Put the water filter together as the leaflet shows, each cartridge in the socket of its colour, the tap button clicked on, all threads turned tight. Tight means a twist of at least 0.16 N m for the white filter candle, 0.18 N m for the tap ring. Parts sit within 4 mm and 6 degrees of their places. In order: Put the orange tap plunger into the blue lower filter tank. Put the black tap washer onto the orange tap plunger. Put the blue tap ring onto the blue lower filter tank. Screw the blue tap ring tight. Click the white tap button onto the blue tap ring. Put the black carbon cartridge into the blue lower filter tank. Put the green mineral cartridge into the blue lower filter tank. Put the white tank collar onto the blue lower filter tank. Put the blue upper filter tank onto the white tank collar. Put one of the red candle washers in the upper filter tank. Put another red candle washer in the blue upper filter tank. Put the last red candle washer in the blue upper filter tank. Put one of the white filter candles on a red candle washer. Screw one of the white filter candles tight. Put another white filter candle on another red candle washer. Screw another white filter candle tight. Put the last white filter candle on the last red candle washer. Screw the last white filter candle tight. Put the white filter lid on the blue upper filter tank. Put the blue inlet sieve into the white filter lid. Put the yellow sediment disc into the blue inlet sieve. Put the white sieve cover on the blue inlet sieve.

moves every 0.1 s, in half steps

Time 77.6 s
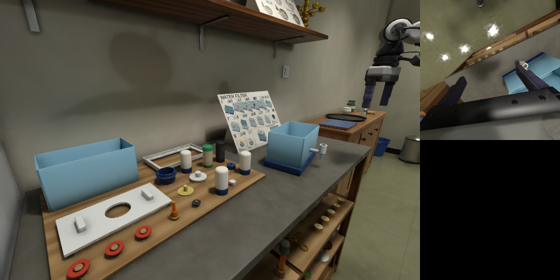C518 R645524414501600500411501455110e719480365

hold
R500494500
R500482500e500482500
R500468500e500466500
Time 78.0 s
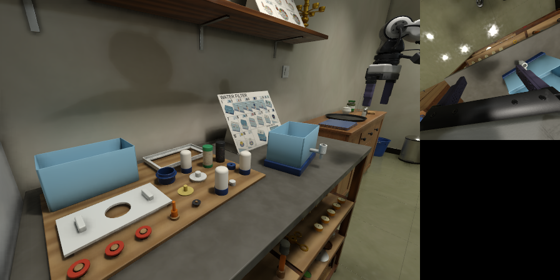C518 R645521414501600500411501455110e719479365

R500464500e500462500
R500476500e500474500
hold
hold
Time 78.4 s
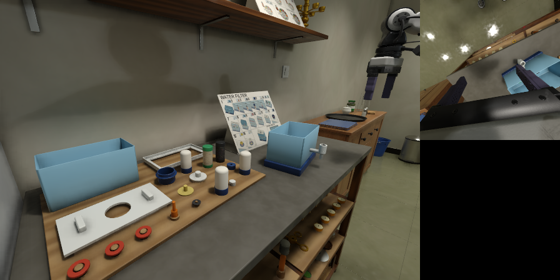C518 R645517414501600500411501455110e719473365

hold
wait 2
B501502501
B503506503
B506512505
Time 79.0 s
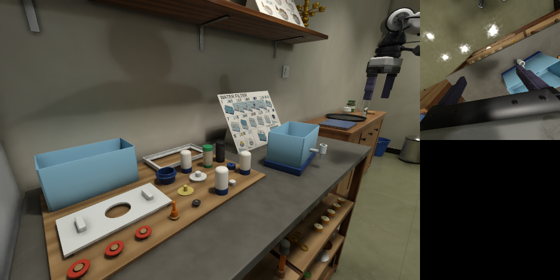C518 R645517414501600500411501455110e718474365

B509519508
B512524510
B514529512
B516533514
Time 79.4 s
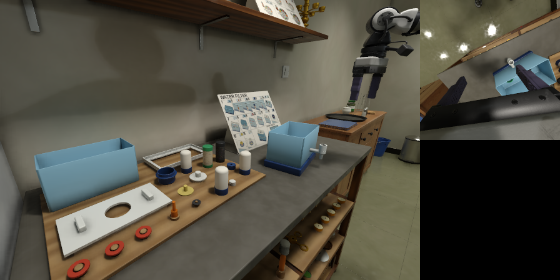C518 R630517412501600500412501453110e705474366

B517537516
B519540518
B520543519
B521544519
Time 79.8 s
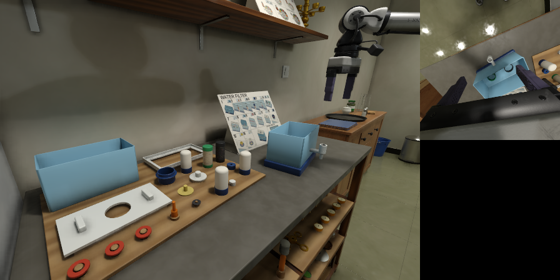C518 R604517409501600500414501448110e682474366

B521545519
B522545519
B521545520
B521544519
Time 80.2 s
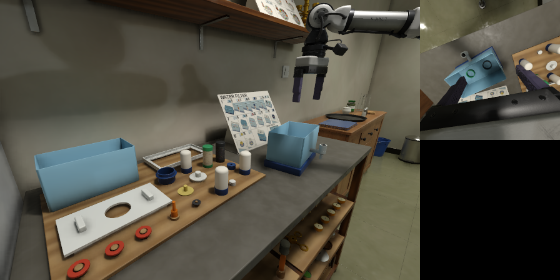C518 R579517405501600500417501444110e655473365

B520542518
B519539517
B517535516
B515531514
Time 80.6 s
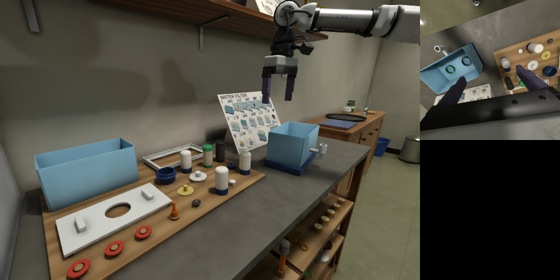C518 R550517398501600500420501440110e632473363

B512527511
B510522509
B508516507
B505510505
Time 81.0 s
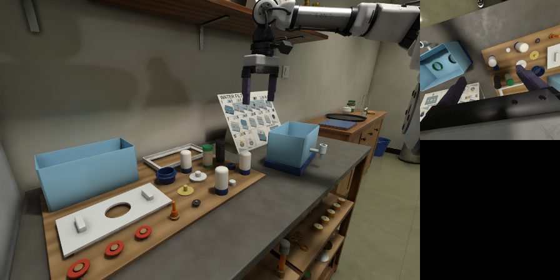C518 R537517394501600500422501438110e619473361

B502505502
hold
hold
R500500500
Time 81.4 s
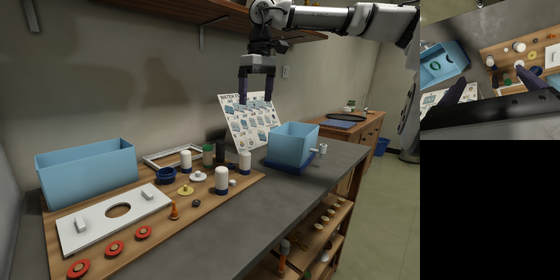C518 R534517393501600500422501437110e617473361

hold
hold
hold
hold
E493500
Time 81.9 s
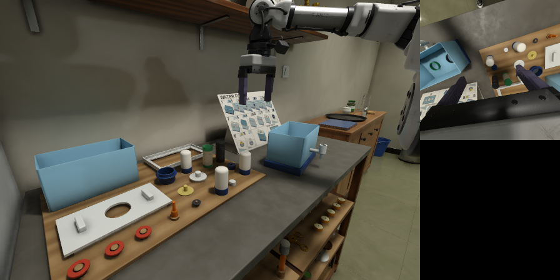C518 R534517393501600500422501437110e617473361

E470498
E439496
E413495
E406495
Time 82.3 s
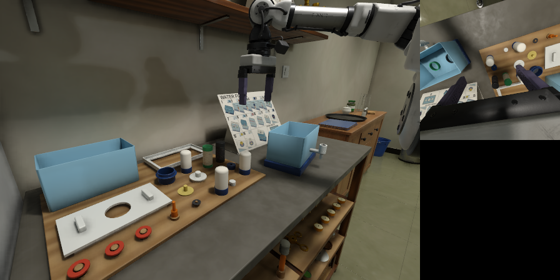C518 R534517393501600500422501437110e617473361

E422496
hold
hold
hold
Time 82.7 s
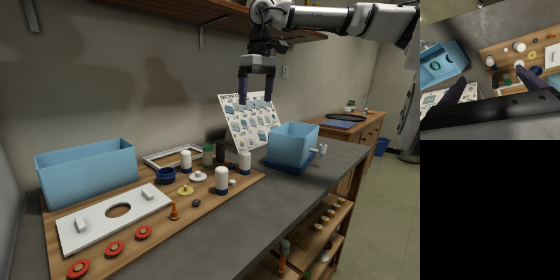C518 R534517393501600500422501437110e617473361

hold
hold
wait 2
R484510487499502502500
R465522470499504502460
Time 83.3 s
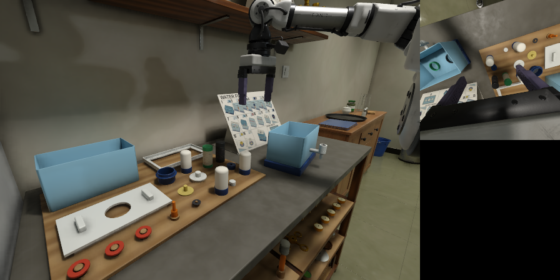C518 R533517392500600500422500438110e617474361

R443536450500506500460
R426546437500510500460
R417552429498512499500e446518543
R415554428497514501460e435530549
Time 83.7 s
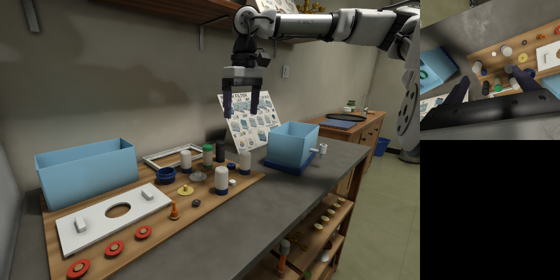C518 R522525382500600500419501442095e608474367

R415556428499516502460
R415556428500518500460
R414554426500518500465
R413552428499518502500
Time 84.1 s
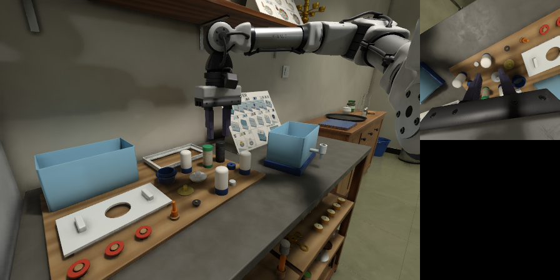C518 R504536368501600500412501452037e591476375

R413554427499518502500
R415552428499516502500
R417552429500514500500
R423548434500512500500
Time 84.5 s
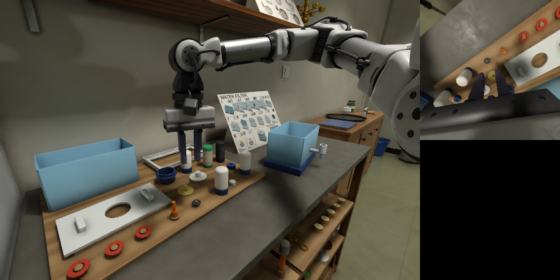C518 R487547353500600500407500462024e569477379

R439538449499508502500
R460524466
R481512483
hold
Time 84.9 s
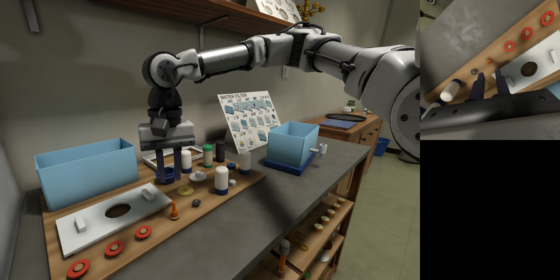C518 R476554344500600500406500467024e557480379

hold
R500500500500500500500
hold
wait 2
R500516500
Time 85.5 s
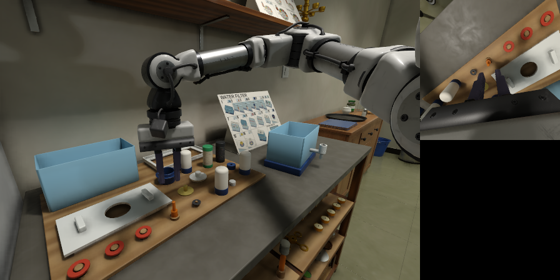C518 R475554344500600500406500467024e557480379

R502536501
R504558500500502500500
R506566500
R504560500
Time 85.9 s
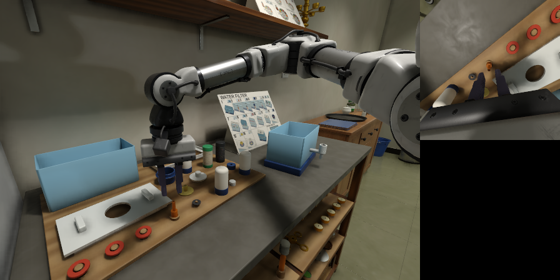C518 R476565344500600500405500468024e556484381

R502550501
R500540500
R500532500
R499518502
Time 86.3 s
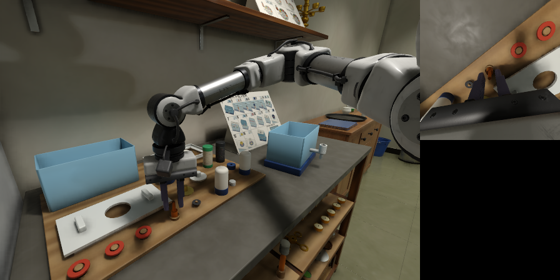C518 R476573343500600500405500468024e554489381

R500506500
hold
R500500500500500500476
hold
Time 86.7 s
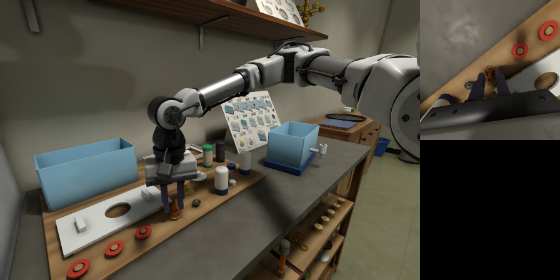C518 R476574344500600500405500468024e554489382

R500500500
hold
hold
hold
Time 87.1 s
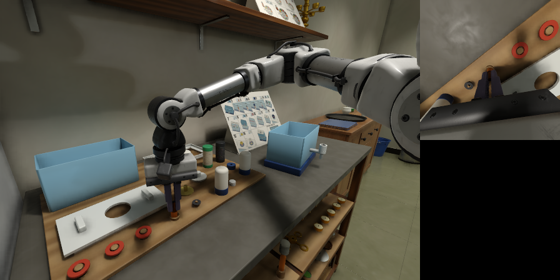C518 R476574344500600500405500468007e554489382

hold
hold
R502478501
R508458501500502500500
R538452507500508500500
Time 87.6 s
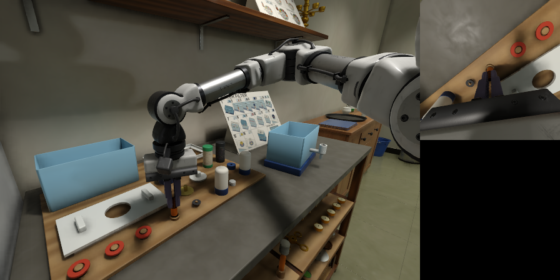C518 R477570344500600500405500468007e555487381

R572460514501518498500
R603466523501532498500
R620468528500544500500
R627470533500554500500e656498478
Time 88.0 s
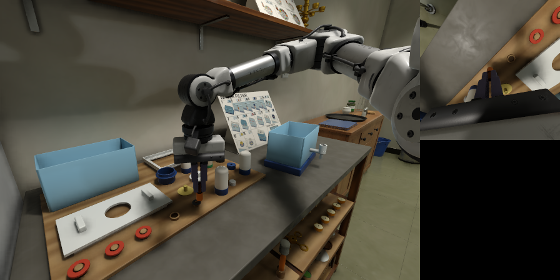C518 R495562348500600500401500488007e577480379

R629472538499560497500e662504465
R627472544499568497500e655494445
R625470547499574497500
R623470548500578500500e644494412
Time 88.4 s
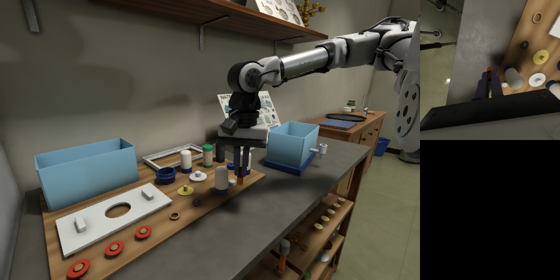C518 R521556356500600500406500534007e609479369

R621470552500582500500e635518408
R622472556501584498500e618516402
R619472562499586497500
R615470567501588498500
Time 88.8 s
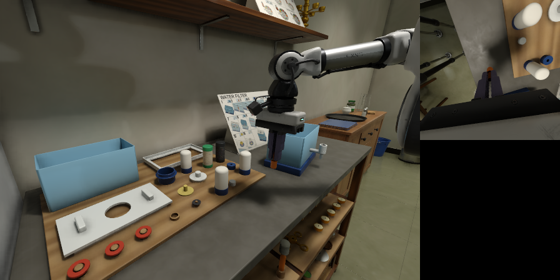C518 R546550367500600500440500580007e634481348

R613468568500586500500
R611470572500584500500
R610470575500582500500
R607472581501578498500e521494455
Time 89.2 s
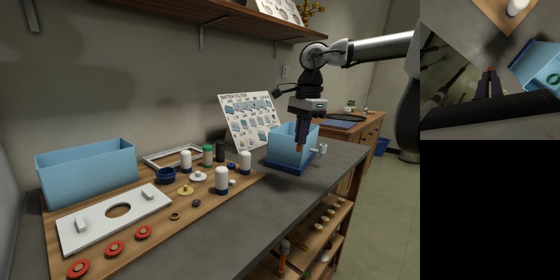C518 R569544381500600500497500600007e644478331

R604476584501574498500e518518477
R601486587500568500500e512522492
R599498590500560500500e503514503
R596504593501552498500
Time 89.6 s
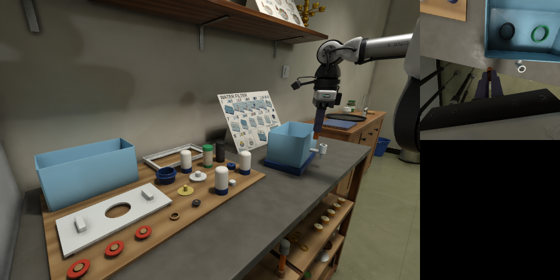C518 R590541398499600500544501590007e646480327

R588508590501542498500
R567508573501530498500
R544508551501518498500
R519504527
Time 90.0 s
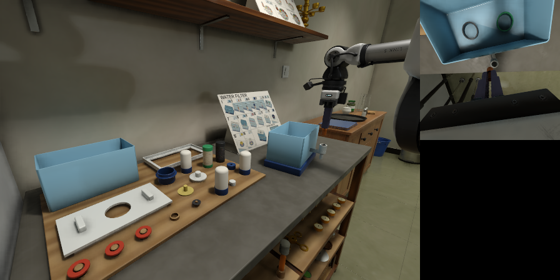C518 R605542413500600499564500577007e645482332

R506502511
R499500502
hold
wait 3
R501518498
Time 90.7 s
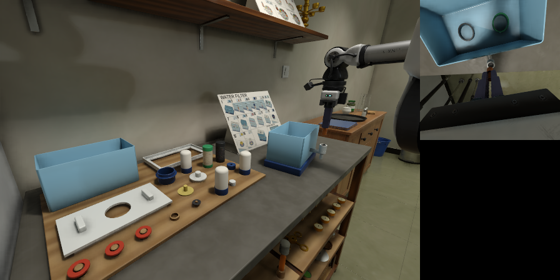C518 R606542414501600500564500577007e644482333

R503538497499500502500
R505546498
R505540498
R503530499
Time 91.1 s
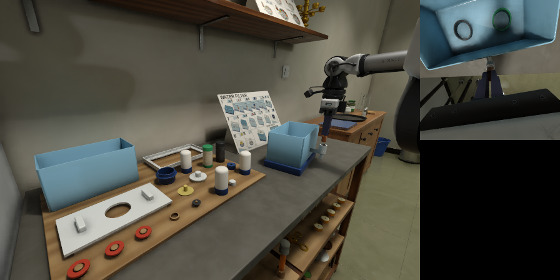C518 R606550413500600499564501577007e646486333

R503522499
R502522501
R500526500
R498526499
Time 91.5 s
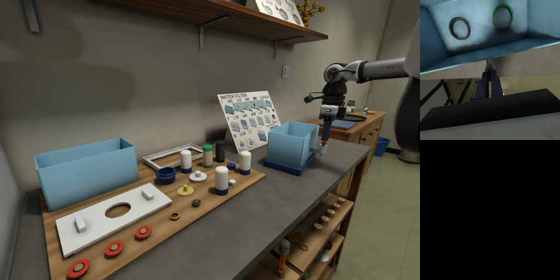C518 R607554413500600499564500577007e646488333

R500524500
R500516500
hold
hold
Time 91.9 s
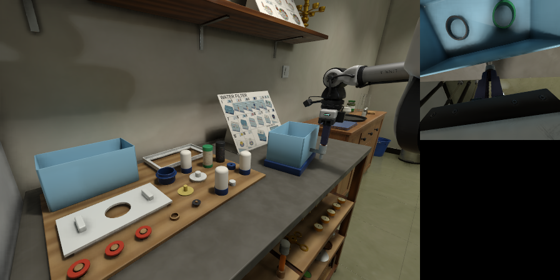C518 R607558413500600500564500577007e646490333

R500502500
R500500500500500500517
hold
hold
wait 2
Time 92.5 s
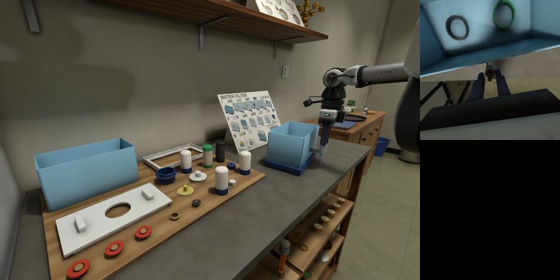C518 R607558413500600500564500577024e646490333

hold
R500478500
R496456498
R482436492500498500500
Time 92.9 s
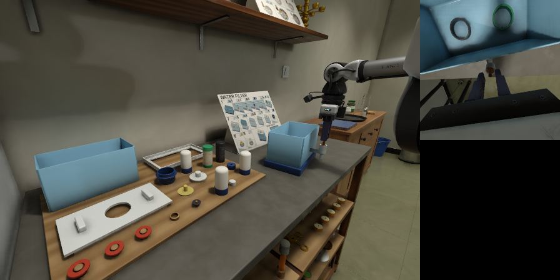C518 R606552413500600500564500577024e646488333

R463432480500494500512
R439438469500486500500
R422450459500482500500
R404470454500476500500
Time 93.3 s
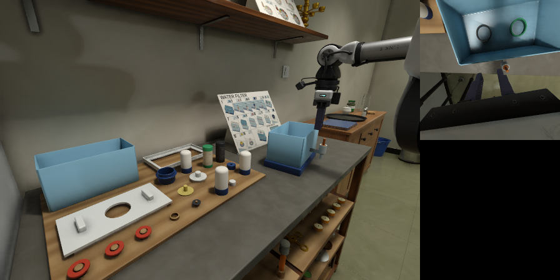C518 R593541407500600500557500582036e644481332

R397488451500470500500
R388500445498462499500
R385502442497456501500
R382508441499452502500
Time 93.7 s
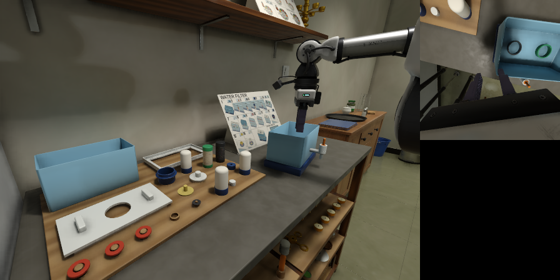C518 R570540396500600500532500595036e640478338

R382516441499452502500
R384522441500450500500
R383524443500448500500
R383524443499448502500
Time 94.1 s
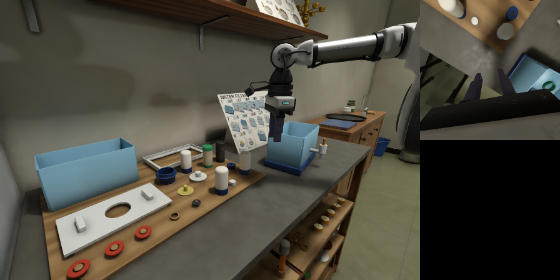C518 R549544385501600500501500600036e632479350

R382524441499448502500
R384524441499448502500
R384524441500450500500
R384524441500454500500
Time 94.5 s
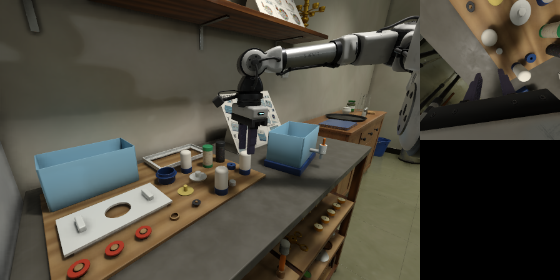C518 R522549372501600500461500592036e614481366

R384526441499458502500
R388538445499464502500
R396556449499470502500
R409574454499476502500
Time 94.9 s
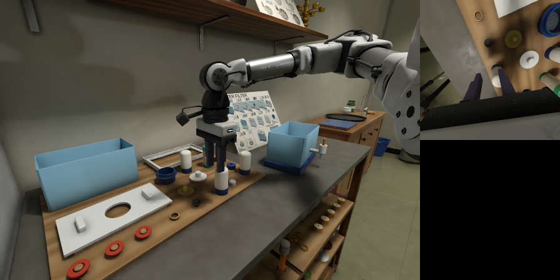C518 R502557362501600500442501581036e590484378

R423584462499482502500
R444572473502488501500
R462550482502494501500
R482524492
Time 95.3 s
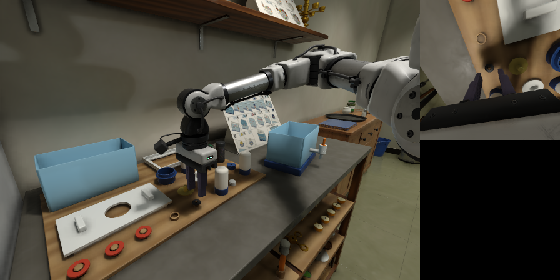C518 R489572356501600500434500575036e573491383

R493508497499500502500
R500500500
hold
hold
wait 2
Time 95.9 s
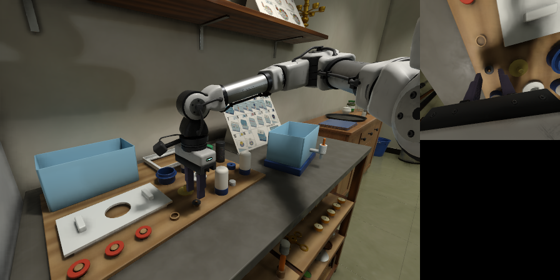C518 R489572356500600500434500575036e572492383

R503516499
R504532500
R504538500
R502532501
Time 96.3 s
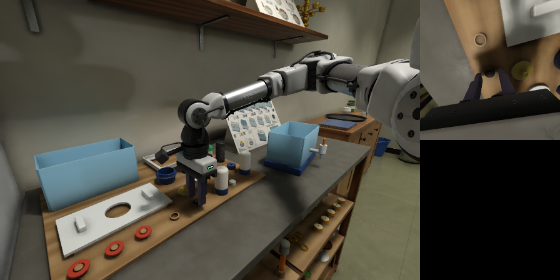C518 R490578356500600500434500575036e572495383

R501520498
hold
R500500500
R500498500500500500464
hold
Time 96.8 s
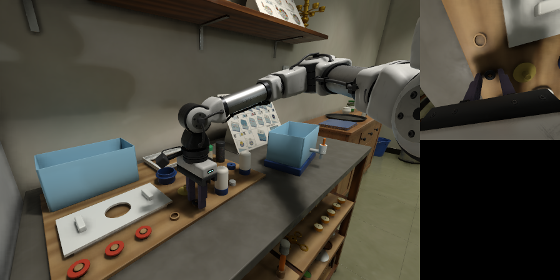C518 R490579356500600500434500575036e572496383

R500500500
hold
hold
hold
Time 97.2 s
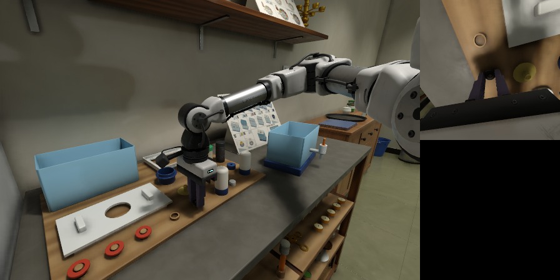C518 R490579356500600500434500575022e572496383

hold
hold
R502478501e507496499
R507454503
R526426515500504500500
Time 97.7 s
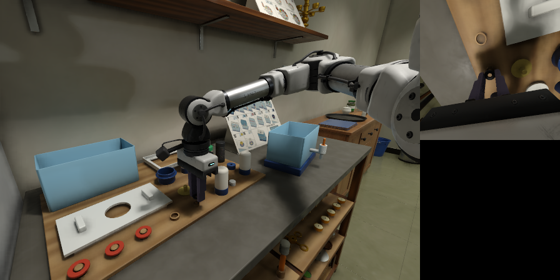C518 R490575356500600500434500575022e574494383

R552410526500510500500
R574404537500516500500
R587410542500520500500
R601432550499528497500
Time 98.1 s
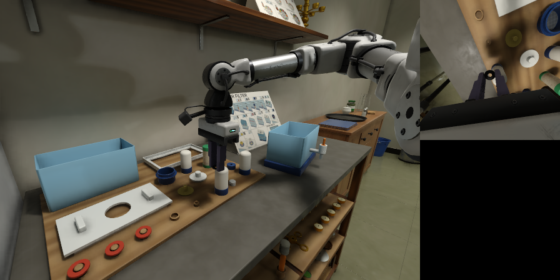C518 R506555364499600500443499582022e592484377

R611456556499536497500
R618470559499542497500
R618474559500546500500
R618476559500550500500
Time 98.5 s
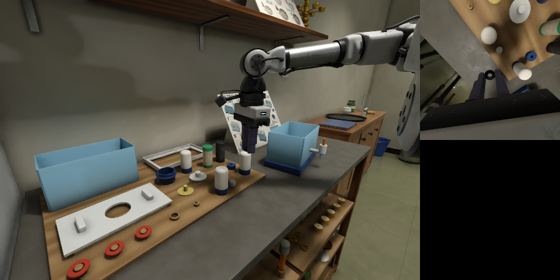C518 R529548375499600500471500596022e616481365

R620478560501552498500
R619476562501552498500
R618476561501552498500
R618476559500554500500
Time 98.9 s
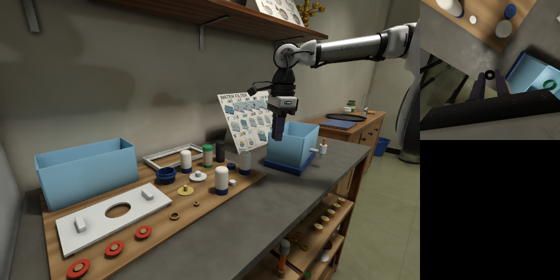C518 R554543387500600500507500600022e633479348

R620478560500552500500
R620482560501550498500
R620490560499548497500
R620496560499546497500
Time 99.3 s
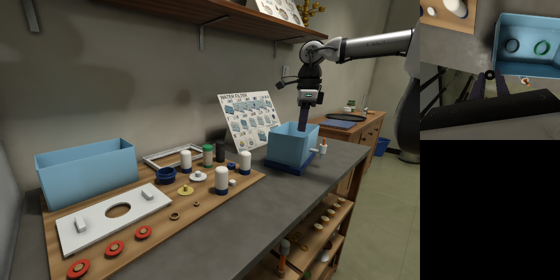C518 R575540398500600500538500593022e641478336

R619500562500542500500
R616510561502536501500
R609520556503528499500
R586522544501518498500
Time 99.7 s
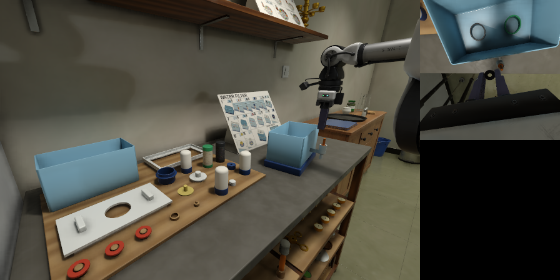C518 R602543411500600500562500578022e644481332

R557516530501510498500
R528510516
R508504506501502498500
hold
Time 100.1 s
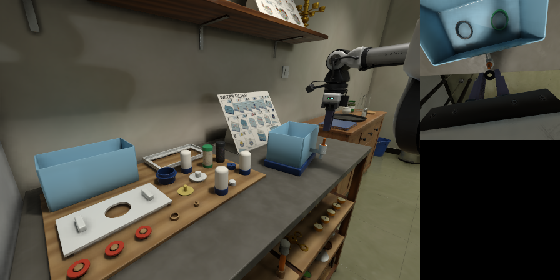C518 R607544414501600500565500576022e645483332

R498500499500500500500
hold
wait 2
R498518499
R498536499
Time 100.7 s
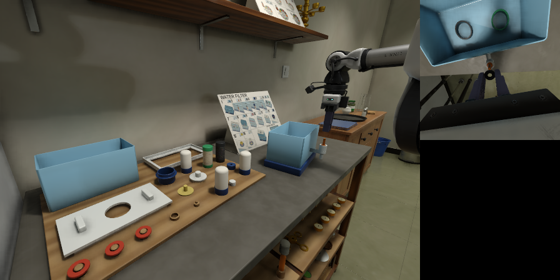C518 R607547413500600500565500576022e645483332

R498542499
R498532499
R498524499
R500520500
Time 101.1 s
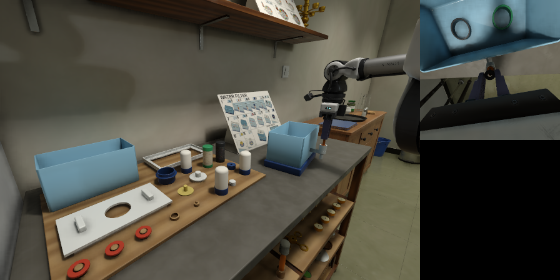C518 R606552413500600500564500576022e646487332

R502522501
R500526500
R500528500
R500524500
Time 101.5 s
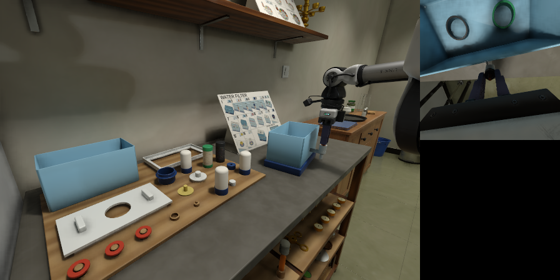C518 R607558413500600500564500576022e646489333

R500514500
hold
hold
R500502500500500500514
hold
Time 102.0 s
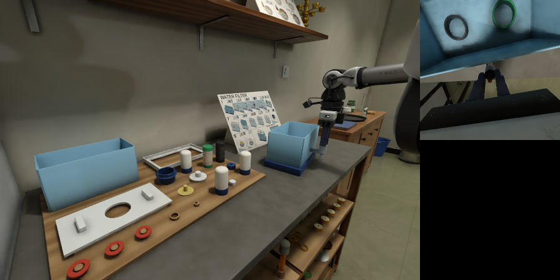C518 R607559413500600500564500576022e646490333

hold
hold
R500500500
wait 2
R500476500
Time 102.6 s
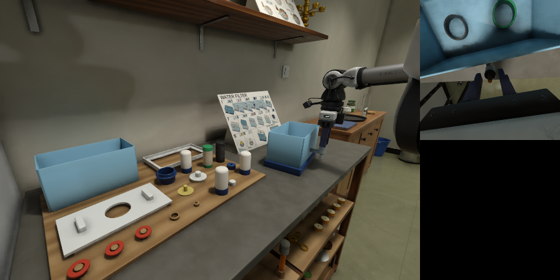C518 R607559413500600500564500576036e646490333

R496452500499500502503
R478426500499498502500
R453418498500496500508
R425430497500494500500
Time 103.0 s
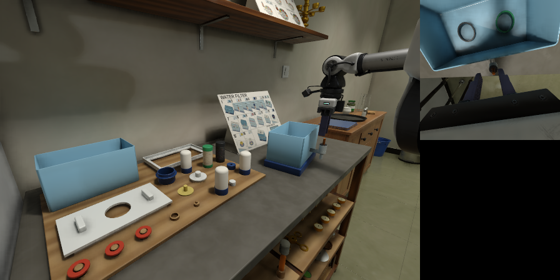C518 R602546413500600500564500577042e644484333

R405452495500492500500
R385478496498486499500
R372492497500482500500
R362500495499480502500
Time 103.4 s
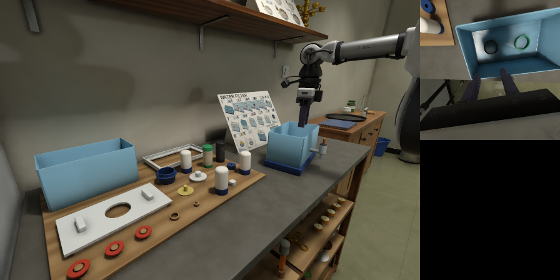C518 R584540413500600499558500582044e637479343

R362500495499480502500
R362500493500478500500
R366504495500478500500
R375524494500482500500
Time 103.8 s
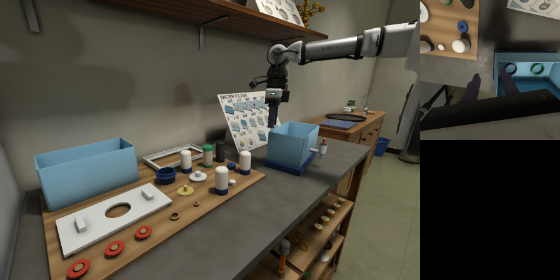C518 R555540412500600499545500589044e624478357

R385548496499484502500
R391570496501486503500
R396580496501488503500
R415590497
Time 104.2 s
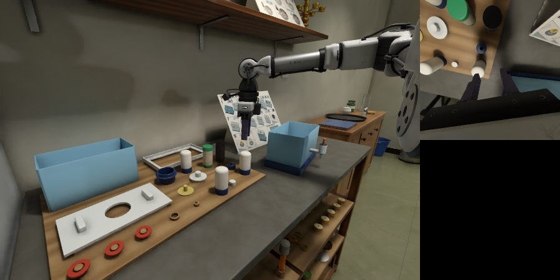C518 R532551411500600499535501594044e609484370

R438594498500496500500
R461582499
R477560499502498501500
R489532500
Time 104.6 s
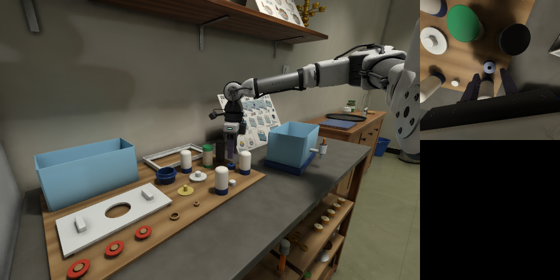C518 R520569411500600499532501595044e601492376

hold
hold
hold
hold
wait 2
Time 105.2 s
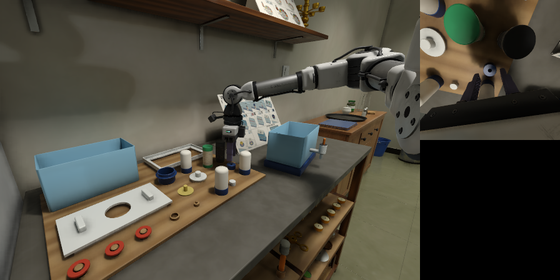C518 R519570411500600500532500595044e601493376

R503522499
R503542497
R503550497
R501542498
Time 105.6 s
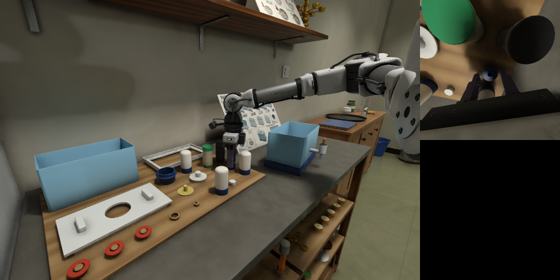C518 R520578410500600500532500595044e601496377

R500526500
hold
hold
R500500500500500500460
R500500500500500500460
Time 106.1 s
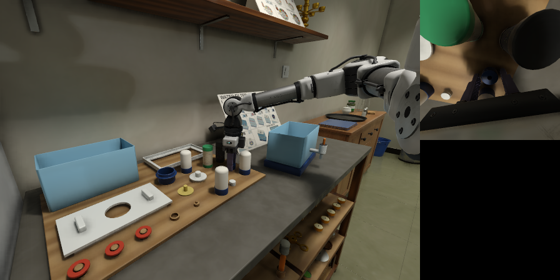C518 R520580410500600500532500595044e600498377

R500500500500500500460
R500500500500500500460
R500500500500500500490
R500500500500500500490
R500500500500500500490
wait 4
R500480500
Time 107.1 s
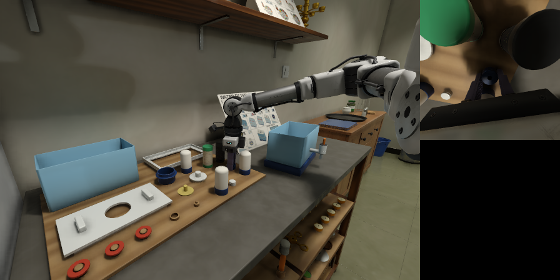C518 R520580410500600500532500595032e600498377

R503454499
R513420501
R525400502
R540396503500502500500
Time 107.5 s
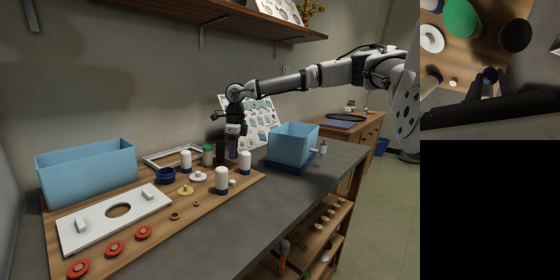C518 R521569410500600500532500595032e603490375

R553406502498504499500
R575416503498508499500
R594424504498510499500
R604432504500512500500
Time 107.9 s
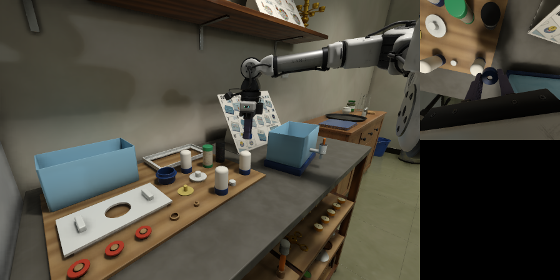C518 R536548411499600500536500593033e614481366

R606440505500514500500
R612460505500518500500
R622482507499520497500
R630496506499520497500
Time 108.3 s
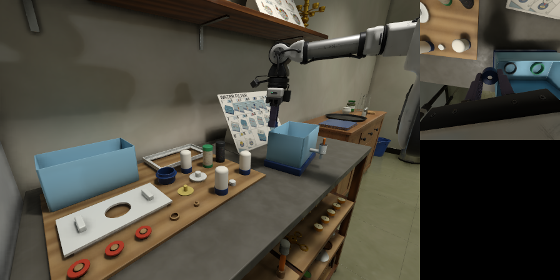C518 R559540412500600500547500588032e628477353

R631498506500520500500
R632500505500520500500
R630502506500518500500
R627506507499516497500
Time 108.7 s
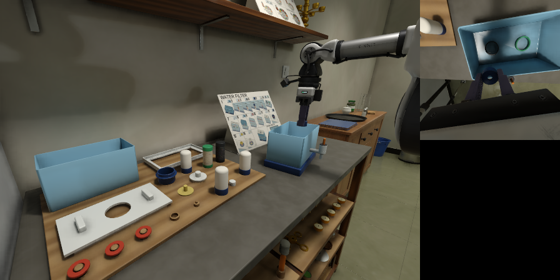C518 R586539413499600500559501581032e639479340

R619510506499514497500
R594510504501510498500
R564510502
R532504502
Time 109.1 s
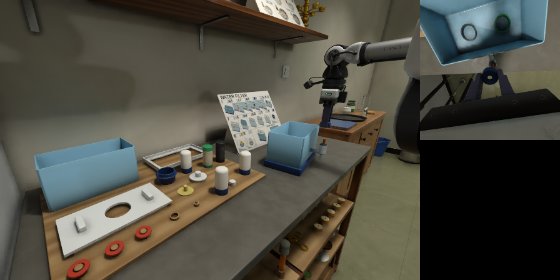C518 R606541413500600500564500577032e644481332

hold
R500500500
hold
hold
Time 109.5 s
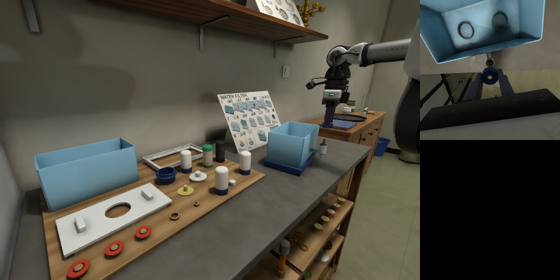C518 R607542413500600500564500577032e644481331

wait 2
R500520500
R500542500
R498552499
R498548499
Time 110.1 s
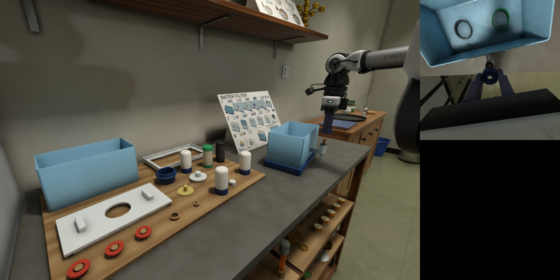C518 R607548413500600500564500577032e645484332

R500538500
R500530500
R500528500
R500530500
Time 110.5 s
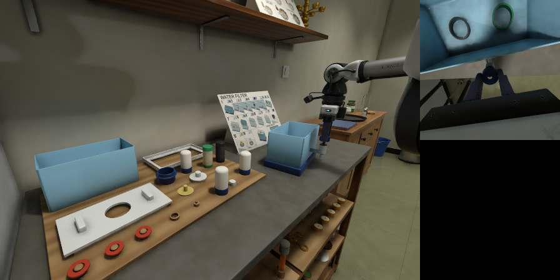C518 R607555413500600500564500577032e646487333

R500530500
R500524500
hold
R500504500
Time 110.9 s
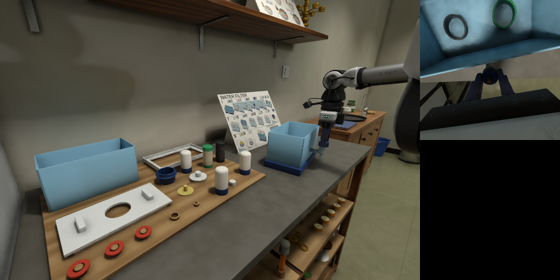C518 R607560413500600500564500577032e646489333

hold
hold
R500502500500544500500
R500500500497588501500
R500500500497612501500e497490501
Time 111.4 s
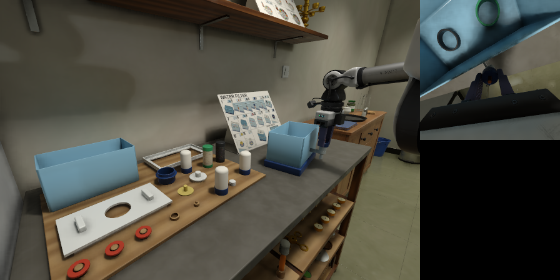C518 R607560413500600500588500547032e646488333

R500500500498614499500
R500500500498614499500
R500500500498612499500
R500500500500612500500
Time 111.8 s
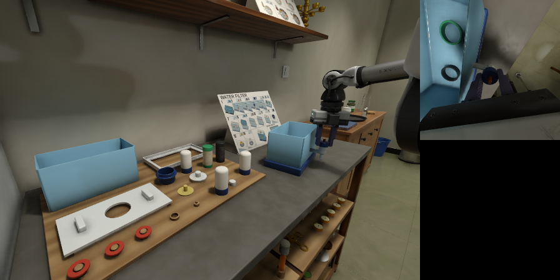C518 R607560413500600500595500470032e645485333

R500500500500612500500
R500500500498614499500
R500500500497614501500
R500500500497614501500
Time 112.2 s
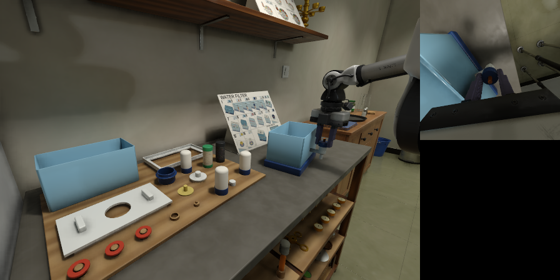C518 R607560413500600500554500416032e643480334

R500500500498612499500e502506501
R500500500498612499500
R500500500498612499500e499500502
R501502498498612499500
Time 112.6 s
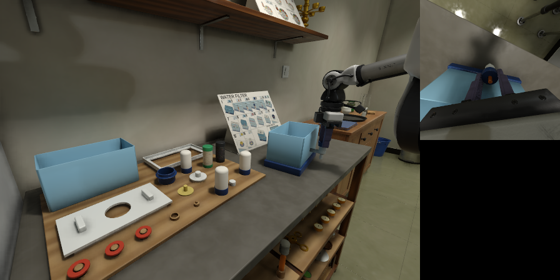C518 R607560413500600500468500405032e643479334

R501502498498606499500
R501500498497570501500
hold
hold
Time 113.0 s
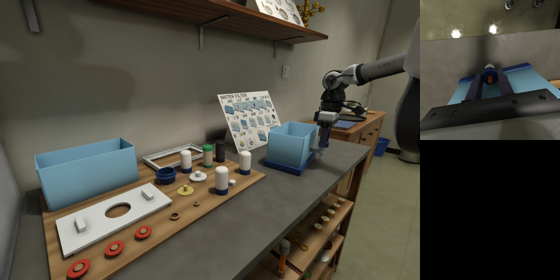C518 R607560413500600500433500425032e641476334

R501500498498500499500
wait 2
R501500498498500499510
R501500498497500501509
hold
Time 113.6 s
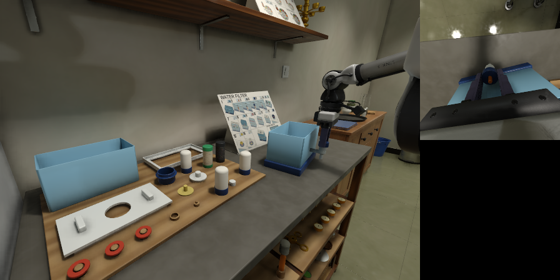C518 R607560413500600500433500426032e641476334

hold
R498500499500492500500
R497500501500454500500
R500500500502412501500
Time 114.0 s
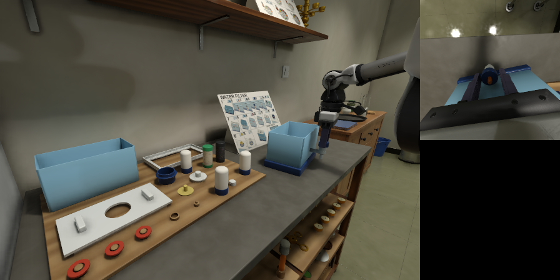C518 R607560413500600499442499418041e642477334

R502500501502388501500
R503500499503384499500
R500500500502382501500
R500500500500382500500
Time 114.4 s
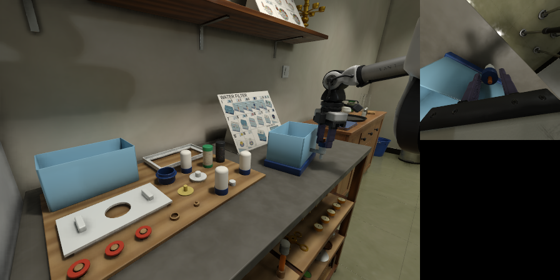C518 R607560413500600500518500402041e644482333

R500500500500382500500
R500500500503384499500
R500502500502384501500
R500500500502384501500
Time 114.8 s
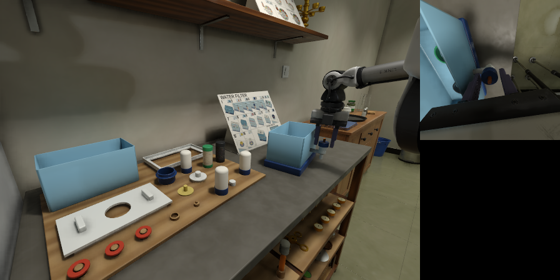C518 R607560413500600499585500447041e645486333

R500500500502382501500
R500500500502382501500
R500500500500382500500
R500500500500384500500
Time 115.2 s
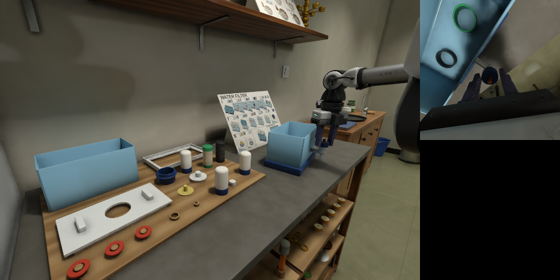C518 R607560413500600499597500526041e646490333

R500500500502384501500
R500500500502384501500
R500500500502382501500
R500500500502382501500
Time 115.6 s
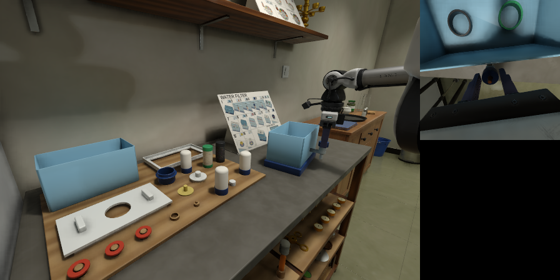C518 R607560413500600499547501588041e647493333

R500500500502382501500
R500500500500384500500
R500500500501384498500
R500500500502384501500
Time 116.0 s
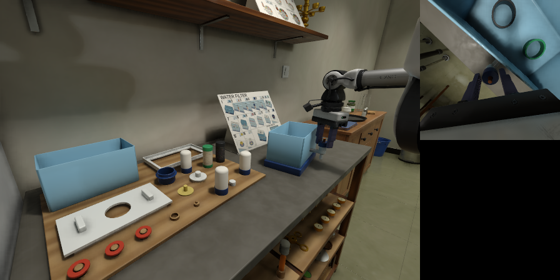C518 R607560413500600499467501594041e647496333

R500500500502382501500
R502500501500382500500
R500500500500382500500
R500500500502390501482
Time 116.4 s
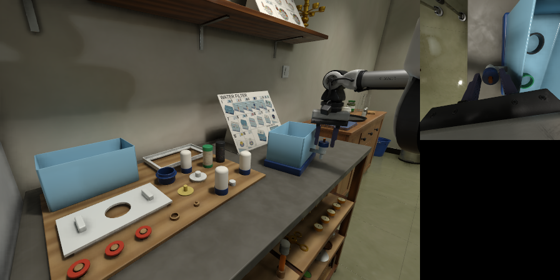C518 R607560413500600499408500539041e647498333

R500500500502430501500
R500502500500472500500
R500502500
hold
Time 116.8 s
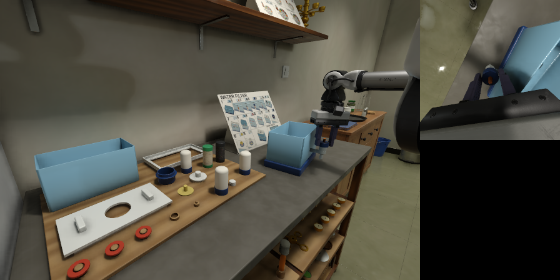C518 R607560413500600499400500509033e648499333

hold
R502500501500508500500
R502500501500546500500
R502500501498588499500
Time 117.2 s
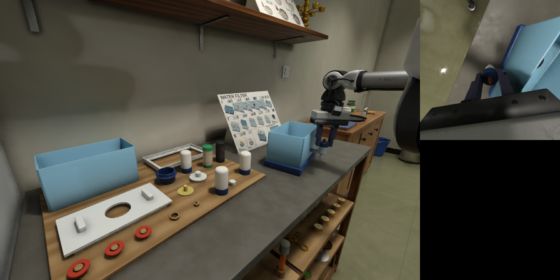C518 R606560413500600499402500520033e648499333

R502500501498614499500e501498498
R502500501498620499500
R503500499498620499500
R503500499498618499500
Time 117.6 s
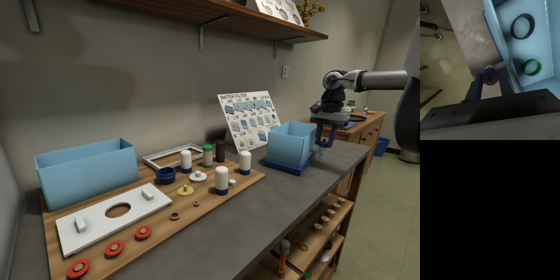C518 R606560413499600500447500585033e647498333

R503500499498620499500
R503500499496620498500
R503500499496620498500
R503500499496620498500
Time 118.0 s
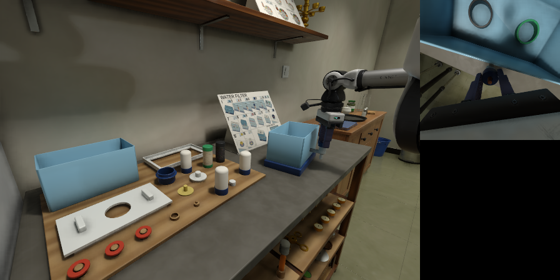C518 R606560413499600500516500599033e647495333

R503500499496620498500
R501500498496620498500
R501500498497620501500
R501500498497620501500
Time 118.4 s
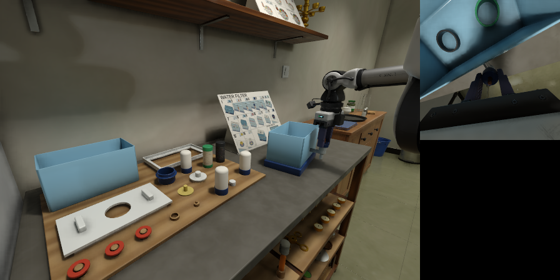C518 R607560414500600500589500546033e646491333

R501500498497618501500e498490499
R501500498497618501500
R501500498497620501500
R501500498497620501500
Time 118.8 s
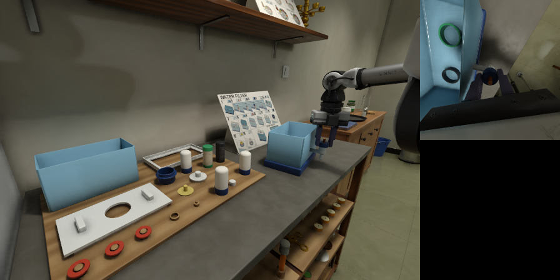C518 R607560414500600500594500465033e646488333

R499500497497620501500
R499500497497618501500
R499500497497618501500
R499500497498618499500e493480501
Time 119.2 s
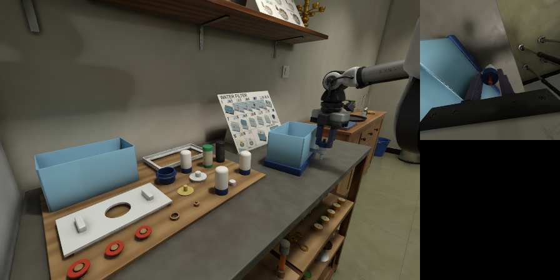C518 R607560413500600500537500407033e644483333

R498500499498618499500
R498500499497618501500
R498500499497618501500
R498500499497610501500
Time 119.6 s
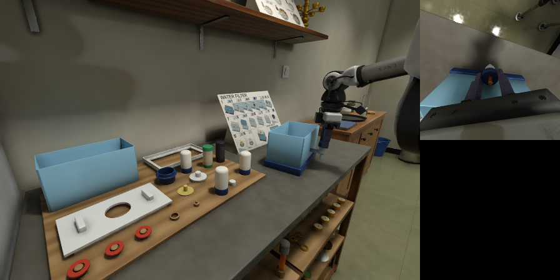C518 R607560413500600500457500410033e643478334

R498500499497572501500
R498500499497530501500
hold
hold
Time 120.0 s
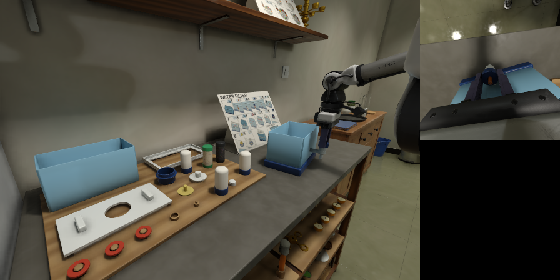C518 R607560413500600500430500428033e641476334

R498500499497500501510
R498500499497500501509
hold
hold
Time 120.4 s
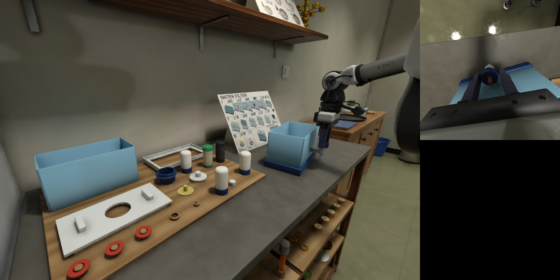C518 R607560413500600499430500428042e641476334

R500500500500492500500
R502500501500454500500
R502500501500412500500
R502500501502388501500e514532497
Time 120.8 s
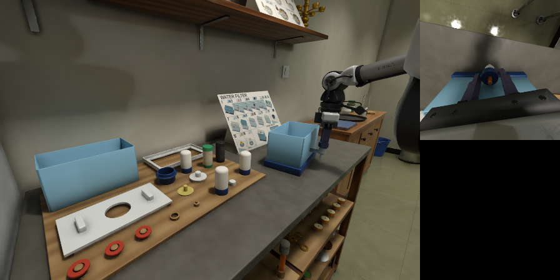C518 R607560413500600499455499411042e642478334

R500500500502382501500
R500500500502382501500
R500500500502382501500
R502500501502382501500
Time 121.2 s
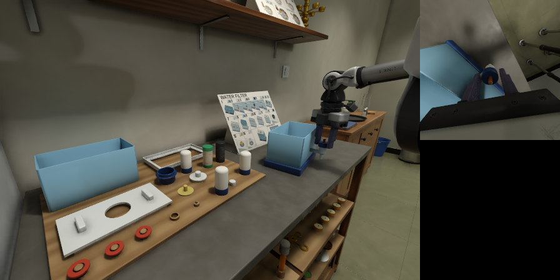C518 R607560413500600500535500406042e644484334

R501500498500382500500
R500500500503382499500
R500500500503382499500
R500500500502382501500
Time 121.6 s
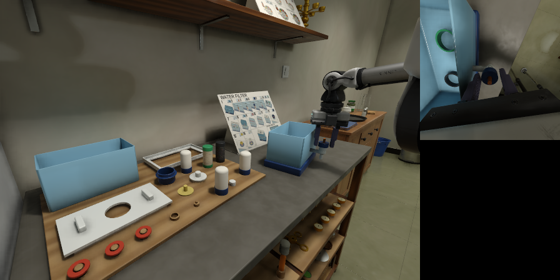C518 R607560413500600500593500463042e646488333

R500500500500382500500
R500500500500382500500
R500500500502382501500
R500500500502382501500
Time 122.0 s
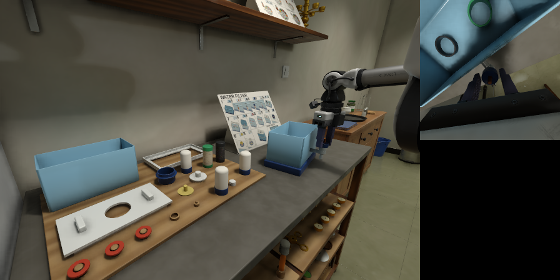C518 R607560413500600500585500553042e646491333

R500500500502382501500
R500500500500382500500
R500500500500382500500
R500500500502382501500
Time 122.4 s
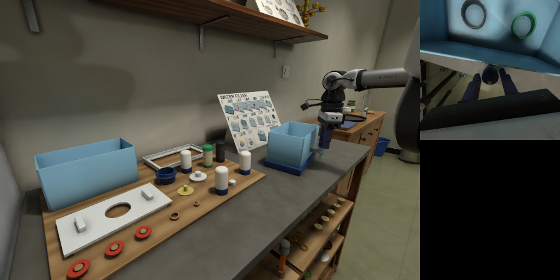C518 R607560413500600499528501596042e647494333

R500500500502382501500
R500500500502384501500
R500500500500382500500
R500502500500382500500
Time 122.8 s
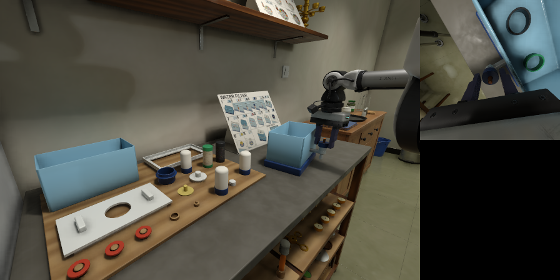C518 R607560413500600499440501580042e647497333

R500500500502382501500
R500500500502382501500
R500500500502390501482
R500500500500428500500
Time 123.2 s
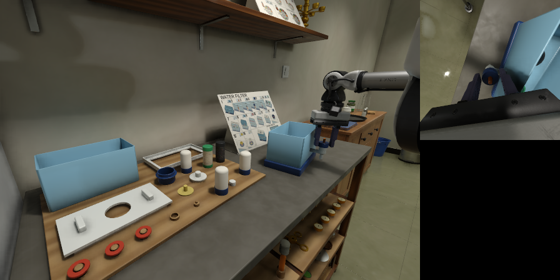C518 R607560413499600500401499514041e648499333

hold
hold
R503500499500508500500
R503500499500546500500
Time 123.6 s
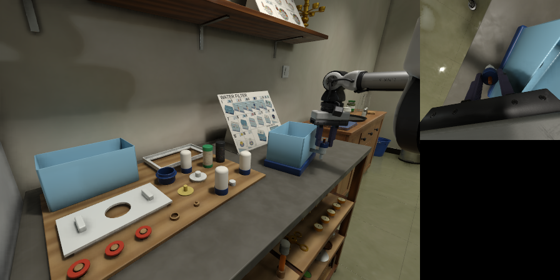C518 R606560413499600499401499513033e648499333

R501500498498588499500e501500498
R500500500498614499500
R501500498498620499500
R503500499498620499500
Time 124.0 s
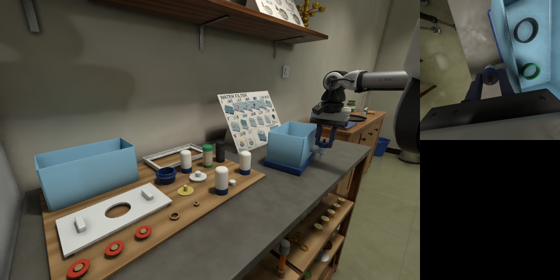C518 R606560413499600500439500579033e648498333

R503500499496618498500
R503500499496618498500
R503500499496618498500
R503500499498618499500
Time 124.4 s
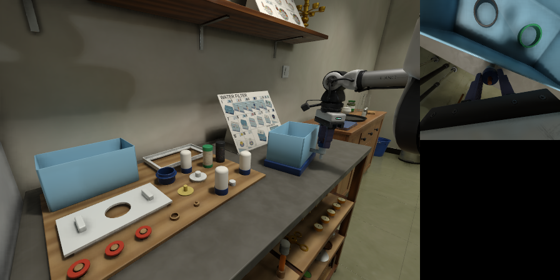C518 R606560413500600500517500599033e647495333

R501500498498618499500
R501500498496618498500
R501500498496618500500e496490505
R501500498497618501500
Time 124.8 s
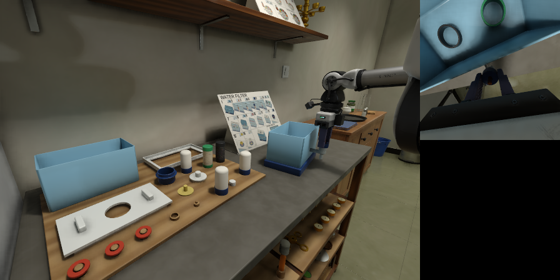C518 R607561413500600500584500554033e647492333

R501500498497618501500
R501500498497618501500
R501500498497618501500
R501500498497618501500
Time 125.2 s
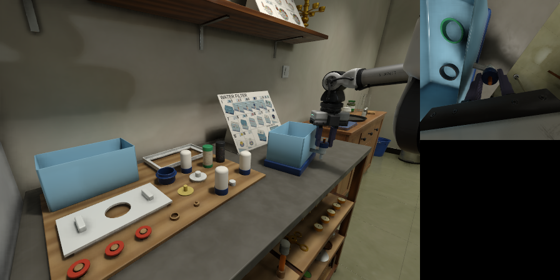C518 R607561413500600500597500475033e646489333

R501500498497618501500e498490499
R501500498498618499500
R499500497498618499500
R499500497498618499500
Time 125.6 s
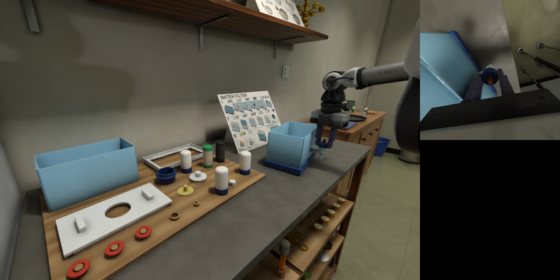C518 R607561413500600500547500412033e645486333

R499502497498618499500
R498502499497618501500
R498502499497618501500
R498502499497618501500
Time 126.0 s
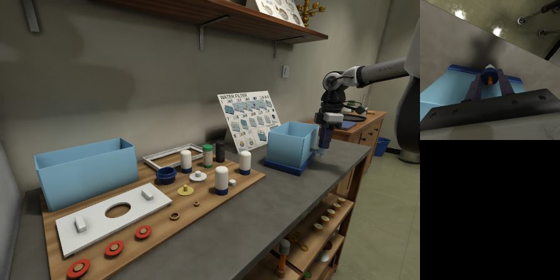C518 R607561413500600501466501406033e643481333

R498502499497610501500
R498500499497572501500e494490504
R498500499497530501500
hold
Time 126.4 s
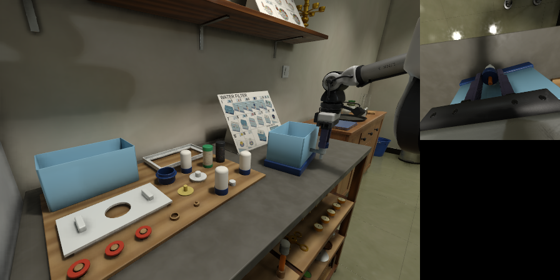C518 R607561413500600500430501428033e642477334

hold
R498500499497500501510
R498500499497500501508
hold
hold
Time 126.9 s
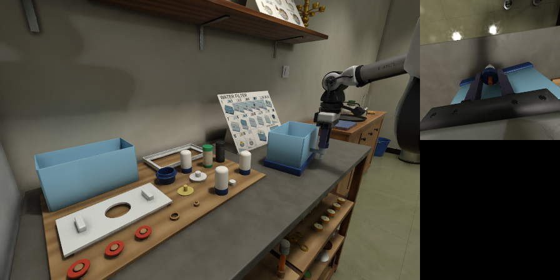C518 R607561413501600500430500429033e642477334

hold
hold
R502500501500492500500
R502500501500454500500
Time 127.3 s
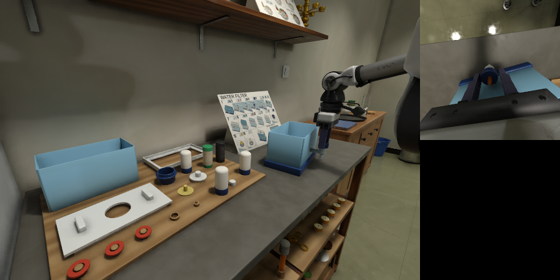C518 R607561413500600499432500427041e642478334

R500500500502412501500
R500500500502386501500
R500500500502382501500
R502500501500382500500
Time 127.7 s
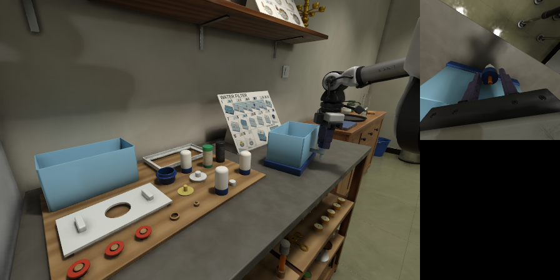C518 R607561413500600500495500400041e644482334

R503502499500382500500
R500500500502382501500
R500500500502382501500
R500500500502382501500
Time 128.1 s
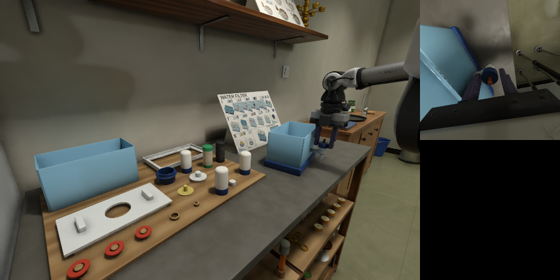C518 R607561413500600499570500429041e645486333

R500500500502382501500
R500500500502382501500
R500500500503382499500
R500500500503382499500
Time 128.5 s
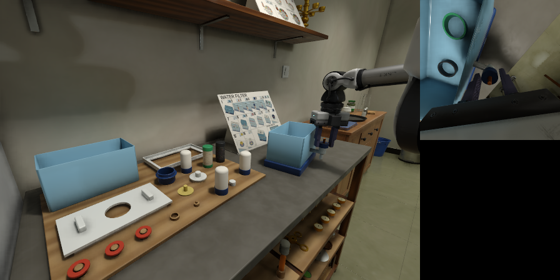C518 R607561413500600500600500504041e646490333

R500500500500382500500
R500500500500382500500
R500500500502382501500
R500500500502382501500
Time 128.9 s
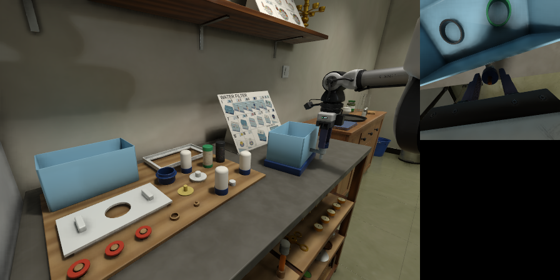C518 R607561413500600500565500576041e647493333

R501500498500382500500
R500502500500382500500
R500502500502382501500
R500500500502382501500
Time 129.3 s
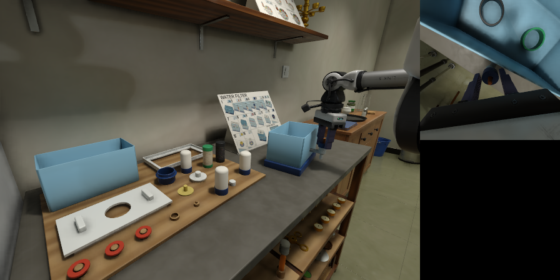C518 R607561413500600500487500599041e647496333

R500498500502382501500
R500500500500380500500
R500502500500380500500
R500500500500382500500
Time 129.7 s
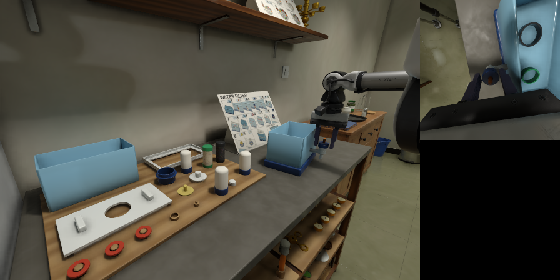C518 R607561413500600499418500557041e647498333

R500500500502390501482
R500500500502428501500
hold
hold
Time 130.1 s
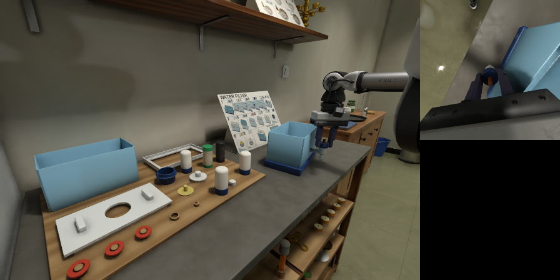C518 R606561413500600500400500508032e648499333

R502500501500508500500
R502500501498546499500
R502500501498588499500e499500502
R502500501498614499500
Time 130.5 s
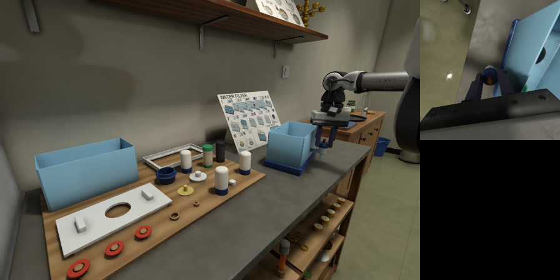C518 R606561413499600500407500537032e648499333

R502500501498618499500
R503500499498620499500
R503500499496620498500
R503500499496620498500
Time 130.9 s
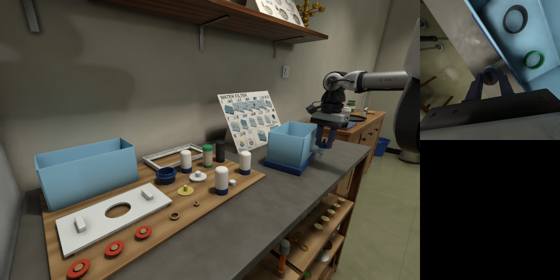C518 R606561413499600500455499589032e648497333

R503500499496620498500
R503500499496620498500
R503500499496618500500
R503500499496618500500e497488501
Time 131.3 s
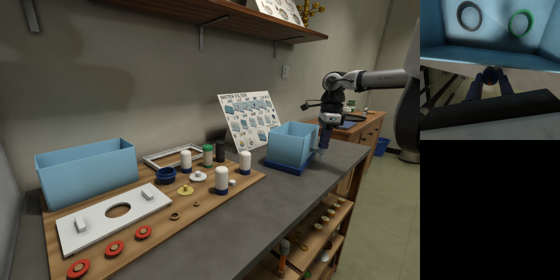C518 R606561413500600500544500590032e647494333

R501500498497620501500
R501500498497620501500
R501500498497620501500
R501500498497620501500e497490501
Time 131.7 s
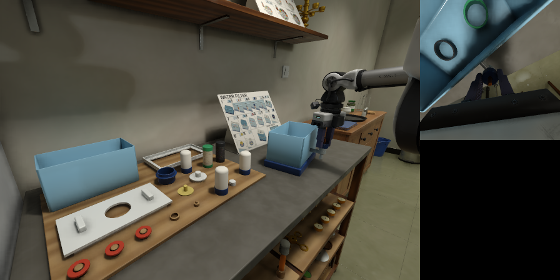C518 R607561414500600500593500537032e646491333

R501500498497620501500
R501500498497618501500
R501500498497618501500
R499500497497618501500
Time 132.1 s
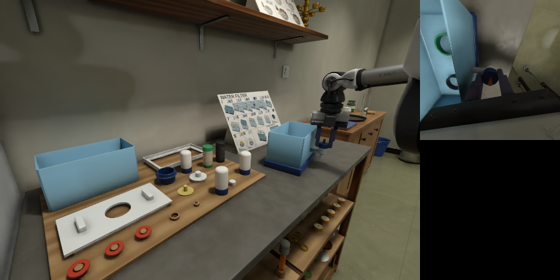C518 R607561414501600500585500448032e646488333

R499500497497620501500
R499500497497620501500
R499500497497618501500
R498500499497618501500e495484502
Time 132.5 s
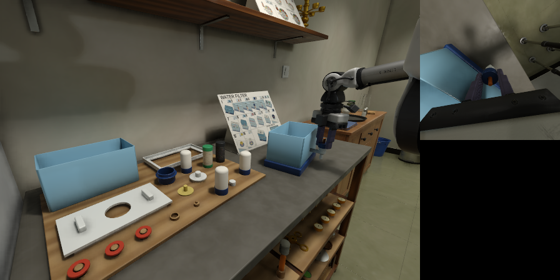C518 R607561413500600500518500402032e644484333

R498500499497618501500
R498500499497618501500
R498500499497610501500
R498500499497574501500
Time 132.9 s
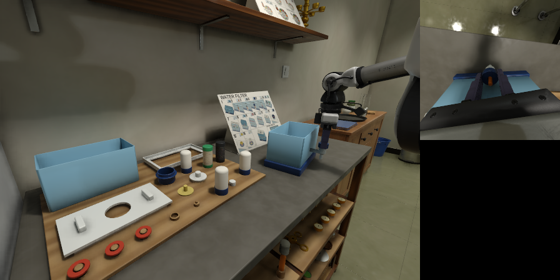C518 R607561413501600500450501414032e643479334

hold
hold
hold
R501500498499502502511
hold
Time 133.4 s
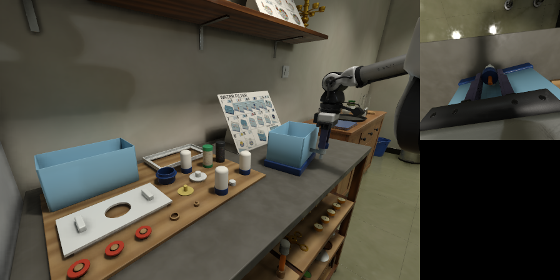C518 R607561413500600500432500427033e642478334

hold
hold
hold
hold
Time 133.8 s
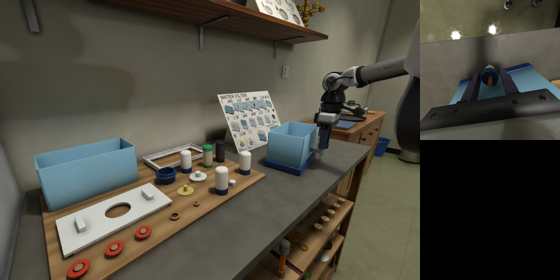C518 R607561413500600500431499427044e642478334

hold
hold
R500480500501500498500
R498458499
R487436495501498498500e497482490
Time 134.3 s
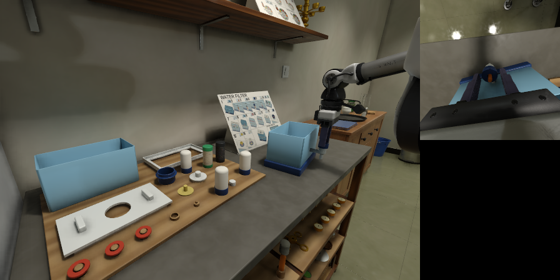C518 R607559413500600500431500427044e642476333

R474428489500492500491e502494490
R451428482500482500500e502498494
R430436476500474500500e500508504
R415458469500464500500e496510516
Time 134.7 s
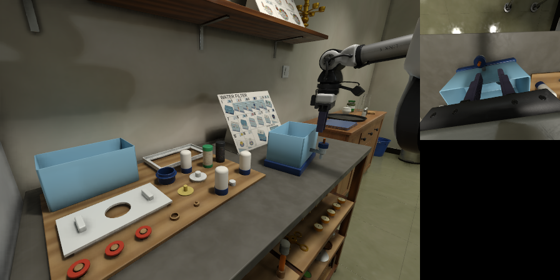C518 R600544411501600500438501422035e642476332

R408480466500454500500e491508522
R397494462500440500500
R386500457498428499500
R383504458498422499500
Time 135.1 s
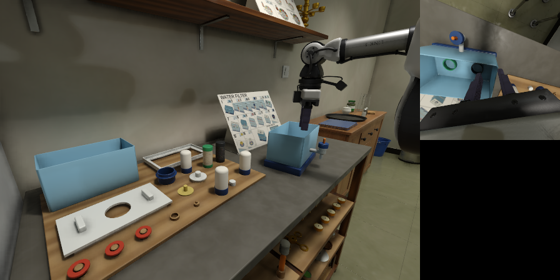C518 R580540404501600501469501405035e639476338

R387512460499422502500
R389526461499420502500
R389542459499420502500e457532569
R387550458500422500500e450540575
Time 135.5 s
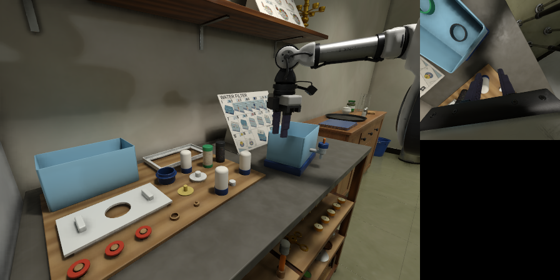C518 R554545394501600500532500405035e632480350

R387554460500426500500e438536576
R390560461500434500500e433536574
R397568462499444502500
R408578466499456502500
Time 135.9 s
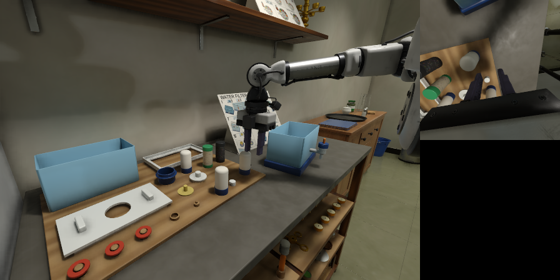C518 R531558387501600500572499430035e618488366

R419582471500466500500
R438566477500478500500
R459544485501488503500
R479522493501496503500
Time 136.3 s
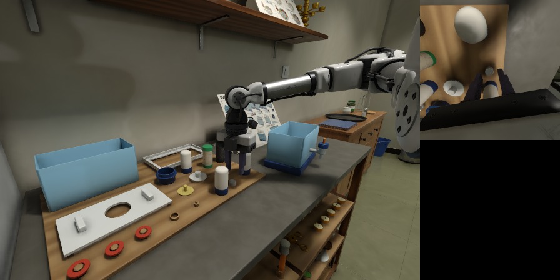C518 R518571382501600500583499444035e606495374

hold
R500500500500500500500
hold
hold
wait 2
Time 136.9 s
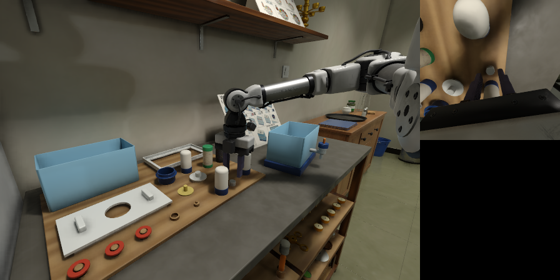C518 R517572381500600500583500445035e605495375

R499516497
R498534495
R498540495
R499534497
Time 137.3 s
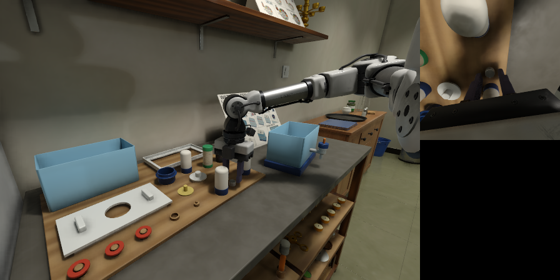C518 R517576381500600500583500445035e604498375

R500520500
hold
hold
R500500500502498501465
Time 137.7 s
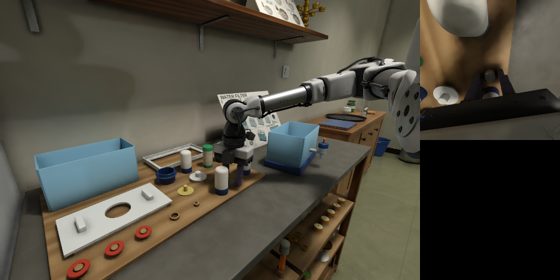C518 R517580381500600500583500445035e604499376

hold
R500500500500500500500
hold
hold
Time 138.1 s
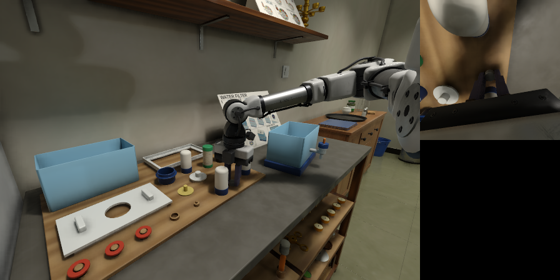C518 R517580381500600500584500445021e604499376

hold
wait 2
R500480500
R506456502500498500500
R530434510500492500500
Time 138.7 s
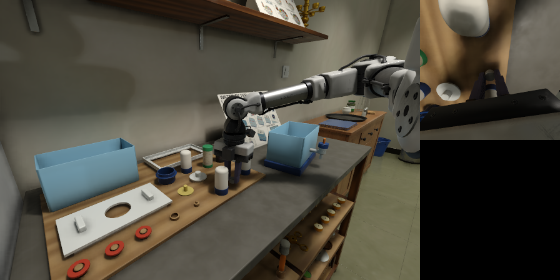C518 R517576381500600500584500446021e605497375

R559424520500486500500
R581420529500476500500
R592420534500466500500e581472440
R600428537500458500500e580484436
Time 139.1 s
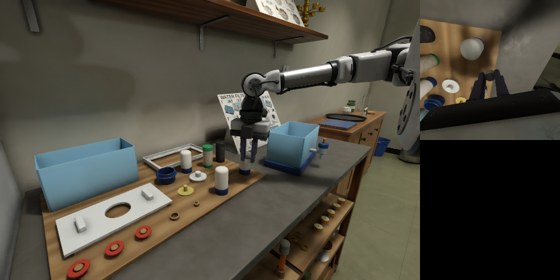C518 R532560386500600500591500460021e619489365

R603434538500450500500
R607438540500444500500
R609440540501440498500
R611444541501436498500
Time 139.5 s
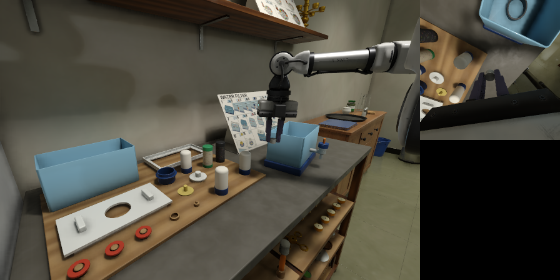C518 R550548393499600500600501491021e633488352

R611448541501434498500
R611464541500432500500
R613484542500434500500
R618498544501436498500
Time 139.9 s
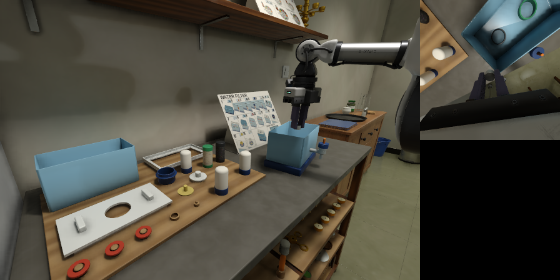C518 R573539401499600500593501536021e642490341

R620502545503440499500
R616510543503448499500
R605520539501458498500
R583522530501472498500
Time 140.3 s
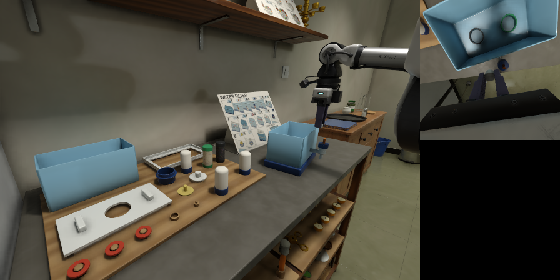C518 R597540410499600500572500569021e646495335

R556518521501484498500
R528508511
R509504504500498500500
hold
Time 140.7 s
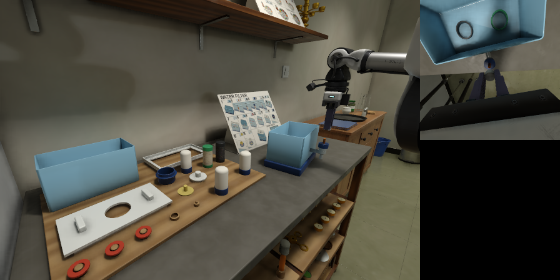C518 R607543413500600500565500576021e647497333

hold
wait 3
R497518501
R496536500
R496540500
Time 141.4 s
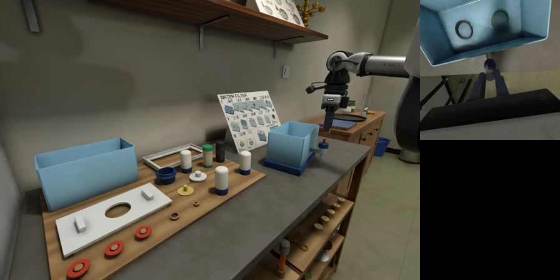C518 R607547413500600500565500576021e647499334

R497530501
R500522500
R500520500
R500522500
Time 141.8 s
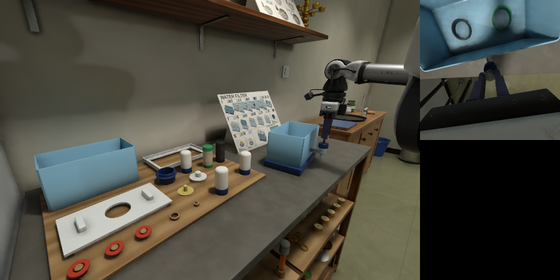C518 R606552413500600500565500576021e648501334

R500524500
R500516500
hold
hold
R500506500
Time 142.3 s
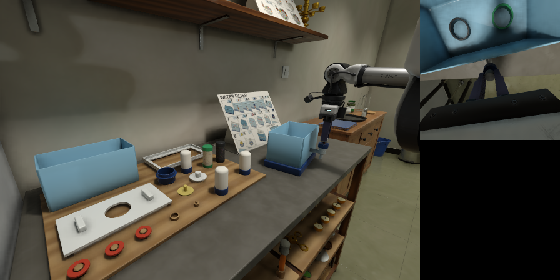C518 R606554413500600500565500576021e648502333

R500502500
R499498502
R499496502
hold
R500494500
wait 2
R500496500
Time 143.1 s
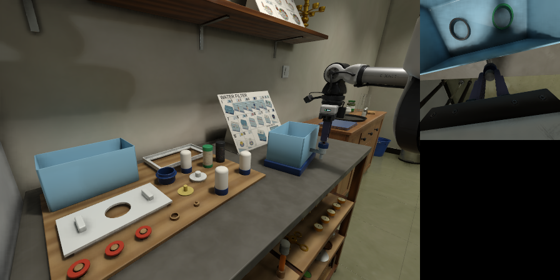C518 R606554413500600499565501576021e648502334

R500498500503500499514
hold
hold
hold
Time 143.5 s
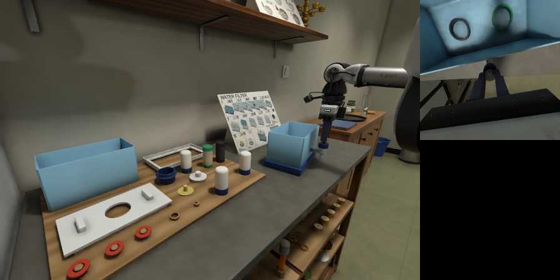C518 R606554413500600500565500576021e648502333

hold
hold
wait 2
R498480499497500501500
R496458498
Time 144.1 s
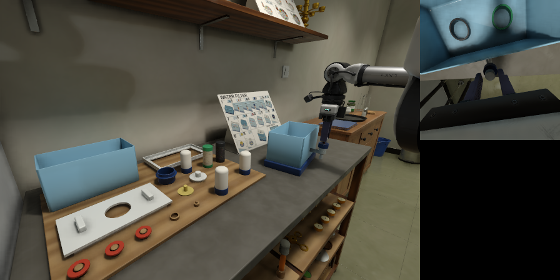C518 R606554413500600500565500576035e648501333

R480444501499502502500e494480510
R456446497500508500519
R419458497500518500500
R389472496498530499500
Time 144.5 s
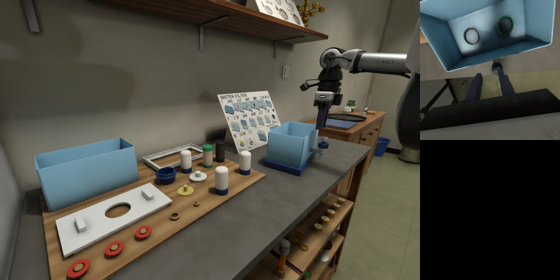C518 R598542413500600500569500572035e645496337

R372486495498542499500
R368494495498550499500
R366500495500556500500
R366500495500558500500
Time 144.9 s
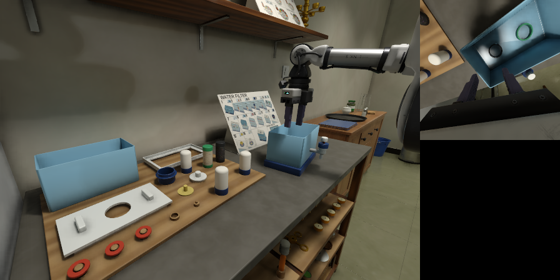C518 R571540412500600499589500545054e636491350

R367500493500558500500
R369502494499558502500
R370518494499554502500
R379538496497548501500
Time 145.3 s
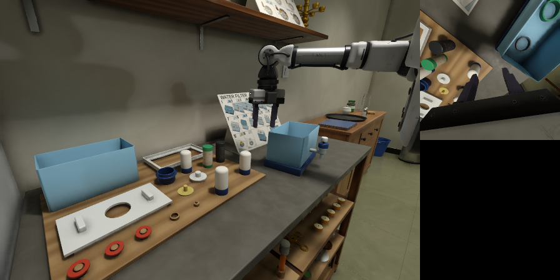C518 R544542411500600499600500507054e621488364

R383552495500540500500
R391556496500532500500e421522550
R415546495500522500500e435522538
R442532498500512500500e458520524
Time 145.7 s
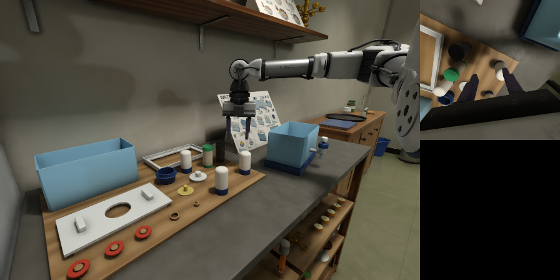C518 R524551411500600499599500485054e605491374

R472514499502506501500
hold
R500500500
hold
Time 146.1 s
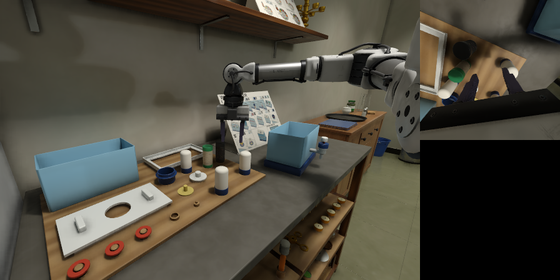C518 R519554410500600500598500481054e602492376

B501500500
B510498501
B524496502
B538495504
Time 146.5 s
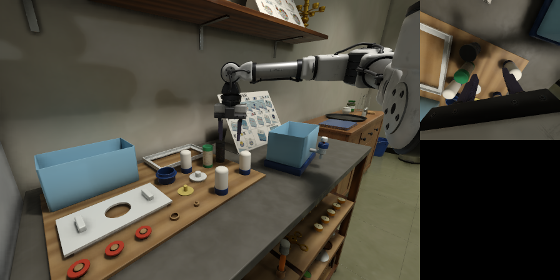C518 R516553415500600500598500482054e600492379

B544495504
B539495504
B523497502
hold
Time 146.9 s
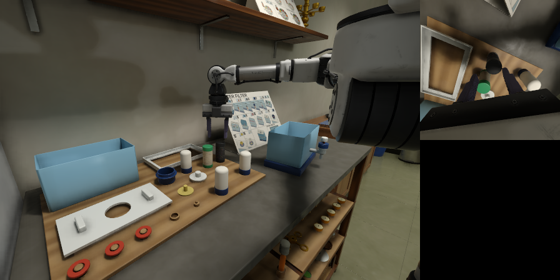C518 R507555426500600499598500483054e591492392

hold
hold
hold
hold
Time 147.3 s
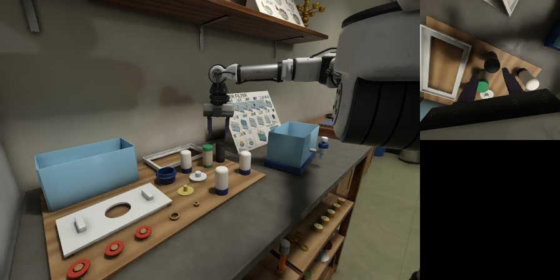C518 R507554425500600500598500482054e591492391

hold
R502498501
R508500506500502500500
R517500512
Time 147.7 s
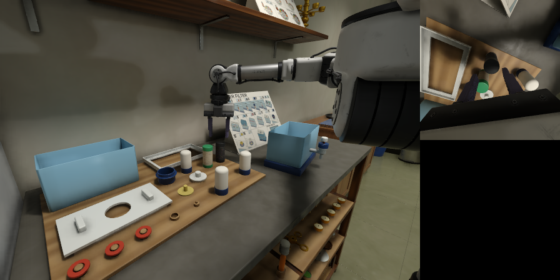C518 R508554426500600500598500482054e591492391

R514500508500502500500
hold
hold
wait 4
R500516500
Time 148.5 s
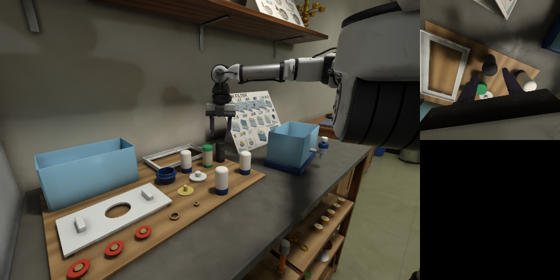C518 R510554427500600500598500481054e592492391

R500534500
R500544500
R500542500
R500538500
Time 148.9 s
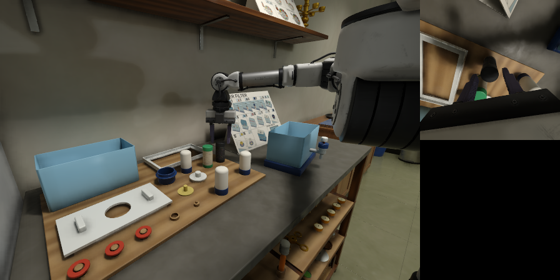C518 R510560427500600500598500481054e592496391

R498530499
R498518499
hold
hold
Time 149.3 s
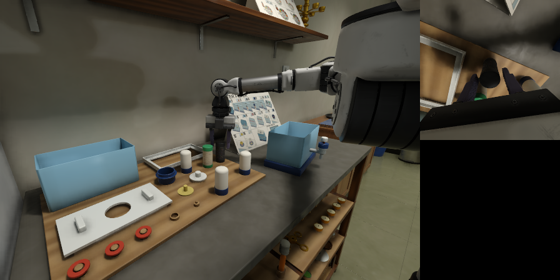C518 R510566427500600500598500481054e592498392

R500500500500500500460
R500500500500500500460
R500500500500500500460
hold
R500500500500500500460
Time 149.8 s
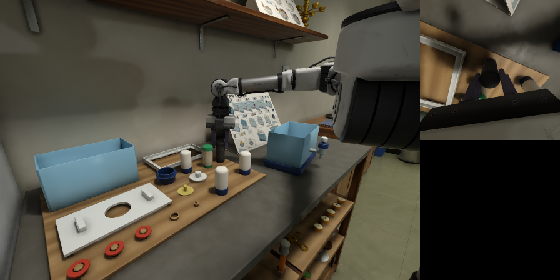C518 R510566427500600500598500481039e592498392

hold
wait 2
R506474501
R518446499502502501500
R547422496502508501500
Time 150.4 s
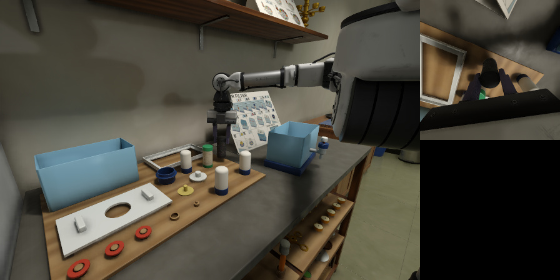C518 R512559427500600501598500480039e594495391

R577414492500512500500
R597408491497518501500
R602406489498520499500
R602406489498524499500
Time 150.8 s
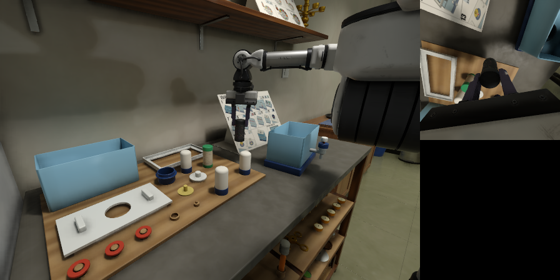C518 R531540425499600500595501468039e608485381

R602408491500526500500e562462435
R602420491500528500500e558472436
R602438489498528499500
R609466490498530499500
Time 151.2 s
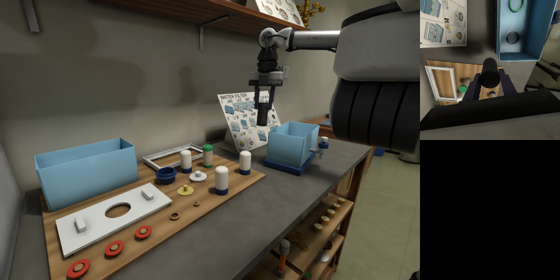C518 R552526422499600500587501450039e620479367

R613492489500530500500
R595522491500522500500
R570548493498514499500
R555580497499510497500
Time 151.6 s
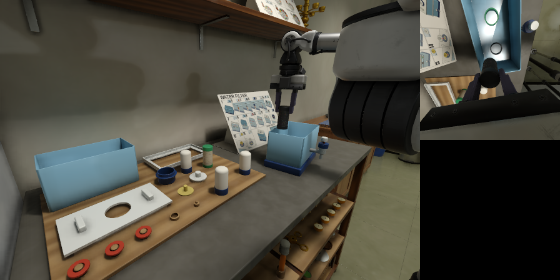C518 R569532421499600500579500438039e630481355

R551600498501508498500
R543590496500506500500
R529562497
R513530499
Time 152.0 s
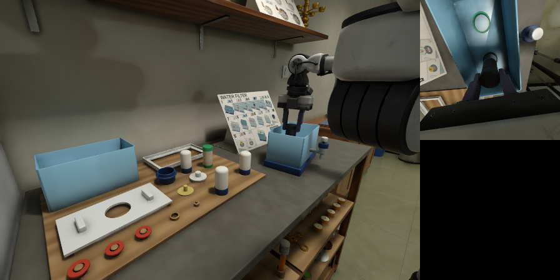C518 R577548420499600500576500435039e635490351

R505510498
hold
hold
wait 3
R497518501
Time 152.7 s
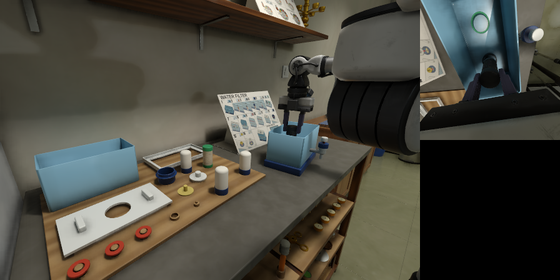C518 R577548420500600500576500436039e635490350

R497534503
R497538503
R500526500
R501520498
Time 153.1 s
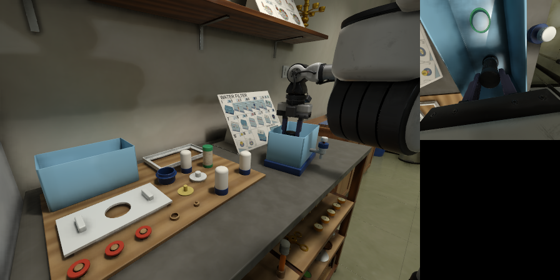C518 R577555420500600500577500436039e635493351

R500520500
R500524500
R500524500
R500516500
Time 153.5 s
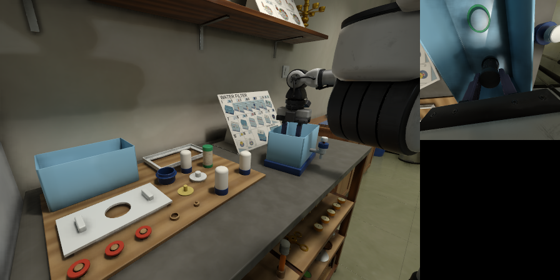C518 R577559420499600500577500436039e635495351

hold
hold
R500500500
R500500500500502500515
hold
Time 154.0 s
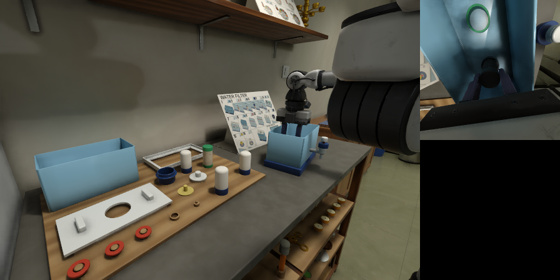C518 R577560420500600500576500435039e635495352

R500500500500500500500
hold
hold
hold
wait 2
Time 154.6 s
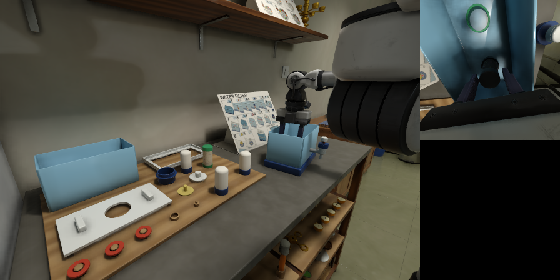C518 R577560420500600500576500435054e635495352

R500478500
R498456499
R486430498500498500500
R468420497500496500500e486464512
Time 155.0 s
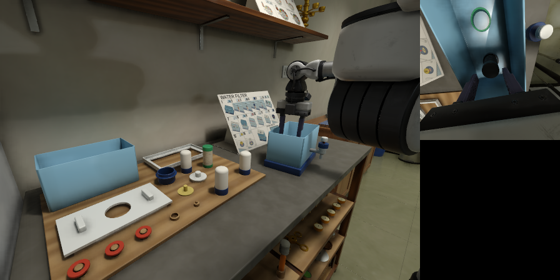C518 R575550420500600500577500436054e635491351

R443428495500492500500e477468527
R422448495500486500500e469476541
R398472494500478500500
R382490491500472500500
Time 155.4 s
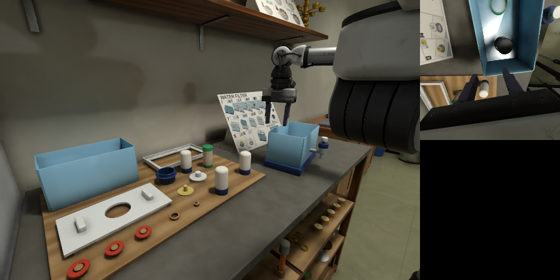C518 R561540419500600500582500443054e629486359

R374504490500468500500
R375512492500466500500
R377522493500464500500
R377530493500464500500
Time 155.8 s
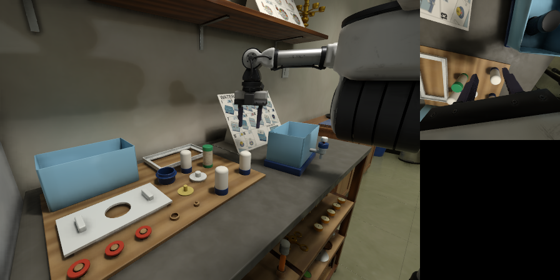C518 R533543418501600500594499467054e615485375

R376536491500466500500
R376536491499468502500
R379536492501472503500e408526559
R388534492502476501500e409526550
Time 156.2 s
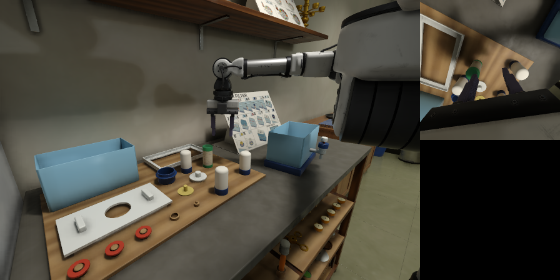C518 R508551416500600500599500488054e596489388

R412526493502484501500
R441516496500492500500
R472508499
hold
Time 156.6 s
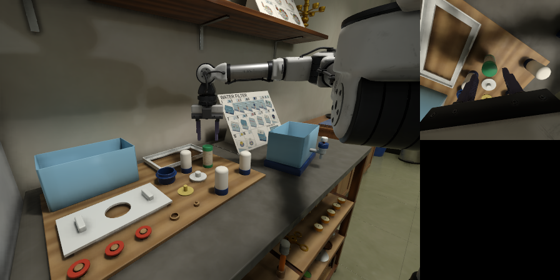C518 R497554415501600500600499494054e584492394

R500500500501500503500
hold
hold
R500500500
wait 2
R498516499
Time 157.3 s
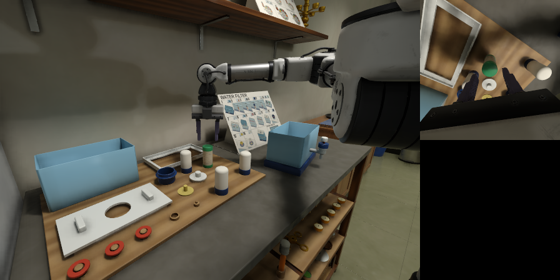C518 R497554415500600500600500494054e585492394

R496534498
R497544497
R499544497
R500538500
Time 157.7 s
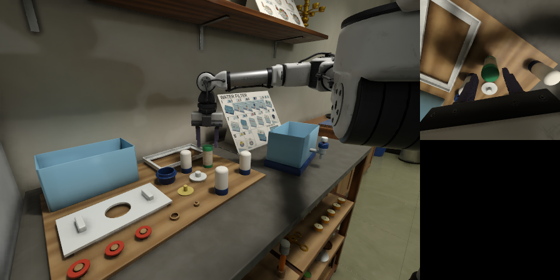C518 R497561415500600500600500494054e584495394

R500532500
R500518500
hold
hold
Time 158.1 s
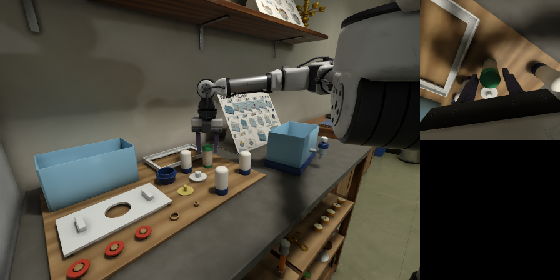C518 R497566415500600500600500494054e584497395

R500500500501500498460
R500500500501498498460
R500500500500498500460
hold
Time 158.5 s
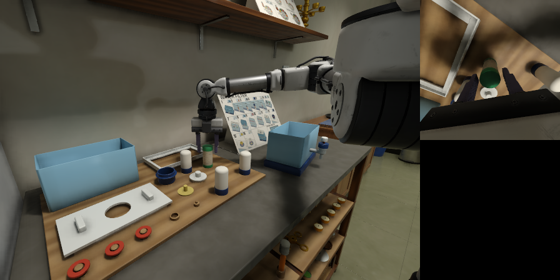C518 R497566415500600501600500495047e584497395

hold
R500500500500502500460
hold
hold
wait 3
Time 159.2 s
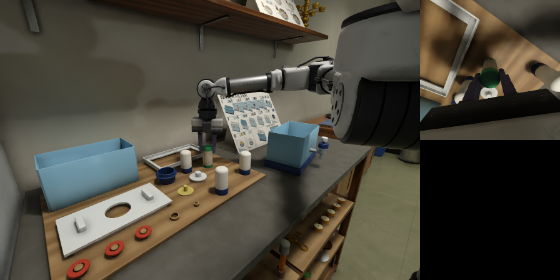C518 R497566415500600500600500494039e584497395

R506476502
R517452505
R548434514500504500500
R583432524498510499500
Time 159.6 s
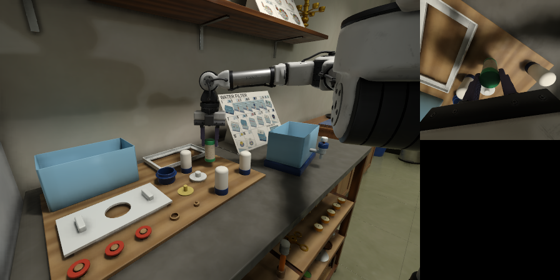C518 R501558416500600501600500493039e588493393

R605430529498516499500
R611428530500518500500
R611428530500520500500
R612428533500522500500e568474448
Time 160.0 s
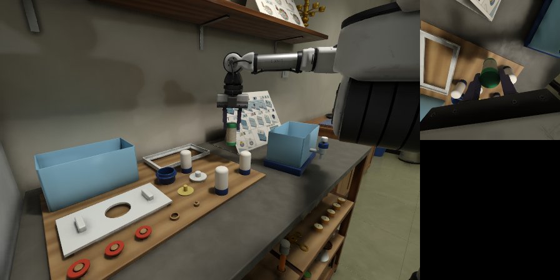C518 R523543422500600500598500481039e604486383

R612428533498526499500e559476449
R612430533499526497500e552474448
R613436531501528498500
R617444532501528498500
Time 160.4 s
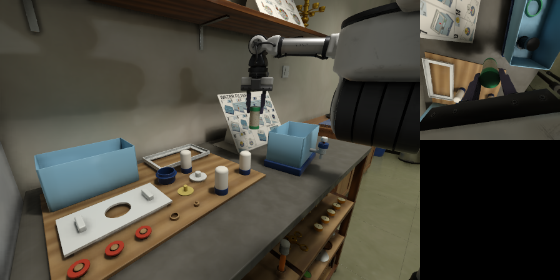C518 R546529428500600500593500463039e616481372

R622464535500528500500
R626484536500528500500
R617498532500526500500
R603506529500520500500
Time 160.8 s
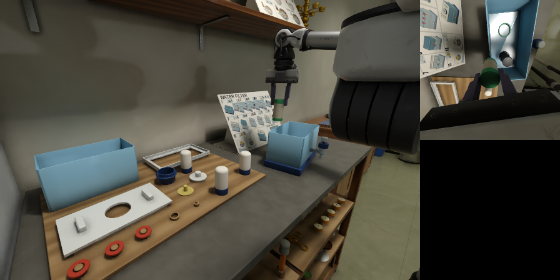C518 R571525435500600500584500446039e623480363

R583532524500516500500
R569560521501512498500
R566586519501510498500
R566594519500508500500
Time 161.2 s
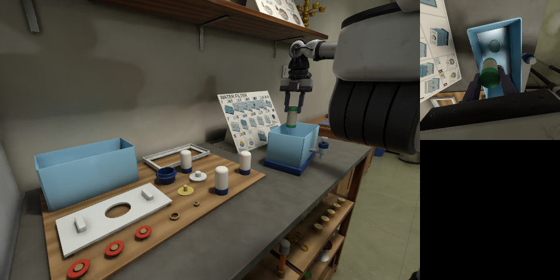C518 R586535439500600500579500438039e628486360

R555582515500506500500
R537556509500504500500
R519526506
hold
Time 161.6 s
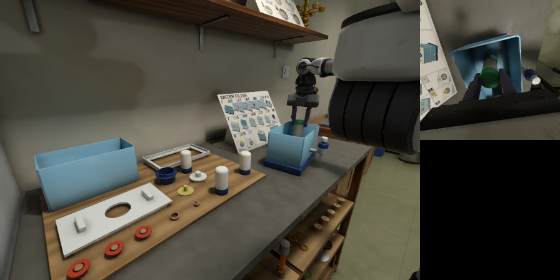C518 R595548442500600499576500436039e630492359

R500500500
hold
hold
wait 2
R501518498
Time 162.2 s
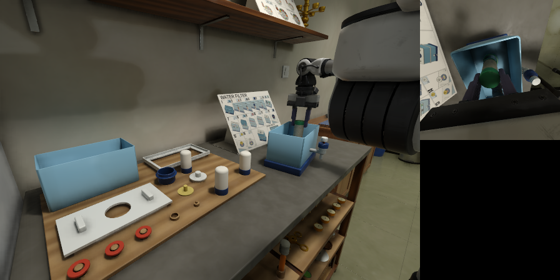C518 R595548442500600500577500436039e630492359

R500534496
R500538496
R501528498
R503522499
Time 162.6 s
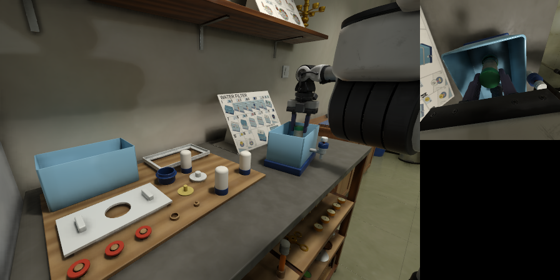C518 R595554441500600499577500436039e631495359

R500520500
R500522500
R500524500
R500516500
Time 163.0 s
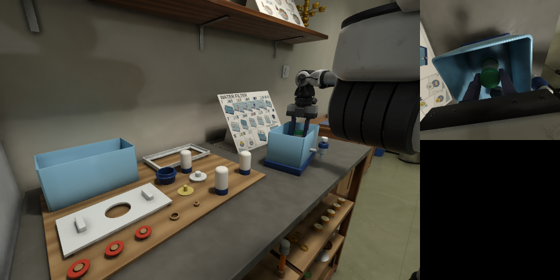C518 R595559441500600499577500436039e631498359

R500506500
hold
hold
R500500500
R500498500500500500516
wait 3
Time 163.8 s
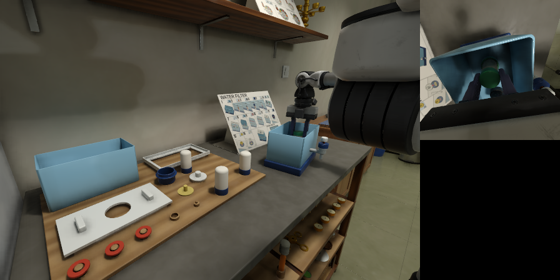C518 R595560441500600500577500436039e631498359

hold
hold
hold
hold
R500478500
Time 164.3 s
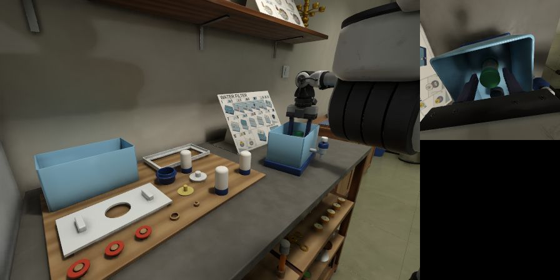C518 R595559441500600500577500436055e631498359

R497454501
R485428500e496474500
R468418499500500500512e488466508
R442428499
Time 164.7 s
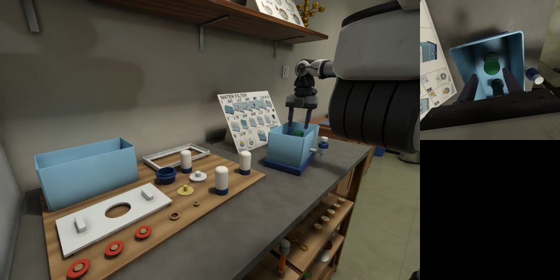C518 R592547441500600500576500435055e630492359

R416452499500502500500
R390478499
R374492499500502500500
R367502500499504502500
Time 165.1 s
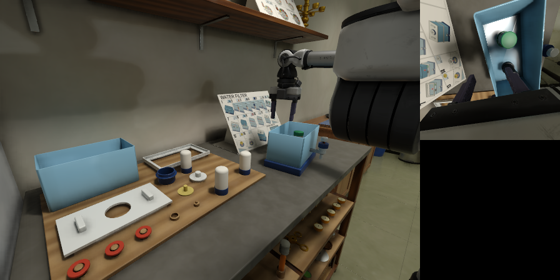C518 R572540441500600500576500435067e623488367

R367510500
R372522500500504500500
R373532498500504500500
R373538498500504500500
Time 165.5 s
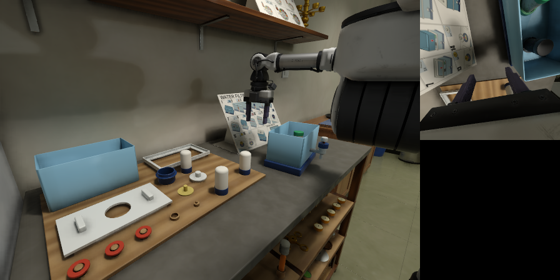C518 R545544441500600500574500432067e610488379

R372540500499504502500e424522557
R372540500500506500500e418526554
R372540500500506500500
R373540498500504500500
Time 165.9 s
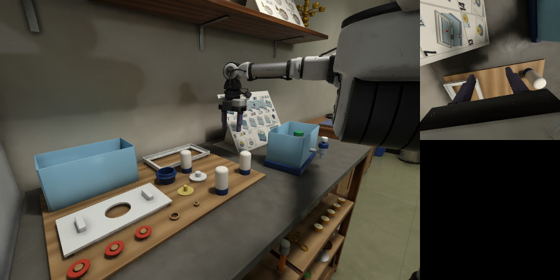C518 R519552441500600500571500430067e593492390

R374540499500504500500
R374540499
R372540500502504501500
R374538499
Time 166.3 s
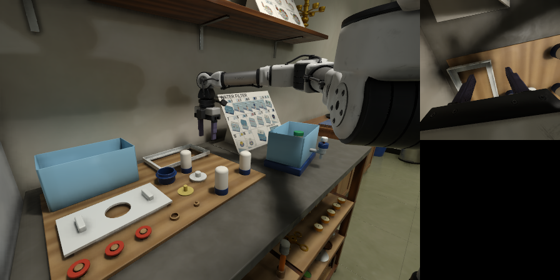C518 R493560441501600500569499428067e572496398

R383536500
R409528500499502502500
R437520499
R470510500
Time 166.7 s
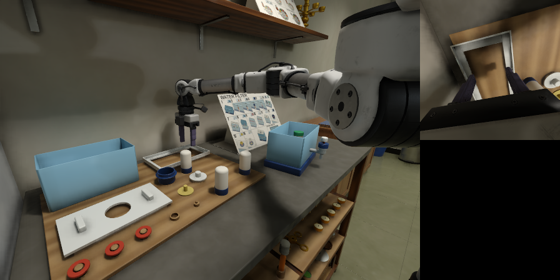C518 R474566441500600499568499427067e553501399

hold
hold
hold
hold
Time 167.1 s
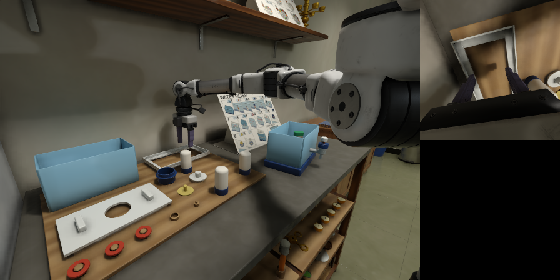C518 R472567441500600500568500427067e552501399

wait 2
R489508489
R476518479
R464530467
R463534465
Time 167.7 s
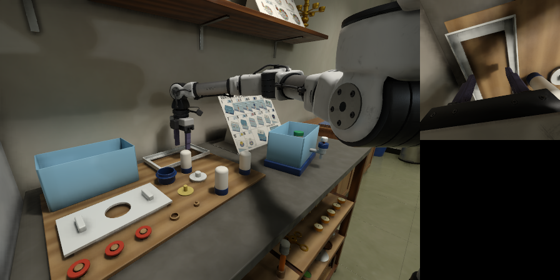C518 R468570438500600500568500427067e550502399

R472538473
R486536487
R495534496
R498530499500500500525
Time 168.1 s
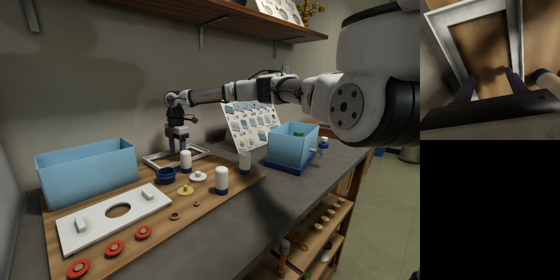C518 R464576434500600500568500427067e547506399

R500520500
R500510500
hold
hold
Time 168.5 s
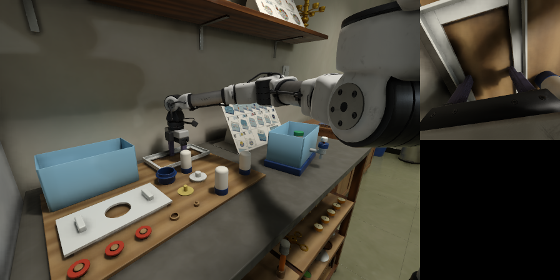C518 R464580434500600500568500427081e547507399

hold
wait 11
R500480500
R503456499
R513422495
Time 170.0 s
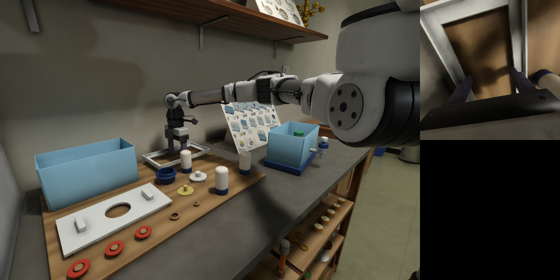C518 R464578434500600500568500427082e547505399

R527402488
R537396485
R545406482500498500500
R563420479e570460493
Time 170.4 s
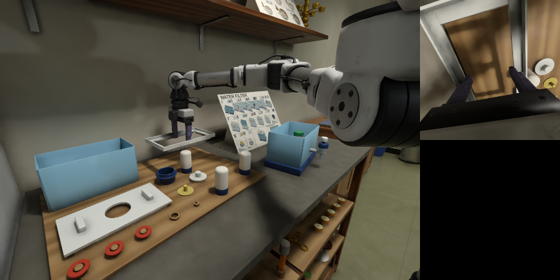C518 R471557431500600500568501427082e556494399

R586430476500498500500
R603434477500498500500
R609434479
R610434486498496499500
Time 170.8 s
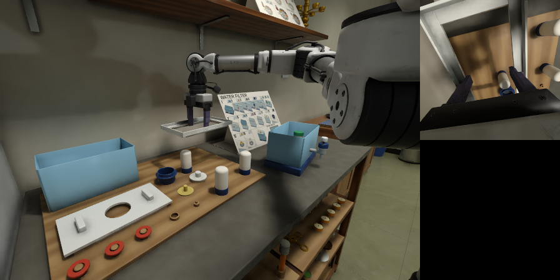C518 R490543426499600501569501428082e576487395

R611438491498496499500
R616448497498496499500
R624464500499496497500
R626480506500496500500
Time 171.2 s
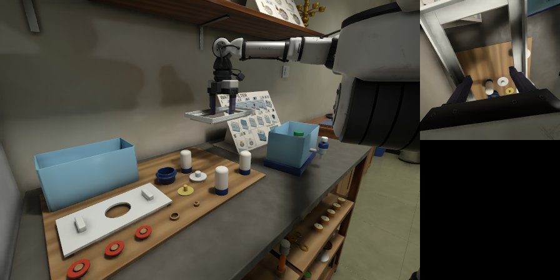C518 R511533425500600500571501430082e595482387

R629492509500494500500e594514449
R630498512
R628500515499496497500
R628500515501496498500
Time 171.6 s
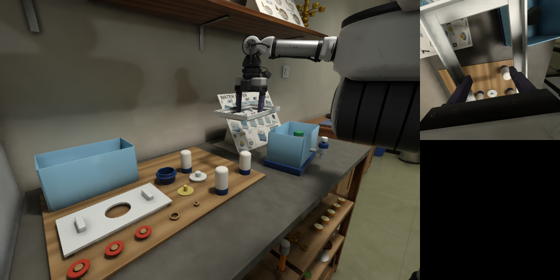C518 R540532427500600500574500432082e613484376

R628500515500496500500
R629500514500496500500
R627500513
R624500509501498498500
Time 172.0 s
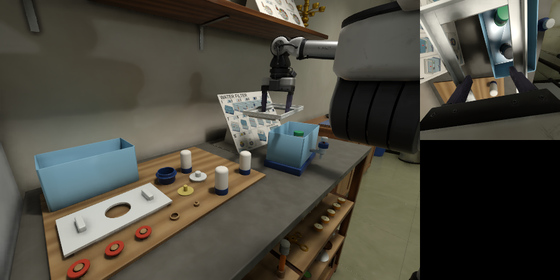C518 R566532430500600500576500435082e626487363

R617498506
R590498503500498500500
R560498502
R530500502
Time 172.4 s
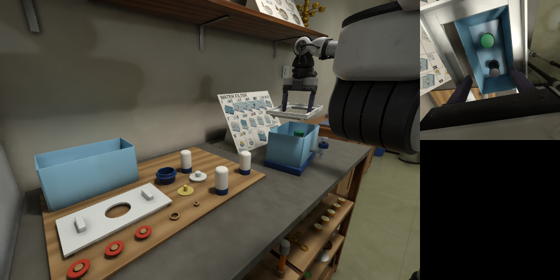C518 R585531430499600500576501436082e632488355

hold
hold
hold
hold
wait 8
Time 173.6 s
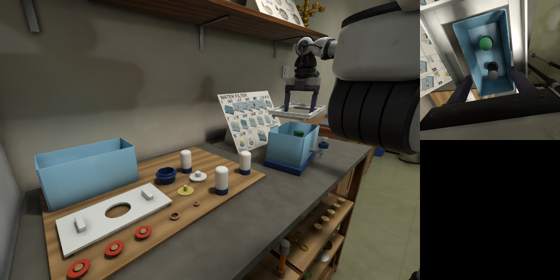C518 R586532431500600500576500435082e632488354

R498522499
R497548501
R497564501
R499562502
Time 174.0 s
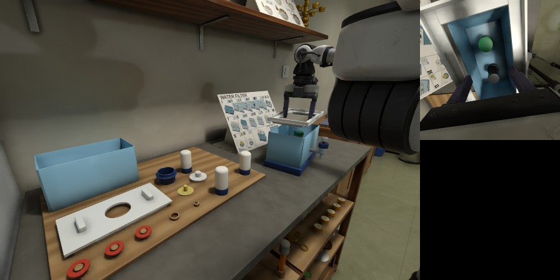C518 R586539431500600500576500435082e633492354

R499548502
R502532501
R500522500
R500520500
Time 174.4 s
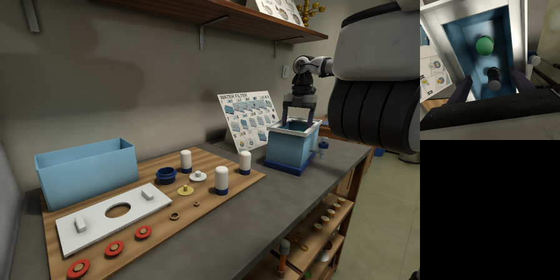C518 R586547431500600500576500435082e634496354

R500512500
hold
R500504500
hold
hold
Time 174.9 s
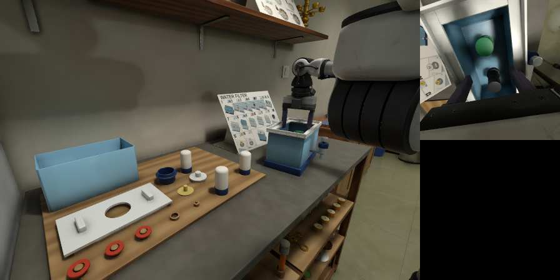C518 R586549431500600500576500436082e634496355

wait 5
R500500500
R500498500502500501490
R500498500502500501490
R500498500500500500490
hold
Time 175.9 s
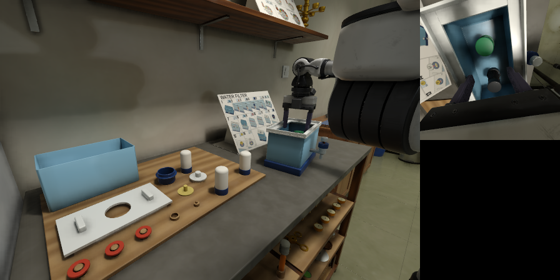C518 R586548431500600500576500435072e634496355

R500500500500500500493
hold
hold
hold
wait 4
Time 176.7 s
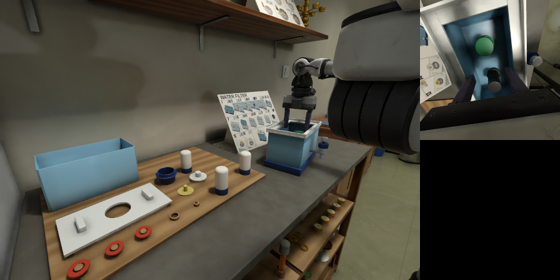C518 R586548431500600500576500435066e634496355

R500478500e500498500
R500454500
R500424500
R500406500
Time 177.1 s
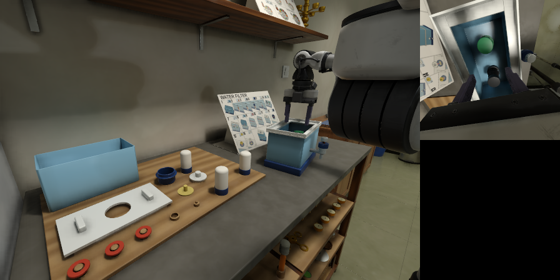C518 R586540431500600500576500435066e633493355

R500396500
R500400500
R500422500
R503448499
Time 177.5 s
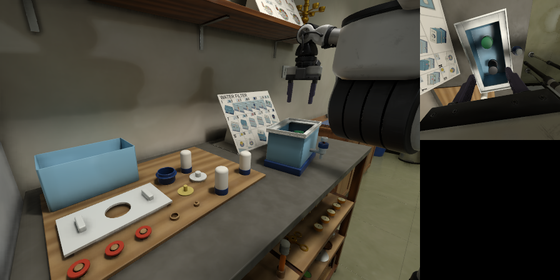C518 R586520431500600500576500435066e630483355

R504476500
R502492501
hold
hold
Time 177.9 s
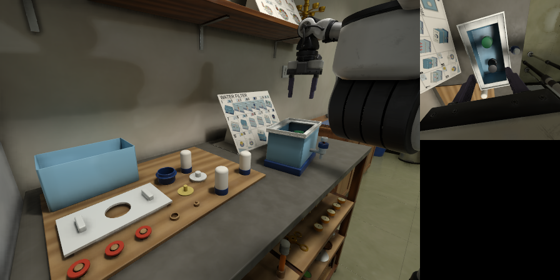C518 R586517431500600500576500435066e630481355

hold
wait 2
R477504492500500500524
R448508484
R412512476
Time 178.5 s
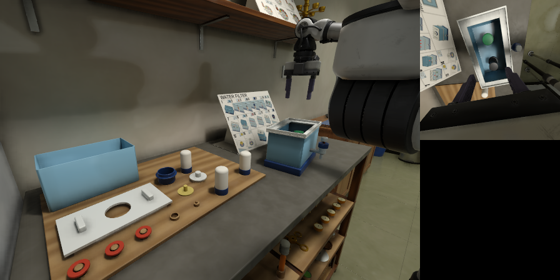C518 R583518430500600500576500435066e629481356

R389516470500502500500
R376518465
R372518463e460496548
R372518463499502502500
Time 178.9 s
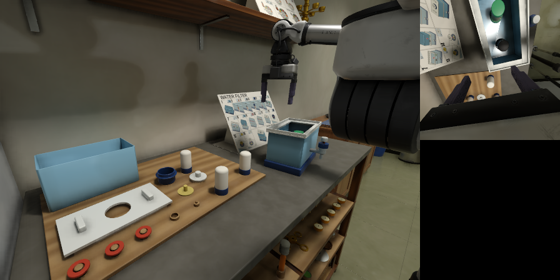C518 R561521424501600500576500435090e623480363

R372520463
R374518464499504502500
R373518466
R371518465500502500500
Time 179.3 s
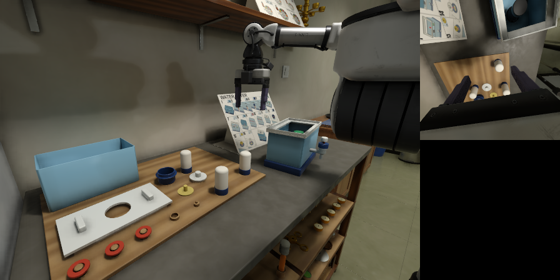C518 R535525417500600500574500433090e611477374

R372520463500502500500
R374518464e409496555
R374518464499504502500
R373518466
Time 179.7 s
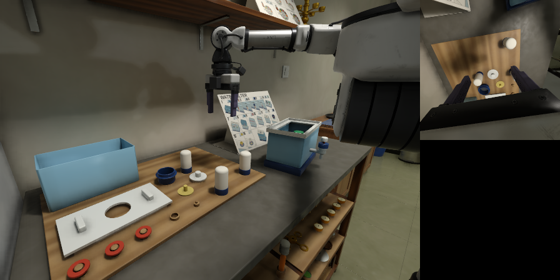C518 R506529409500600500573500432090e593475385

R372518463499504502500
R372518463
R374518464500502500500
R373518466500502500500e378510522
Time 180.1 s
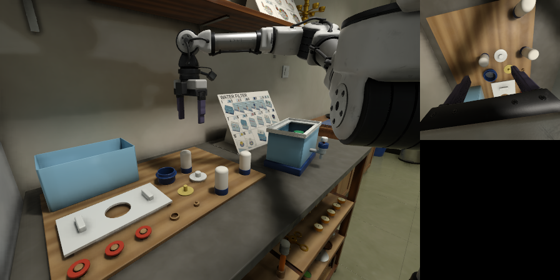C518 R480533402500600500571500430090e570474392

R374520464
R374520464499502502500
R374518464499504502500
R374518464
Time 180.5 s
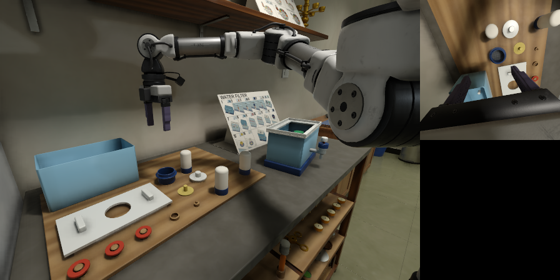C518 R454537394500600499570499429090e544477394

R373520466502502501500
R373520466502502501500
R373520466
R376520465
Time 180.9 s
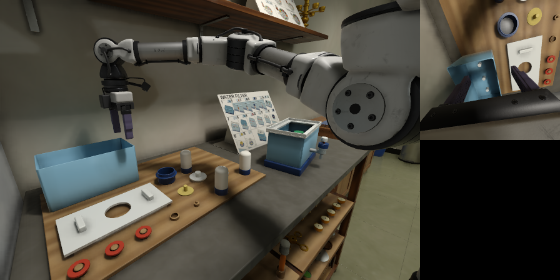C518 R428541387500600500569500428090e518482387

R383520468499502502500
R408514476
R439510485
R470504494502500501500
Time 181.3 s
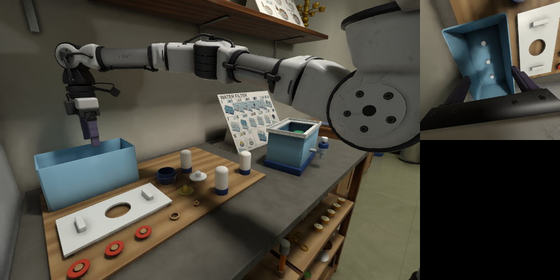C518 R410543382500600499568499427090e499487376

hold
hold
hold
hold
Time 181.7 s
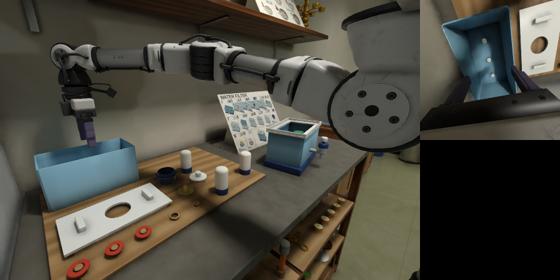C518 R408544381500600500568500427090e498487375

hold
hold
R494516499
R487532499
R488544497
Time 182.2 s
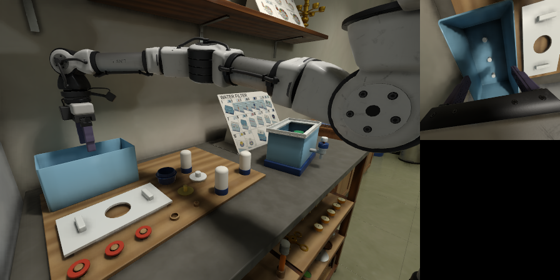C518 R406548381500600500568500427090e496489375

R494544499
R498538499
R500530500500502500520
R500520500
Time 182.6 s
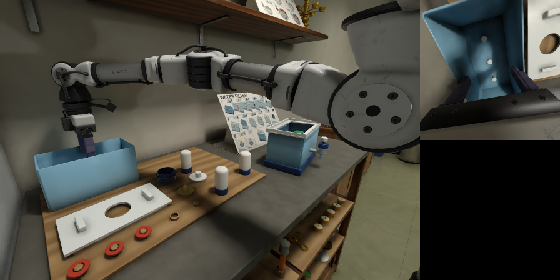C518 R406554381500600500568500427090e496493375

R500510500500500500500
hold
hold
hold
R502478501
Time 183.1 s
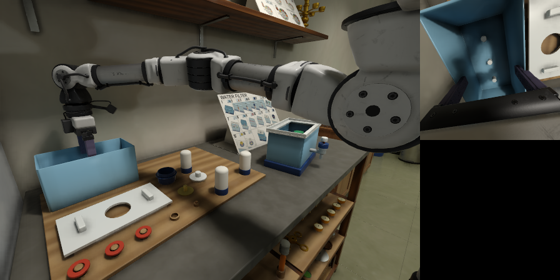C518 R406556381500600500568500427105e496493375

R509456504
R538434512
R570428519
R597426528500498500500
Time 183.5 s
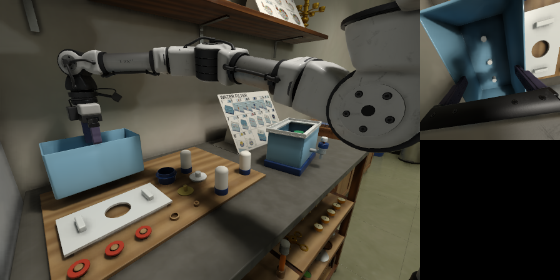C518 R413545383500600500568500427105e503487379

R609428531e605456554
R614432533e612460548
R618438535500498500500e616460539
R622446535
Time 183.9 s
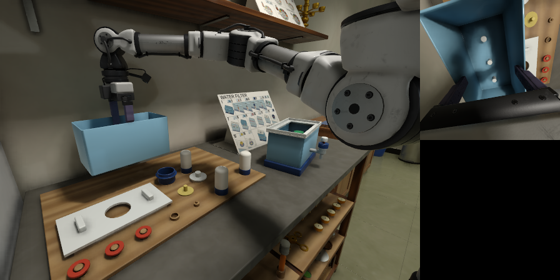C518 R435532390500600500569500428105e525478389

R625454534500498500500
R627462534498498499500e625482518
R628468537498496499500e622510519
R630470538e621514512
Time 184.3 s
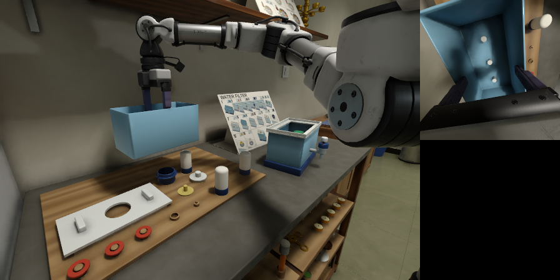C518 R461525396500600500571500429105e550474393

R630470538500498500500e622504500
R630470536500498500500e621494486
R630470536500496500500e615498479
R628472537e611502473
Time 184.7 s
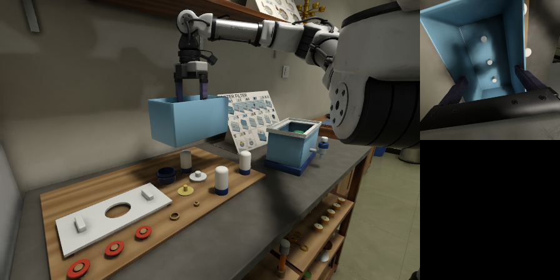C518 R487519404500600500572500431105e575475392

R628472537500498500500e607504467
R628470537500498500500e604492455
R630470536e597492450
R630474538500498500500
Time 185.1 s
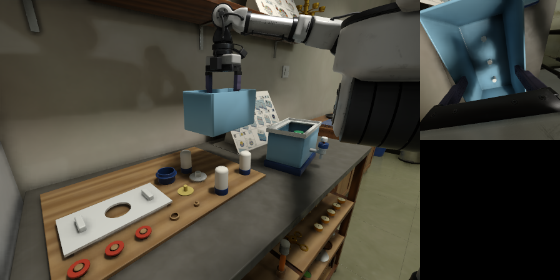C518 R513514411500600500573500432105e597474383

R630482538500496500500
R630490538
R630494536501498498500
R630496536500498500500e564510447
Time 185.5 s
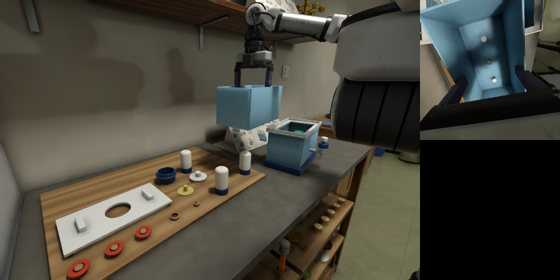C518 R539512418500600500575500434105e613478373

R630498538500498500500e558506444
R630498538e550488439
R628500537e541486444
R626506536500500500500e535500454
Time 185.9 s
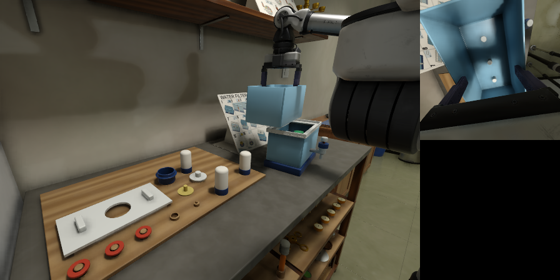C518 R562512425500600499576500435105e624477361

R617516532500498500500
R591520526
R562514518
R529506508
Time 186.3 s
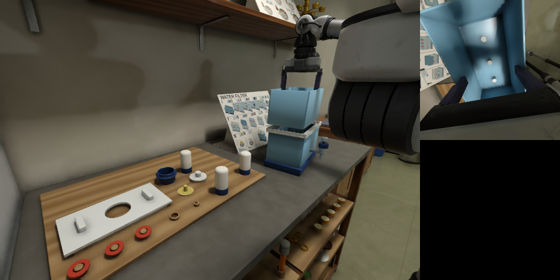C518 R584515431500600499577500436105e629480356

R510502502
hold
hold
hold
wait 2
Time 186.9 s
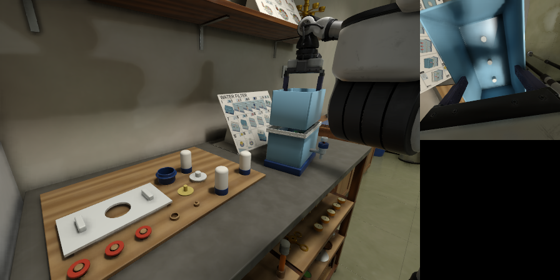C518 R586516431500600499576500435105e629481356

R498504499
R497512497502502501500
R497516497
R499516497
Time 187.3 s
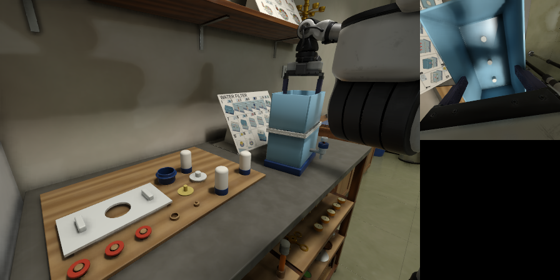C518 R586519431500600500576500435105e630482355

R500516500
R502518501
R502518501
hold
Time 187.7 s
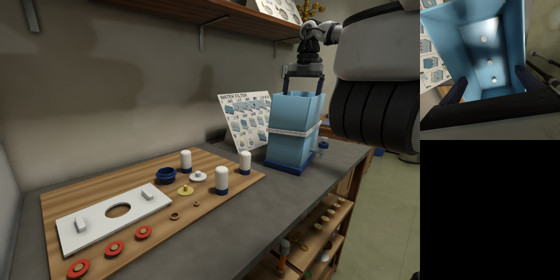C518 R586519431498600502576503435105e631483354

R499516502
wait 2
R498508504
R498502504
R497502503
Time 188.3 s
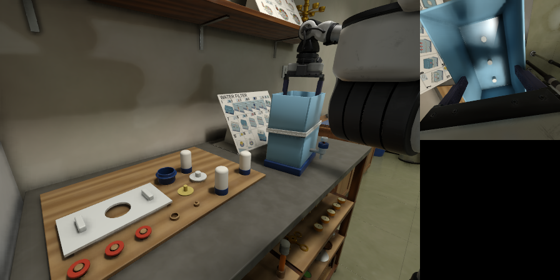C518 R586519431498600501576502435105e630483355

hold
R499504497
R502504496
hold
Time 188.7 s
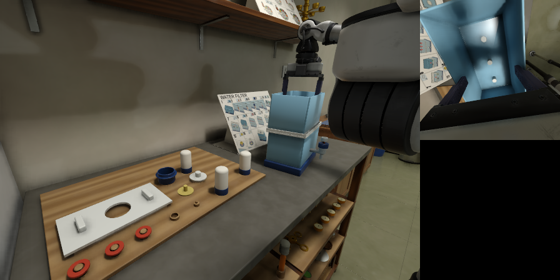C518 R585519431499600501576502435105e630483355

R503504497
hold
hold
hold
R503502499
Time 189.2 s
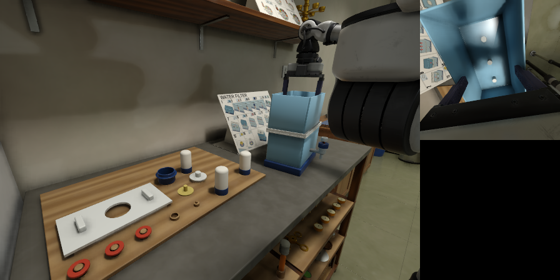C518 R586519431498600501576502435105e631483354

R504502502
hold
R501504503
R499504502
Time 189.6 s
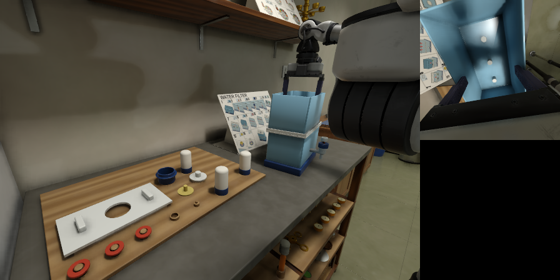C518 R586519431499600501576502435105e630483355

hold
R499504502
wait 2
R499504502
R498504504
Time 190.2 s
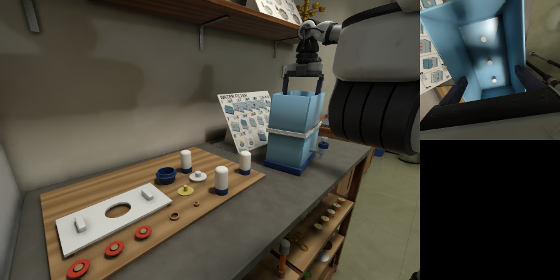C518 R586519431499600501576501435105e630483355

R497504503
R496504498
R497504497
R498504495
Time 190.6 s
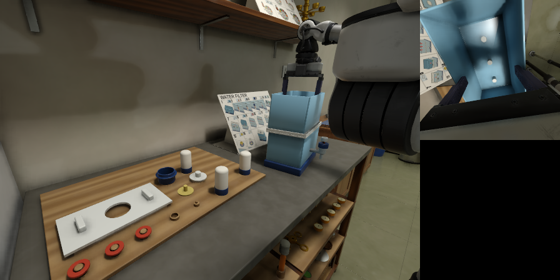C518 R585519431499600501576501435105e630483355

R500504496
R502504494
hold
R506504496
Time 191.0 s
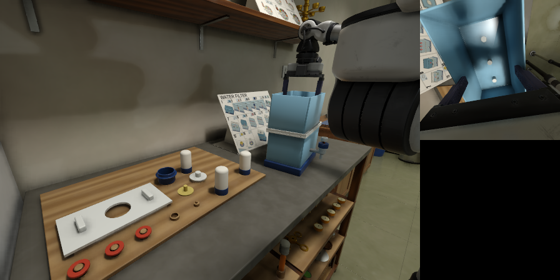C518 R586519431498600501576502435105e631483354

hold
hold
hold
R502502501
R503502503
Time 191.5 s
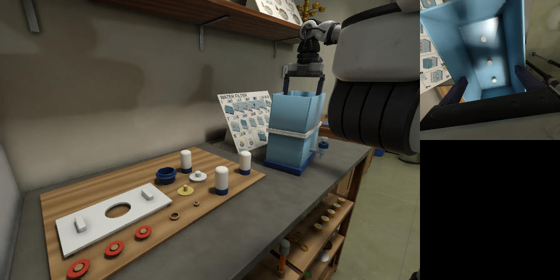C518 R586519430498600501576502435105e631483354

hold
R502504505
R499504506
R498504506
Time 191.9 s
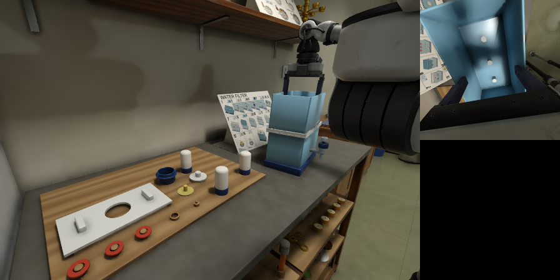C518 R586519431499600501576502435105e630483355

R497504503
R495504502
hold
hold
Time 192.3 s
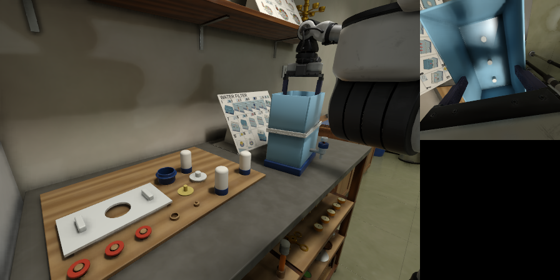C518 R586519432499600501576501435105e630483355

hold
hold
R497504501
R497504503
R495504502
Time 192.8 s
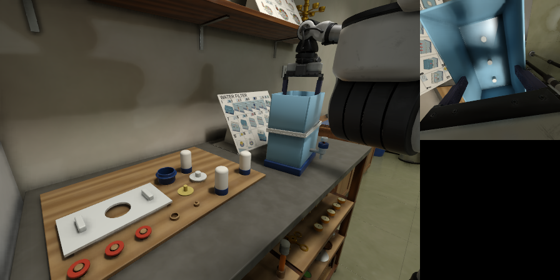C518 R586519432499600501576501435105e630483356

R494504499
R495504496
R496504494
R499504493
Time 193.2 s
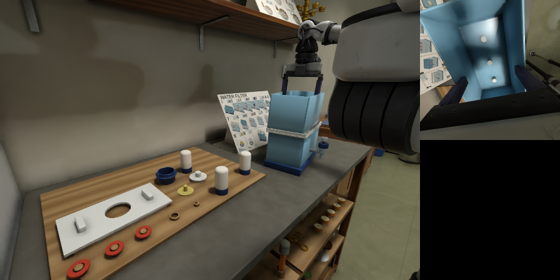C518 R585519431499600501576502435105e630483355

R499504493
R501504494
R503504493
R505502493
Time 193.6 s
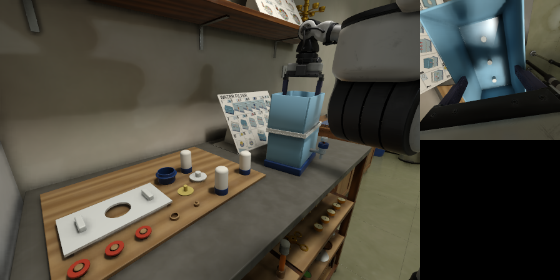C518 R585519431498600502576502435105e631483354

R505502493
hold
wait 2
R503502499
R504502500
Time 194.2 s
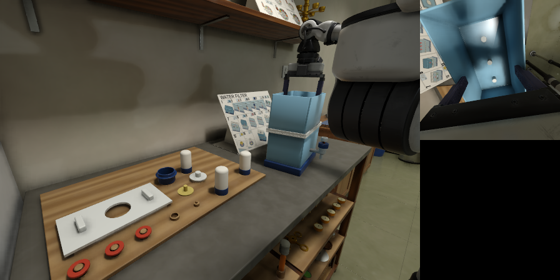C518 R586519430498600501576502435105e631483354

R506502502
R502498505
R502496505
R500496504
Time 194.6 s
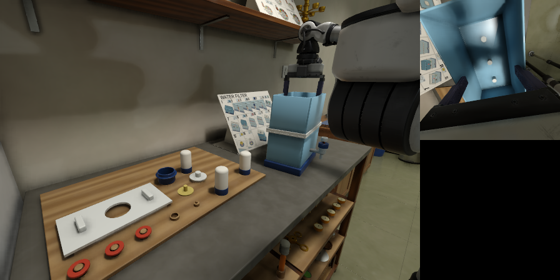C518 R587520431499600500576501435105e630483355

R500498504
R498498506
R496498505
hold
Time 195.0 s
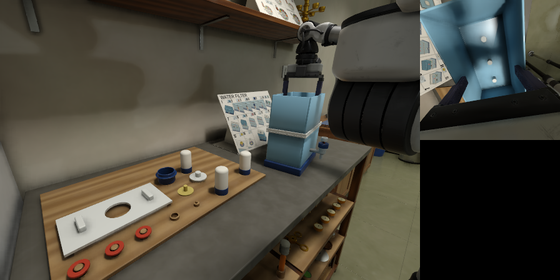C518 R586520432499600499576500435105e630483356

R495498502
R493498501
hold
hold
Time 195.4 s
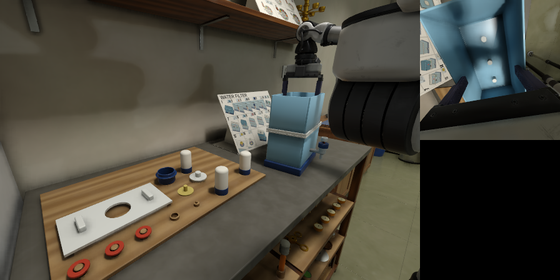C518 R586520432500600499576499435105e629482356

hold
R497504501
R499510502
R499510502
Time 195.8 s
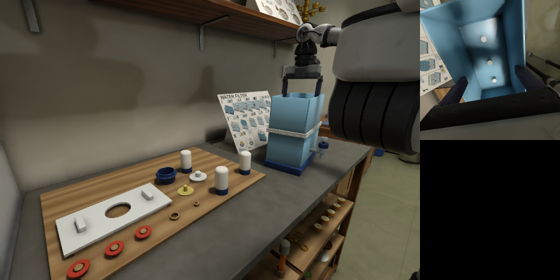C518 R586521432501600499576499435105e630483356

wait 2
R497500501
R497496501501500503490
R497496501501500503490
R497496501501500503490
hold
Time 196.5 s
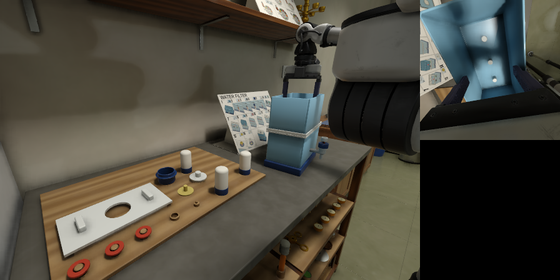C518 R586521432500600499576500435095e629483356

R503500499502500501495
hold
hold
hold
R501500498498500499520
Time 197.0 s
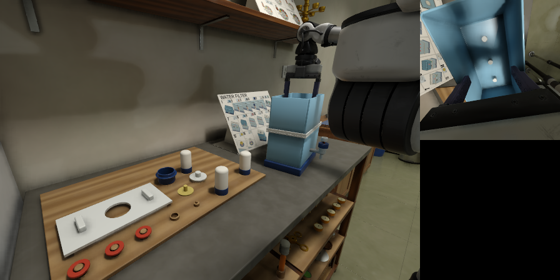C518 R586521432500600500576500435090e630483356

R503500497
hold
hold
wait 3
R498500499
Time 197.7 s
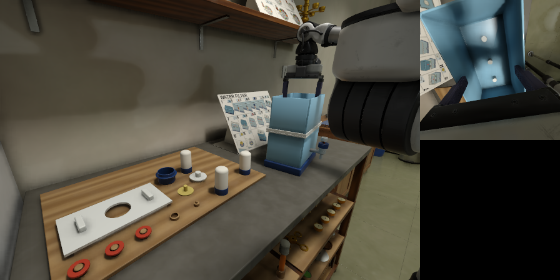C518 R586521431500600499576500435105e630483355

R497500497
hold
hold
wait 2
R500500500500500500490
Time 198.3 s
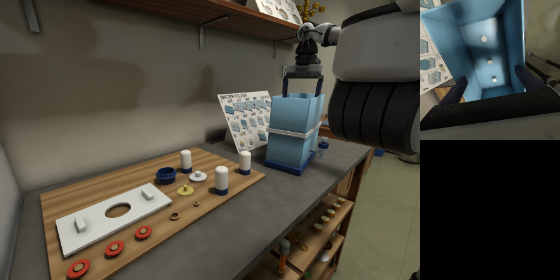C518 R586521431500600499576500435105e630483355

R500500500500500500490
R500500500500500500490
R500500500500500500493
hold
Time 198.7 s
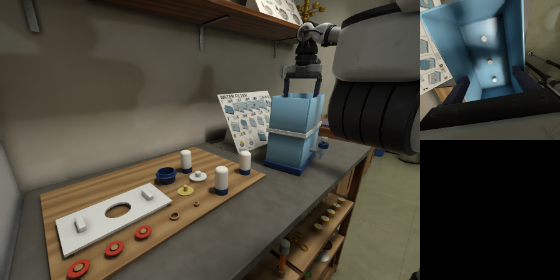C518 R586521431500600499576500435095e630483355

hold
hold
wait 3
R500478500
R497456497
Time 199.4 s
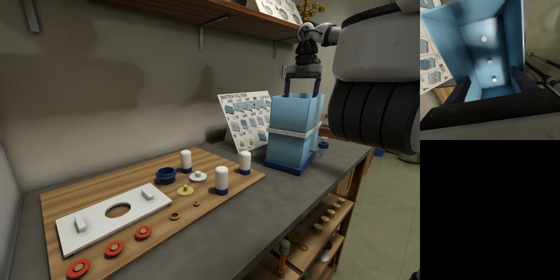C518 R586520431500600499576500435090e630482355

R487440490502498501500
R473444477502494501460
R445460455500488500460
R420480433501480498460
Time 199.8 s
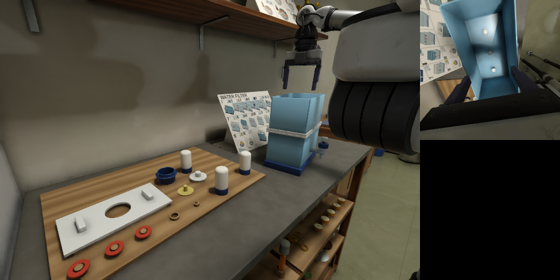C518 R580509426500600500578500438089e628477354

R402494419501472498500e498494499
R398500413500468500472e495498507
R398506413500464500500e492500514
R397516415500460500500
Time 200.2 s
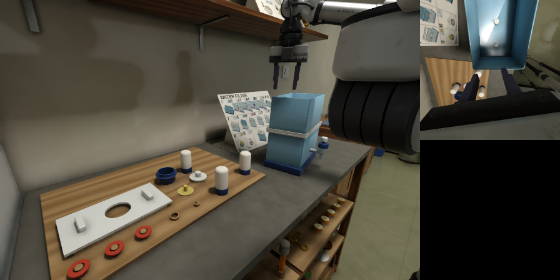C518 R560508410501600501590500456050e627475355

R398532418500458500500
R400546418502456501500
R404554420502454501500
R402556419502452501500
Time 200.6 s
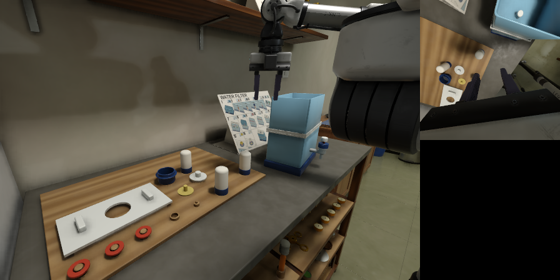C518 R540516393501600503599500485046e623476362

R401556421502452501500
R401556421502450501500e435510570
R401554421502448501500e422510576
R400556418501448503500
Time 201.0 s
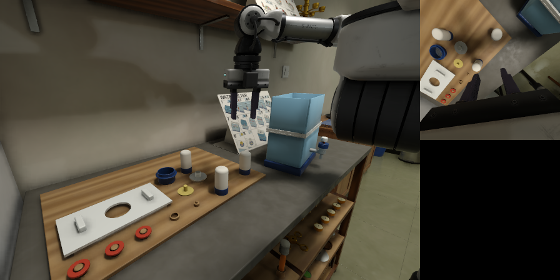C518 R520527377500600505598499520046e610477376

R402554419501448503500
R402554419501448503500
R399554420501448503500
R399556420501450503500e355510554
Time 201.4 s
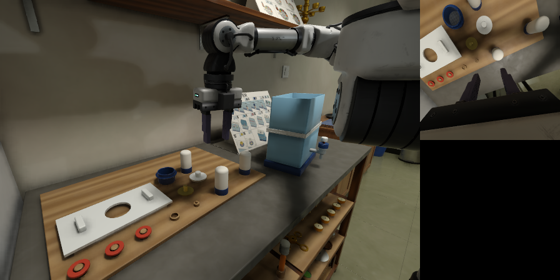C518 R500538361497600505584499554046e587477389

R400556418501450503500e349514542
R400554418501452503500e346518530
R400554418501454503500e343520516
R400554418500456504500e345526501
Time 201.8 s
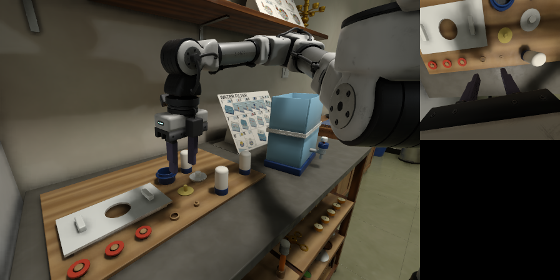C518 R480549345495600505562499579046e555480396

R400554418500458504500e352530491
R400554418500460504500
R400554418501464503500
R399554420501468503500
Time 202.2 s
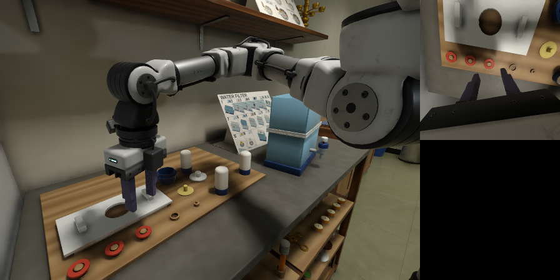C518 R460560328492600504537499593046e525486392

R401554421500472504500
R407552423498476504500
R427542441499482502500
R448528458499488502500
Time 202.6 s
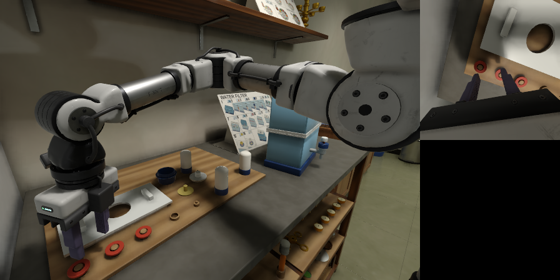C518 R443570314491600502521500598046e503493381

R474514480
R490506493
hold
hold
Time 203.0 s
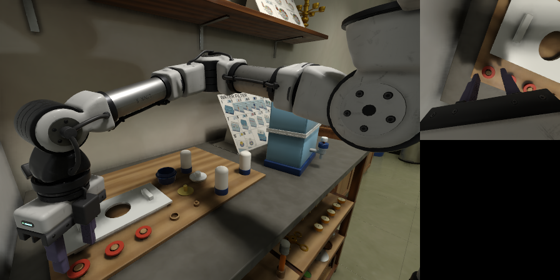C518 R439572311490599502519500598046e500495379

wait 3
R502514494
R504530491
R504536491
R500530496
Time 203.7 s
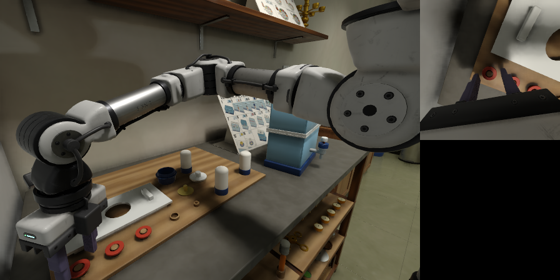C518 R440577310490599502519500598046e499497379

R501518498
hold
hold
R500500500500502500460
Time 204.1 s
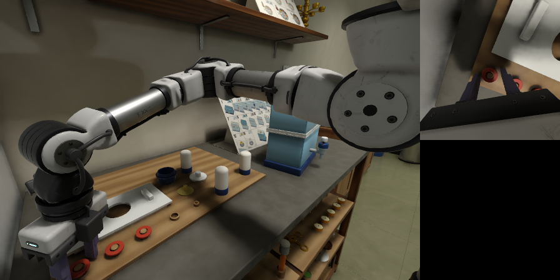C518 R440579310490599502519500598046e498498378

R500500500500500500460
R500500500500500500460
R500500500500500500464
hold
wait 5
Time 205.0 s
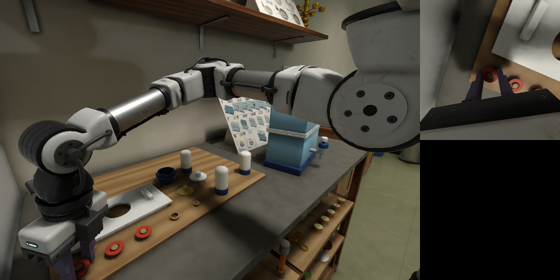C518 R440579310490599502519500598031e498498378

R499478502
R504456506
R527444524502504501500
R553446544502510501500
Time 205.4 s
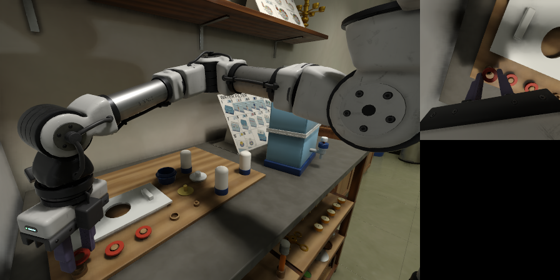C518 R440574311490599502519500598031e501494380

R577448565500518500500
R587448576499522497500
R592448580499524497500e621468552
R594448581501528498500e631470545
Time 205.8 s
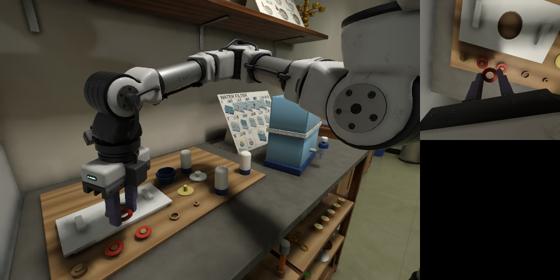C518 R458561326490599503533500594031e522487391

R593450583501532498500
R593450583501534498500
R594448581501536498500
R594448581501538498500
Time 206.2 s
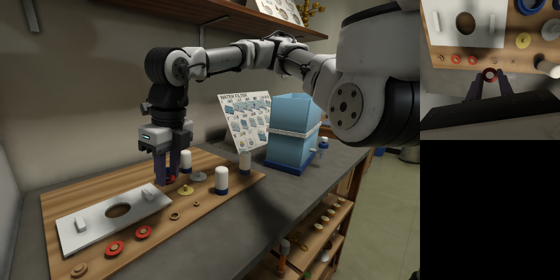C518 R477551342491599506554500584031e552480396

R594448581500540500500
R594448581500542500500
R596448582501542498500
R595448584499544497500e638502452
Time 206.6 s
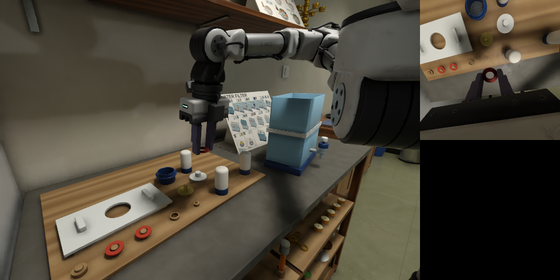C518 R496540358493599509576500565031e583477390

R593448583498546499500
R594448581500546500500
R594448581501546498500
R594448581501546498500
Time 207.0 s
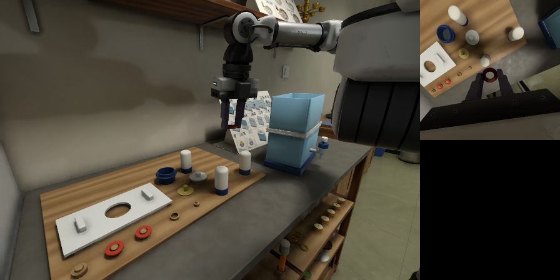C518 R516530374496599510592500538031e608478378

R593446583500546500500
R596446582500546500500
R596446582500546500500
R594448581501546498500
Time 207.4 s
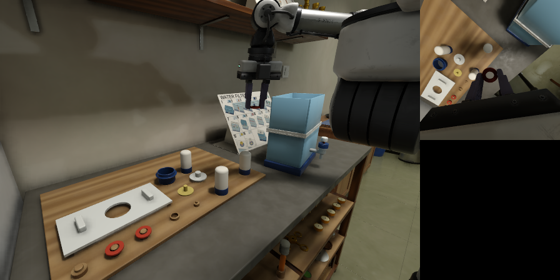C518 R532520389498599510599501511031e622477364

R592448580501544498500e529492458
R592450580501542498500
R591458578500540500500
R591470578500538500500
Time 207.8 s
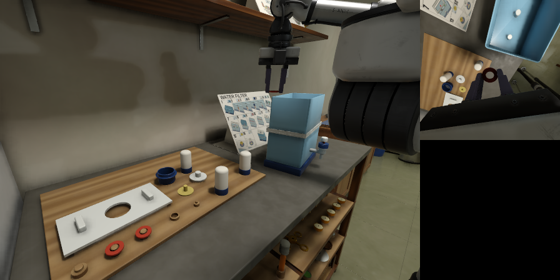C518 R554509407502599510597500477031e627476356

R592486580500538500500
R597500585501536498500
R591508582501532498500
R583516575503528499500
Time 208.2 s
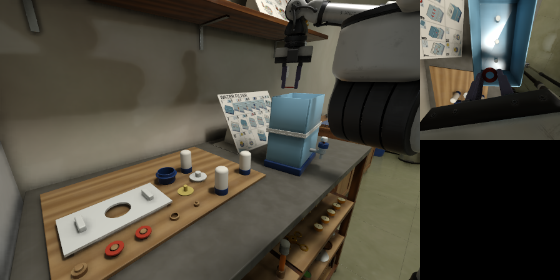C518 R573508423505600509588500453031e628476354

R577538570503524499500
R576560567502522501500
R576576567500520500500
R572576565500516500500
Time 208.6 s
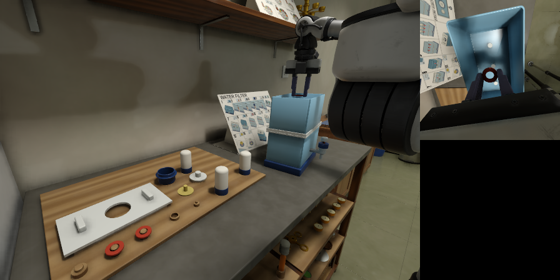C518 R589518436506600508580500440031e629481355

R556562552501510498500
R536542537503506499500
R518522519503504499500
hold
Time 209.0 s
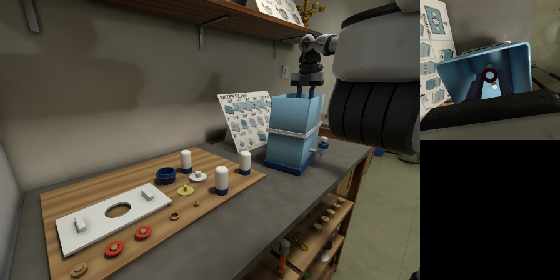C518 R597527444507599508576500435031e629486358

hold
hold
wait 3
R499520502
R497540501
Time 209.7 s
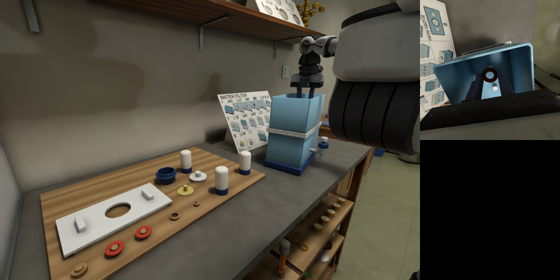C518 R597528444507599509576500435031e630486358

R497554501
R497552501
R499542502
R499528502
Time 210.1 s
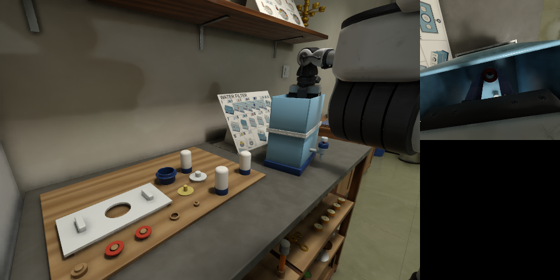C518 R597538444507599508576500435031e631491358

R500520500
R500520500
R500522500
R500524500
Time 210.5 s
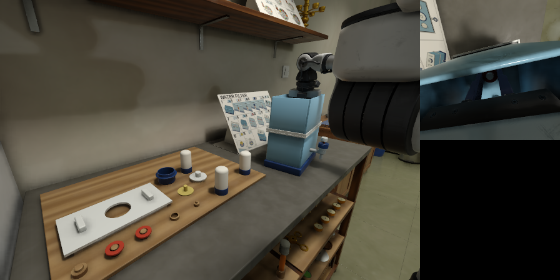C518 R597543444507599508576500435031e631493358

R500516500
hold
hold
R500502500500500500515
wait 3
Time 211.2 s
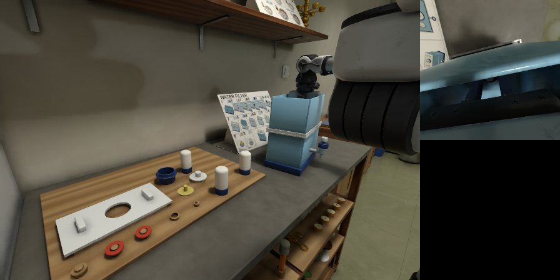C518 R597545444507599508576500435031e631494358

hold
hold
hold
hold
R500480500
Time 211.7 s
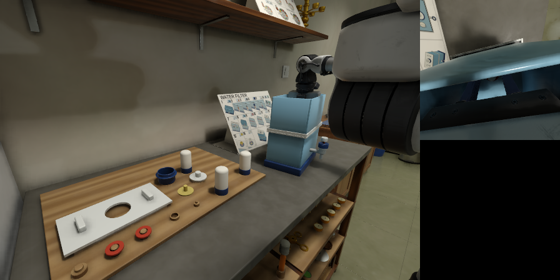C518 R597544444507599508576500435046e631494358

R501454498498500499500e494482504
R497422497e493470501
R490410487500498500500
R470414459500492500500
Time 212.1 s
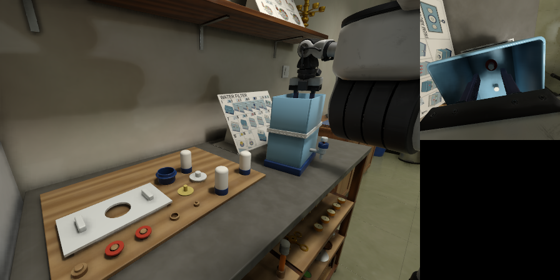C518 R596529442507599508577500436046e630488358

R449428431497486501500
R431434412497480501500
R424436409497476501500
R419436409497470503500
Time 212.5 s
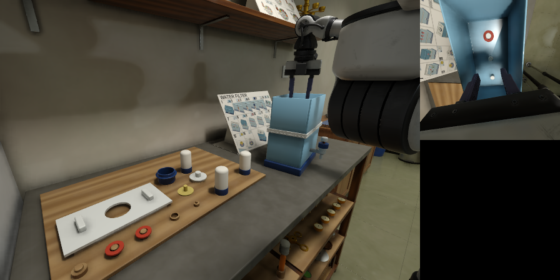C518 R582516425505600508585500448046e632481352

R418440411497468503500
R419458415495466502500
R421478421495466502500
R413502419495462502500
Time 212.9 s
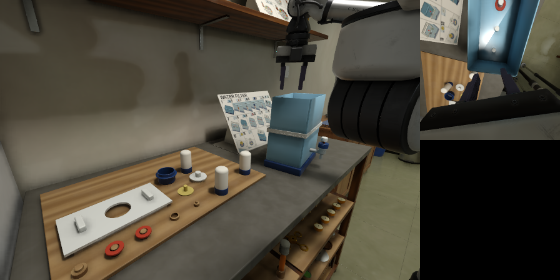C518 R567508411503600507594500466046e631476350

R404522414493456501500
R400540414493452501500
R401552416493452501500e479524550
R402560419493452501500
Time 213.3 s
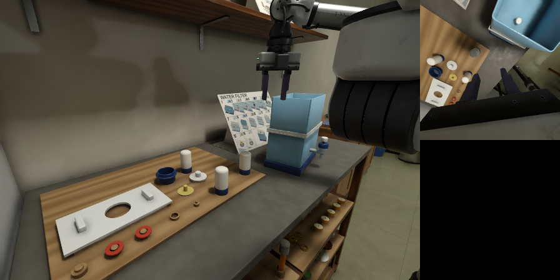C518 R545516392501600503600499502046e628478357

R399560420493450501500
R398560422493450501500
R398560424494450499500
R398560424494450499500
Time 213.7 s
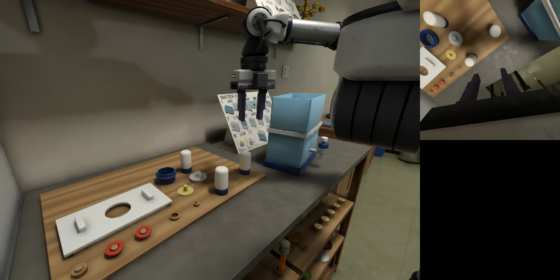C518 R528527378501600499595499532046e616480371

R397558426494448499500
R397558426494450499500e380512584
R397558426494450498500e364514579
R397560426496452498500e352514567
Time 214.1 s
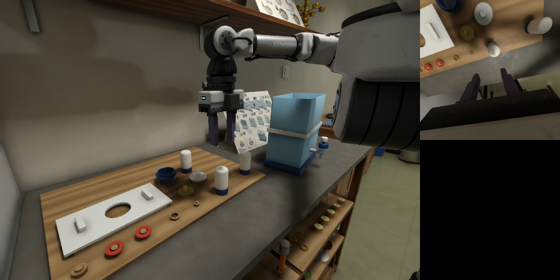C518 R504540361504600496575500566046e592482388

R396558428496454498500e342516555
R396558428496456498500
R396558428496458498500
R396560428496460498500
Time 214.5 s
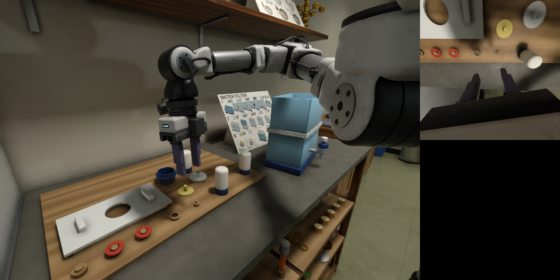C518 R484552347508600495552500586046e560485397

R399560426496462498500
R399558425498466499500
R399558425499468497500e350542469
R399558425499472497500
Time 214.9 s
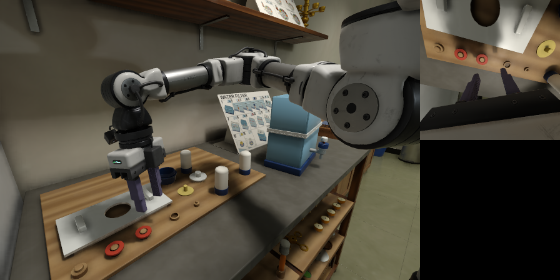C518 R466562334511599496532500595046e528491394

R407556428498476499500
R427544443499484502500
R449530461499490502500
R474516480
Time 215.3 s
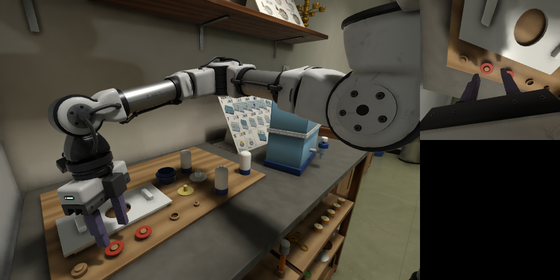C518 R450572321512599497519501598046e508498385

hold
hold
hold
hold
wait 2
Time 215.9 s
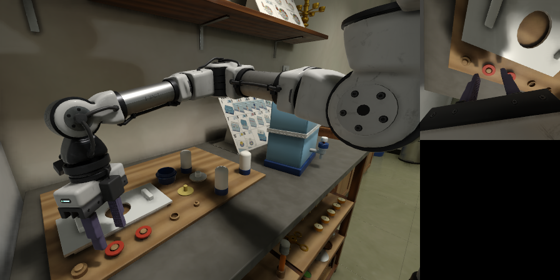C518 R450572321512599497519501598046e507499385

R502516496503500499500
R505532493
R505538493
R503532497
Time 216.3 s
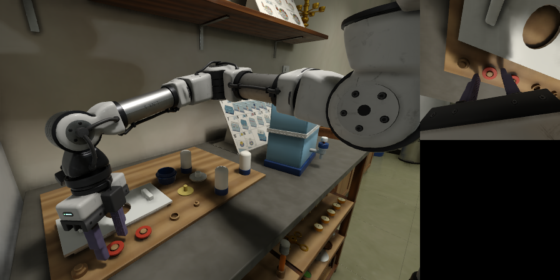C518 R451578320512599498519500598046e506501384

R501518498
hold
R500500500
R500500500500500500460
R500500500500500500460
R500500500500500500460
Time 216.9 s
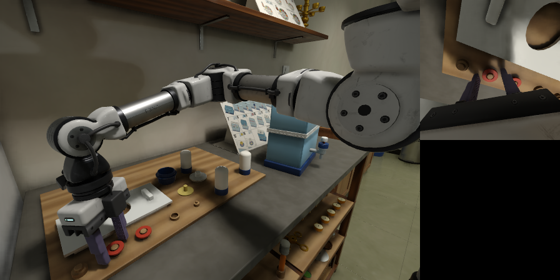C518 R451579320512599498519500598046e505502384

hold
R500500500500500500460
hold
hold
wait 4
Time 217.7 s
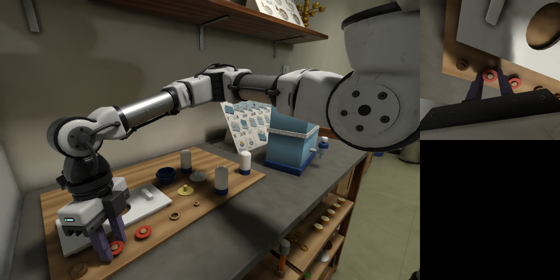C518 R451579320512599498519500598031e505502384

R501480503
R507458505
R527444523499506502500
R554444542500514500500
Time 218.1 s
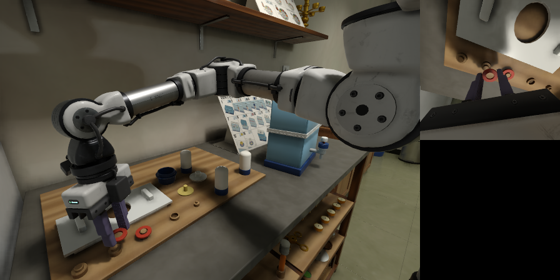C518 R454571323511599497522500598031e509498386

R576444561500522500500
R588446570501528498500e619468548
R593446572499534497500
R595444573499540497500
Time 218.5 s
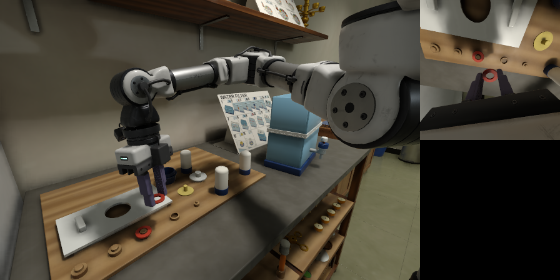C518 R472560336511599495542500591031e532491395

R594444575501544498500
R594446575501546498500
R594446575500550500500
R594446575498552499500
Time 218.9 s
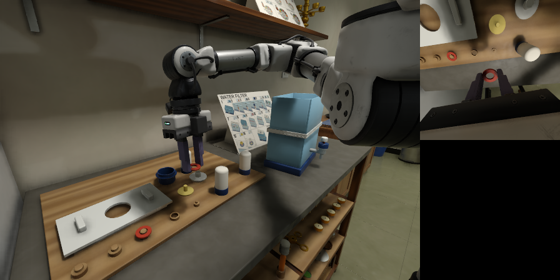C518 R489550349508599492566500575031e563484396

R594444575499554497500e656482466
R592444574499556497500e646486453
R592444574501558498500e638486441
R592446574501558498500
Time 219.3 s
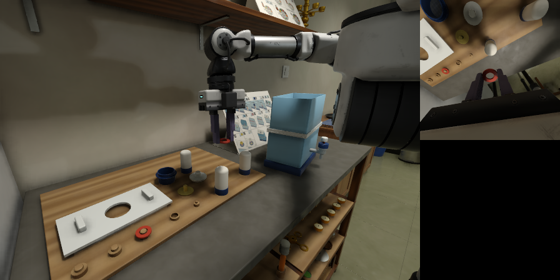C518 R508538364505599489590501544031e594481387

R592446574501558498500
R592444574500558500500
R592444576498558499500
R592444576498556499500
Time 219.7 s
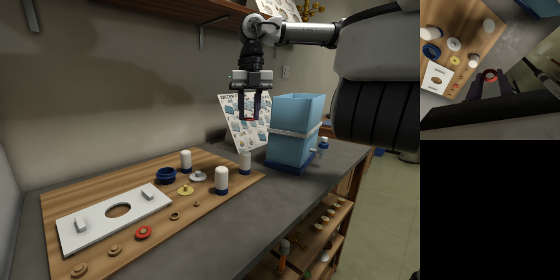C518 R529526381499599487600501499031e615478371

R593446577501554498500
R594446575501552498500
R592444574501548498500
R592446576500546500500
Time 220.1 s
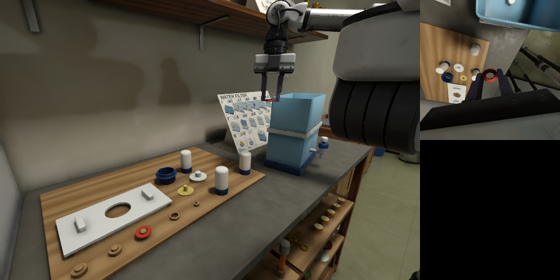C518 R546516394496599488595500468031e625475358

R593452577500542500500e519492467
R593464577501538498500e512496477
R585492571501532498500
R574526562501526498500
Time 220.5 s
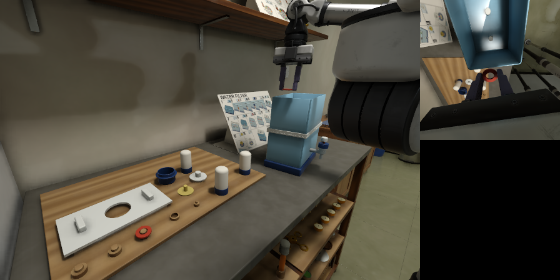C518 R564509409493599490582500443031e629474352

R556568548500516500500
R541592537500510500500
R525586524501506498500
R516562513
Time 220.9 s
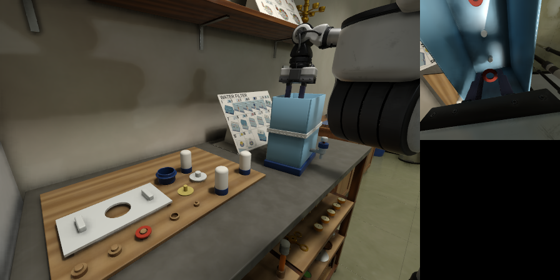C518 R574525417492599490577499436031e632482352

R507532505
hold
hold
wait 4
R502518501
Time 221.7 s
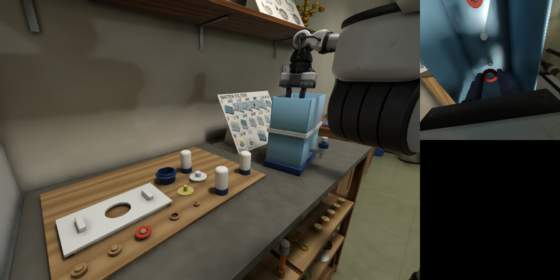C518 R575528418493599490577500436031e632484352

R503538499501502503500
R503552499
R501550498
R501538498
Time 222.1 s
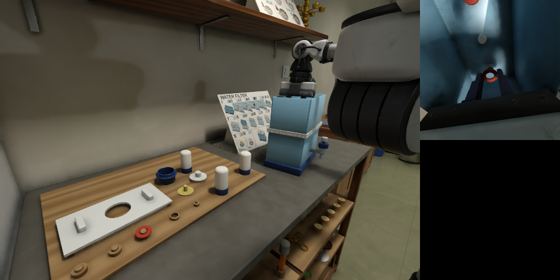C518 R575537417491599491576501435031e634488351

R501526498
R500520500
R500520500
R500522500
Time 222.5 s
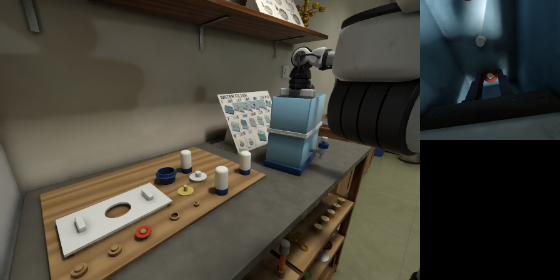C518 R575541417491599491576501435031e635490351

R500522500
R500514500
hold
hold
R500500500500500500515
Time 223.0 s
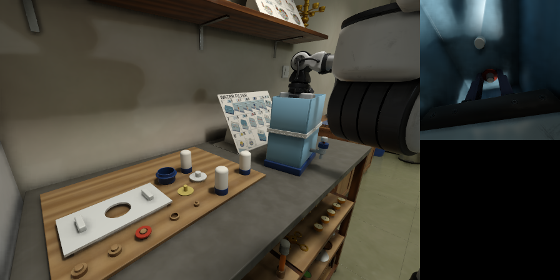C518 R575545417491599491576501435031e635492351

hold
hold
hold
hold
hold
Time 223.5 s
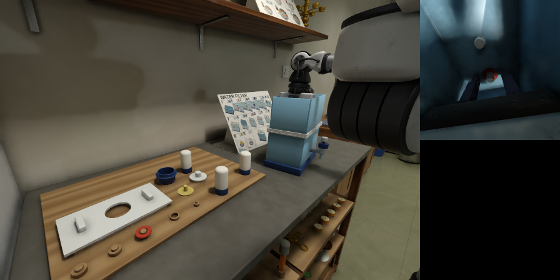C518 R575545417491599491576501435046e635492351

R500480500
R500456500499500497500
R499422497499498497500
R493396495e488458503
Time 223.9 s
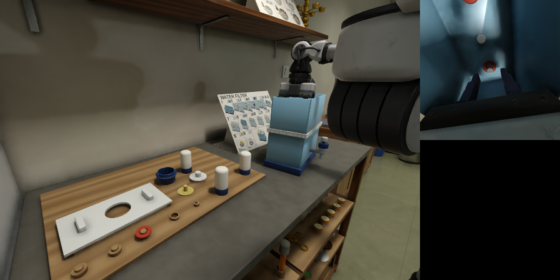C518 R575534417493599490577500436046e634487351

R480382485500496500500e483450504
R464384476500492500500
R455404472500488500500
R452428471500486500500
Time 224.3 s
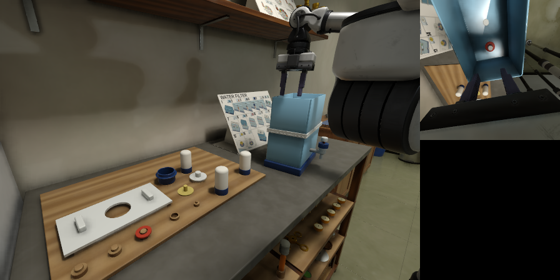C518 R568512413493599491580500440046e630477352

R432462465500480500500
R409492459501472498500
R394524459501464498500
R389544464501460498500
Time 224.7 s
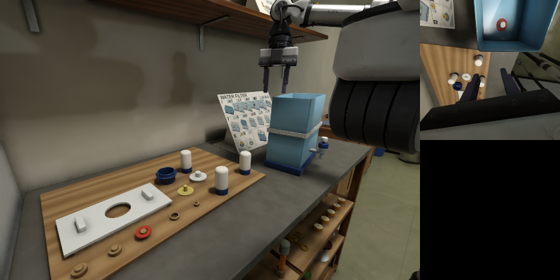C518 R552510406496599490589499455046e624473358

R388554467502456501500
R387556469502454501500
R386556471504452502500
R387556474504450502500
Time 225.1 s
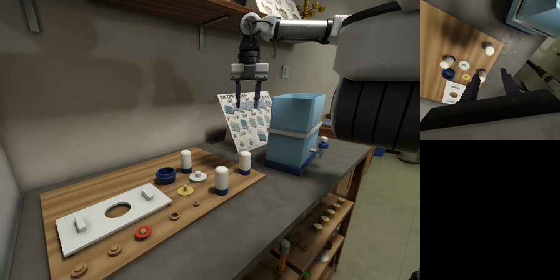C518 R526523399500600491600499490046e613475372

R388554472504448502500
R389554470504446502500e409526570
R389554466504446502500e403528565
R390556462504444502500e399530559
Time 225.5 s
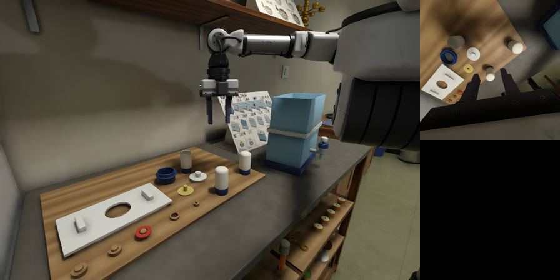C518 R503534392503600494596499528046e594480387

R392556456504444502500
R395556451503444503500
R400554440503444503500
R405554431503446503500
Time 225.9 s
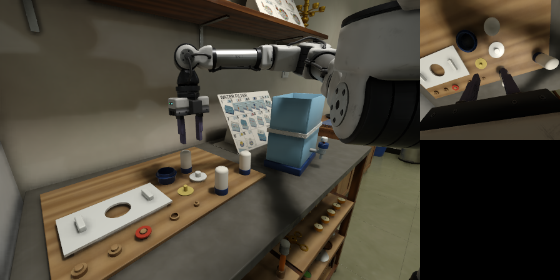C518 R485544383503600496580499560046e572485396

R416554421503448503500
R426554412502452505500
R438554402500456504500
R450554394501462503500e409532500
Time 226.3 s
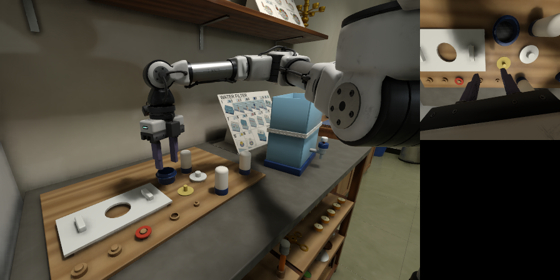C518 R468557363502600499552500586046e552490398

R463556388501468503500
R472554388501474503500
R482552388501478503500
R489550393499482502500
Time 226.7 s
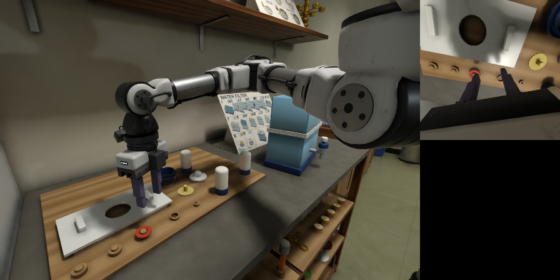C518 R463568340501600500535499594046e534496396

R495540415499488502500
R498526443499494502500
R501512472
hold
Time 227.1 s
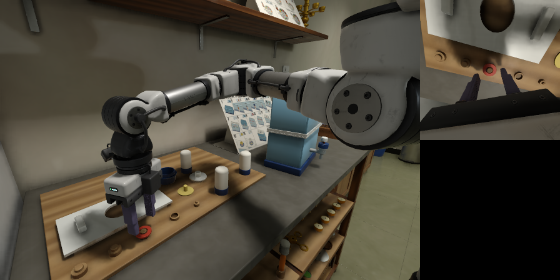C518 R462573330500600500531500595046e524499393

hold
hold
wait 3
R498514499
R498528499
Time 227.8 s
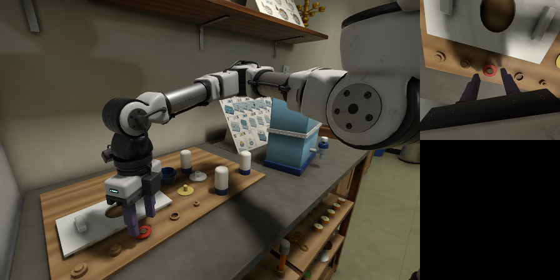C518 R462573330500600500532500595046e524499394

R498534499
R500528500
R500516500
R500506500
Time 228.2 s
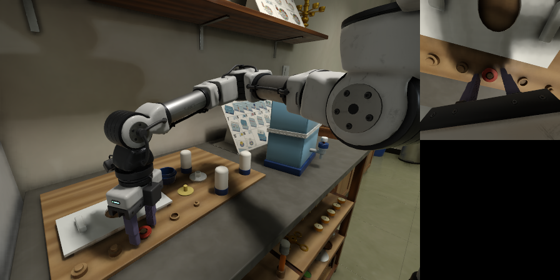C518 R462579330500600500532500595046e523502393

hold
R500500500500500500460
R500500500500500500460
R500500500500500500460
hold
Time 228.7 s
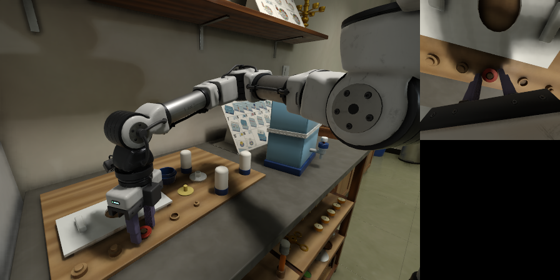C518 R462579330500600500532500595032e523502393

R500500500500500500462
hold
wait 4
R500478500
R501454509
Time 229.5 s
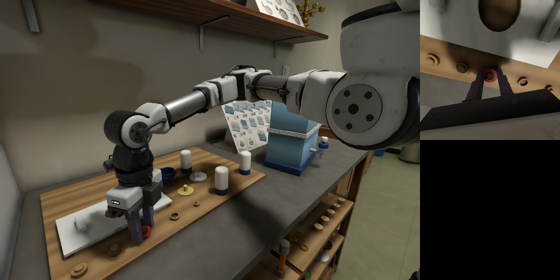C518 R462579330500600500532500595030e523502393

R502440540500504500500
R505442574498508499500
R511442602498514499500e583476520
R521442615500520500500e592476518
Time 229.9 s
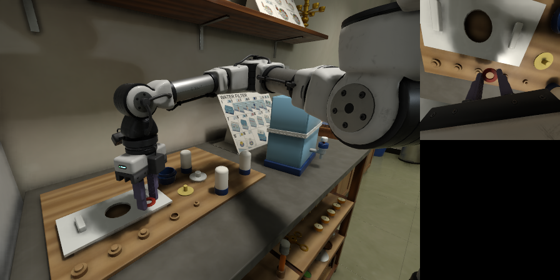C518 R463566343500600499537501593030e535496396

R532442618500524500500e599478514
R541442618500530500500
R555442610501534498500
R567440603501540498500
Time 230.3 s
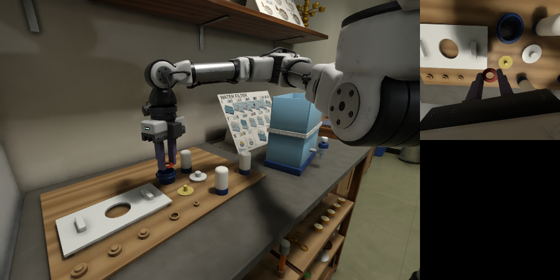C518 R470556364500600499552501585030e556491398

R580440593501544498500
R590442584501548498500
R598442572501550498500
R603442564501552498500
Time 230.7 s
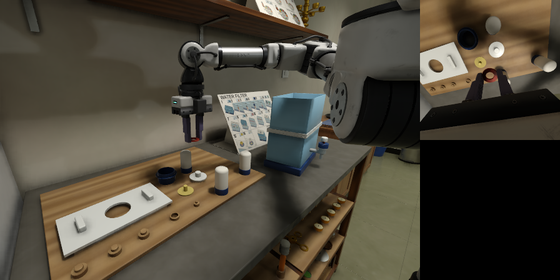C518 R489542384500600499579500561030e579484394

R609440555500552500500e612476452
R614440549500552500500e609480444
R616440543501552498500
R616442539499552497500
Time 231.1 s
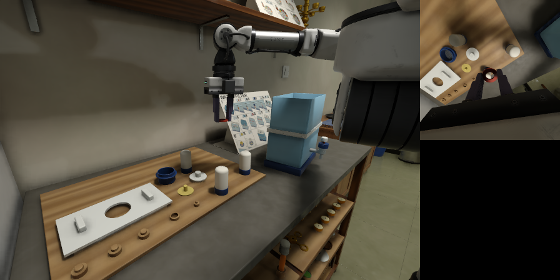C518 R512530394500600500596500528030e601479382

R617442537499552497500
R617442537500550500500
R618440535500550500500
R618442535501548498500
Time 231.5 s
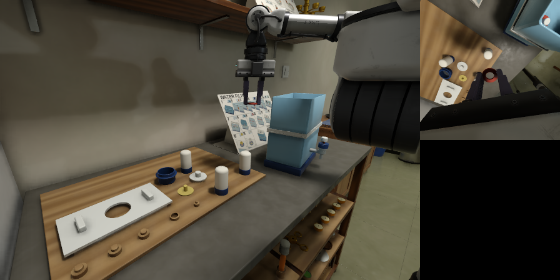C518 R536517401499600500600501492030e618475367

R618446539499548497500
R618454546499546497500
R617472552500544500500
R613494557501542498500
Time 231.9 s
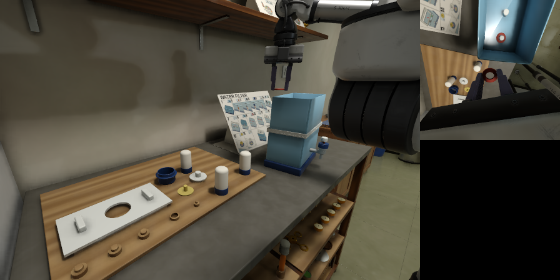C518 R560508410500600500592500460030e627472354

R600528560501536498500e523524482
R585556560501530498500
R575578564500524500500
R565582567500520500500
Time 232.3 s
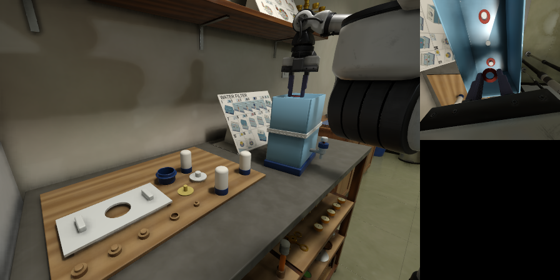C518 R579517422500600499581500441030e631478351

R547570557501514498500
R528550542501508498500
R512526523503504499500
hold
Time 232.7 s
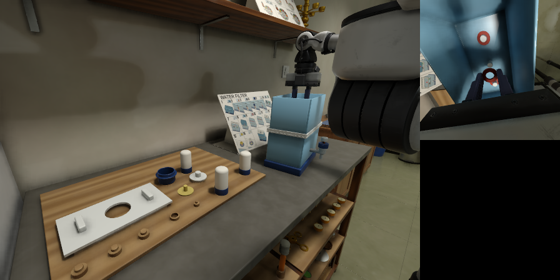C518 R586528430500600499576499435030e631484354

hold
hold
hold
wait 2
R499518502
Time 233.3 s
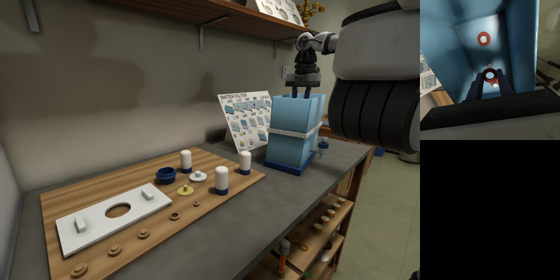C518 R586528431500600500576500435030e631484354

R499538502
R500552500
R501550498
R501540498
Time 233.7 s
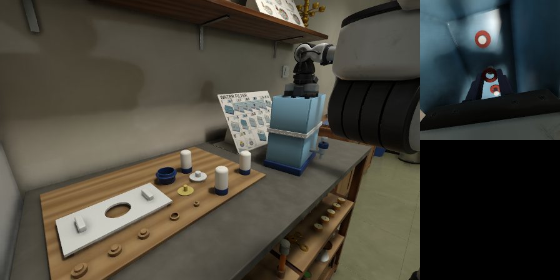C518 R586538430500600500576500435030e632488354

R500528500
R500520500
R500520500
R500524500
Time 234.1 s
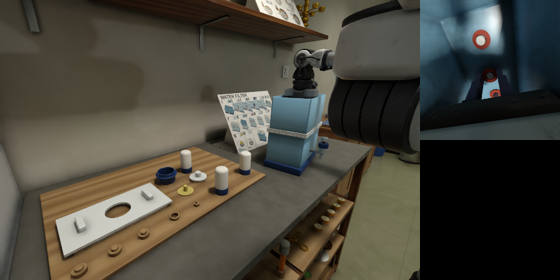C518 R586542430500600500576500435030e633490354

R500524500
R500514500
hold
hold
R500500500500500500516
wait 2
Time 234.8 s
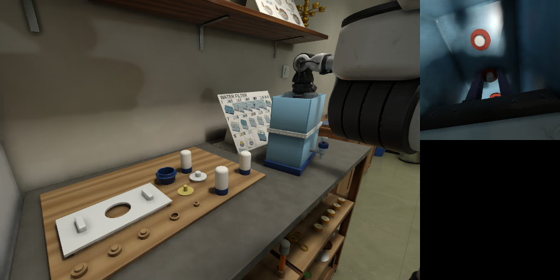C518 R586545430500600500576500435030e633492354

hold
hold
hold
hold
hold
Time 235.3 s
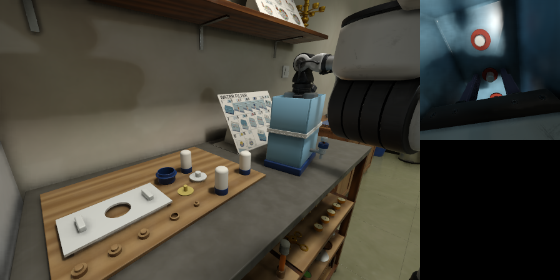C518 R586545430500600500576500435046e633492354

R500478500
R500452500501500503500
R497420497
R492400488500498500507
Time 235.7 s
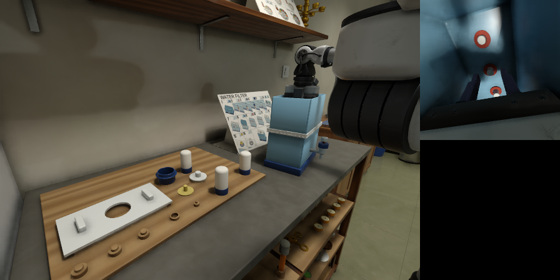C518 R586536430499600500576501435046e633488353

R475392468501492498500
R456396451500486500500
R440404446500480500500e487458495
R430416455498476499500
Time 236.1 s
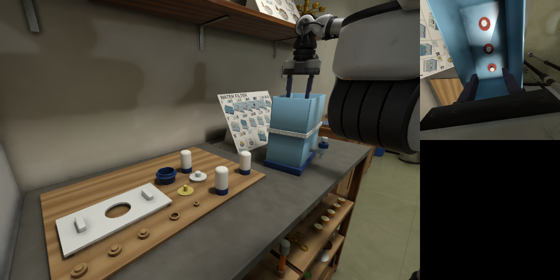C518 R580517423500600501580501440053e631477351

R411448469498466499500
R396476484500458500500
R381494504499448502500
R376502521499442502500
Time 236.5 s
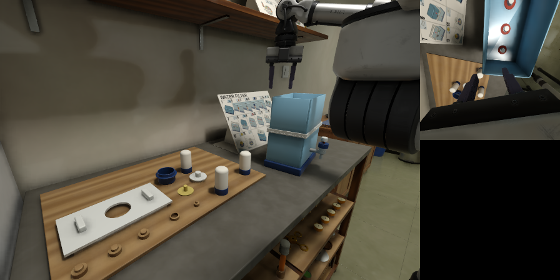C518 R558508419500600500594500467053e623473360

R376516536500442500500
R380532542500444500500
R386550543500444500500
R391562543501446503500
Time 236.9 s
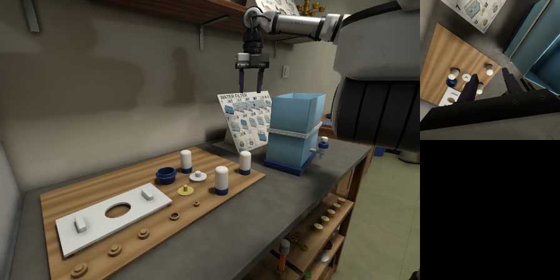C518 R534513426500600499600500507053e606476378

R391566541502446501500
R389568535502444501500
R386568523502442501500
R385568510501444503500
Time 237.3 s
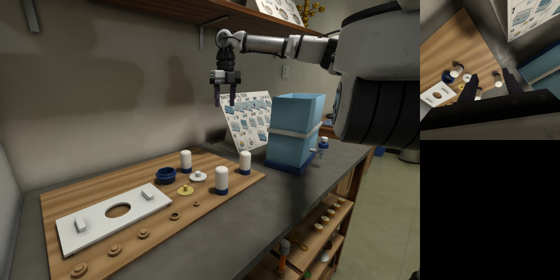C518 R514525433500600499591500541053e588484390

R388566487502446501500
R395566466502450501500
R406566440502458501500
R420566422501466503500e459538515
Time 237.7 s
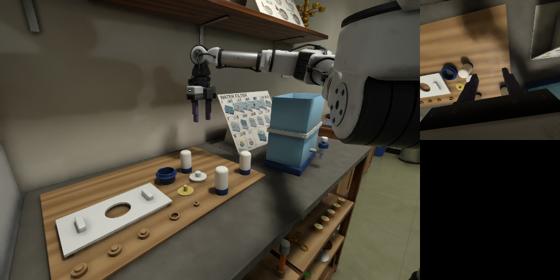C518 R489540427500600500568500573053e573490397

R437566408501474503500e474538511
R451562405502480501500e477530508
R466548422500488500500e482522506
R479530448500492500500
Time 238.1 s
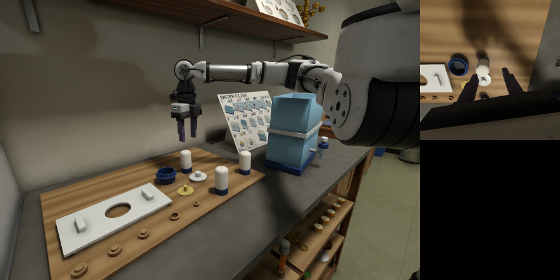C518 R478552409500600501556500583053e568497398

R492516473
hold
hold
hold
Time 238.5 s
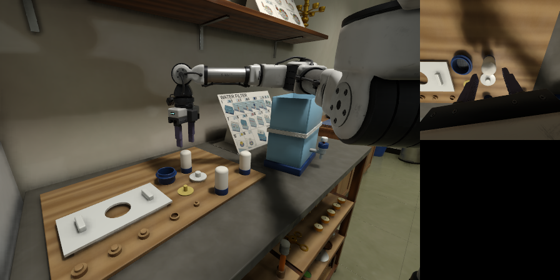C518 R477554406500600500555500584053e567497399

hold
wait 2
R499516497
R498532495499502502500
R498544495
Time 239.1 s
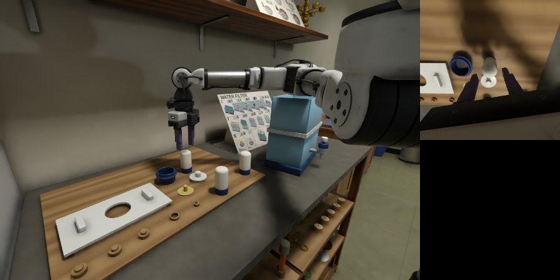C518 R477558405499600500555500583053e567499399

R499546497
R499546497
R501544498
R500536500
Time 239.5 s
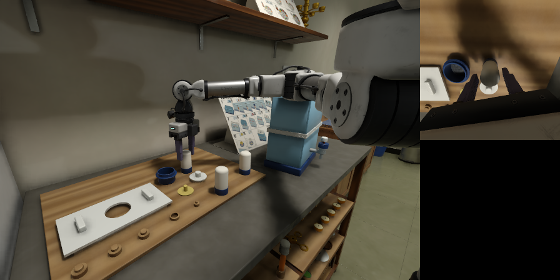C518 R477566405499600500555500583053e567503399

R500530500
R501522498498500499500
hold
R502510501
R500504504500500500460
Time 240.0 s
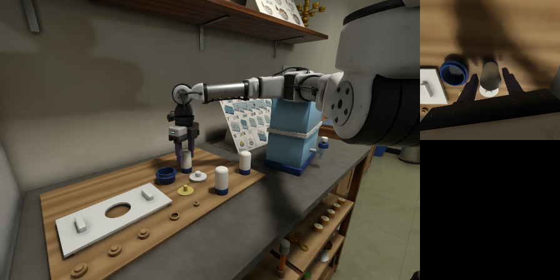C518 R477569405500600501555499583053e567504399

R500502504500500500460
R500502500498500499460
hold
hold
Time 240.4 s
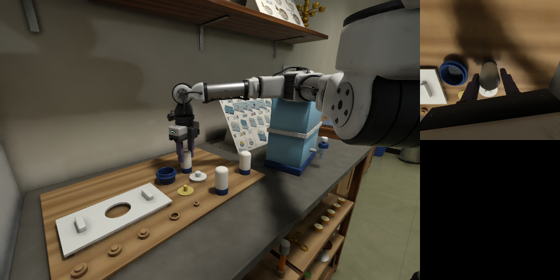C518 R477569405500600501555499583039e567504399

R499504502500500500461
Re498486499
Re498478499
R499502502e500504500
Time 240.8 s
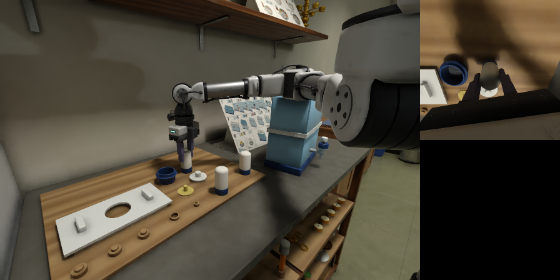C518 R477569405500600501555499583039e566502399

Re502514501
R500500500500500500514e500494500
R501500498
hold
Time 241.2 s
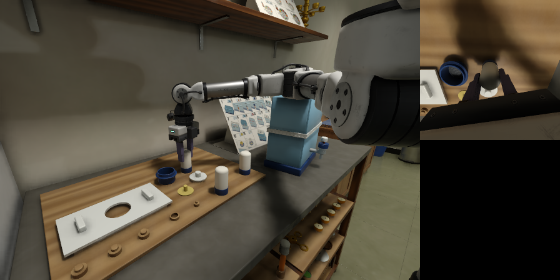C518 R477569406500600502555499584039e566502399

hold
hold
hold
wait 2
R500484500499500502500
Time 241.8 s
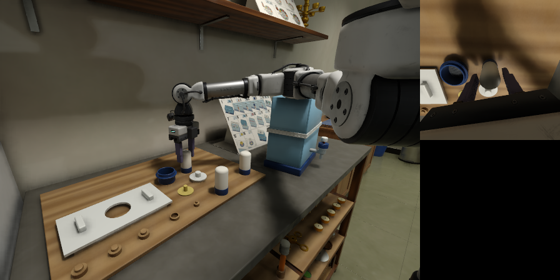C518 R477569405500600502555499584053e567502399

R500466500497498501500
R500452500497490501500
R500448500500480500500
R500458500500462500500
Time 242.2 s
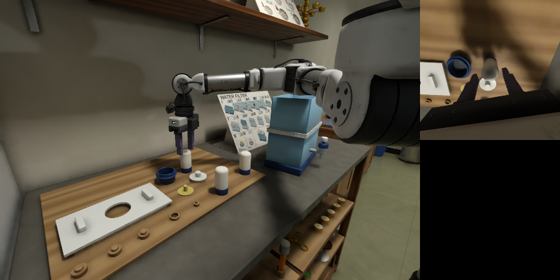C518 R477560405499600501549500587053e567498399

R501470498500450500500
R501482498500454500500
R500486500501468498500
R500492500500484500500
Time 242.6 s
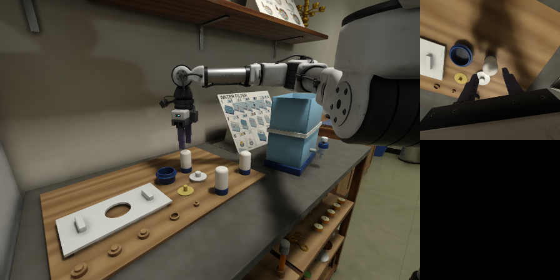C518 R477556405499600500523500597053e567496398

R500498500500494500500
hold
hold
hold
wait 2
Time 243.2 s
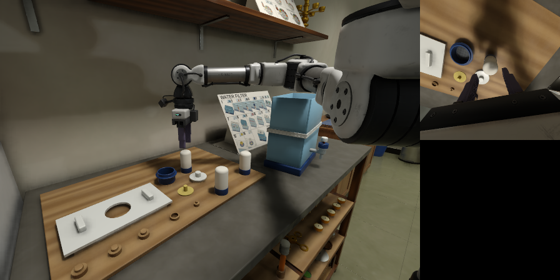C518 R477555405500600500519500598053e567496398

R497524501
R497546501498500499500
R497558501
R499554502
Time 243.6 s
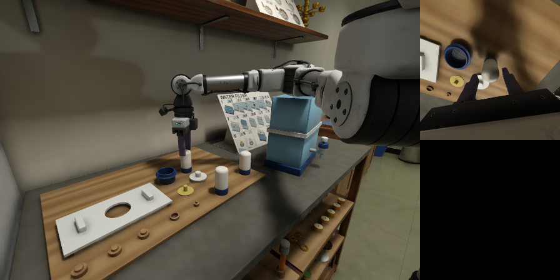C518 R477564405500600499519501598053e566499399

R500548500
R502540501
R500526500
R500510500
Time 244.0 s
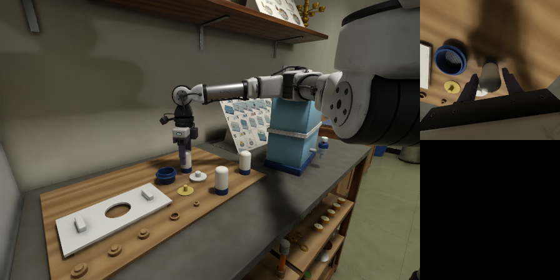C518 R477571405500600499519501598053e566503399

hold
R500498500500500500460
R500500500500500500460
R500500500500500500460
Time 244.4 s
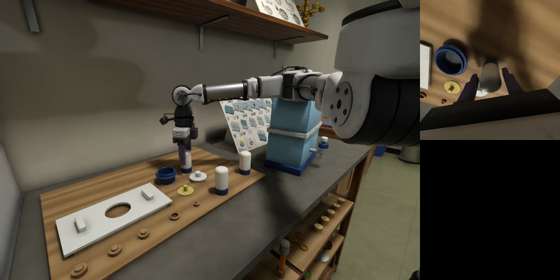C518 R477570405500600500519500598053e566503399

hold
R502500501500500500460
R500500500500500500461
hold
R500500500
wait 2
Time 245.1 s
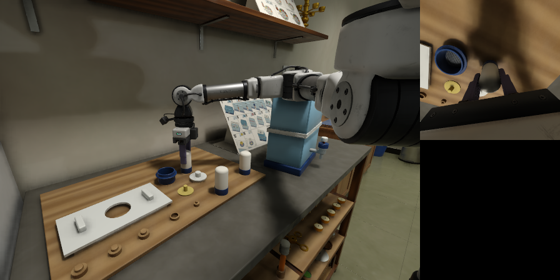C518 R477570405500600500519500598039e566503399

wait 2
R503476497
R512452492
R537430474502502501500
R563422455
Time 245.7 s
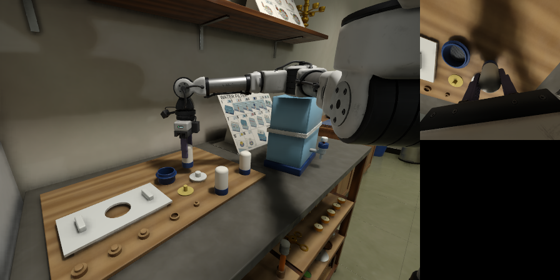C518 R480563403500600500519500598039e570499398

R582416450500504500500e584460477
R590414451498506499500e589464470
R595416460498508499500
R598416468498508499500
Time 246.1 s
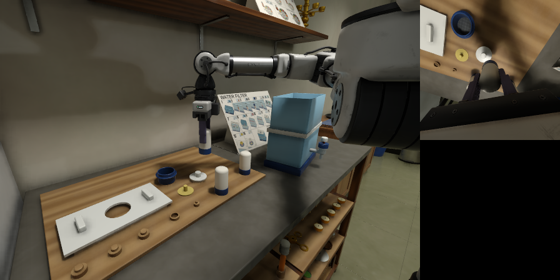C518 R497545394499600500523500597039e588491392

R601416482498508499500
R604416496499510497500
R603416513499512497500
R599416527498514499500
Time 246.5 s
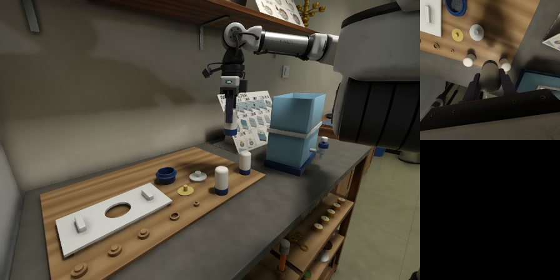C518 R518528392500600500530500595039e606484381

R594414540500514500500e563456433
R589414551500514500500e550446434
R583414559501514498500e533454447
R579418564500514500500
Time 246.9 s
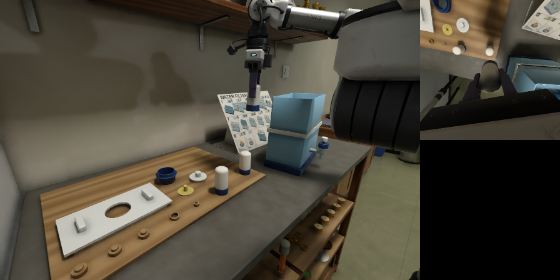C518 R536511402499600500539500592039e617476369

R574424566500514500500
R569432567500514500500
R572456572501514498500
R577480580501514498500
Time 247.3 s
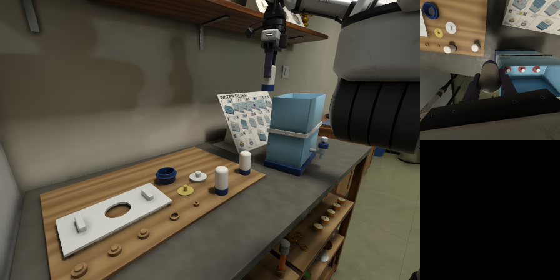C518 R551498415499600500548501588039e618473365

R586498589501514498500
R592502591500516500500e499484491
R600502588500516500500e496476490
R603500579503516499500e497490497
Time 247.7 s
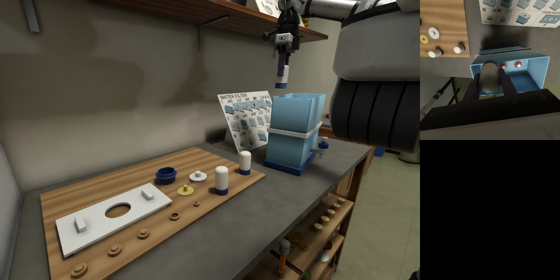C518 R569497433499600499557501582039e618471364

R595504562503512499500e500508504
R581512545501510498500e504510502
R566542528501506498500
R556574517501504498500
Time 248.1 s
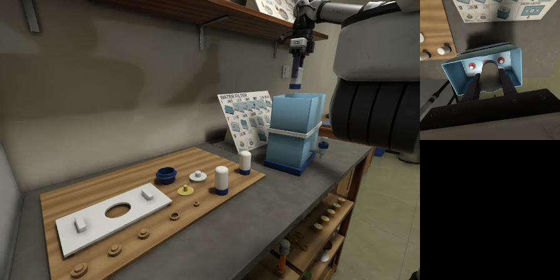C518 R586500442500600500563501578039e619473364

R552600511500504500500
R550604506500504500500
R540586502
R529556499
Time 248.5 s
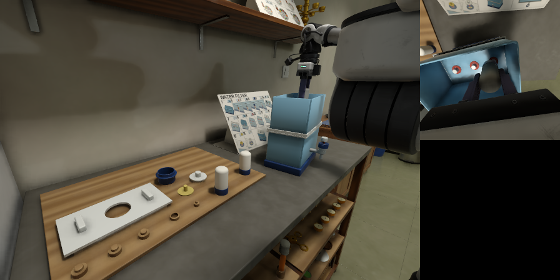C518 R596520444500600499565500576039e626483362

R513528499
hold
hold
hold
hold
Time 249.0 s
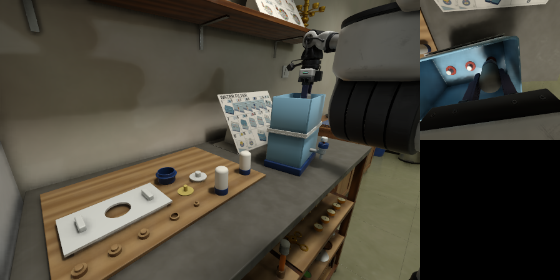C518 R598524444500600500565500576039e627485361

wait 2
R501514503
R502528505
R502532505
R500524504
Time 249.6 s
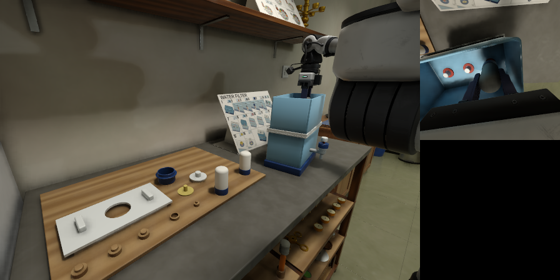C518 R598528444500600500565500576039e628487361

R500520500
R498520499
R500516500
R500506500500502500500
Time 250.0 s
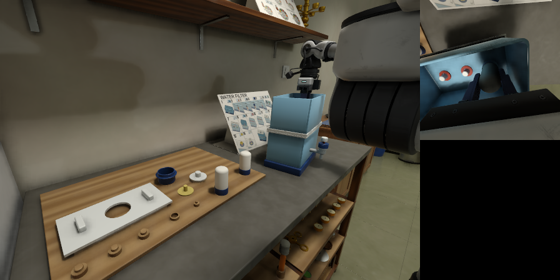C518 R598532444500600499564500577039e628489361

hold
hold
R500500500500546500500
R500500500500590500500
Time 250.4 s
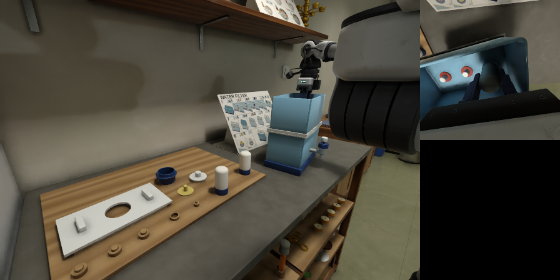C518 R598532444500600500572500569039e628489361

R500500500500614500500
R500500500498616499500
R500500500497616501500
R500500500497616501500
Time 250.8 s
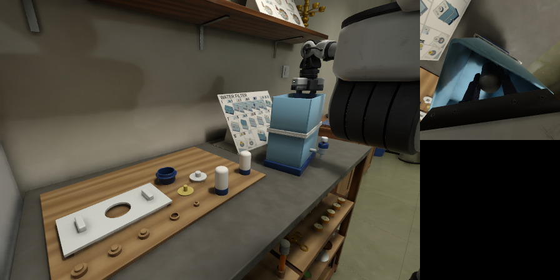C518 R598532444500600500600500496039e628486360

R500500500497616501500
R500500500497616501500
R500500500497616503500
R500500500497616503500e496488498
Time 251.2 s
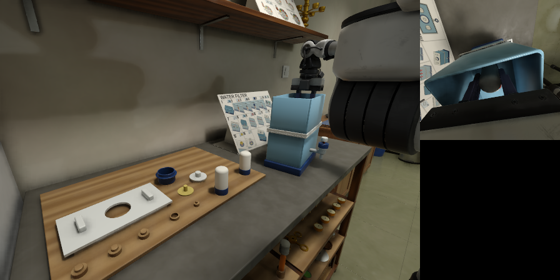C518 R598532444500600500565500424039e627482359

R498500499497616501500
R498500499497616501500
R500500500497616501500
R500500500496618500500
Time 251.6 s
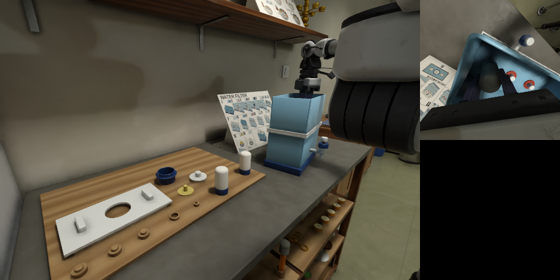C518 R598532444500600500490500401039e626478359

R500500500496618500500
R498500499496608500500e492482499
R500500500497570501500
R500500500497530503500
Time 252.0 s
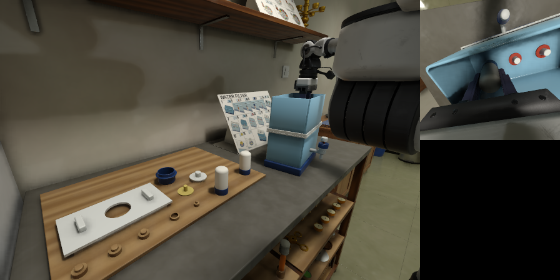C518 R598532444501600501428501431039e625474358

hold
hold
R501502498500500500510
R500502500500500500509
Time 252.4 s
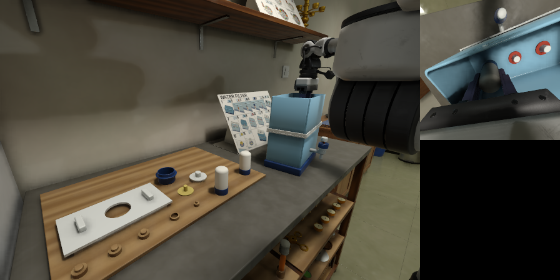C518 R598532444500600500426500433039e625474358

R500500500
hold
hold
hold
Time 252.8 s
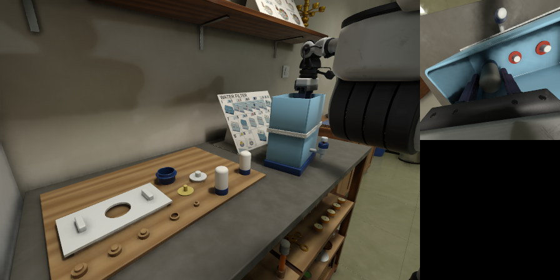C518 R598532445500600500426500433048e625474358

R500500500499492502500
R500500500500454500500
R500500500500412500500
R500500500500390500500
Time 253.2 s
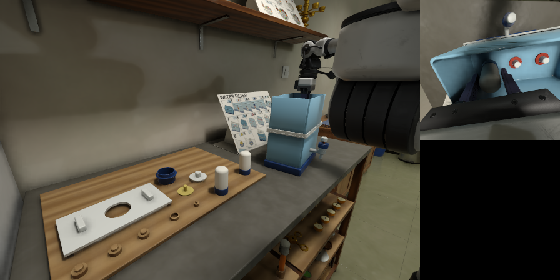C518 R598532444500600500441500419048e625476359

R501500498502386501500
R500500500503384499500
R500500500503384499500
R500500500502384501500
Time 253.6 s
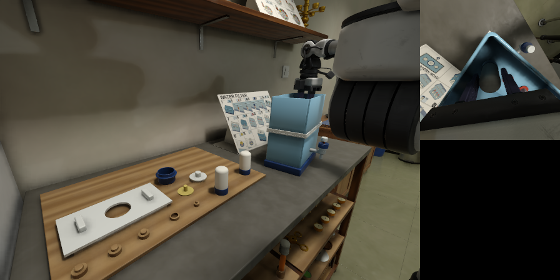C518 R598532444500600500527500404048e627480359

R500502500500384500500
R500500500501384498500
R500500500503384499500
R501500498502384501500
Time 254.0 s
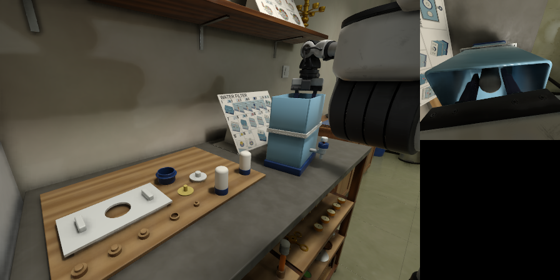C518 R598532444500600500589500454048e627484360

R501500498502384501500
R500500500502384501500
R500500500503384499500
R500500500501384498500
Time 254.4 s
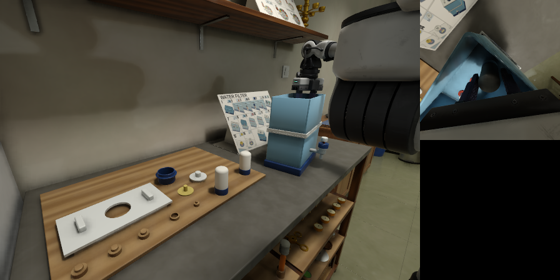C518 R598532444500600500594500533048e628487360

R500502500500384500500
R499500502500384500500
R500500500502384501500
R500500500502384501500
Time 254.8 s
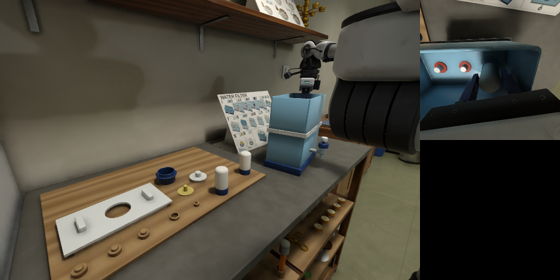C518 R598532444500600500540500592048e628490361

R502500501502384501500
R499500502503384499500e498490499
R500500500503384499500
R501500498501384498500
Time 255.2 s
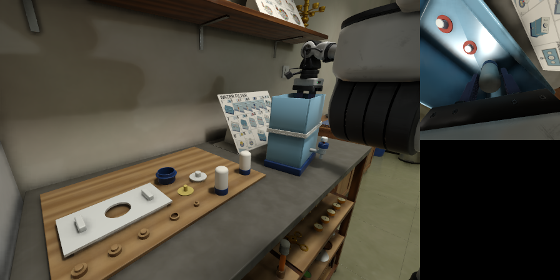C518 R598532444500600500461500592048e628490361

R501500498500384500500
R499500502500384500500
R500500500502392501482
R500500500500430500500
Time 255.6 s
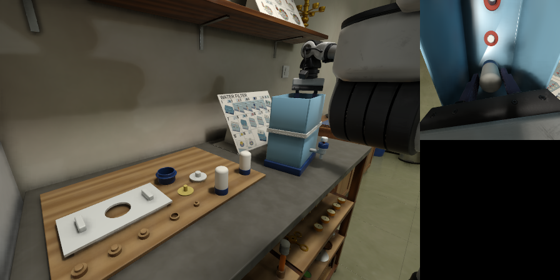C518 R598532444500600500410500544048e628492361

R500500500500472500500
hold
R500500500500506500500
R500500500500546500500
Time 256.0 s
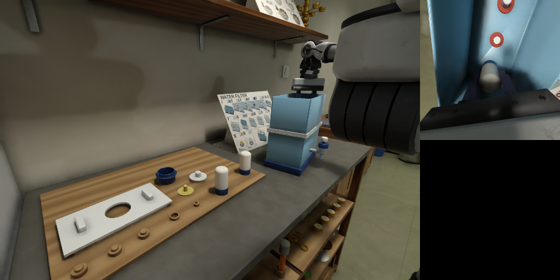C518 R598532444500600499403500525039e628492362

R500500500500588500500
R500500500500612500500
R500500500498616499500
R500500500497618501500
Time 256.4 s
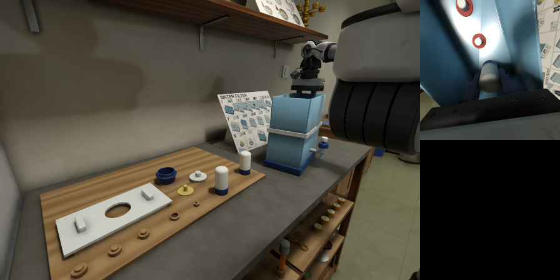C518 R598532444500600500442500581039e628490361

R500500500497618501500
R500500500497618501500
R500500500497618501500
R500500500497618501500
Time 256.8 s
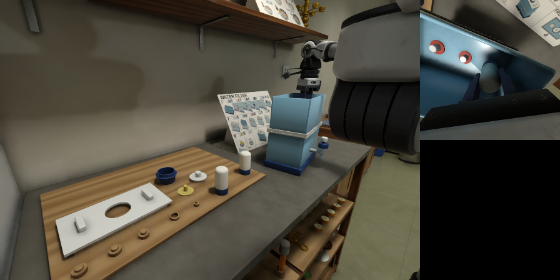C518 R598532444500600500521500598039e628487360

R500500500497616501500
R500500500497616501500
R500500500497618501500
R498500499497618503500
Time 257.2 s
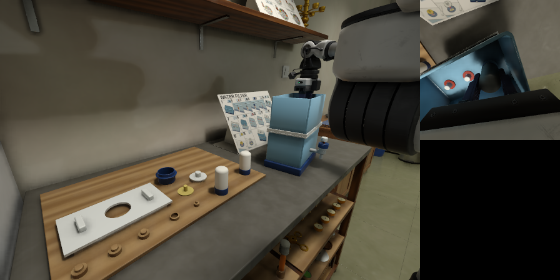C518 R598532444501600501586499551039e628484359

R498500499497618503500
R498500499497616503500
R498500499497616503500
R497500501497618503500
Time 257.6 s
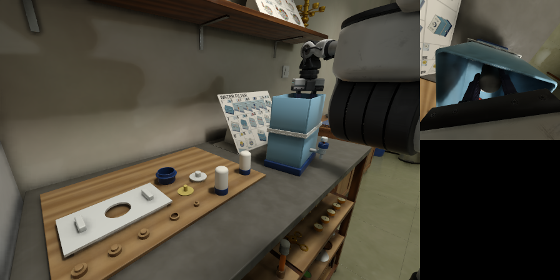C518 R598532444501600500596499472039e627480359

R497500501498618504500
R500500500498618504500
R500500500498618504500e500498500
R500500500499618502500e502504501
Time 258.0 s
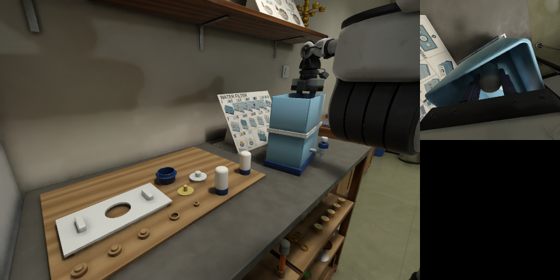C518 R598532444501600500553500415039e625476358

R500500500499616502500
R500500500499616502500e500500500
R500500500499618502500e504508502
R500500500499618502500
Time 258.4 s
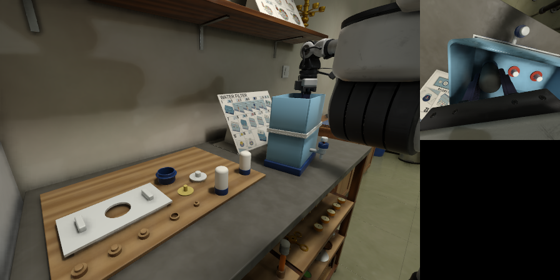C518 R598533444501600500464500407039e625476358

R500500500499610502500
R500500500499572502500
hold
hold
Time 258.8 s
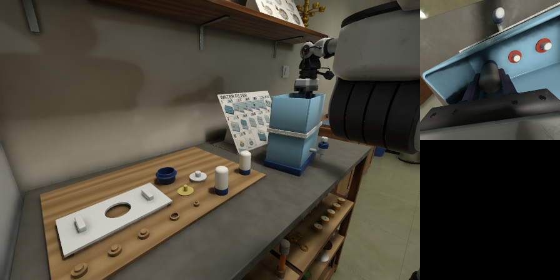C518 R598533444501600500422501437039e625474358

hold
R500500500499500502510
R500500500499500502509
hold
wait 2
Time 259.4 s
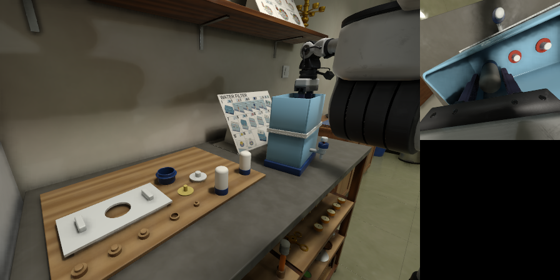C518 R598533444501600500422501437049e625474358

hold
R500500500499476502500
R500500500500432500500
R500500500502398501500
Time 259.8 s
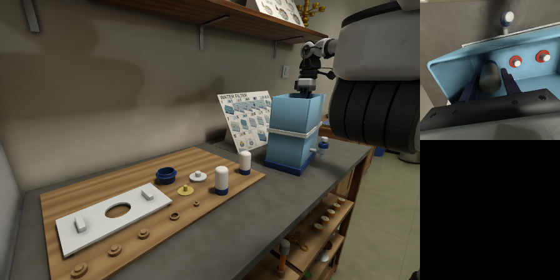C518 R598533444500600500445500417048e625475358

R500500500502384501500
R500500500502382501500
R500500500502382501500
R500500500503384499500
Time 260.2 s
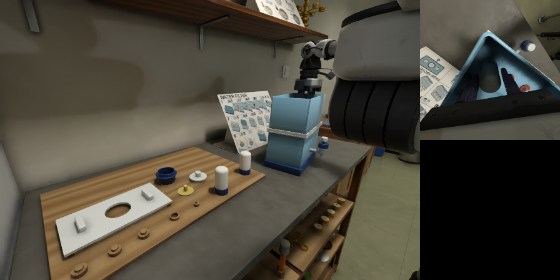C518 R598533444499600500524500403048e627480359

R500500500503384499500
R500500500501382498500
R500500500500382500500
R500502500502382501500
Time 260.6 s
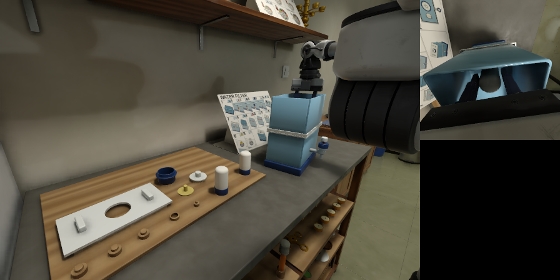C518 R598533444500600500587500451048e627483360

R500502500502384501500
R500500500503384499500
R500500500503384499500
R500500500503382499500
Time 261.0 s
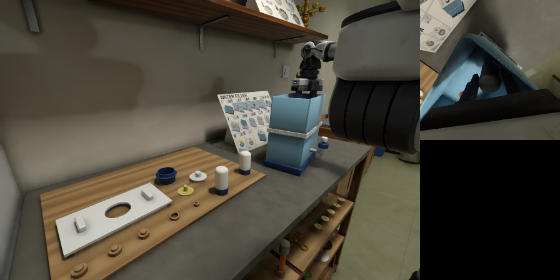C518 R598533444500600500595500531048e628487360

R501500498500382500500
R500500500500382500500
R500500500502384501500
R500500500502384501500
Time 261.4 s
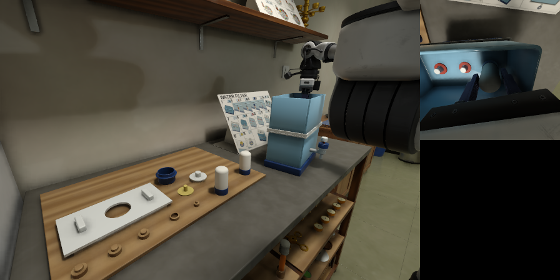C518 R598533444500600500542500591048e628490361

R500500500503382499500
R500500500503382499500
R500500500500382500500e498492499
R500500500500384500500
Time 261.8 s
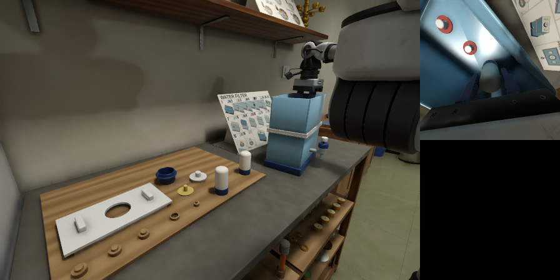C518 R598533444500600500471500596048e629491361

R500500500502384501500
R500500500503382499500
R500500500503382499500
R500500500500408500482
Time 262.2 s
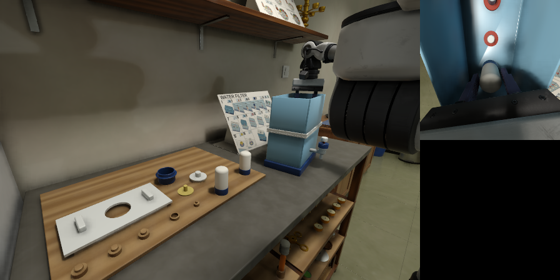C518 R598532444500600500410500544048e629492361

R500502500500452500500
hold
hold
R500498500500500500500
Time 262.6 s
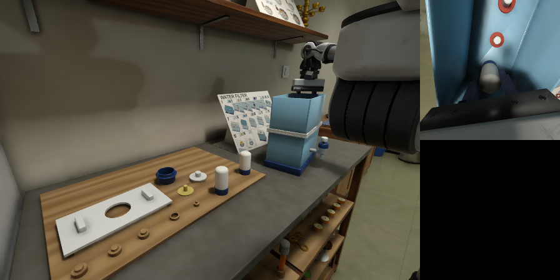C518 R598533444500600500403500524039e629493361

hold
R500498500500524500500
R500498500498568499500
R500500500498604499500
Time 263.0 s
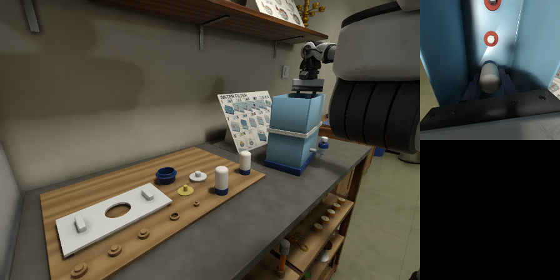C518 R598533444500600500414500551039e629492361

R500500500497616501500
R500500500497618501500
R500500500497618501500
R500500500498616499500
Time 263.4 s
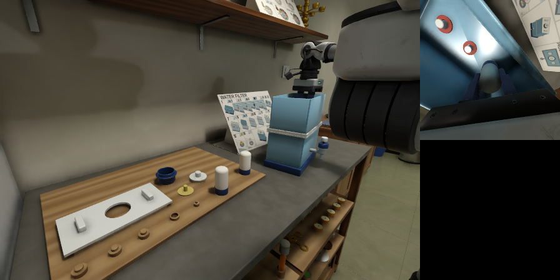C518 R598533444500600500470500595039e628490361

R500500500497616501500
R500500500497618501500
R500500500497618501500
R500500500497618501500
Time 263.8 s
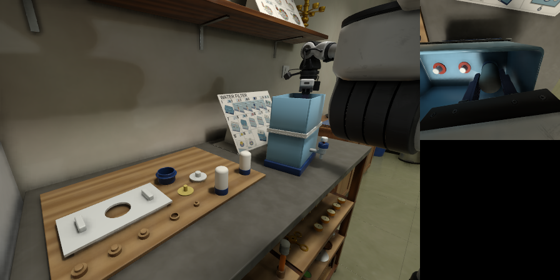C518 R598533444500600501558499582039e628487360

R500500500497618501500
R500500500497618501500
R500500500497616503500
R500498500497616503500
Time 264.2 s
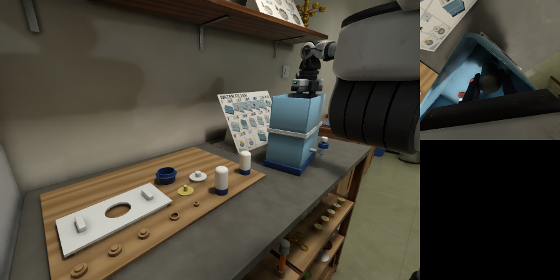C518 R598533444501600501599499513039e627483359

R498500499497618503500
R498500499497618503500
R498500499499618502500
R498500499499616502500
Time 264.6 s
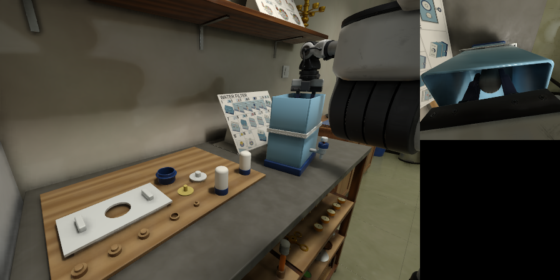C518 R598533444501600500577499436039e626478359

R500500500498616504500
R500498500498618504500e500502500
R500498500499618502500
R500500500499618502500e500500500
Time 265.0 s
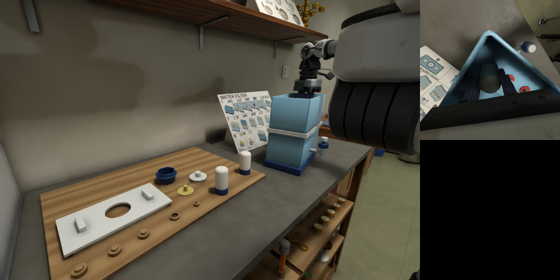C518 R598533444501600500505500400039e625477358

R500500500499618502500e504508502
R500500500499618502500
R500500500499616502500
R500498500499592502500
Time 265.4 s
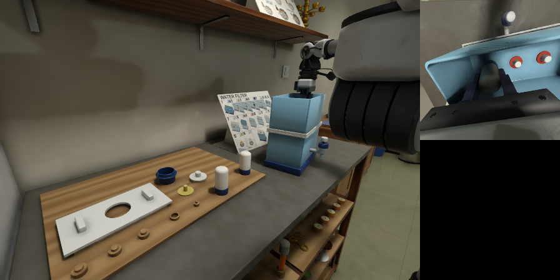C518 R598533444501600500431501428039e625475358

R500498500499550502500
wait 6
R500496500
hold
hold
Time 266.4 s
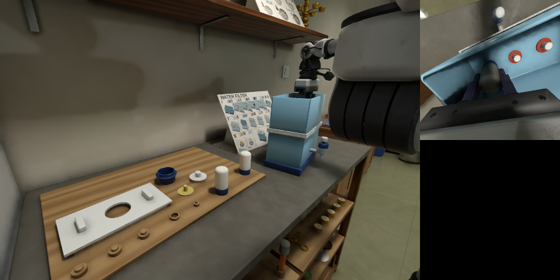C518 R598533444501600501422501437039e625474358

R500498500499500502510
R500498500499500502509
hold
hold
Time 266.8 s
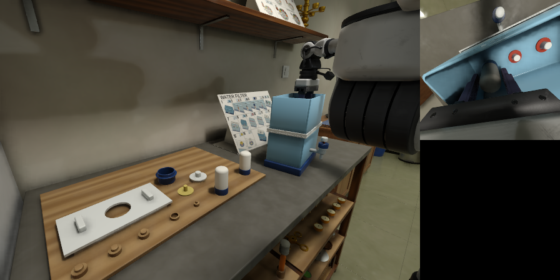C518 R598533444500600500422500437049e625474358

R500500500499476502500
R500500500500432500500
R501500498500398500500
R500502500501384498500
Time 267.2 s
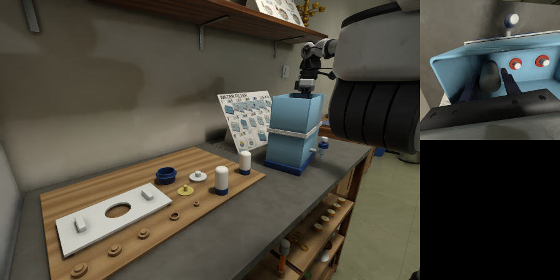C518 R598533444500600500453500412048e625476358

R500500500503382499500
R500500500502382501500e509530504
R501500498500384500500
R500502500500382500500
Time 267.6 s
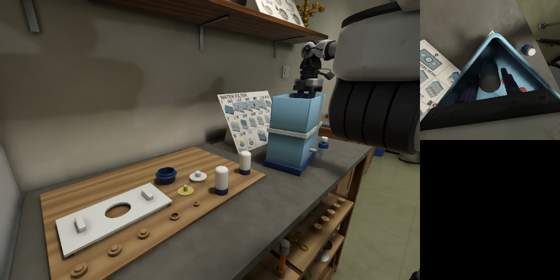C518 R598533444500600500533500406048e627482359

R500500500503382499500
R500500500502382501500
R500500500503384499500
R500500500502384501500
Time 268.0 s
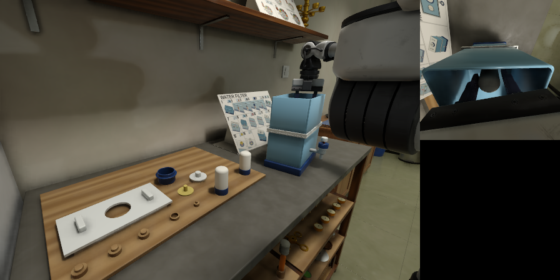C518 R598533444500600500592500461048e628485360

R500500500502382501500
R502500501502382501500
R500500500503382499500
R500500500503384499500
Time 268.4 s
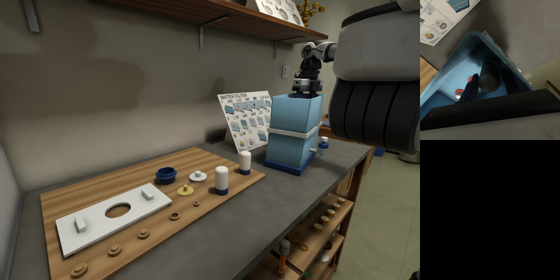C518 R598533444500600500591500541048e628488360

R500500500501384498500
R500500500500384500500
R500500500500382500500
R500500500502382501500
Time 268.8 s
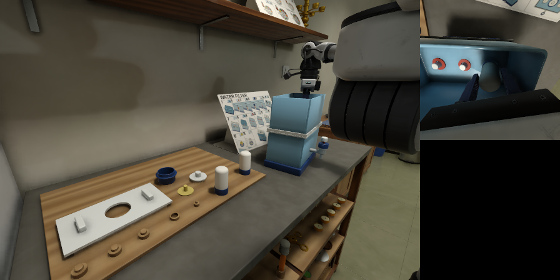C518 R598533444500600500532500595048e628491361

R500500500502382501500
R500500500502382501500e499488497
R500500500503382499500
R500500500503384499500
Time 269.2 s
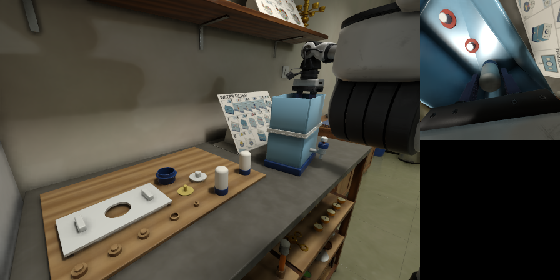C518 R598533444500600500452500588048e628490361

R500500500500384500500
R500500500500384500500
R500500500500406500482
R500502500500450500500
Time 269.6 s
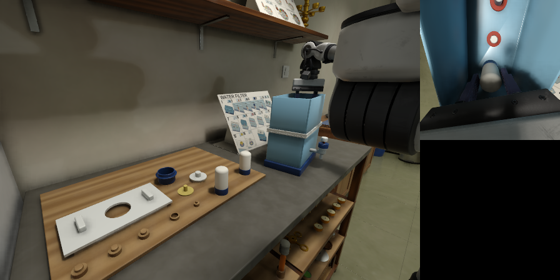C518 R598533444500600500404500529048e628492361

R500500500
hold
hold
hold
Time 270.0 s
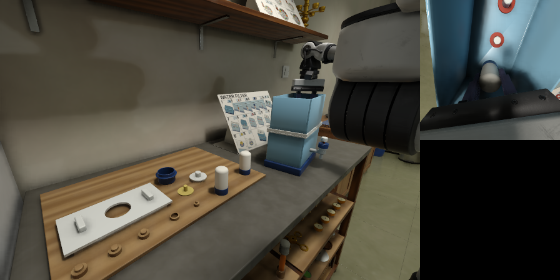C518 R598533444500600499403500523039e628492362

hold
hold
R500500500500524500500
R500500500500568500500
R500500500500604500500
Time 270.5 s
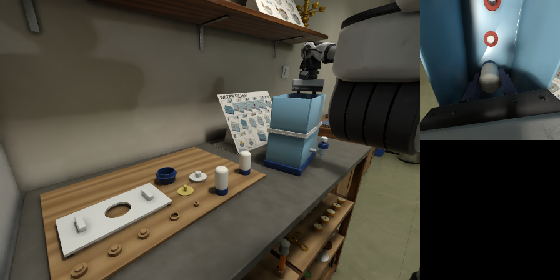C518 R598533444500600500414500551039e628492361

R500500500500616500500
R500500500498616499500
R500500500498616499500
R500500500497618501500
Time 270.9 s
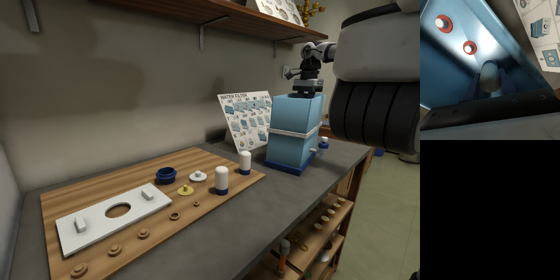C518 R598533444500600500469500595039e628489361

R500500500497618501500
R500500500497618501500
R500500500497618501500
R500500500497618501500
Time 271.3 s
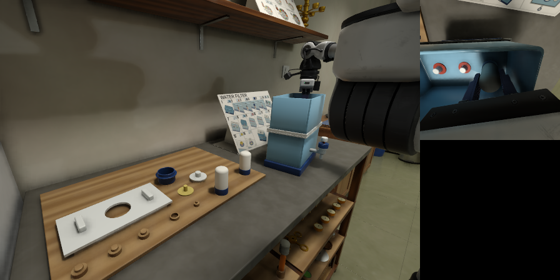C518 R598533444500600501558499582039e628486360

R500500500497618501500
R500500500497616501500
R500500500497616503500
R500500500497618503500
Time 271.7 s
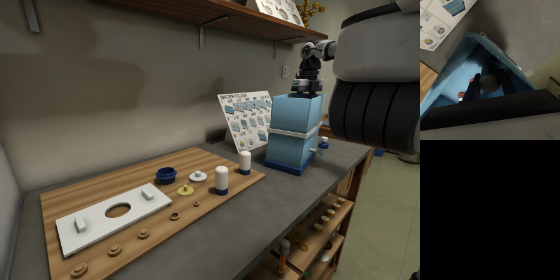C518 R598533444501600500599499514039e627482359

R498500499497618503500
R498500499498618504500
R498500499498618504500
R498500499498618504500
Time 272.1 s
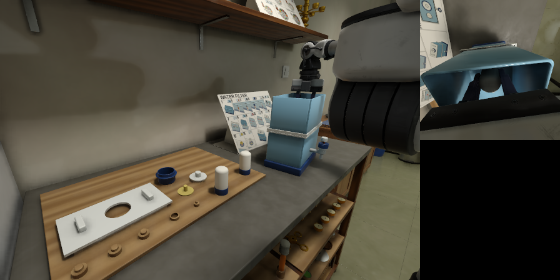C518 R598533444501600500577500436039e626478358

R498500499497616503500
R500500500498616504500e501504503
R500500500499616502500
R500500500499618502500e500500500
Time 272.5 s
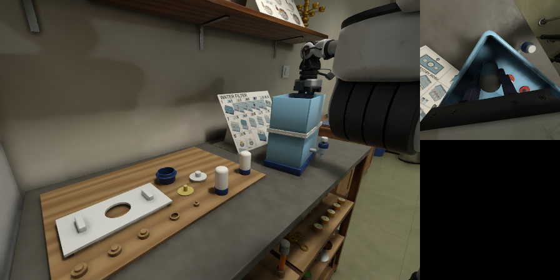C518 R598533444501600500516500401039e625476358

R500500500499618502500e504508502
R500500500499618502500
R500500500497618501500
R501500503499596502500e494488499
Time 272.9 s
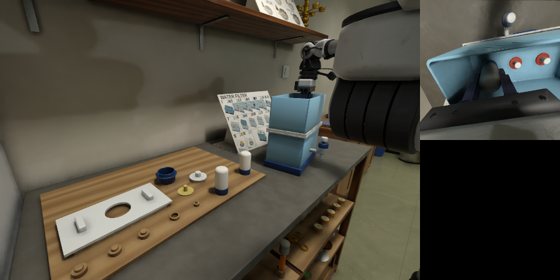C518 R598533444500600500440500420039e625475358

R499500502500554500500
hold
R502500501
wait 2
R502498501
R502496501499502502511
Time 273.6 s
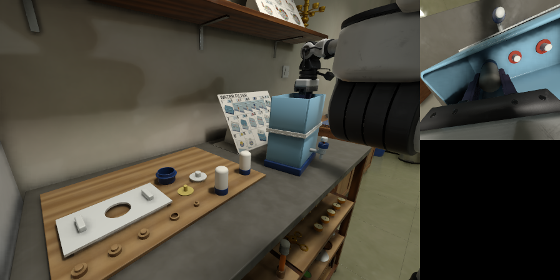C518 R598533444500600500423500436039e625475358

hold
hold
hold
hold
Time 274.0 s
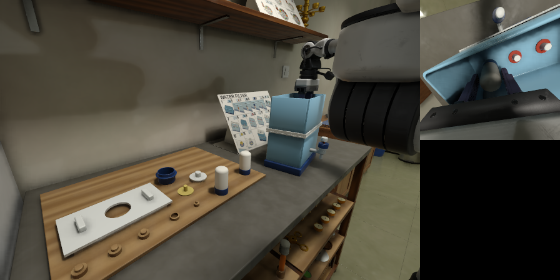C518 R598533444500600500423500436050e625475358

hold
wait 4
R498502499
hold
R500502500
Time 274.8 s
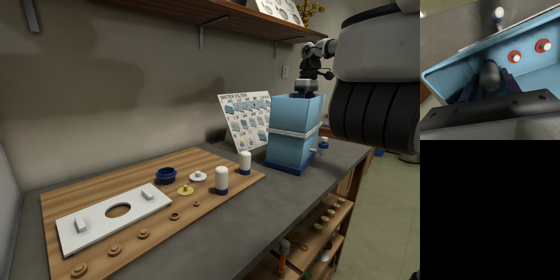C518 R598533444499600500423500436050e625475358

hold
hold
R500478500501500498500
R498452499e497494501
R494424498501498498500e495492502
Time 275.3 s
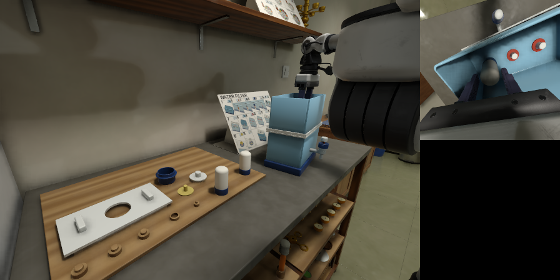C518 R598528444500600500423500436050e625474358

R488414493500494500503e494492504
R457422478500478500500e495494502
R428438461500458500500e498494499
R405452449498436499500
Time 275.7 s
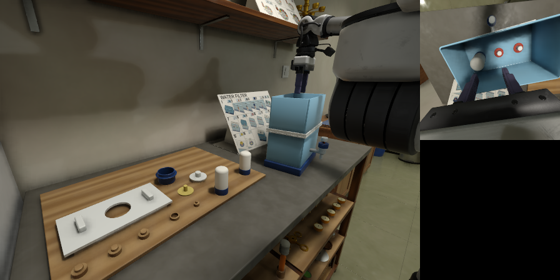C518 R590513440500600501433501426053e624473358

R400460444498420499500
R403476446500412500500
R410492451500410500500
R417500456500410500500
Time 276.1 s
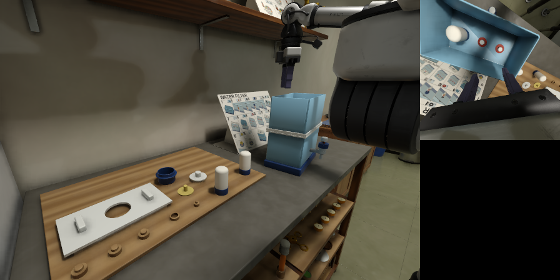C518 R568508429501600500494501400053e622471359

R420502457498412499500
R424502459497412501500e487524531
R426504460499412502500
R428512461500414500500
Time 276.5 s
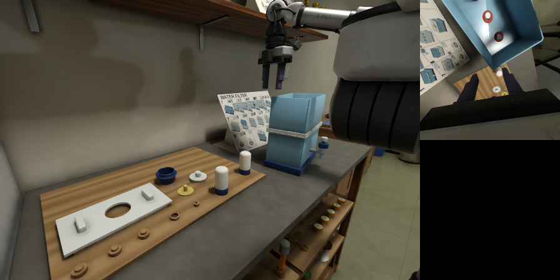C518 R553508420500600500553500415053e620475365

R430526461500416500500
R427554462500416500500e481530533
R423580461499414502500e482522527
R422598458500416500500e479520528
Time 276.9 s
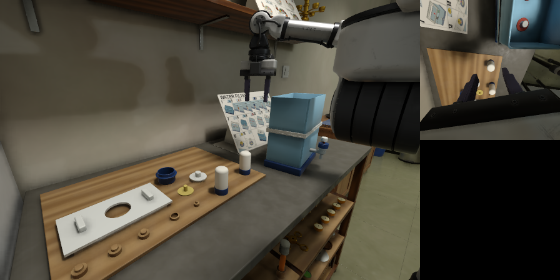C518 R538521412501600500592499461053e616480371

R422600458500420500500e474532537
R420600457499426502500
R420600457499432502500
R422600458499442502500
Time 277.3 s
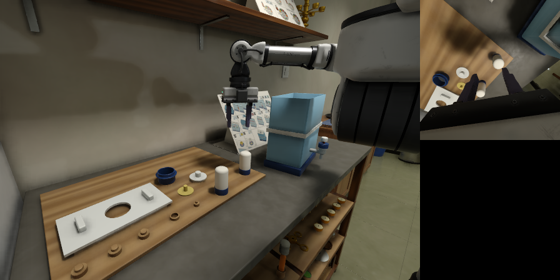C518 R523539405501600500600499506053e609488380

R426594460500452500500
R442574469500466500500
R461550479500480500500
R482524490501492503500
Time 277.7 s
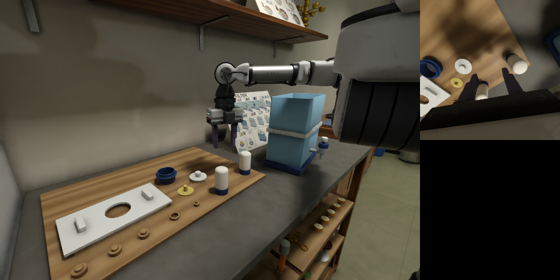C518 R511554398501600500595499532053e600496387

hold
R500500500
R500498500500500500500
hold
B494506500
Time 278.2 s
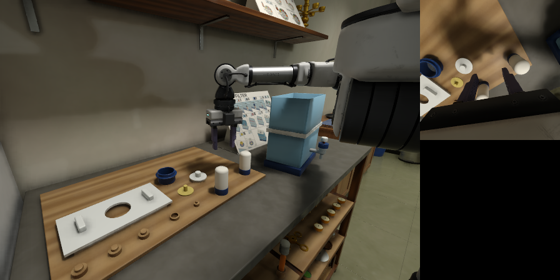C518 R511555398500600500594500533053e600496388

B485515500
B474525499
B468531499
B466533499
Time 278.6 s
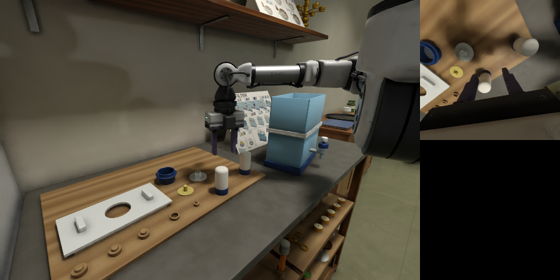C518 R510555383500600500595500533053e599496375

B469530499
R499502502 B476523499
B487513500
hold
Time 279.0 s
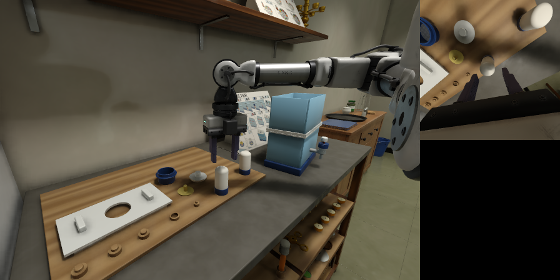C518 R509555371500600500595499532053e598496361

hold
hold
hold
hold
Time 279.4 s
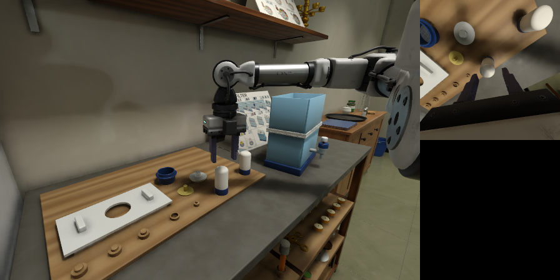C518 R509555372500600500595500533053e598496362

hold
R500500500500498500500
R498500499500484500500
R498500499499468502500
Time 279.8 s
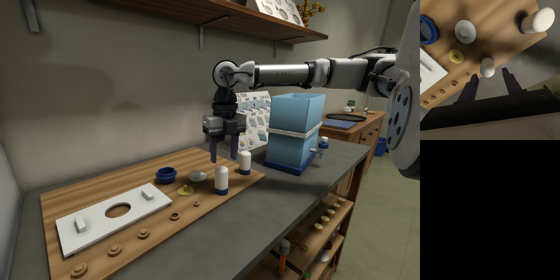C518 R509555372500600500592500539053e598496362

R496500498499448502500
R496498498502432501500
R496498498502424501500
R497500497500426500500
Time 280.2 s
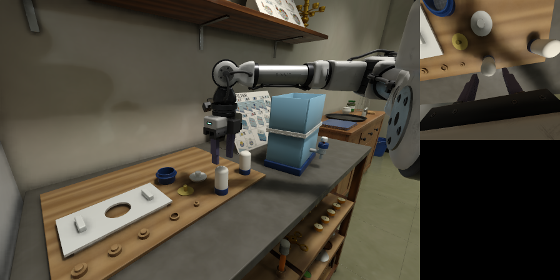C518 R508555372500600500564500577053e598498362

R497500497500442500500
R496500498500460500500
R498500499500480500500
hold
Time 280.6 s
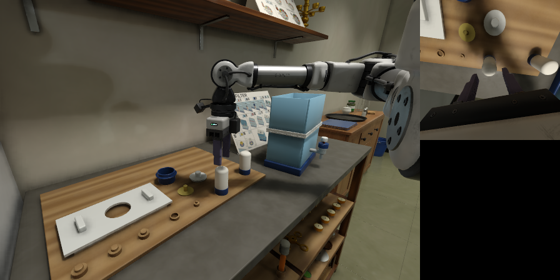C518 R507555371500600500543500590053e597499362

hold
hold
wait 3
R499522497
R498544495
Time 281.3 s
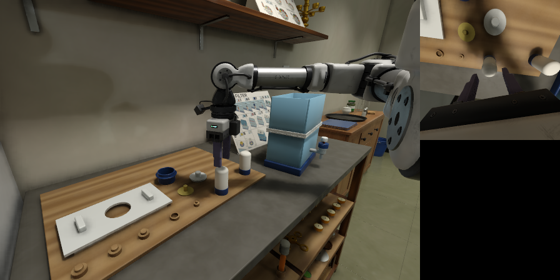C518 R507558371500600500544500590053e597500363

R498556495
R501554498
R500548500
R500540500
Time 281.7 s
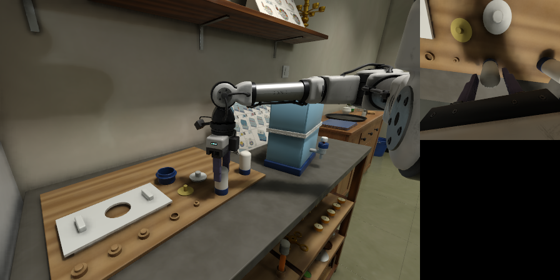C518 R507568371500600500544500590053e597505363

R500524500
R500510500
hold
R500500500500500500460
R500500500500500500460
R500500500500500500460
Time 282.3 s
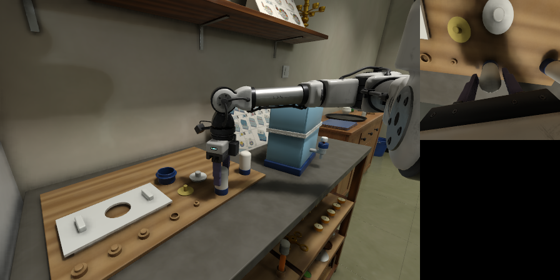C518 R507571371500600500544500590053e597506363

hold
hold
R500500500500500500461
hold
hold
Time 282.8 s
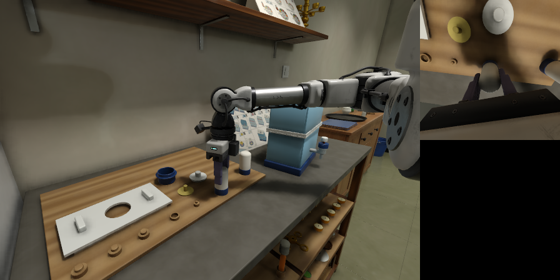C518 R507571371500600500544500590039e597506363

R504474502
R512448507e509480493
R534422523500502500500e529472482
R555408539500504500500
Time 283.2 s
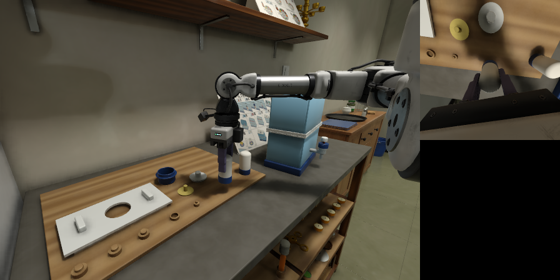C518 R510562372500600500544500590039e600503361

R570400549500506500500
R575402549500506500500
R575400549500508500500
R572400550500508500500
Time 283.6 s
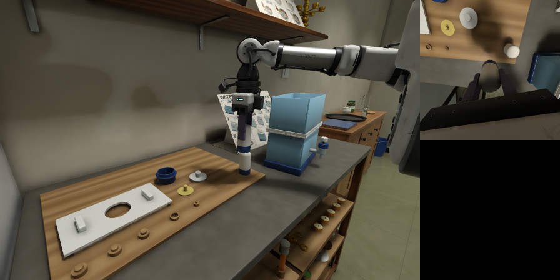C518 R525541382499600500548500588039e610494353

R572400550500508500500e527428457
R572402550501510498500e520424458
R574400551501510498500
R574402551500510500500
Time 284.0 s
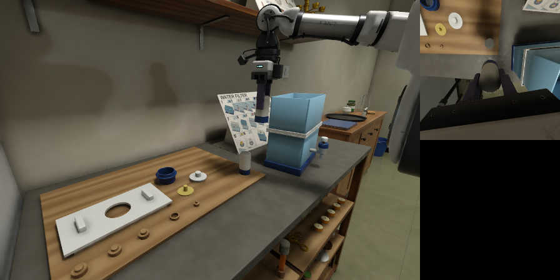C518 R542518394500600500554500584039e615481345

R574402551500510500500
R572404550500510500500
R572414550501510498500
R572434550501508498500
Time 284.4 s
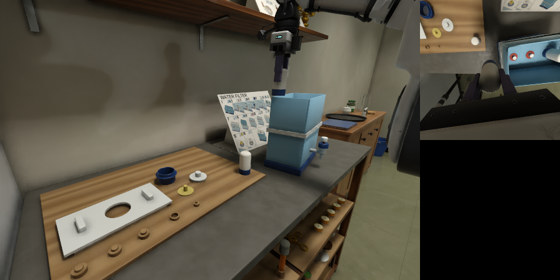C518 R555502403499600500560501580039e614474342

R577468554501508498500
R579502555500508500500
R564536544500506500500
R543560531
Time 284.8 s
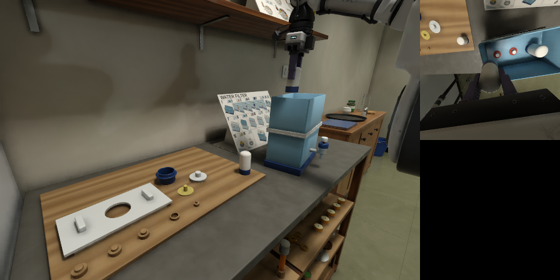C518 R570500413499600499564501577039e615475342

R527590522501502498500e522526490
R525606519e523524486
R521592513
R514564508
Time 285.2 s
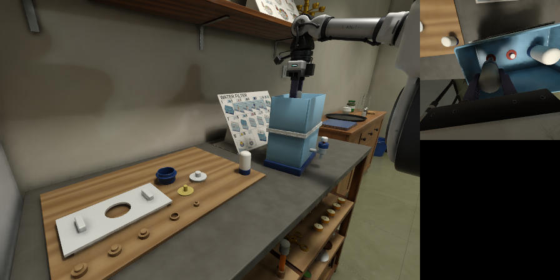C518 R576520417500600499564500577039e619480341

R505530504502502501500
hold
R500498500
hold
hold
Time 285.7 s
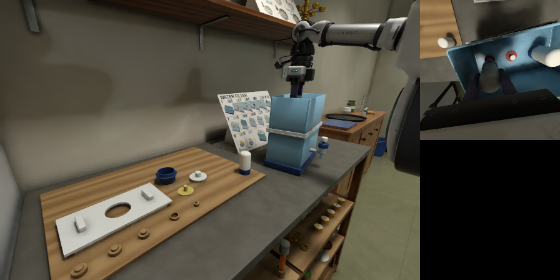C518 R576523417500600500565500576039e620482340

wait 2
R497518501
R497534503
R497536503
R497526501
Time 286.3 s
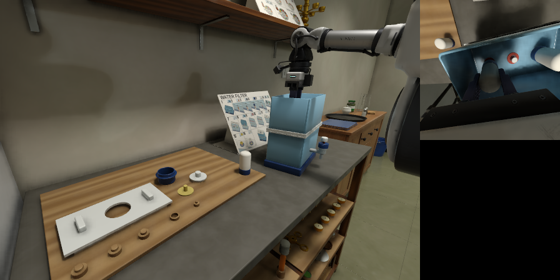C518 R575528418500600500565500576039e620485341

R500522500
R500520500
R502516501
hold
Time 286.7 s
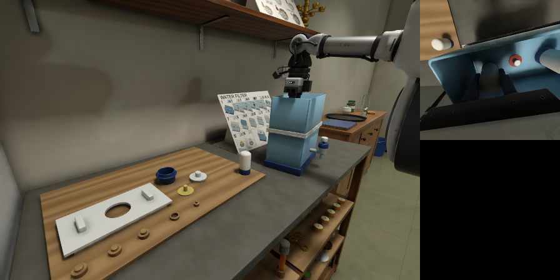C518 R575532418500600500565500576039e621487341

hold
R500500500498542499500
R500500500498586499500
R500500500498608499500
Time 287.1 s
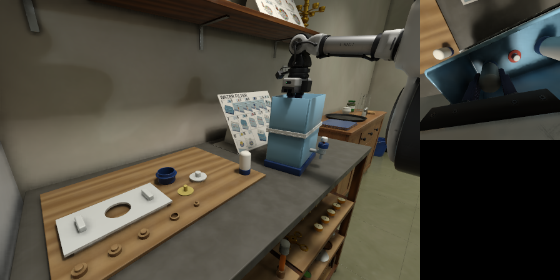C518 R575532418500600500583500555039e621485341

R500500500498610499500
R500500500497610501500
R500500500497610501500
R500500500497610501500
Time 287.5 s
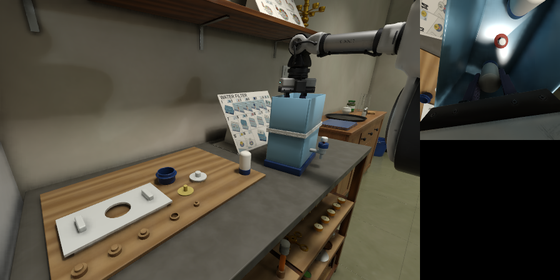C518 R575532418500600501598500481039e620481339

R500500500497610503500
R500500500497608503500
R500500500497608503500
R500500500497610503500e499500502
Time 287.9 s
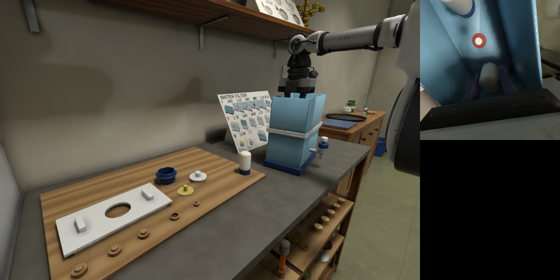C518 R575532418501600501558500419039e619476339

R500500500497610503500e503512503
R500500500497610503500
R500500500498610504500
R500500500497610501500
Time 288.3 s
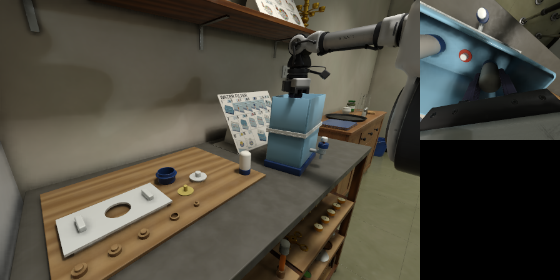C518 R575532418500600500494500400039e618475338

R500500500497602501500e496492498
R500500500497566501500
R500500500497528501500
hold
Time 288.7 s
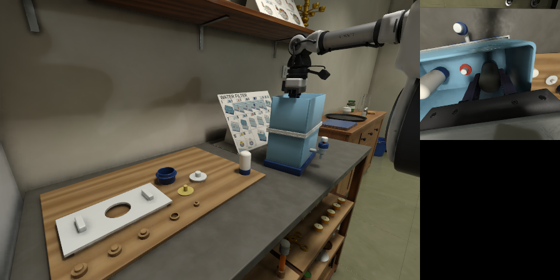C518 R575532418500600500440501420039e618474338

hold
R501502498499500502510
R501502498499500502509
hold
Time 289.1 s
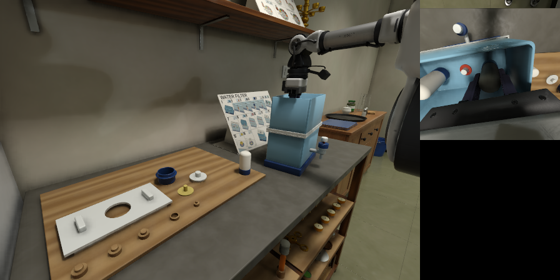C518 R575532418500600501439501420039e618474338

hold
hold
hold
R498498499500492500500
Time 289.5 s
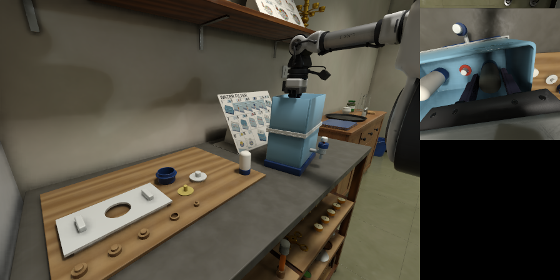C518 R575532418500600500440500420048e618474338

R498500499500454500500
R500500500500412500500
R502500501500388500500
R500500500502382501500
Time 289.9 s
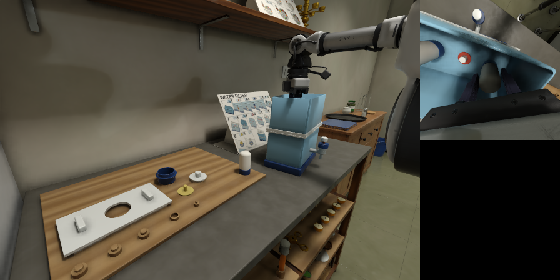C518 R575532418500600499496499400048e619477339

R500500500502382501500
R500500500503382499500
R499500502503384499500
R500500500502384501500
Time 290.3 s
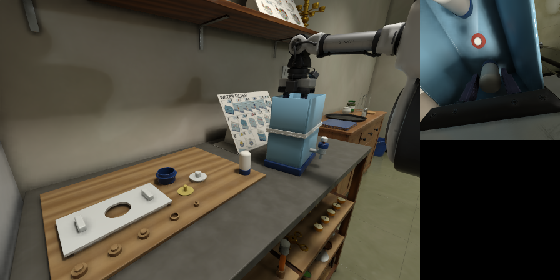C518 R575532418500600500563500423048e620482340

R500500500502382501500
R500500500502382501500
R500500500503382499500
R500500500503382499500
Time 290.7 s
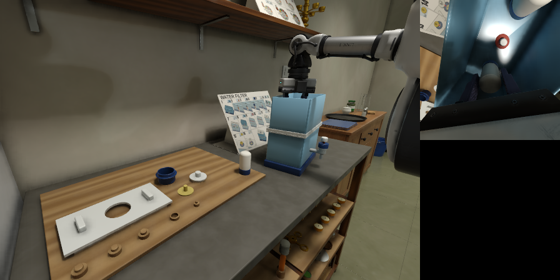C518 R575532418500600500600500505048e621486341

R500500500501382498500
R500500500500384500500
R500502500502384501500
R500502500502382501500
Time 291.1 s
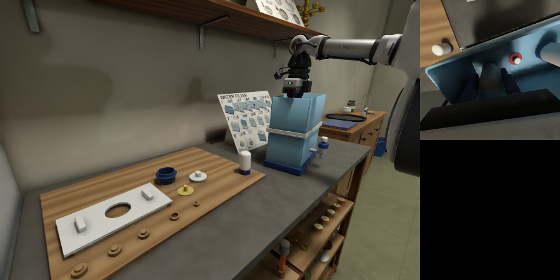C518 R575532418500600500565500576048e621489342

R500500500503382499500e498502504
R500500500500382500500e498490499
R500500500500382500500
R500500500502384501500
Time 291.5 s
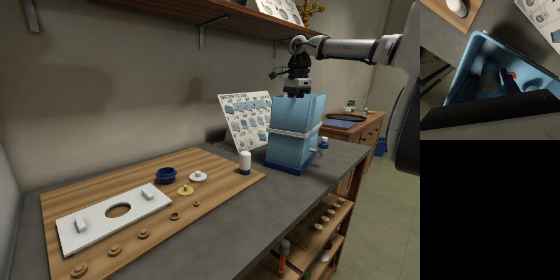C518 R575532418500600500487500599048e621489342

R500500500502384501500
R500500500502382501500e499504502
R500500500503382499500e499486497
R500500500503382499500
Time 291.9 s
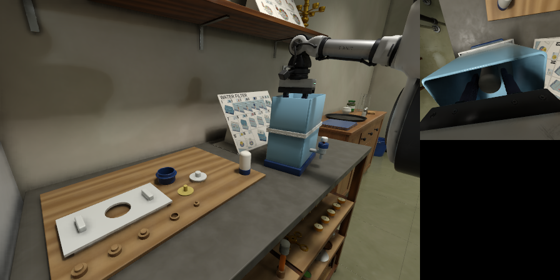C518 R575532418500600500419500558048e621490342

R500498500502382501500
R500500500500390500482
R500500500500430500500
R500500500500472500500
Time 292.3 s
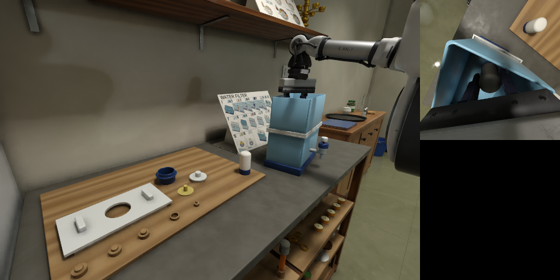C518 R575532418500600500400500500040e621492342

R500500500500494500500
R500500500500506500500
R500500500500546500500
R500500500498590499500
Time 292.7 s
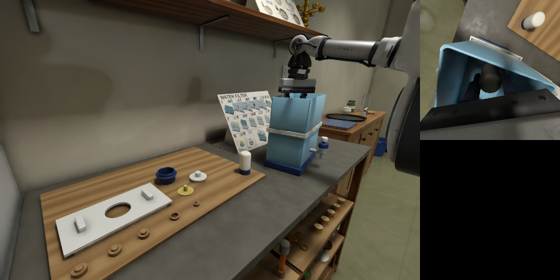C518 R575532418500600500402500519039e621491342

R500500500498614499500
R500500500498618499500
R500500500498618499500
R500500500497620501500
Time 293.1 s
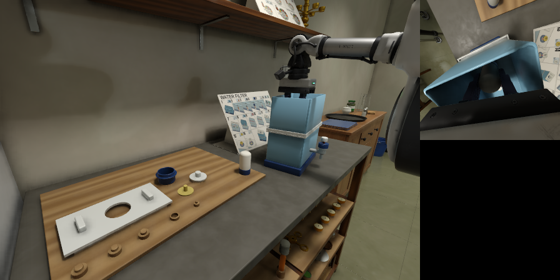C518 R575532418500600500439500579039e621488341

R500500500497620501500
R500500500497618501500
R500500500497618501500
R500500500497618501500
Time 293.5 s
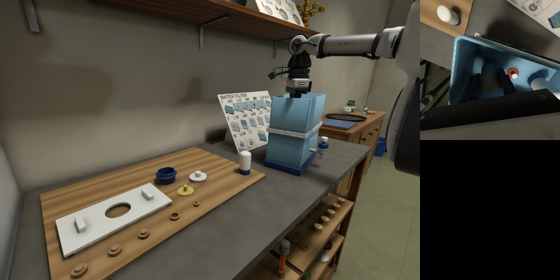C518 R575532418500600500528500596039e621484340

R500500500497620501500
R500500500497620501500
R500500500497618501500
R500500500497618501500
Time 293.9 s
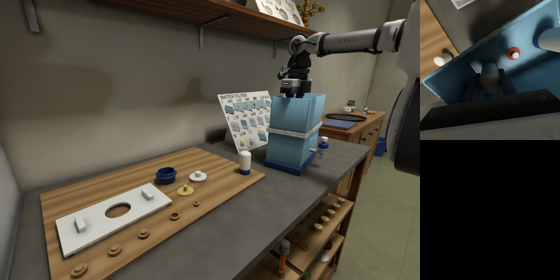C518 R575533418501600501585499553039e620479339

R498500499497618503500
R498500499497620503500e498494499
R500500500497618503500
R500500500497618503500e500500500
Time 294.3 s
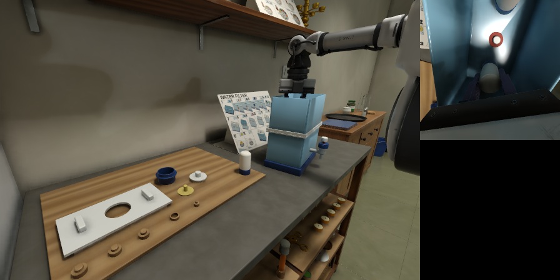C518 R575533418501600501593499463039e619476339

R500500500498618504500e504510502
R500500500498620504500
R500500500498620504500e501500498
R500500500498620504500e502508501
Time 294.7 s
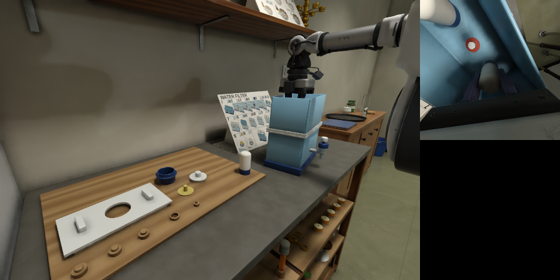C518 R575533418501600500535500406039e618476339

R500500500499618502500
R500500500499618502500
R500500500499618502500e495480496
R498500499499612502500e499492497
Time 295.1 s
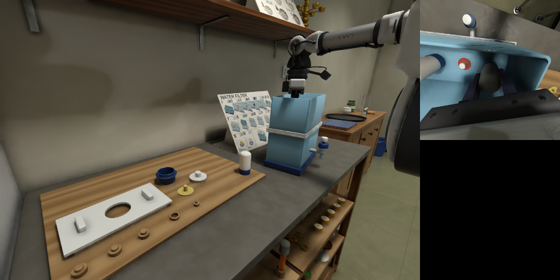C518 R575533418501600500454500411039e618474338

R498500499499572502500
R500500500499530502500
hold
hold
R498500499499500502510
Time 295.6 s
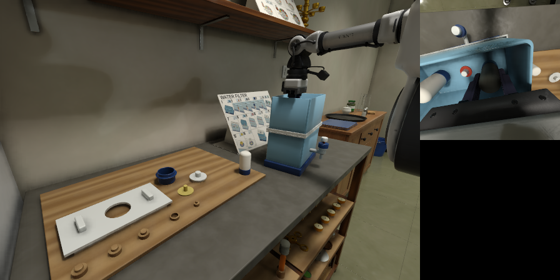C518 R575533418501600500436501423039e617473338

R498500499499500502509
hold
hold
R500500500499492502500
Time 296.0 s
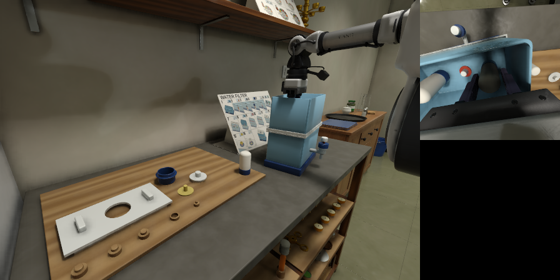C518 R575533418500600500436500423048e617473338

R502500501500454500500
R502500501502410501500
R500500500502386501500
R500500500502382501500
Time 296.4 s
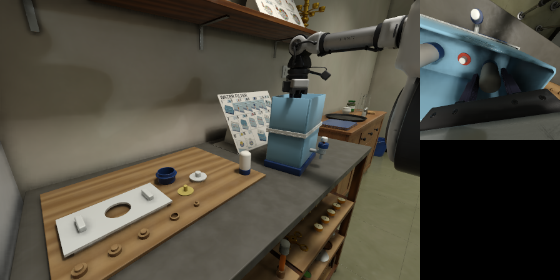C518 R575533418500600500492500400048e619477339

R500500500501382498500
R500502500503382499500
R500502500502382501500
R501500498502382501500
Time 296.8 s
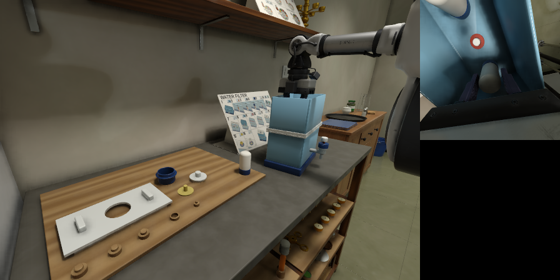C518 R575533418499600500568500427048e620482340

R500500500501382498500
R500500500501380498500
R500500500502380501500
R500500500502382501500
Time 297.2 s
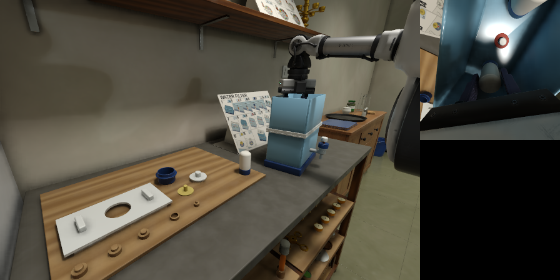C518 R575533418500600500600500492048e621486341

R500500500502382501500
R500500500501382498500
R500500500500382500500
R500500500502382501500
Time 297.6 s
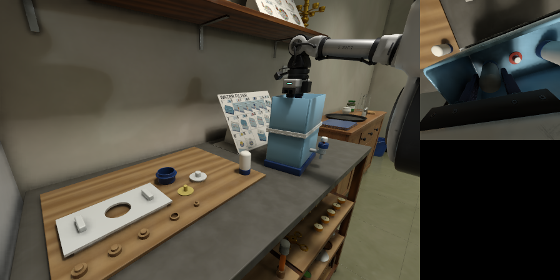C518 R575533418500600500566500575048e621489342

R502500501502382501500
R500500500502380501500e501498498
R500500500502380501500
R500500500503382499500
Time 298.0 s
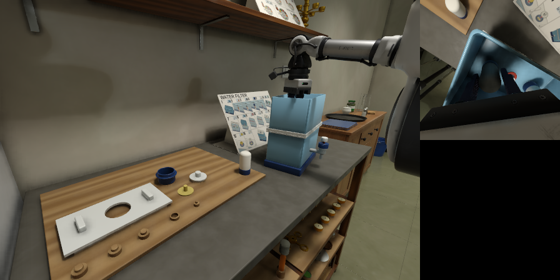C518 R575533418500600500488500599048e621490342

R500500500503382499500
R500500500500382500500
R500500500500382500500e498490499
R500500500502382501500e500480496
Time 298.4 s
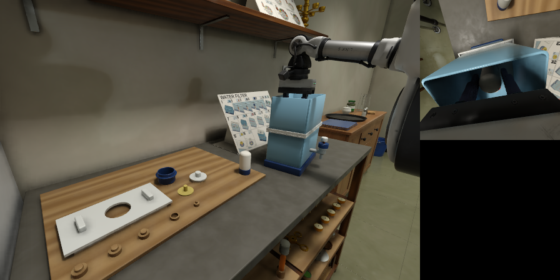C518 R575533418500600500419500558048e621492342

R500500500503380499500
R500500500503388499482
R500500500500428500500
R500500500500470500500
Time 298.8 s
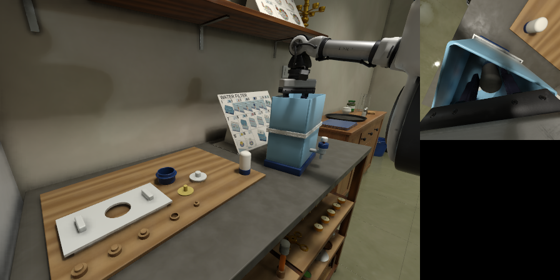C518 R575533418500600500400500499041e621491342

hold
hold
hold
R500502500500508500500
R500502500500548500500
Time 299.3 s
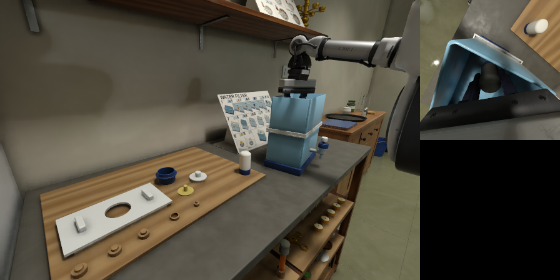C518 R575533418500600500400500500039e621491342

R500502500498590499500
R500502500497614501500
R500502500497618501500
R500502500497618501500
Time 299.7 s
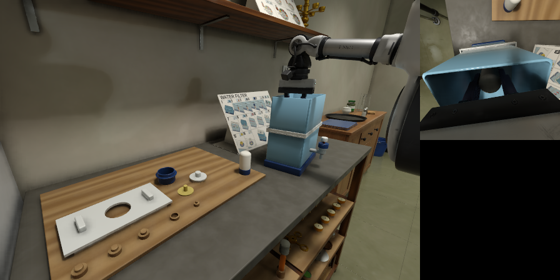C518 R575533418500600500424500565039e621488341

R500502500497618501500
R500502500497618501500
R500502500497620501500
R500502500497620501500
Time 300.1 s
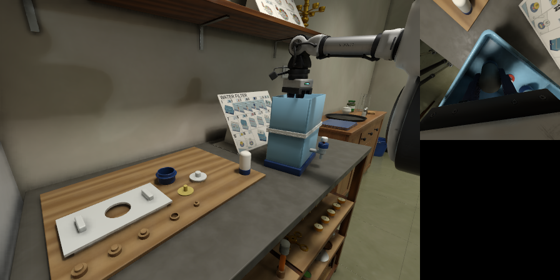C518 R575533418500600500497500600039e621485340

R498502499497618501500
R498502499497618501500
R498502499497618501500
R498502499497618501500
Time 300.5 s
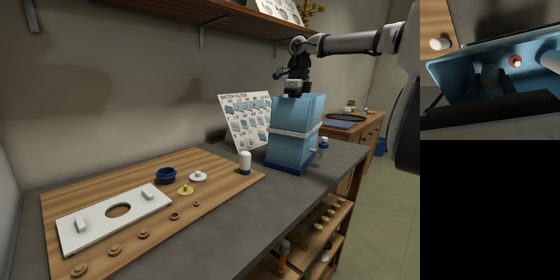C518 R575533418501600501572499570039e620480339

R498502499497618503500
R498502499497620503500
R498502499497620503500e498498499
R498502499497618503500
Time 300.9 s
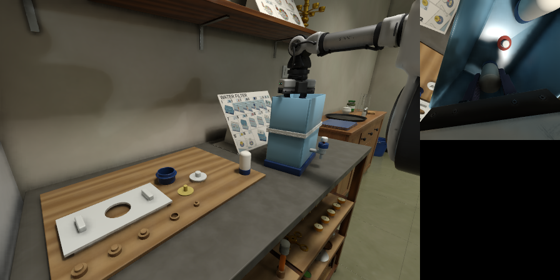C518 R575533418501600501600499504039e619476339

R498502499497618503500e501508503
R498502499498618504500e506514502
R498500499498620504500
R498502499498620504500e502504501
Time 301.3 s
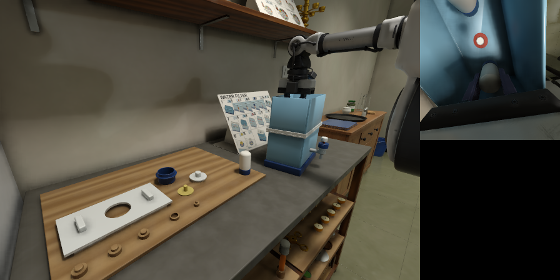C518 R575533418501600500562499422039e619476339

R498502499498618504500e502506501
R498502499498618504500
R498502499498618504500
R498502499499618502500e495482496
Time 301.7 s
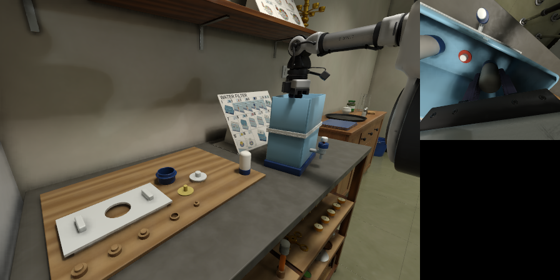C518 R575533418501600500484500401039e618475338

R498500499499612502500e502504501
R500500500499574502500
hold
hold
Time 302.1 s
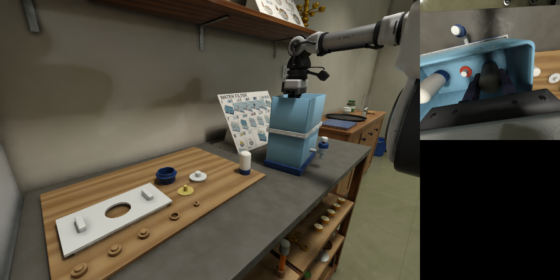C518 R575533418501600500436501423039e618474338

hold
hold
R500500500499500502510
R500500500499500502509
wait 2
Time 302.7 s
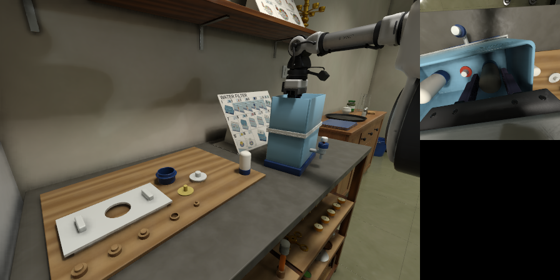C518 R575533418501600500436500423049e618475338

R500500500499492502500
R500500500500454500500
R500500500502412501500e508526506
R499500502502388501500
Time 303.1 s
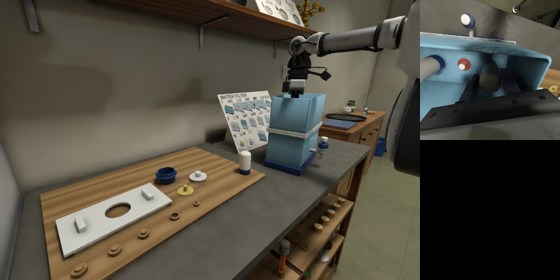C518 R575533418500600500472500404048e619477339

R502502501502382501500
R500500500501380498500
R500500500501380498500
R500500500502382501500
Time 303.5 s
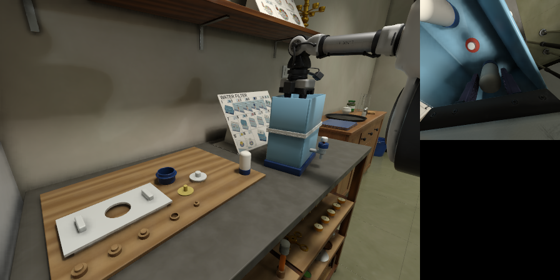C518 R575533418500600500552500415048e620482340

R500502500502382501500
R500500500502382501500
R500500500503382499500
R500500500502382501500
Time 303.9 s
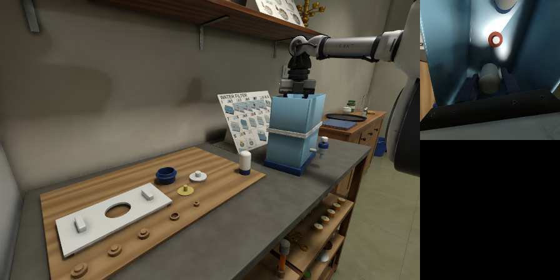C518 R575533418500600500598500481048e621486341

R500500500502382501500
R500500500501380498500
R500500500503380499500
R500500500502382501500
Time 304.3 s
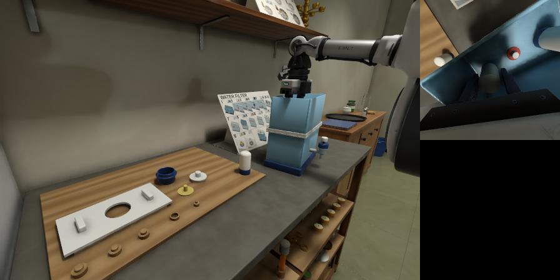C518 R575533418500600500580500560048e621490342

R500500500500382500500
R500500500501382498500e500502500
R500500500503382499500e498488499
R500500500502382501500
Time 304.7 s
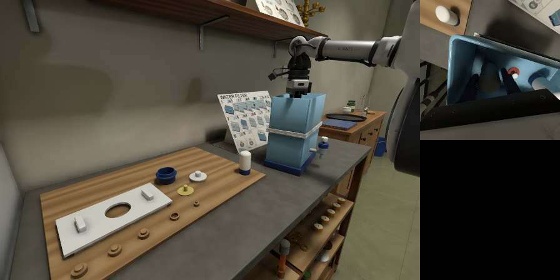C518 R575533418500600500509500600048e621490342

R500500500502380501500
R500502500500380500500
R500500500500382500500e499504502
R500500500502382501500e499484497
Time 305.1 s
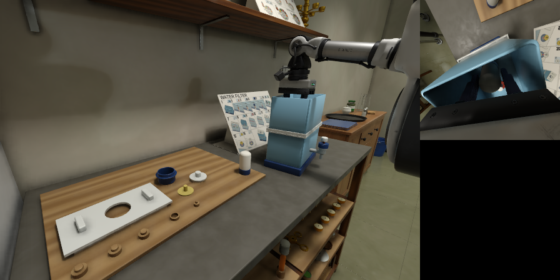C518 R575533418500600500432500574048e621492342

R500500500502382501500
R500500500503382499500
R500500500501388498482
R500500500500426500500
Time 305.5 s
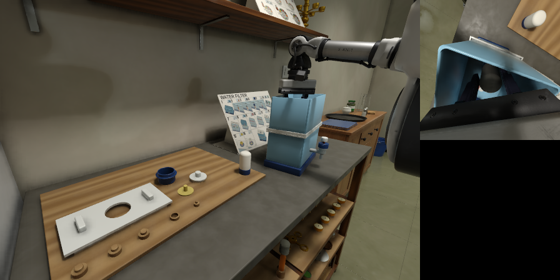C518 R575533418500600500401500511048e621492342

hold
R500500500500496500500
hold
hold
R500500500500508500500
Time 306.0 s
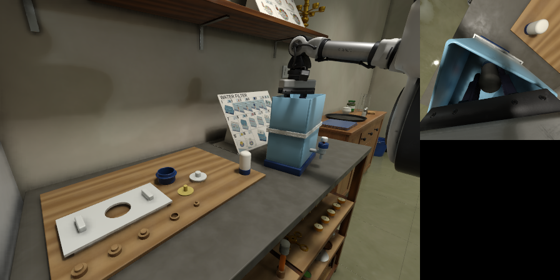C518 R575533418500600500400500498039e621492342

R500500500500546500500
R500500500500590500500
R500500500498614499500
R500500500497618501500
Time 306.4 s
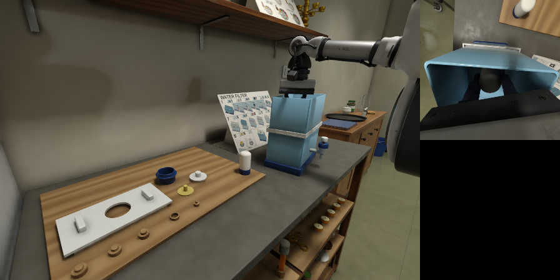C518 R575533418500600500408500538039e621490342

R500500500497618501500
R500500500497618501500
R500500500498618499500
R500500500498618499500
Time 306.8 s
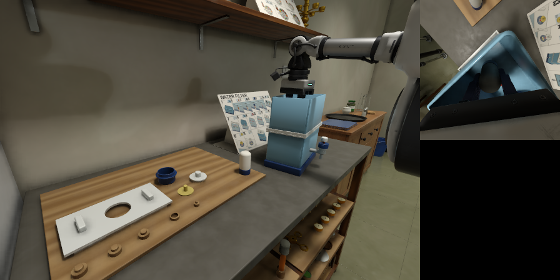C518 R575533418500600500466500594039e621487341

R500500500497620501500
R500500500497620501500
R500500500497618501500
R500500500497618501500
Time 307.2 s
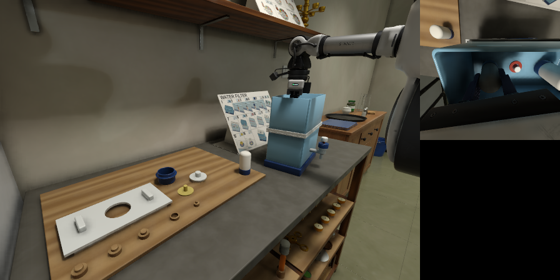C518 R575533418500600501556499583039e620482340

R500500500497618501500
R500500500497620503500
R500500500497620503500
R500500500497618503500e496490498
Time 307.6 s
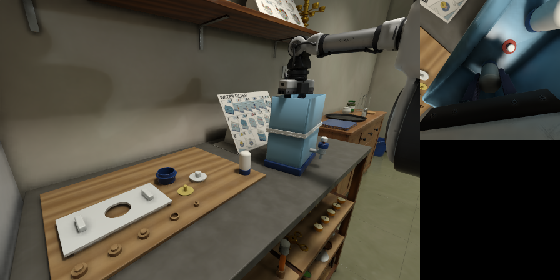C518 R575533418501600501599499514039e619477339

R500500500497618503500e501506503
R500500500497618503500
R500500500498620504500e500498500
R500500500499620502500e503504499
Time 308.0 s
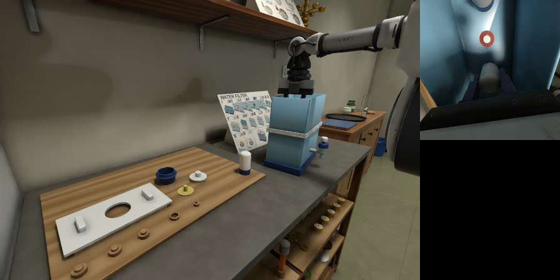C518 R575534418501600500577500437039e619476339

R500500500499618502500
R500500500499618502500e499500502
R500500500499618502500e502506501
R500500500499620502500
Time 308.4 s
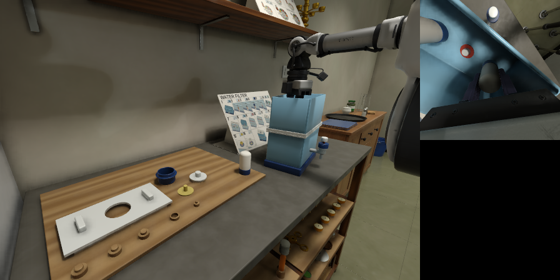C518 R575534418501600500505500400039e619477339

R500500500499620502500
R500500500499612502500
R500500500499576502500
hold
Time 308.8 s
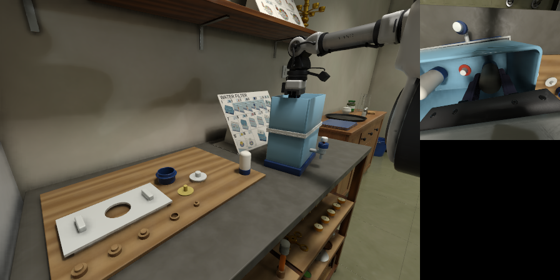C518 R575534418500600500439500420040e617473338

R500500500
hold
R500500500498504499511
hold
hold
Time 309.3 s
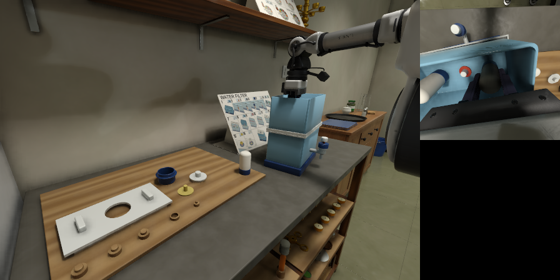C518 R575534418500600500437500422039e617473338

hold
hold
hold
hold
hold
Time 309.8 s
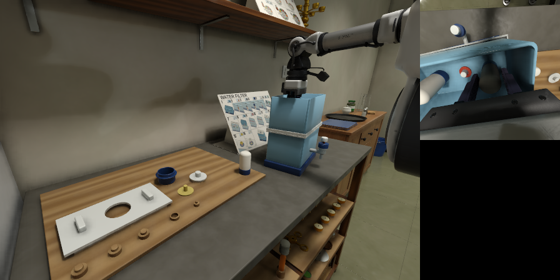C518 R575534418500600500436500423050e617473338

R500480500e506512500
R501456498e506514500
R501424498e498496499
R501406498e492492503
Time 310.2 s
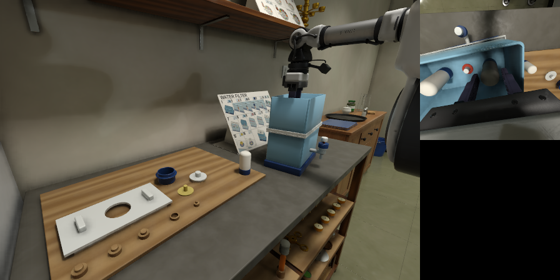C518 R575526418500600500436500423050e618474338

R494410498500496500500e491492507
R485434494500488500503e491500511
R466458488500466500500e489500511
R449474481500446500500e488502512
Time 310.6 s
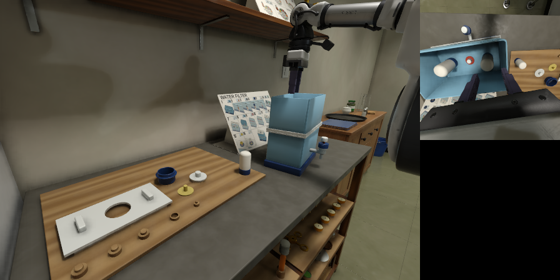C518 R572511416500600500444500417052e616473340

R442482478500428500500
R442484478502420501500
R448492480502416501500
R451498482500416500500
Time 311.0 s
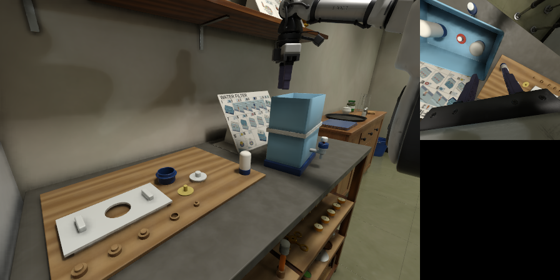C518 R561508412500600501495501400053e613474343

R455504483500420500500
R459512485500426500500
R461538486502428501500
R459564485502424501500e500532515
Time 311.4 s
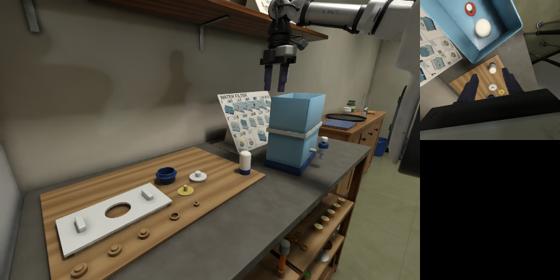C518 R552511409500600500548500412053e612478346

R455590483500420500500e501532513
R452600484501418498500e499540517
R449610481502420501500
R448612480502424501500
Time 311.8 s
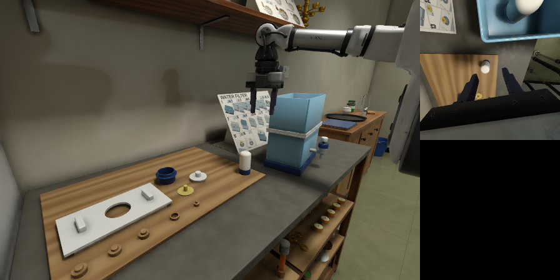C518 R542531406500600500588500452053e612487350

R449612481500434500500
R451604483500444500500
R461582486500462500500
R474554489502478501500
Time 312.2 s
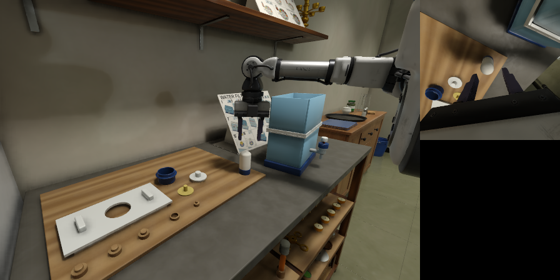C518 R532551402500600500600500490053e609498355

R487526495
R496508498499498502500
hold
hold
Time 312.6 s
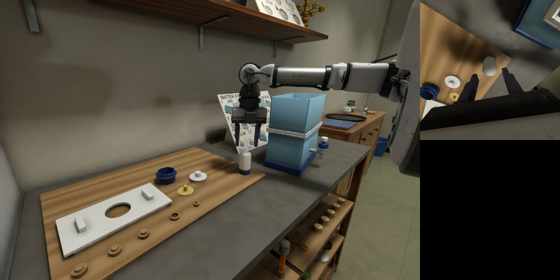C518 R531555401500600500600500494053e609500355

hold
hold
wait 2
R498524499501500498500
R497546497
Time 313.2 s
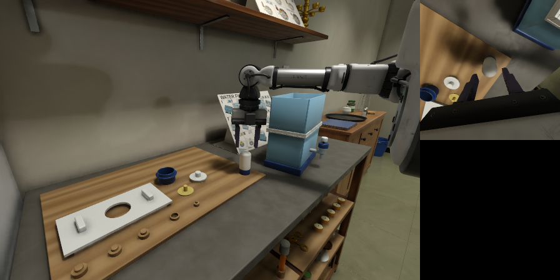C518 R531558401500600500600500494053e609500355

R497558497
R498554499
R500550500
R500542500
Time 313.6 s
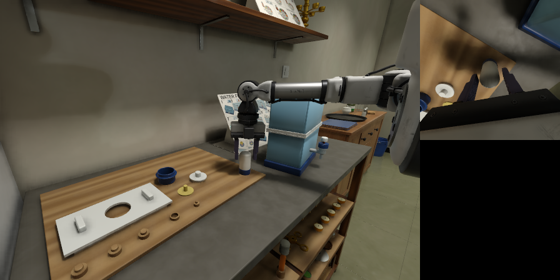C518 R531568401500600500600500494053e608505356

R500526500
hold
hold
R500498500500500500460
R500500500500500500460
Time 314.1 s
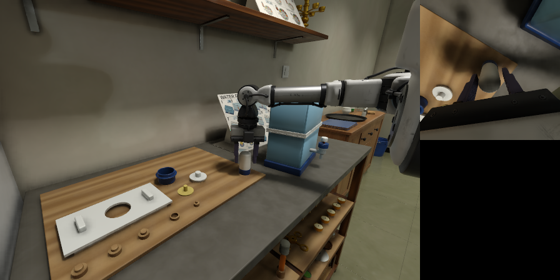C518 R531570401500600500600500494053e608507356

R500500500500500500460
hold
R500500500500500500460
R500500500500500500490
R500500500500500500490
R500500500500500500490
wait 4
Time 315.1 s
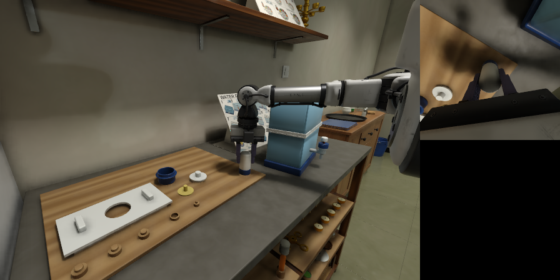C518 R531571401500600500600500494039e608507356

R502476501
R504450502
R514416508499496502500e508466492
R525394513499494502500e512458488
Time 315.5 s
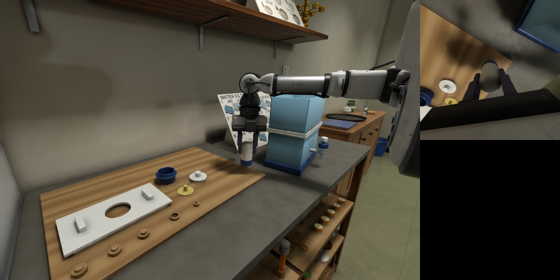C518 R532559402500600500600500496039e609503355

R532380518500490500500e510450487
R533378518500490500500
R534380517500488500500
R536380517500486500500
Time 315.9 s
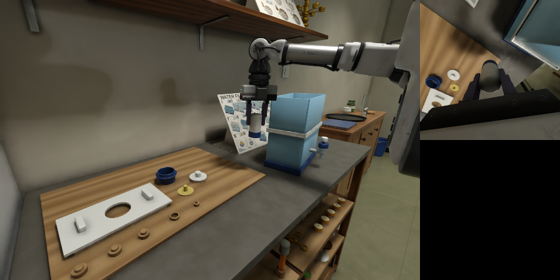C518 R539534405499600500600501503039e611492352

R533380518501484498500e493416480
R533378518500484500500e486414481
R533378518500484500500
R533384518500482500500
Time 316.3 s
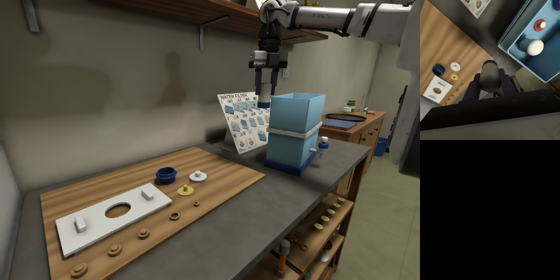C518 R545512409499600500599501513039e609477349

R537406520500480500500
R545430523500476500500
R565462536500464500500
R585486547503450499500
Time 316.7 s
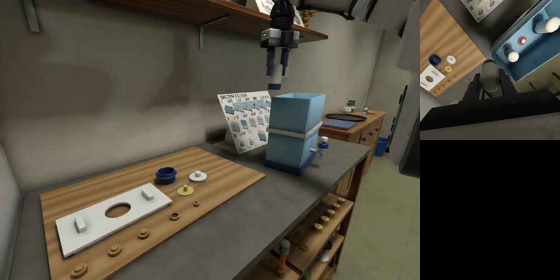C518 R557497415499600499594501535039e607472348

R597508554503444499500
R595522553503446499500e511506494
R587548550500454500500e513512495
R579574544501462498500
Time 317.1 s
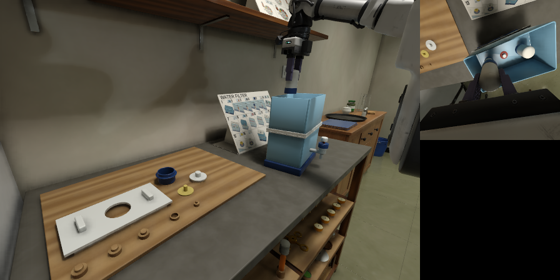C518 R576503425499600499575501566039e609475348

R569596538501472498500
R555600530503480499500
R537580520502490501500
R523554512500494500500
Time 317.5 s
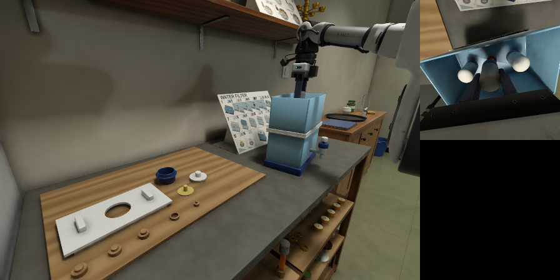C518 R586521431500600500567500575039e613484348

R512526507
hold
hold
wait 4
R500516496
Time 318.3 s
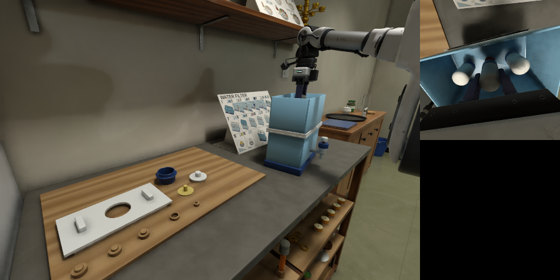C518 R587523431500600500566500575039e614486348

R500532494
R502534496
R501524498
R498520499
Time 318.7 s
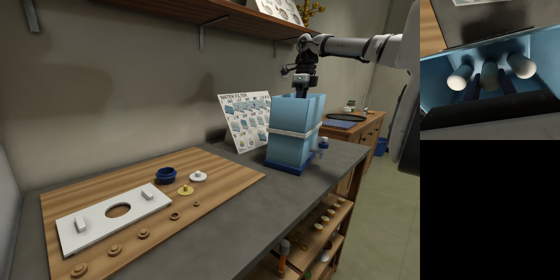C518 R587529431500600500566500575039e616489347

R498522499
R500522500500500500500
hold
hold
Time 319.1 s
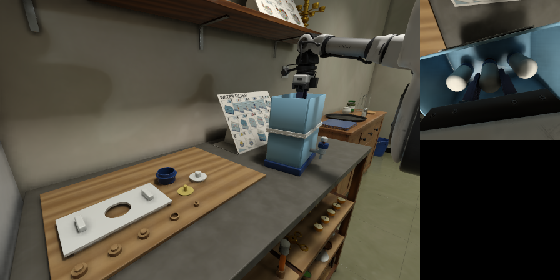C518 R587529430500600502566499575039e616489346

R498514504
R497506503
R497504503
R496504500
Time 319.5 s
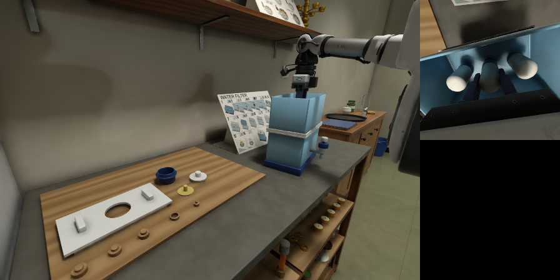C518 R587529431501600500566500575039e616489347

R498504499
R502504496
hold
R503502497
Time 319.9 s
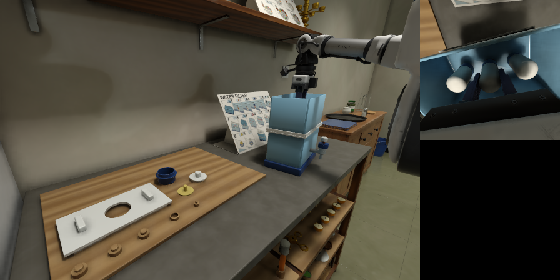C518 R587529431500600501566499575039e616489346

hold
hold
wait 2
R503502499
R502502501
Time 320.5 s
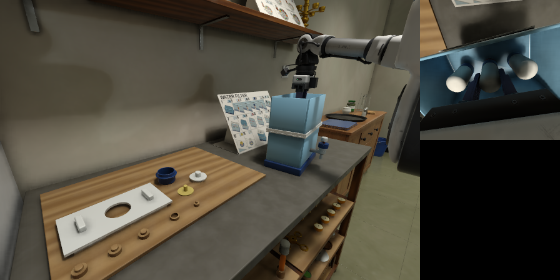C518 R587529431500600501566499575039e616489347

hold
R499502502
hold
hold
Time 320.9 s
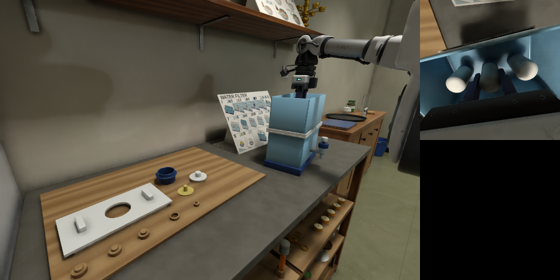C518 R587530431500600500566500575039e616489347

hold
hold
R500508500
R498514499
R501514498
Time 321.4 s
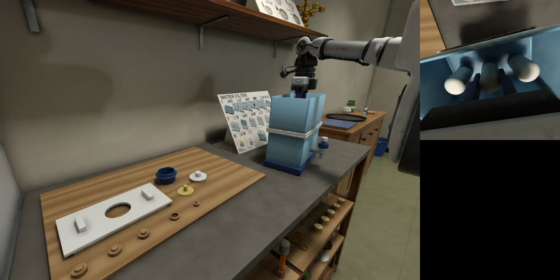C518 R587531431500600500566500575039e616490347

hold
hold
R500502500499546502500
R498502499497590501500
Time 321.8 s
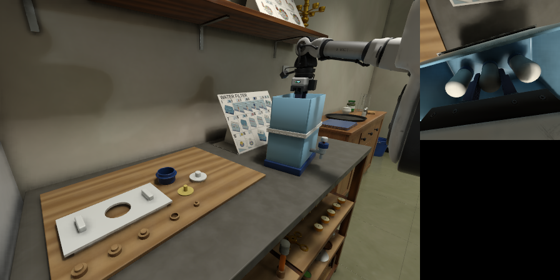C518 R587531431500600500573500568039e616490347

R499500497497614501500
R499500497497616501500
R499500497497616501500
R498500499497616503500
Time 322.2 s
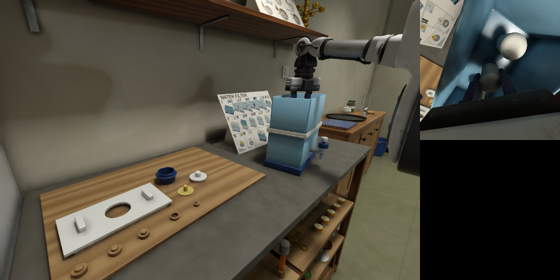C518 R587532431501600501600499494039e616488346

R498500499497616503500
R498500499497616503500
R498500499497616503500
R498500499497616503500e498498499
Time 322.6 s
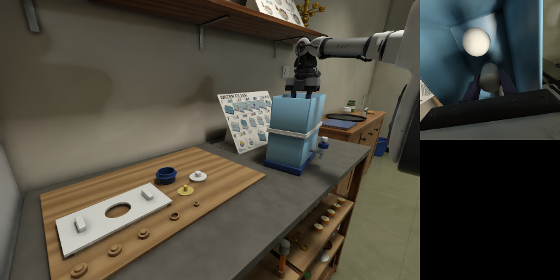C518 R587532431501600500564499423039e616485346

R498500499498616504500
R498500499498616504500
R498500499498616504500
R497500501498616504500
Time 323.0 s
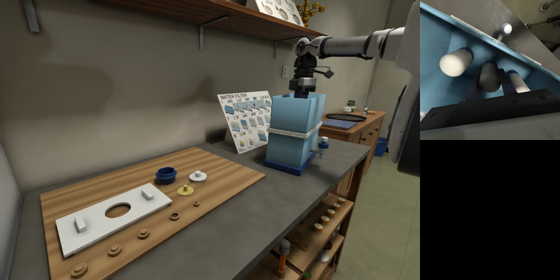C518 R587532431501600500499500400039e615483346

R497500501498616504500
R497500501498608504500
R498500499498572504500
hold
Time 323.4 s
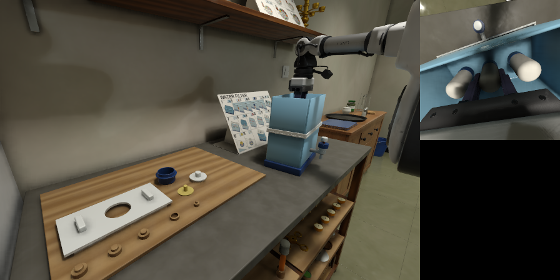C518 R587532431501600500429501429039e614480345

hold
hold
R498502499499500502510
hold
hold
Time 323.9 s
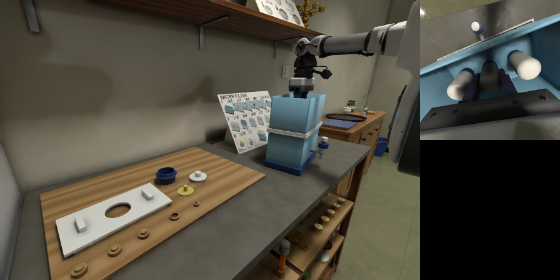C518 R587532431501600500425501433047e614480345

hold
hold
hold
R502498501500476500500
R500500500500432500500
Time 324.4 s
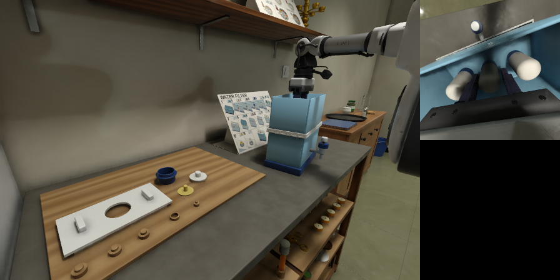C518 R586532431500600500426500433049e615481345

R500500500502398501500
R500500500502386501500
R502500501503384499500
R500500500503382499500
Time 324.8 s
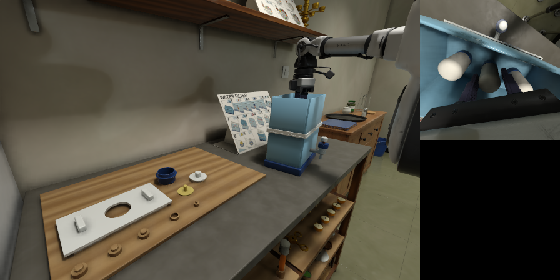C518 R586532431500600500497500400049e615484346

R500500500503382499500
R500500500500384500500
R500500500500384500500
R500502500503384499500
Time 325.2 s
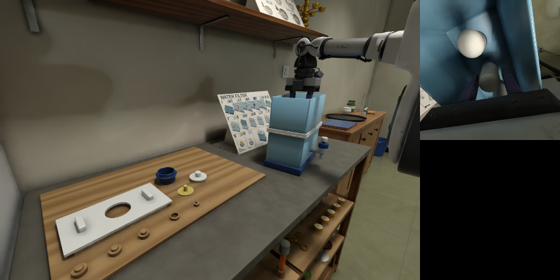C518 R586532431500600500571500430049e615486346

R500500500503382499500
R500500500502382501500
R500500500500384500500
R502500501502384501500
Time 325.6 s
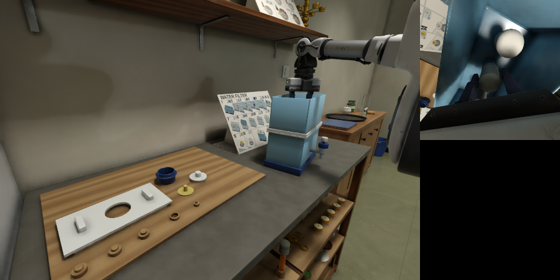C518 R586532431500600500600500494049e616488347

R500498500503384499500
R501500498503384499500
R500502500503384499500
R500502500500382500500
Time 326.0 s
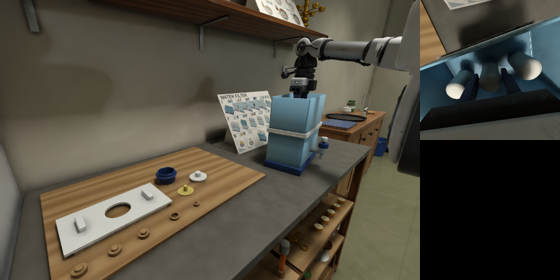C518 R587532431500600501565499576049e616490347

R500500500500382500500
R500500500502384501500
R500500500502384501500
R500500500501384498500
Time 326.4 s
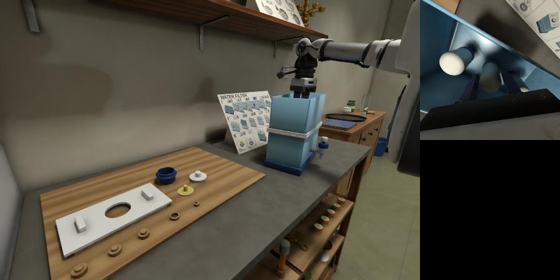C518 R587532431500600500489500599049e616491347

R500500500501384498500
R500500500502384501500
R500500500502382501500
R500500500502382501500e501492498
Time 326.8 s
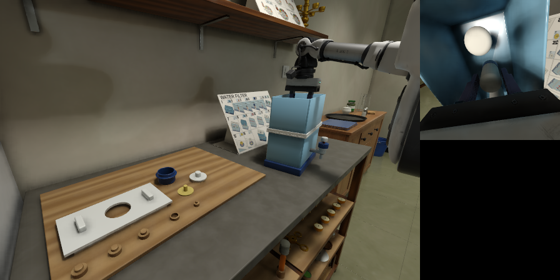C518 R586532431500600500426500568049e616493347

R500500500501408498481
R500500500501452498500
R500500500500486500500
hold
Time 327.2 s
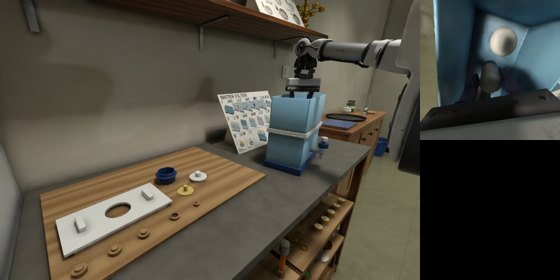C518 R586532431500600500402500521049e616491347

hold
hold
hold
hold
R500500500500524500500
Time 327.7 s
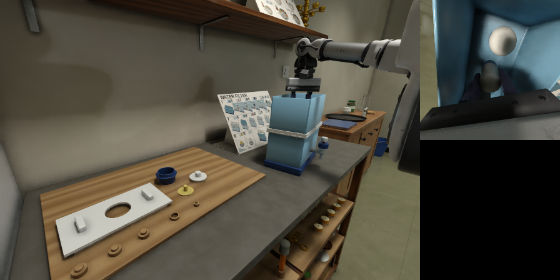C518 R587532431500600500402500521039e616491347

R500500500500568500500
R500500500499604502500
R500500500497616501500
R500500500497616501500
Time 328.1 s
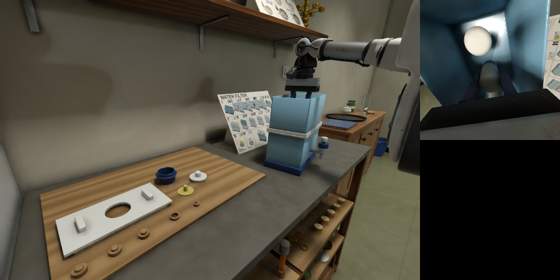C518 R587532431500600500432500574039e616490347

R500500500497618501500
R500500500497618501500
R500500500497618501500
R501500498497616501500
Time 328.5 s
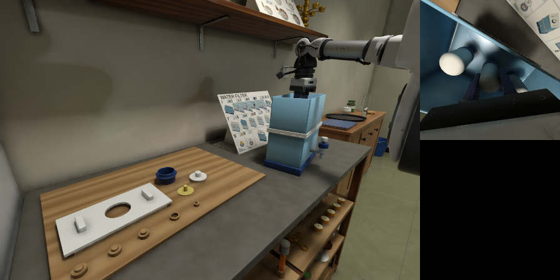C518 R587532431500600500498500600039e616488347

R501500498497618501500
R501500498497618501500
R498500499497618501500
R498500499497616501500
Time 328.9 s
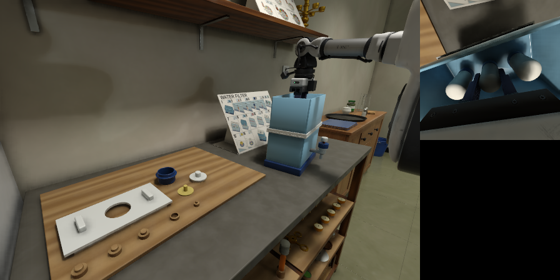C518 R587532431501600501572499570039e616486346

R498500499497616503500
R498500499497618503500
R498500499497618503500
R498500499498618504500
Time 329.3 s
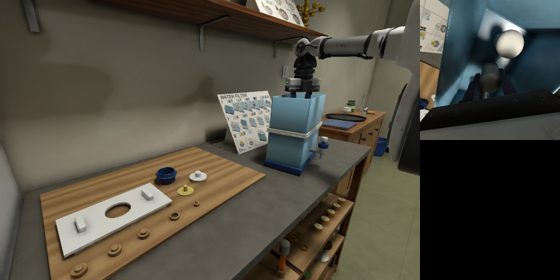C518 R587532431501600501600499494039e615483346

R498500499498618504500
R498500499498618504500
R498500499498616504500
R498500499498616504500
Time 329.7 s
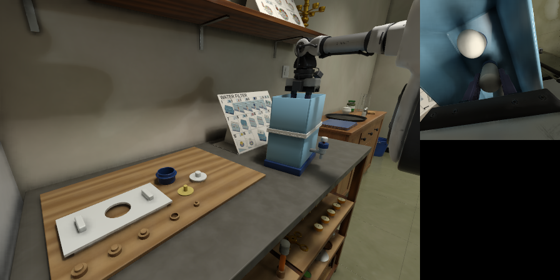C518 R587532431502600500555499417039e614479345

R498500499498618504500
R497500501498618504500
R497500501498618504500
R498500499499616502500e501502498
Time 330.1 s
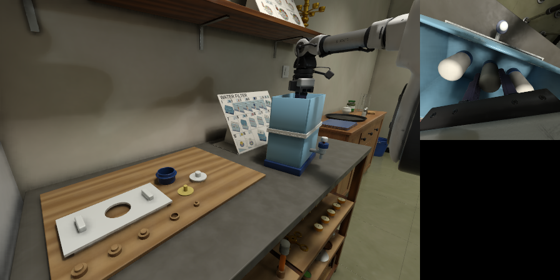C518 R587532431501600500476500403039e613476345

R498500499499616502500
R500500500499592502500
R500500500499550502500
hold
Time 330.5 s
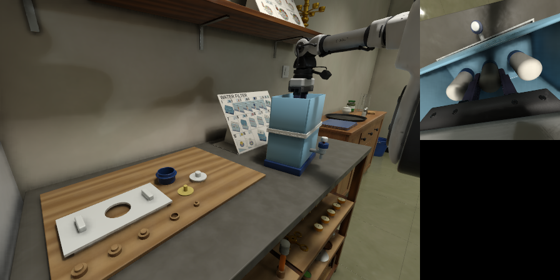C518 R587532431501600500424501435039e612475344

hold
hold
R500500500499500502510
hold
hold
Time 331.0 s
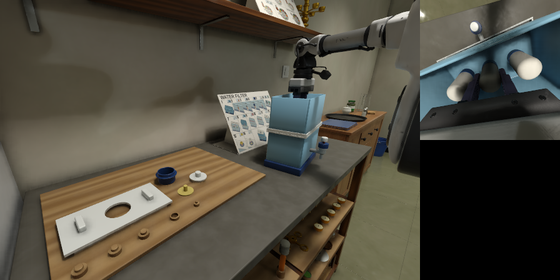C518 R587532431501600500424501435048e612475344

hold
hold
hold
R500500500502476501500
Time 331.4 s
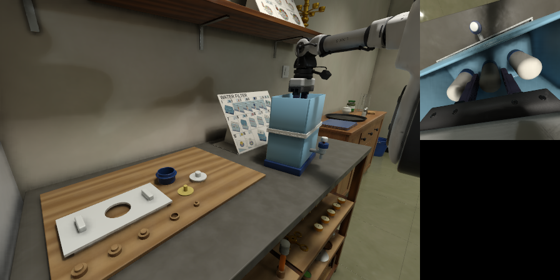C518 R587532431500600500424500434049e613475344

R500500500502432501500
R500500500502398501500
R500500500500384500500
R501500498501384498500
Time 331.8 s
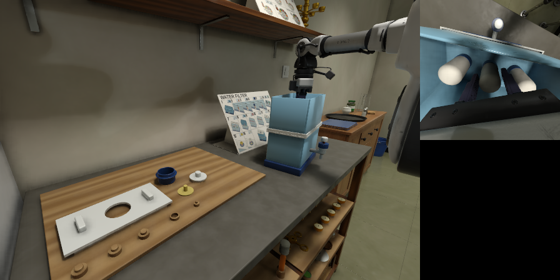C518 R587532431500600500484500401049e614478345

R500500500503384499500
R500500500503384499500
R500500500502382501500
R500502500500382500500
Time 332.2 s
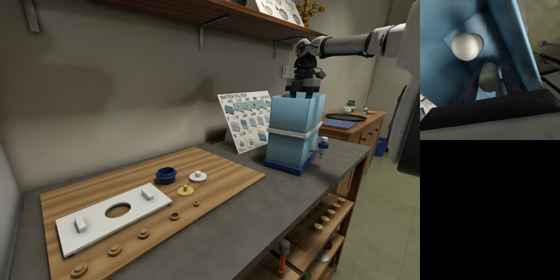C518 R586532431500600500562500421049e615481345

R500500500501384498500
R500500500503384499500
R500500500502384501500
R502500501502384501500
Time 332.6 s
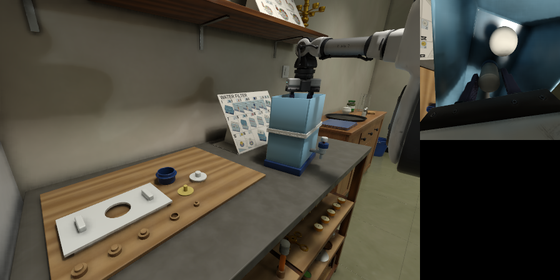C518 R587532431500600500598500481049e615484346

R500500500502382501500
R500500500503382499500
R500500500501384498500
R500500500501384498500
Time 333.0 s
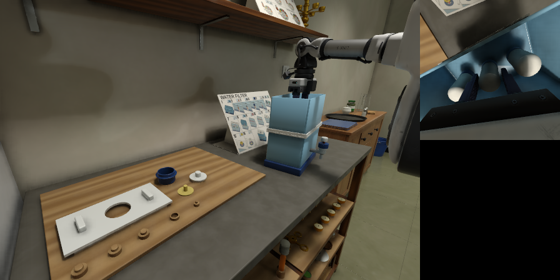C518 R587532431500600500574500567049e616487346

R500500500502384501500
R500502500502384501500
R500500500502384501500
R500500500501382498500
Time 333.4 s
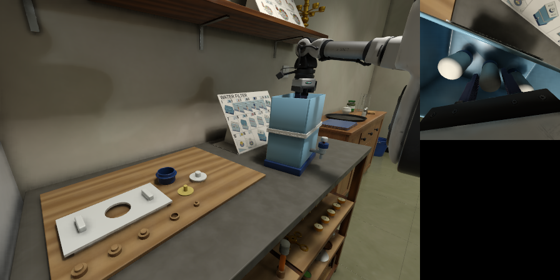C518 R586532431500600500512500599049e616489347

R500500500501382498500
R500500500500384500500
R500500500502384501500
R500500500502384501500
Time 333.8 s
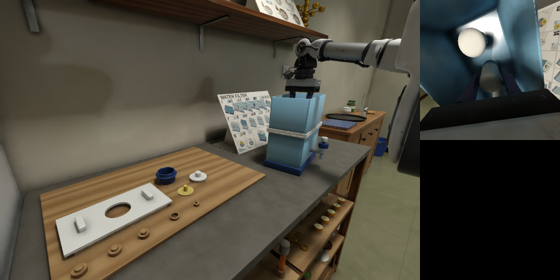C518 R586532431500600500428500569049e616491347

R500500500503382499500
R500500500501408498481
R501500498500452500500
R500500500
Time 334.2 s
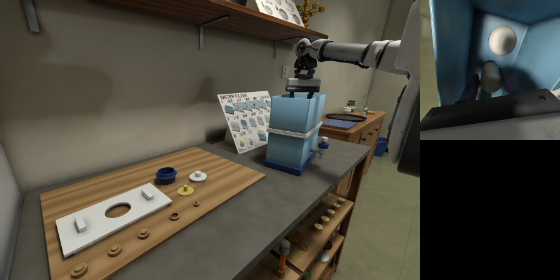C518 R587532431500600500403500524049e616492347

R500500500500498500500
hold
hold
hold
hold
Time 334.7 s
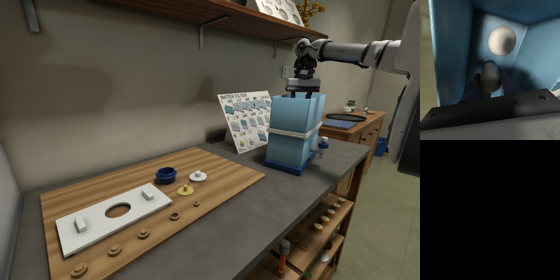C518 R586532431500600500403500524039e616492347

R500502500500526500500
R500502500499570502500
R500502500499602502500
R500502500497614501500
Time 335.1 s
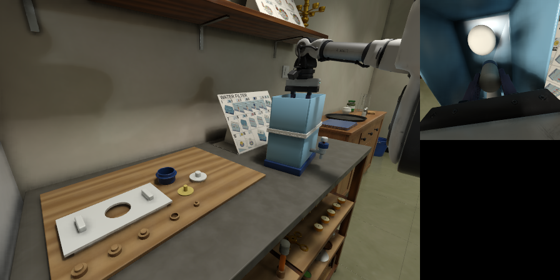C518 R586532431500600501426500568039e616491347

R500502500497618501500
R500502500497618501500
R500502500497618501500
R501502498497618501500
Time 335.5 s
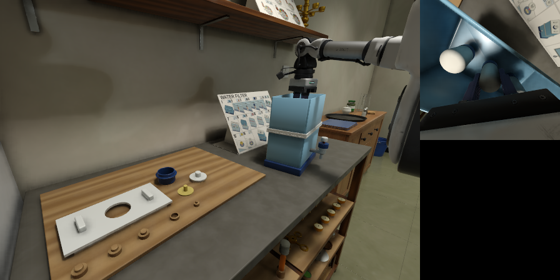C518 R586532431500600500500500600039e616489347

R501502498497618501500
R501502498497616501500e501498498
R500502500497616501500
R500502500497618501500
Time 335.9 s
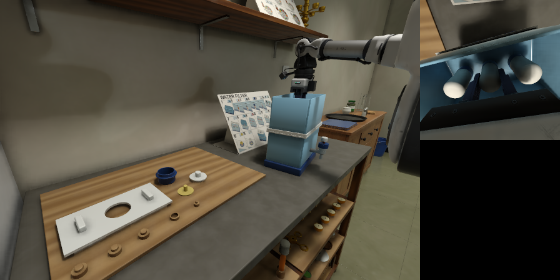C518 R587532431501600501566499575039e616488346

R500502500497618503500
R500502500497618503500
R500502500497618503500
R500502500498618504500
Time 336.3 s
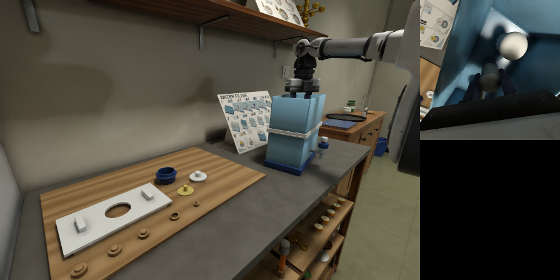C518 R587532431501600501600499492039e616485346

R498502499498616504500
R498502499498616504500
R498500499498618504500
R498500499498618504500
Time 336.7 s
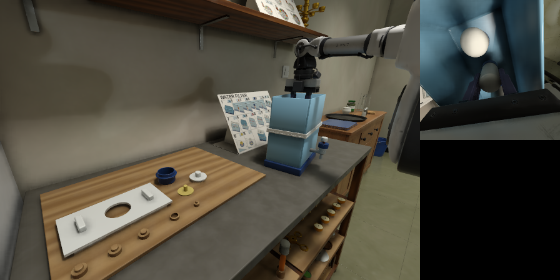C518 R587532431502600500562499421039e615482345

R498500499498618504500
R498500499498616504500
R498500499498616504500
R498500499498618504500e499492497
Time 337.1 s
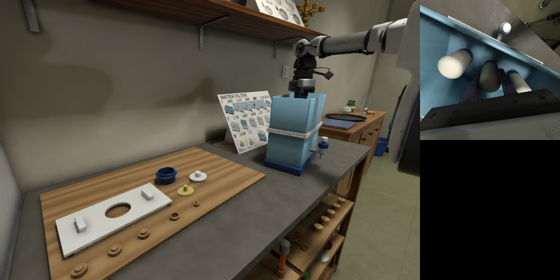C518 R587533431501600500485500401039e614478345

R498502499498618504500
R497502501498618504500
R497500501499592502500
R497500501499548502500
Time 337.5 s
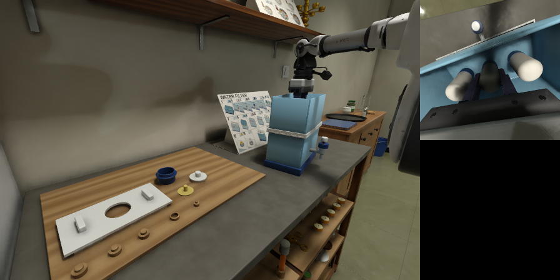C518 R587533431501600500424501435039e613476344

R500500500499514502500
R500500500
hold
R500500500499500502510
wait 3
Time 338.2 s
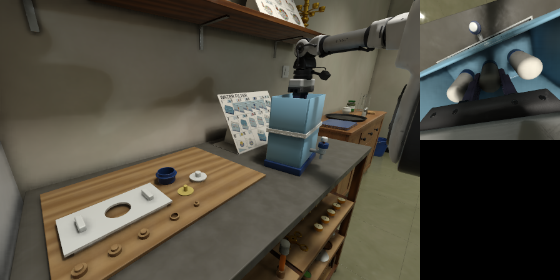C518 R587533431501600500422501437039e613475344

hold
hold
R500500500500476500500
R500500500502432501500
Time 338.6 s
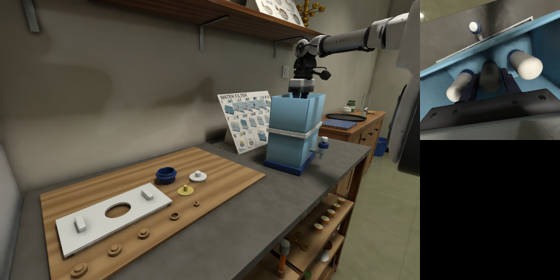C518 R587533431500600500426500433049e613476345

R501500498502398501500
R501500498502384501500
R500500500500382500500
R499500502501382498500
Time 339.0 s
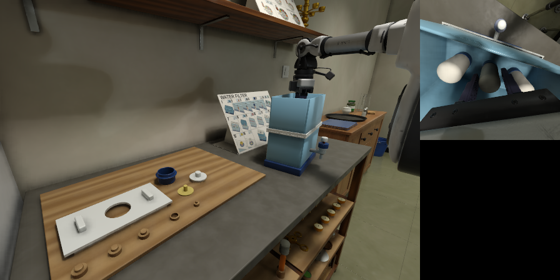C518 R587533431500600500493500400049e614479345

R500500500503382499500
R500500500502382501500
R501500498502384501500
R500500500503384499500
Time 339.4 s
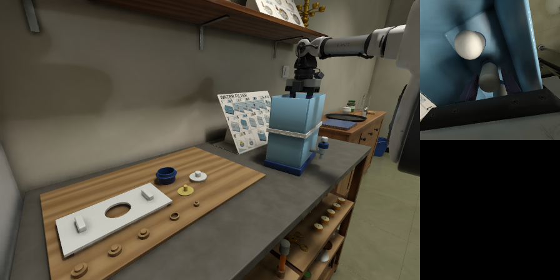C518 R586532431500600500568500427049e615482345

R500502500503384499500
R500500500503382499500
R500500500500382500500
R500500500500382500500
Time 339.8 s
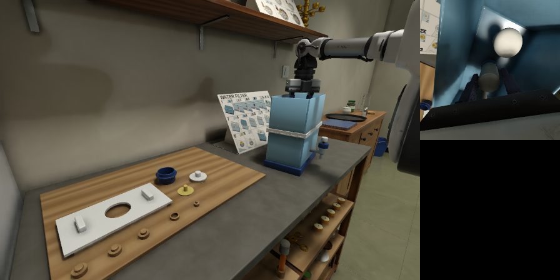C518 R587533430500600500600500501049e616485346

R499500502502382501500
R500500500503384499500
R501500498503384499500
R500500500503382499500
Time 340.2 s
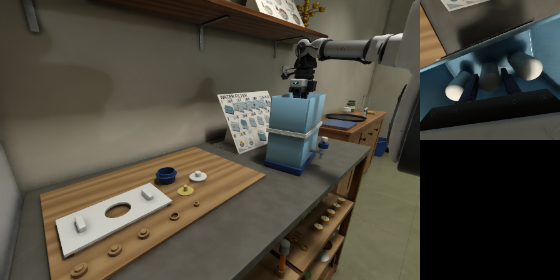C518 R586533431500600500568500574049e616487346

R502502501500382500500
R500500500500382500500
R500500500500384500500
R500500500502384501500
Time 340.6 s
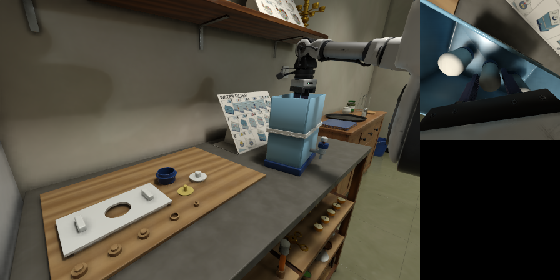C518 R586533431500600500502500600049e616489347

R500502500502382501500
R500500500503382499500
R500500500503382499500
R500500500503384499500
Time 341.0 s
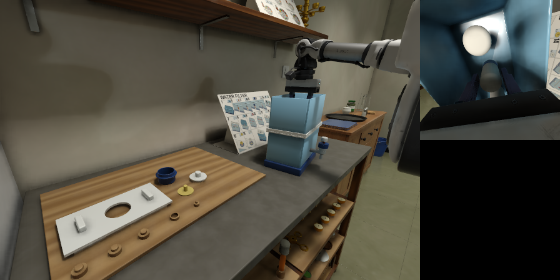C518 R586533431500600500428500569049e616491347

R500500500500408500481
R500500500500452500500
R500500500500486500500
hold
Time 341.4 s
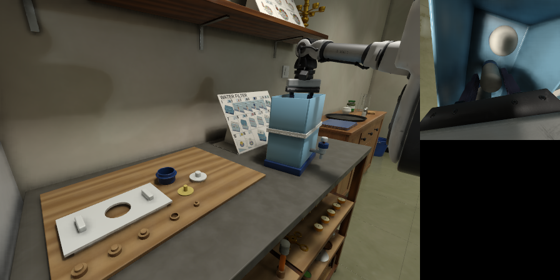C518 R586533431500600500403500524049e616492347

hold
hold
hold
hold
R500500500500524500500
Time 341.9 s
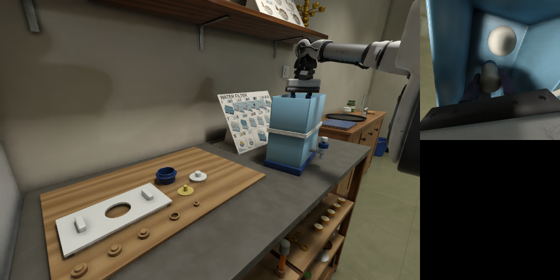C518 R586533431500600500403500525039e616492347

R500500500498568499500
R500500500497602501500
R500500500497616501500
R500500500499618502500
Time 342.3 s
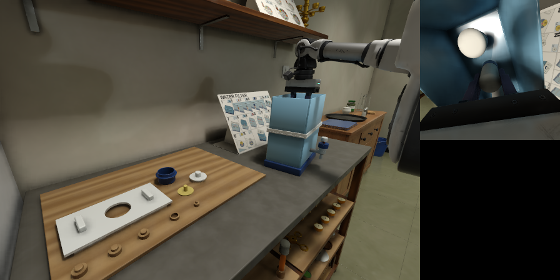C518 R586533431500600500434500575039e616491347

R500500500499618502500
R500500500497618501500
R501500498497618501500e500502500
R501500498499616502500
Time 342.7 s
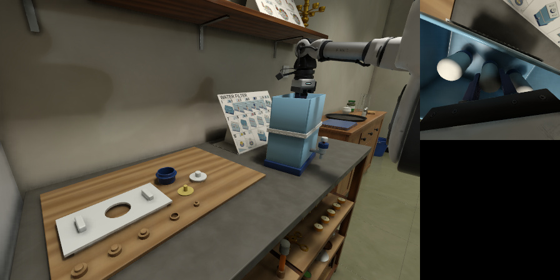C518 R586533431501600501521499598039e616489347

R501500498497616501500
R500500500497618501500
R500500500499618502500
R500500500498618504500
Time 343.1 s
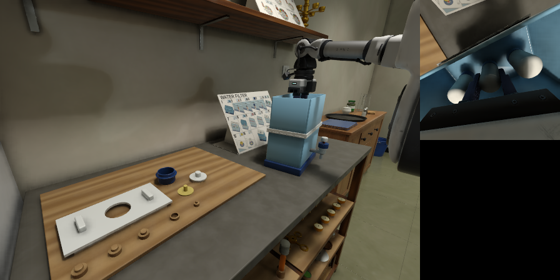C518 R587533431501600501586499552039e616488346

R500500500497618503500
R500500500498618504500
R498500499498616504500
R498500499498616504500
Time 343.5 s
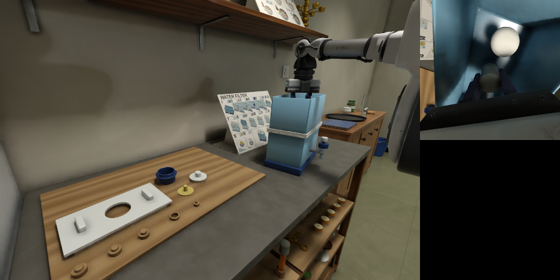C518 R587533431501600501598499482039e616485346

R498500499498618504500
R498500499498618504500
R498500499498618504500
R498500499498616504500
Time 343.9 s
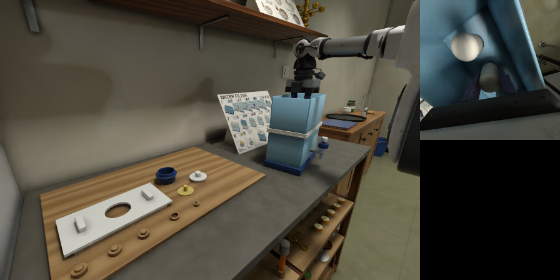C518 R587533431502600500553499415039e615482345

R498500499498616504500
R497500501498618504500
R497500501498618504500
R498500499499618502500
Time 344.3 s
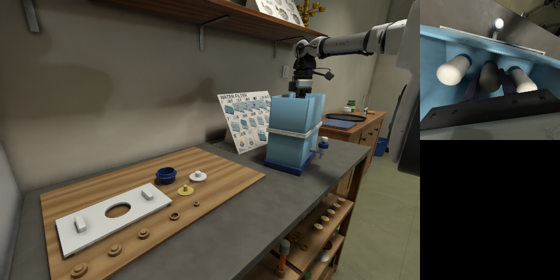C518 R586533431501600500475500403039e614479345

R501500498499618502500
R501500498499596502500
R500500500499554502500
hold
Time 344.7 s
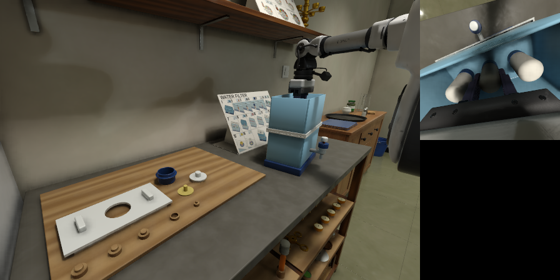C518 R586533431500600501424500435039e613476344

hold
R500500500498504499511
hold
hold
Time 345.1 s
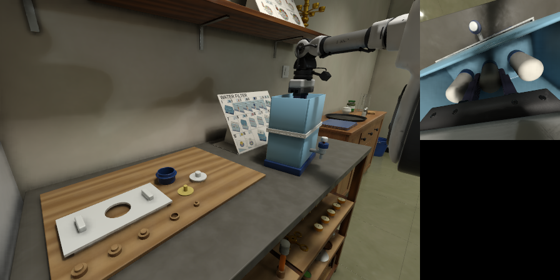C518 R586533431500600500424501436039e613476344

hold
hold
hold
hold
hold
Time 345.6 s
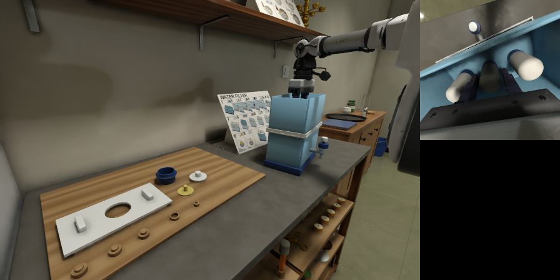C518 R586533431500600500423500437050e613476344

R500482500
R500464500499496502500
R500462500502474501500
R500472500502448501500
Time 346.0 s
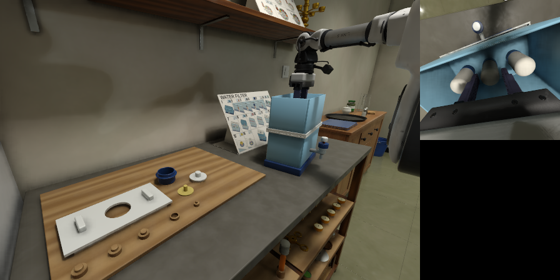C518 R586527431500600500430500428050e612474344

R500478500500422500500
R500476500500406500500
R500474500503398499500
R503474499503398499500
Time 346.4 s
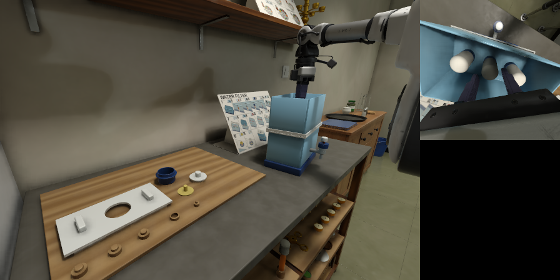C518 R586523431500600500480500402050e612475345

R503474499502398501500
R500474500500400500500
R500472500501408498500
R501470503503420499500
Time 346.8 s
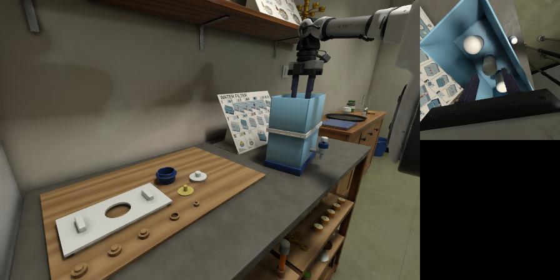C518 R587517431500600500553500415050e612475346

R504472502502438501500
R504476502500454500500
R502486501500474500500
hold
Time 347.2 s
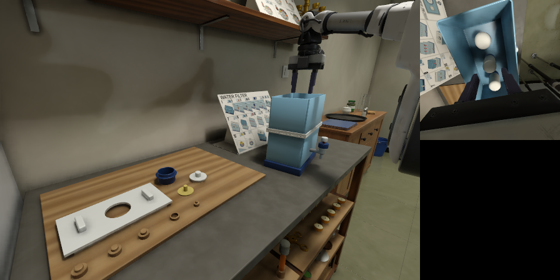C518 R587512431500600500575500433050e610475346

hold
hold
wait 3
R479492487500494500497
R456484475499486497477
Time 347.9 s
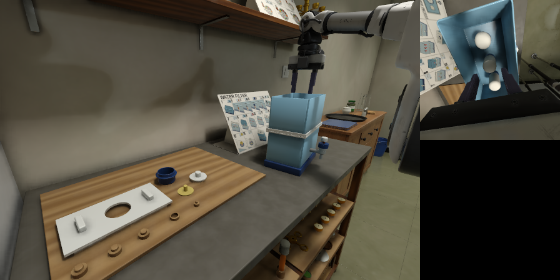C518 R586512430499600500575501434050e611474346

R430476460499476497500
R414476451500468500500
R401482441500458500500e502496494
R392492437500448500500e497500501
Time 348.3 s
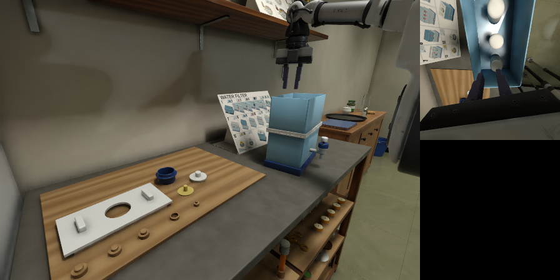C518 R570508421501600500588500452027e611471344

R388502435500440500500
R389508438499436502500
R394526438497432501500
R396544439498430499500
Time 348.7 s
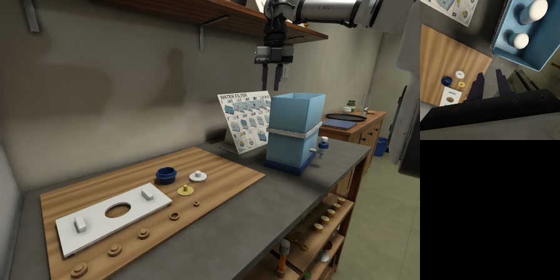C518 R550509410500600500599500488027e609472346

R395554440500426500500
R397556441499424502500
R397558441499424502500
R397558441499422502500
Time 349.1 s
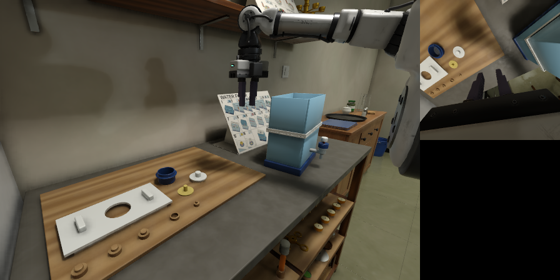C518 R526521396501600500589499545027e603479354

R397558441500420500500
R397556441500420500500
R397556441499420502500
R398558439499422502500
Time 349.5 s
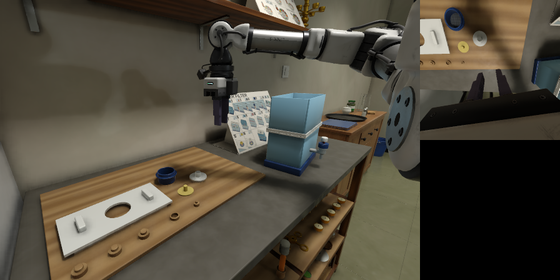C518 R505533384501600500550500586027e591485363

R397558441499424502500
R397558441499424502500
R397556441499428502500
R398558439502430501500
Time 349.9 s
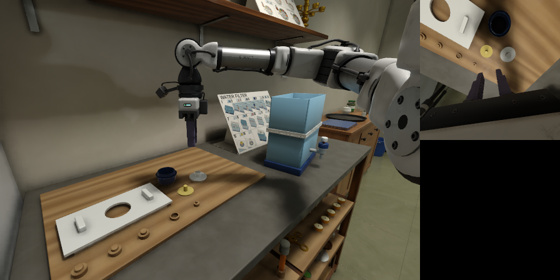C518 R484545372501600499499501600027e573492370

R397556441502434501500
R397556441499438502500e392540513
R397556441499444502500
R399558440499450502500
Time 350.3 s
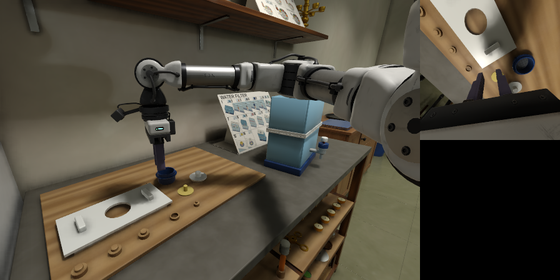C518 R463556360501600500456501590027e551500373

R400556443499456502500
R406552445499464502500
R425542457502474501500
R450528470502484501500
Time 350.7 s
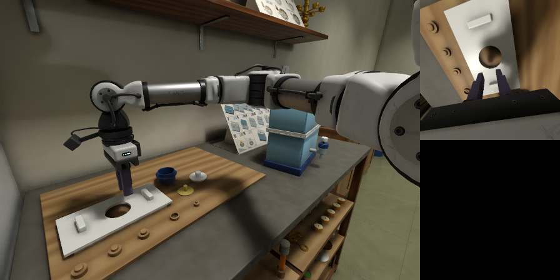C518 R444567349501600500434501575027e531505371

R475512487
hold
R499500502
hold
R500500500
hold
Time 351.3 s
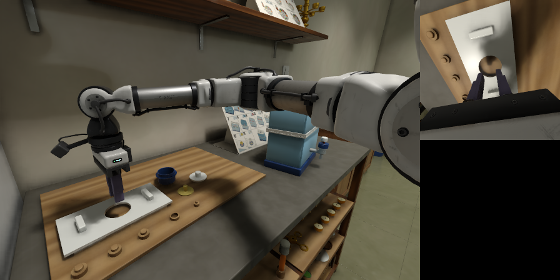C518 R441569348500600500431500573027e528506370

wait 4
R499500502
hold
hold
hold
R498516499
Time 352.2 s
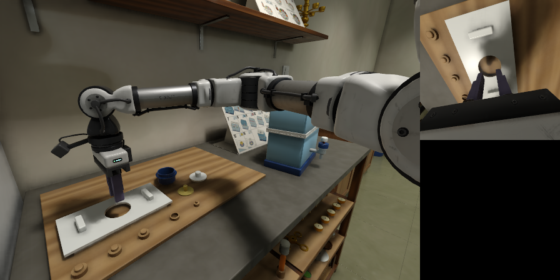C518 R441569348500600500432500573027e528506370

R496532498
R496542498
R498540499
R501536498
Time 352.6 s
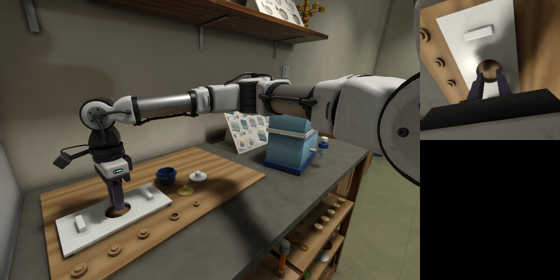C518 R440575348501600500432500573027e527509370

R501530498500500500525
R498518499
R500510500
R500502500
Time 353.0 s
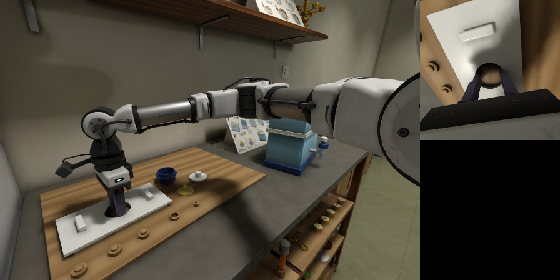C518 R440580348501600500432500573041e527511369

hold
hold
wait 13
R502480501
R506456502
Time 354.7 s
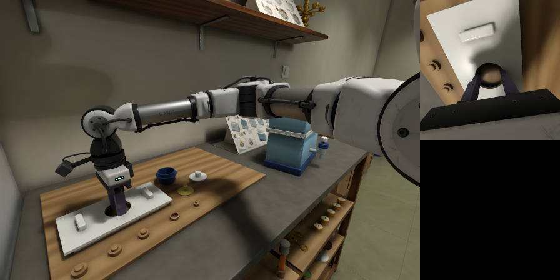C518 R440578348501600500432500573043e527511370

R522426514499506502500
R547412528499514502500
R575414545500526500500e584460518
R590426553501534498500e598466515
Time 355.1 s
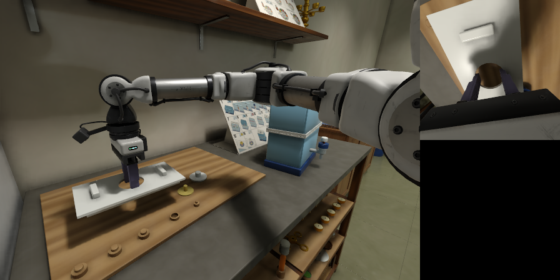C518 R451562354500600500441500581043e537503372

R599434559499544497500e608470511
R603436561498550499500
R602434561500556500500
R603436559501560498500
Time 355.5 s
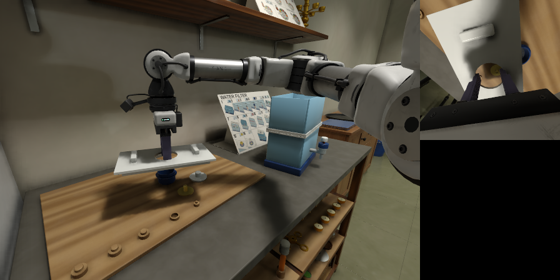C518 R472548366500600500473500596043e559496373

R601436558499564497500
R601436558498568499500
R602436561498572499500
R602436561501574498500
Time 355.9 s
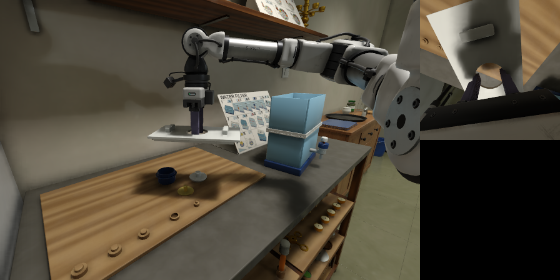C518 R493536378500600499522501598043e580489368

R601436558499576497500
R600436557499578497500
R601438558500578500500
R601438558500578500500e560468456
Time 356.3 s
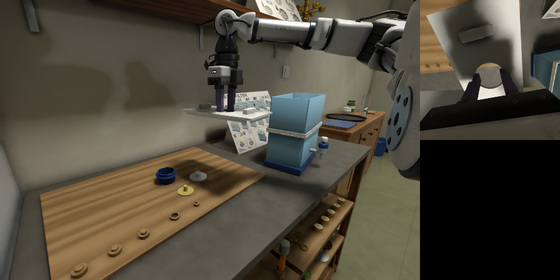C518 R513523389500600499570501571043e595481359

R601436558500578500500e550468458
R599436559499576497500
R596440556499572497500
R592448554501568498500
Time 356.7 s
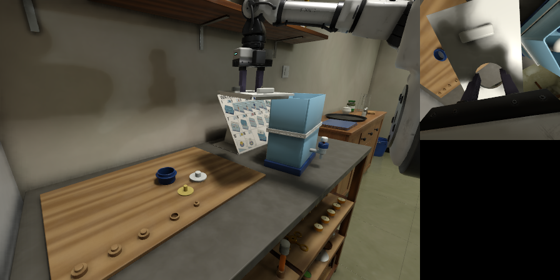C518 R533510401500600499597500526043e604474351

R592466554500566500500
R596484556500566500500
R605496560501568498500
R610498564501568498500
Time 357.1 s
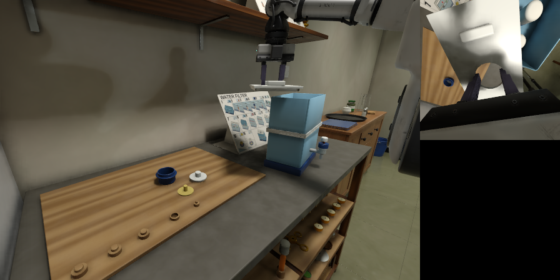C518 R554507413500600500598500478043e609471345

R613500567500566500500
R614502565500560500500
R610510564501550498500
R601518558501540498500
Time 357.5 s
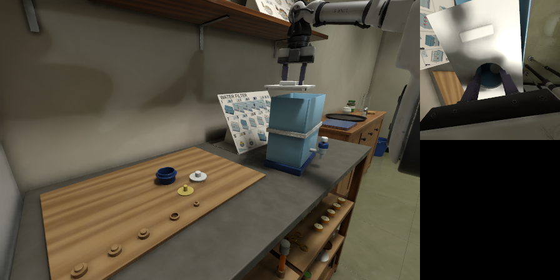C518 R577508425500600500581500442043e610471344

R578522546500526500500
R554518531500516500500
R523510516
hold
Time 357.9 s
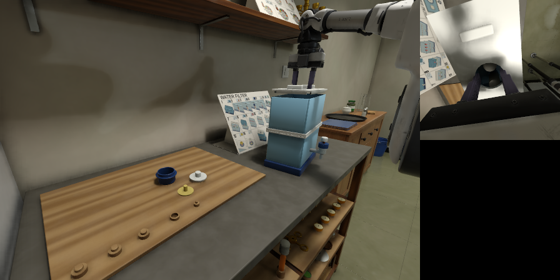C518 R587511431499600499574500433043e610474347

R497500501
R500498500
hold
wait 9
R498506499
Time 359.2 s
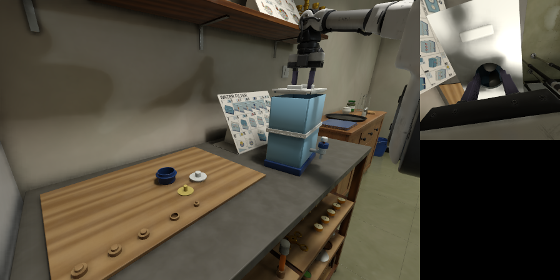C518 R587511431500600500575500434043e609474347

R496512498500502500500
R497516497
R499514497
R500516500
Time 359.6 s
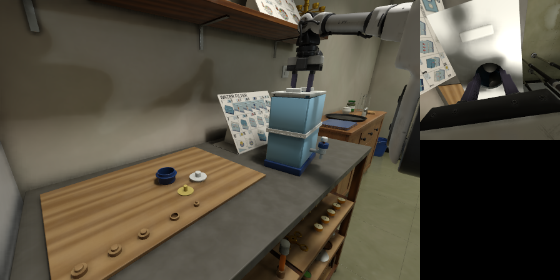C518 R586514431500600499574500433043e611475346

R500516500
hold
hold
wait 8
R500500500499500502490
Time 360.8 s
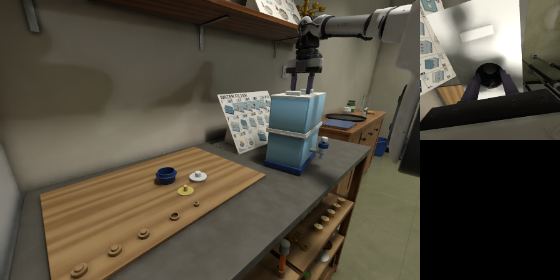C518 R586516431500600500574500433043e611476346

R500500500499500502490
R500500500499500502490
hold
R500500500500500500494
hold
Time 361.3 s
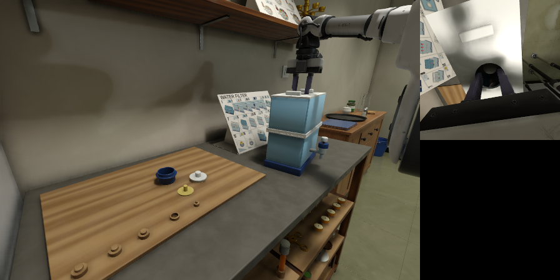C518 R586516431500600500574500433033e611476346

hold
hold
hold
hold
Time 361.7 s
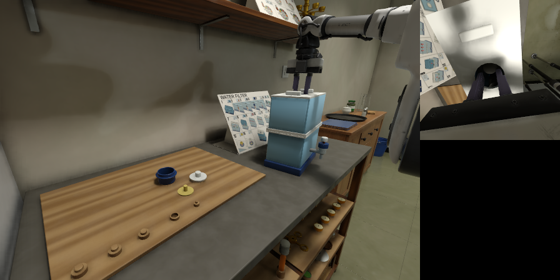C518 R586516431500600500574500433027e611476346

R500478500
R498458499
R488442497500498500500
R473442491500494500492
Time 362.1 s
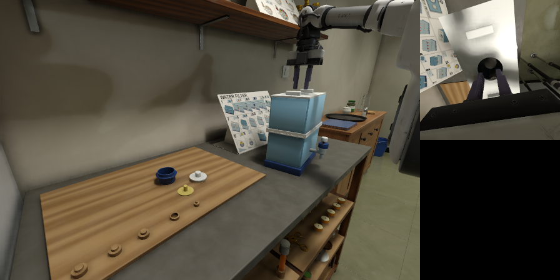C518 R585509430500600500575500433027e609473346

R441456480500486500500e486490507
R411476469500476500500
R388492462500464500500
R381500458500456500500
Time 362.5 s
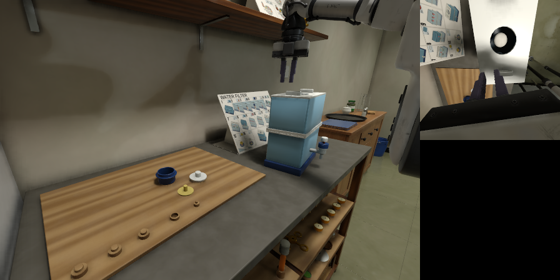C518 R569503425500600500584500446019e606471347

R379512458500450500500
R382524461500448500500
R387538463499446502500
R394550464499446502500
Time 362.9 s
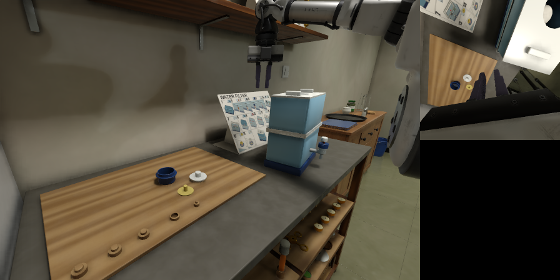C518 R542508416500600500599500484019e602472351

R398562464500446500500
R400568464500446500500
R399572466500446500500
R399572466499444502500
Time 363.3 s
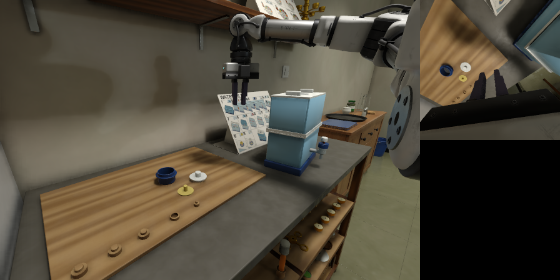C518 R522522409501600500597499523019e596478358

R399574466499444502500
R400572464499446502500
R400572464502448501500
R399572466502450501500
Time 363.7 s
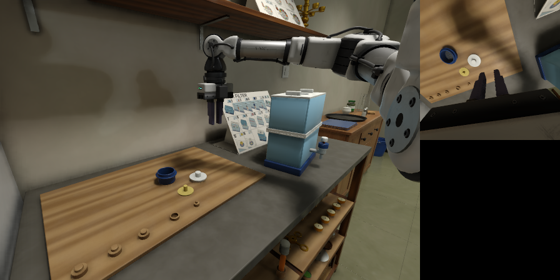C518 R501537402501600500582500558019e585486366

R399572466500452500500
R399572466499454502500e425548529
R400572464499458502500
R400574464501462503500
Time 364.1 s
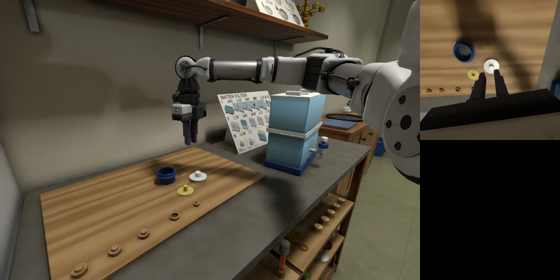C518 R481552395501600499559500580019e570495372

R401572467502468501500
R407566467502474501500
R428550476500482500500
R451534483499488502500
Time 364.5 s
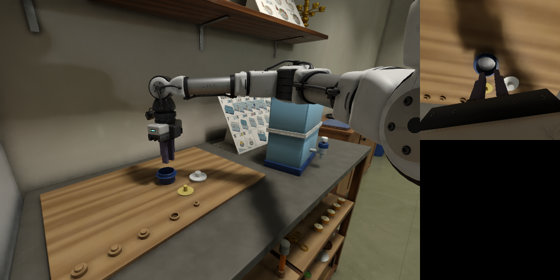C518 R464564389501600500545500589019e553502374

R477518493
hold
R500500500
hold
hold
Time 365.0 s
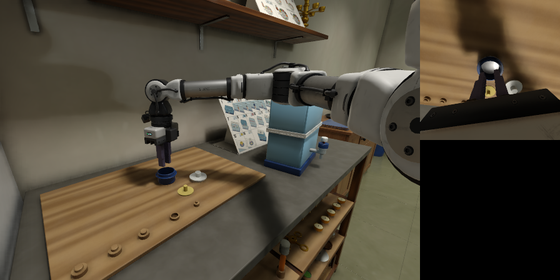C518 R462566389500600500544500590019e551503374

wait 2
R503516499
R503532497
R502544496
R501542498
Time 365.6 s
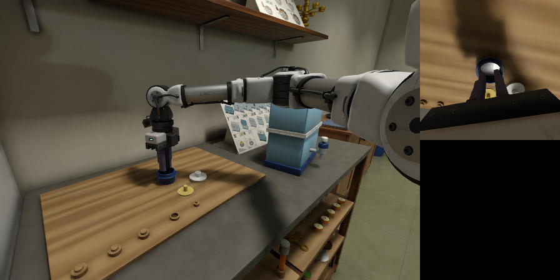C518 R462571388500600499544500590019e551505374

R500540500
R500530500500500500522
R500520500
hold
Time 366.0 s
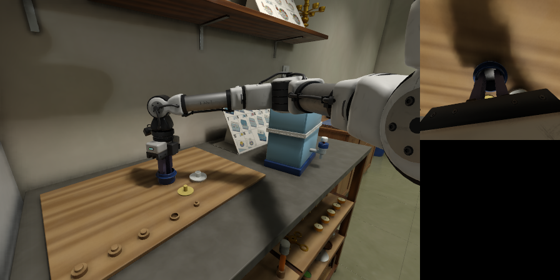C518 R462577388500600499544500590026e551509374

hold
R500502500
hold
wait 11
R506478502
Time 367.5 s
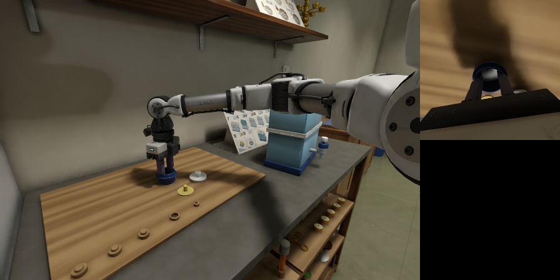C518 R462577388500600500544500590032e551509374

R515452506
R545426517502502501500
R576418526
R596414534500504500500
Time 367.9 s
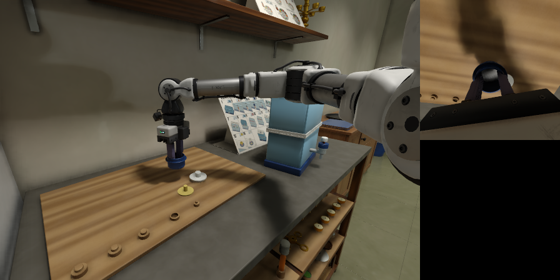C518 R471565391500600501544500590032e559502374

R599412533498506499500
R601412534500506500500
R601412534501506498500e581466478
R603414535501506498500e574466475
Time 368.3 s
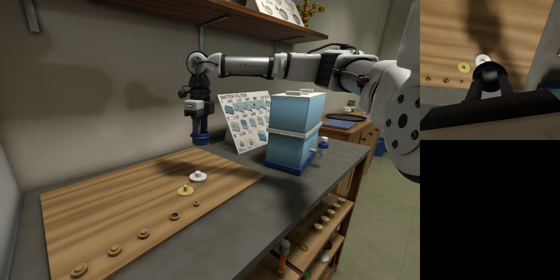C518 R494545399500600501549499587032e577493370

R601414534498506499500
R601414534498508499500
R599412533500508500500
R598414535500508500500
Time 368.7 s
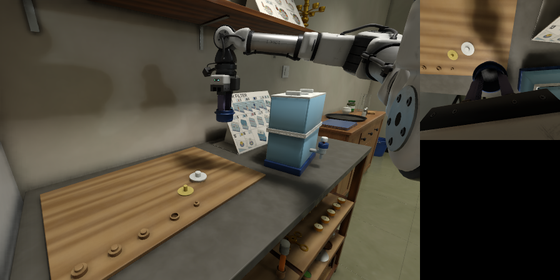C518 R511529405500600500553500585032e591486363

R600414536500508500500
R600414536501508498500
R601414534501508498500
R603420535499508497500
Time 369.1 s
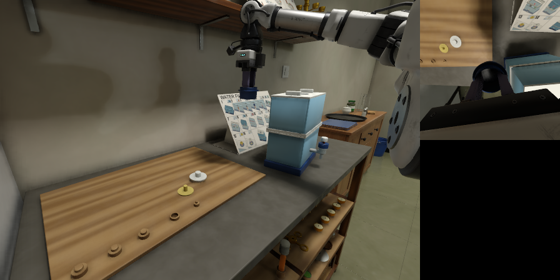C518 R534510413500600501558500582032e599478356

R608428537498508499500
R614444539500510500500
R619460542500510500500
R621480542501508498500
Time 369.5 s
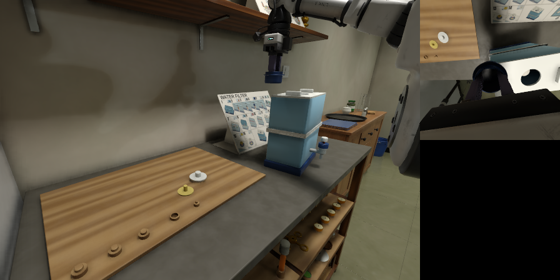C518 R558499420500600500563501578032e604474351

R623496543501506498500
R619514542501506498500
R610528538500506500500
R583534529
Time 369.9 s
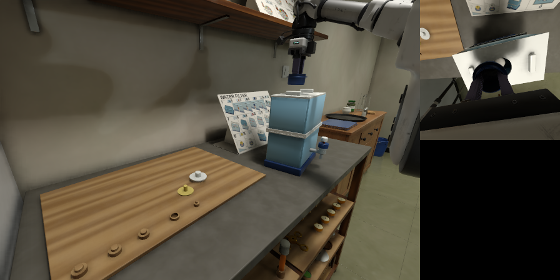C518 R581502428500600499566501575032e608476349

R557530520
R526516511
R509506504
hold
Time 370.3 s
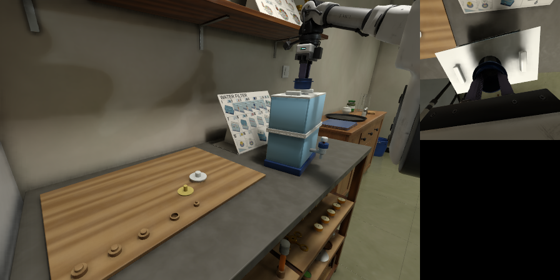C518 R587505430500600500566500575032e609478349

hold
R500500500
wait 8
R498512504
R498524506
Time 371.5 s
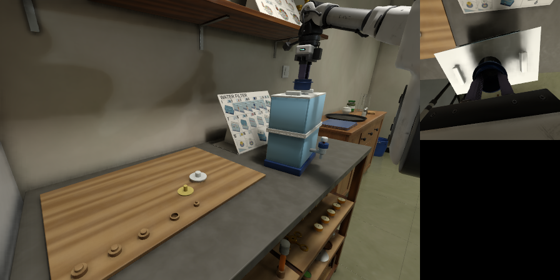C518 R586507430500600500566500575032e609478349

R498528504
R499524502
R500524500e509506495
R498528499e508496490
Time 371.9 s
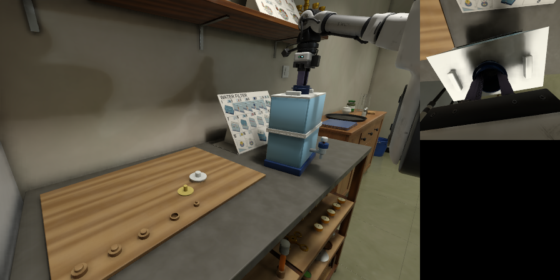C518 R586512431500600500566500575032e611481349

R500530500500502500500
R500526500
R500516500
R500506500
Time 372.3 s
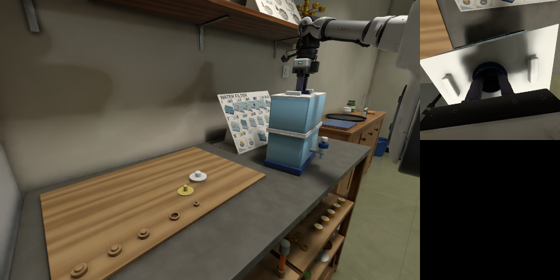C518 R586516431500600500567500574032e612481348

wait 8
R500502500
R500500500500500500490
R500500500500500500490
R500500500502500501490
hold
R500500500500500500490
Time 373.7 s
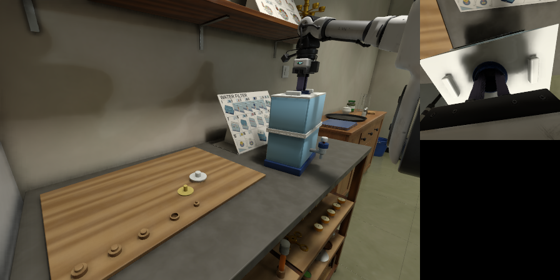C518 R586516431500600500567500574022e612481347

R500500500500500500497
hold
hold
hold
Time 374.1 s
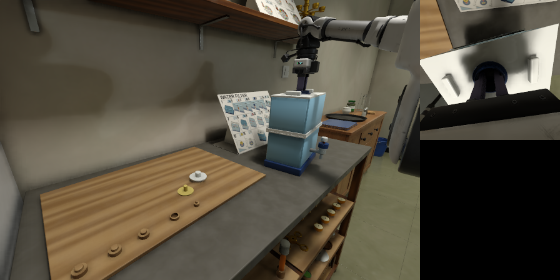C518 R586516431500600500567500574019e612481347

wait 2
R500490500
R500480500
R500472500
R500468500
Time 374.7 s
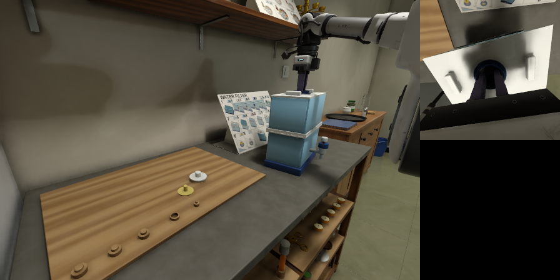C518 R586513431500600500567500574019e612480348

R497464501
R491462496498498499500
R474466485498494499500
R449470472500490500500
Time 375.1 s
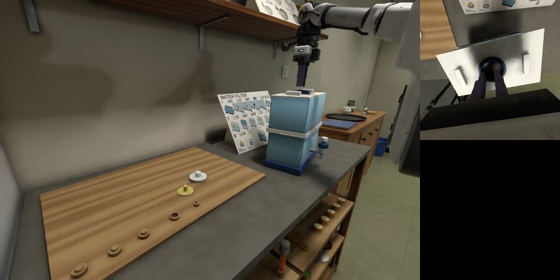C518 R584505430500600500566500576019e609476348

R422478454500484500500
R402486444500476500500
R395498440500470500500
R395508440499468502500
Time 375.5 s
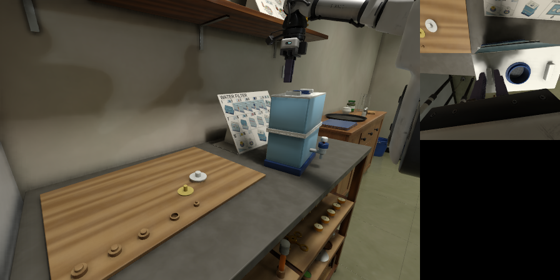C518 R566503419501600500553499585019e610474346

R395526440499464502500
R397542441499462502500
R400560445497460501500
R405572447498462499500
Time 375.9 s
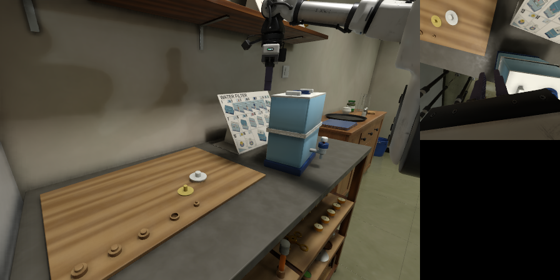C518 R545510408500600500530500596019e609477349

R409580449500462500500
R411582449499462502500
R411582449499462502500
R411582449499464502500
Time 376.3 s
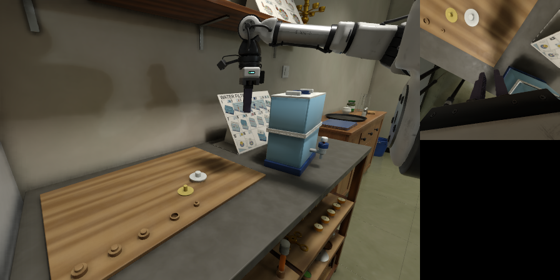C518 R527527397500600499503501600019e604484355

R411582449500466500500
R411582449500466500500
R411582449500466500500
R413582450499468502500
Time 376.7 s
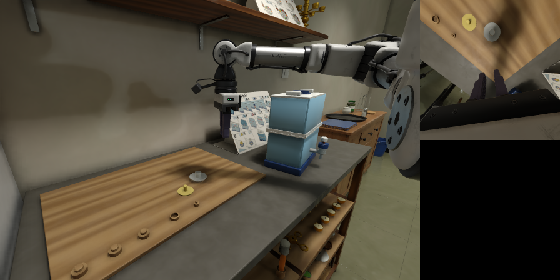C518 R508544387501600499479501598019e594492363

R411580449499472502500
R411580449499474502500
R413580450500478500500
R419576455502482501500
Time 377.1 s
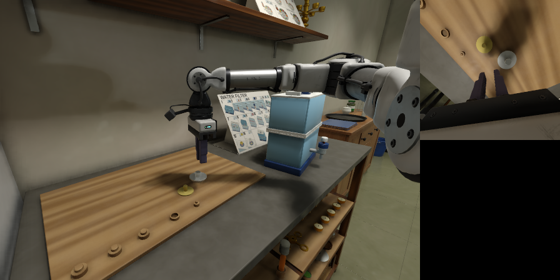C518 R490560377501600499461501592019e580499370

R437558465501488503500
R458538476499494502500
R479518487
R491506496500498500500
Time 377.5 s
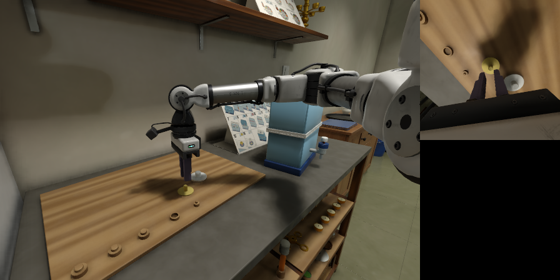C518 R480569371500600499455501589019e570504372

hold
hold
hold
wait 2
R500522500502502501500
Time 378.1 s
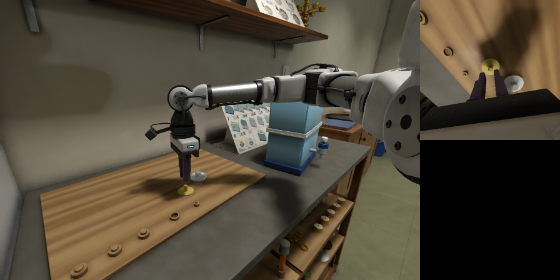C518 R480569371500600499455501589019e570504372

R501542503
R501552503
R499542502
R500526500
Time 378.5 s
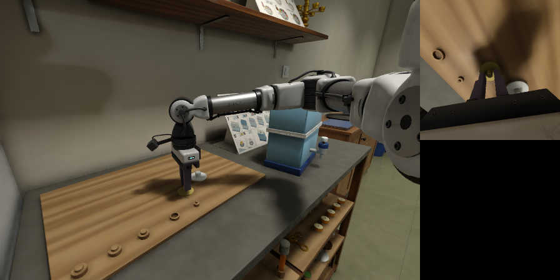C518 R480578372500600500455500589019e570508372

hold
hold
R500500500500500500481
hold
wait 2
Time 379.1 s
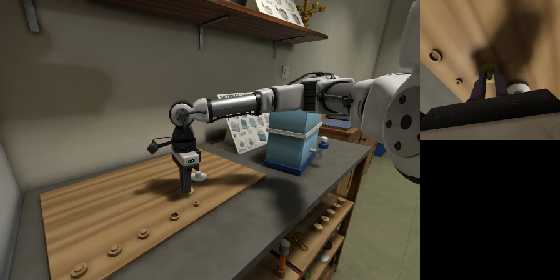C518 R480579372500600500455500589019e570508372

hold
hold
hold
hold
R504478502
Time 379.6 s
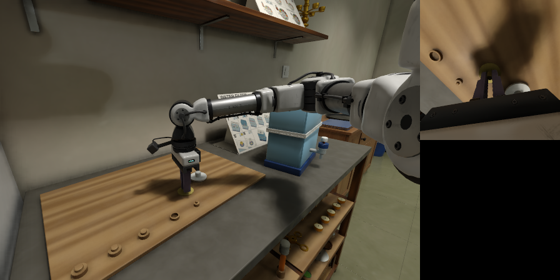C518 R480579372500600500455500589011e570508372

R511452505500502500500e514484497
R535430519500506500500
R561422535500512500500
R579418544500516500500
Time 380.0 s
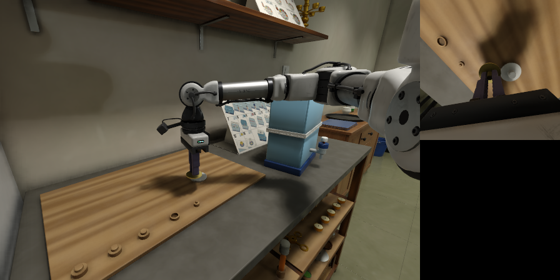C518 R489565377500600500461500592011e577503371

R585416547500520500500
R583416546498522499500
R585416547498526499500
R584416548500528500500
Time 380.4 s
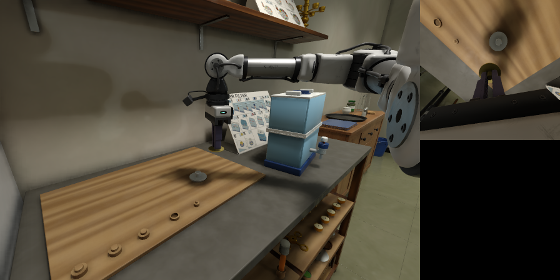C518 R506548386499600500477500597011e592494365

R584416548500530500500
R583416546499530497500
R583416546499532497500
R585416547500534500500
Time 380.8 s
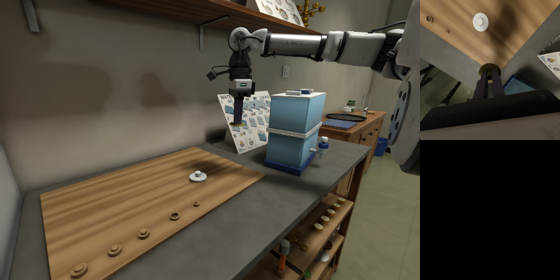C518 R521533394500600500496500600011e602486357

R584416548500534500500
R584416548500534500500
R582416548501534498500
R586418547501536498500
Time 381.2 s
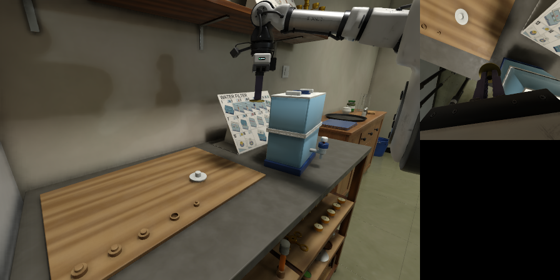C518 R540513405500600500523500597011e608478350

R588424548500536500500
R595438553500536500500
R600452557501536498500
R607474560501536498500
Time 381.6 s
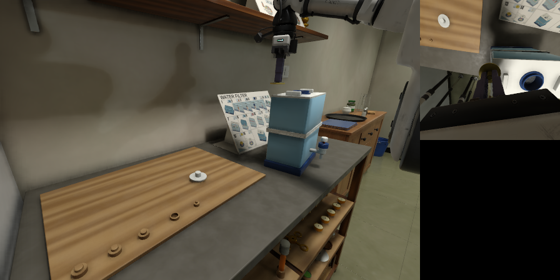C518 R560501416500600500547500588011e609472346

R608490563501536498500
R609508561500530500500
R601516558500524500500
R578518546501516498500
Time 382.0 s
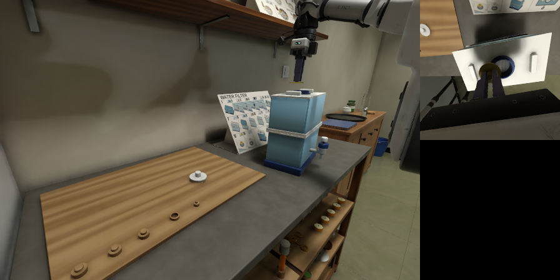C518 R580502426499600499563501578011e609473347

R552514531501510498500
R524508515
R508504506
hold
hold
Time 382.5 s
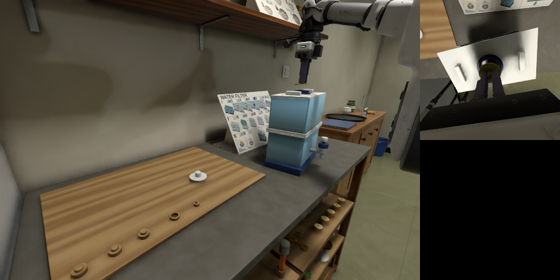C518 R587503430500600500566500575011e608474348

hold
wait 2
R500514500
R499526502
R499528502
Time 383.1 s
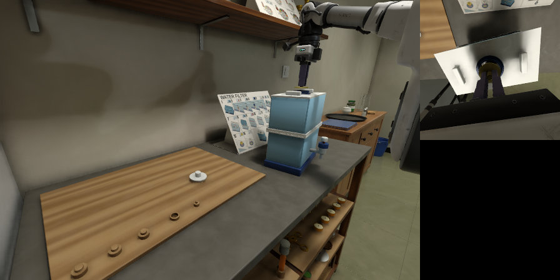C518 R586507431500600500566500575011e609475348

R497522501
R500520500
R501522498
R500528500
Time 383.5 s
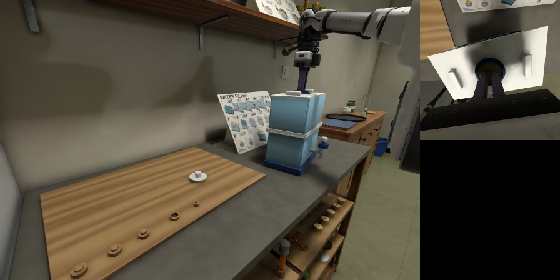C518 R586511430500600500566500575011e611478348

R500530500
R500530500
R500526500
R500516500
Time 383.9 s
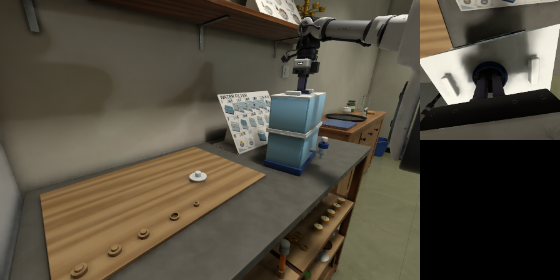C518 R586517431500600500566500575011e613480347

hold
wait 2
R500500500500500500510
R500500500500500500508
hold
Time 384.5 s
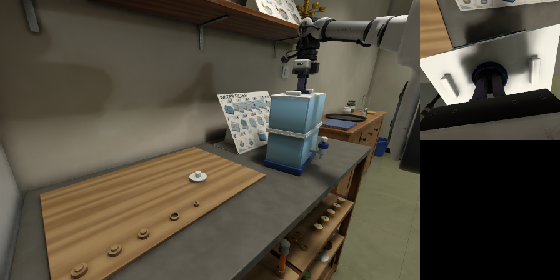C518 R586517431500600500566500575019e613481347

hold
hold
hold
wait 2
R500490500
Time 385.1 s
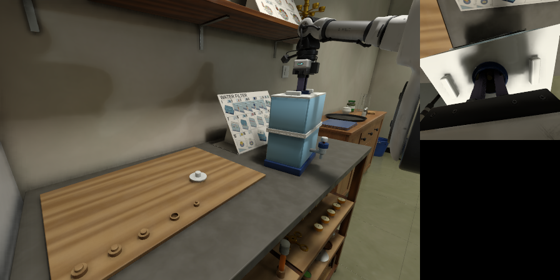C518 R586517431500600500566500575019e613481347

R500478500
R500468500
R500464500
R498460499
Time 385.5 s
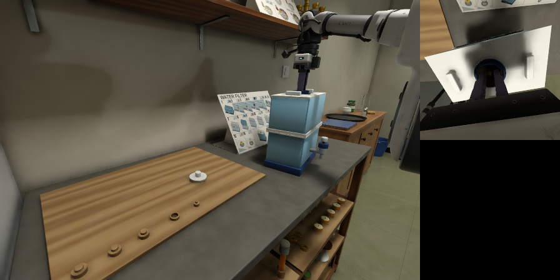C518 R586511431500600500566500575019e611478348

R491460496500498500514
R467464486500494500500
R438470476500488500500
R409480464500480500500
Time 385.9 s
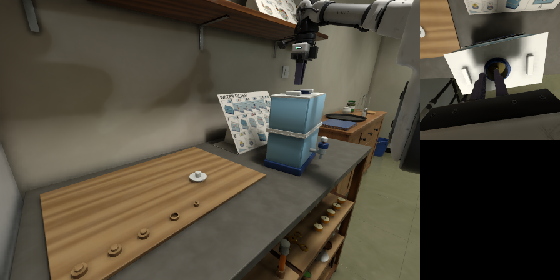C518 R580504428500600500563500578020e609474348

R391488456500474500500
R382502450500466500500
R382516450500462500500
R391530454500460500500
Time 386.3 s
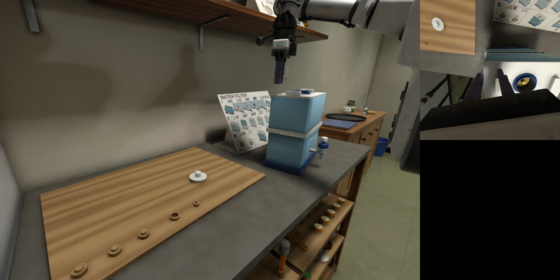C518 R557504419500600500544500590033e607473349

R402540461498462499500
R411560465497464501500
R413580465499466502500
R415590464499466502500
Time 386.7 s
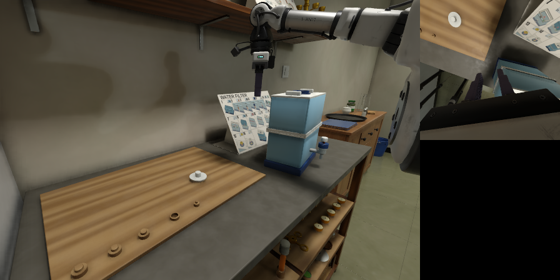C518 R540513412501600500523500597033e604478354

R413592463500466500500
R413592465500466500500
R414594466500468500500
R414594466499470502500
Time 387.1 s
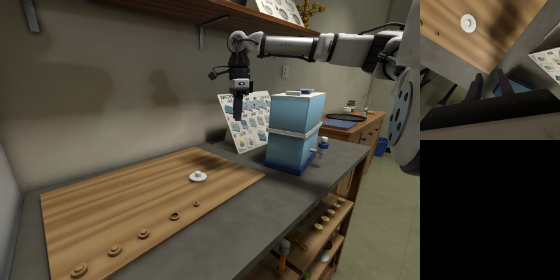C518 R520535404501600500496500600033e598487360

R415592464499472502500
R413592463500474500500
R414592466502476501500e444550531
R416590467501478503500e443554528
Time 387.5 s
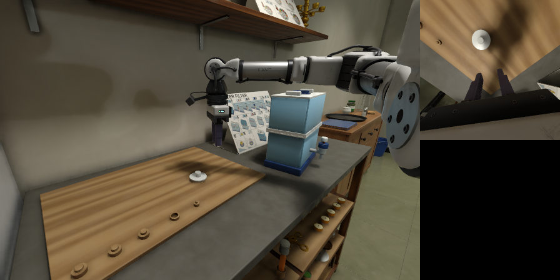C518 R503554397501600500477500597033e587496367

R422584469499482502500
R437564474500488500500
R458546482500494500500
R480522491
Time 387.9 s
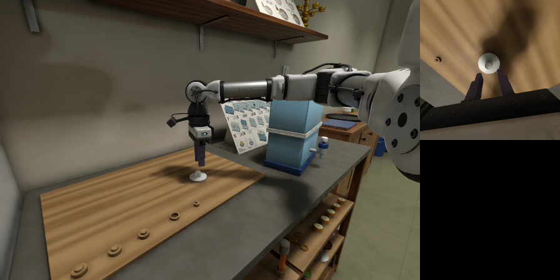C518 R490568392501600500468501595033e577504371

hold
hold
hold
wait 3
R499520497500498500500
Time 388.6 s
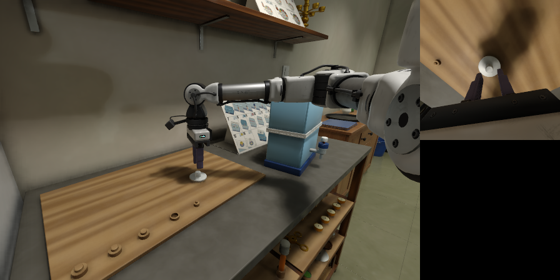C518 R489569391500600500468501595033e576505371

R497540497502498501500
R499550497
R500542500
R500524500
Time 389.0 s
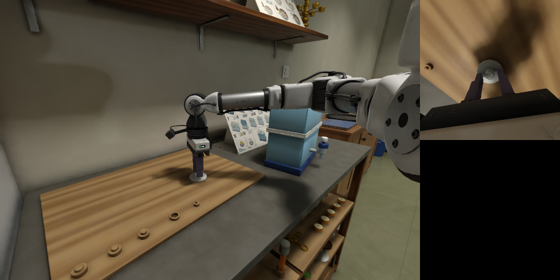C518 R489577391500600500467500594033e576508371

hold
hold
R500500500500500500467
hold
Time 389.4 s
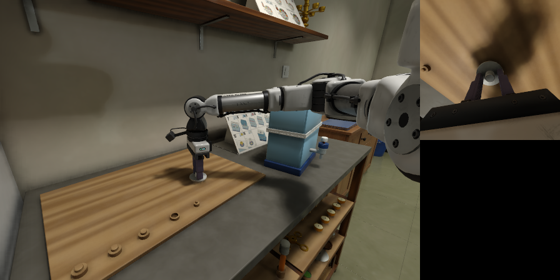C518 R489578391500600500467500594032e576509371

hold
hold
hold
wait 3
R504474502
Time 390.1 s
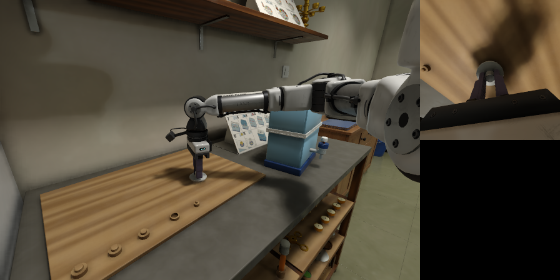C518 R489578391500600500467500594019e576509371

R513448505498502499500
R537420516498506499500
R562408524500510500500
R580400532500516500500
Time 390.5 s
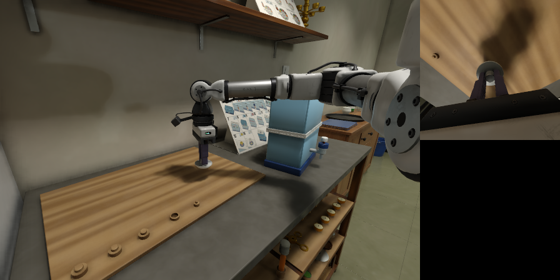C518 R493567393500600500470500595019e582502369

R583400535498520499500
R581400534498522499500
R581400534500524500500
R582398532501528498500
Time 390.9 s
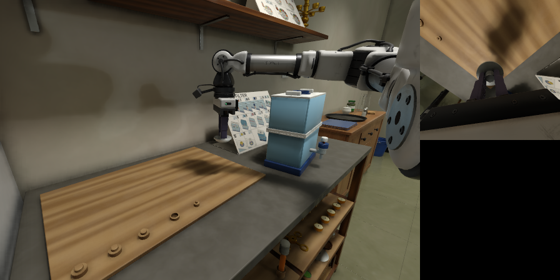C518 R512543401500600500485500599019e594491363

R581398534499530497500
R579400533498530499500e530460471
R581402534500530500500
R581400534500532500500
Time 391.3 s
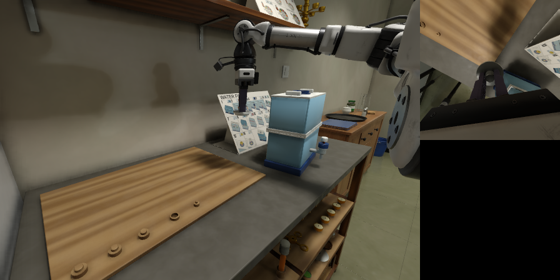C518 R529523407500600499507501600019e601482357

R581400534501532498500
R576412532500530500500
R574426531500528500500
R585446536500534500500
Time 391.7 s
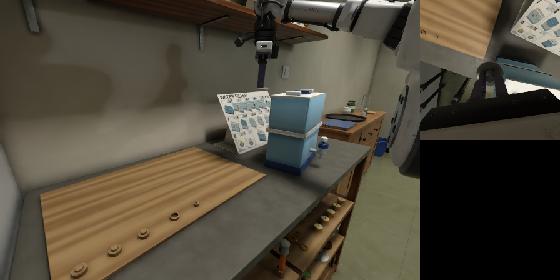C518 R544504414499600500528501596019e603474352

R600464542501538498500
R612482547501540498500
R618492550499538497500
R618504550500534500500
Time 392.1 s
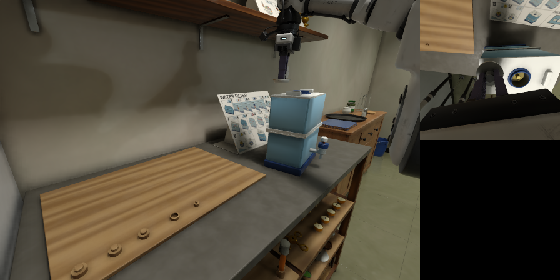C518 R566499423500600499553501585019e606472348

R612514547501530498500
R590516538501520498500
R561514526501510498500
R529508514
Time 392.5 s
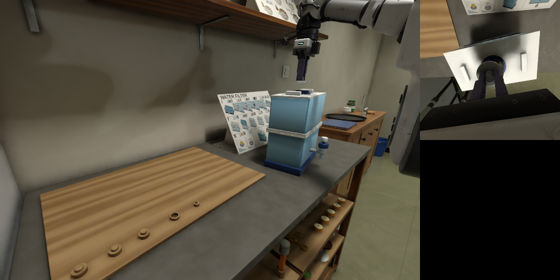C518 R584501430500600499565501576019e607474349

R509504504500502500500
hold
hold
hold
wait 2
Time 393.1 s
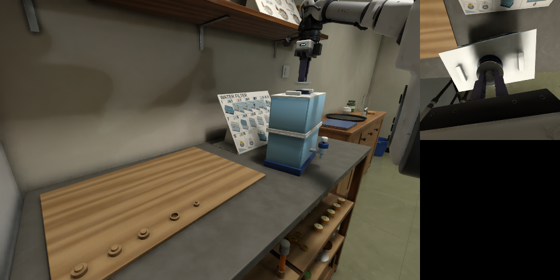C518 R586502431500600499566501575019e607474349

R500512500
R500526500503500499500
R500528500
R498522499
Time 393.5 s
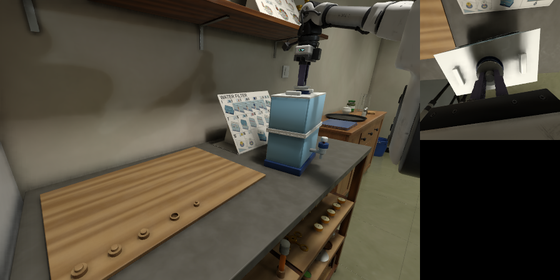C518 R586506431501600500566499575019e609476348

R500518500
R500518500
hold
R500504500
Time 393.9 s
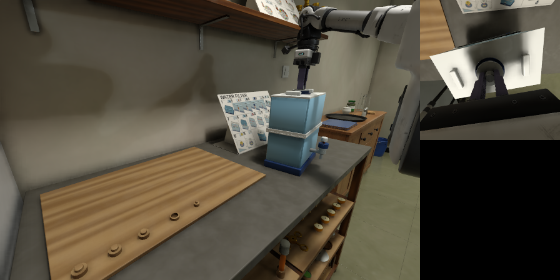C518 R586509431501600500566499575019e610477348

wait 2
R500500500
R500500500498500499514
hold
R500500500500500500500
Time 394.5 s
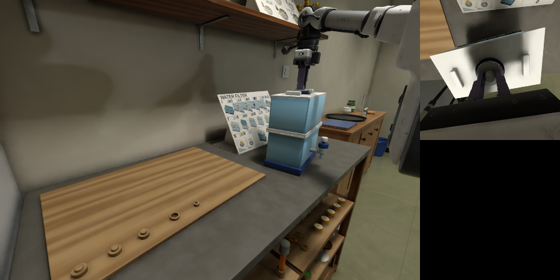C518 R586509431501600500566500575031e609477348

hold
hold
hold
R514494488500500500507
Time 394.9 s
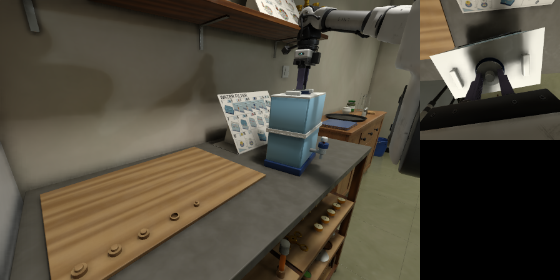C518 R586509431501600500566500575039e610477348

R531490472499500502527
R551484450
R564480436
R568474427
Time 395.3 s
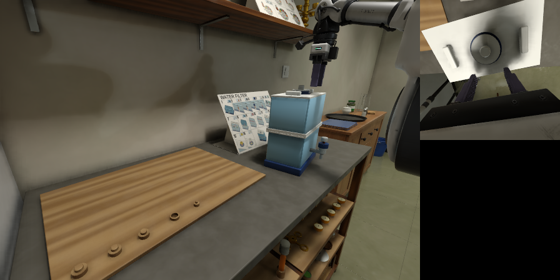C518 R597505420500600500566500575060e618476339

R567470424
R564470425
R561472428
R547478444
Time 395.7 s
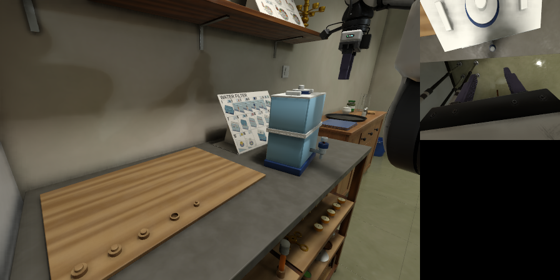C518 R608500407500600500566500575060e627474325

R531484463
R514494482
R504498495
hold
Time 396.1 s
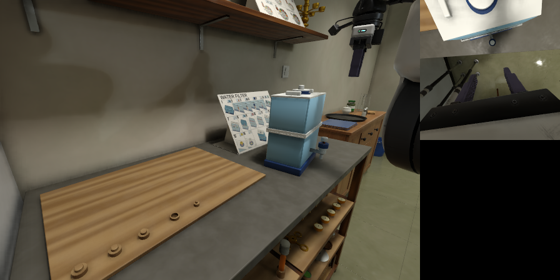C518 R612498402500600500566501575060e630473320

hold
hold
hold
hold
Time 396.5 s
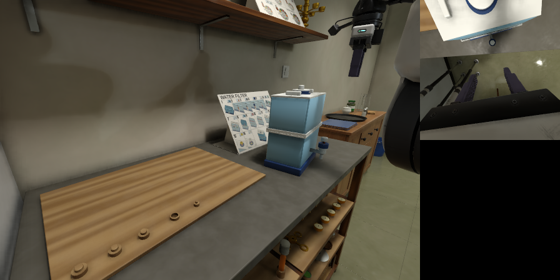C518 R612498402500600499566501575060e629473320

hold
hold
hold
hold
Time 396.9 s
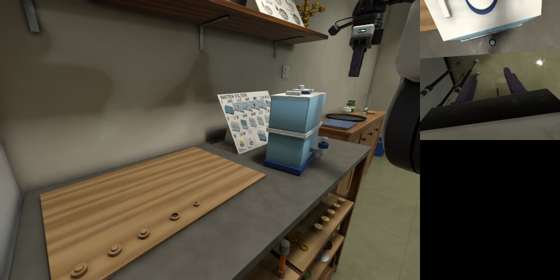C518 R612498402500600499566501575060e629473320

done
